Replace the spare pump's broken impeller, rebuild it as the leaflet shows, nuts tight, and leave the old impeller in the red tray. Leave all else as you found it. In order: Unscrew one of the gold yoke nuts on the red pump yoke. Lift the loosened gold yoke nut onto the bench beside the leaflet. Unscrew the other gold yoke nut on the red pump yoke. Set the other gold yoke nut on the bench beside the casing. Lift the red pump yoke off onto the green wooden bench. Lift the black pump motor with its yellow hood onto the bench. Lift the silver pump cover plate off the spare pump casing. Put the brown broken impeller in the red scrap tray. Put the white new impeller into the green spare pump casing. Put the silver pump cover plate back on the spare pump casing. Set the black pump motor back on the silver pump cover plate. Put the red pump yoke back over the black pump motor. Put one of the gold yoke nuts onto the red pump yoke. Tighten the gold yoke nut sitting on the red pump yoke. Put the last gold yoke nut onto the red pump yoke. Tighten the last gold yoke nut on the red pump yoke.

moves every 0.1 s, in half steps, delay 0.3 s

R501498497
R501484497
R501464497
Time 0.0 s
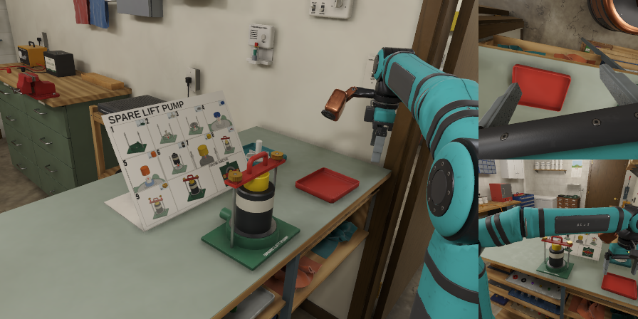C524 R601597475500600500469500405110

R499436496
R494410494
R483398487
R470398478
R452406467
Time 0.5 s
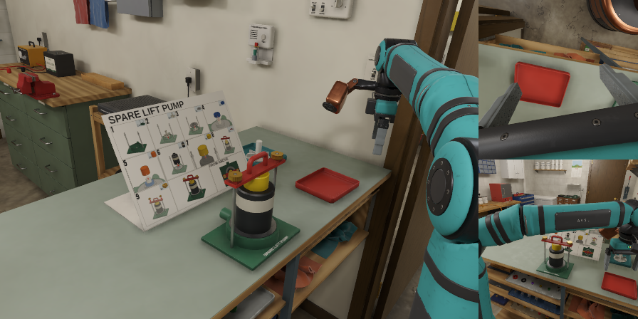C524 R601587475500600500469500405110

R434414458
R416424449
R403434441
R392444434
R384454429
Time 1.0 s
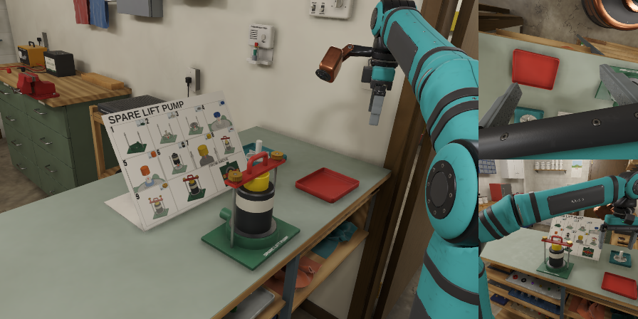C524 R589567468500600500469500405110

R379462426
R376470425
R374476426
R374482424
R376488425
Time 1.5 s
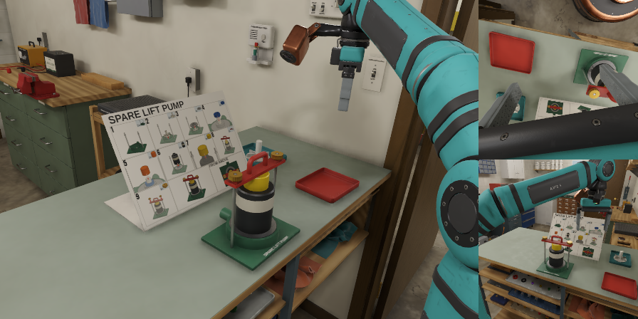C524 R563557454501600500469501405110

R380490426
R397494437
R420496451
R449498468
hold
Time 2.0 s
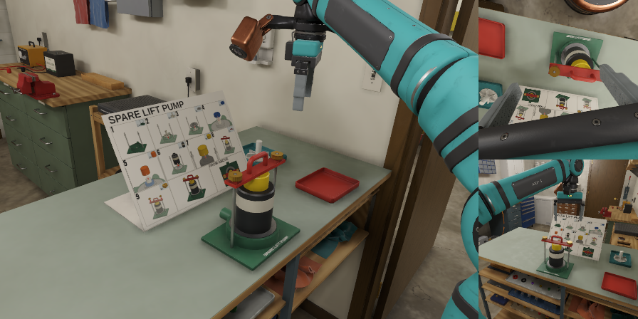C524 R536554438501600500469501405110

hold
hold
R501498497
hold
R501498496
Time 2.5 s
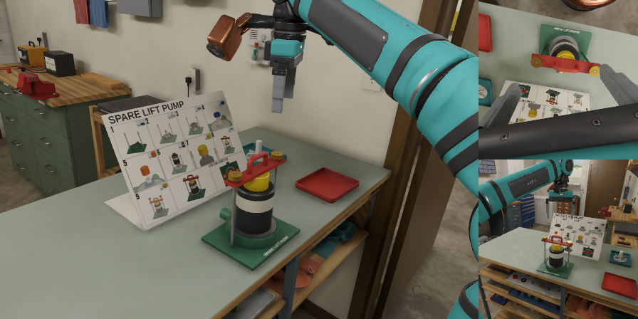C524 R529554434500600500469500405110

R503496495
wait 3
E498500
E483501
E457503
E424506
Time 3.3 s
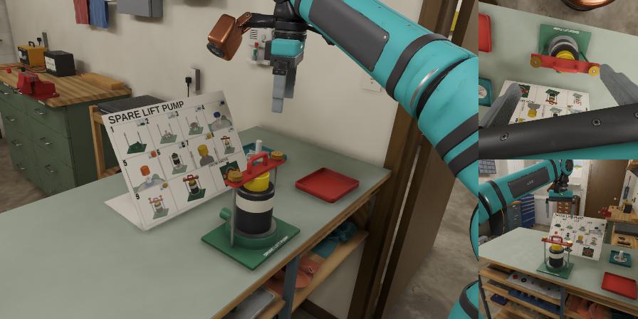C524 R529554434500600500469500405110

E392509
E366511
E350512
E345512
E351512
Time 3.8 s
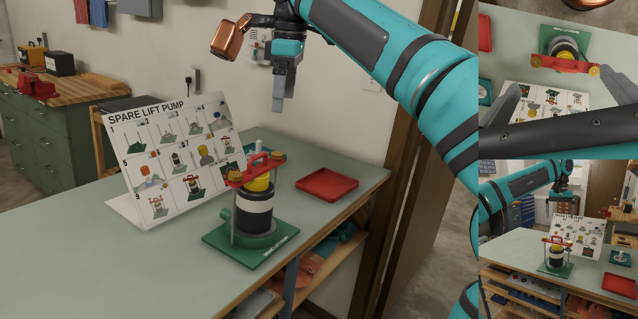C524 R529554434500600500469500405110

E367511
E392509
E426506
hold
hold
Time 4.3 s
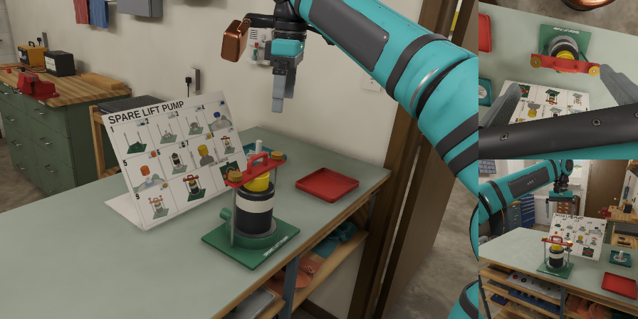C524 R529554434500600500469500405110

hold
hold
hold
hold
hold
E506507
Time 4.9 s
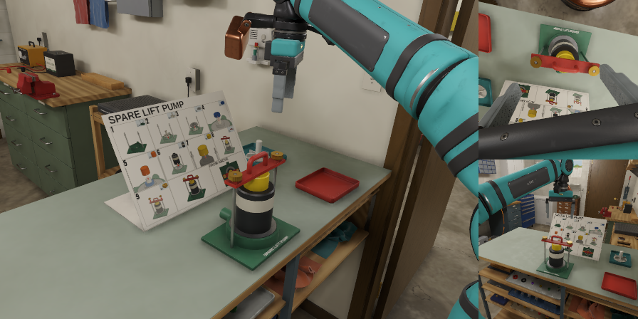C524 R529554434500600500469500405110

E527529
E559562
E589594
E607613
E607613
E589594
E557560
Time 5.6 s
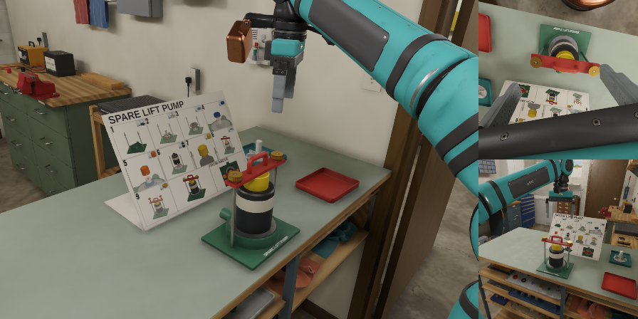C524 R529554434500600500469500405110

hold
hold
hold
hold
hold
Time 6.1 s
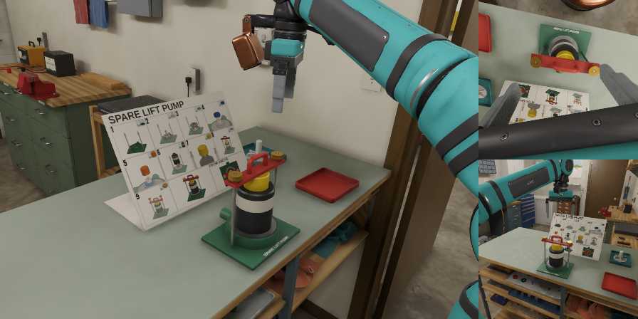C524 R529554434500600500469500405110

hold
R503506503500544500460
R503516510500590500460
R504520516500622500460
R503518517500630500462
R503514519501632499500
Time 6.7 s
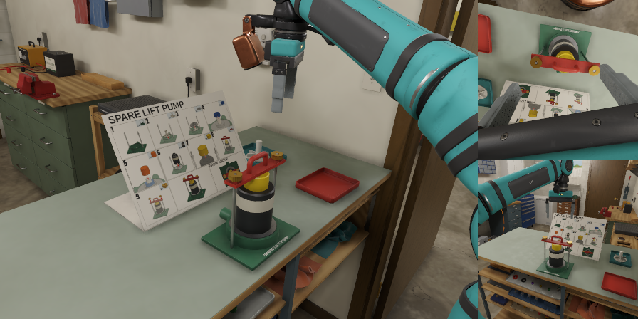C524 R530555434500600500456500410093

R504514518503634500500
R503512517502634501500
R505512515502634500500
R504512516500634500500
R503514516500634500500
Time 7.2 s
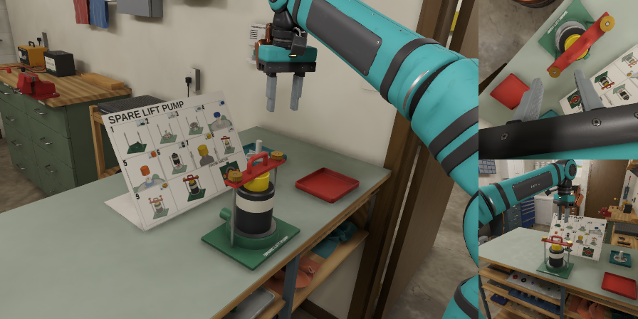C524 R530559439500600500401500490044

R503516516500632500500
R503516515500632500500
R502518515500632500500
R504520516500634500500
R505524516500634500500
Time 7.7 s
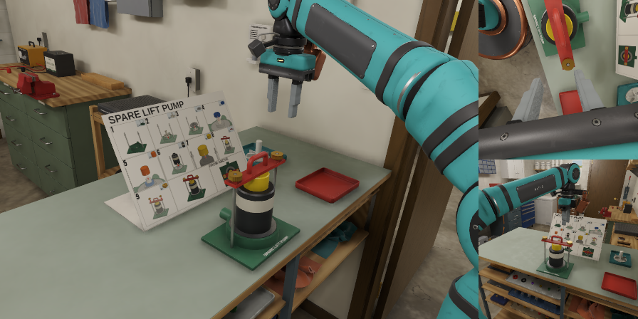C524 R531563443500600500449500586044

R504530517500634500500
R504546518500632500500
R503558518500626500500
R504566511500594500500
R503562503500558500500
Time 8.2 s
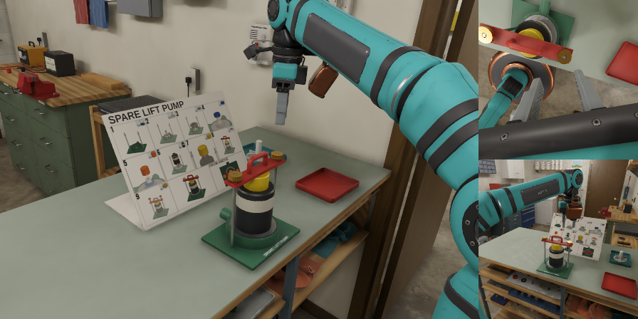C524 R531569447500600500539500592044

R501542498500526500500
hold
hold
hold
R502520497
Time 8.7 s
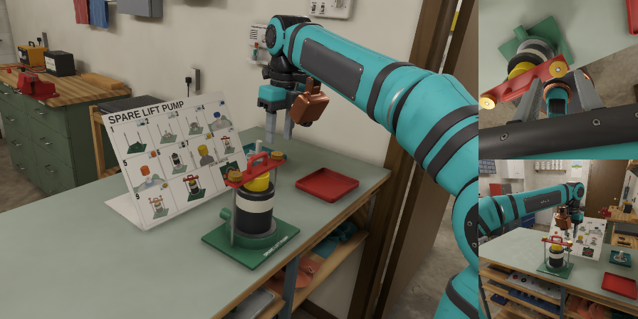C524 R531582450500600500582500557044

R502542497
R502554497
R501548498
R501530498
hold
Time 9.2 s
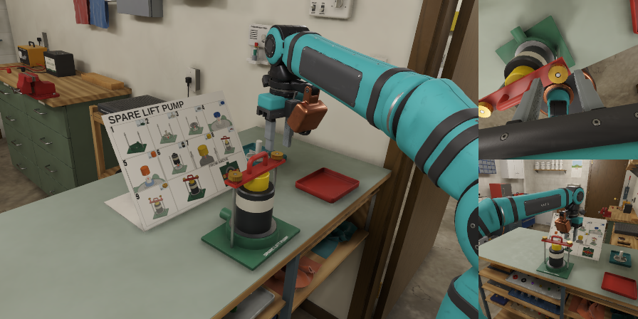C524 R531588450500600500582500557044

hold
R501498496
hold
hold
hold
R501498498500488500460
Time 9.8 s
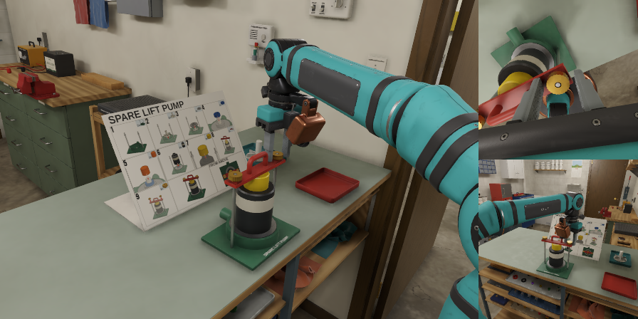C524 R531592449500600500582500557044

R501498498503472499460
R501498498503434500460
R502496497500400500490
R503496497500376500490
R502496496500370500490
R501496497500368500500
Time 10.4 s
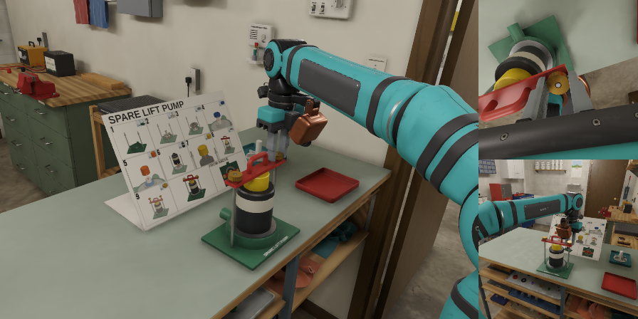C524 R531592450500600500566500575028

R502496498500368500500
R502496498500366500500
R500496498500366500500
R502496496501366498500
R502496497501368498500
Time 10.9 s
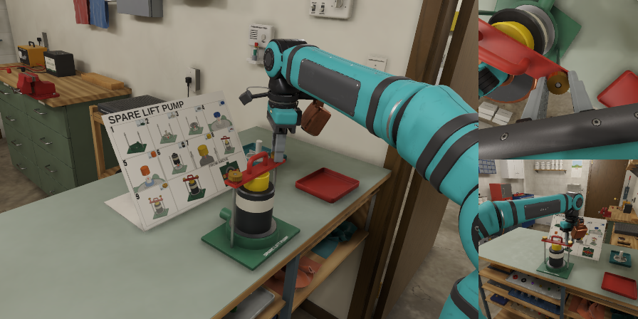C524 R531592450500600500471500596028

R500496497500370500500
R501496497500368500500
R501496497500366500500
R502496498500366500500
R502496498500366500500
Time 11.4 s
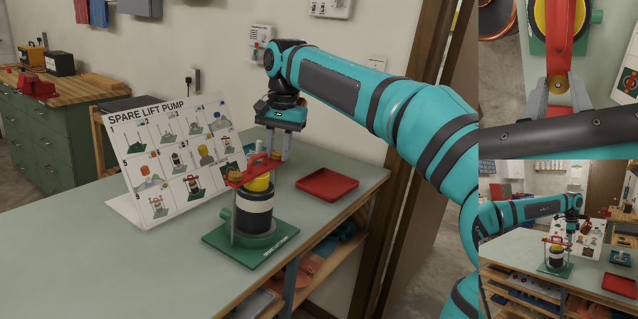C524 R531592450500600500401500514028

R501496498500368500500
R501496498500368500500
R501496498500368500500
R500496497500368500500
R501496497502366499500
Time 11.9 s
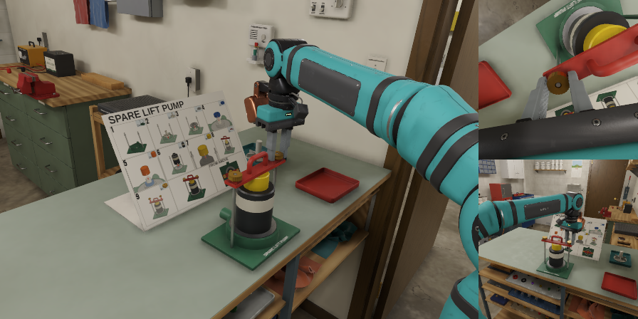C524 R531592450500600500430500429028

R501498498500366500500
R502498498500366498500
R500498498500370498500
R501498498500370500500
R501498498500368500500
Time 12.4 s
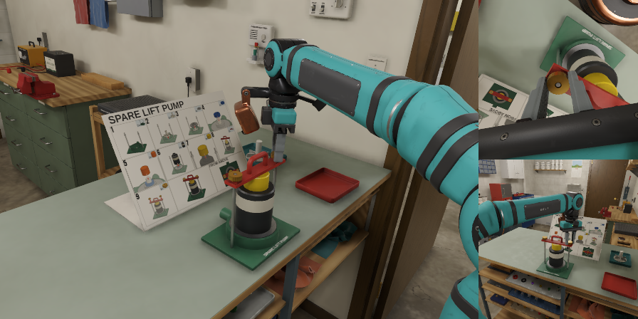C524 R531592450500600500525500403028

R500496497500366500500
R501496497500366500500
R501496497500382500500
R502498498500426500500
R502498498500468500500
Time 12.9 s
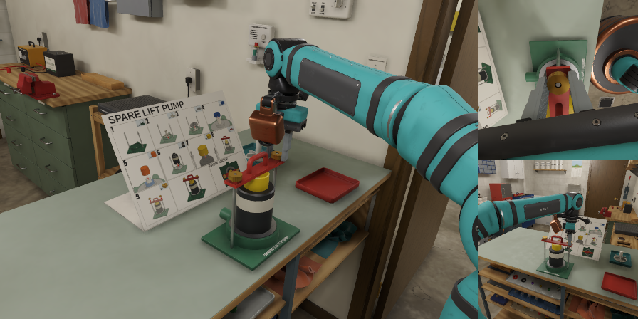C524 R531592450500600500598500482028

hold
hold
hold
R500498498500510500510
R500498498500528500500
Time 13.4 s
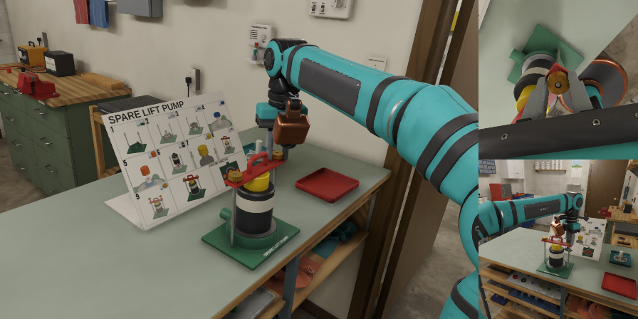C524 R531592450500600500599500515028

R500498498500566500500
R500498498500602500500
R502498498500624500500
R502498498500630500500
R501496497500632500500
R501496497501632502500
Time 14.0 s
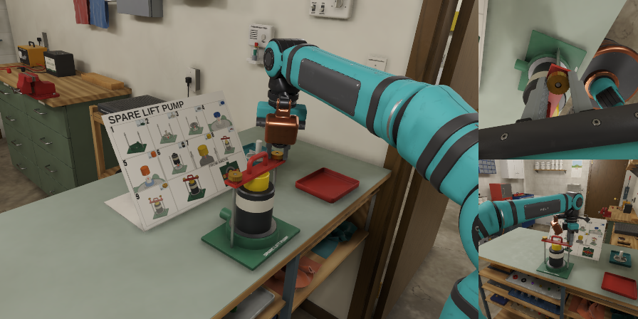C524 R531592450500600500596500471028

R501496496501634501500
R502498497502634501500
R501498496500634500500
R502498498500634500500
R502498498500634500500
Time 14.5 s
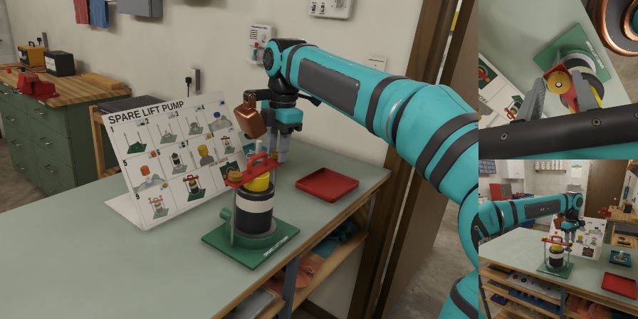C524 R531592450500600500524500403038

R501498498502632501500
R501496497503632501500
R502496496501632502500
R501498496500632500500
R502498496500634500500
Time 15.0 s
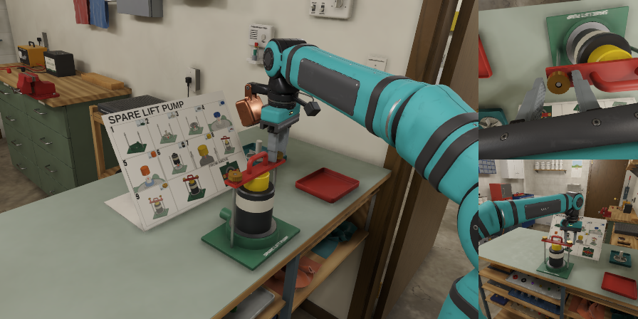C524 R531592450500600500429500430038

R501498498500634500500
R500496498502632500500
R502498498500630500500
R501498497500630500500
R501498497500632500500
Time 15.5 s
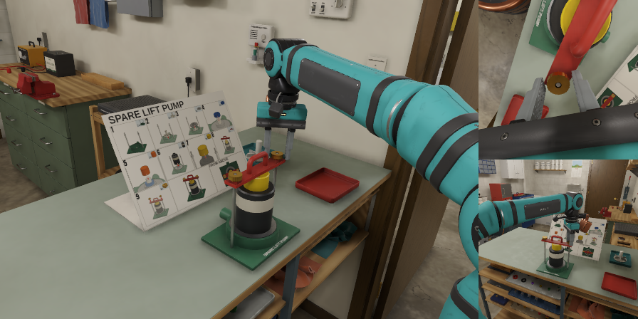C524 R531592450500600500403500526038

R500498497500634500500
R502496497500636500500
R503498497500636500500
R502498498500634500500
R500498498500632500500
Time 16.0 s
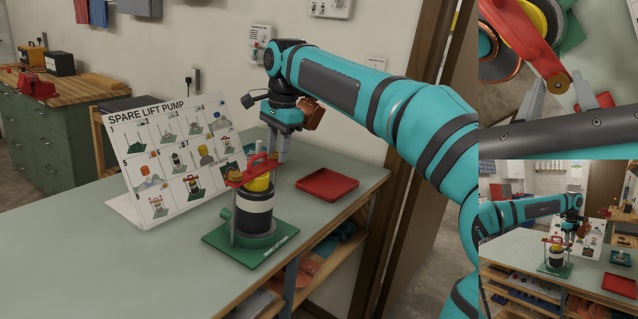C524 R531592450500600500472500596038

R500496498500630500500
R501496497500614500500
R502498496500572500500
R503498497
hold
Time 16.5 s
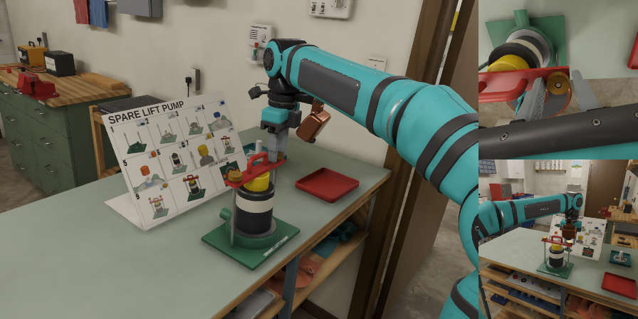C524 R531592450500600500574499567038

hold
hold
R501498498502488501462
R499498497502472501500
R501498496500434500500
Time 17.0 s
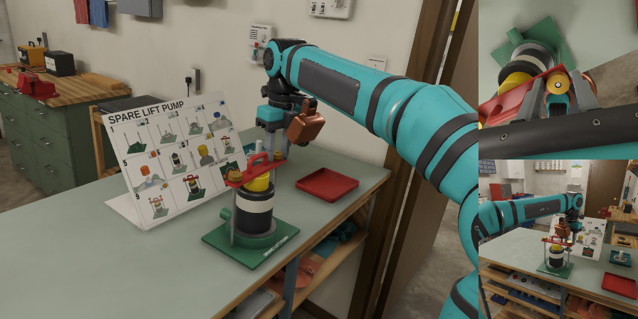C524 R531592450501600500582500557038

R502498497500398500500
R501498496500376500500
R500498497500370500500
R501496497500370500500
R502496498500372500500
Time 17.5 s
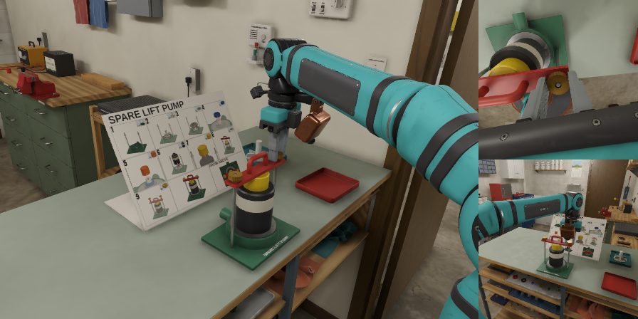C524 R531592450500600500531500595028

R502496498500370500500
R502496498500368500500
R501496498501368498500
R501498498501370498500
R501498499501370499500
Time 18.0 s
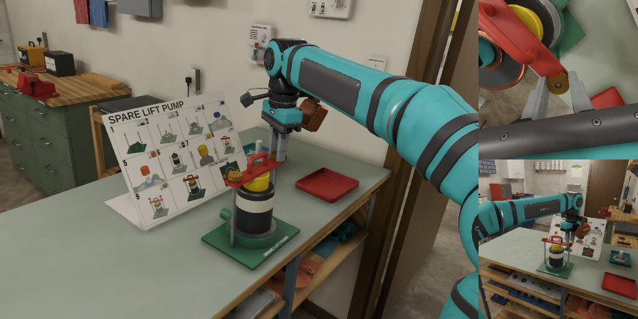C524 R531592450500600500444500583028

R501498497500368500500
R501498497500366500500
R502498498500366500500
R500498498500366500500
R501498498500368500500
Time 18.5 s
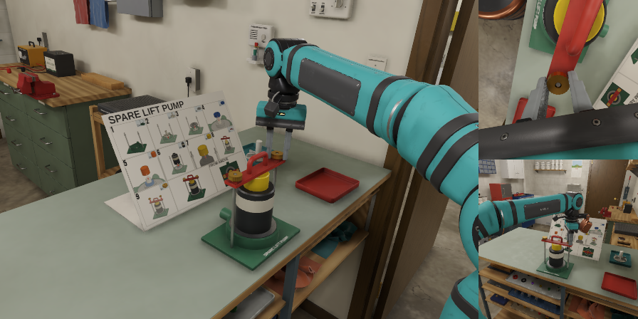C524 R531592450500600500400500495028

R501498498500368500500
R501498498501368498500
R500498497502368499500
R501498497502366499500
R499496498500366500500
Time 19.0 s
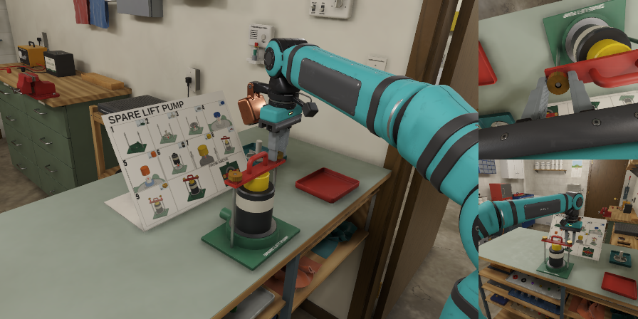C524 R531592450500600500453500412028

R500498498500366500500
R500498498500368500500
R501498498500370500500
R499498497500368500500
R500498497500366500500
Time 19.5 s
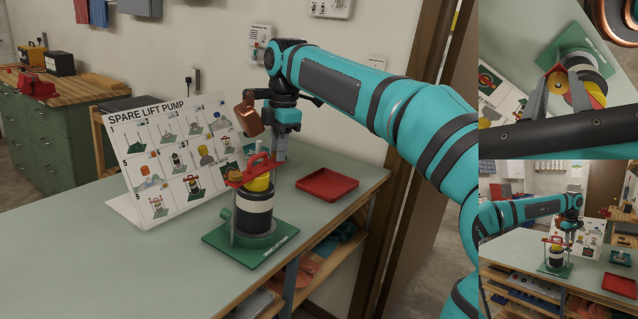C524 R531592450500600500552500414028

R500498497502366499500
R501498497502380499500
R502498498500422500500
R500498496500464500500
hold
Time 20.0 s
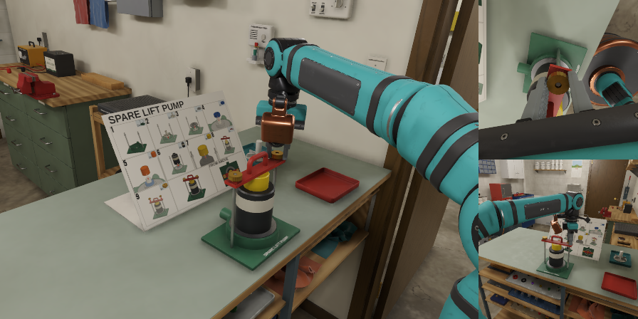C524 R531592450500600500600500499028

hold
hold
R501498496500512500510
R501498496500528500500
R501498496500566500500
R502496498500602500500
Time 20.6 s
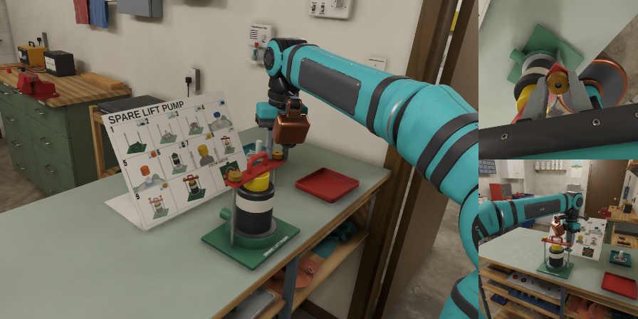C524 R531592450500600500599500514028

R502496498500624500500
R502498498500630502500
R501498497501630502500
R503498498501632502500
R501496499500634500500
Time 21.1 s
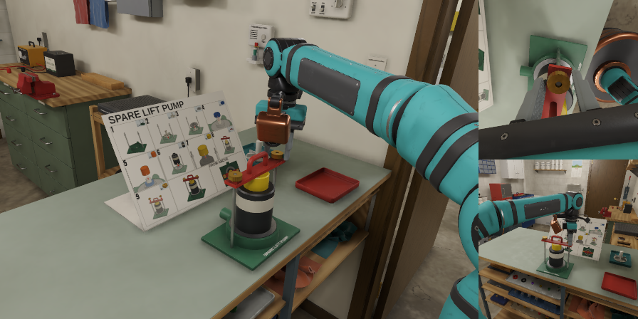C524 R531592450500600500588500452038

R501498498500636500500
R501498496500634500500
R503498496502634500500
R502496496502634502500
R501496498501632502500
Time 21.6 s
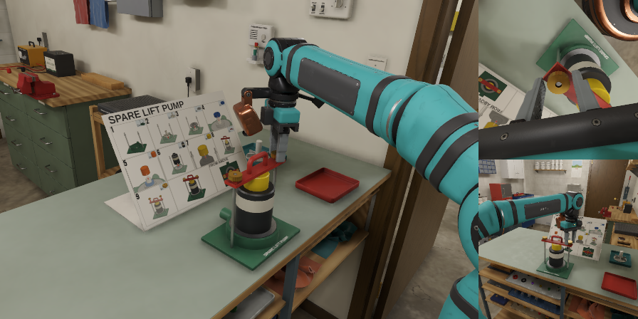C524 R531592450500600500503500400038

R501498497501630502500
R500498497500632500500
R500498497500634500500
R502496496500634500500
R502498499500634500500
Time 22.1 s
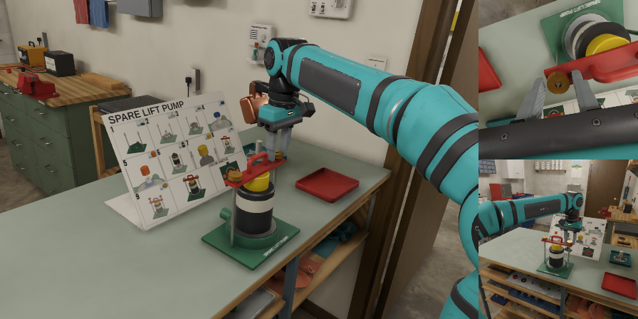C524 R531592450500600500416500446038

R502498498500632500500
R502498498500630500500
R501498497500630500500
R501496497500632500500
R500496497500634500500
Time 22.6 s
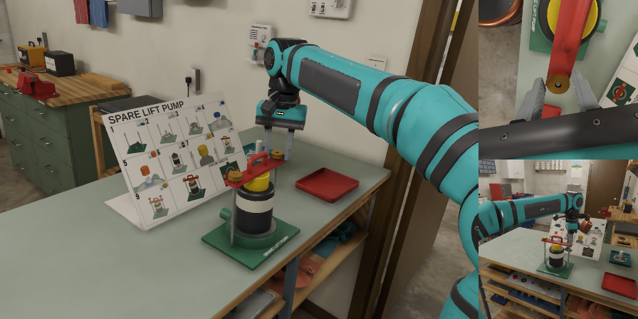C524 R531592450500600500411500545038

R499498497500634500500
R502498496500634500500
R503498496500634500500
R502496498500634500500
R501498498500632500500
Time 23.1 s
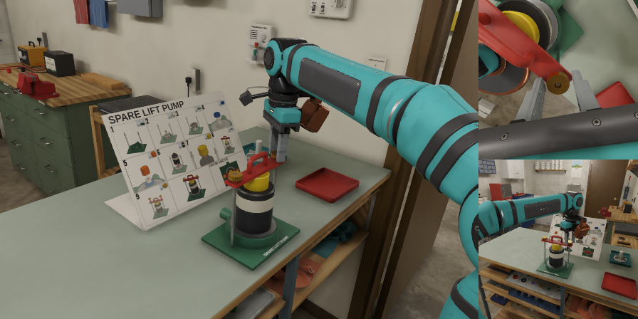C524 R531592450500600500492500600038

R501498497500614500500
R500498497500572500500
hold
hold
hold
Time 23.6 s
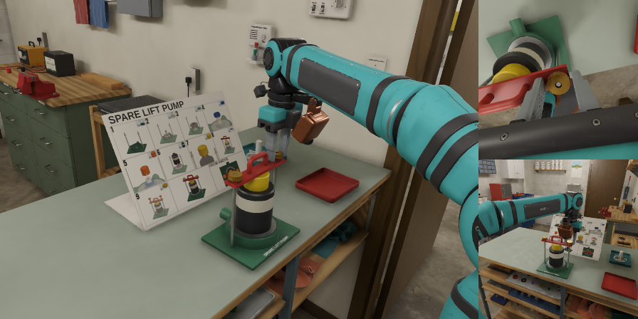C524 R531592450500600501578499562038

R502498497499488502462
R502498497500470500500
R502498497500434500500
R500498497500398500500
R500498497500376500500
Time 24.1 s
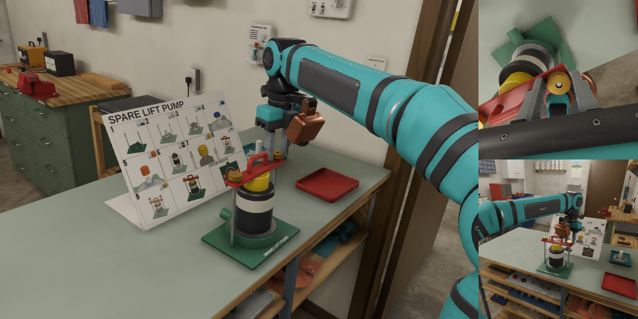C524 R531592450500600500580500559028

R500498497500370500500
R501498497500370500500
R502498498500368500500
R502498498500366500500
R500498498500366500500
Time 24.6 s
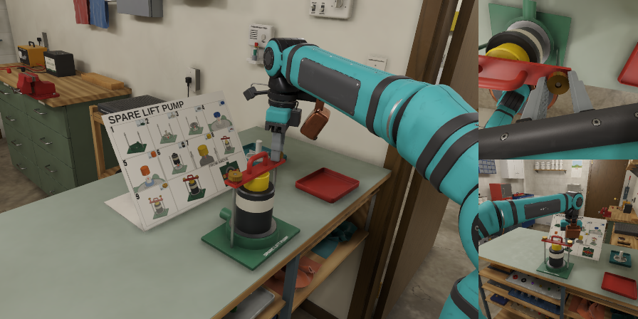C524 R531592450500600500512500599028

R501496498500366500500
R501496498500368500500
R500496497500368500500
R501496497500368500500
R501496497500368500500
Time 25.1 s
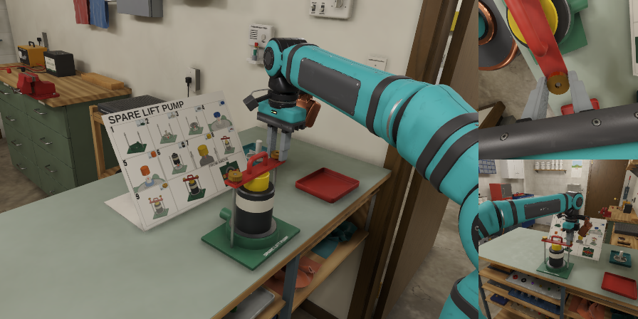C524 R531592450500600500420500561028

R502498498500368500500
R500498498500370500500
R501498498500368500500
R501498498500368500500
R501498498500366500500
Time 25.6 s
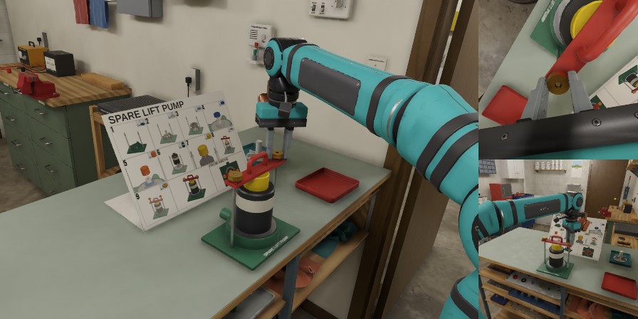C524 R531592450500600500407500463028

R500498497500366500500
R501498497500366500500
R499498498500368500500
R500498498500368500500
R500498498500368500500
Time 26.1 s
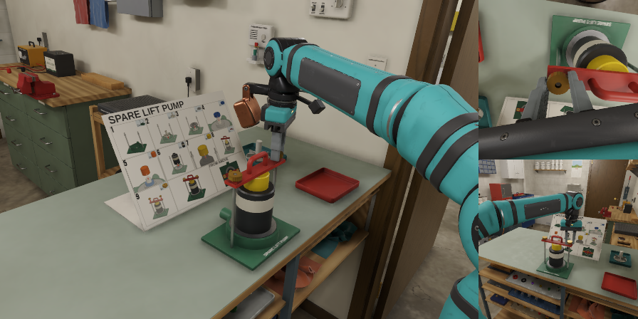C524 R531592450500600500494500400028

R501498498500366500500
R499498497500366500500
R500498497500366500500
R501496497500368500500
R501498497500384500500
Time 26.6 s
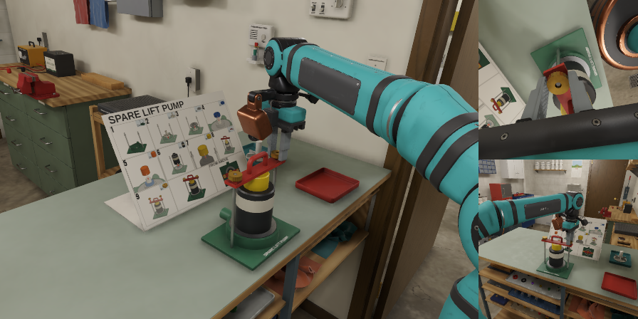C524 R531592450500600500576500435028

R502498498502424500500
hold
hold
R501498496
R501498496500500500500
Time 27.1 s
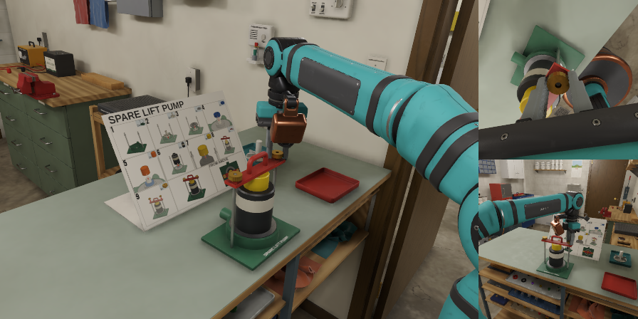C524 R531591450500600500599500513028

R501498496500504500510
R501498496500514500500
R500496498500534500500
R502496498500572500500
R502498498500606502500
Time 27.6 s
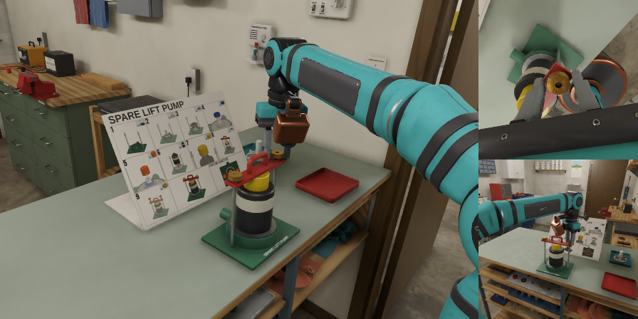C524 R531592450500600500599500512038

R502498498500626502500
R501498498500630502500
R501496497500632500500
R502498496500632500500
R501498496500634500500
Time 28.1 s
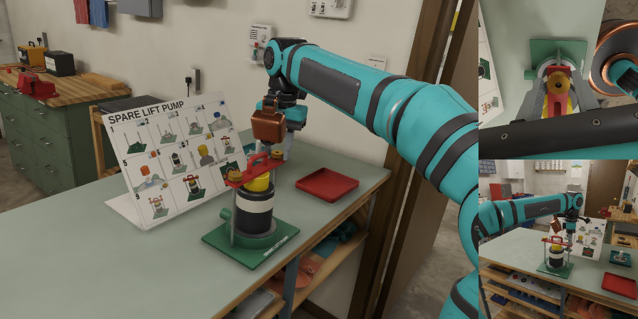C524 R531591450500600500580500440038

R502498497502634501500
R501496498502634501500
R502496498502632500500
R502498498500630502500
R501498497501632502500
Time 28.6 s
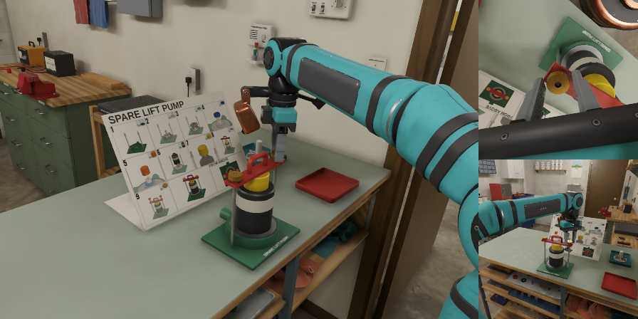C524 R531591450500600500489500401038

R501498497501634502500
R500496497500634500500
R501498496500632500500
R502498496500632500500
R503498497500630500500
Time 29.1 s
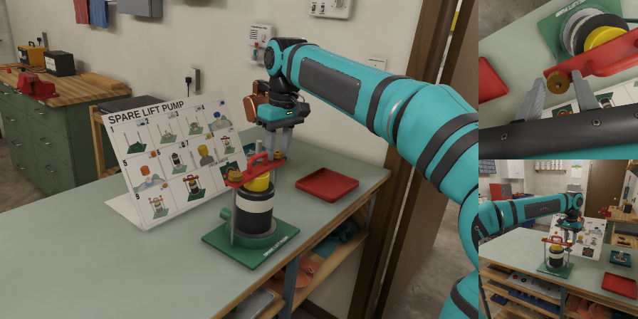C524 R531591450500600500409500458038

R502496498500632500500
R502496498500632500500
R501498497500634500500
R501498497500634500500
R500498497500634500500
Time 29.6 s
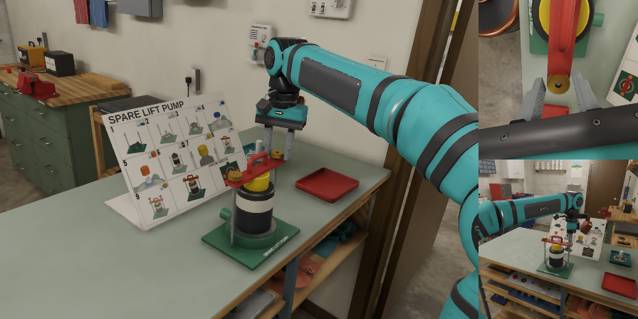C524 R531591450500600500417500556038

R501498498500632500500
R501498498500630500500
R502498498500632500500
R502496498500634500500
R501496498500634500500
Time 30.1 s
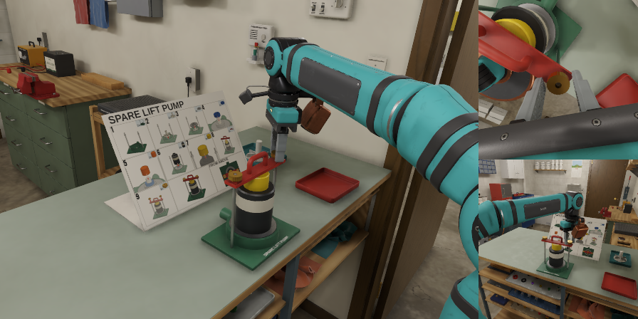C524 R531592450500600500506500600038

R501498497500608500500
R500498497500564500500
hold
hold
hold
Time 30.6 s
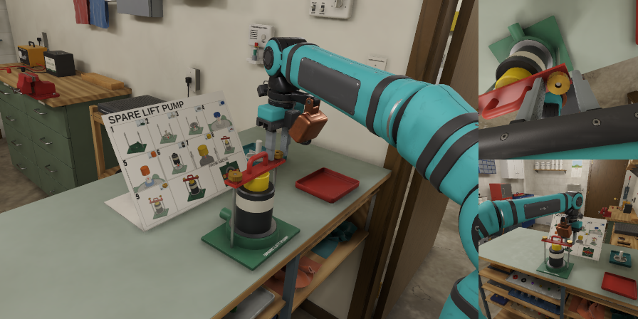C524 R531592450501600501581499559038

R502498497499488502462
R502498497499472502500
R502498497500434500500
R501498496500398500500
R501498496500376500500
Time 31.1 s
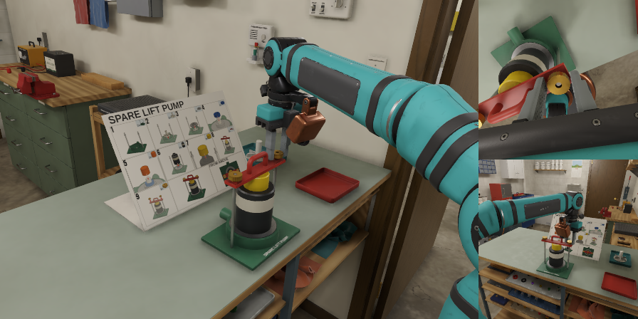C524 R531591450500600500576500565028

R500498497500370500500
R501498497502370499500
R502498498502368500500
R502498498502366500500
R500498498500366500500
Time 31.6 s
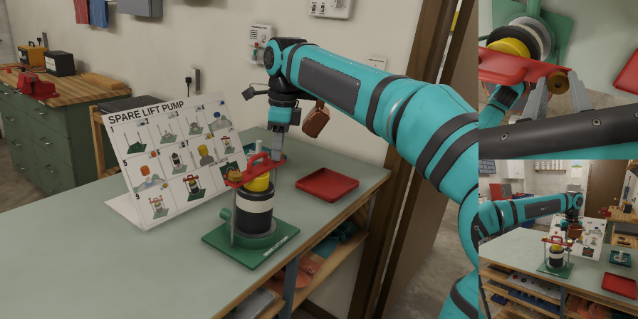C524 R531591450500600500501500600028

R501498498500366500500
R501498498500366500500
R500498497501366501500
R501498497501368502500
R501498497500368500500
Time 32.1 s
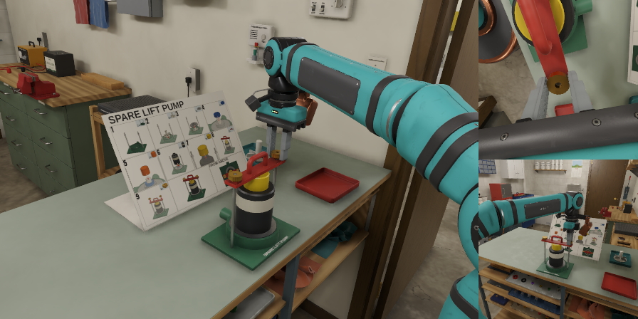C524 R531591450500600500410500543028

R502498498500368500500
R500498498500366500500
R501498498500366500500
R501498498500366500500
R500498497500368500500
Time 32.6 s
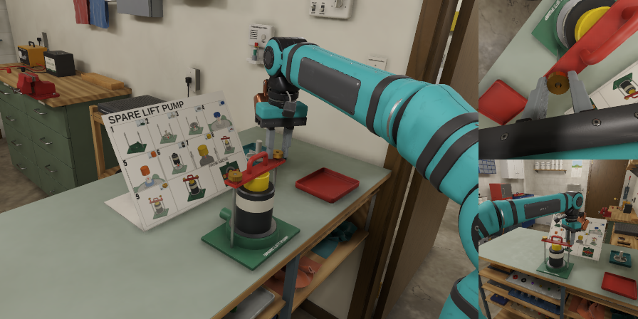C524 R531591450500600500412500453028

R500498497500370500500
R501498497500368500500
R501498498500366500500
R500498498500366500500
R500498498500366500500
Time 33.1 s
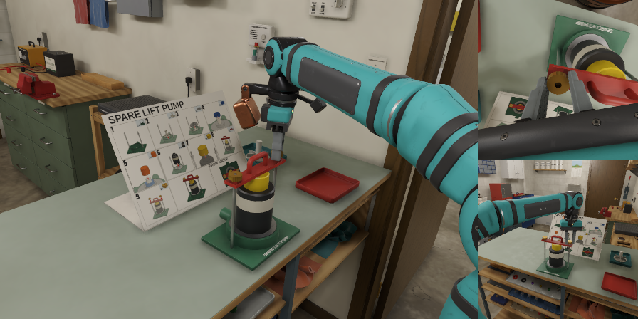C524 R531591450500600500495500400028

R501498496500366500500
R499498497500366500500
R500498497500366500500
R501498497500368500500
R501498497500386500500
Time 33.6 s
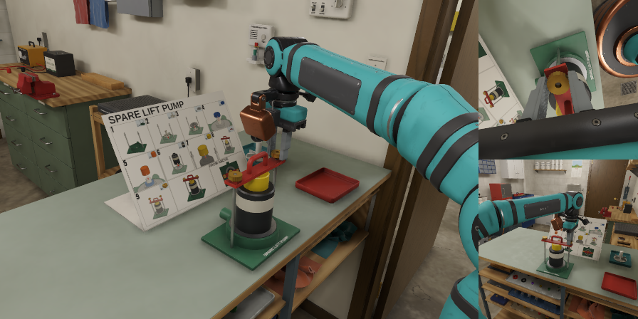C524 R531591450500600500584500445028

R502498498500428500500
hold
hold
hold
R501498496500512500510
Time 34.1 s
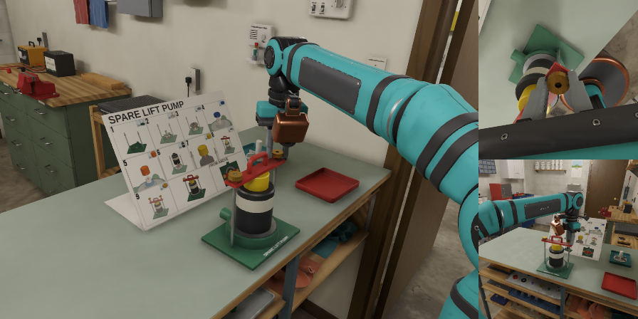C524 R531591450500600500599500515028

R501498496500528500500
R501498496500564500500
R502496498500598500500
R502496498500622500500
R502498498500630500500
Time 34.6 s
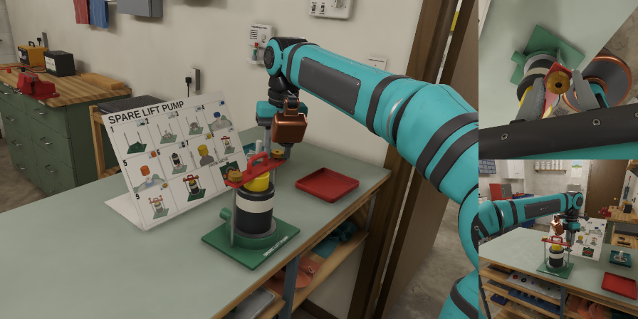C524 R531591450500600500600500490038

R501498497500630500500
R501498497501630502500
R503496497501630501500
R502498497502630501500
R501498496500630500500
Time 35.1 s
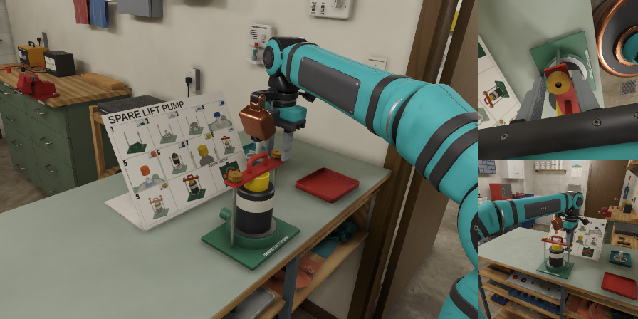C524 R531591450500600500555500416038

R500498498500630500500
R502496498500624500500
R501496498500586500500
hold
R501498497501512502500
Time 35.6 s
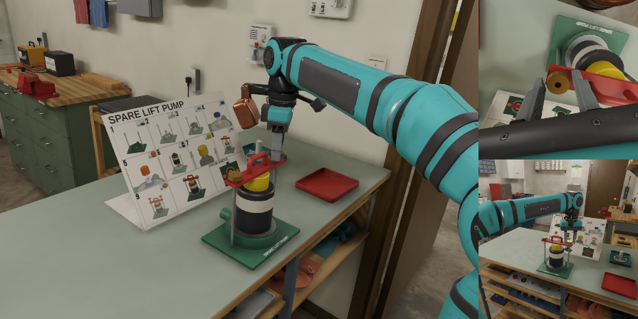C524 R531591450500600500451500413038

hold
hold
R502498496502488499462
R500498497502470499500
R501498497500434500500
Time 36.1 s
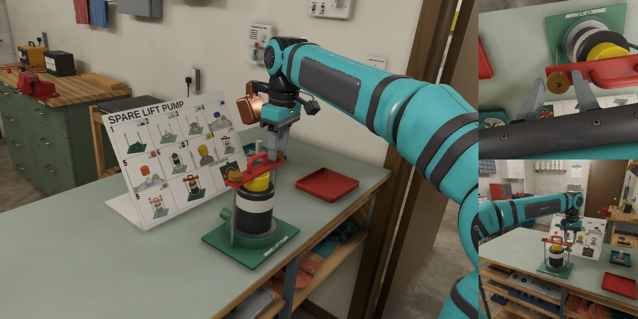C524 R531591450499600500442500419038

R501498497500400500500
R501498497500378500500
R501498498500370500500
R502498498500370500500
R502498498500370500500
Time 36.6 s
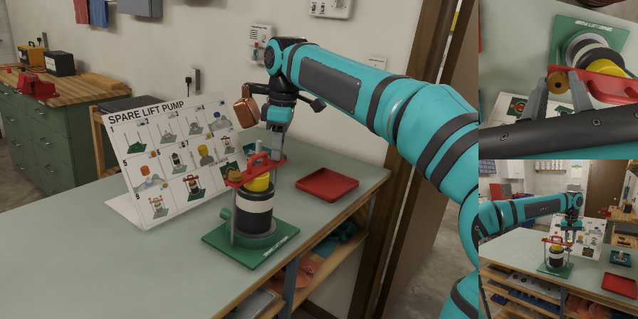C524 R531591450500600500492500400029

R501498498501370498500
R501498498501370498500
R501498499501370499500
R502498499500370500500
R501496497500376500500
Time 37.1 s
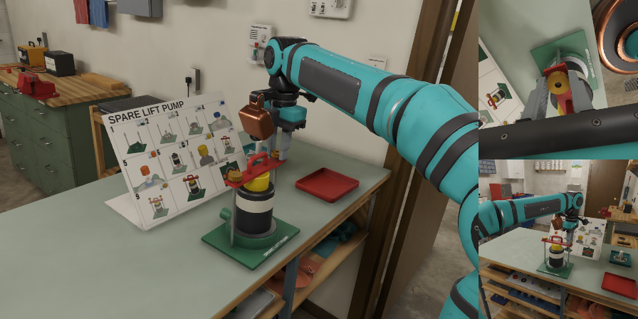C524 R531591450500600500581500441029

R501494498500414500500
R502490498
R502490498502488500500
hold
hold
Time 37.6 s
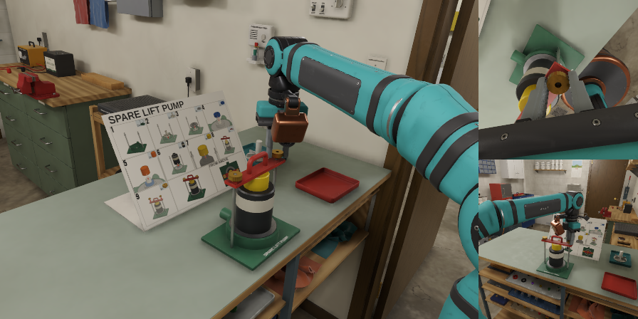C524 R531591450500600500599500514029

hold
R502490498500512500510
R502490498500530500509
R500492498500568500500
R500498498502602500500
R500500498502624500500
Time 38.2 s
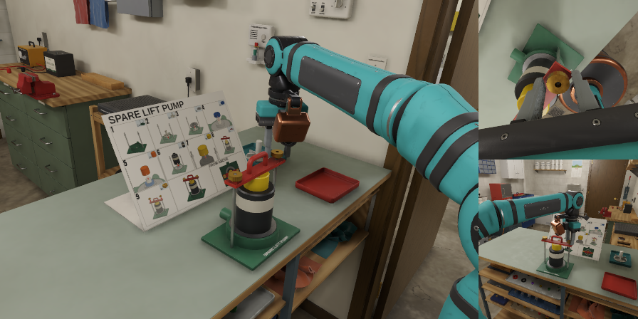C524 R531590450500600500600500509039

R501500496500630500500
R503500497501632502500
R502500496501632502500
R503498497501634501500
R501498498499634502500
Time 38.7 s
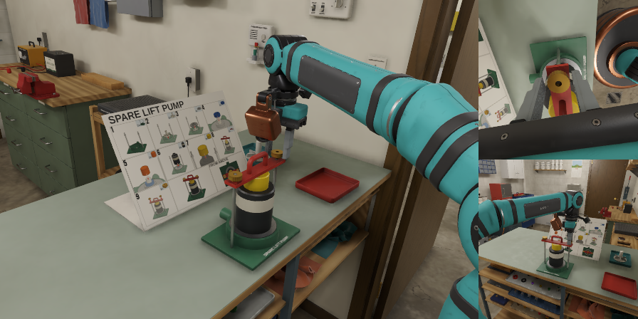C524 R531590450500600500569500428038

R501498498499632502500
R500500498500632500500
R502500496500632500500
R501498496500632500500
R501498497501632502500
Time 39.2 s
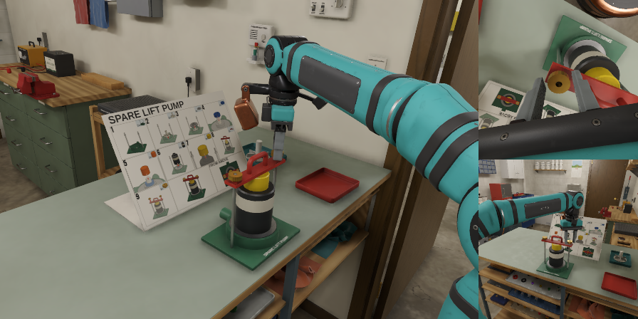C524 R531591450500600500473500404038

R500498497503632500500
R503500497501616498500
R502498496500574500500
hold
hold
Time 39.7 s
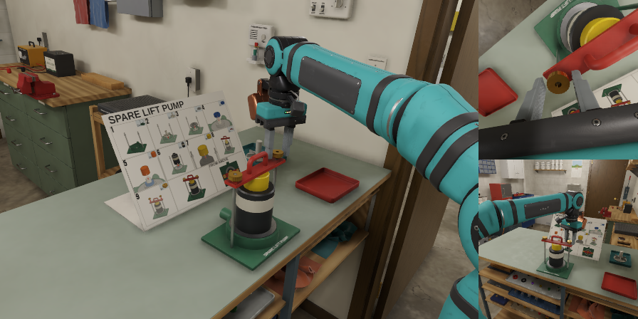C524 R531591450500600500404500471038

hold
R500498498500488500462
R500498498500472500500
R502498498500434500500
R500498498502400500500
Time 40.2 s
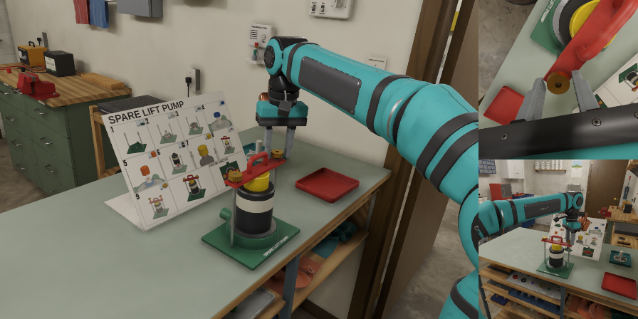C524 R531591450500600500402500481029

R501498498500376500500
R502498496501368498500
R503498497500366500500
R502498496500368500500
R501498497500368500500
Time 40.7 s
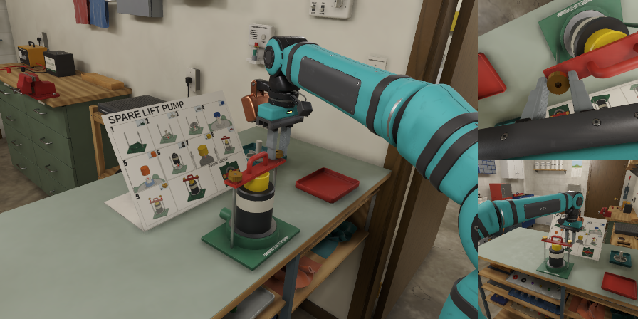C524 R531591450500600500438500422029

R501498498500368500500
R502498498500368500500
R502498498500368500500
R501498498500366500500
R501498498500366500500
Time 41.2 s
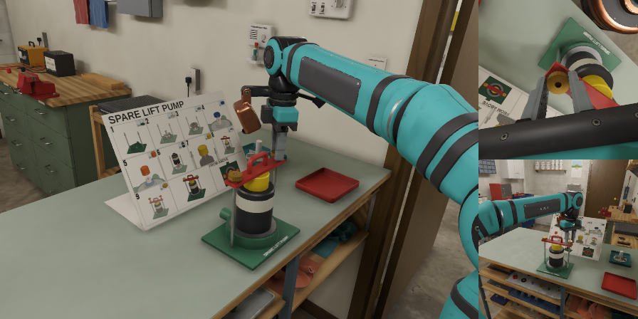C524 R531591450500600500535500406029

R500496497501368499500
R501496497502368499500
R501496497500384500500
R502492498500426500500
R502490498
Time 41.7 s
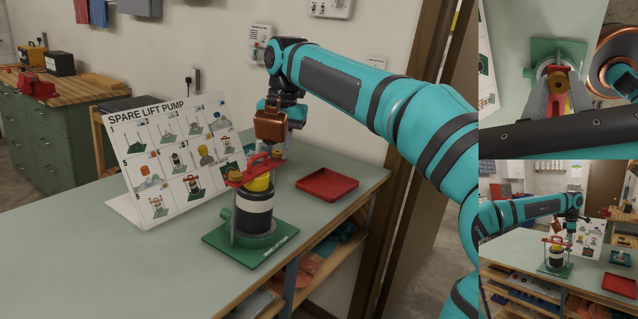C524 R531591450500600501598500483029

hold
hold
hold
R501476496
R501452496
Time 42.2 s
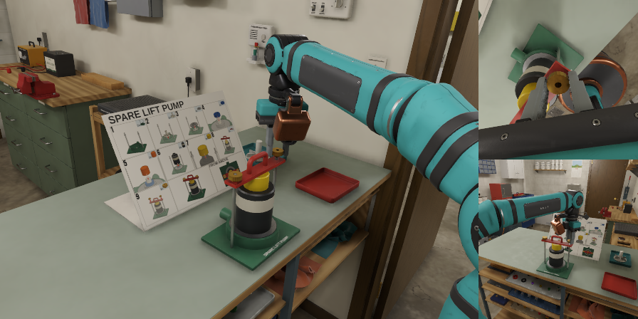C524 R531590450500600500599500515029

R502430498500508500500
R501428504500522500500
R503450521500552500500
R504480539500582500500
R507510556500610500500
R508530563500624500500
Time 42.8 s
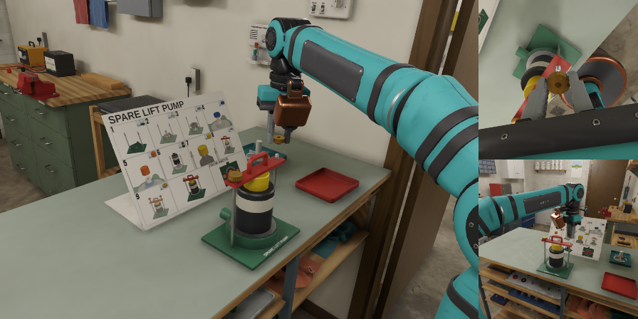C524 R531578451500600500600500502029

R508542565500628500500
R507546562501630502500
R507548560501630502500
R507550559502632501500
R507552559502632501500
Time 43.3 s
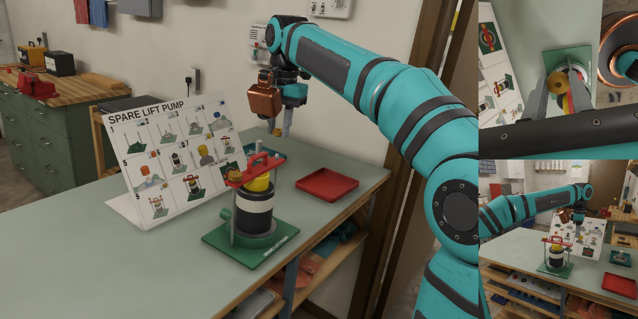C524 R532583463500600500569499428029

R505554559502632501500
R507558558502630500500
R507560558502630500500
R507564557500630500500
R507568560500632500500
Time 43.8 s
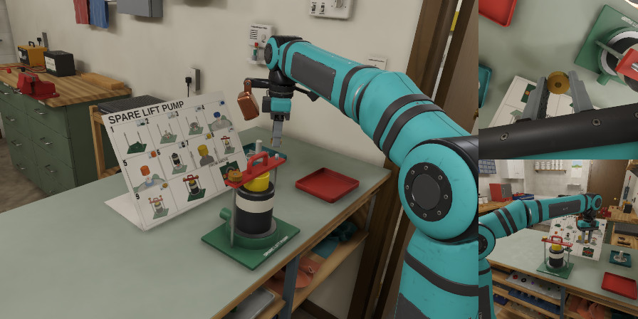C524 R533595477500600500474500403029

R506578564500632500500
R507586565503632499500
R508600566503628499500
R507610562502620500500
R505610546500596500500
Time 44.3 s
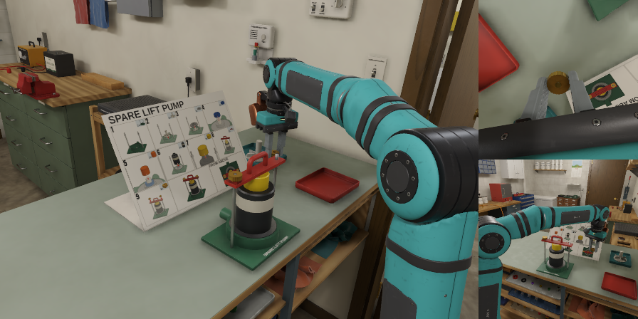C524 R535614493500600500402500482029

R504596528500568500500
R502568510502538499500
R501540502
R501518497
hold
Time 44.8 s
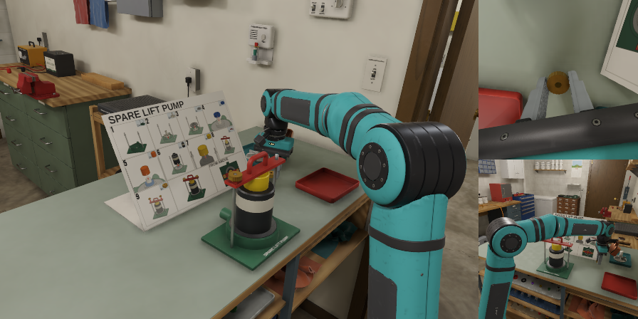C524 R536637503500600500412500548029

hold
hold
R501498497500500500515
hold
hold
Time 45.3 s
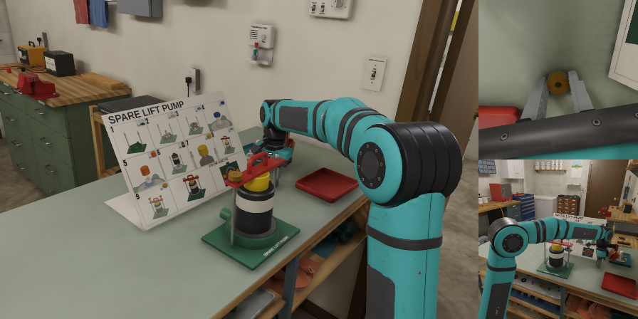C524 R536639503500600500413500550029

hold
R502484499
R502462499
R500426493500504500500
R497392486500510500500
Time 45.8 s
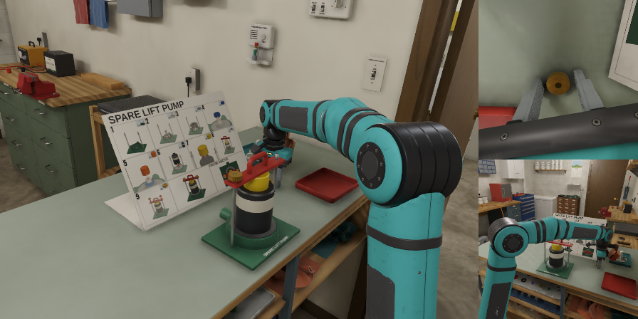C524 R536638503500600500413500550044

R492368470500520500500
R484360451500528500500
R478364429500538500500
R470372411500544500500
R466384398500554500500
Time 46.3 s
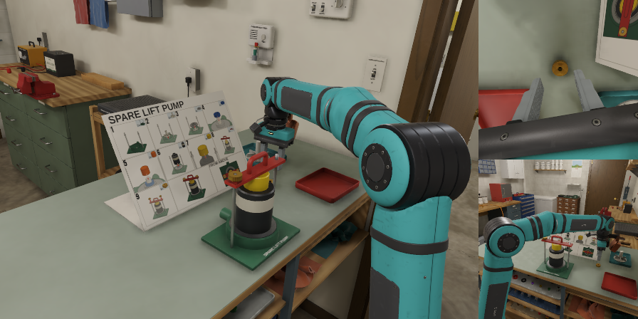C524 R534617499500600500419500558044

R462394387499560501500
R460404380499568501500
R458412375499574502500
R455422370499578502500
R454430365499582502500
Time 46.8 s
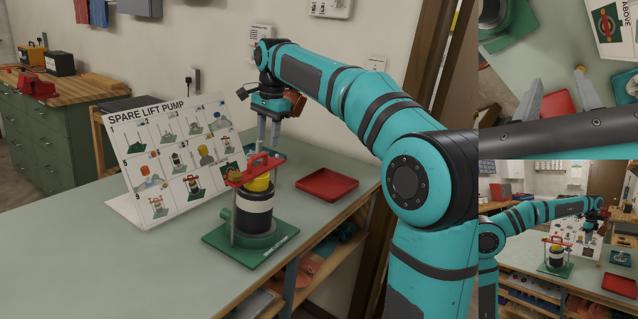C524 R526591477500600501450499586044

R453438361499584502500
R452446357498584502500
R452458357498582502500
R451474356498578500500
R455496371498568500500
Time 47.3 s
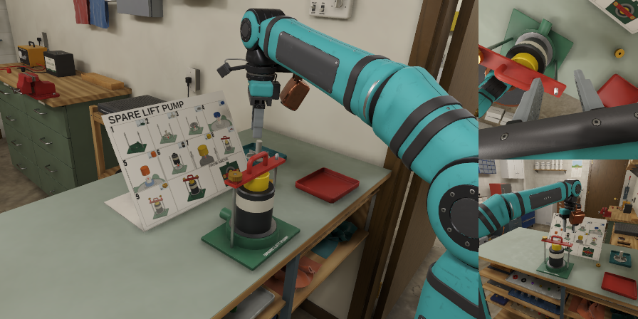C524 R516576447500600501511499599044

R464518396498556501500
R477538431498540501500
R489552462498524501500
R497550485498512501500
hold
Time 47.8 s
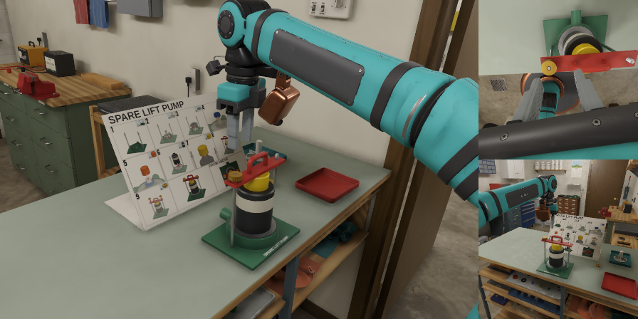C524 R507576421501600501557499582044

R502510499
hold
hold
hold
R500520497
R500540497
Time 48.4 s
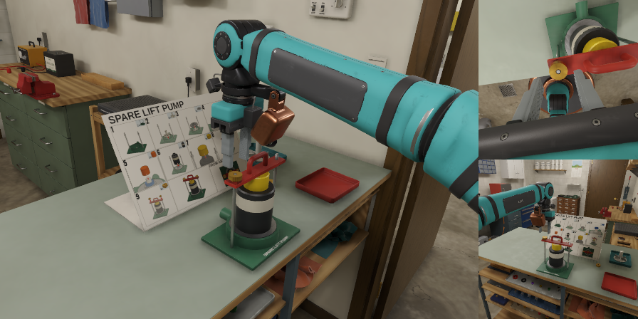C524 R506582420500600500561499579044

R502552496
R503546498
R503530498
hold
hold
R502498499
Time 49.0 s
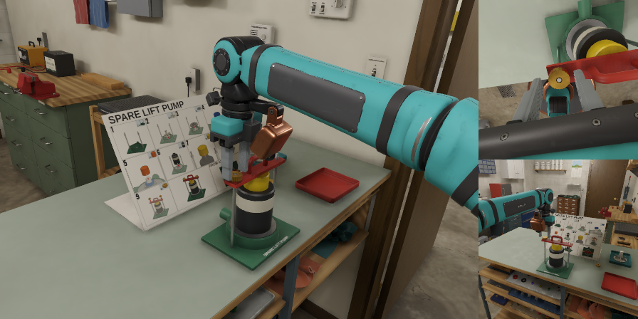C524 R506591419500600500561500579044

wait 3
R502498499500488500460
R502498499500470500460
R502498499500434500460
R501498497500398500490
R501498497500376500490
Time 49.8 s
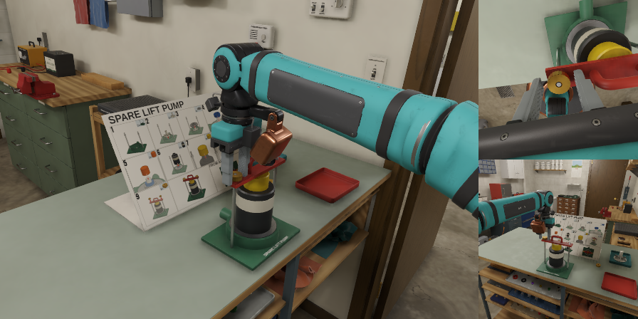C524 R506592420500600500555499583029

R501498497500370500490
R500498498500368500500
R500498498500366500500
R501498498500366500500
R501498498500366500500
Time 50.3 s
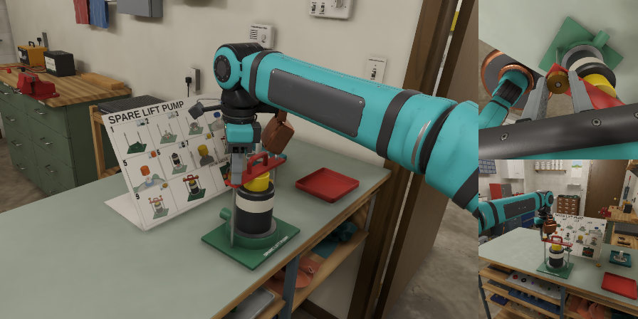C524 R506592420500600500471500596029

R500498497500364500500
R500498497500364500500
R501498497500366500500
R501498498500368500500
R502498496500370498500
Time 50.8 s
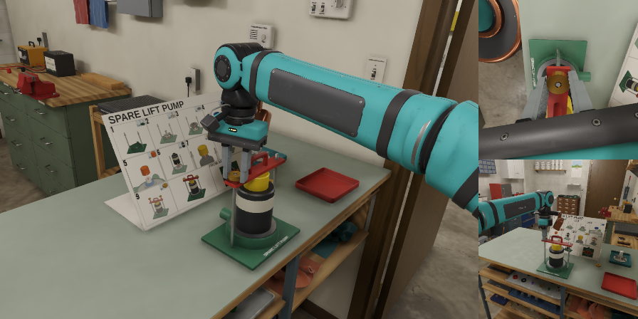C524 R506592420500600500403500523029

R501498496500368498500
R502498496501366498500
R501498498500366500500
R500498497500366500500
R501498497500366500500
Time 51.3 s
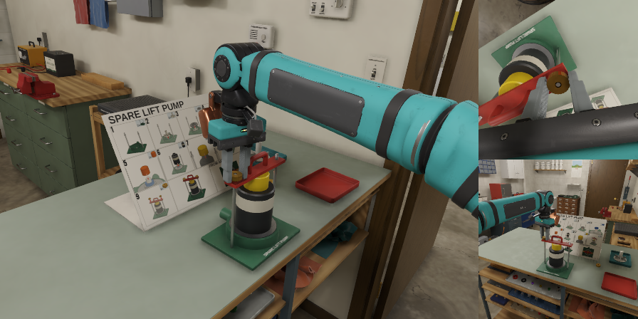C524 R506592420500600500430500428029

R501498497500366500500
R502498498500366500500
R502498498500368500500
R501498498501368498500
R501498498501368498500
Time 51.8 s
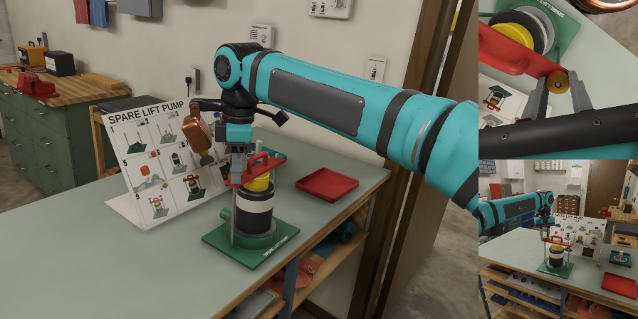C524 R506592420500600500527500404029

R501498498501366498500
R502498499500366500500
R501498497500366500500
R501498498500368500500
R502498498500386500500
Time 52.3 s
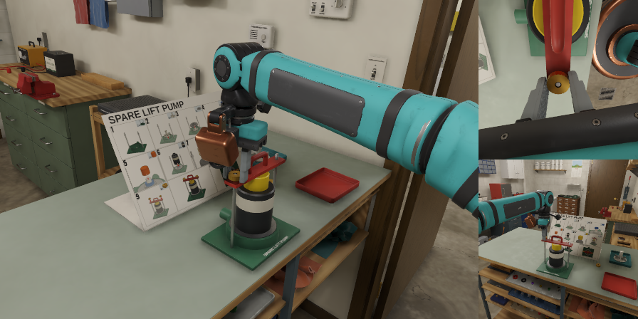C524 R506592420500600500599500484029

R500498498500430500500
R501498498500470500500
hold
hold
hold
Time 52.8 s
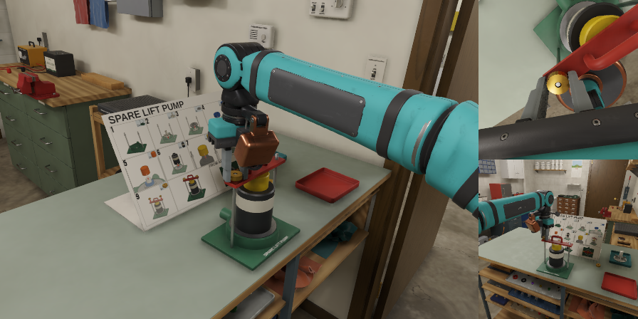C524 R506592420500600500590500544029

R501498498500512500510
R501498498500530500509
R501498498500566500500
R503498499500602500500
R502498499500624500500
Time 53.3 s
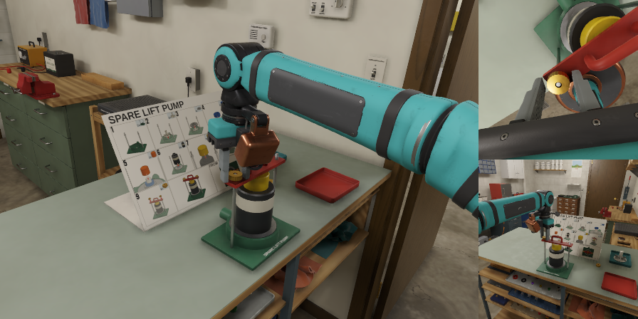C524 R506592420500600500592500538038

R502498498500630500500
R502498498500630502500
R501498498501632502500
R504496498501634502500
R502496499500634500500
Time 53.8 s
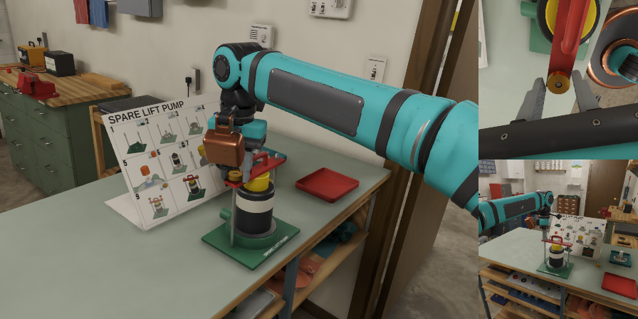C524 R506592420500600500588500453038

R501498498500634500500
R501498498500632500500
R502498499501630502500
R502498498502632502500
R502498498500632502500
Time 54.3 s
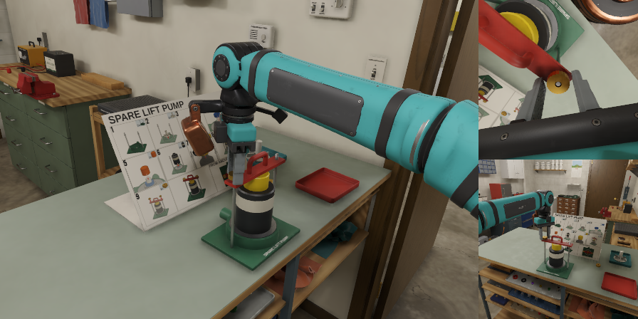C524 R506592420501600500504500400038

R501498497500634500500
R502498499500634500500
R501498499500632500500
R501498498500630500500
R501498498500632500500
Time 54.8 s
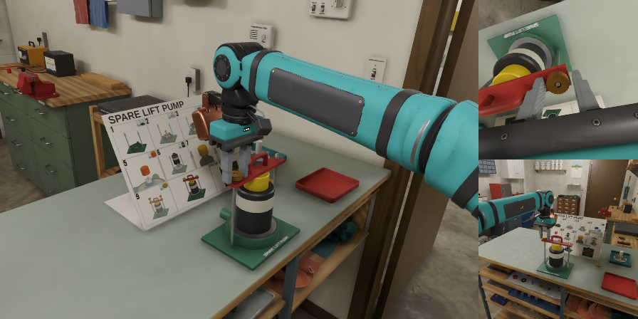C524 R506592420500600500411500454038

R502498498500634500500
R502498498502634500500
R501498498500634500500
R501498497500632500500
R502498499500630500500
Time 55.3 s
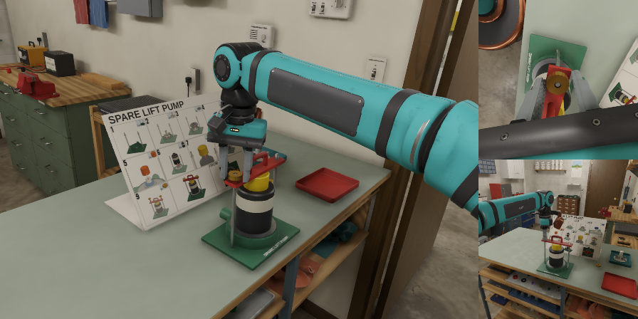C524 R506592420500600500415500553038

R501498498500630500500
R503498499500632500500
R502498499500634500500
R502498498500634500500
R502498498500618500500
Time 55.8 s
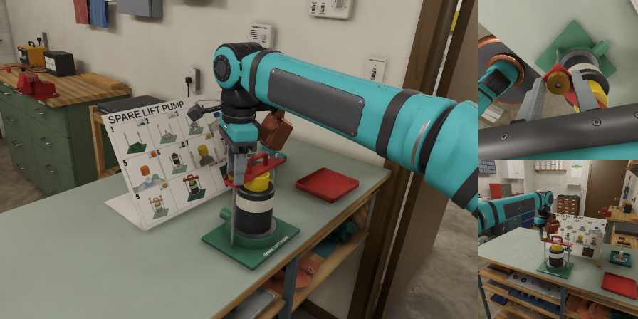C524 R506592420500600500491500600038

R501498497500574500500
hold
hold
hold
R502496499500488500462
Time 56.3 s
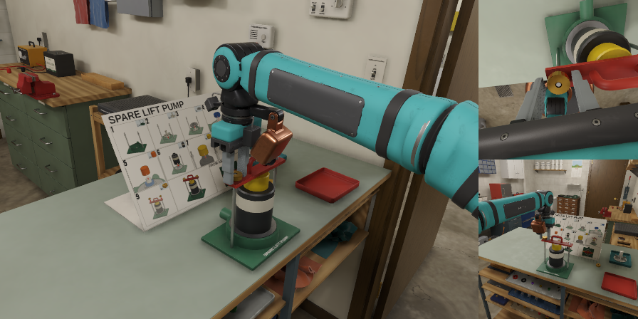C524 R506592420500600500561499579038

R502496499500472500500
R502498499500434500500
R502498499500398500500
R501498497500376500500
R501498497500370500500
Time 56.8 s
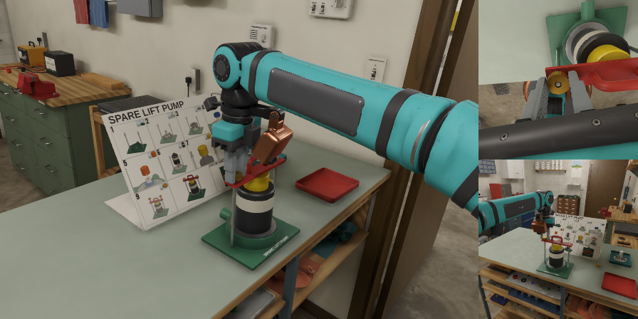C524 R506592420500600500547499588029

R502498498500370500500
R500498498500368500500
R501498498500366500500
R501498498500366500500
R501498498500366500500
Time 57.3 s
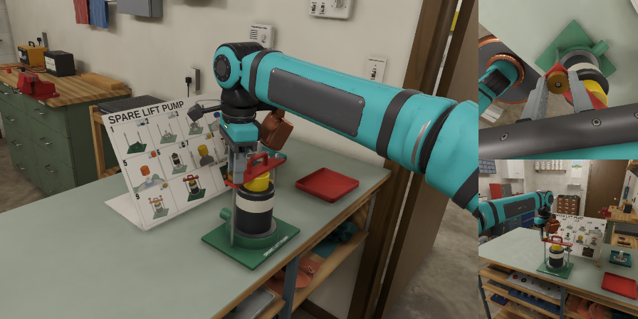C524 R506592420500600501452499588029

R502498499500366500500
R501498497499366498500
R501498498500368498500
R502498498500368498500
R500498498500368500500
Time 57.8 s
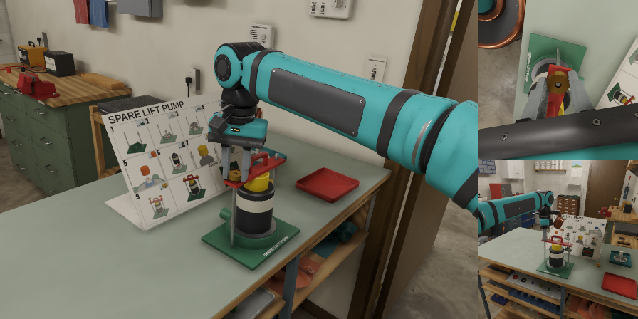C524 R506592420500600500400500502029

R501498498500366500500
R501498498500366500500
R501498499500366500500
R501498497500366500500
R501498497502366499500
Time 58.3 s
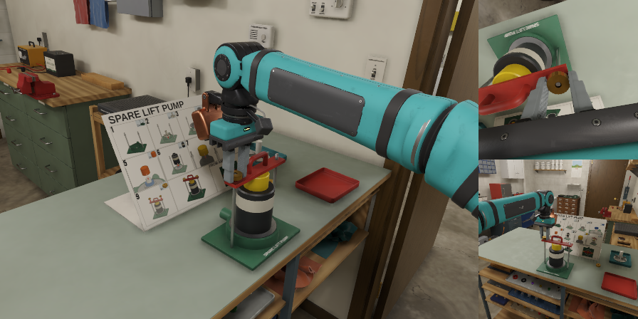C524 R506592420500600500447500415029

R502498498502366500500
R500498498500368500500
R501498498500370500500
R501498498500368500500
R501498498500366500500
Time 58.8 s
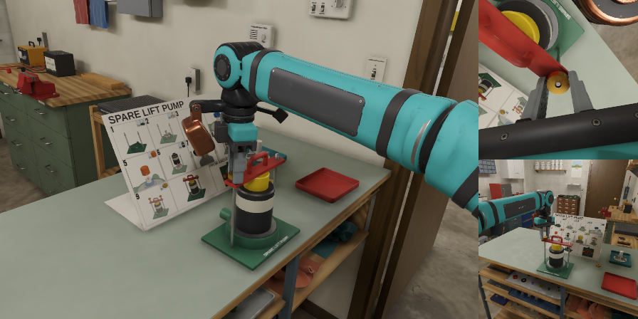C524 R506592420500600500546500411029

R502498499500366500500
R501498497502366499500
R501498498502366499500
R500498498500386500500
R500498498500430500500
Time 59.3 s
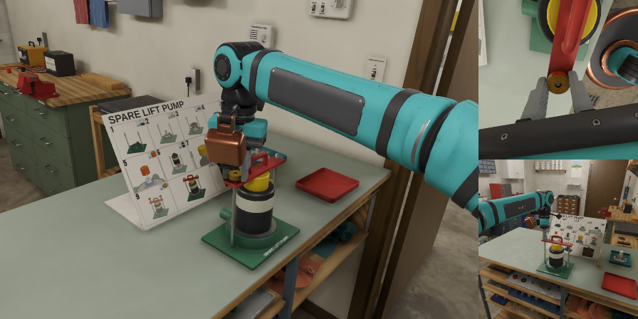C524 R506592420500600500600500504029

hold
hold
hold
R501498498500512500510
R501498498500528500509
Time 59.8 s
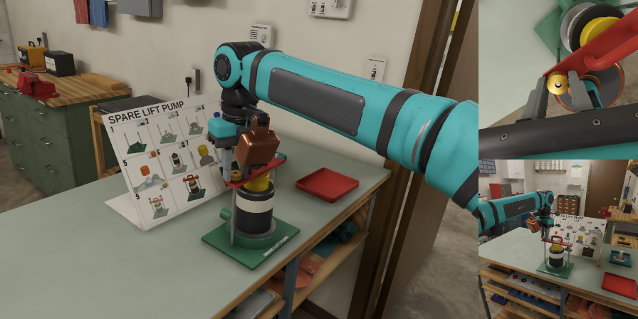C524 R506592420500600500590500544029

R501498498500566500500
R503498499500602500500
R502498499500624500500
R502498498500630500500
R502498498500632502500
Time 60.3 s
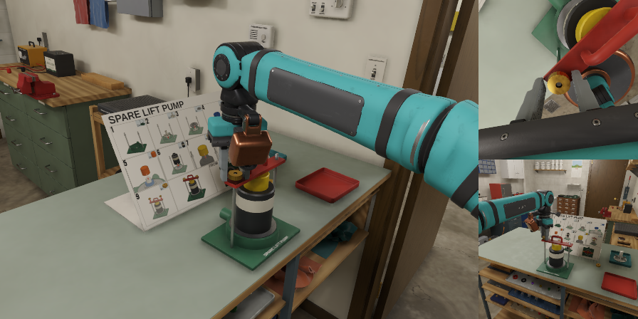C524 R506592420500600500599500511038

R501498498501632502500
R502498499501634502500
R502496499500634500500
R501496498500634500500
R502498496500634500500
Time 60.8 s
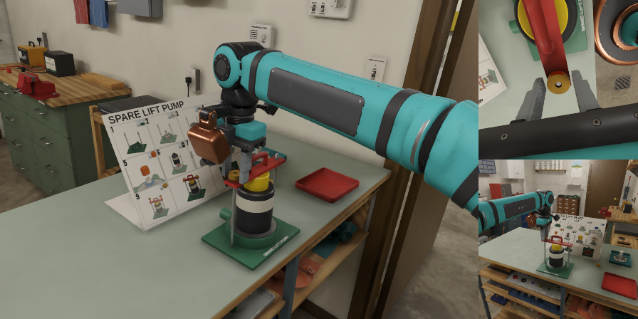C524 R506592420500600500561500421038

R503498497502634500500
R502498498502632502500
R502498498500630502500
R502498499501632502500
R502498499500634500500
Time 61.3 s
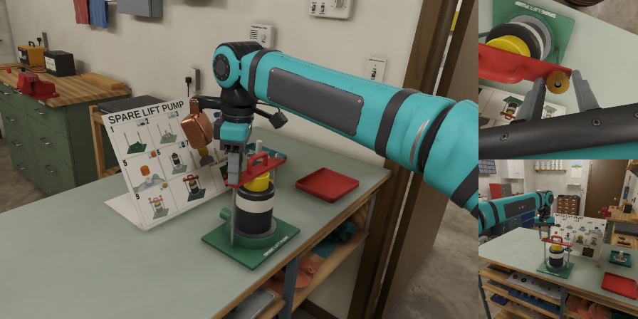C524 R506592420500600500463500407038

R501498499500634500500
R501498498500634500500
R501498498500634500500
R502498498500634500500
R502498498500632500500
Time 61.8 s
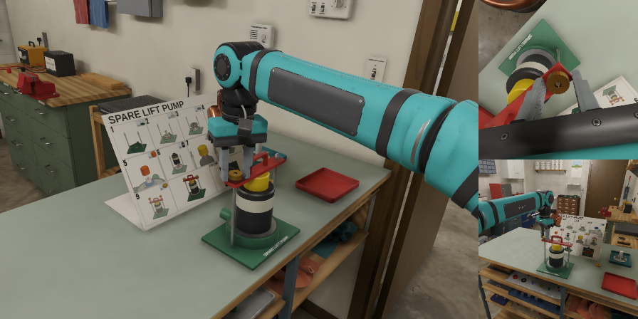C524 R506592420500600500401500485038

R501498498500630500500
R501498497500632500500
R502498499500632500500
R501498498500634500500
R503498499500634500500
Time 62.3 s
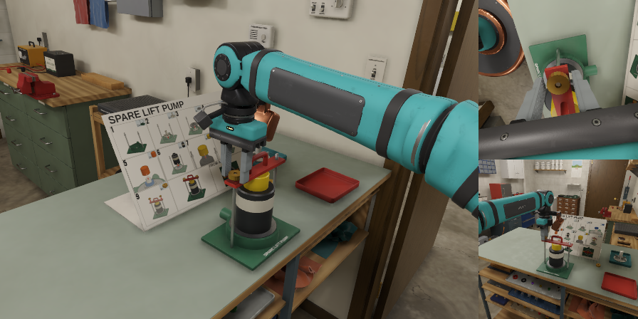C524 R506592420500600500436500577038

R502498499500634500500
R502498498500632500500
R502498498500614500500
R501498497500570500500
R502498499500530500500
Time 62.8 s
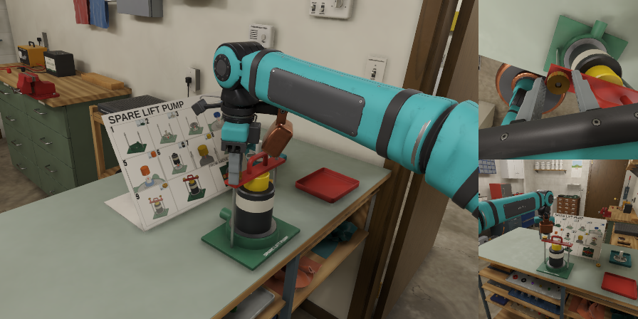C524 R506592420500600501543499590038

hold
hold
hold
hold
R502498499498488501462
R502498499498472501500
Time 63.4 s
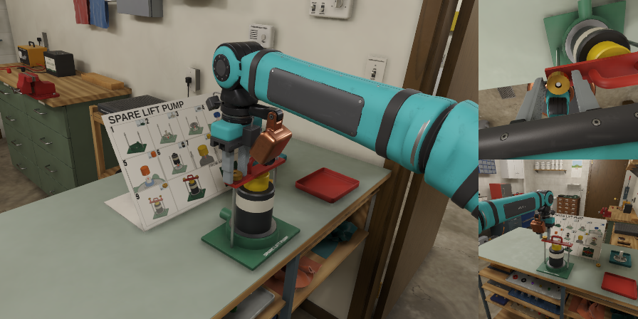C524 R506592420500600501561499579038

R500498497500434500500
R501496497500398500500
R501496497500376500500
R501496497500370500500
R502496498500370500500
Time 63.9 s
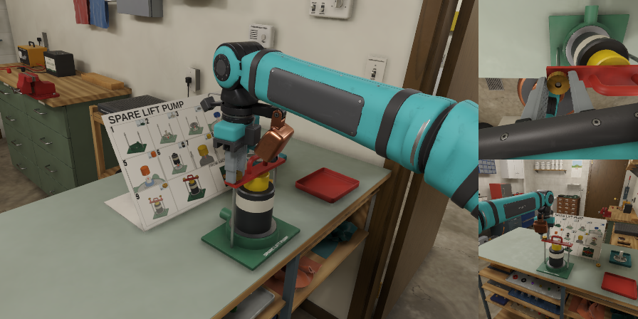C524 R506592420500600500531500595029

R502496498500368500500
R501496498500366500500
R501496498500364500500
R501496498500366500500
R502496499500368500500
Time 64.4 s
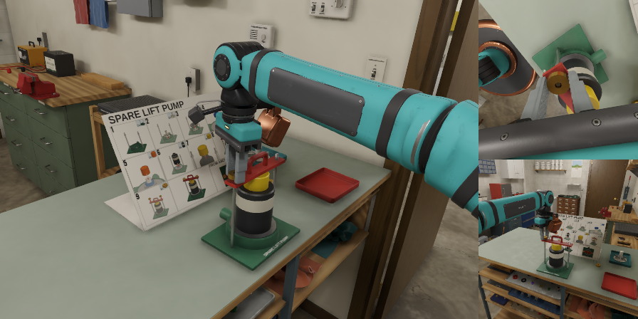C524 R506592420500600500435500576029

R501496497500370500500
R501496498500368500500
R502496498500366500500
R500496498500366500500
R501496498500366500500
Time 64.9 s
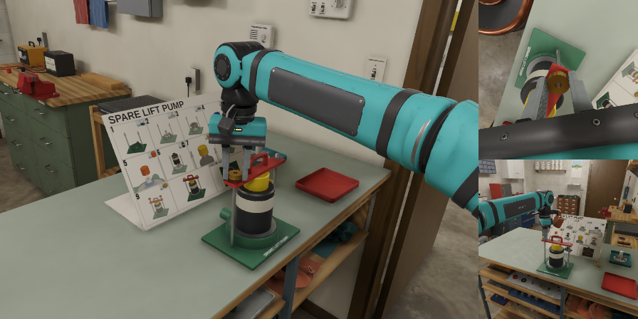C524 R506592420500600500401500483029

R501496498501368498500
R501496499501370499500
R502496499502370499500
R501496497500368500500
R502496498500366500500
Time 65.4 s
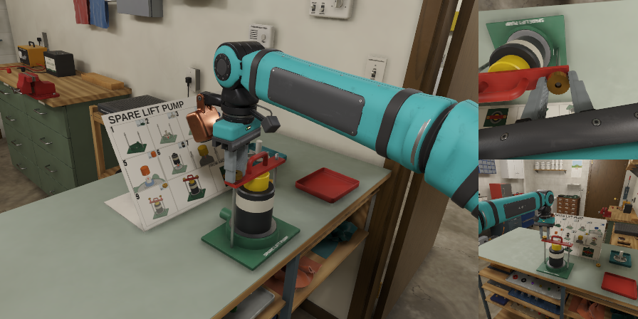C524 R506592420500600500464500407029

R500496498500364500500
R500496498500366500500
R501496498500368500500
R501496498500370500500
R500496497500368500500
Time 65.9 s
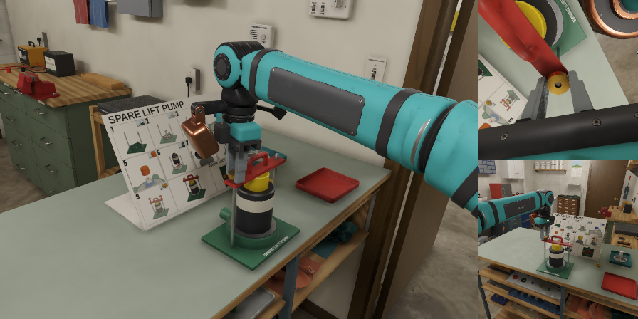C524 R506591420500600500562500422029

R501496497500366500500
R501496498500366500500
R502496498500384500500
R502496498500426500500
hold
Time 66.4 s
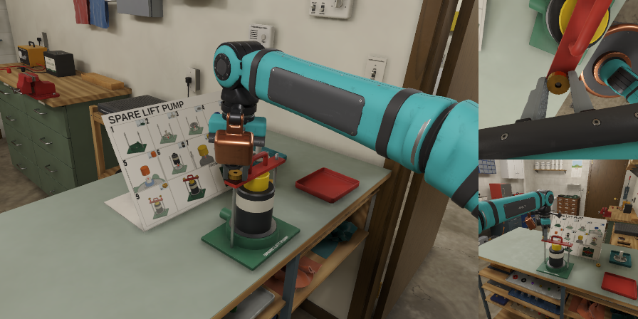C524 R506591420500600500599500513029

hold
hold
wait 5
R503496499500510500510
R503496499500528500509
R503496499500566500500
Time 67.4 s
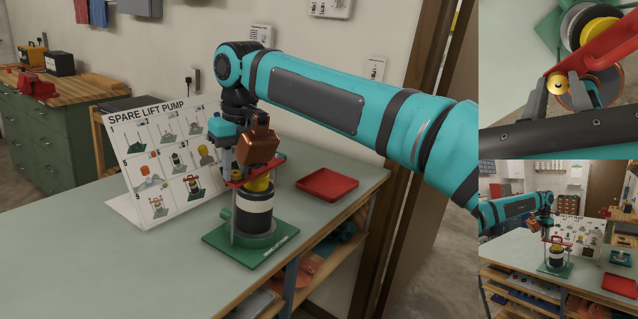C524 R506591420500600500590500544029

R501498498500602500500
R501498498502624501500
R502498498500630500500
R502498498500630502500
R501498498501632502500
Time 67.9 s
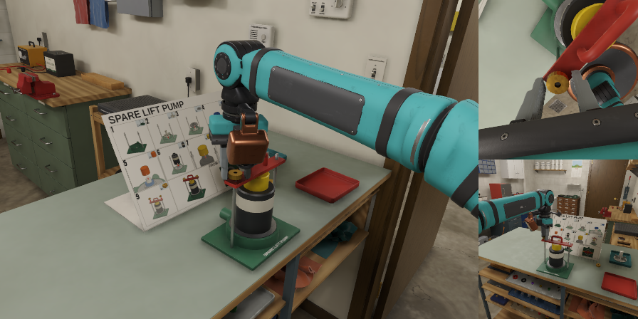C524 R506591420500600500600500491038

R501498497501634502500
R503498497500634500500
R503498500500634500500
R503498499500634500500
R500498498501634502500
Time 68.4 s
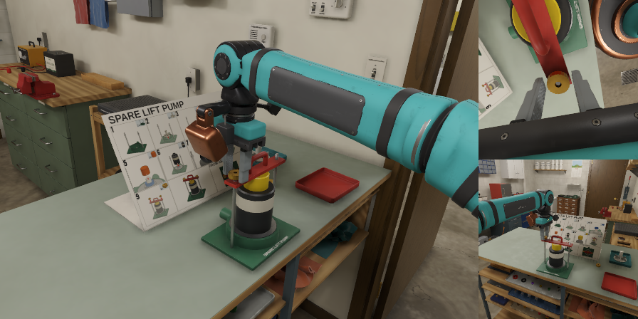C524 R506591420500600500553500415038

R502498498502632502500
R502498498500630502500
R501498497500632500500
R502498499500634500500
R501498499500634500500
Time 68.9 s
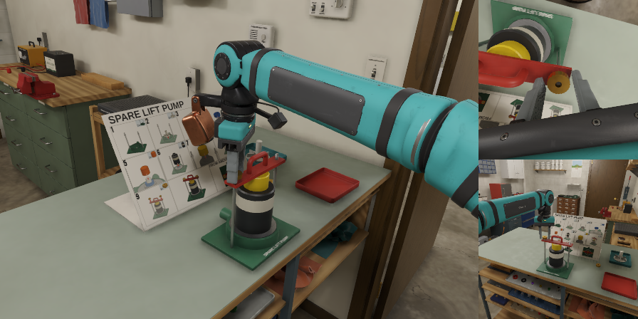C524 R506591420500600500454500411038

R501498498500634500500
R501498498500634500500
R502498498500634500500
R502498498502632500500
R501498498500630500500
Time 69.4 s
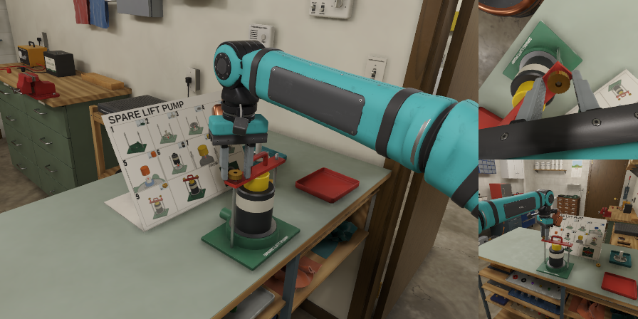C524 R506591420500600500400500495038

R501498497500630500500
R502498499500632500500
R501496498500634500500
R503496499500634500500
R502498499500634500500
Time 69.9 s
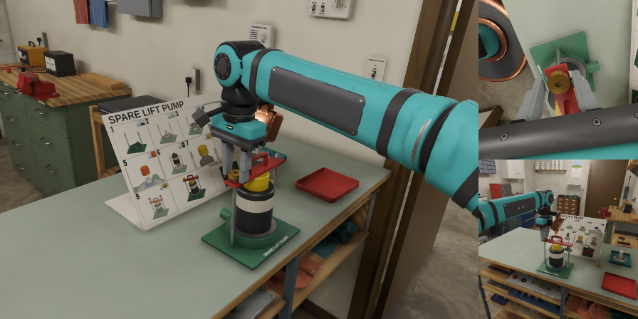C524 R506591420500600500444500583038

R502498498500632500500
R502498498500614502500
R501498497501572502500
R502498499
hold
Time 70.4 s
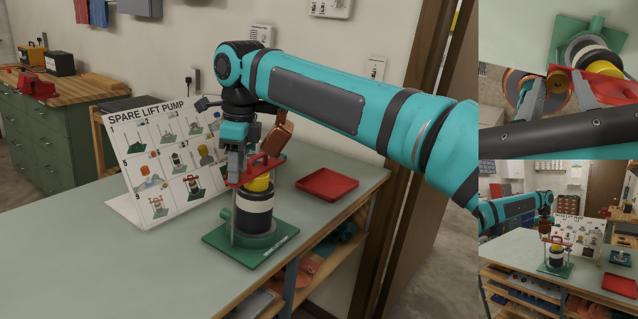C524 R506591420500600500543499590038

hold
hold
hold
hold
R502500499
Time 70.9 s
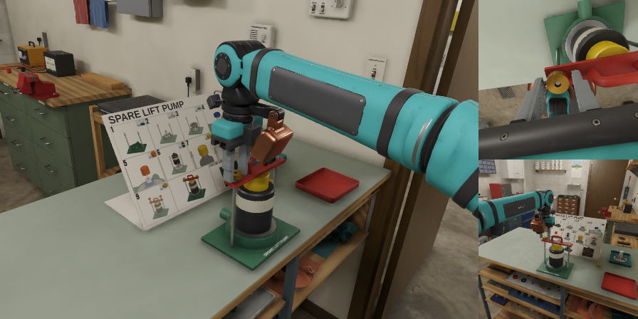C524 R506591420500600501561500579038

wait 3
R500498497500488500462
R500498497500472500500
R502498499500434500500
R502498499500398500500
R502498499500376500500
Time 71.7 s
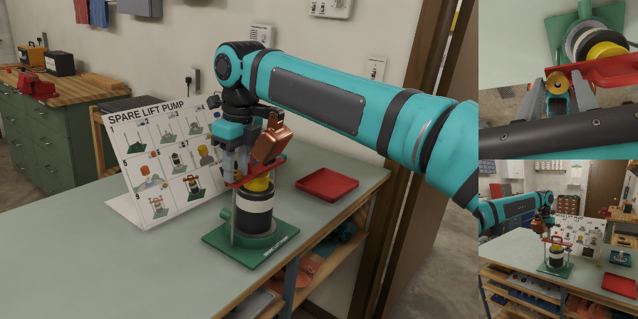C524 R506591420500600501558500581030

R502498499500370500500
R502498500500370498500
R502498498500368498500
R502498499501366498500
R503498499500366500500
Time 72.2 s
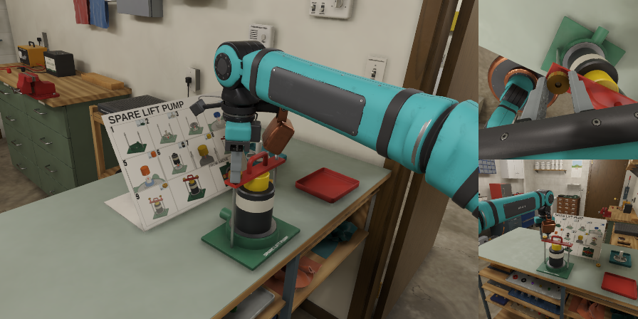C524 R506591420500600500471500596029

R501498498500366500500
R502498499500368500500
R502498499500368500500
R502498500502368500500
R502498500502368500500
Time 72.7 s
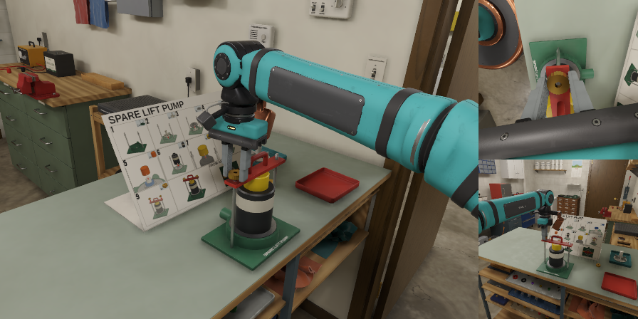C524 R506591420500600500406500533029

R502498498500366500500
R503498499500366500500
R501498498500368500500
R501498499500370500500
R502498499502368499500
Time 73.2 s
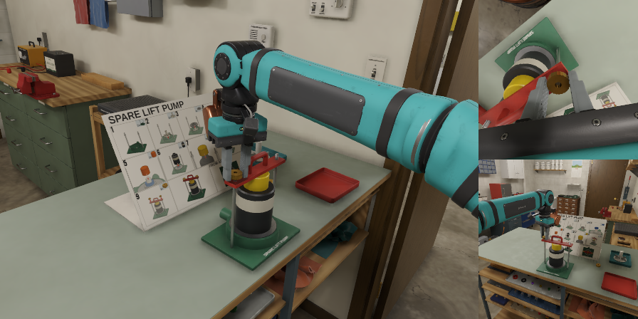C524 R506591420500600500423500436029

R502498499502366499500
R502498500500366500500
R502498498500366500500
R502498499500368500500
R503498499500368500500
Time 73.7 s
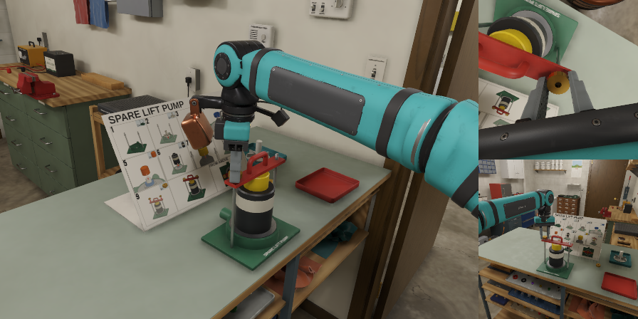C524 R506591420500600500515500401029

R501498498500370500500
R502498499502368499500
R502498499502366499500
R502498499500366500500
R502498498500382500500
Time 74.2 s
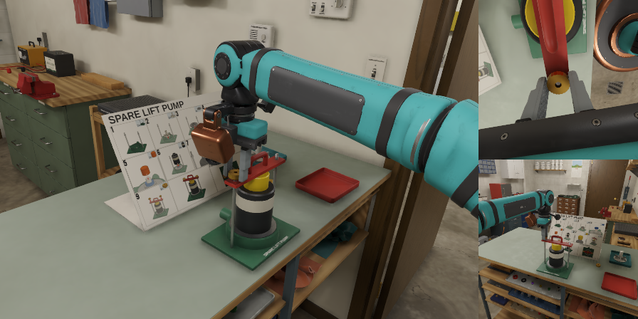C524 R506591420500600500596500471029

R502498498500426500500
hold
R503498499500492500500
hold
hold
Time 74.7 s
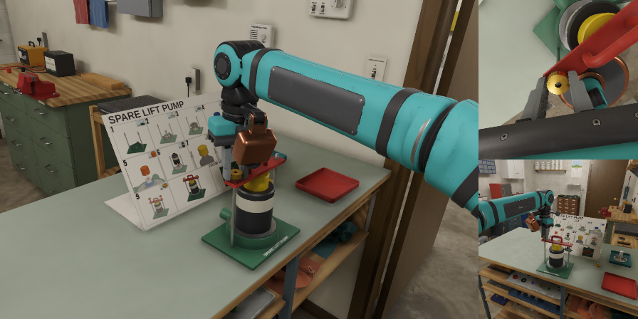C524 R506591420500600500590500543029

hold
R503498499500512500510
R503498499500530500509
R501498498500566500500
R501498498500598500500
R501498498500620500500
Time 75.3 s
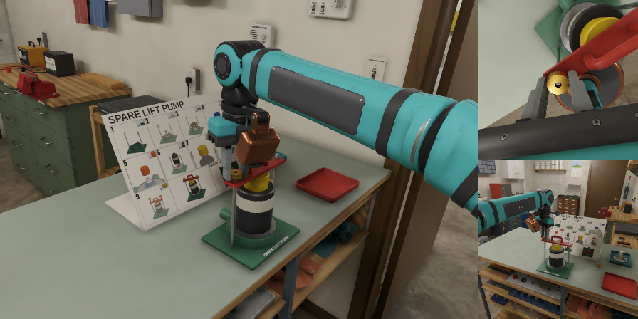C524 R506591420500600500591500541039

R502498498500628500500
R502498498500630500500
R501498498501632502500
R502498499501632502500
R502496499501630502500
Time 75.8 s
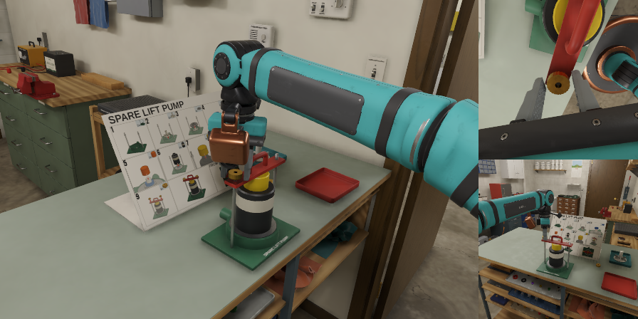C524 R506591420500600500593500463038

R501496498500630500500
R501498498500630500500
R502498499500624500500
R502498498502586500500
hold
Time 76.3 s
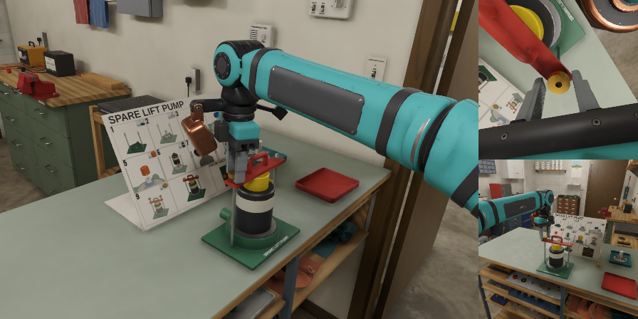C524 R506591420500600500517500401038

hold
hold
hold
R501498497500488500462
R501498497500472500500
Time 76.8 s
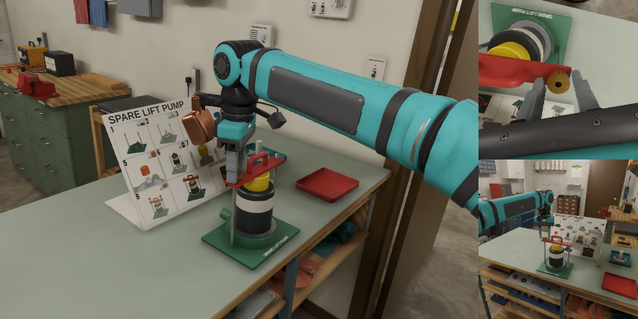C524 R506591420500600501470501405038

R501498498500436500500
R502498500500402500500
R502498498500378500500
R502498498500370500500
R502498498500368500500
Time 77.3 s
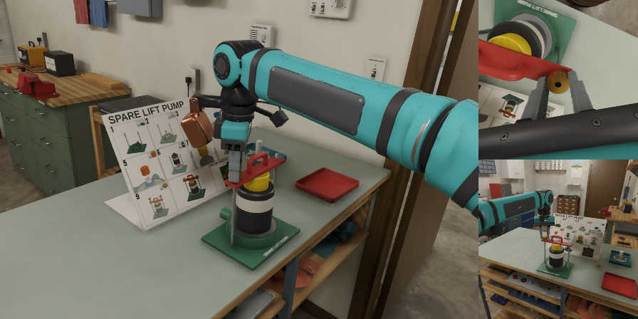C524 R506591420500600501503501400028

R503498499498370499500
R503498500498370499500
R501498499500370500500
R502498499502370499500
R502498499502370499500
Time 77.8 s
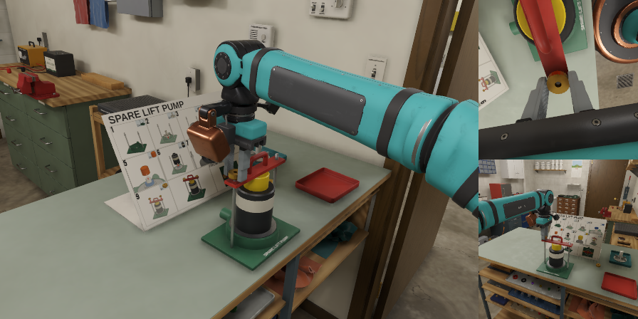C524 R506591420500600500586501449028

R502498500500376498500
R502494500500414498500
R502492499500456500500
R503490499502488501500
hold
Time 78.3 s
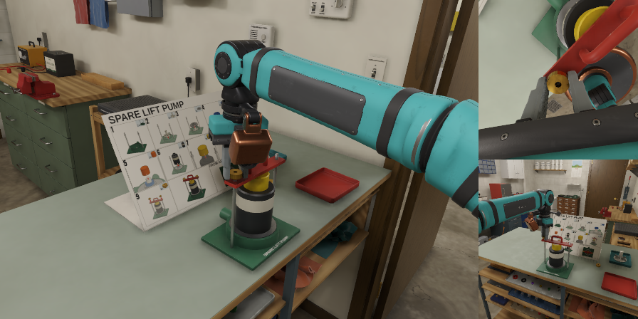C524 R506591420500600500592500540028

R501496498
hold
hold
R501476498
R501454498
R501432498500502500500
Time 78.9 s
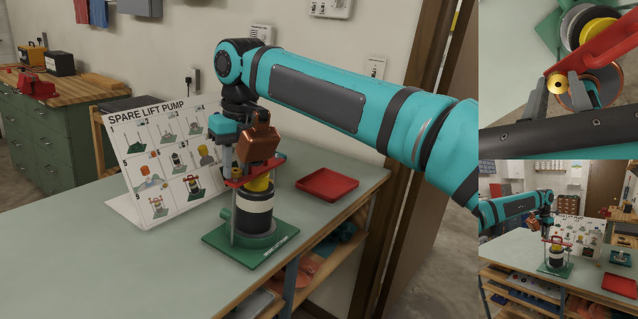C524 R506590420500600500590500544028

R500428500500508500500
R487444503500524500500
R472474509500542500500
R450516515500568500500
R433550523500590500500
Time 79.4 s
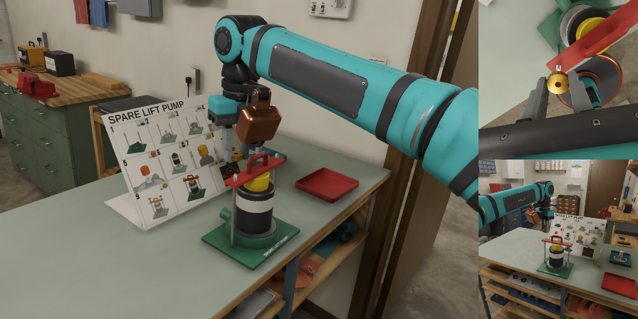C524 R505577420500600501593500536028

R424576526500606502500
R422594527500614502500
R424608526500612502500
R427618523501608502500
R435626521501596502500
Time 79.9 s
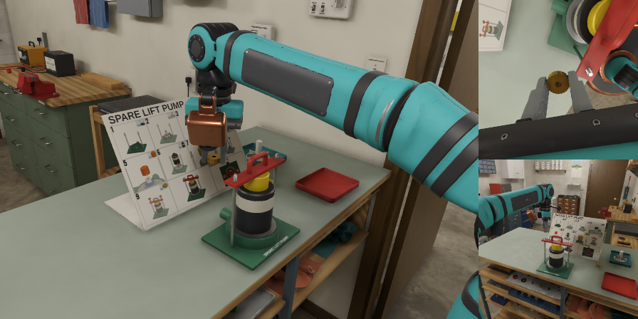C524 R491589425501600500596499472028

R442632519501582502500
R452634516500564503500
R462634513500550503500
R477618506501534503500
R488598500502522501500
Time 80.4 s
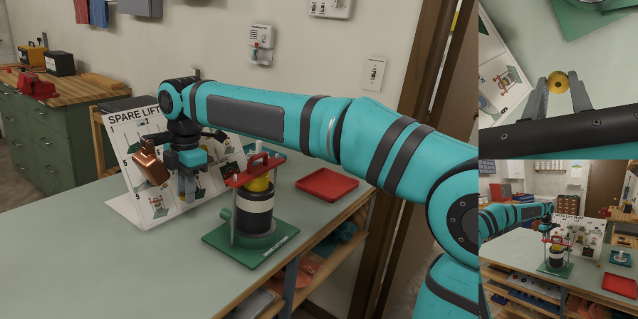C524 R476617430501600500555499416028

R498568499
R501544498502504501500
R501520498
R501506498
hold
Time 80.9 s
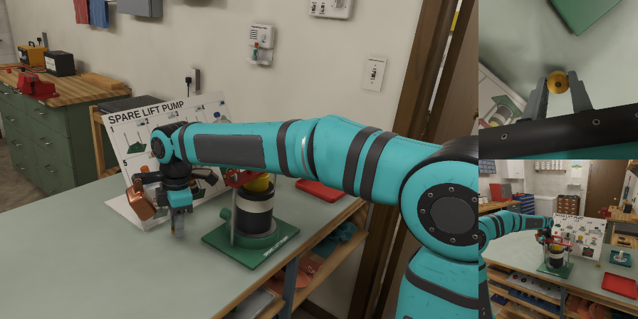C524 R473638432500600500539500408028

hold
R501500498500500500516
hold
hold
hold
R501486498
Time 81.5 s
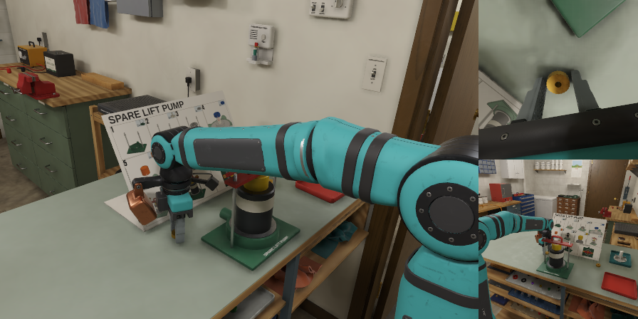C524 R473640432500600500539500408044

R501466498
R503436497
R508402497500498500500
R514376497500496500500
R526360500500492500500
R539358500500490500500
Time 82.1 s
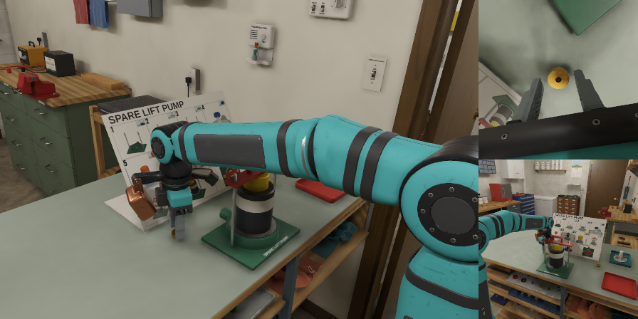C524 R473633432500600500539500408044

R554360503500486500500
R565366502500482500500
R579370504500478500500
R591378504500476500500
R601388506501470498500
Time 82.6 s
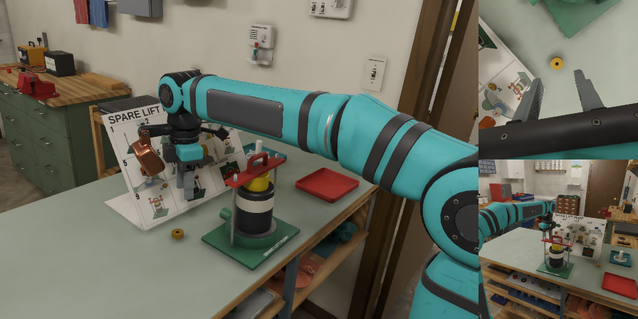C524 R480603432499600500546501411044

R610402506499468497500
R617420507500466497500
R613446505500468497500
R597480505501474498500
R571512502501482499500
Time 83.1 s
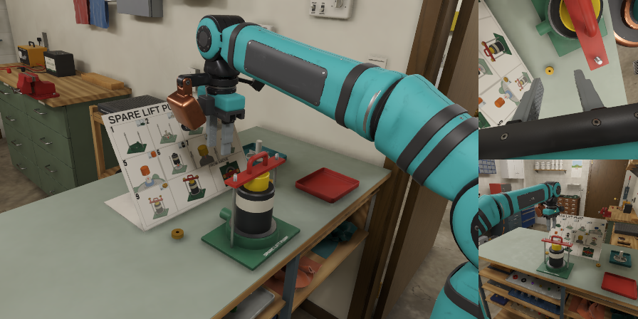C524 R501578434499600500564501423044

R542536501501488499500
R523540498
R510526499499496498500
hold
R502500499500500500500
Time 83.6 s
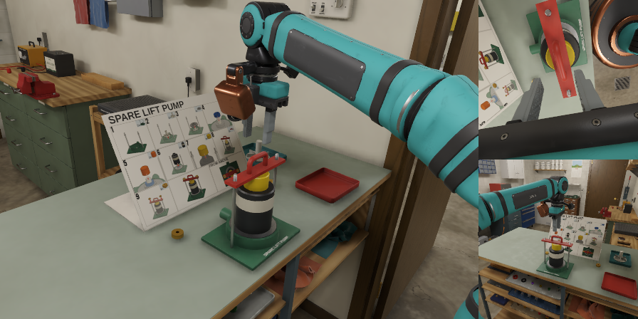C524 R518577435499600501576501435044

R502498499
hold
R502506499500500500496
R502526499
R500542497
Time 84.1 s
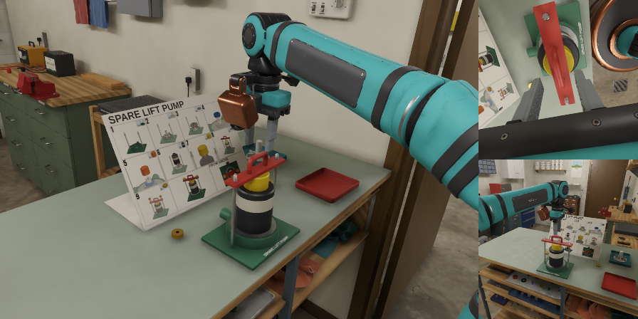C524 R519579435500600500576500436044

R500548497
R502540496
hold
hold
R502498499
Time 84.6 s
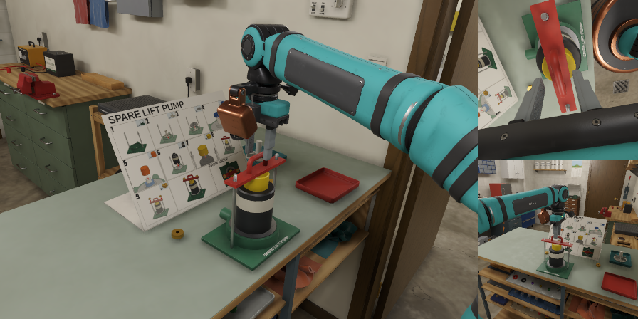C524 R518588435500600500576500436040

hold
hold
R502498499500500500460
hold
hold
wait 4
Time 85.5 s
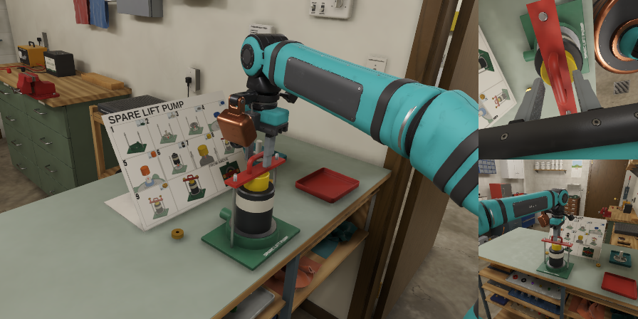C524 R519589435500600500576500436040

hold
R502488496
R502468496
R500444497
R499428496500498500500
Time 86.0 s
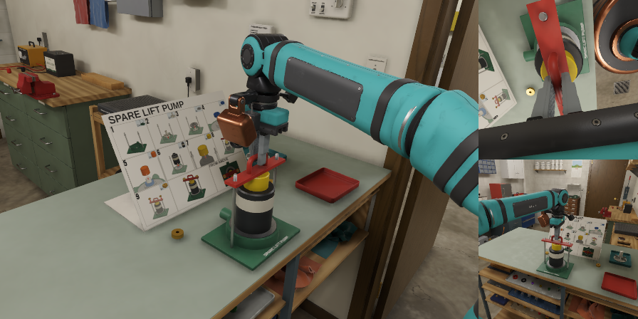C524 R519589435500600500576500436011

R487428490500496500500
R466444481500492500500
R439472470500488500500
R409502457500484500500
R390526446500480500500
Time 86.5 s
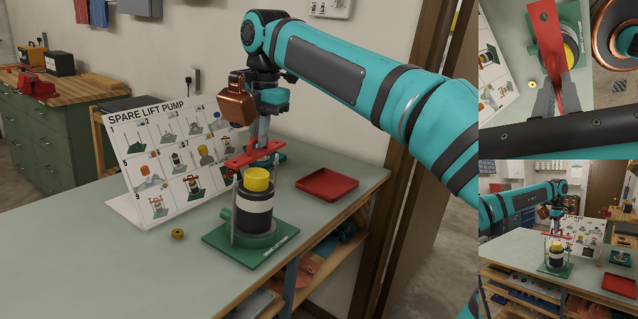C524 R516576434500600500578500437011

R380544441501478502500
R379556440499476503500
R380564441499476503500
R381572442498476501500
R381576443498476501500
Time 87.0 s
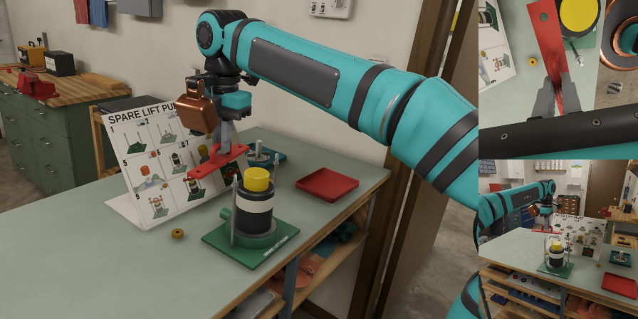C524 R493582423501600501586500450011

R386580444499476503500
R389584447499476503500
R393588448501478502500
R394594449501480502500
R401600452500482500500
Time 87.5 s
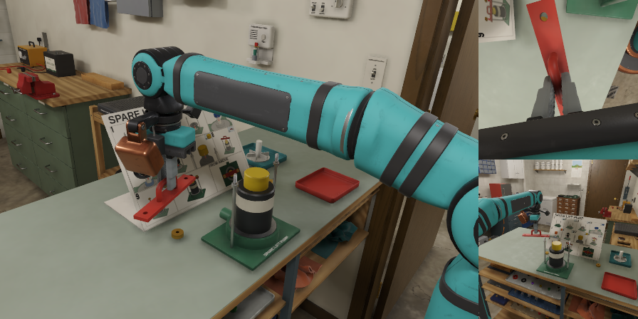C524 R464601410500600500595500468011

R410606455498484501500
R427604465498486501500
R453596476499490502500
R477578488500492502500
R493554495500496502500
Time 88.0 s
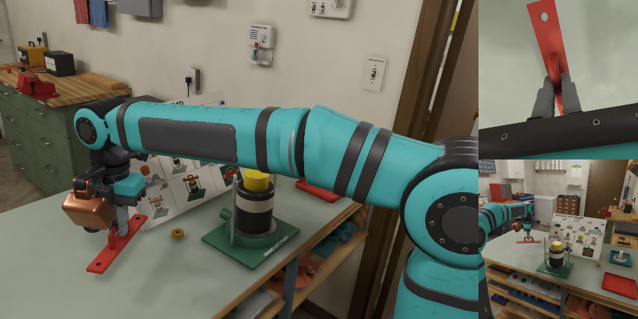C524 R443624401501600500598499480011

R500532498
hold
hold
R502498500
hold
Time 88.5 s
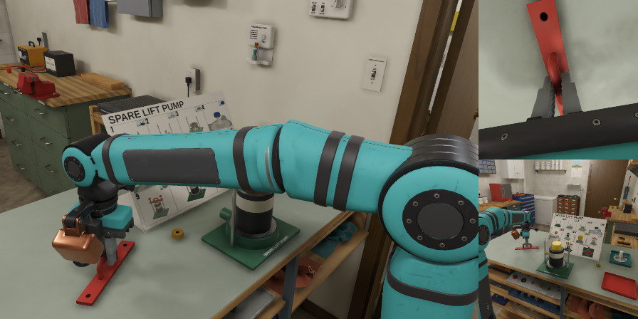C524 R441634399500600500598500483011

hold
R502498500500500500540
R502498500500500500540
R502498500500500500540
R502498498500500500540
R502498498500500500540
R502498498500500500534
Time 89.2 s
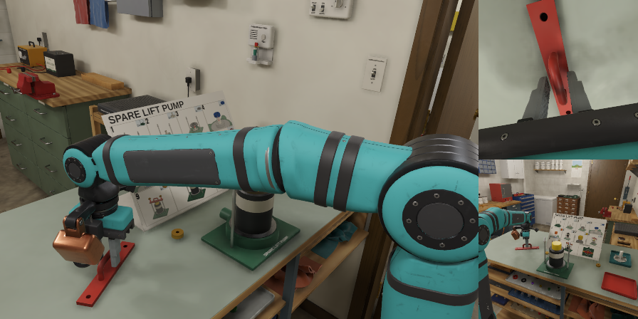C524 R441634400500600500598500483047

hold
hold
R504488501500502500500
R509470503500508500500
R522444508500516500500
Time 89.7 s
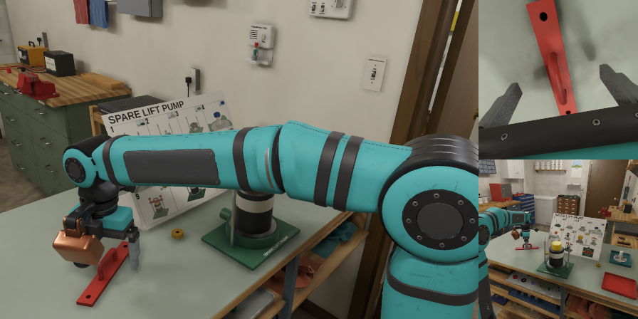C524 R441634399500600500598500483110

R544418518500526502500
R568400528500536500500
R586396537500544500500
R597398544500550500500
R603404546502554499500
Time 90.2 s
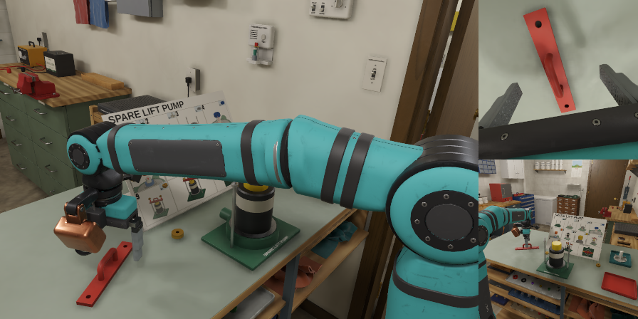C524 R448621402500600500595500469110

R609408548502560499500
R612414548502564499500
R616420550500568500500
R617424552500570500500
R620430554501572498500
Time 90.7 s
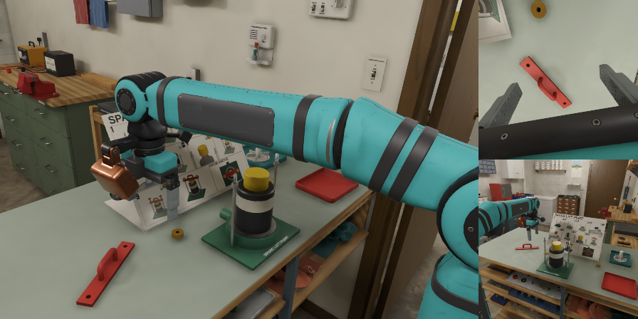C524 R468602412499600500576501436110

R625436555501572498500
R626448556501570498500
R628462557501568498500
R619482552501562498500
R600508545500552498500
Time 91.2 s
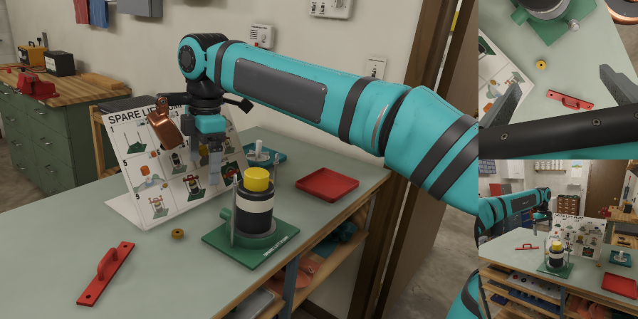C524 R495586424499600500532500405110

R574532531500538498500
R546548519502526498500
R525544508502516498500
R510528501
hold
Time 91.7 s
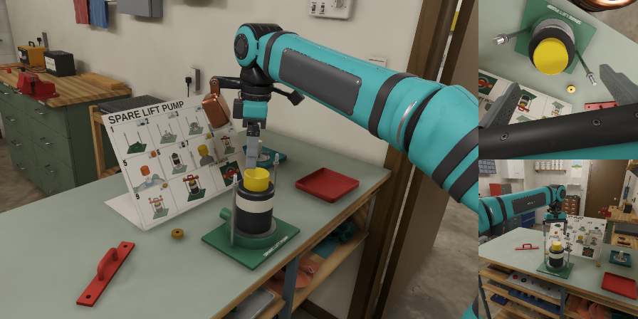C524 R518588434499600500489500401110

hold
hold
R502512500
R502530500
R502552500
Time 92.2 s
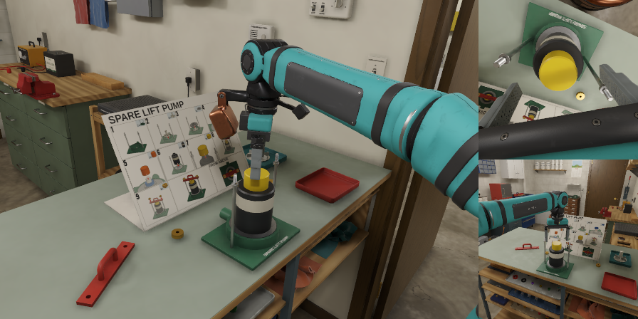C524 R519591435500600500486500401110

R502568498
R502576498
R502574498
R502558498
R502540498
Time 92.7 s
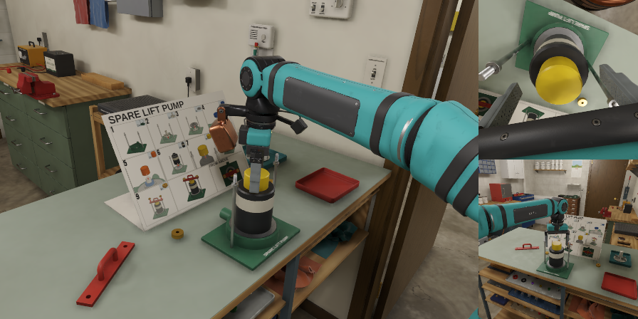C524 R519603435500600500486500401110

R502520498
hold
hold
hold
R502498498500500500460
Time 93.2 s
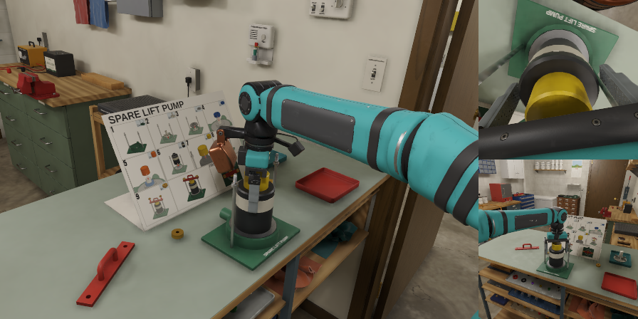C524 R519612435500600500486500401110

R502498498500500500460
R502498498500500500460
R500498500500500500460
R500496500500500500490
R500480500500500500490
R500458500500500500490
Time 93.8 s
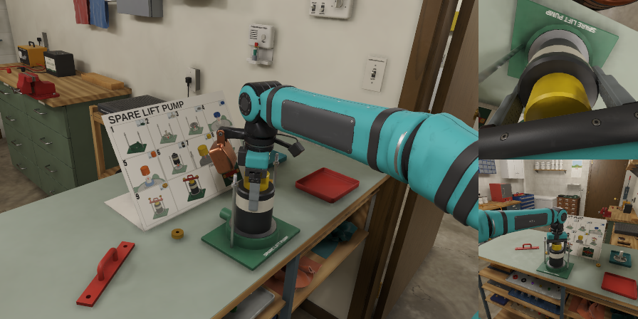C524 R519612435500600500486500401088

R502428498
R503404495
R500396500
R493412509
R480434531
R467456551
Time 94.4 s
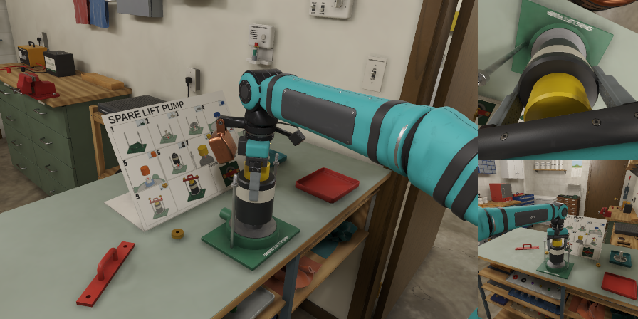C524 R519602435500600500486500401088

R452468577
R445476595
R444482605
R448486608
R457492609
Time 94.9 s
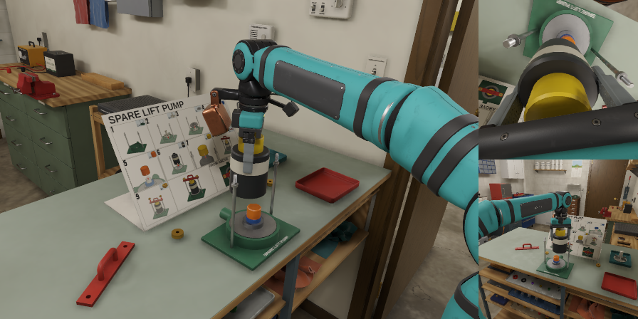C524 R512592446500600500486500401088

R471498609
R491506598
R515510583
R543514559
R566516539
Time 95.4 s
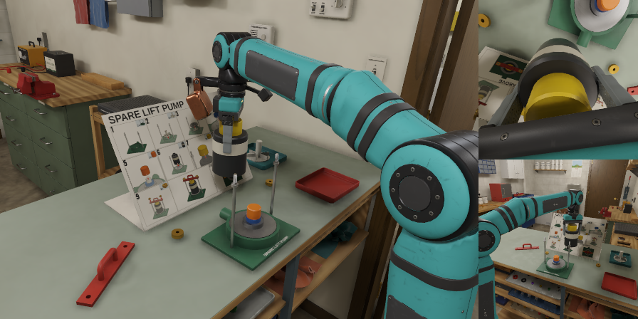C524 R502592471500600500486500401088

R591522516
R609526499
R619526482
R619526471
R616530464
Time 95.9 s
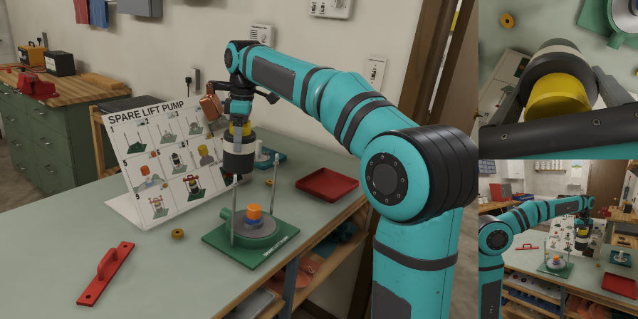C524 R514599482500600500486500401088

R614534460
R601538460
R588540462
R559542472
R536542481
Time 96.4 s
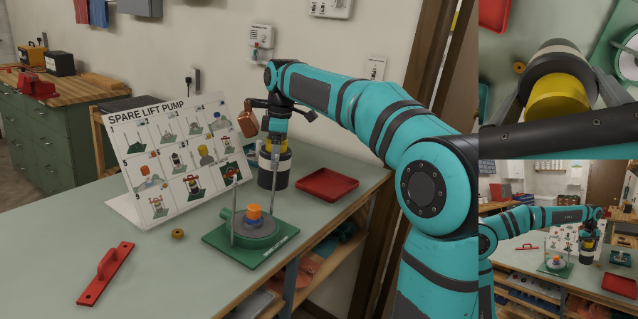C524 R539609477500600500486500401088

R515534490
R507522493
R503506495
hold
hold
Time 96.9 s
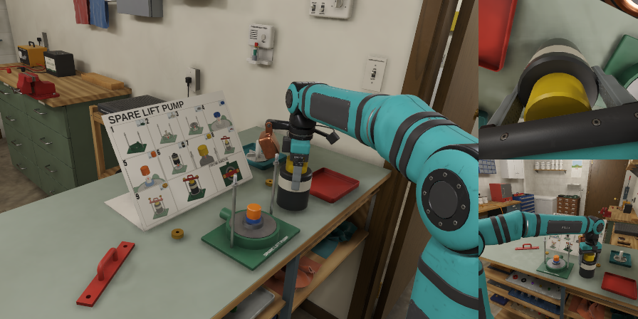C524 R549621473500600500486500401088

R502498498500500500521
hold
hold
hold
R500498498
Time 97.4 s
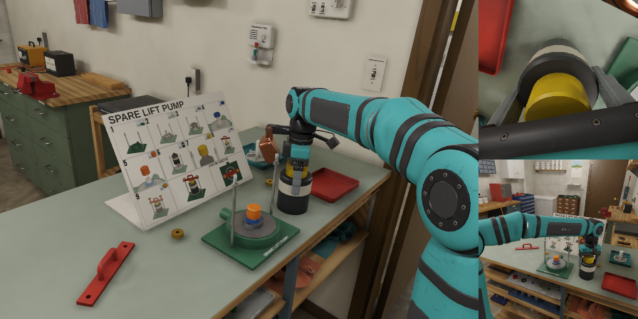C524 R549622472500600500486500401099

R502478498
R502452498
R501416496
R499388496
R491366495
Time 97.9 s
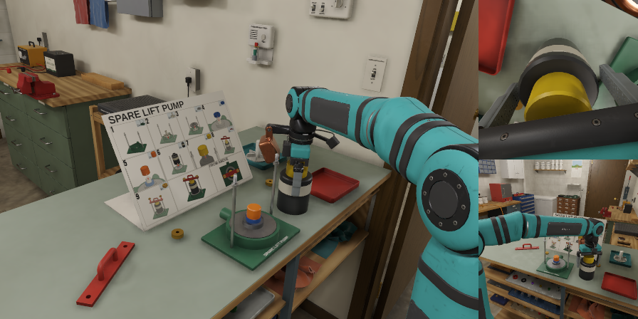C524 R549620473500600500486500401109

R479362493
R455372484
R434390475
R416418459
R405448445
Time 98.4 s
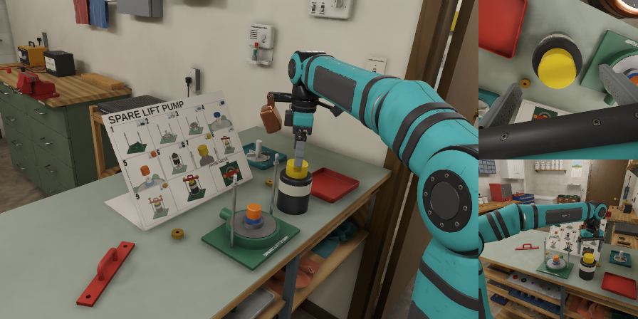C524 R547595472500600500486500401109

R406480422
R414508405
R432538390
R450560384
R471582389
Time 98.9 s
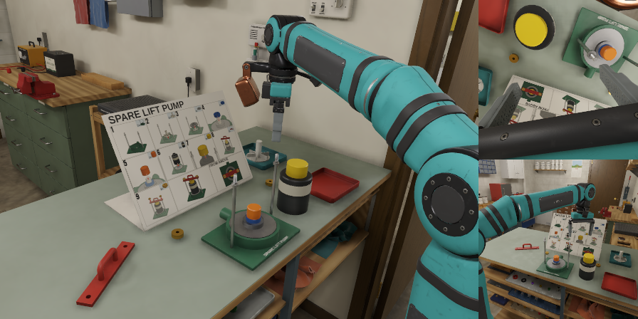C524 R526582459501600500486500401109

R485596403
R495604432
R499604462
R500590484
R501572494
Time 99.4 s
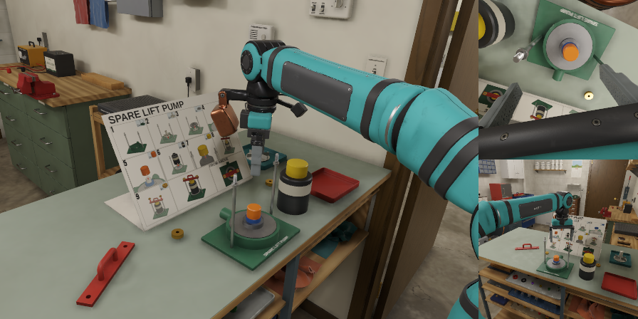C524 R519597438501600500486501401109

R502542498
R502518498
hold
hold
R502514498500500500460
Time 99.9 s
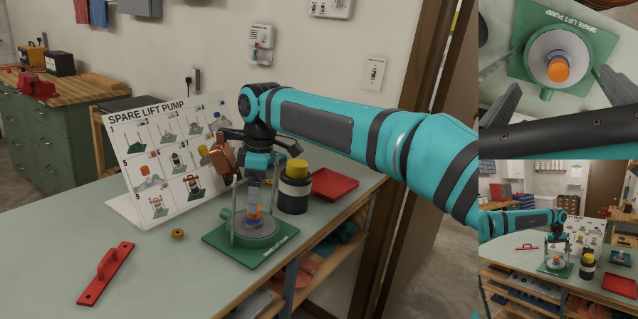C524 R519614435500600500486500401109

R502532498500500500460
R502556498500500500471
R502566498
R502562498
R502546498
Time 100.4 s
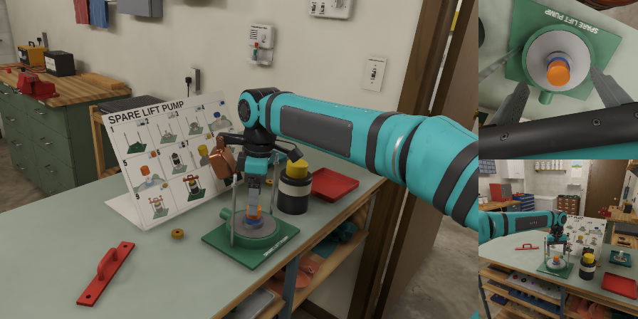C524 R519618435500600500486500401068

R502526498
hold
hold
hold
R502498498500500500460
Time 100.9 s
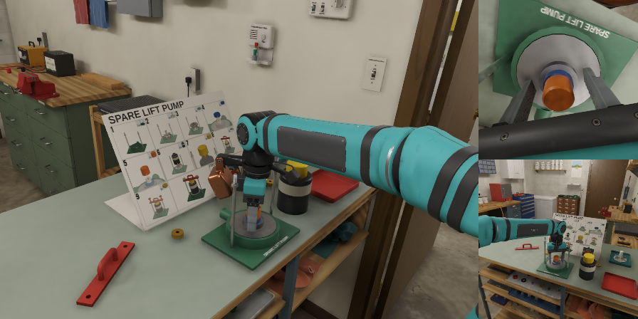C524 R519629435500600500486500401068

R500498500500500500460
R500498500500500500460
R500498500500500502490
R502494498500500502490
R502478498500500500490
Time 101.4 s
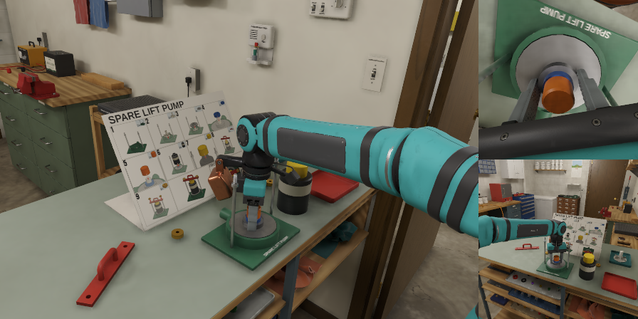C524 R519630435500600500486500401051

R502454498
R502422498
R502396498
R502382498
R502376498
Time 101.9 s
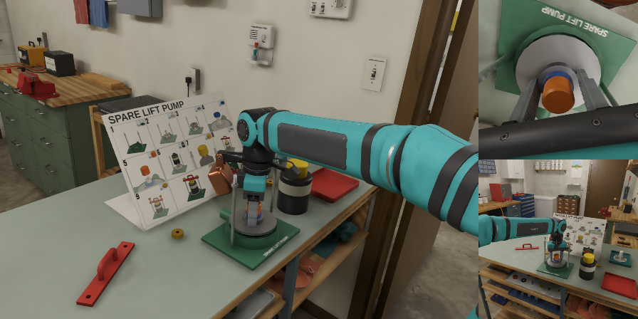C524 R519623435500600500486500401051

R502376498
R502376498
R502382498
R499390496
R488408487
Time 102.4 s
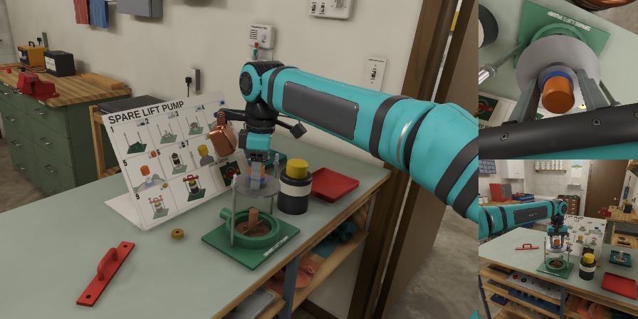C524 R519597435500600500486500401051

R474426475
R458448459
R445462449
R435478442
R433490441500500502500
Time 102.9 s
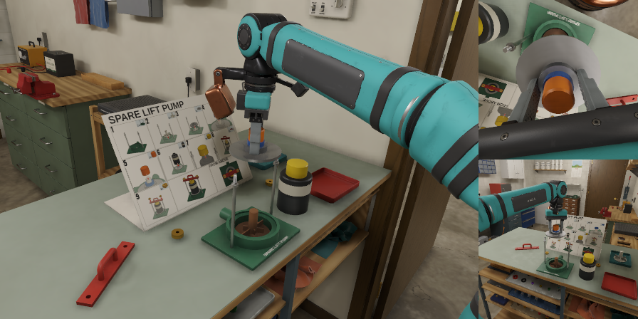C524 R515578432501600500486500401051

R433504441
R435514440
R433524441
R433534443
R433548443
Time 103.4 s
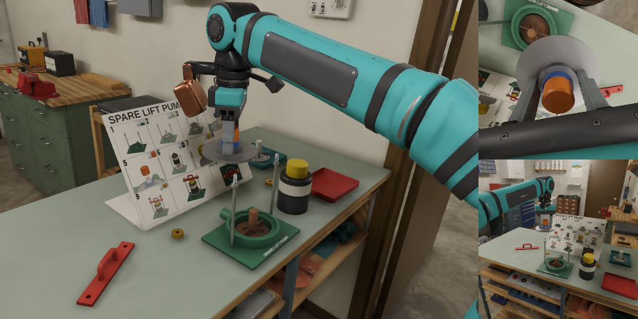C524 R500576419500600500486500401051

R435564442
R438578446
R445590451
R454600460
R463608467
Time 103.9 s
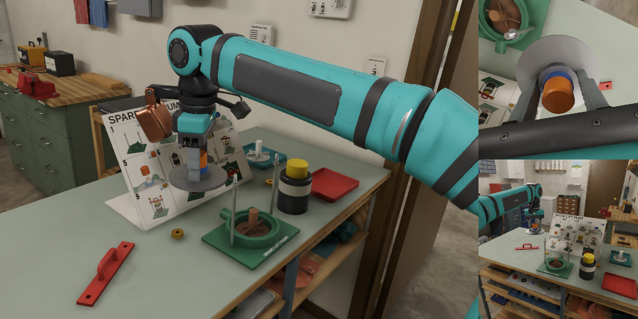C524 R485588407500600500486500401051

R474614473
R481616480
R488618488
R495616493
R499606496
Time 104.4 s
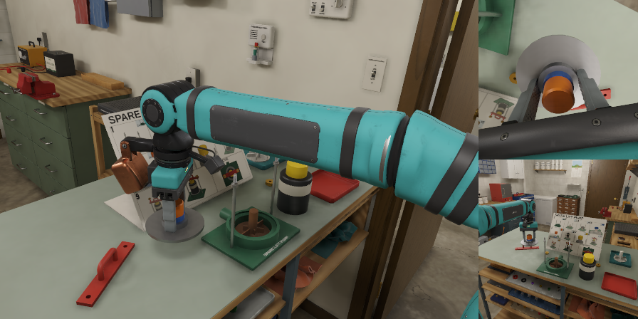C524 R476613400500600500486500401051

R502588498
R502562500
R502540500
R502518500
hold
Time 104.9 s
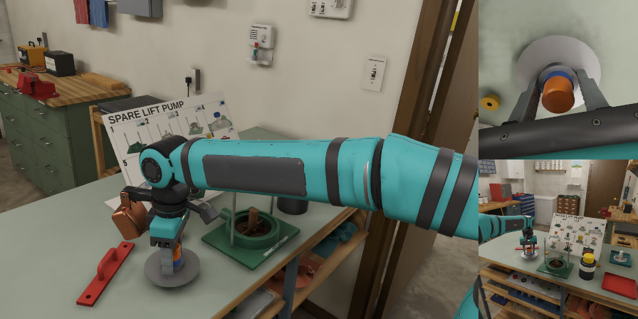C524 R475636399500600500486500401051

R502498498
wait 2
R502500498500500500517
hold
R502498500
hold
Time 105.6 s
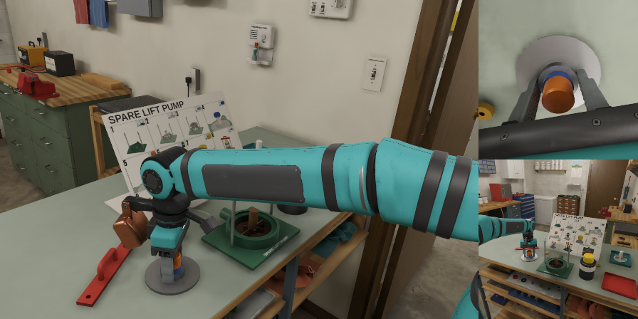C524 R475638399500600500486500401066

R502486500
R502466498
R502436498
R500408498
R510396497
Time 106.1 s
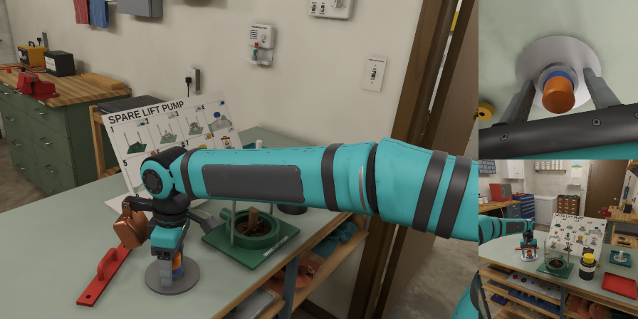C524 R475637399500600500486500401068

R525402492
R556414484
R590422478
R618430480
R634438489
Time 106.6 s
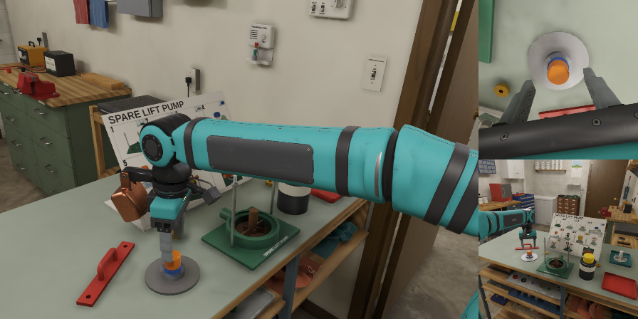C524 R479616398500600500486500401068

R633448510
R624458535
R606468566
R586476595
R561488621
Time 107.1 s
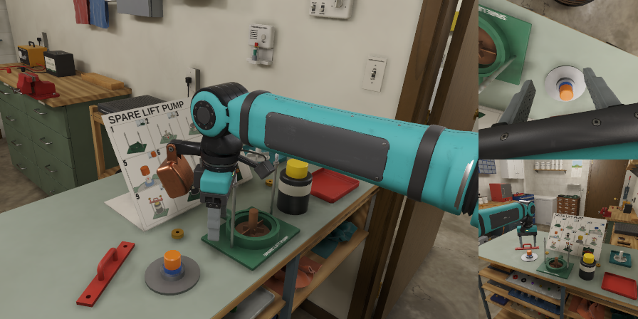C524 R504604397499600500486500401068

R537500638
R517512637
R505524621
R498538587
R499558549
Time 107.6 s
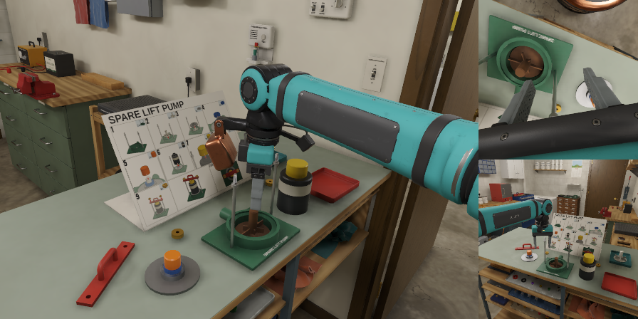C524 R519600420499600499486499401068

R499568520
R501568506
R500552502
R500530500
hold
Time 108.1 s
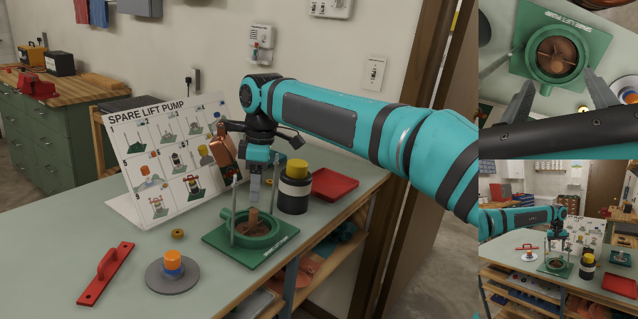C524 R519611435500600500486500401068

hold
hold
R502520498500500500472
R502542498
R502554500
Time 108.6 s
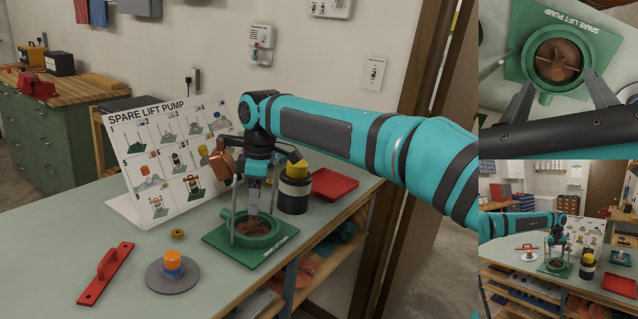C524 R519617435500600500486500401068

R502550500
R502532498
hold
hold
hold
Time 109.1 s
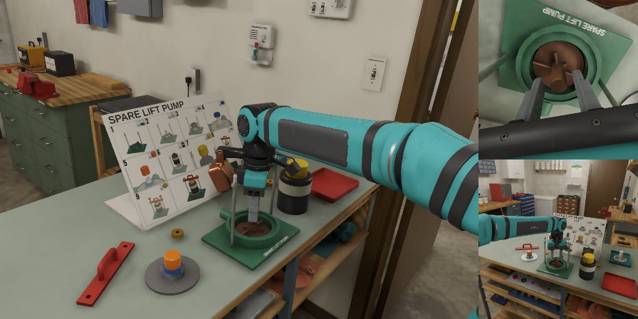C524 R519626435500600500486500401040

R500498500500500500460
hold
hold
R502498498
R502494498
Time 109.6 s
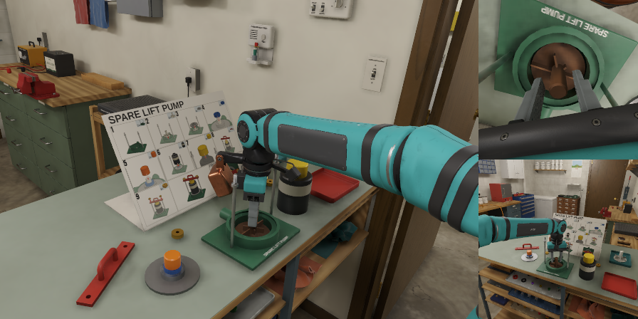C524 R519627435500600500486500401028

R502476498
R502450498
R502412498
R502382498
R502358498
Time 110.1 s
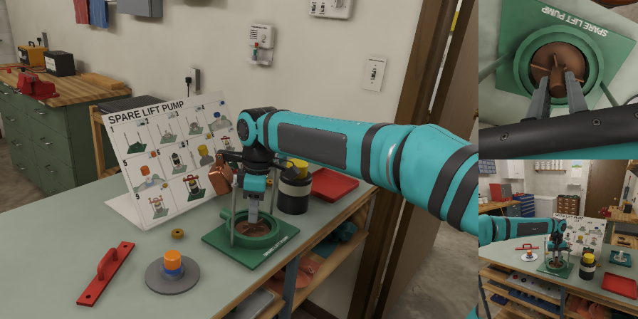C524 R519624435500600500486500401021

R502348498
R502346498
R502350500
R509370505500502500500
R518392516
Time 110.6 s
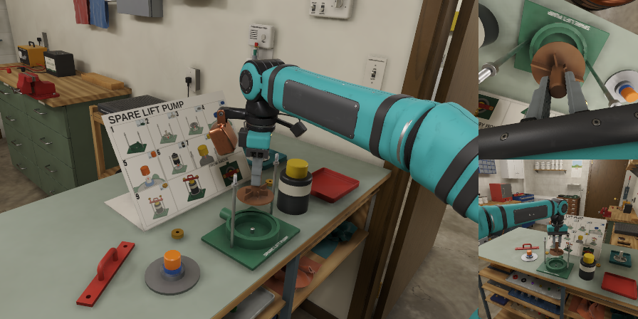C524 R519591435500600500486500401021

R539420537
R559444560500502500500
R579472585
R594494601500504500500
R604516610502504498500
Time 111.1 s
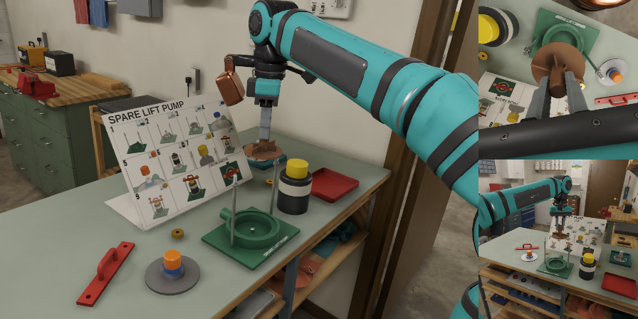C524 R524572441499600500485500401021

R606532609502504498500
R603544607502504498500
R601552604502504498500
R598560604502504498500
R596568602502504498500
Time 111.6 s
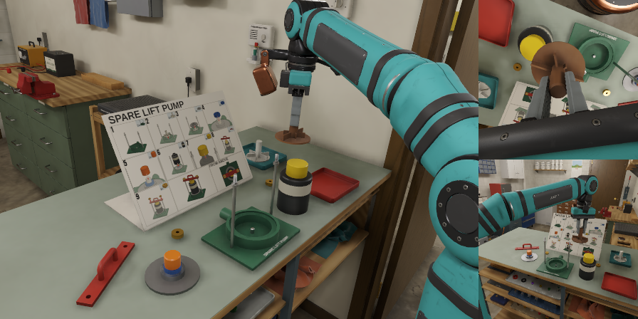C524 R546575464499600500482500402021

R594576598502504500500
R592582594
R587590588502504500500
R581600583
R569608573
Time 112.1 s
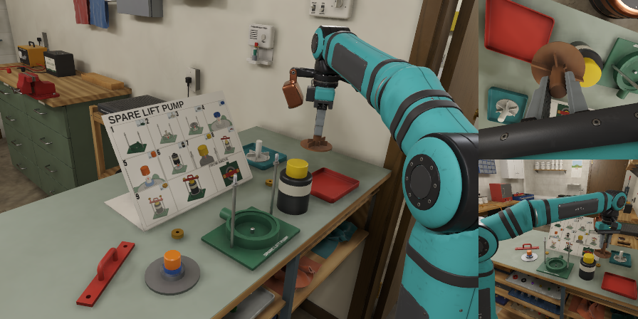C524 R567591487499600500479500402021

R556610559500502498500
R539596538
R523576519
R510544506
hold
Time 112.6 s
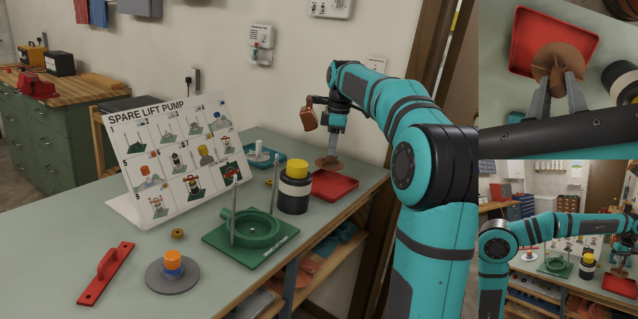C524 R581614503500600499478499403021

hold
hold
R501512498
R501526498
R501540498
R501542498
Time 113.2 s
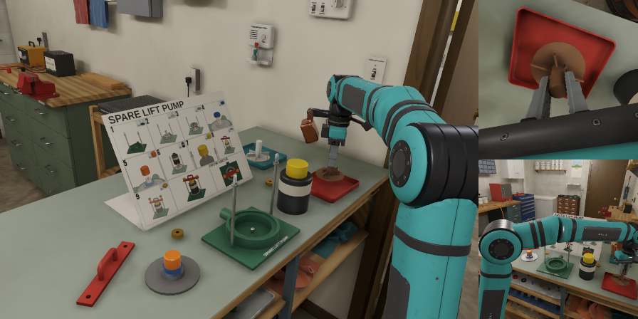C524 R582620504500600500477500403021

R500534498
R501524498
R501512498
hold
hold
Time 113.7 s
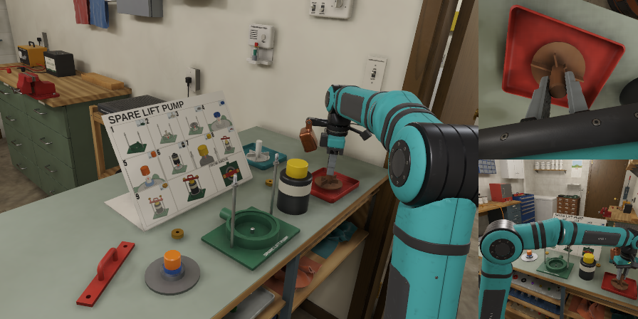C524 R582628504500600500477500403021

hold
R500498498500500500519
hold
hold
hold
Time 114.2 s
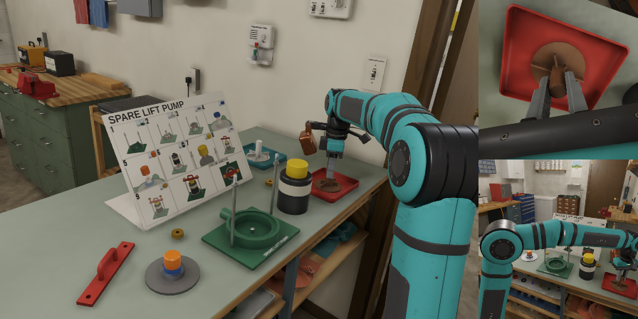C524 R582630504500600500477500403027

R501486498
R501464498
R501440498
R500422500
R488422511
R466430530
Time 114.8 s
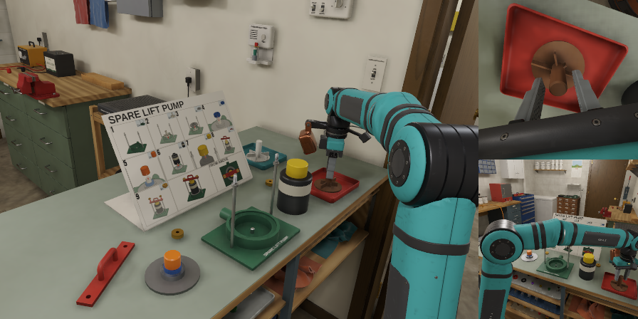C524 R582626504500600500477500403040

R441446557
R418460579
R402472592
R393482599
R392490601
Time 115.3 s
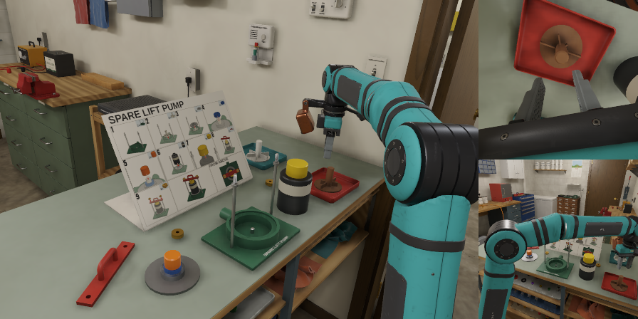C524 R575611511500600500478500403040

R392496601
R392502601
R392510601
R395520596
R403532588
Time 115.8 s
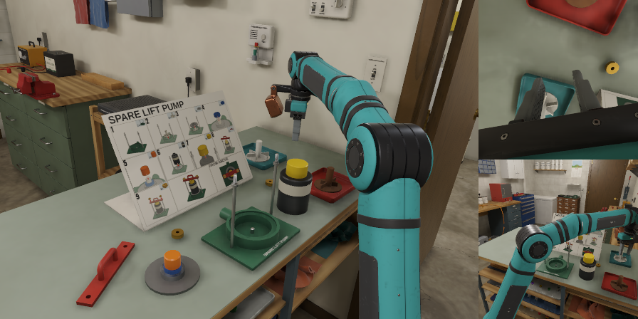C524 R552608533500600500477500403040

R426540569
R451544544
R476536522
hold
hold
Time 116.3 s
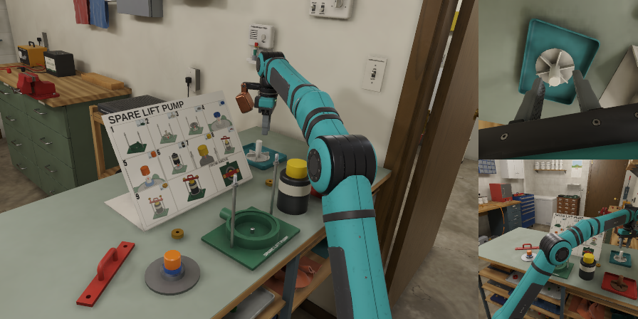C524 R530616554500600499477500403040

R500498498
hold
hold
R501520498
R501542498
R501556498
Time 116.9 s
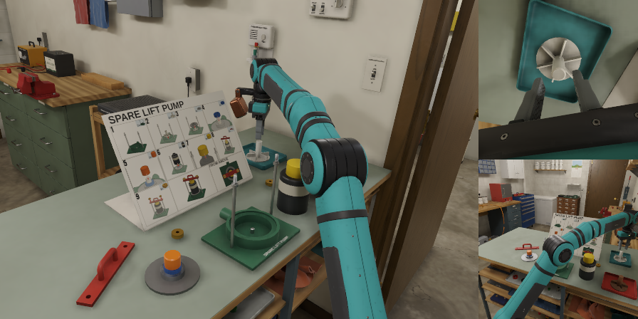C524 R529619555500600500477500403040

R501550498
R501532498
hold
hold
hold
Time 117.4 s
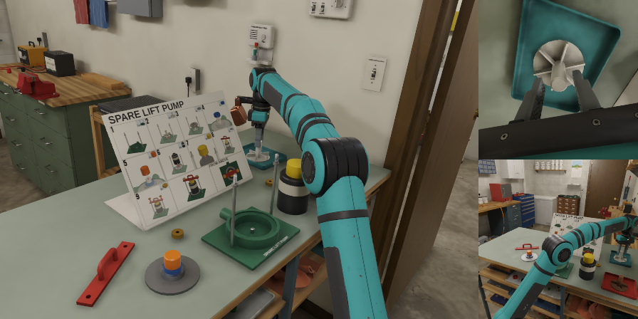C524 R529628555500600500477500403040

hold
hold
R501496496
R501494496
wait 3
R501498498500500500460
hold
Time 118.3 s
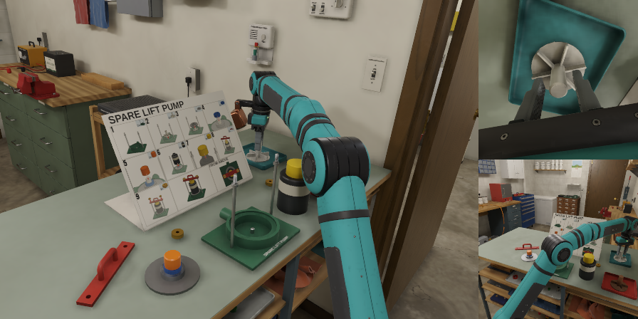C524 R529629555500600500477500403040

hold
hold
R501492498
R501474498
R501448498
R501412494
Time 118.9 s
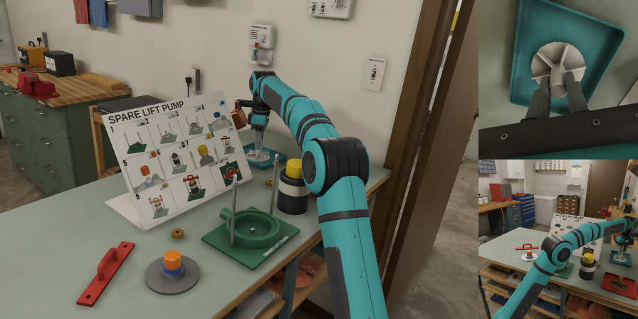C524 R529629555500600500477500403021

R499384488
R499368469
R498366445
R495372417500498500500
R492382395
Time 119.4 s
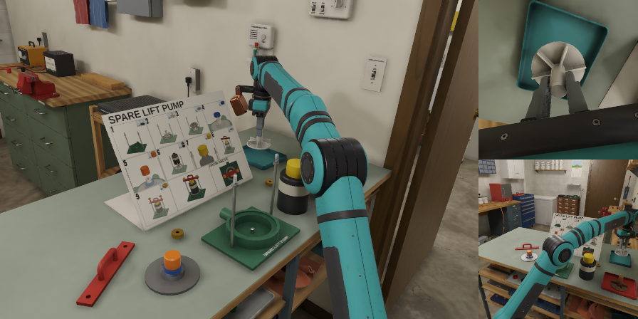C524 R528608552500600500478500403021

R493396379500498500500
R492408371500498500500
R490420363
R490430357500496500500
R489438353
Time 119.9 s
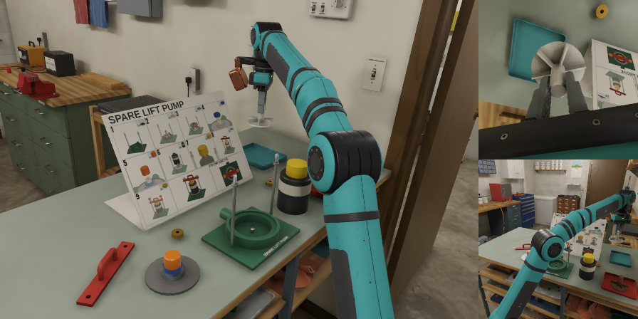C524 R527586531500600500479500402021

R489444351500496502500
R488450349
R491458347498496500500
R489464345
R490472345498496500500
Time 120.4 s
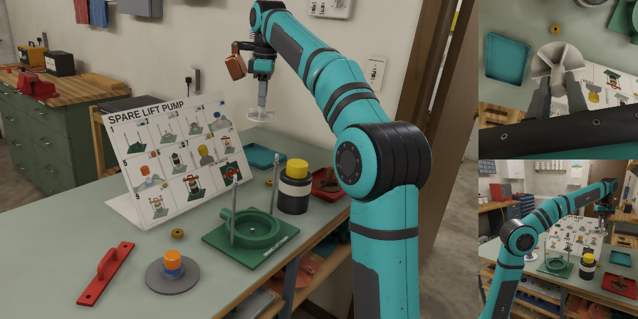C524 R524573499500600501481501402021

R489480344
R489488344500498502500
R488500344500498500500
R489514348500496500500
R490536366
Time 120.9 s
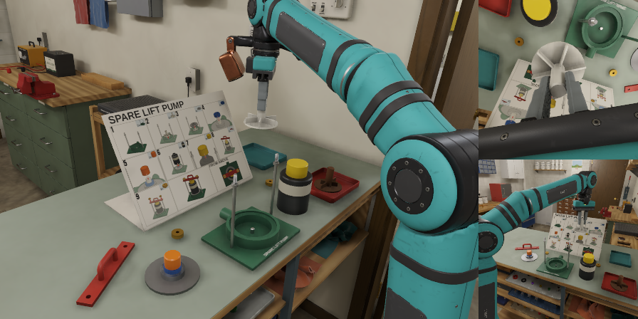C524 R521568464500600500484500401021

R493554388
R495576426
R498594458
R500618484
R501636494
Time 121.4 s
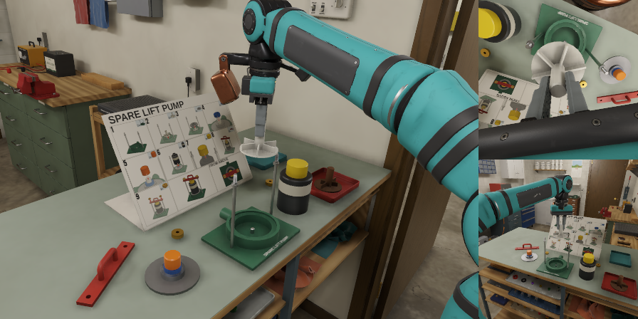C524 R519577437501600500485501401021

R502642498500498502500
R502636498
R502612498
R502582498
R502544498
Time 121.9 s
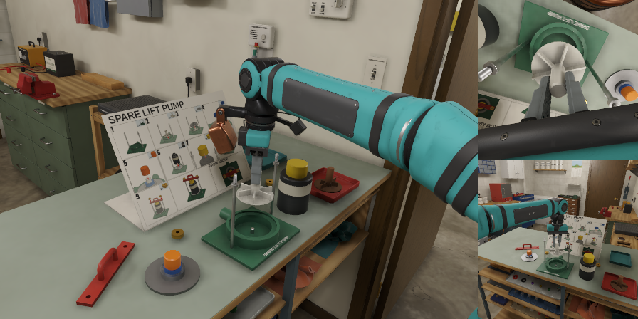C524 R519607435500600500486500401021

hold
hold
hold
R502508498
R500522498
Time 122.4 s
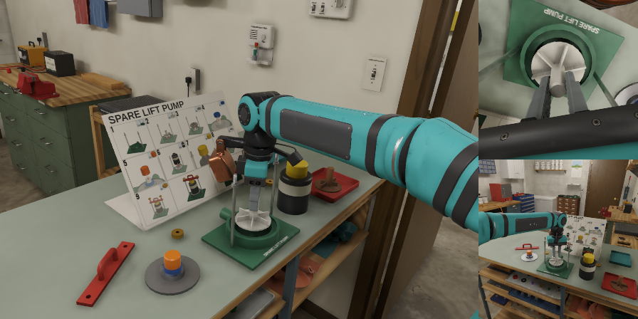C524 R519618435500600500486500401021

R500534498
R500538498
R502534498
R502526498
R500518498
hold
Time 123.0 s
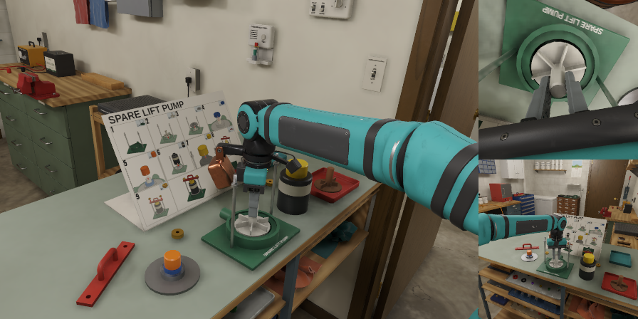C524 R518624435500600500486500401021

hold
hold
R502498498500500500540
R502498498500500500540
R502498498500500500540
R502498498500500500524
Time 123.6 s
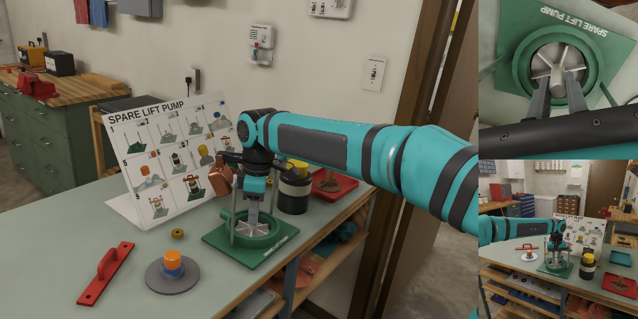C524 R518627435500600500486500401021

hold
hold
R502486500
R502464500
R502430498
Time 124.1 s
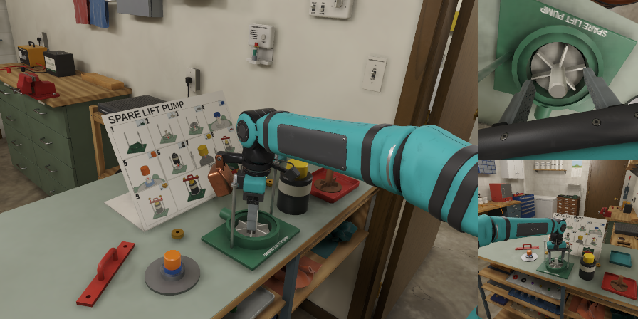C524 R518627435500600500486500401068

R502398498
R501386494
R502394488
R503414465500502500500
R505436433
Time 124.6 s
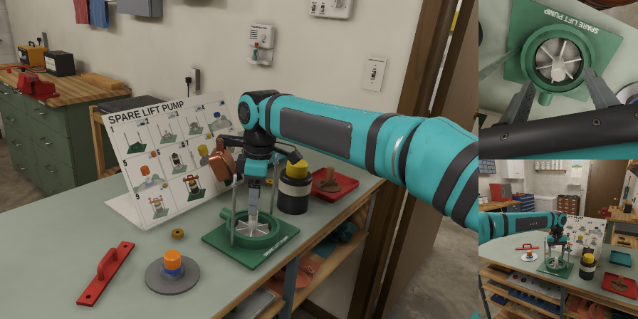C524 R519612435500600500486500401068

R503458396500504500500
R495478369
R477498362500504500500
R457516367500504500500
R429532390498506500500
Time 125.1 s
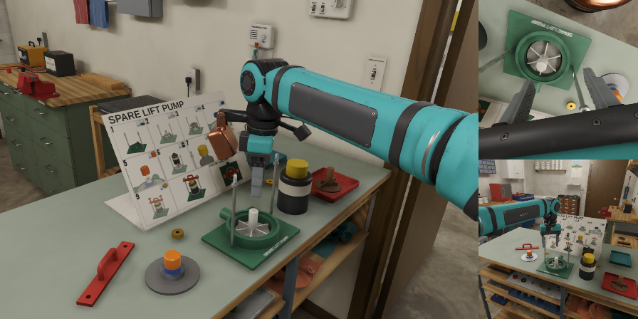C524 R519598419500600500484500401068

R405542419498506502500
R383552450498506502500
R370558478498506502500
R367564500
R373566516498504500500
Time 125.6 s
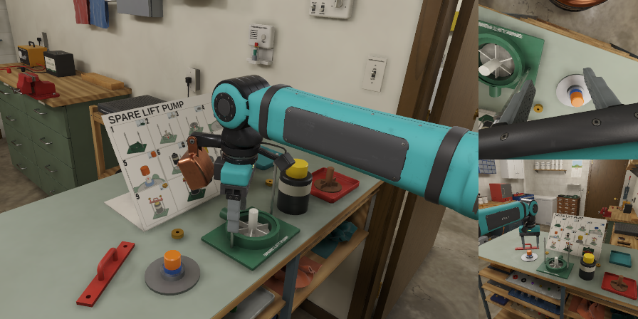C524 R502605396500600501480501402068

R398564520
R430558517
R463544510
hold
R496508501
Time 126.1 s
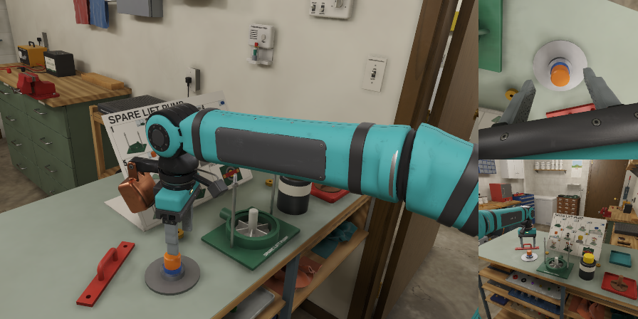C524 R477619398501600500478500402068

hold
hold
hold
hold
hold
R502500502
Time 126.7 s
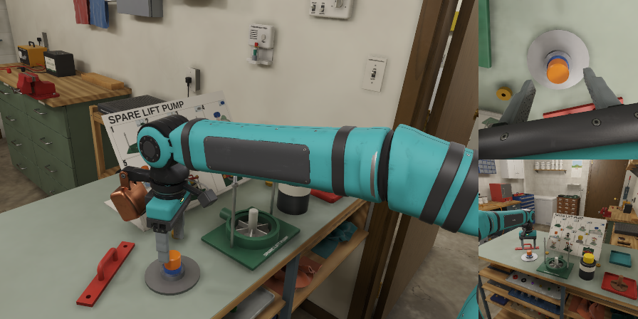C524 R475623399500600500478500402068

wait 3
R502514498
R502534498
R502556500
R502566500
R502562500
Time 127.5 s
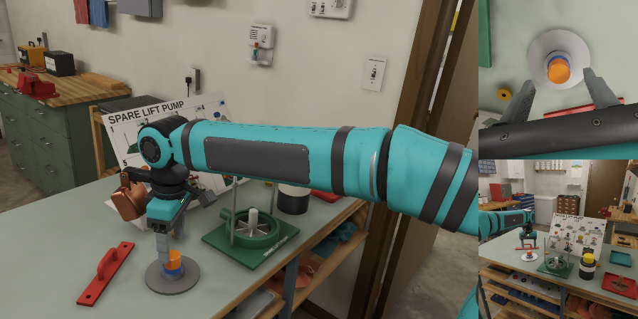C524 R475624399500600500478500402068

R502546498
R502526498
hold
hold
R502498500
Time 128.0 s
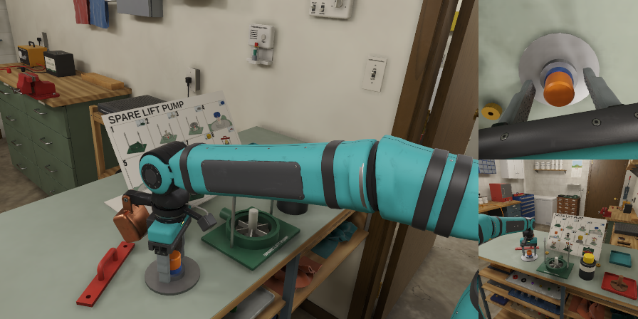C524 R475637399500600500478500402068

hold
R502498500500502500460
R502498500500502500460
R502498500500500500460
R502498500500500502490
R501494498500500502490
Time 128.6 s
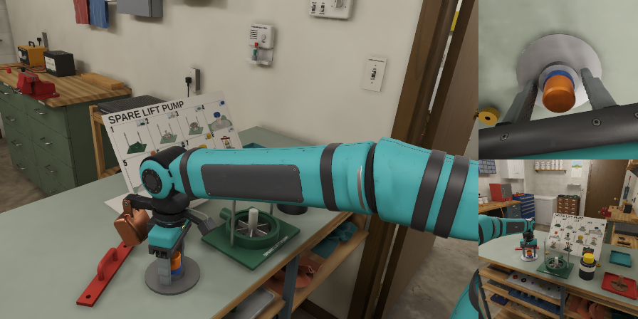C524 R475638399500600500477500403051

R501476498500500500490
R501452498
R502420500
R502396501
R505380503
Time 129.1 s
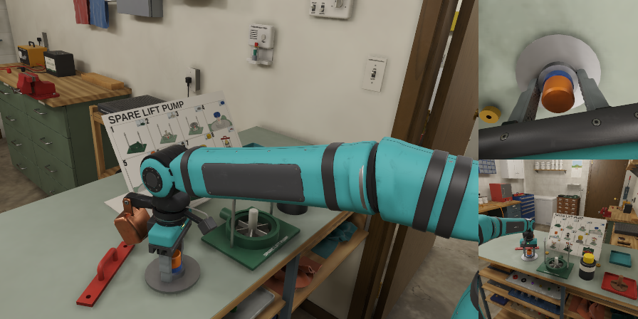C524 R475635399500600500477500403051

R510376506
R517376510500498500500
R524378517
R534382525
R542388534500498500500
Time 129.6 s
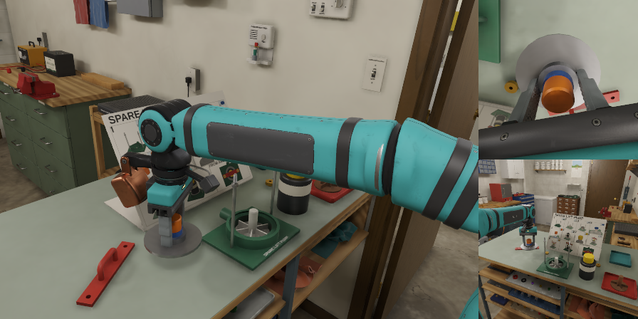C524 R477610400500600500478500403051

R554396541
R562406548500496500500
R569420553
R571436555502496498500
R571452557502496498500
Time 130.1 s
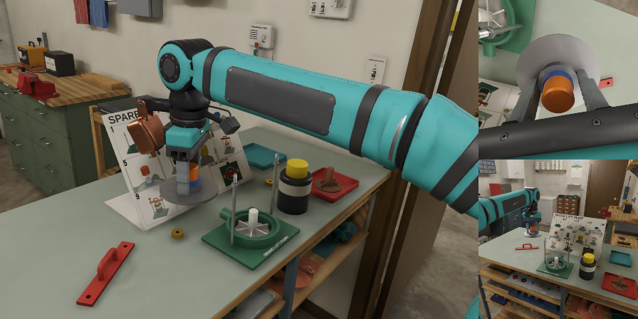C524 R486586408499600500479499402051

R571464557502496498500
R572476556500496500500
R571486556502496500500
R571498556502496500500
R570508555502496498500
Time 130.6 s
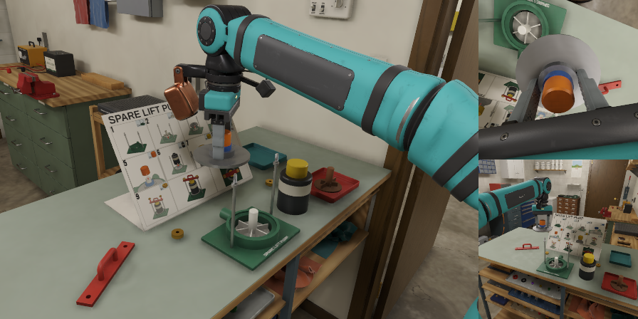C524 R502576421500600500482500402051

R565524552500496498500
R558540543
R539564528
R520582513502498500500
R507600503
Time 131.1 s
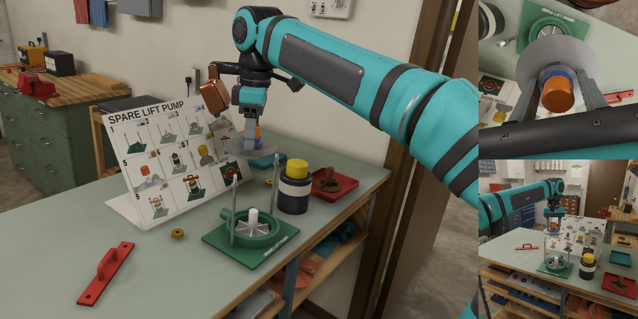C524 R517580434500600499485499401051

R502610500
R502616498
R502614498
R502594498
R502570498
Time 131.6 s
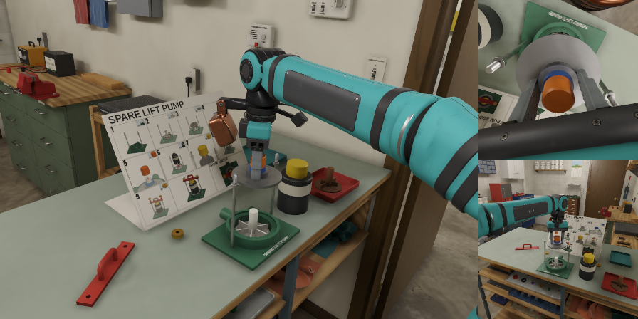C524 R519601435500600500486500401051

R502538498
hold
hold
hold
hold
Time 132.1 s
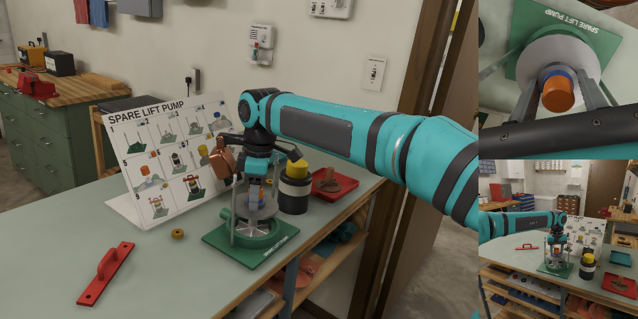C524 R519617435500600500486500401051

hold
R500510498
R500524498
R500534498
R502536498
R502538498
R502538498
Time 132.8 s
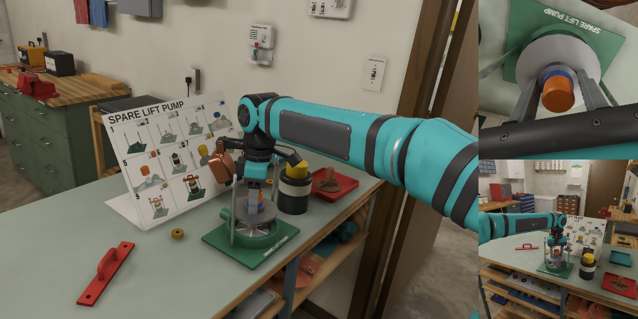C524 R518620435500600500486500401051

R502532498
R502526498
hold
R502504498
hold
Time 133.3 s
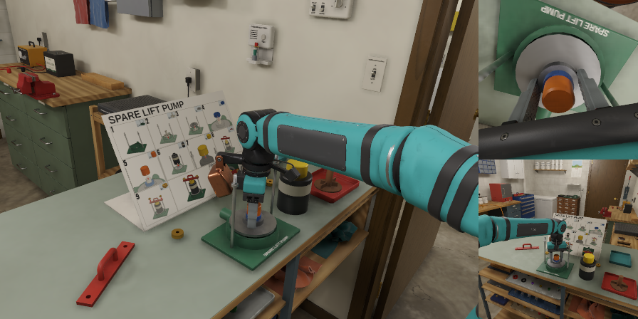C524 R519629435500600500486500401051

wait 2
R502500498500500500540
R502500498500500500540
R500500498500500500540
R500498498500500500524
hold
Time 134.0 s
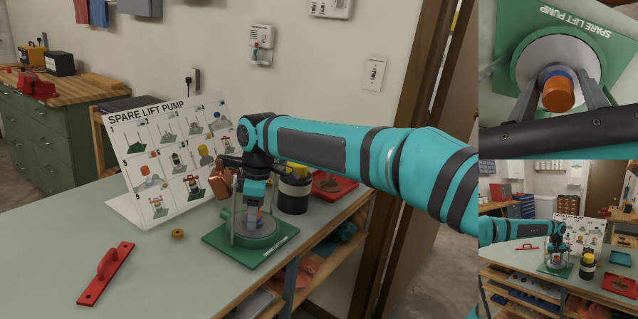C524 R519630435500600500486500401086

R502498500
R502494500
R502474500
R502444498
R502404498
R502374498
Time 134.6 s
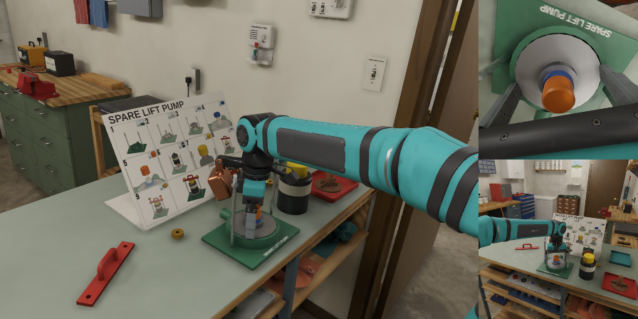C524 R518630435500600500486500401110

R502362502
R502366512500502500500
R504378542
R511388575500504500500
R526404607500504500500
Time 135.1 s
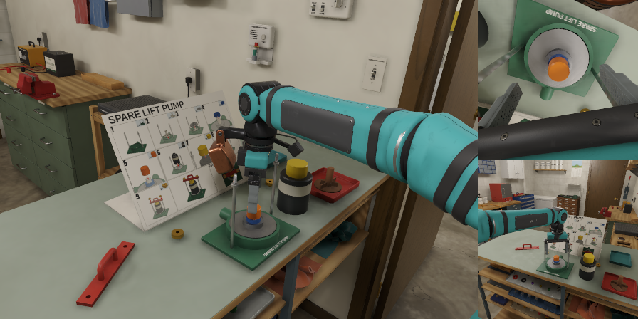C524 R519606435500600500486500401110

R543420623500506500500
R570444621500508500500
R593468610500508498500
R609500588500508498500
R613530566502506498500
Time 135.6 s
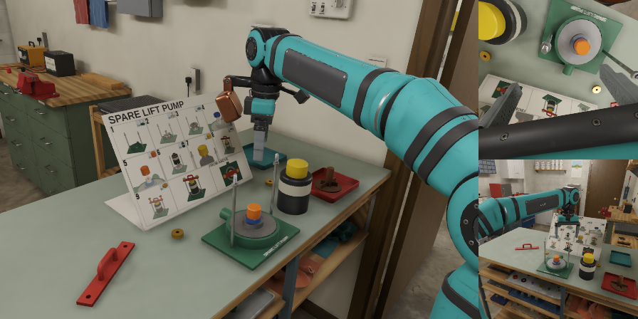C524 R523584455499600500483500401110

R598564541
R574584523502502500500
R545588510
R521576503
R508548498502502498500
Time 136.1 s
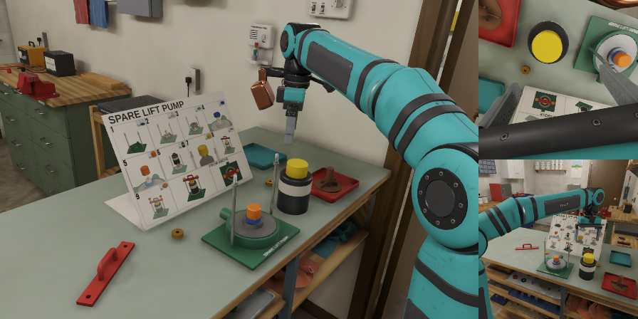C524 R545589471499600500478500402110

hold
hold
hold
R501512498
R501528498
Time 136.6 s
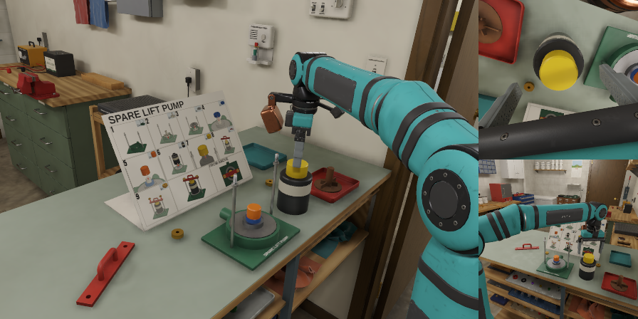C524 R549602472500600500477500403110

R501552498
R501568498
R501576498
R501572498
R501558498
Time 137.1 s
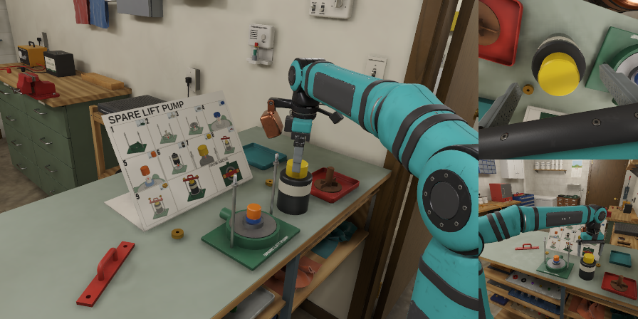C524 R549608473500600500477500403110

R501542498
R501522498
hold
hold
hold
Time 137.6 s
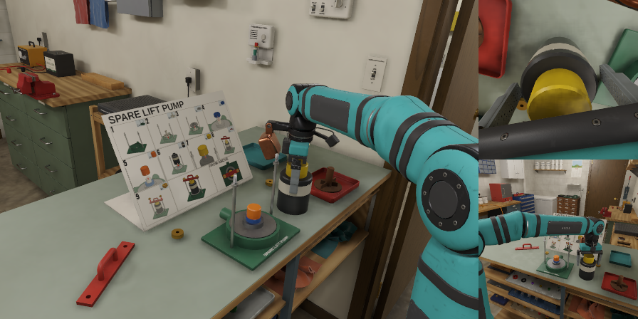C524 R549622473500600500477500403110

hold
hold
R501496496
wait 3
R501496498500500500460
R501496498500500500460
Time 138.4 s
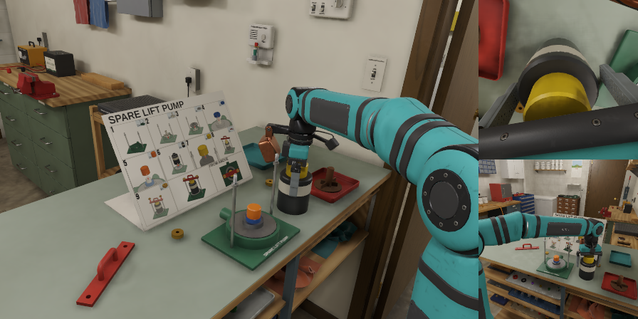C524 R549622472500600500477500403110

R501496498500500500460
R501498498500500500490
R501494498500500500490
R500478498500500500490
R498458499
R482438504
R465426510
R436416523500498502500
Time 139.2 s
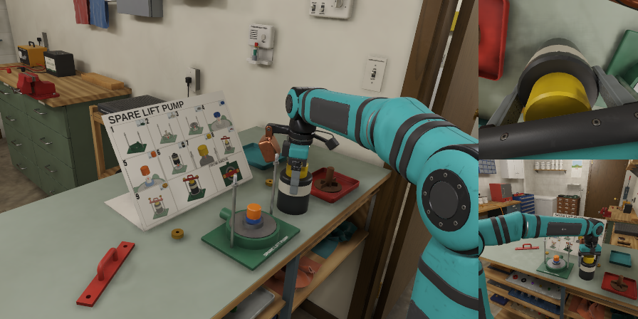C524 R549622472500600500477500403089

R411420531
R391428535
R382440533502498500500
R379444527502496500500
R379444517
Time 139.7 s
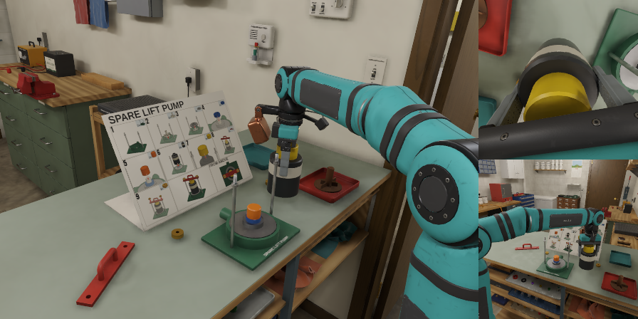C524 R537608477500600499478499402089

R385444500500496502500
R398448483500496502500
R424452459500494502500
R451456436
R483462412500496500500
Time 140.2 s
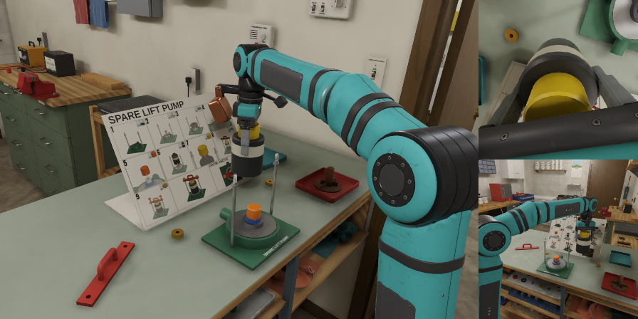C524 R508597481500600500480500402089

R509466391500496500500
R532474381
R548480376500496502500
R559488379
R564492382500498500500
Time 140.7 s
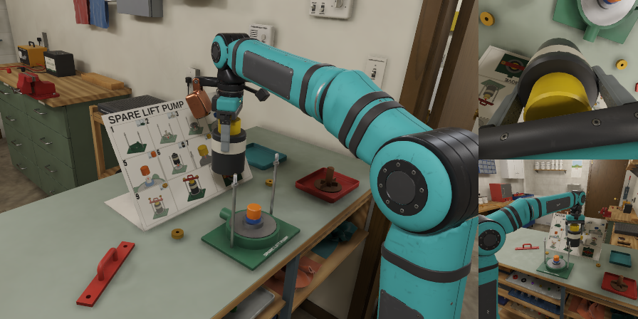C524 R504592462500600500484500401089

R559500398
R552508417500498500500
R534524446
R520536471
R508544487
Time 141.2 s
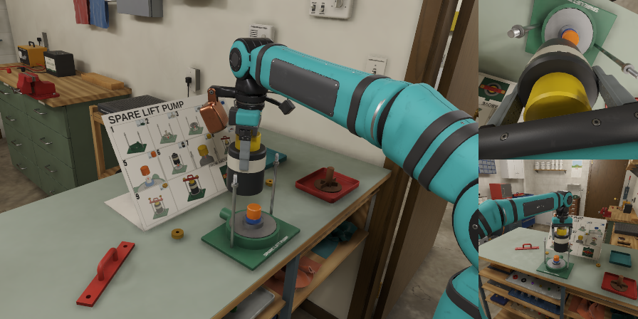C524 R515593440500600500485500401089

R503542495
R503524495
hold
hold
hold
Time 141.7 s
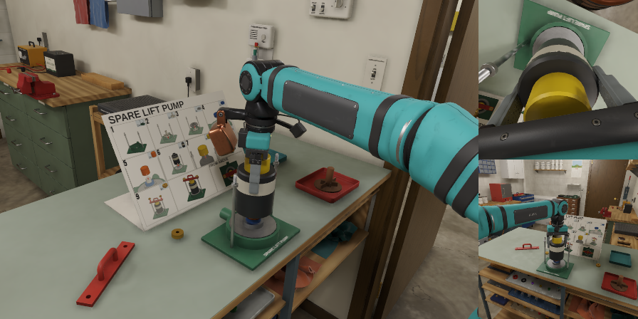C524 R518605435500600500486500401089

hold
R502506498
R502522498
R502532498
R502526498
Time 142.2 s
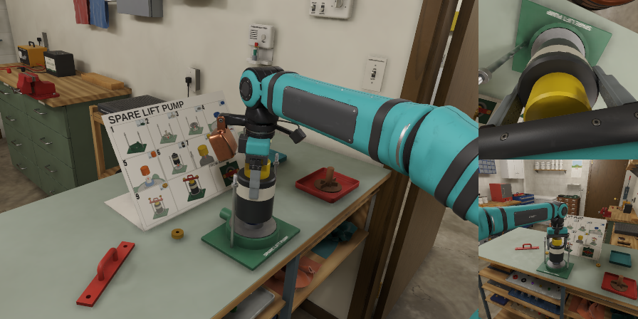C524 R519605435500600500486500401089

R501512496
hold
hold
R502490498500500500500
hold
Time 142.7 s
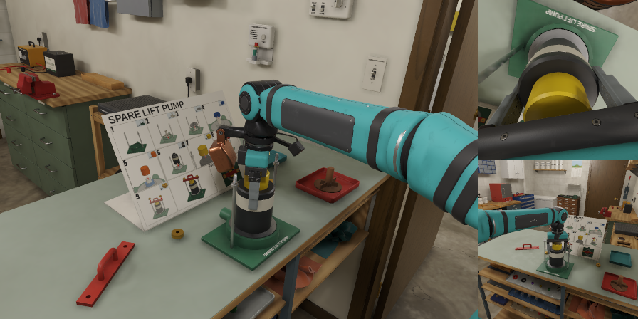C524 R519612435500600500486500401089

hold
R502500498500500500520
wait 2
R500500498
R500496498
R502476498
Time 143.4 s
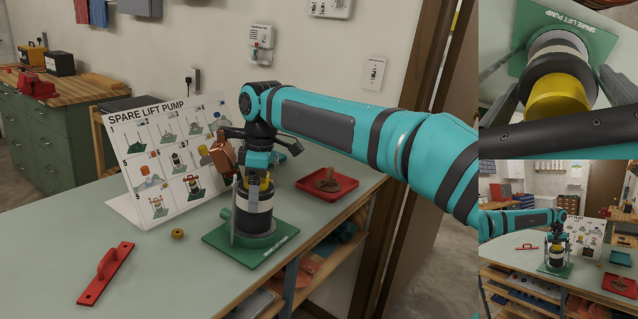C524 R519612435500600500486500401109

R502450498
R502414498
R500386498500498500500
R491378493500490500500
R478386487500482500500
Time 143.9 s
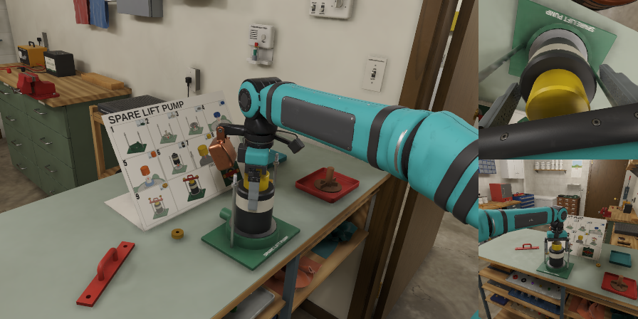C524 R519607435500600500486500401109

R455416475500472500500
R433446466500464500500
R406484454500452500500
R387514445500440500500
R377542441498432500500
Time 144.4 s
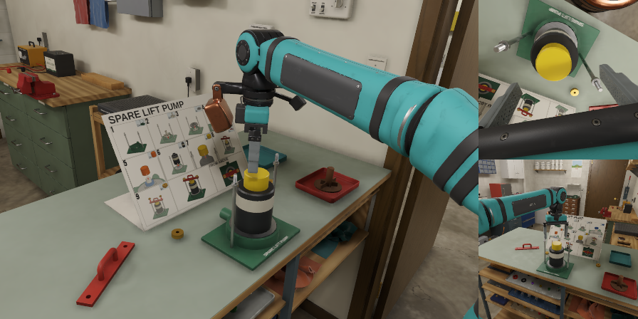C524 R513584432500600500498500400109

R375558440498428500500
R378568442499428502500
R381574442499428502500
R385580444499430502500
R387584445499430502500
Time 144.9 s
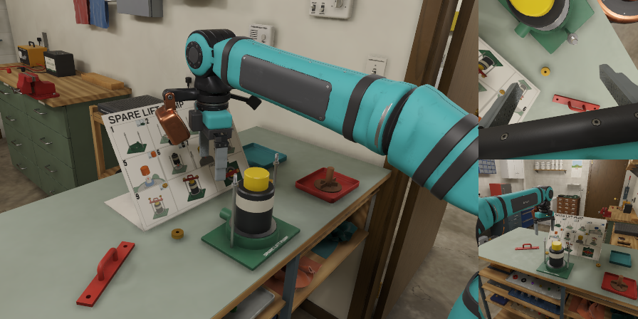C524 R488590421501600500545500410109

R388586444499434501500
R388586447499436501500
R391588448498442501500
R397582451499446503500
R416566457499454503500
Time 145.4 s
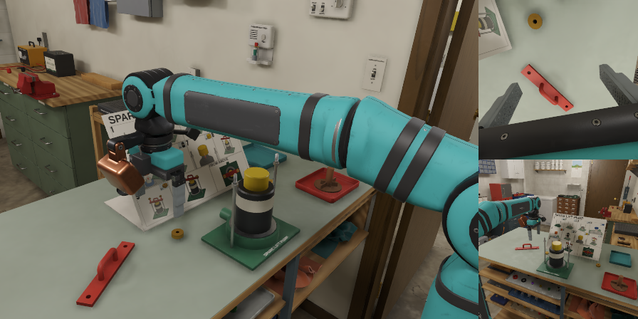C524 R460610408501600501586500450109

R439544467499462503500
R465524481500476500500
hold
hold
hold
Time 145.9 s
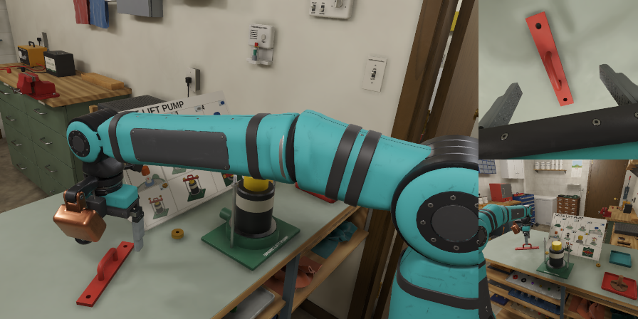C524 R443623400500600500598500480109

hold
hold
hold
R502500502
hold
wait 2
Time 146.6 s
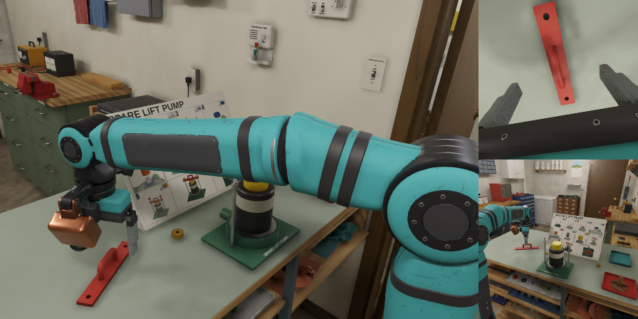C524 R441624399500600500598500482109

R502518498500500502460
R502538498500500502460
R502550500500500500460
R500544500500500500463
R502528500
hold
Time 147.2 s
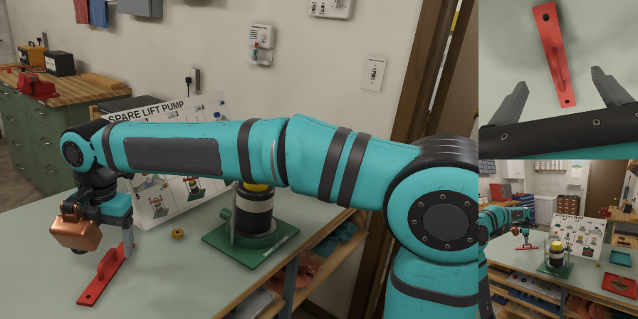C524 R442629399500600501598500482066

hold
R502498498
hold
hold
hold
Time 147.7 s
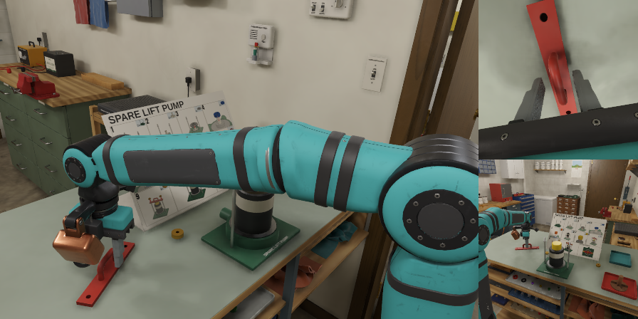C524 R441634400500600500598500482040

R502498500500500500460
hold
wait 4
R502484500
R502462500
R515432503500502500500
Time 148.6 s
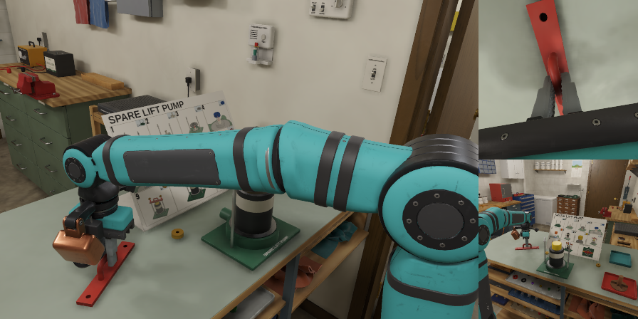C524 R442634400500600500598500482011

R533406512500506500500
R559390524500512500500
R582384535500516500500
R599386544500518500500
R610394547500520500500
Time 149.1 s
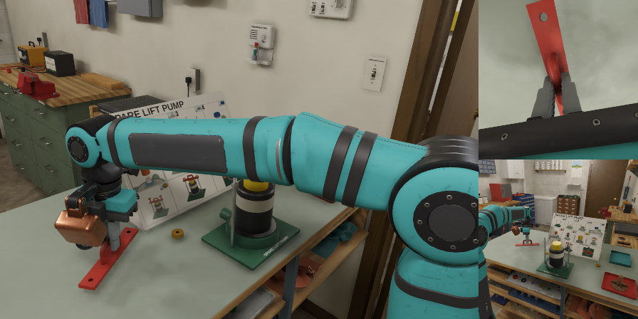C524 R448617402500600500598500478011

R616400552500522500500
R618406552501522498500
R620410554501524497500
R624414555501526497500
R628418557502526499500
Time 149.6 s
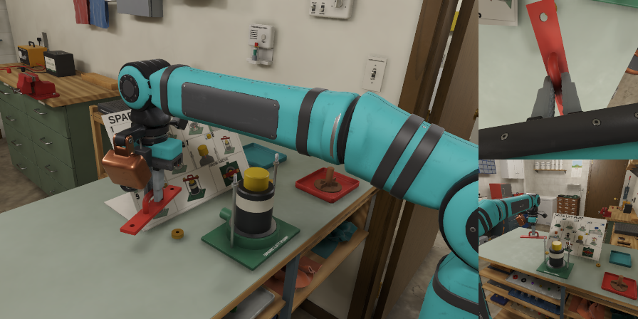C524 R470596412499600499593501464011

R631424557502526499500
R633432559502526499500
R633444560501524497500
R621464554501522497500
R601490545501518497500
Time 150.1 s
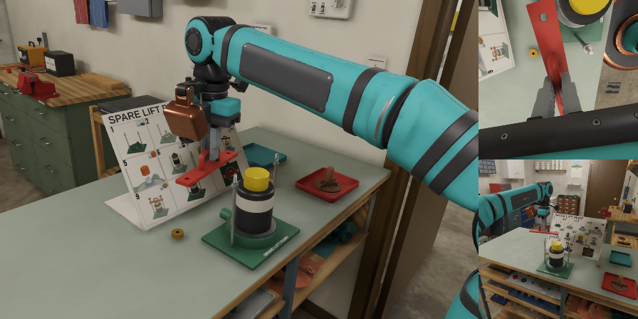C524 R498579425499600500585501447011

R570516531502514499500
R541538517502508499500
R518538506
R506524501
R503506500500502500500
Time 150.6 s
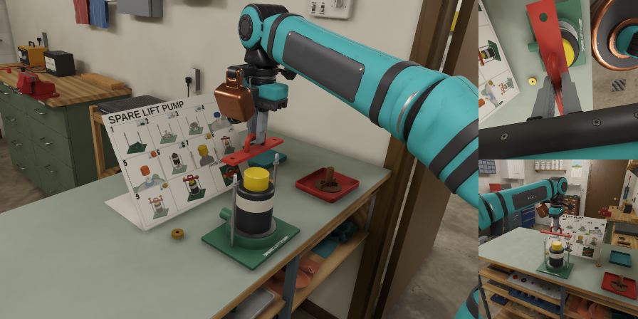C524 R518579435500600500577500436011

hold
hold
hold
hold
R502498496
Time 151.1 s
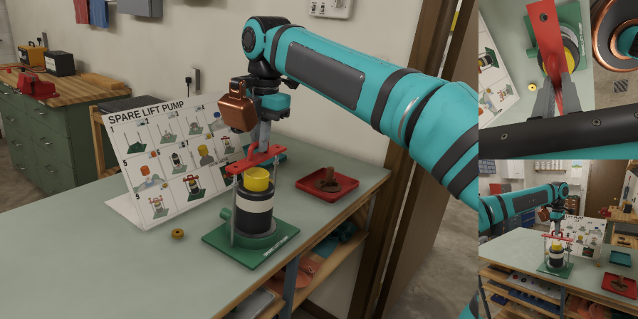C524 R519581435500600500576500435011

hold
R502496496
hold
R500496497
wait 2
R502514496
R500530497
R502540499
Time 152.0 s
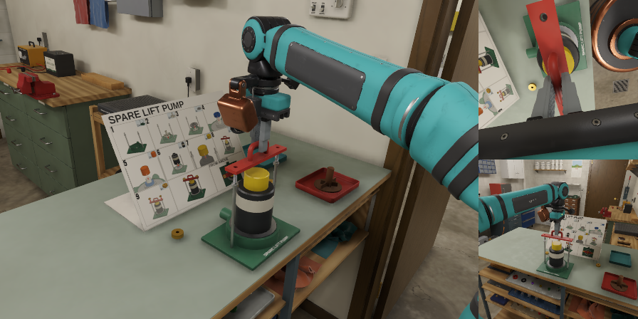C524 R519581435500600500576500435011

R502538499
R503524497
hold
hold
hold
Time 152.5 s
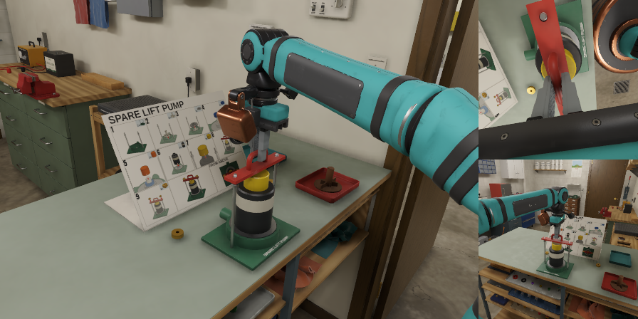C524 R519588435500600500576500435011

R500498497500500500533
hold
hold
R502498499
R502494499
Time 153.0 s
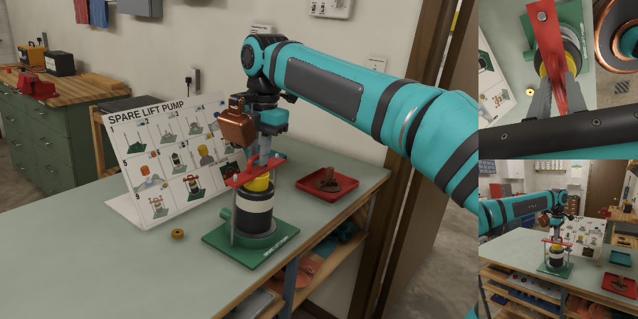C524 R519589435500600500576500435044

R502476499
R502454499
R500434497500498500500
R492426496500494500500
R469440495500488500500
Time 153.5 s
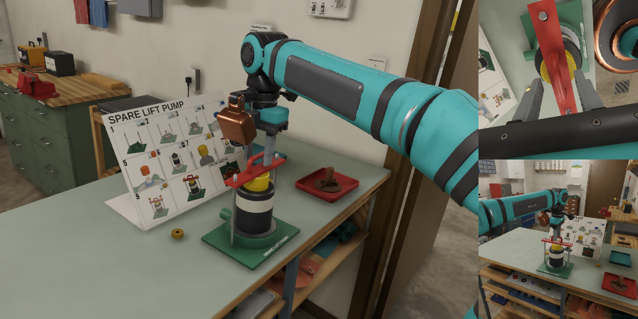C524 R519584435500600500576500435044

R441466494500482500500
R407502492500474500500
R386532490500466500500
R378560489500462500500
R381582488500460500500
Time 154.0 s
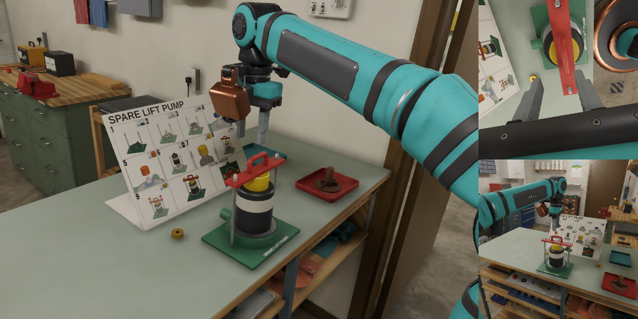C524 R509575434500600500583500444044

R391600489500464500500
R403612489499470503500
R419624490499476503500
R434632492501482502500
R455636495501486502500
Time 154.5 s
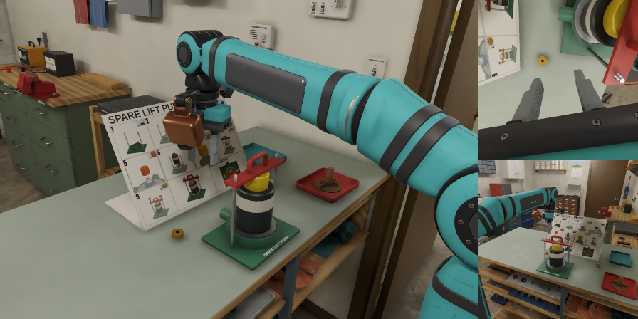C524 R484594432501600500595499468044

R472632495501490502500
R487610497
R495582497
R500546498500498500500
hold
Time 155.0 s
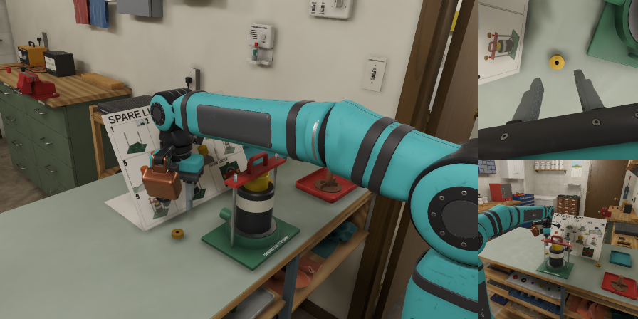C524 R473623432500600500598500479044

hold
hold
R502518498
R502540498
R502554498
R502548498
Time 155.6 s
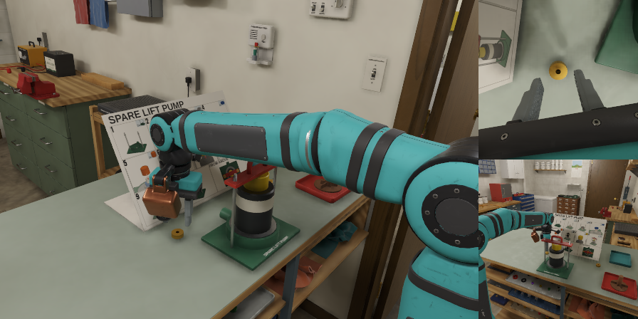C524 R473629432500600500598500480044

R502530498
hold
hold
hold
R500498498500500502460
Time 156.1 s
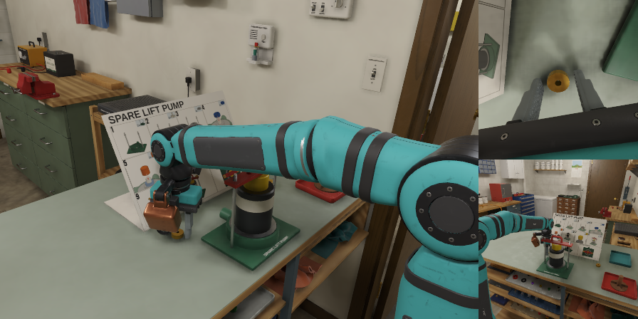C524 R473639432500600500598500480044

R500498498500500502460
R502498498500500500464
hold
R502494498
R502476498
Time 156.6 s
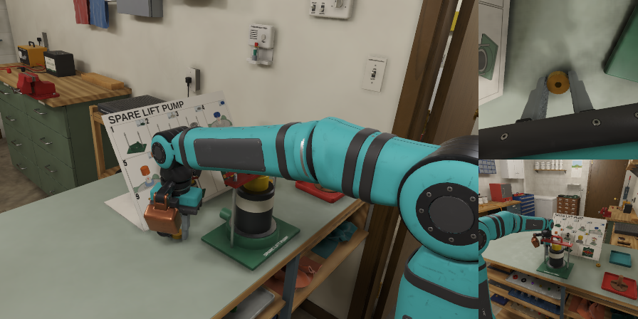C524 R473639431500600500598500480028

R502452498
R505416497500498500500
R509388496500494500500
R523366491500488500500
R534360487500482500500
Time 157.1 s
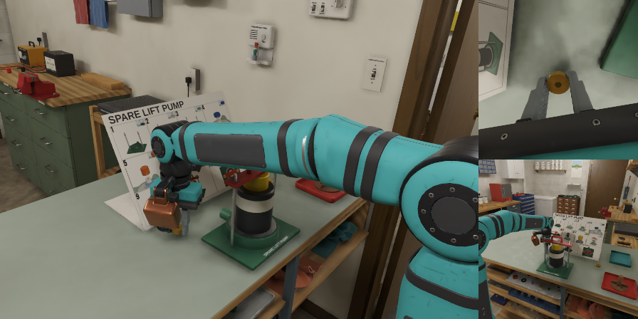C524 R473632431500600500598500480028

R550360481500474500500
R561364477500468500500
R572368473500460500500
R581376468500454500500
R587386467500450498500
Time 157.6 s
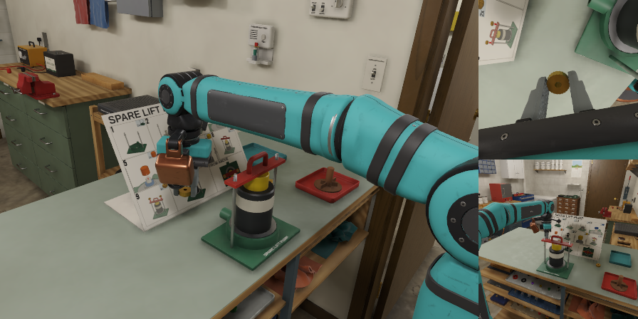C524 R481603429500600500600500495028

R592400466500448498500
R582424470500454498500
R571456473500462500500
R548498483500474500500
R530530489500484500500
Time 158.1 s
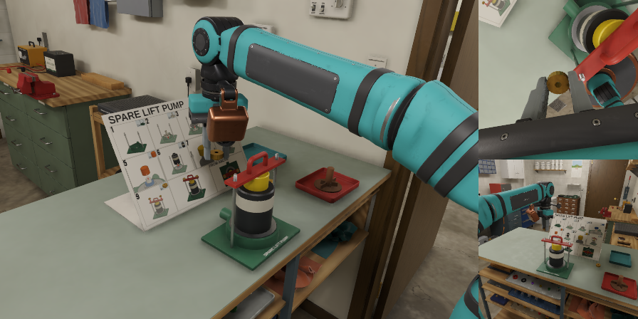C524 R500578422499600500595501532028

R513550495501492498500
R506552496
R503536499
hold
R501502498
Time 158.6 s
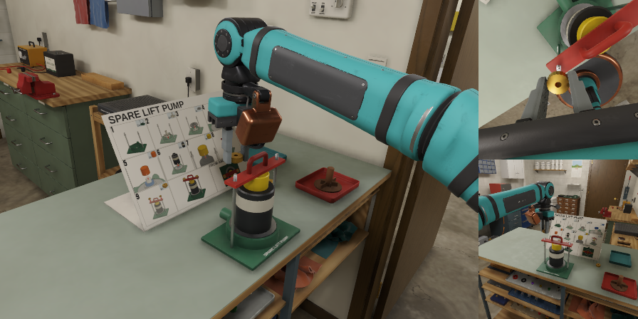C524 R506584420500600500590500544028

hold
hold
R503510499
R504520497
R504526497
R502522496
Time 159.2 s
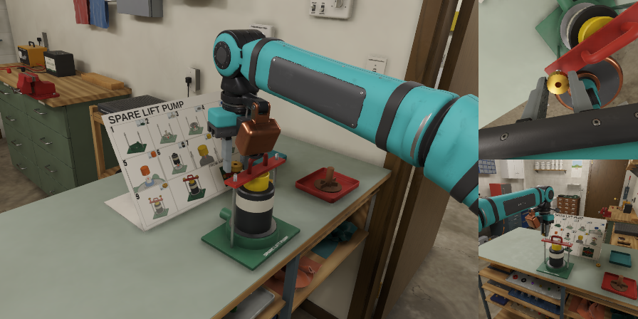C524 R506587420500600500590500544028

R501512498
hold
hold
R501502498500544500500
R501502498500590500500
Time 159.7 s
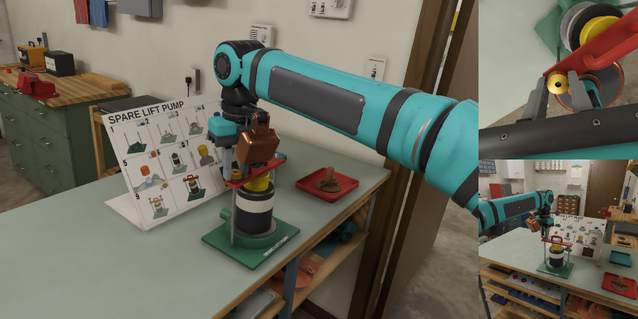C524 R506591420500600500590500544028

R501502498499624502500
R502502499500630502500
R502502498500632502500
R502502498500632500500
R502502499500632500500
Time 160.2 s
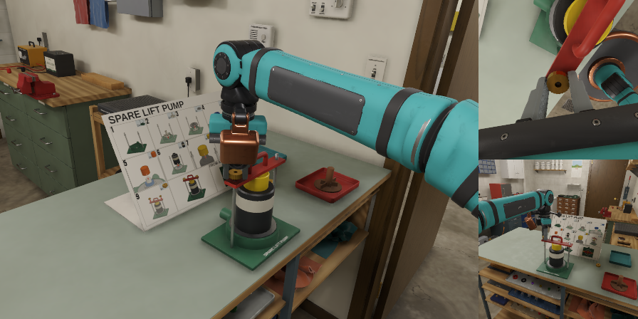C524 R506591420500600500598500483028

R502502499500632500500
R503502497501632501500
R504502498500632500500
R503502497500632500500
R502502498500632500500
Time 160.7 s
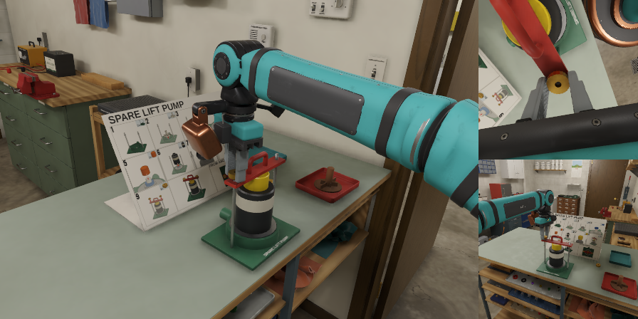C524 R506591420500600500537500407028

R502500498500634500500
R503500497500634500500
R503500497500632500500
R503500498500632500500
R503500497500632500500
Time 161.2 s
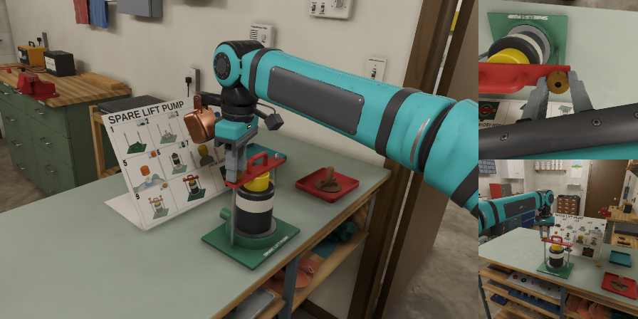C524 R506591420500600500432500426028

R502500497500632500500
R503500497500632500500
R502500496500632500500
R502500496500632500500
R501500498500632500500
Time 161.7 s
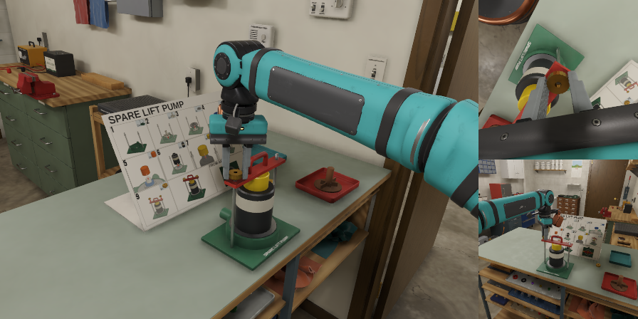C524 R506591420500600500400500509028

R501500497500632500500
R502500496500632500500
R502500497500632500500
R502500496500632500500
R501500498500632500500
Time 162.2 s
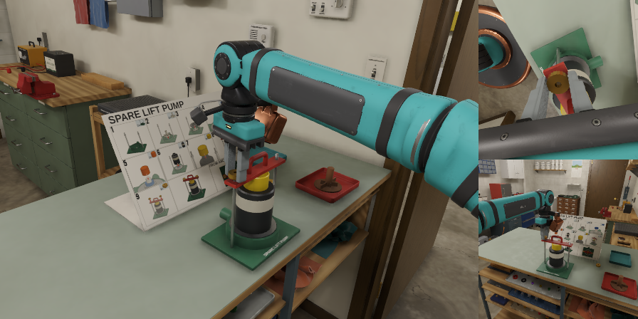C524 R506591420500600500455500589028

R502500498500632500500
R502500498500610500500
R501500497500568500500
hold
hold
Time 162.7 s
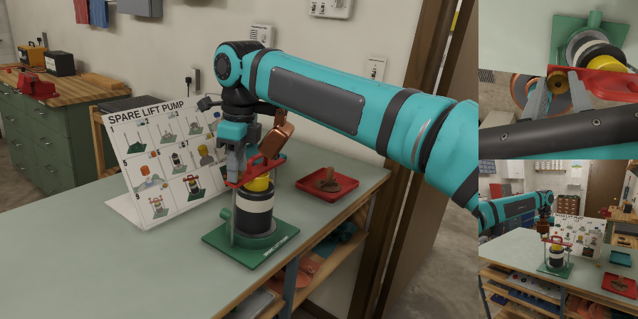C524 R506591420500600500551500586028

hold
R502500499500488500510
R502500499500470500500
R502500499500432500500
R501498497500398500500
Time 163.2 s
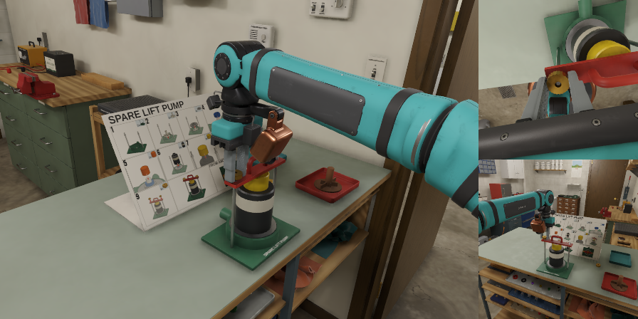C524 R506591420500600500560500580030

R501498497500374500500
R501498497500366500500
R502498498500366500500
R502496498502366500500
R503496499502366501500
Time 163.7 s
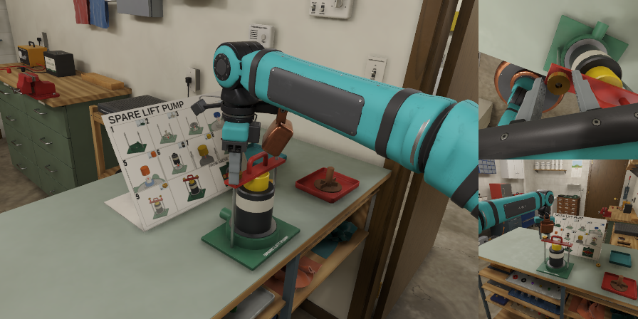C524 R506592420500600500489500599038

R503496499502368501500
R501498499500370500500
R502498499500368500500
R501498497500366500500
R501498498500366500500
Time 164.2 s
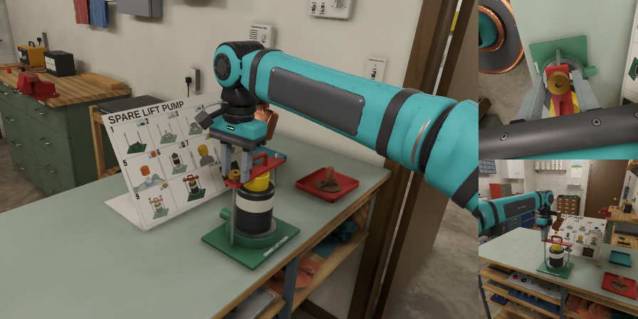C524 R506591420500600500409500542038

R502498498500366502500
R502498498500366502500
R503498499500366500500
R501498498500366500500
R501498499500366500500
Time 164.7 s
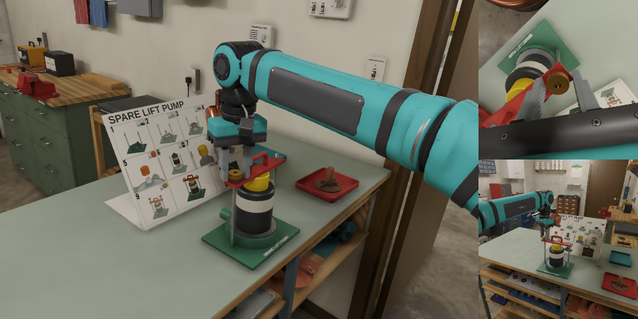C524 R506591420500600500424500434038

R502496499501366502500
R502496499501366502500
R502498498500364500500
R502498498500366500500
R502498499500368500500
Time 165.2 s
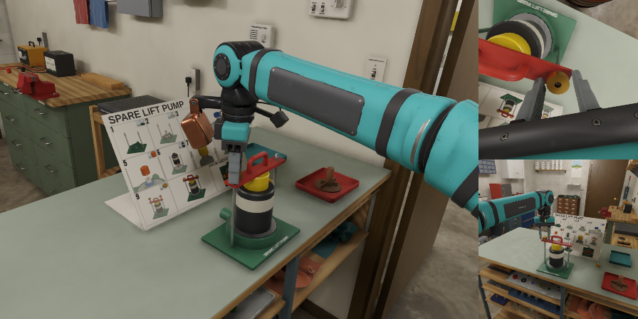C524 R506591420500600500508500400038

R503498499500370500500
R501498498500368500500
R500498497500366500500
R501498497500366500500
R501498498502366500500
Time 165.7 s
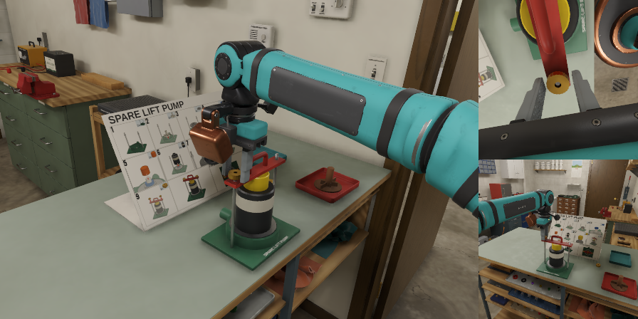C524 R506591420499600500594501466038

R502498500502392498500
R502496498500436498500
hold
R501498498500494500500
hold
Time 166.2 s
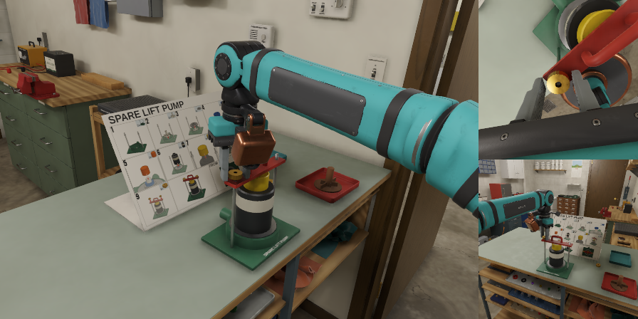C524 R506591420500600500590500544038

hold
hold
R503498499500512500462
R503498499500530500500
R501498498500568500500
R501498498500602500500
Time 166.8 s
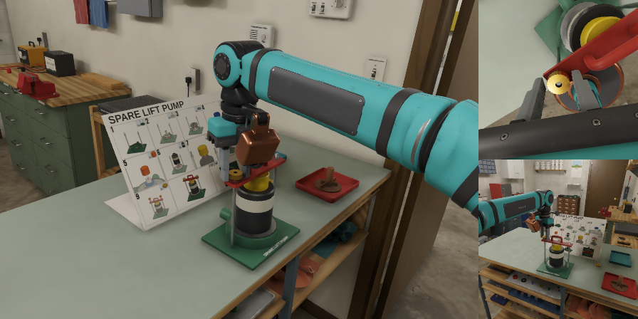C524 R506591420500600500590500543034

R501498498500624500500
R502498498500630502500
R502498498500630502500
R501498498500632500500
R501498497500634500500
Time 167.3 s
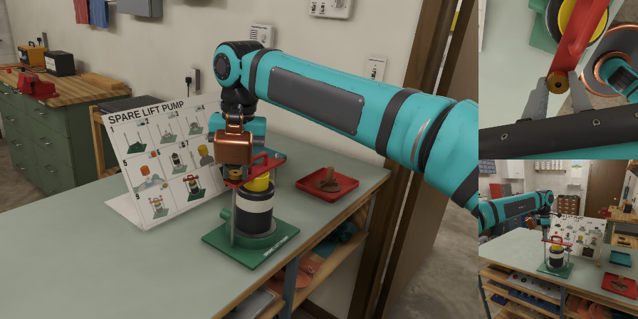C524 R506591420500600500596500471028

R500498497500634500500
R501498498500634500500
R501498498500632500500
R500498498500630502500
R502498498500632502500
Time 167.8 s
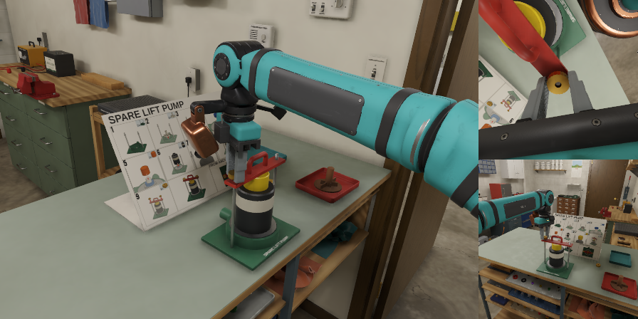C524 R506591420500600500524500403028

R502498498500632500500
R501498497500634500500
R501498497500634500500
R500498497500636500500
R501498498500634500500
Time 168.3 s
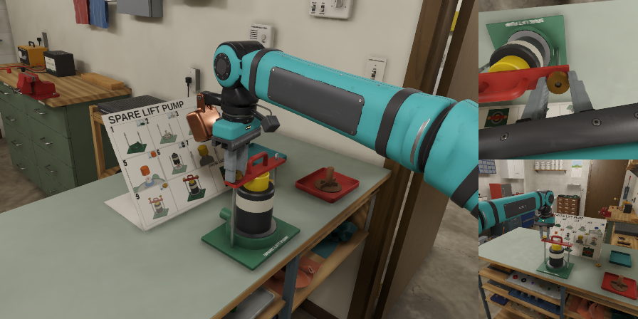C524 R506591420500600500422500437028

R501498498500632500500
R500498498500630500500
R502498498500632500500
R501498498500634500500
R501498497500634500500
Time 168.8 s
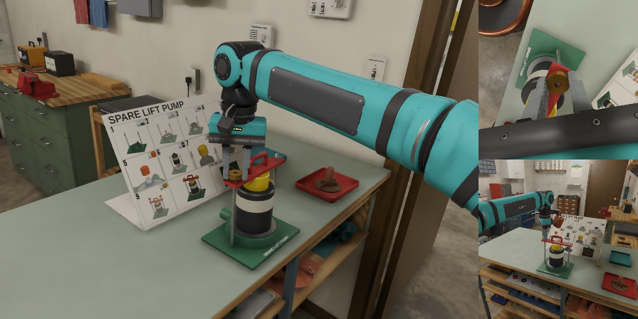C524 R506591420500600500403500525028

R500498497500634500500
R500498497500632500500
R501498498500632500500
R501498498500630500500
R500498498500632500500
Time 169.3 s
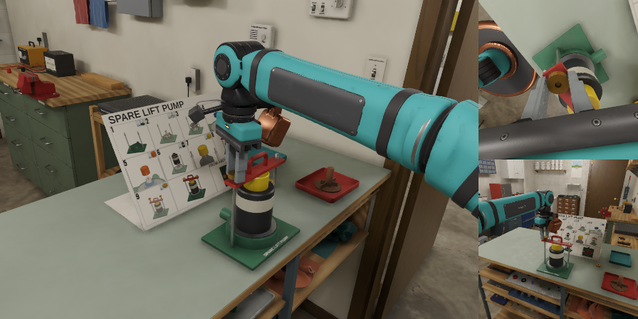C524 R506591420500600500482500598028

R500498498500616500500
R501498497500574500500
R501498497500532500500
hold
hold
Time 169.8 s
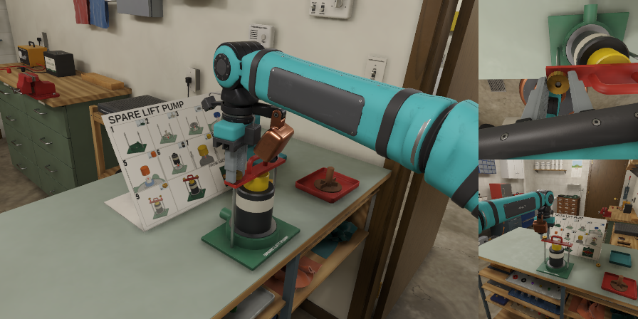C524 R506592420500600500558500581028

hold
R500498497500488500510
R500498497500472500500
R500498497500434500500
R502498499500398500500
R502498499500376500500
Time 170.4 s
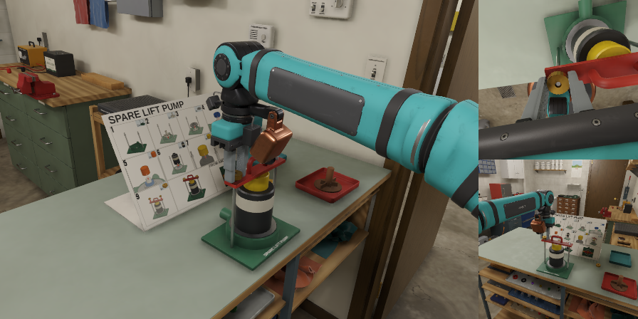C524 R506592420500600500558500581037

R502498499500370500500
R502498498500368500500
R502496498500368500500
R503496497502366501500
R501498498502366501500
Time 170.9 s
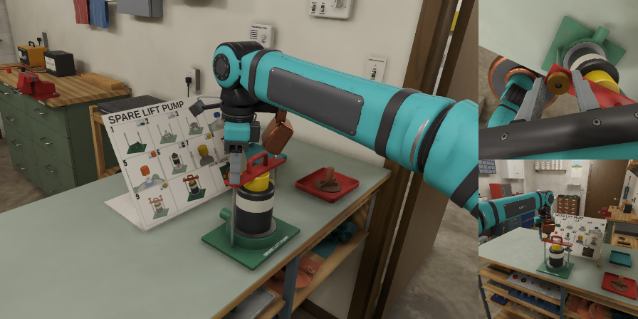C524 R506592420500600500481500598038

R503498497502366501500
R502498499500366500500
R502498499500366500500
R502498500500368500500
R502498498500370500500
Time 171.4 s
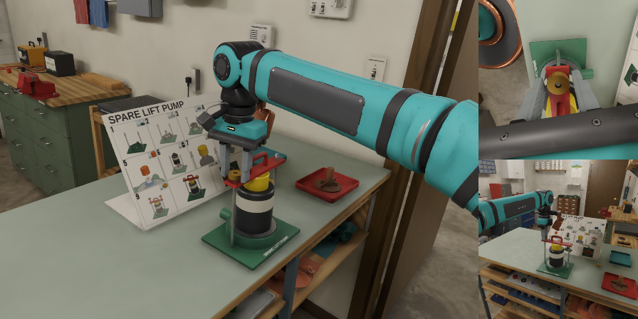C524 R506591420500600500406500533038

R502498498500368500500
R501498498500366500500
R501498498499366502500
R501498499499366501500
R503498498500368500500
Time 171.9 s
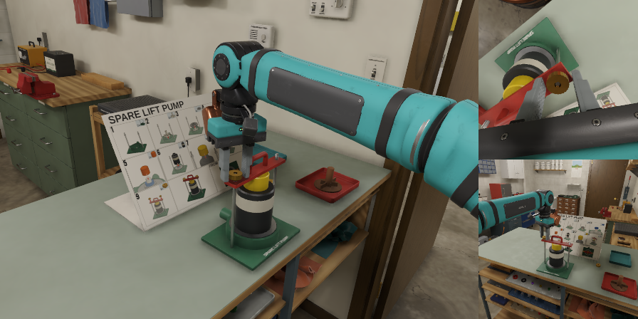C524 R506591420500600500423500436038

R504498499500370500500
R502498498500370500500
R502498498500368500500
R501498498500366500500
R501498498500366500500
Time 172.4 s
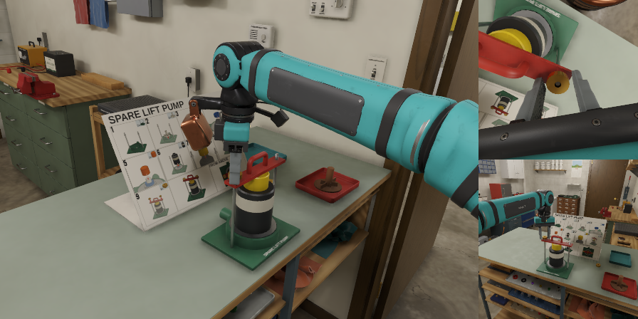C524 R506592420500600500515500401038

R501498498500366500500
R502498499500366500500
R502498499500366500500
R502498499500368500500
R502498498500386500500
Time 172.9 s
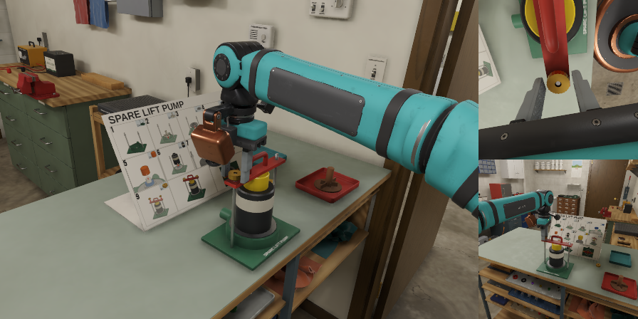C524 R506592420500600500593500463038

R502498498500428500500
hold
hold
hold
R501496498500512500462
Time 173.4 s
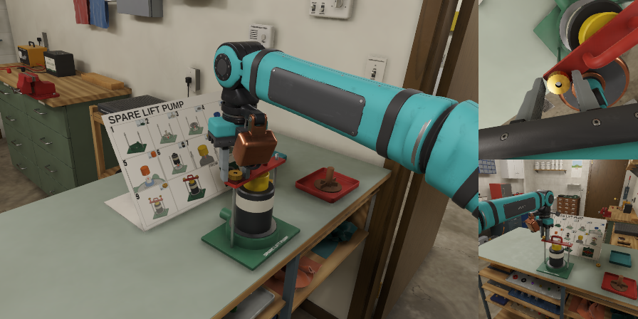C524 R506592420499600500590501544038

R501496498500530500500
R501498498500566500500
R501498498500602500500
R501498498500624500500
R500498498500630500500
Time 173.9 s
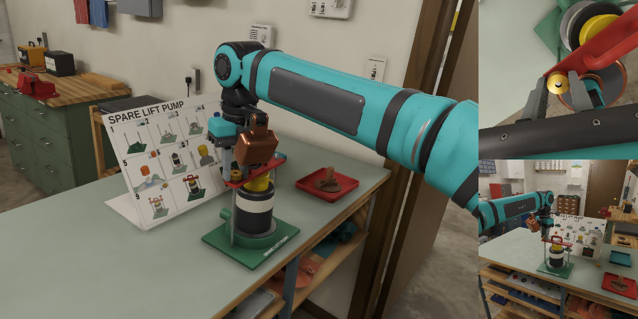C524 R506591420500600500594500534028

R502498498500630500500
R501498498500632500500
R501498497500634500500
R500498497500634500500
R501498498500634500500
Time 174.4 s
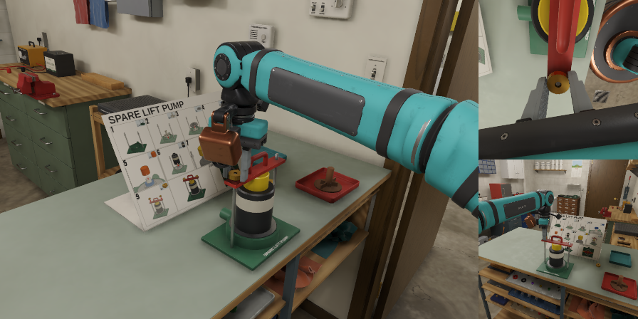C524 R506591420500600500583500444028

R501498498500632500500
R500498498500632500500
R500498498500632502500
R502498498500632502500
R501498497501634502500
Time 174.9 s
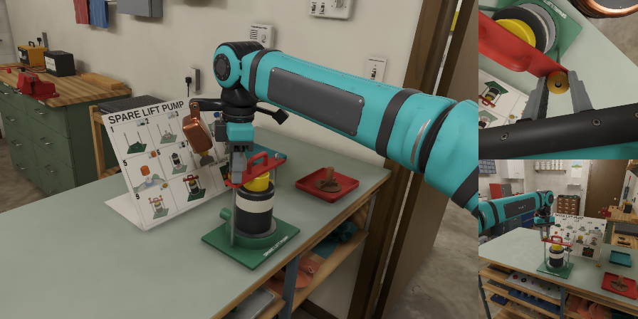C524 R506592420500600500484500401028

R501498497500634500500
R501498499500634500500
R501498498500634500500
R501498498500634500500
R500498498500632500500
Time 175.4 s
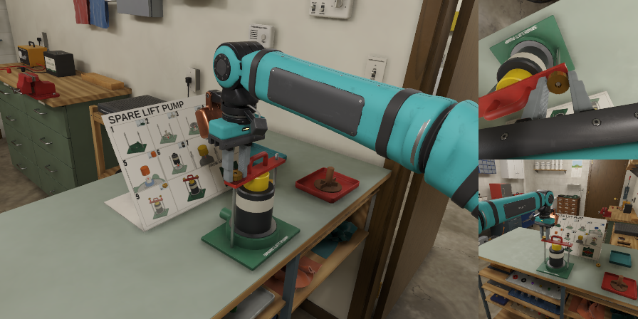C524 R506592420500600500411500455028

R502498498500632500500
R501498498500632500500
R501498497501634502500
R502498499501634502500
R501498498500632500500
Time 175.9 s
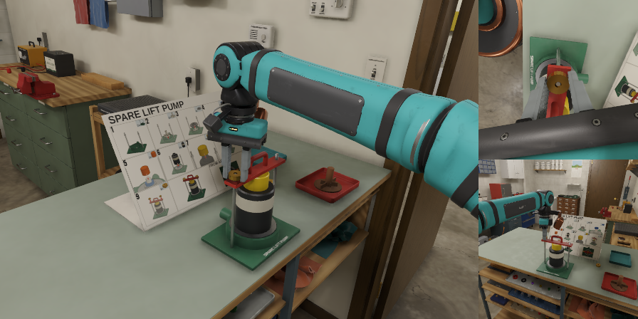C524 R506592420500600500415500553028

R501498498500632500500
R501498498500630500500
R500498498500632500500
R502498498500616500500
R501498497500574500500
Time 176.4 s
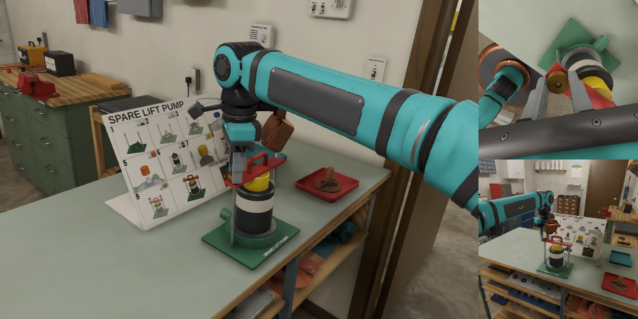C524 R506592420500600500502500600028

R501498497500532500500
hold
hold
hold
R502498499500488500510
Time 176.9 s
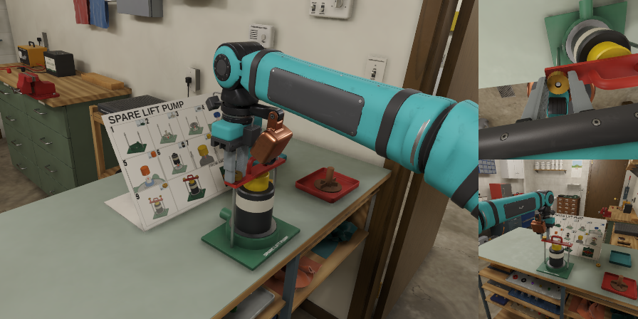C524 R506592420500600500561500579028

R502498499500472500500
R502498499500434500500
R502498499500398500500
R501498497500376500500
R501498497500370500500
R502498498502370500500
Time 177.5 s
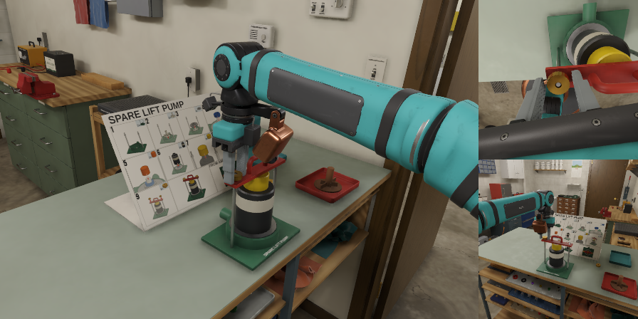C524 R506592420500600500539500592038

R502498498502368500500
R502498499500366500500
R502498496500366500500
R501498498500366500500
R503496498501366502500
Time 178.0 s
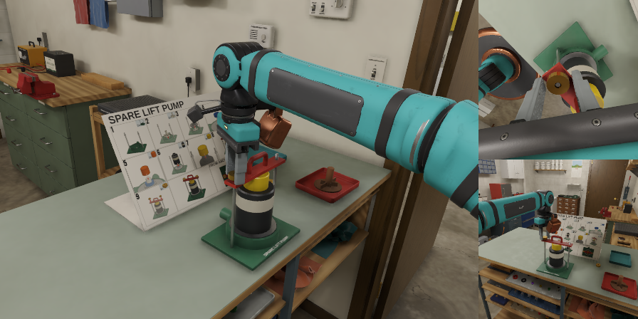C524 R506592420500600500443500582038

R502496499500366500500
R501498498500368500500
R502498498500368500500
R502498498500368502500
R503498499499368502500
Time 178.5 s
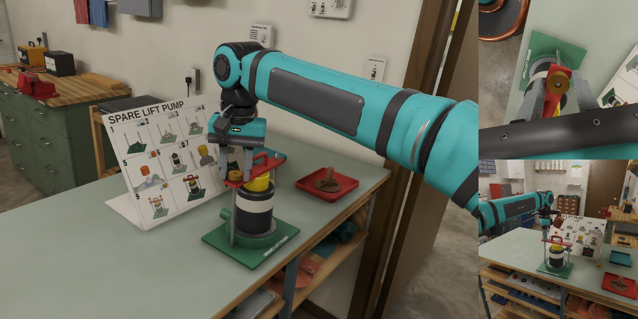C524 R506592420500600500400500492038

R501498498500366500500
R501498499500366500500
R502498499500368500500
R502498499500370500500
R502498498500370500500
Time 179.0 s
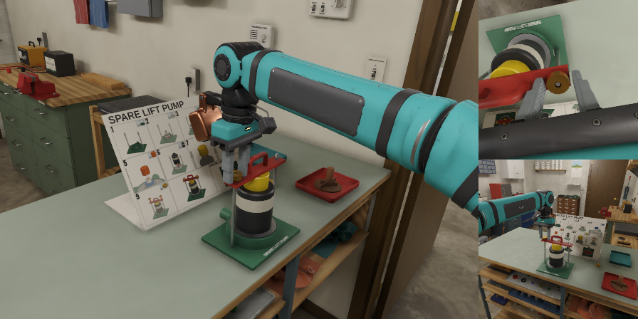C524 R506592420500600500456500410038

R502498498500368500500
R502498499500366500500
R503498499500366500500
R501498498500366500500
R502498499500366500500
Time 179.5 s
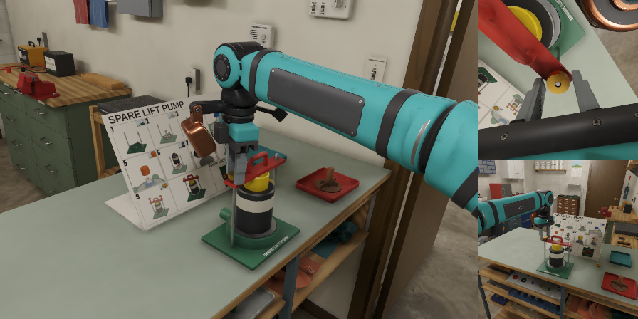C524 R506592420500600500554500416038

R501498497500366500500
R501498498499368498500
R502498498500386498500
R502498500500428500500
hold
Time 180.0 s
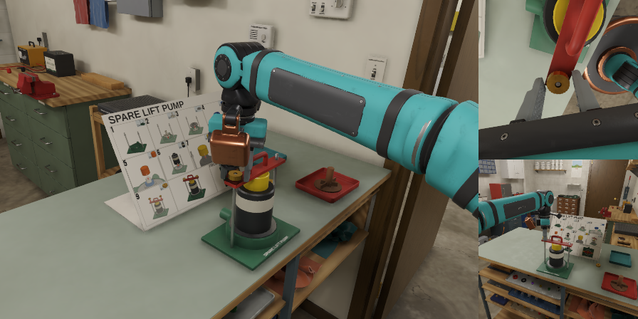C524 R506592420500600500599500514038

hold
hold
R501498498501512498462
R501498498500530500500
R501498498500566500500
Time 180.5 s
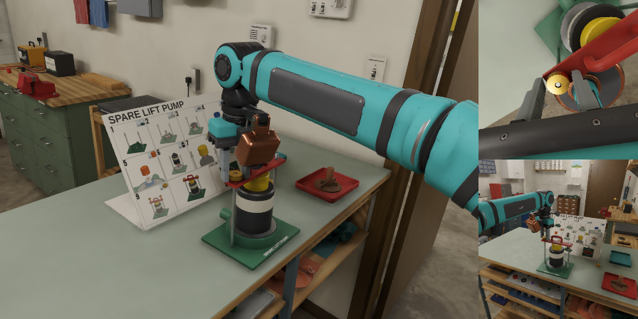C524 R506592420500600500590500544038

R501498498500602500500
R501498498500624500500
R502498498500630500500
R502498498500630500500
R501498498500632500500
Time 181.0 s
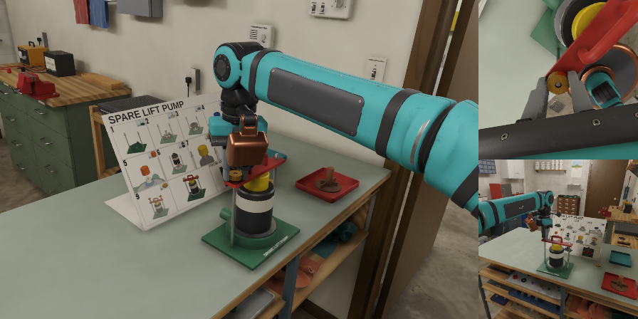C524 R506592420500600500600500501028

R501498497500634500500
R500498497500634500500
R501498498500634500500
R501498498500632500500
R500498498500630500500
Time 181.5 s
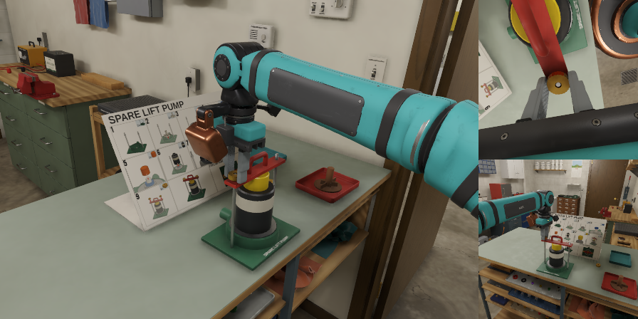C524 R506592420500600500544500410028

R500498498500632500500
R502498498500634500500
R501498497500634500500
R501498497500634500500
R501498499500634500500
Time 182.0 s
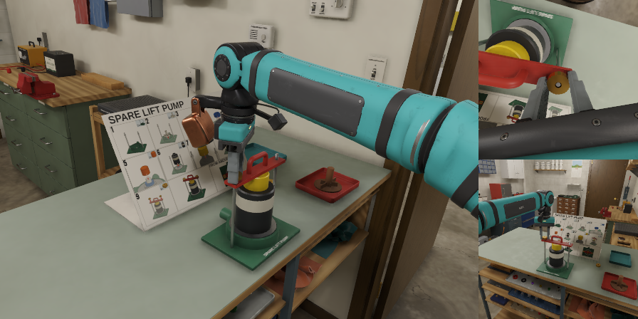C524 R506592420500600500454500411028

R501498498500634500500
R501498498500632500500
R500498498500632500500
R502498498500632500500
R501498498500632500500
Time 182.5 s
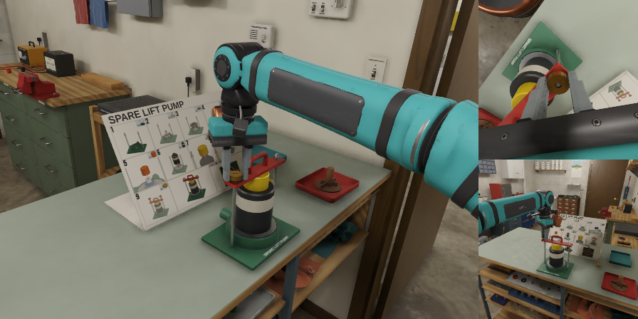C524 R506592420500600500400500495028

R502498499500634500500
R502498499500634500500
R501498498500634500500
R501498498500632500500
R502498499500630500500
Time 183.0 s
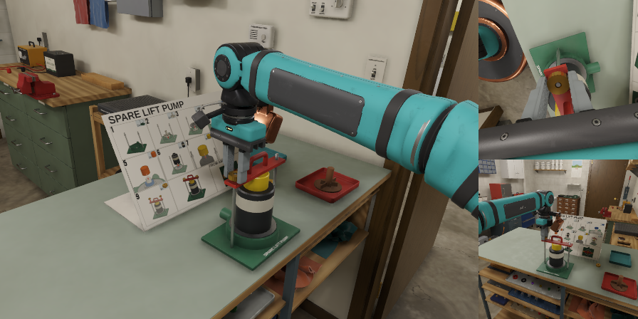C524 R506592420500600500453500588028

R502498498500632500500
R502498498500616500500
R501498497500574500500
R501498497500532500500
hold
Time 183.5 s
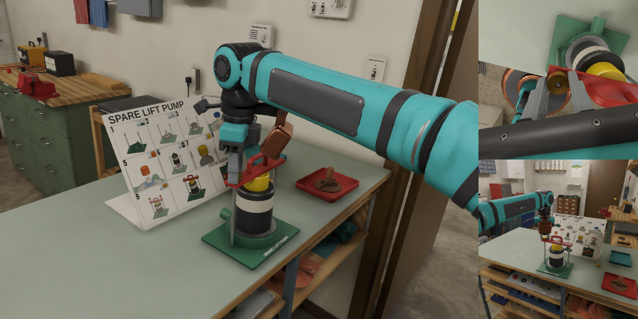C524 R506592420500600500542500591028

hold
hold
R503498498500488500510
R503498498500472500500
R502498499500436500500
R501498497500402500500
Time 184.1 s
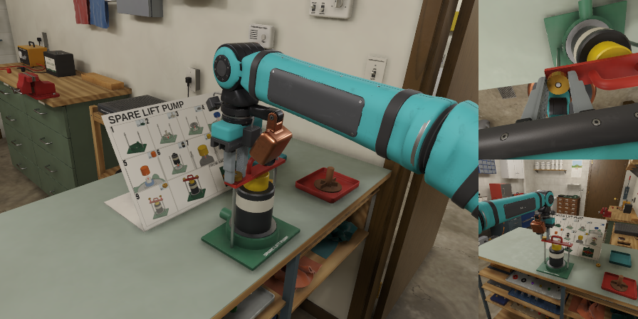C524 R506592420500600500560500580034

R501498497500378500500
R501498497500372500500
R502498498500370500500
R502498498500372500500
R502498499502370501500
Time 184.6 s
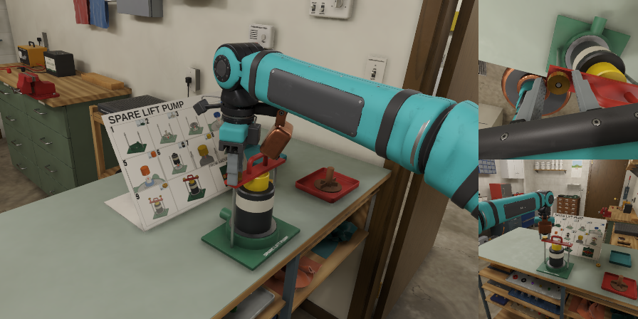C524 R506592420500600500492500600038

R503496499502370501500
R501496498502370501500
R502498499500372500500
R502498499500372500500
R501498498500370500500
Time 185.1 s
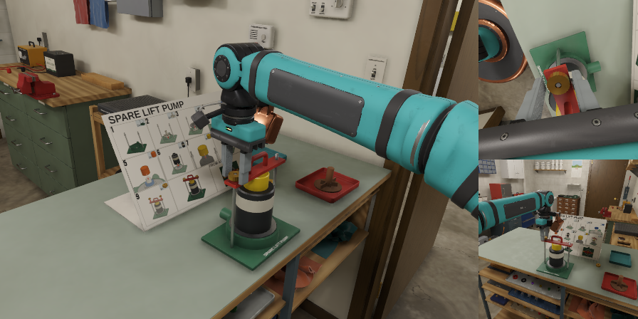C524 R506592420500600500411500546038

R502498498500370500500
R502498498500370500500
R503498499500372500500
R501498498500372500500
R501498499501384501500
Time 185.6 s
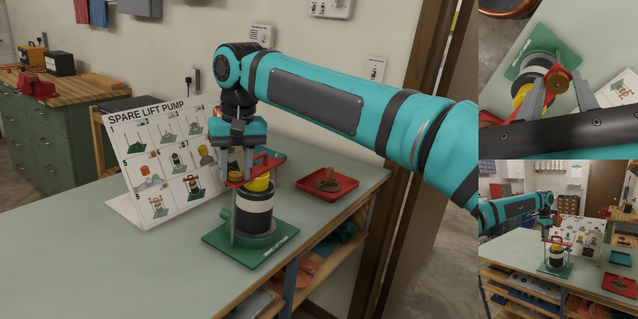C524 R506592420500600500409500459038

R502498499501424502500
hold
R502498499498492501500
hold
R501498497
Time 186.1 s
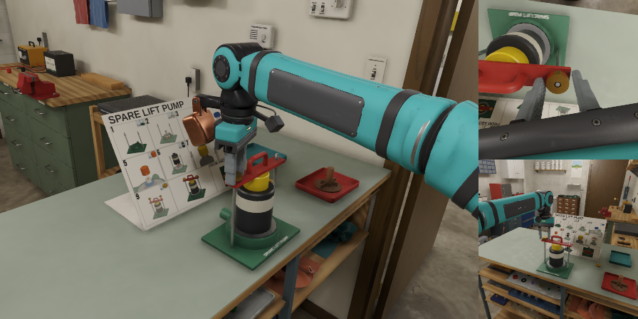C524 R506592420500600501468501405038

R503498497500504500462
R503498497500514500500
R502498499500534500500
R501498497500572500500
R501498497500604500500
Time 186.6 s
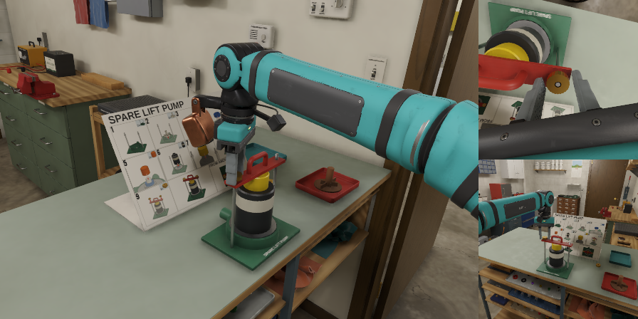C524 R506592420500600500468500405029

R501498497500624500500
R502498499500630500500
R501498498500632500500
R501498498500632500500
R501498498500630500500
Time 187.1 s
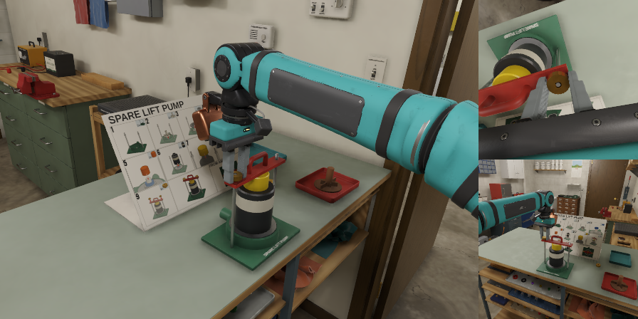C524 R506592420500600500416500445029

R502498498500630500500
R502498498500630500500
R501498497500632500500
R502498499500630500500
R501498499500632500500
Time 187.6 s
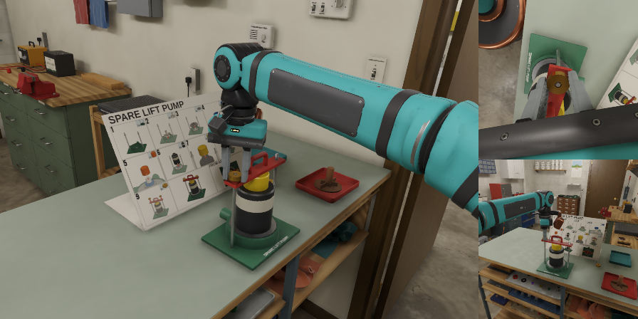C524 R506592420500600500409500542029

R501498498500624500500
R501498498500588500500
R502498499500544500500
hold
hold
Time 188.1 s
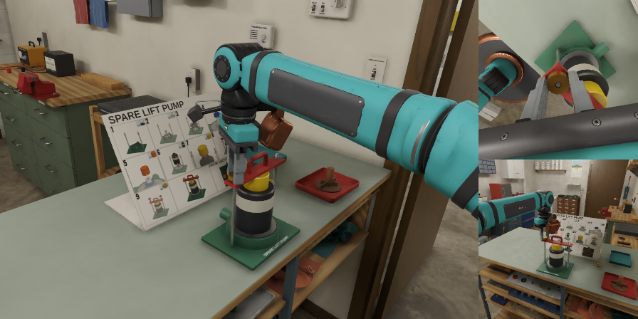C524 R506592420500600500485500599029

hold
R502498498500502500516
hold
hold
hold
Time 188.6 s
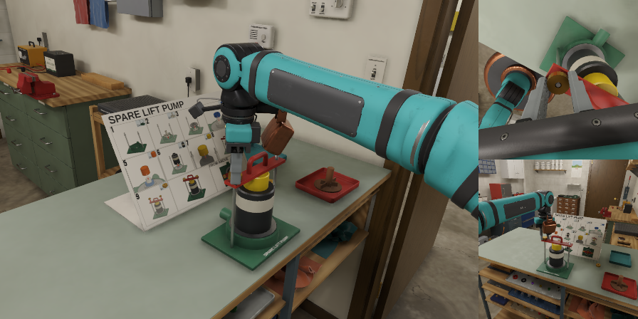C524 R506592420500600500495500600030

R502486498
R502466498
R502438498
R502414500500498500500
R506410510500490500500
R511422526500478500500
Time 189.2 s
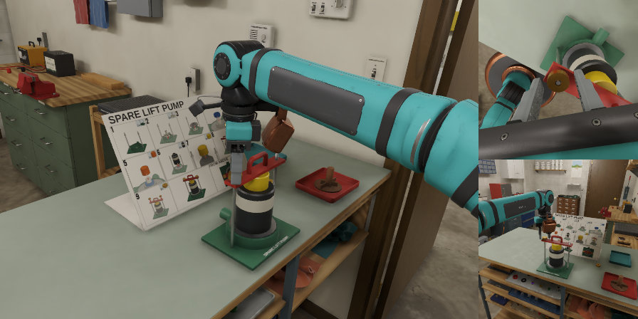C524 R506589420500600500496500600044

R523448555500464500500
R534472590500448500500
R543494614500434500500
R549514629500424500500
R550528633500420500500
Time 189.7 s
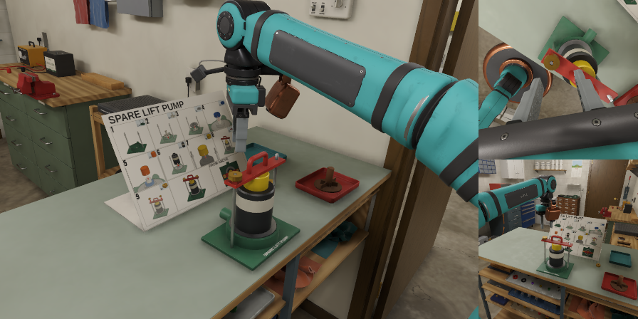C524 R509572428500600500476500597044

R551540634502416501500
R550550630503416499500
R549558626503416500500
R545566622502418499500
R545574619502422499500
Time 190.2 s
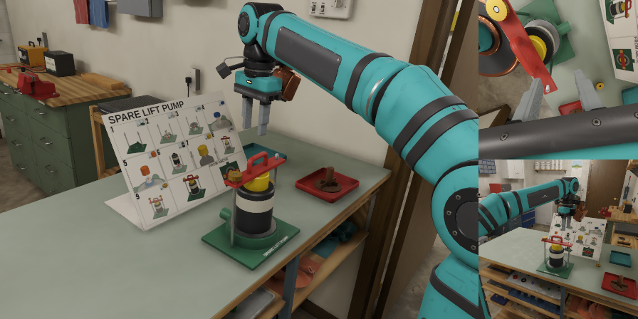C524 R518578455499600499429500570044

R543582615502426499500
R543590610503432501500
R540598602502440500500
R535608593502448500500
R530616577502456500500
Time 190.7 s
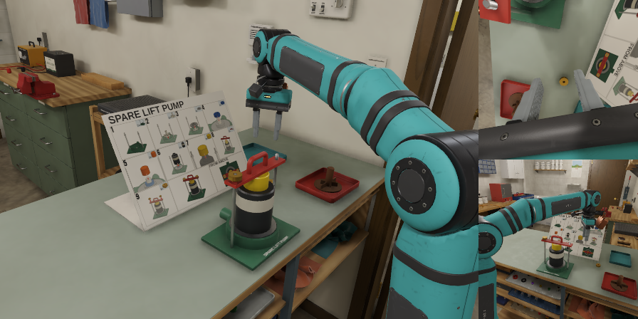C524 R528594482500600499401500517044

R523622559502464500500
R517612540502472500500
R510590522502480500500
R504558509502488500500
R502528500
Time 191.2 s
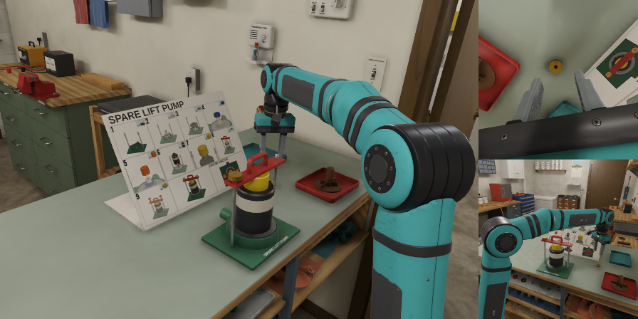C524 R535619501500600499402500481044

hold
hold
hold
R502520499
R502540499
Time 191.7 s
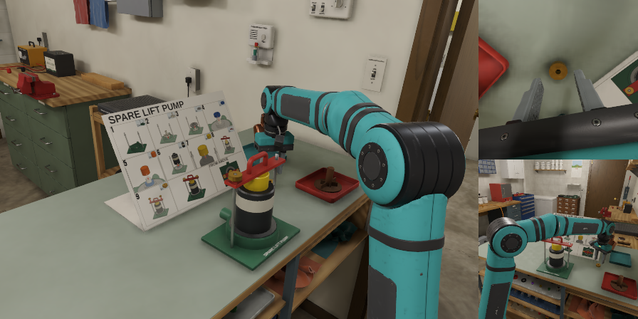C524 R536629503500600500404500474044

R502554499
R501548498
R501530496
hold
hold
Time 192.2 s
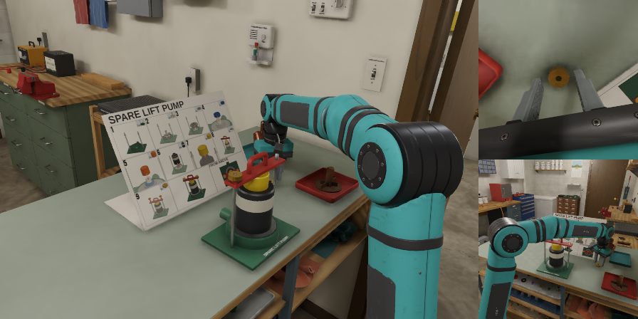C524 R536638503500600500404500474044

hold
R501496498500500500460
R501496498500500500460
R501498498500500500460
hold
R502494499
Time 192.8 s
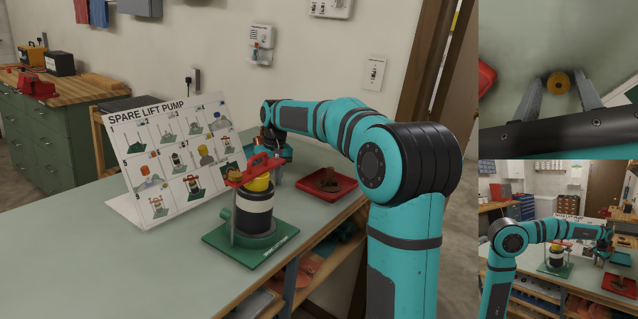C524 R536639503500600500404500474030

R501476498500498500500
R502452494500492500500
R499418481500470500500
R499392466500446500500
R497376446502418501500
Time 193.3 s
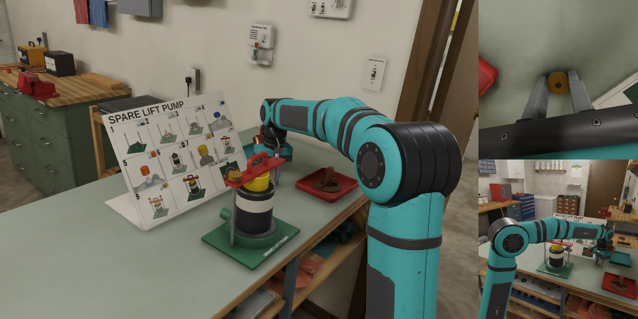C524 R536636503500600500404500472028

R495376429500398500500
R493384420500384500500
R495394418500378500500
R496406420500374500500
R496414421498374501500
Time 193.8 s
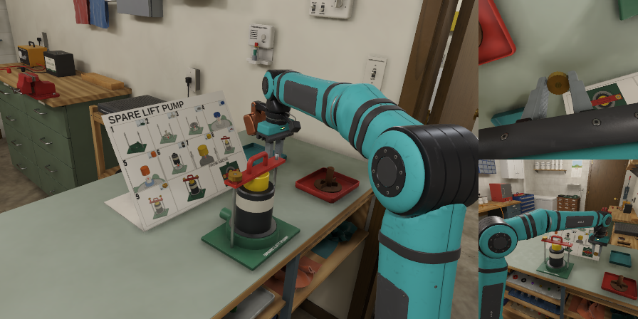C524 R535611491500600501439501421028

R494420425498374499500
R495426426498374498500
R496428425500374500500
R496432423500374500500
R496434419498372499500
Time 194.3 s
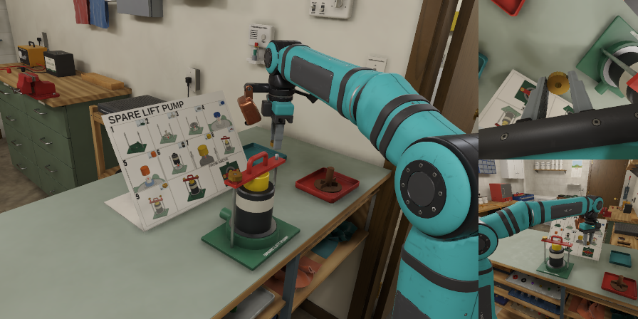C524 R533591473500600501541501409028

R494440418498374499500
R494450419499382498500
R494466425500394500500
R497498445500418500500
R500526466498444500500
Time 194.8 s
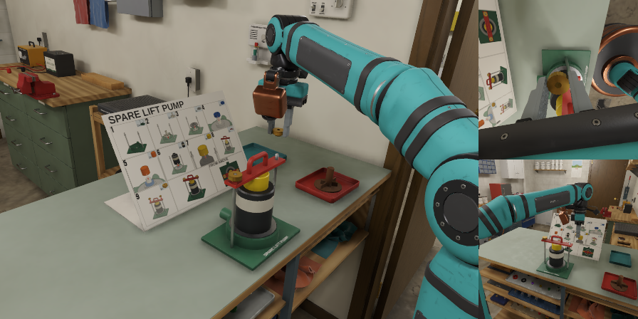C524 R532578455500600501598500481028

R500546486498470500500
R501550494
R501534496
R501516496
hold
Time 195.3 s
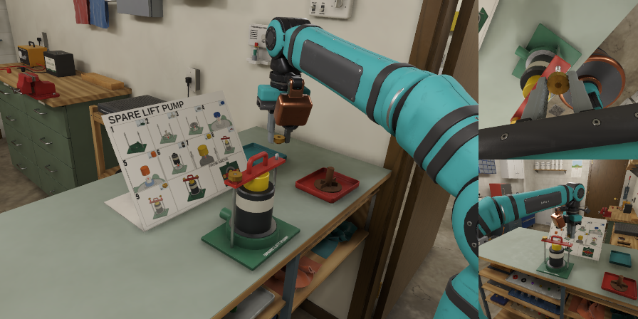C524 R531584450500600500599500515028

hold
hold
R502508498
R502520498
R502526498
R500522498
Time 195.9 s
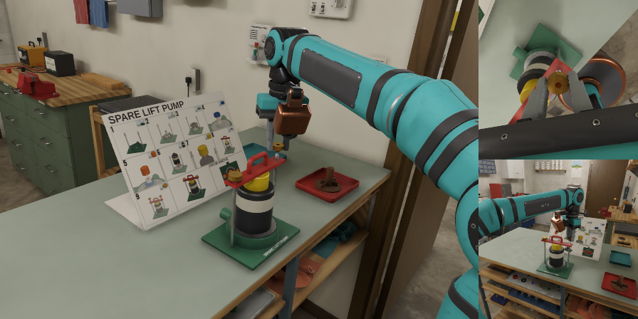C524 R531587450500600500599500515028

R501512496
hold
hold
R500500498500544500500
R500500498500590500500
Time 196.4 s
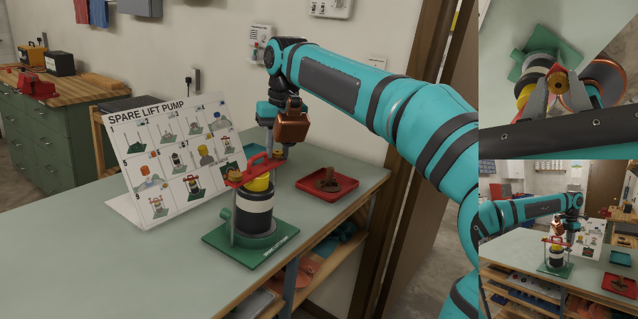C524 R531591450500600500599500515028

R502500498500624500500
R502500498500630500500
R501500498500632500500
R501500497500632500500
R500500497500632500500
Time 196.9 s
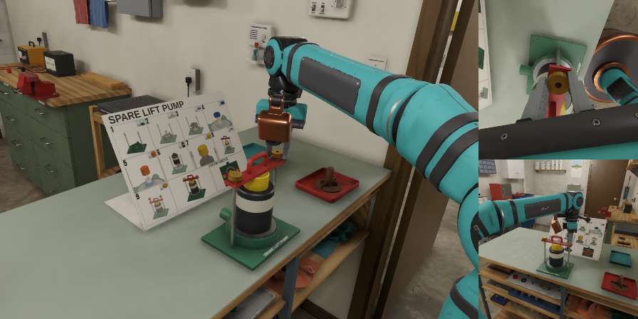C524 R531591450500600500589500454028

R501500498500632500500
R501500498500632500500
R501500498500632500500
R500500498500632500500
R500500498500632500500
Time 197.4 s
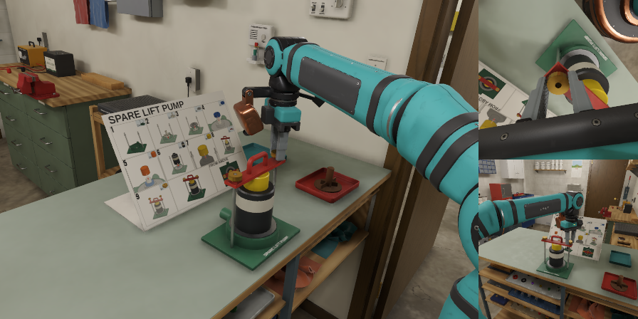C524 R531591450500600500507500400028

R499500498500634500500
R500500500500634500500
R501500499500632500500
R501500498500632500500
R501500498500632500500
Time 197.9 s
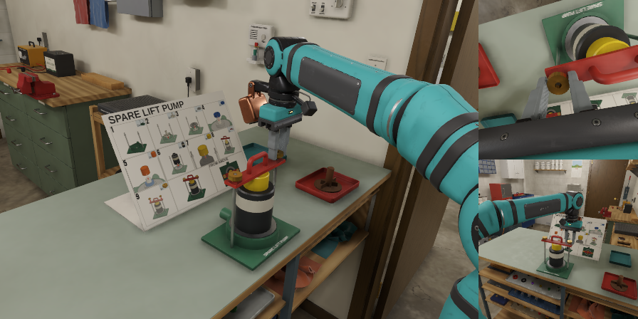C524 R531591450500600500413500450028

R500500500500632500500
R500500500500632500500
R502500500500632500500
R502500499500632500500
R502500499500632500500
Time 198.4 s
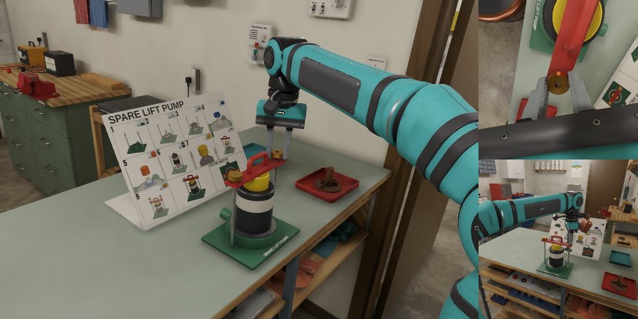C524 R531591450500600500408500538028

R501500499500634500500
R501500498500634500500
R503500499500632500500
R502500498500632500500
R502500498500632500500
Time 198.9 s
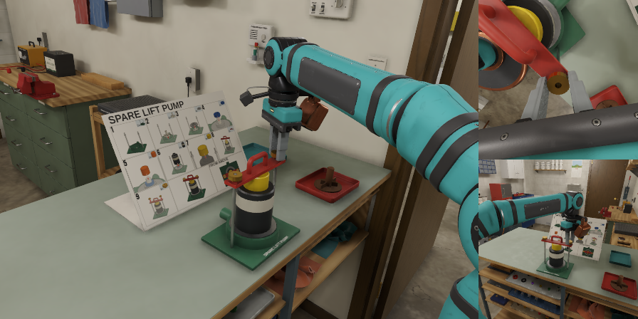C524 R531591450500600500485500599028

R501500498500632500500
R502500499500612500500
R502500499500570500500
hold
hold
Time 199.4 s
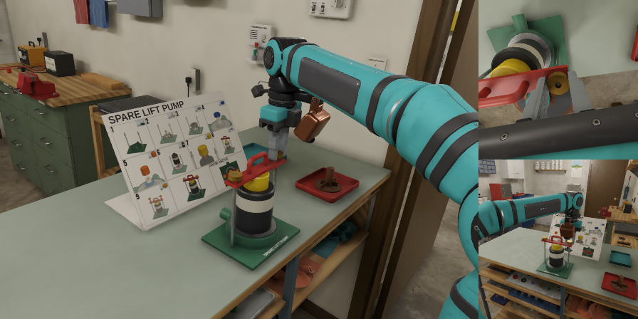C524 R531591450500600500574500567028

hold
R501500498500488500510
R501500498500472500500
R501500498500434500500
R503496497500400500500
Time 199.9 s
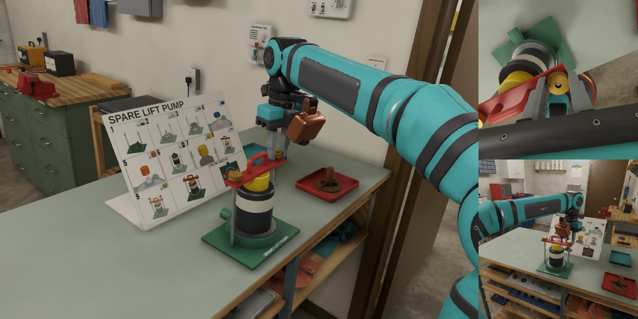C524 R531591450500600500581500559034

R501496496500374500500
R502496496500366500500
R501496497502366499500
R502496498502366500500
R500498498502368500500
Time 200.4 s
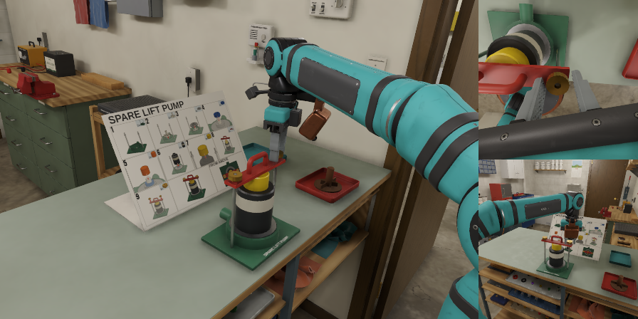C524 R531592450500600499509501600038

R501498496500368500500
R502498496500368500500
R502496497500368500500
R503496497500368500500
R501496497500366500500
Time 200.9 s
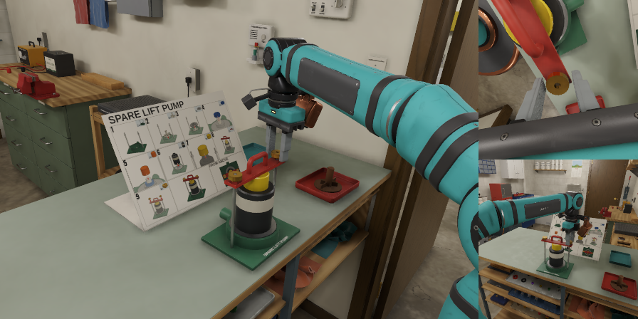C524 R531592450500600500426500567038

R501498497501366502500
R502498498500366502500
R502498498500366500500
R501496498500366500500
R501496498500364500500
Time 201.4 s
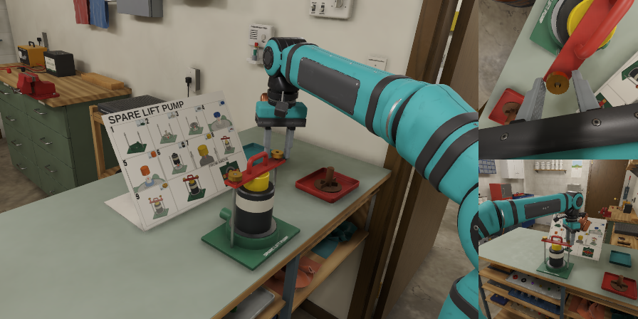C524 R531591450500600500408500461038

R503496497500366500500
R502498496500366500500
R501498497500366500500
R502498498500366500500
R502496498500366500500
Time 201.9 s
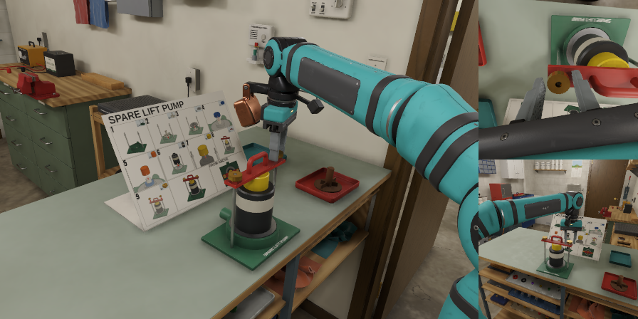C524 R531591450500600500478500402038

R501496496500368500500
R502496496500368500500
R501498498500368500500
R501498499500368500500
R501498497499366498500
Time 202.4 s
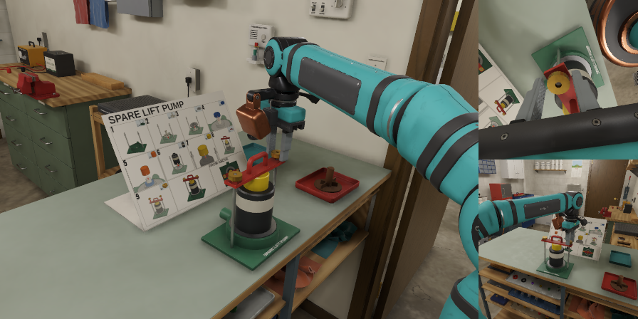C524 R531591450500600501573500431038

R501498497499390498500
R501498496500434500500
hold
hold
R500496498
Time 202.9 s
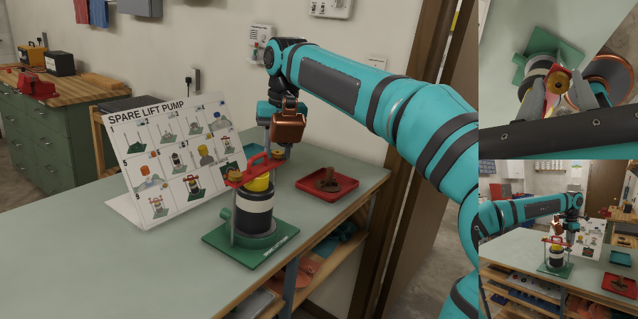C524 R531591450500600500599500513038

hold
R500496498500508500462
R502498498500518500500
R503498496500546500500
R500498496500584500500
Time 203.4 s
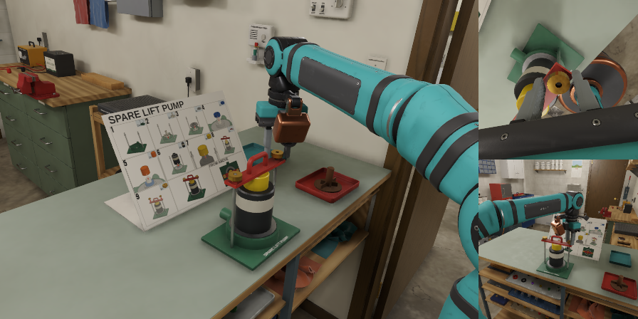C524 R531591450500600500599500514037

R500498496500614500500
R502498496500628500500
R501498498500630500500
R501498497500632500500
R500498497500634500500
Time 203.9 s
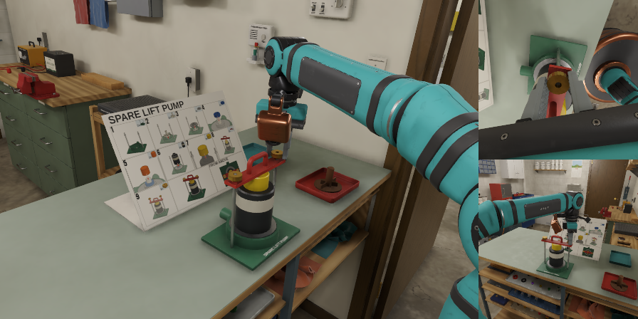C524 R531591450500600500588500452028

R500498497500634500500
R499498497500634500500
R500498498500632500500
R500498498500632500500
R500498498500632502500
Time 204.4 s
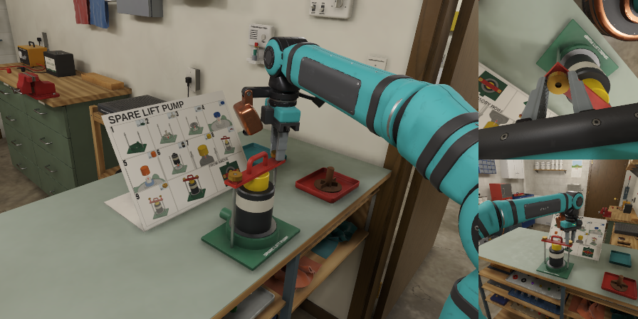C524 R531591450500600500494500400028

R501498497501632502500
R501498497501634502500
R500498497500634500500
R501498498500634500500
R501498498500634500500
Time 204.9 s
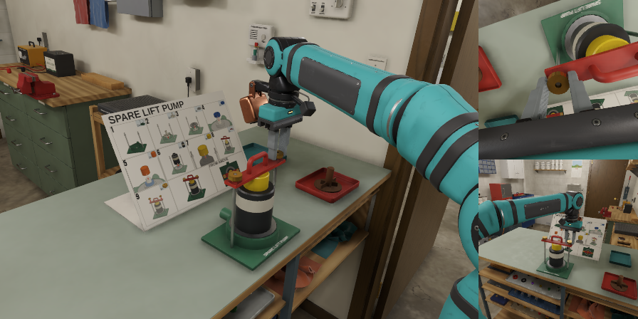C524 R531591450500600500416500445028

R500498498500634500500
R502498498500632500500
R501498498500630500500
R501498497500632500500
R502498499500634500500
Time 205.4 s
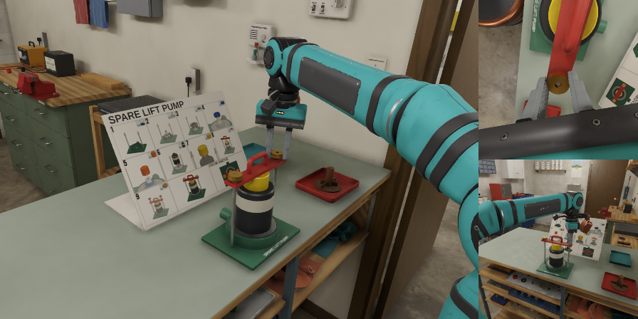C524 R531591450500600500410500544028

R501498498500634500500
R502498496500634500500
R503498497500632500500
R502498496500632500500
R502498498500632500500
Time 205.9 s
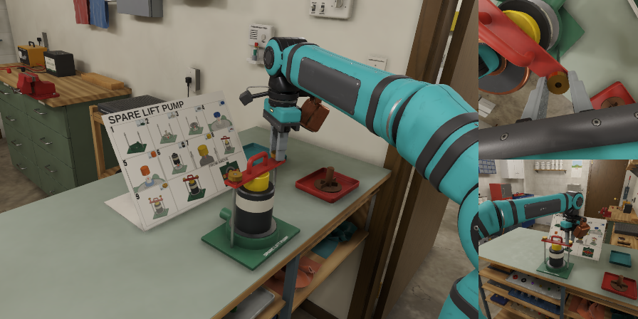C524 R531591450500600500492500600028

R503498497500630500500
R502498496500596500500
R502498496500552500500
hold
hold
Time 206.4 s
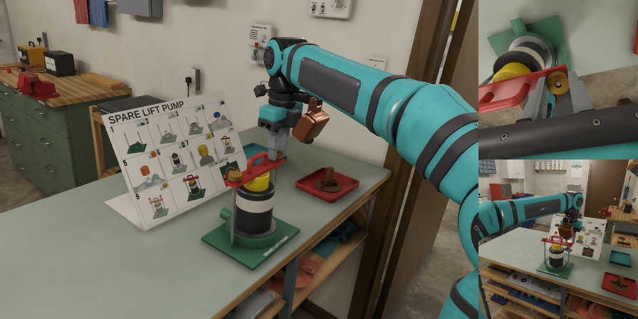C524 R531591450500600500578500563028

hold
R502498497500486500510
R502498497500470500500
R502498497500432500500
R502498497501398498500
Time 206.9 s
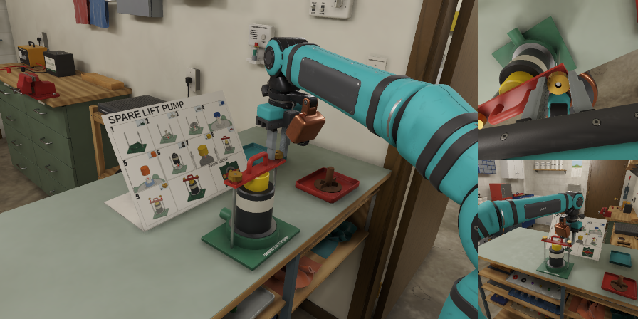C524 R531591450500600500580500560038

R500498497501376499500
R500498497502370499500
R501498497500370500500
R502498498500368500500
R502496498500366500500
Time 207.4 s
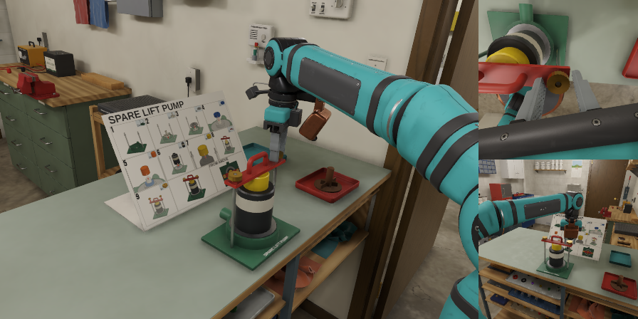C524 R531592450500600500521500598038

R501496496500366500500
R502496496500366500500
R502498497502366501500
R501498499501366501500
R501498497501368502500
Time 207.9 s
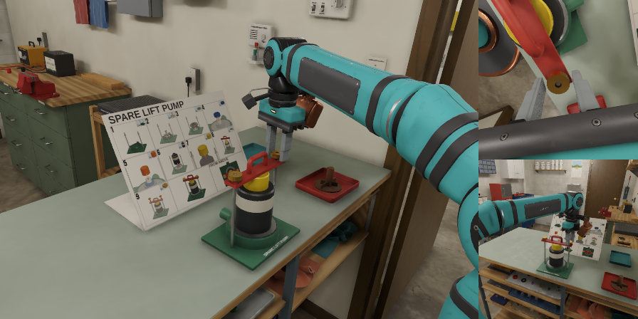C524 R531591450500600500420501560038

R501498497500368500500
R502498498500368500500
R502498496500368500500
R501496496500366500500
R502496496502366501500
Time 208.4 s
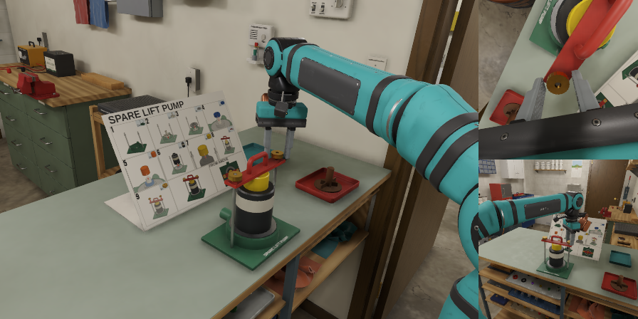C524 R531592450500600500404500472038

R501496498502368501500
R502498499500370500500
R501498497500368500500
R501498498500368500500
R502498498500366500500
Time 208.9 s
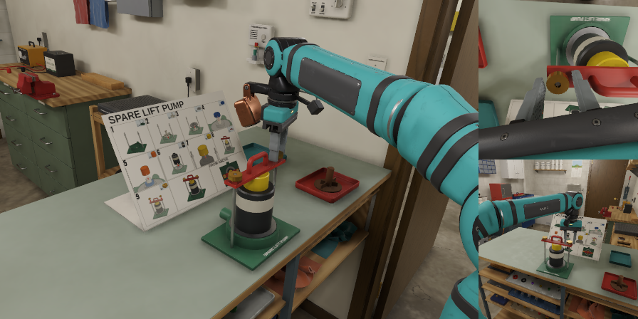C524 R531591450500600500475500403038

R502498498500366500500
R501498498500366500500
R502498497500366500500
R501496496500366500500
R501496497499368498500
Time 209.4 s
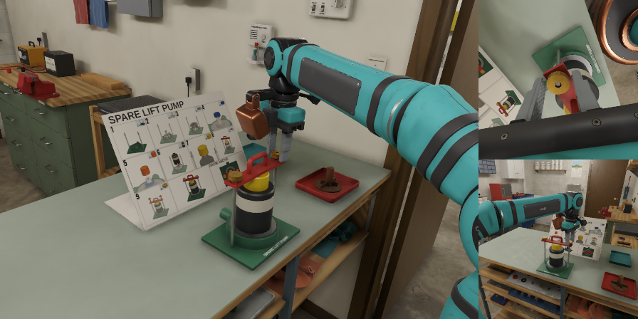C524 R531592450500600500571501429038

R501498497499386498500
R502498498500428500500
hold
hold
hold
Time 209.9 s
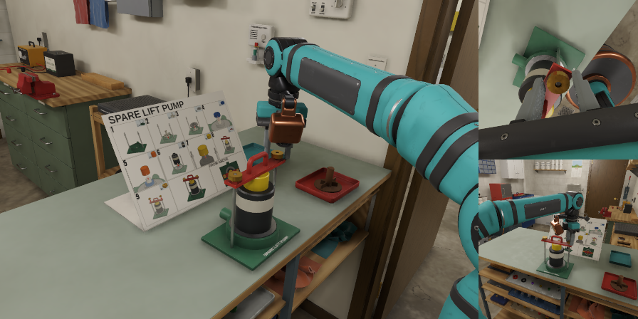C524 R531592450500600500599500512038

R500498498500512498462
R500498498500530498500
R500498498500566500500
R502498498500602500500
R502498496500624500500
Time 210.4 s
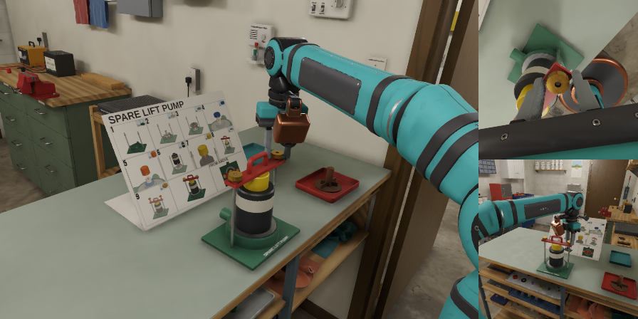C524 R531592450500600500600500509038

R502498498500630502500
R501498497501630502500
R501498497500632500500
R501498496500634500500
R502498497500634500500
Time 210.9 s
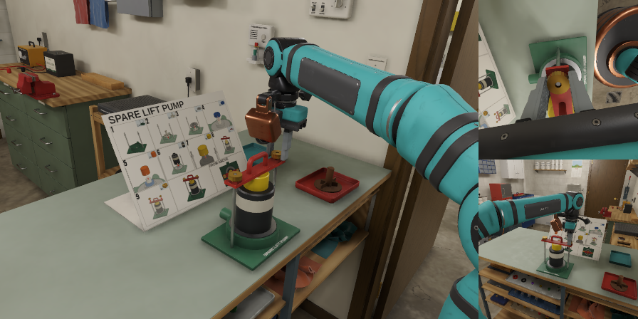C524 R531592450500600500569500428029

R501498496500634500500
R501498496500632500500
R502498498500630500500
R501498498500632500500
R501498497500634500500
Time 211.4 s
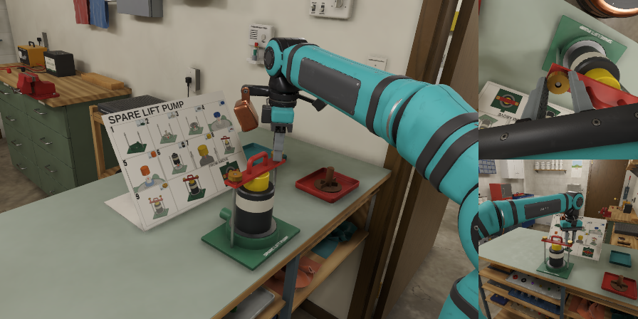C524 R531592450500600500473500404029

R500498497500634500500
R503498497500634500500
R502498496500634500500
R501498496500634500500
R500498496500632500500
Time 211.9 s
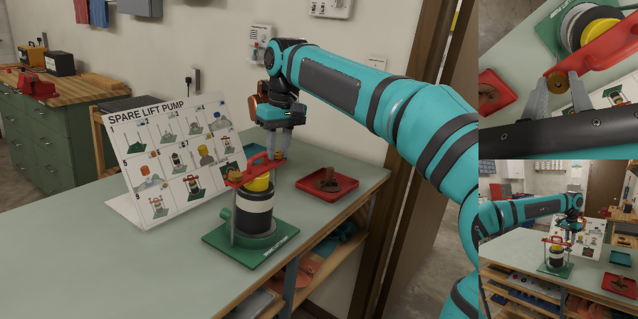C524 R531592450500600500401500484029

R502498498500632500500
R501498497500632500500
R501498497500632500500
R500498497500634500500
R502498497500634500500
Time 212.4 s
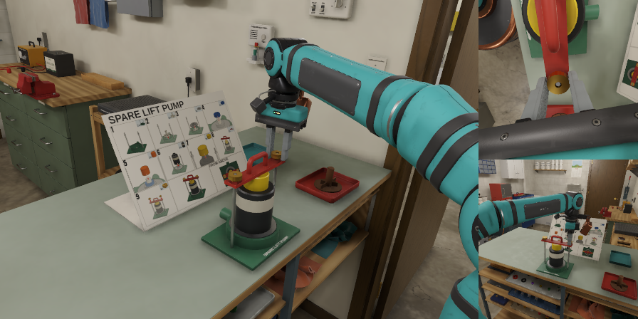C524 R531592450500600500428500569029

R502498496500634500500
R501498496500632500500
R502498498500630500500
R501498498500632500500
R501498497500616500500
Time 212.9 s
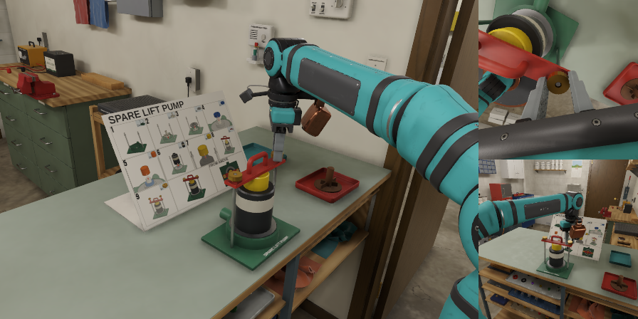C524 R531592450500600500523500597029

R500498497500574500500
hold
R502498497500508500500
hold
hold
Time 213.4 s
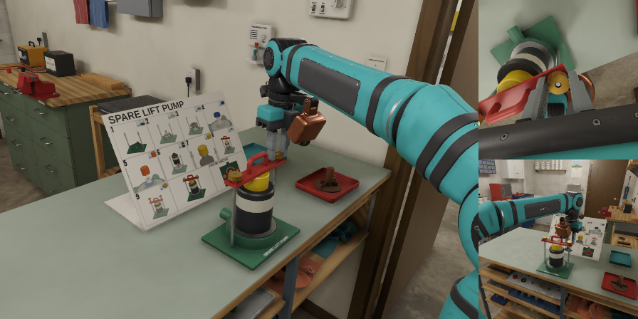C524 R531592450500600500582500557029

R502498497500488500510
R501498498500470500509
R500498497500434500500
R500496497500400500500
R501496496501376501500
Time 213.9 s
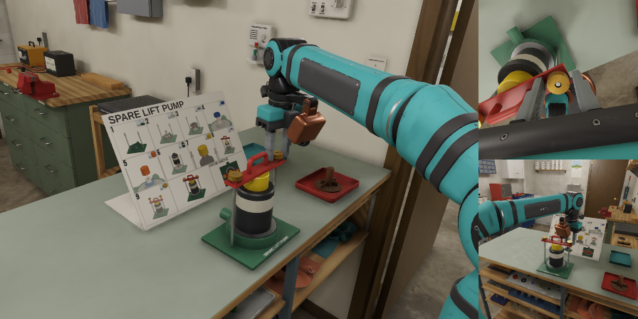C524 R531592450500600500578500562038

R502496496501370502500
R501498497500368500500
R502498498500368500500
R502498498500366500500
R503498496502366500500
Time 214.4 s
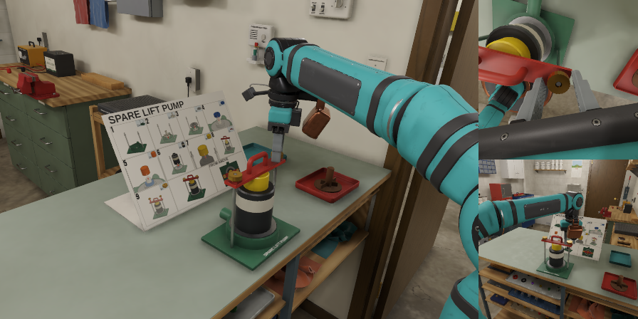C524 R531592449500600500501500600038

R502498496502366501500
R501498498502366501500
R501496499500366500500
R501496497502368499500
R501498497502370499500
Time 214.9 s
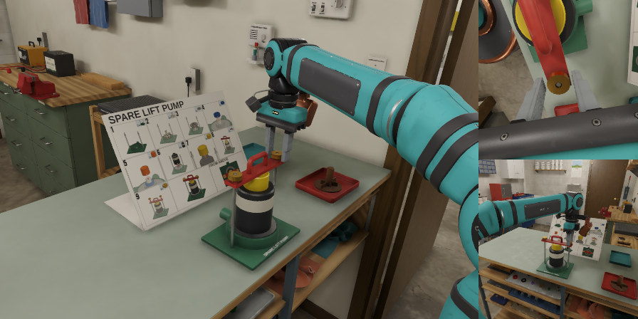C524 R531592450500600500414500551038

R501498496500368500500
R502498498500368500500
R501498498500366500500
R502498496500366500500
R503498497500368500500
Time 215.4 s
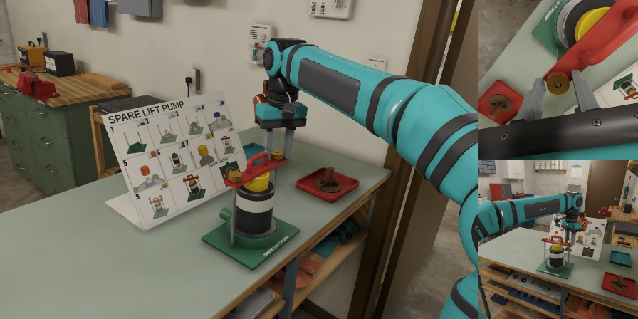C524 R531592450501600500412500453038

R503496498498370501500
R501496497498368501500
R501498498500368500500
R500498498500366500500
R500498498500366500500
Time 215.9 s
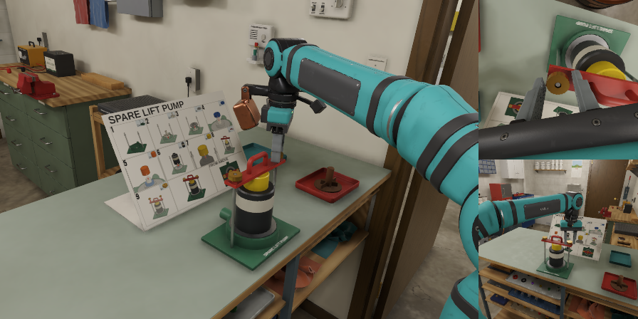C524 R531592450500600500495500400038

R501498498500366500500
R502498497500366500500
R503496497500366500500
R501496497500368500500
R501498497500386500500
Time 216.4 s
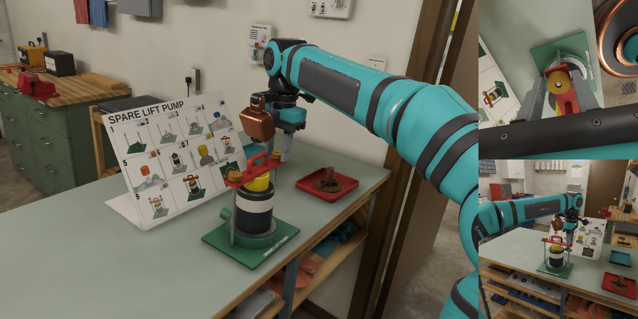C524 R531592450500600500584500445038

R502498498500428500500
hold
hold
hold
R501498496500512500462
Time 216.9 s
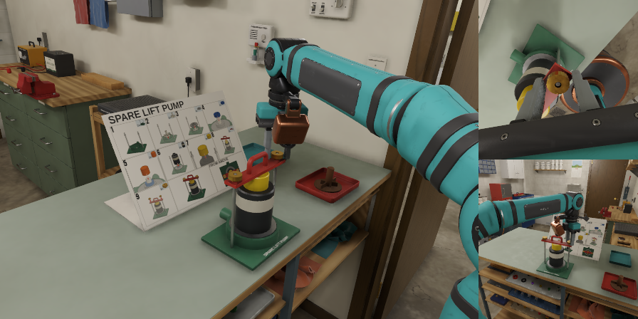C524 R531592450500600500599500515038

R501498496500530500500
R501498496500566500500
R500498498500602500500
R502498498500624500500
R502498498500630500500
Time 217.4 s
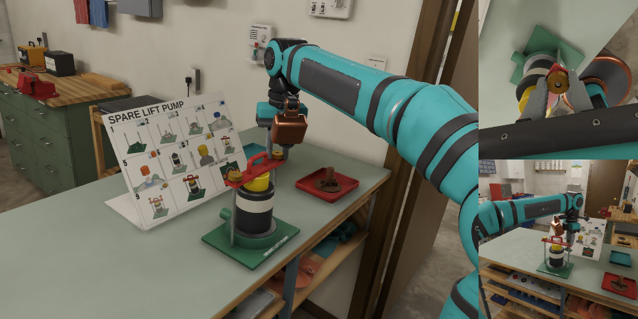C524 R531592450500600500599500490029

R501498497500630500500
R501498497500632500500
R500498497500634500500
R501498498500634500500
R501498498500634500500
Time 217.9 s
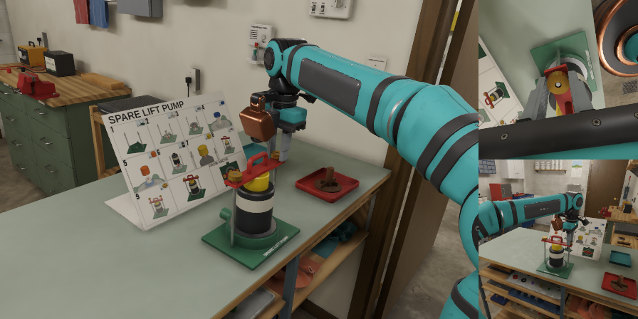C524 R531592450500600500553500415029

R500498498500632500500
R502498498500632500500
R501498498501632502500
R501498497501632502500
R500498497501634502500
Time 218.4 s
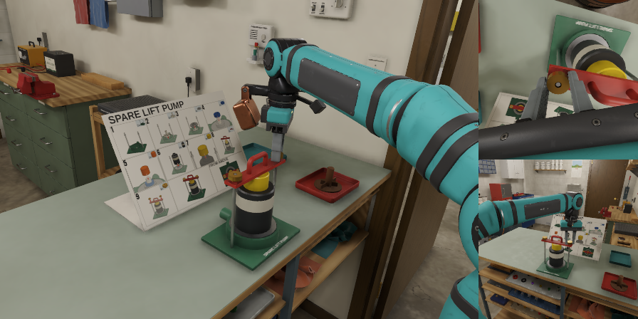C524 R531592450500600500455500411029

R500498497500634500500
R501498498500634500500
R501498498500634500500
R500498498500634500500
R502498498500632500500
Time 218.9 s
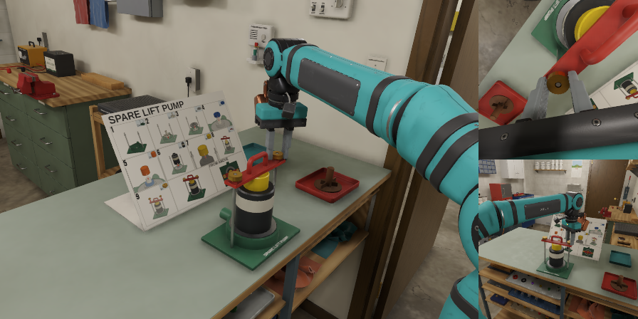C524 R531592450500600500400500504029

R501498497500632500500
R501498497501632502500
R500498497501634501500
R501498498500634500500
R501498498500632500500
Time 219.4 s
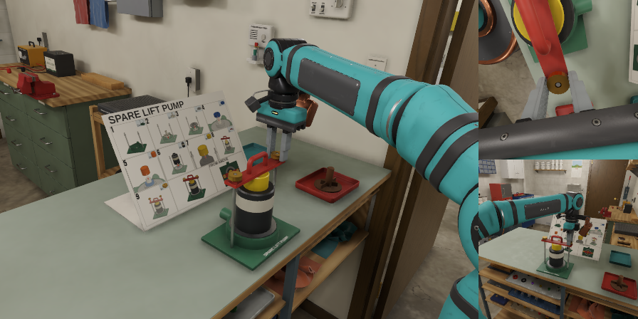C524 R531592450500600500444500583029

R500498498500632500500
R500498498500630500500
R501498498500632500500
R501498497500616500500
R500498497500574500500
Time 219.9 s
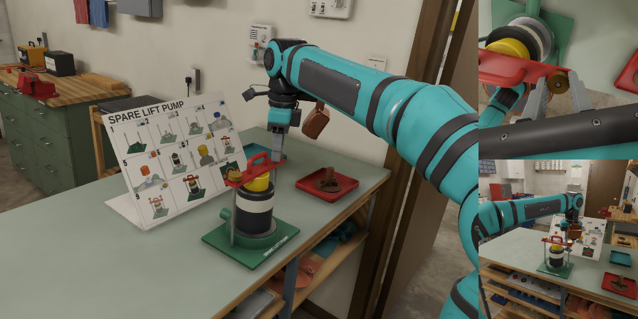C524 R531592450500600500542500591029

R501498499500532500500
hold
hold
hold
R501498498500488500510
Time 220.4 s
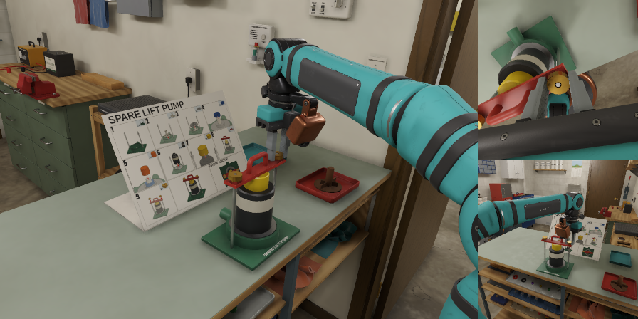C524 R531592450500600500582500557029

R501498498500472500509
R501498498500436500500
R501496496500402500500
R501496496500378500500
R500496497502372499500
R501498497502370499500
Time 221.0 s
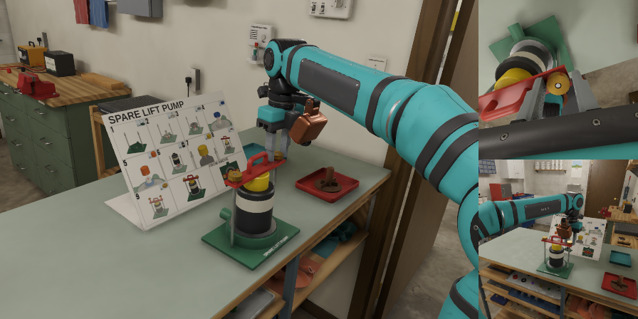C524 R531592450500600500566500575038

R501498498502370500500
R502498496500370500500
R503498496500372500500
R501498498500372500500
R501498498500372500500
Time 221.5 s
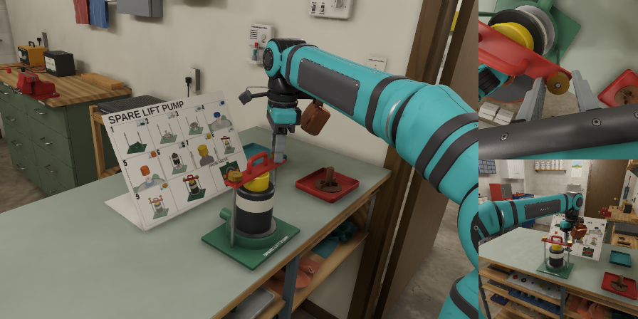C524 R531592450500600500473500596038

R501496499501370501500
R502496496501370502500
R503496497501370502500
R502498498500370500500
R500498498500370500500
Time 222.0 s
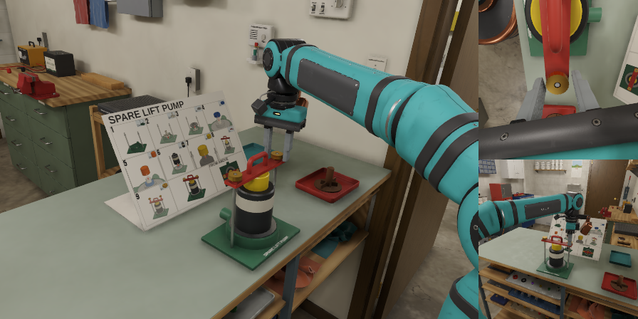C524 R531592450500600500404500528038

R500498498500372500500
R502498496500384500500
R502498497500424500500
hold
hold
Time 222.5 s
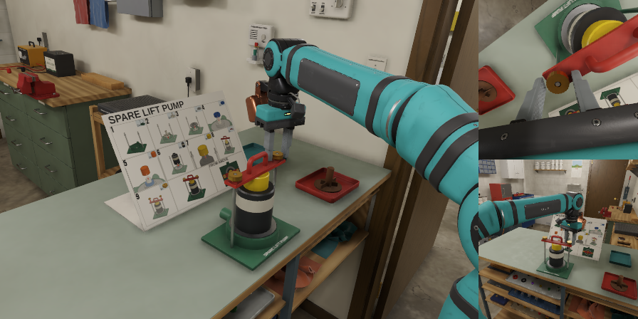C524 R531592450500600500425500434038

hold
R500496497500512500462
R500496497500530500500
R500498497500566500500
R502498499501600502500
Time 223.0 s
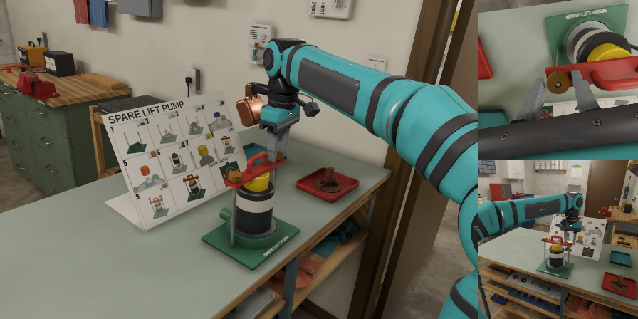C524 R531592450500600500441500419029

R503498497501622501500
R502498497500628500500
R502498496500630500500
R501498496500630500500
R500498496500632500500
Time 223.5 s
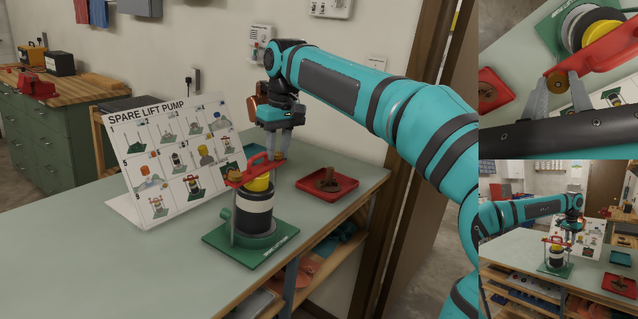C524 R531592450500600500405500469029

R502498498500632500500
R501498497500632500500
R501496497500630500500
R500496497500630500500
R501496498500630500500
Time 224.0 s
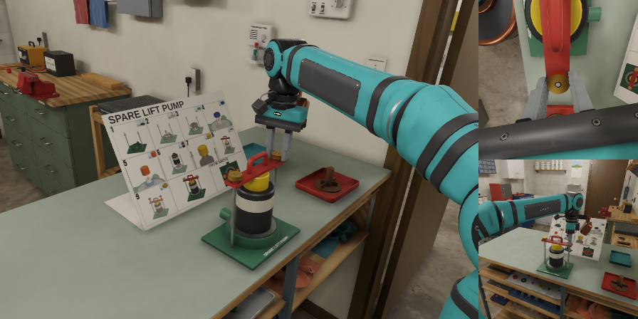C524 R531592450500600500424500565029

R501496498500628500500
R500496498500594500500
R500498498500552500500
R502498498
hold
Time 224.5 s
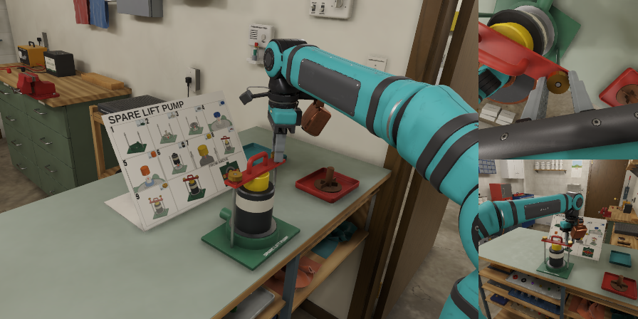C524 R531592450500600500513500599029

hold
R501498498500502500532
hold
hold
hold
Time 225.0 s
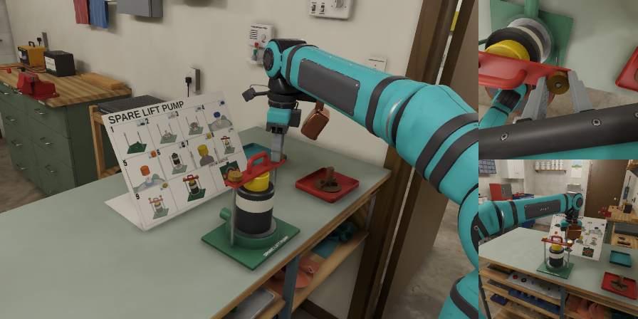C524 R531592450500600500526500597034

R501496498
R501478498
R501456498
R501424498
R501400498
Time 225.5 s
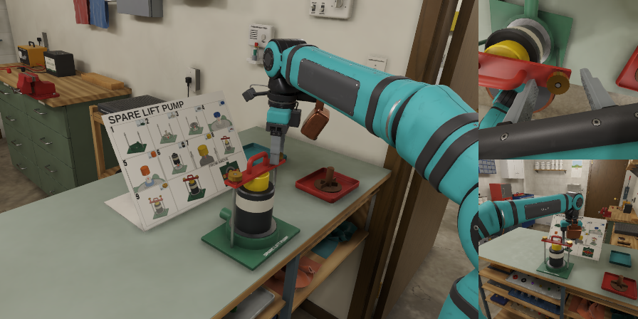C524 R531591450500600500527500596060

R501398498
R503412495
R503444495
hold
R501492498
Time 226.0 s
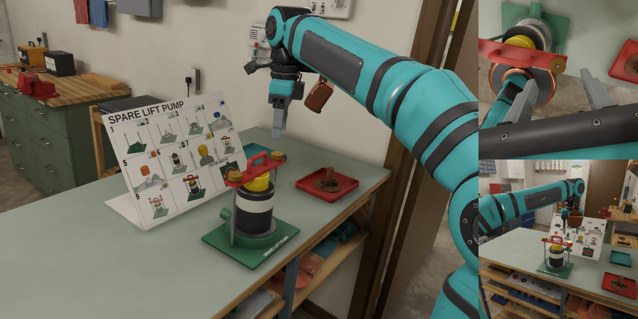C524 R531573450500600500527500596060

hold
hold
hold
hold
hold
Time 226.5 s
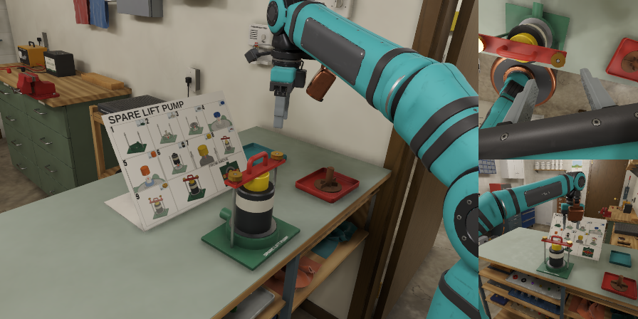C524 R531570450500600500527500596060

hold
hold
hold
hold
hold
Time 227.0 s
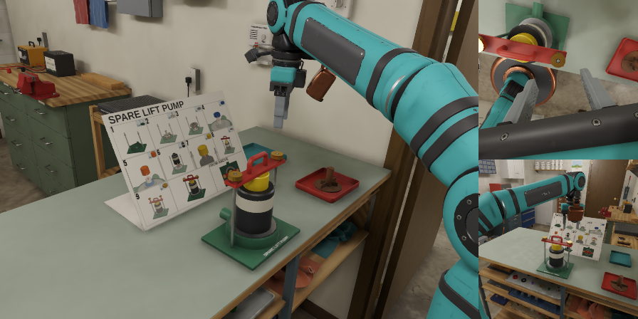C524 R531570450500600500527500596060

done
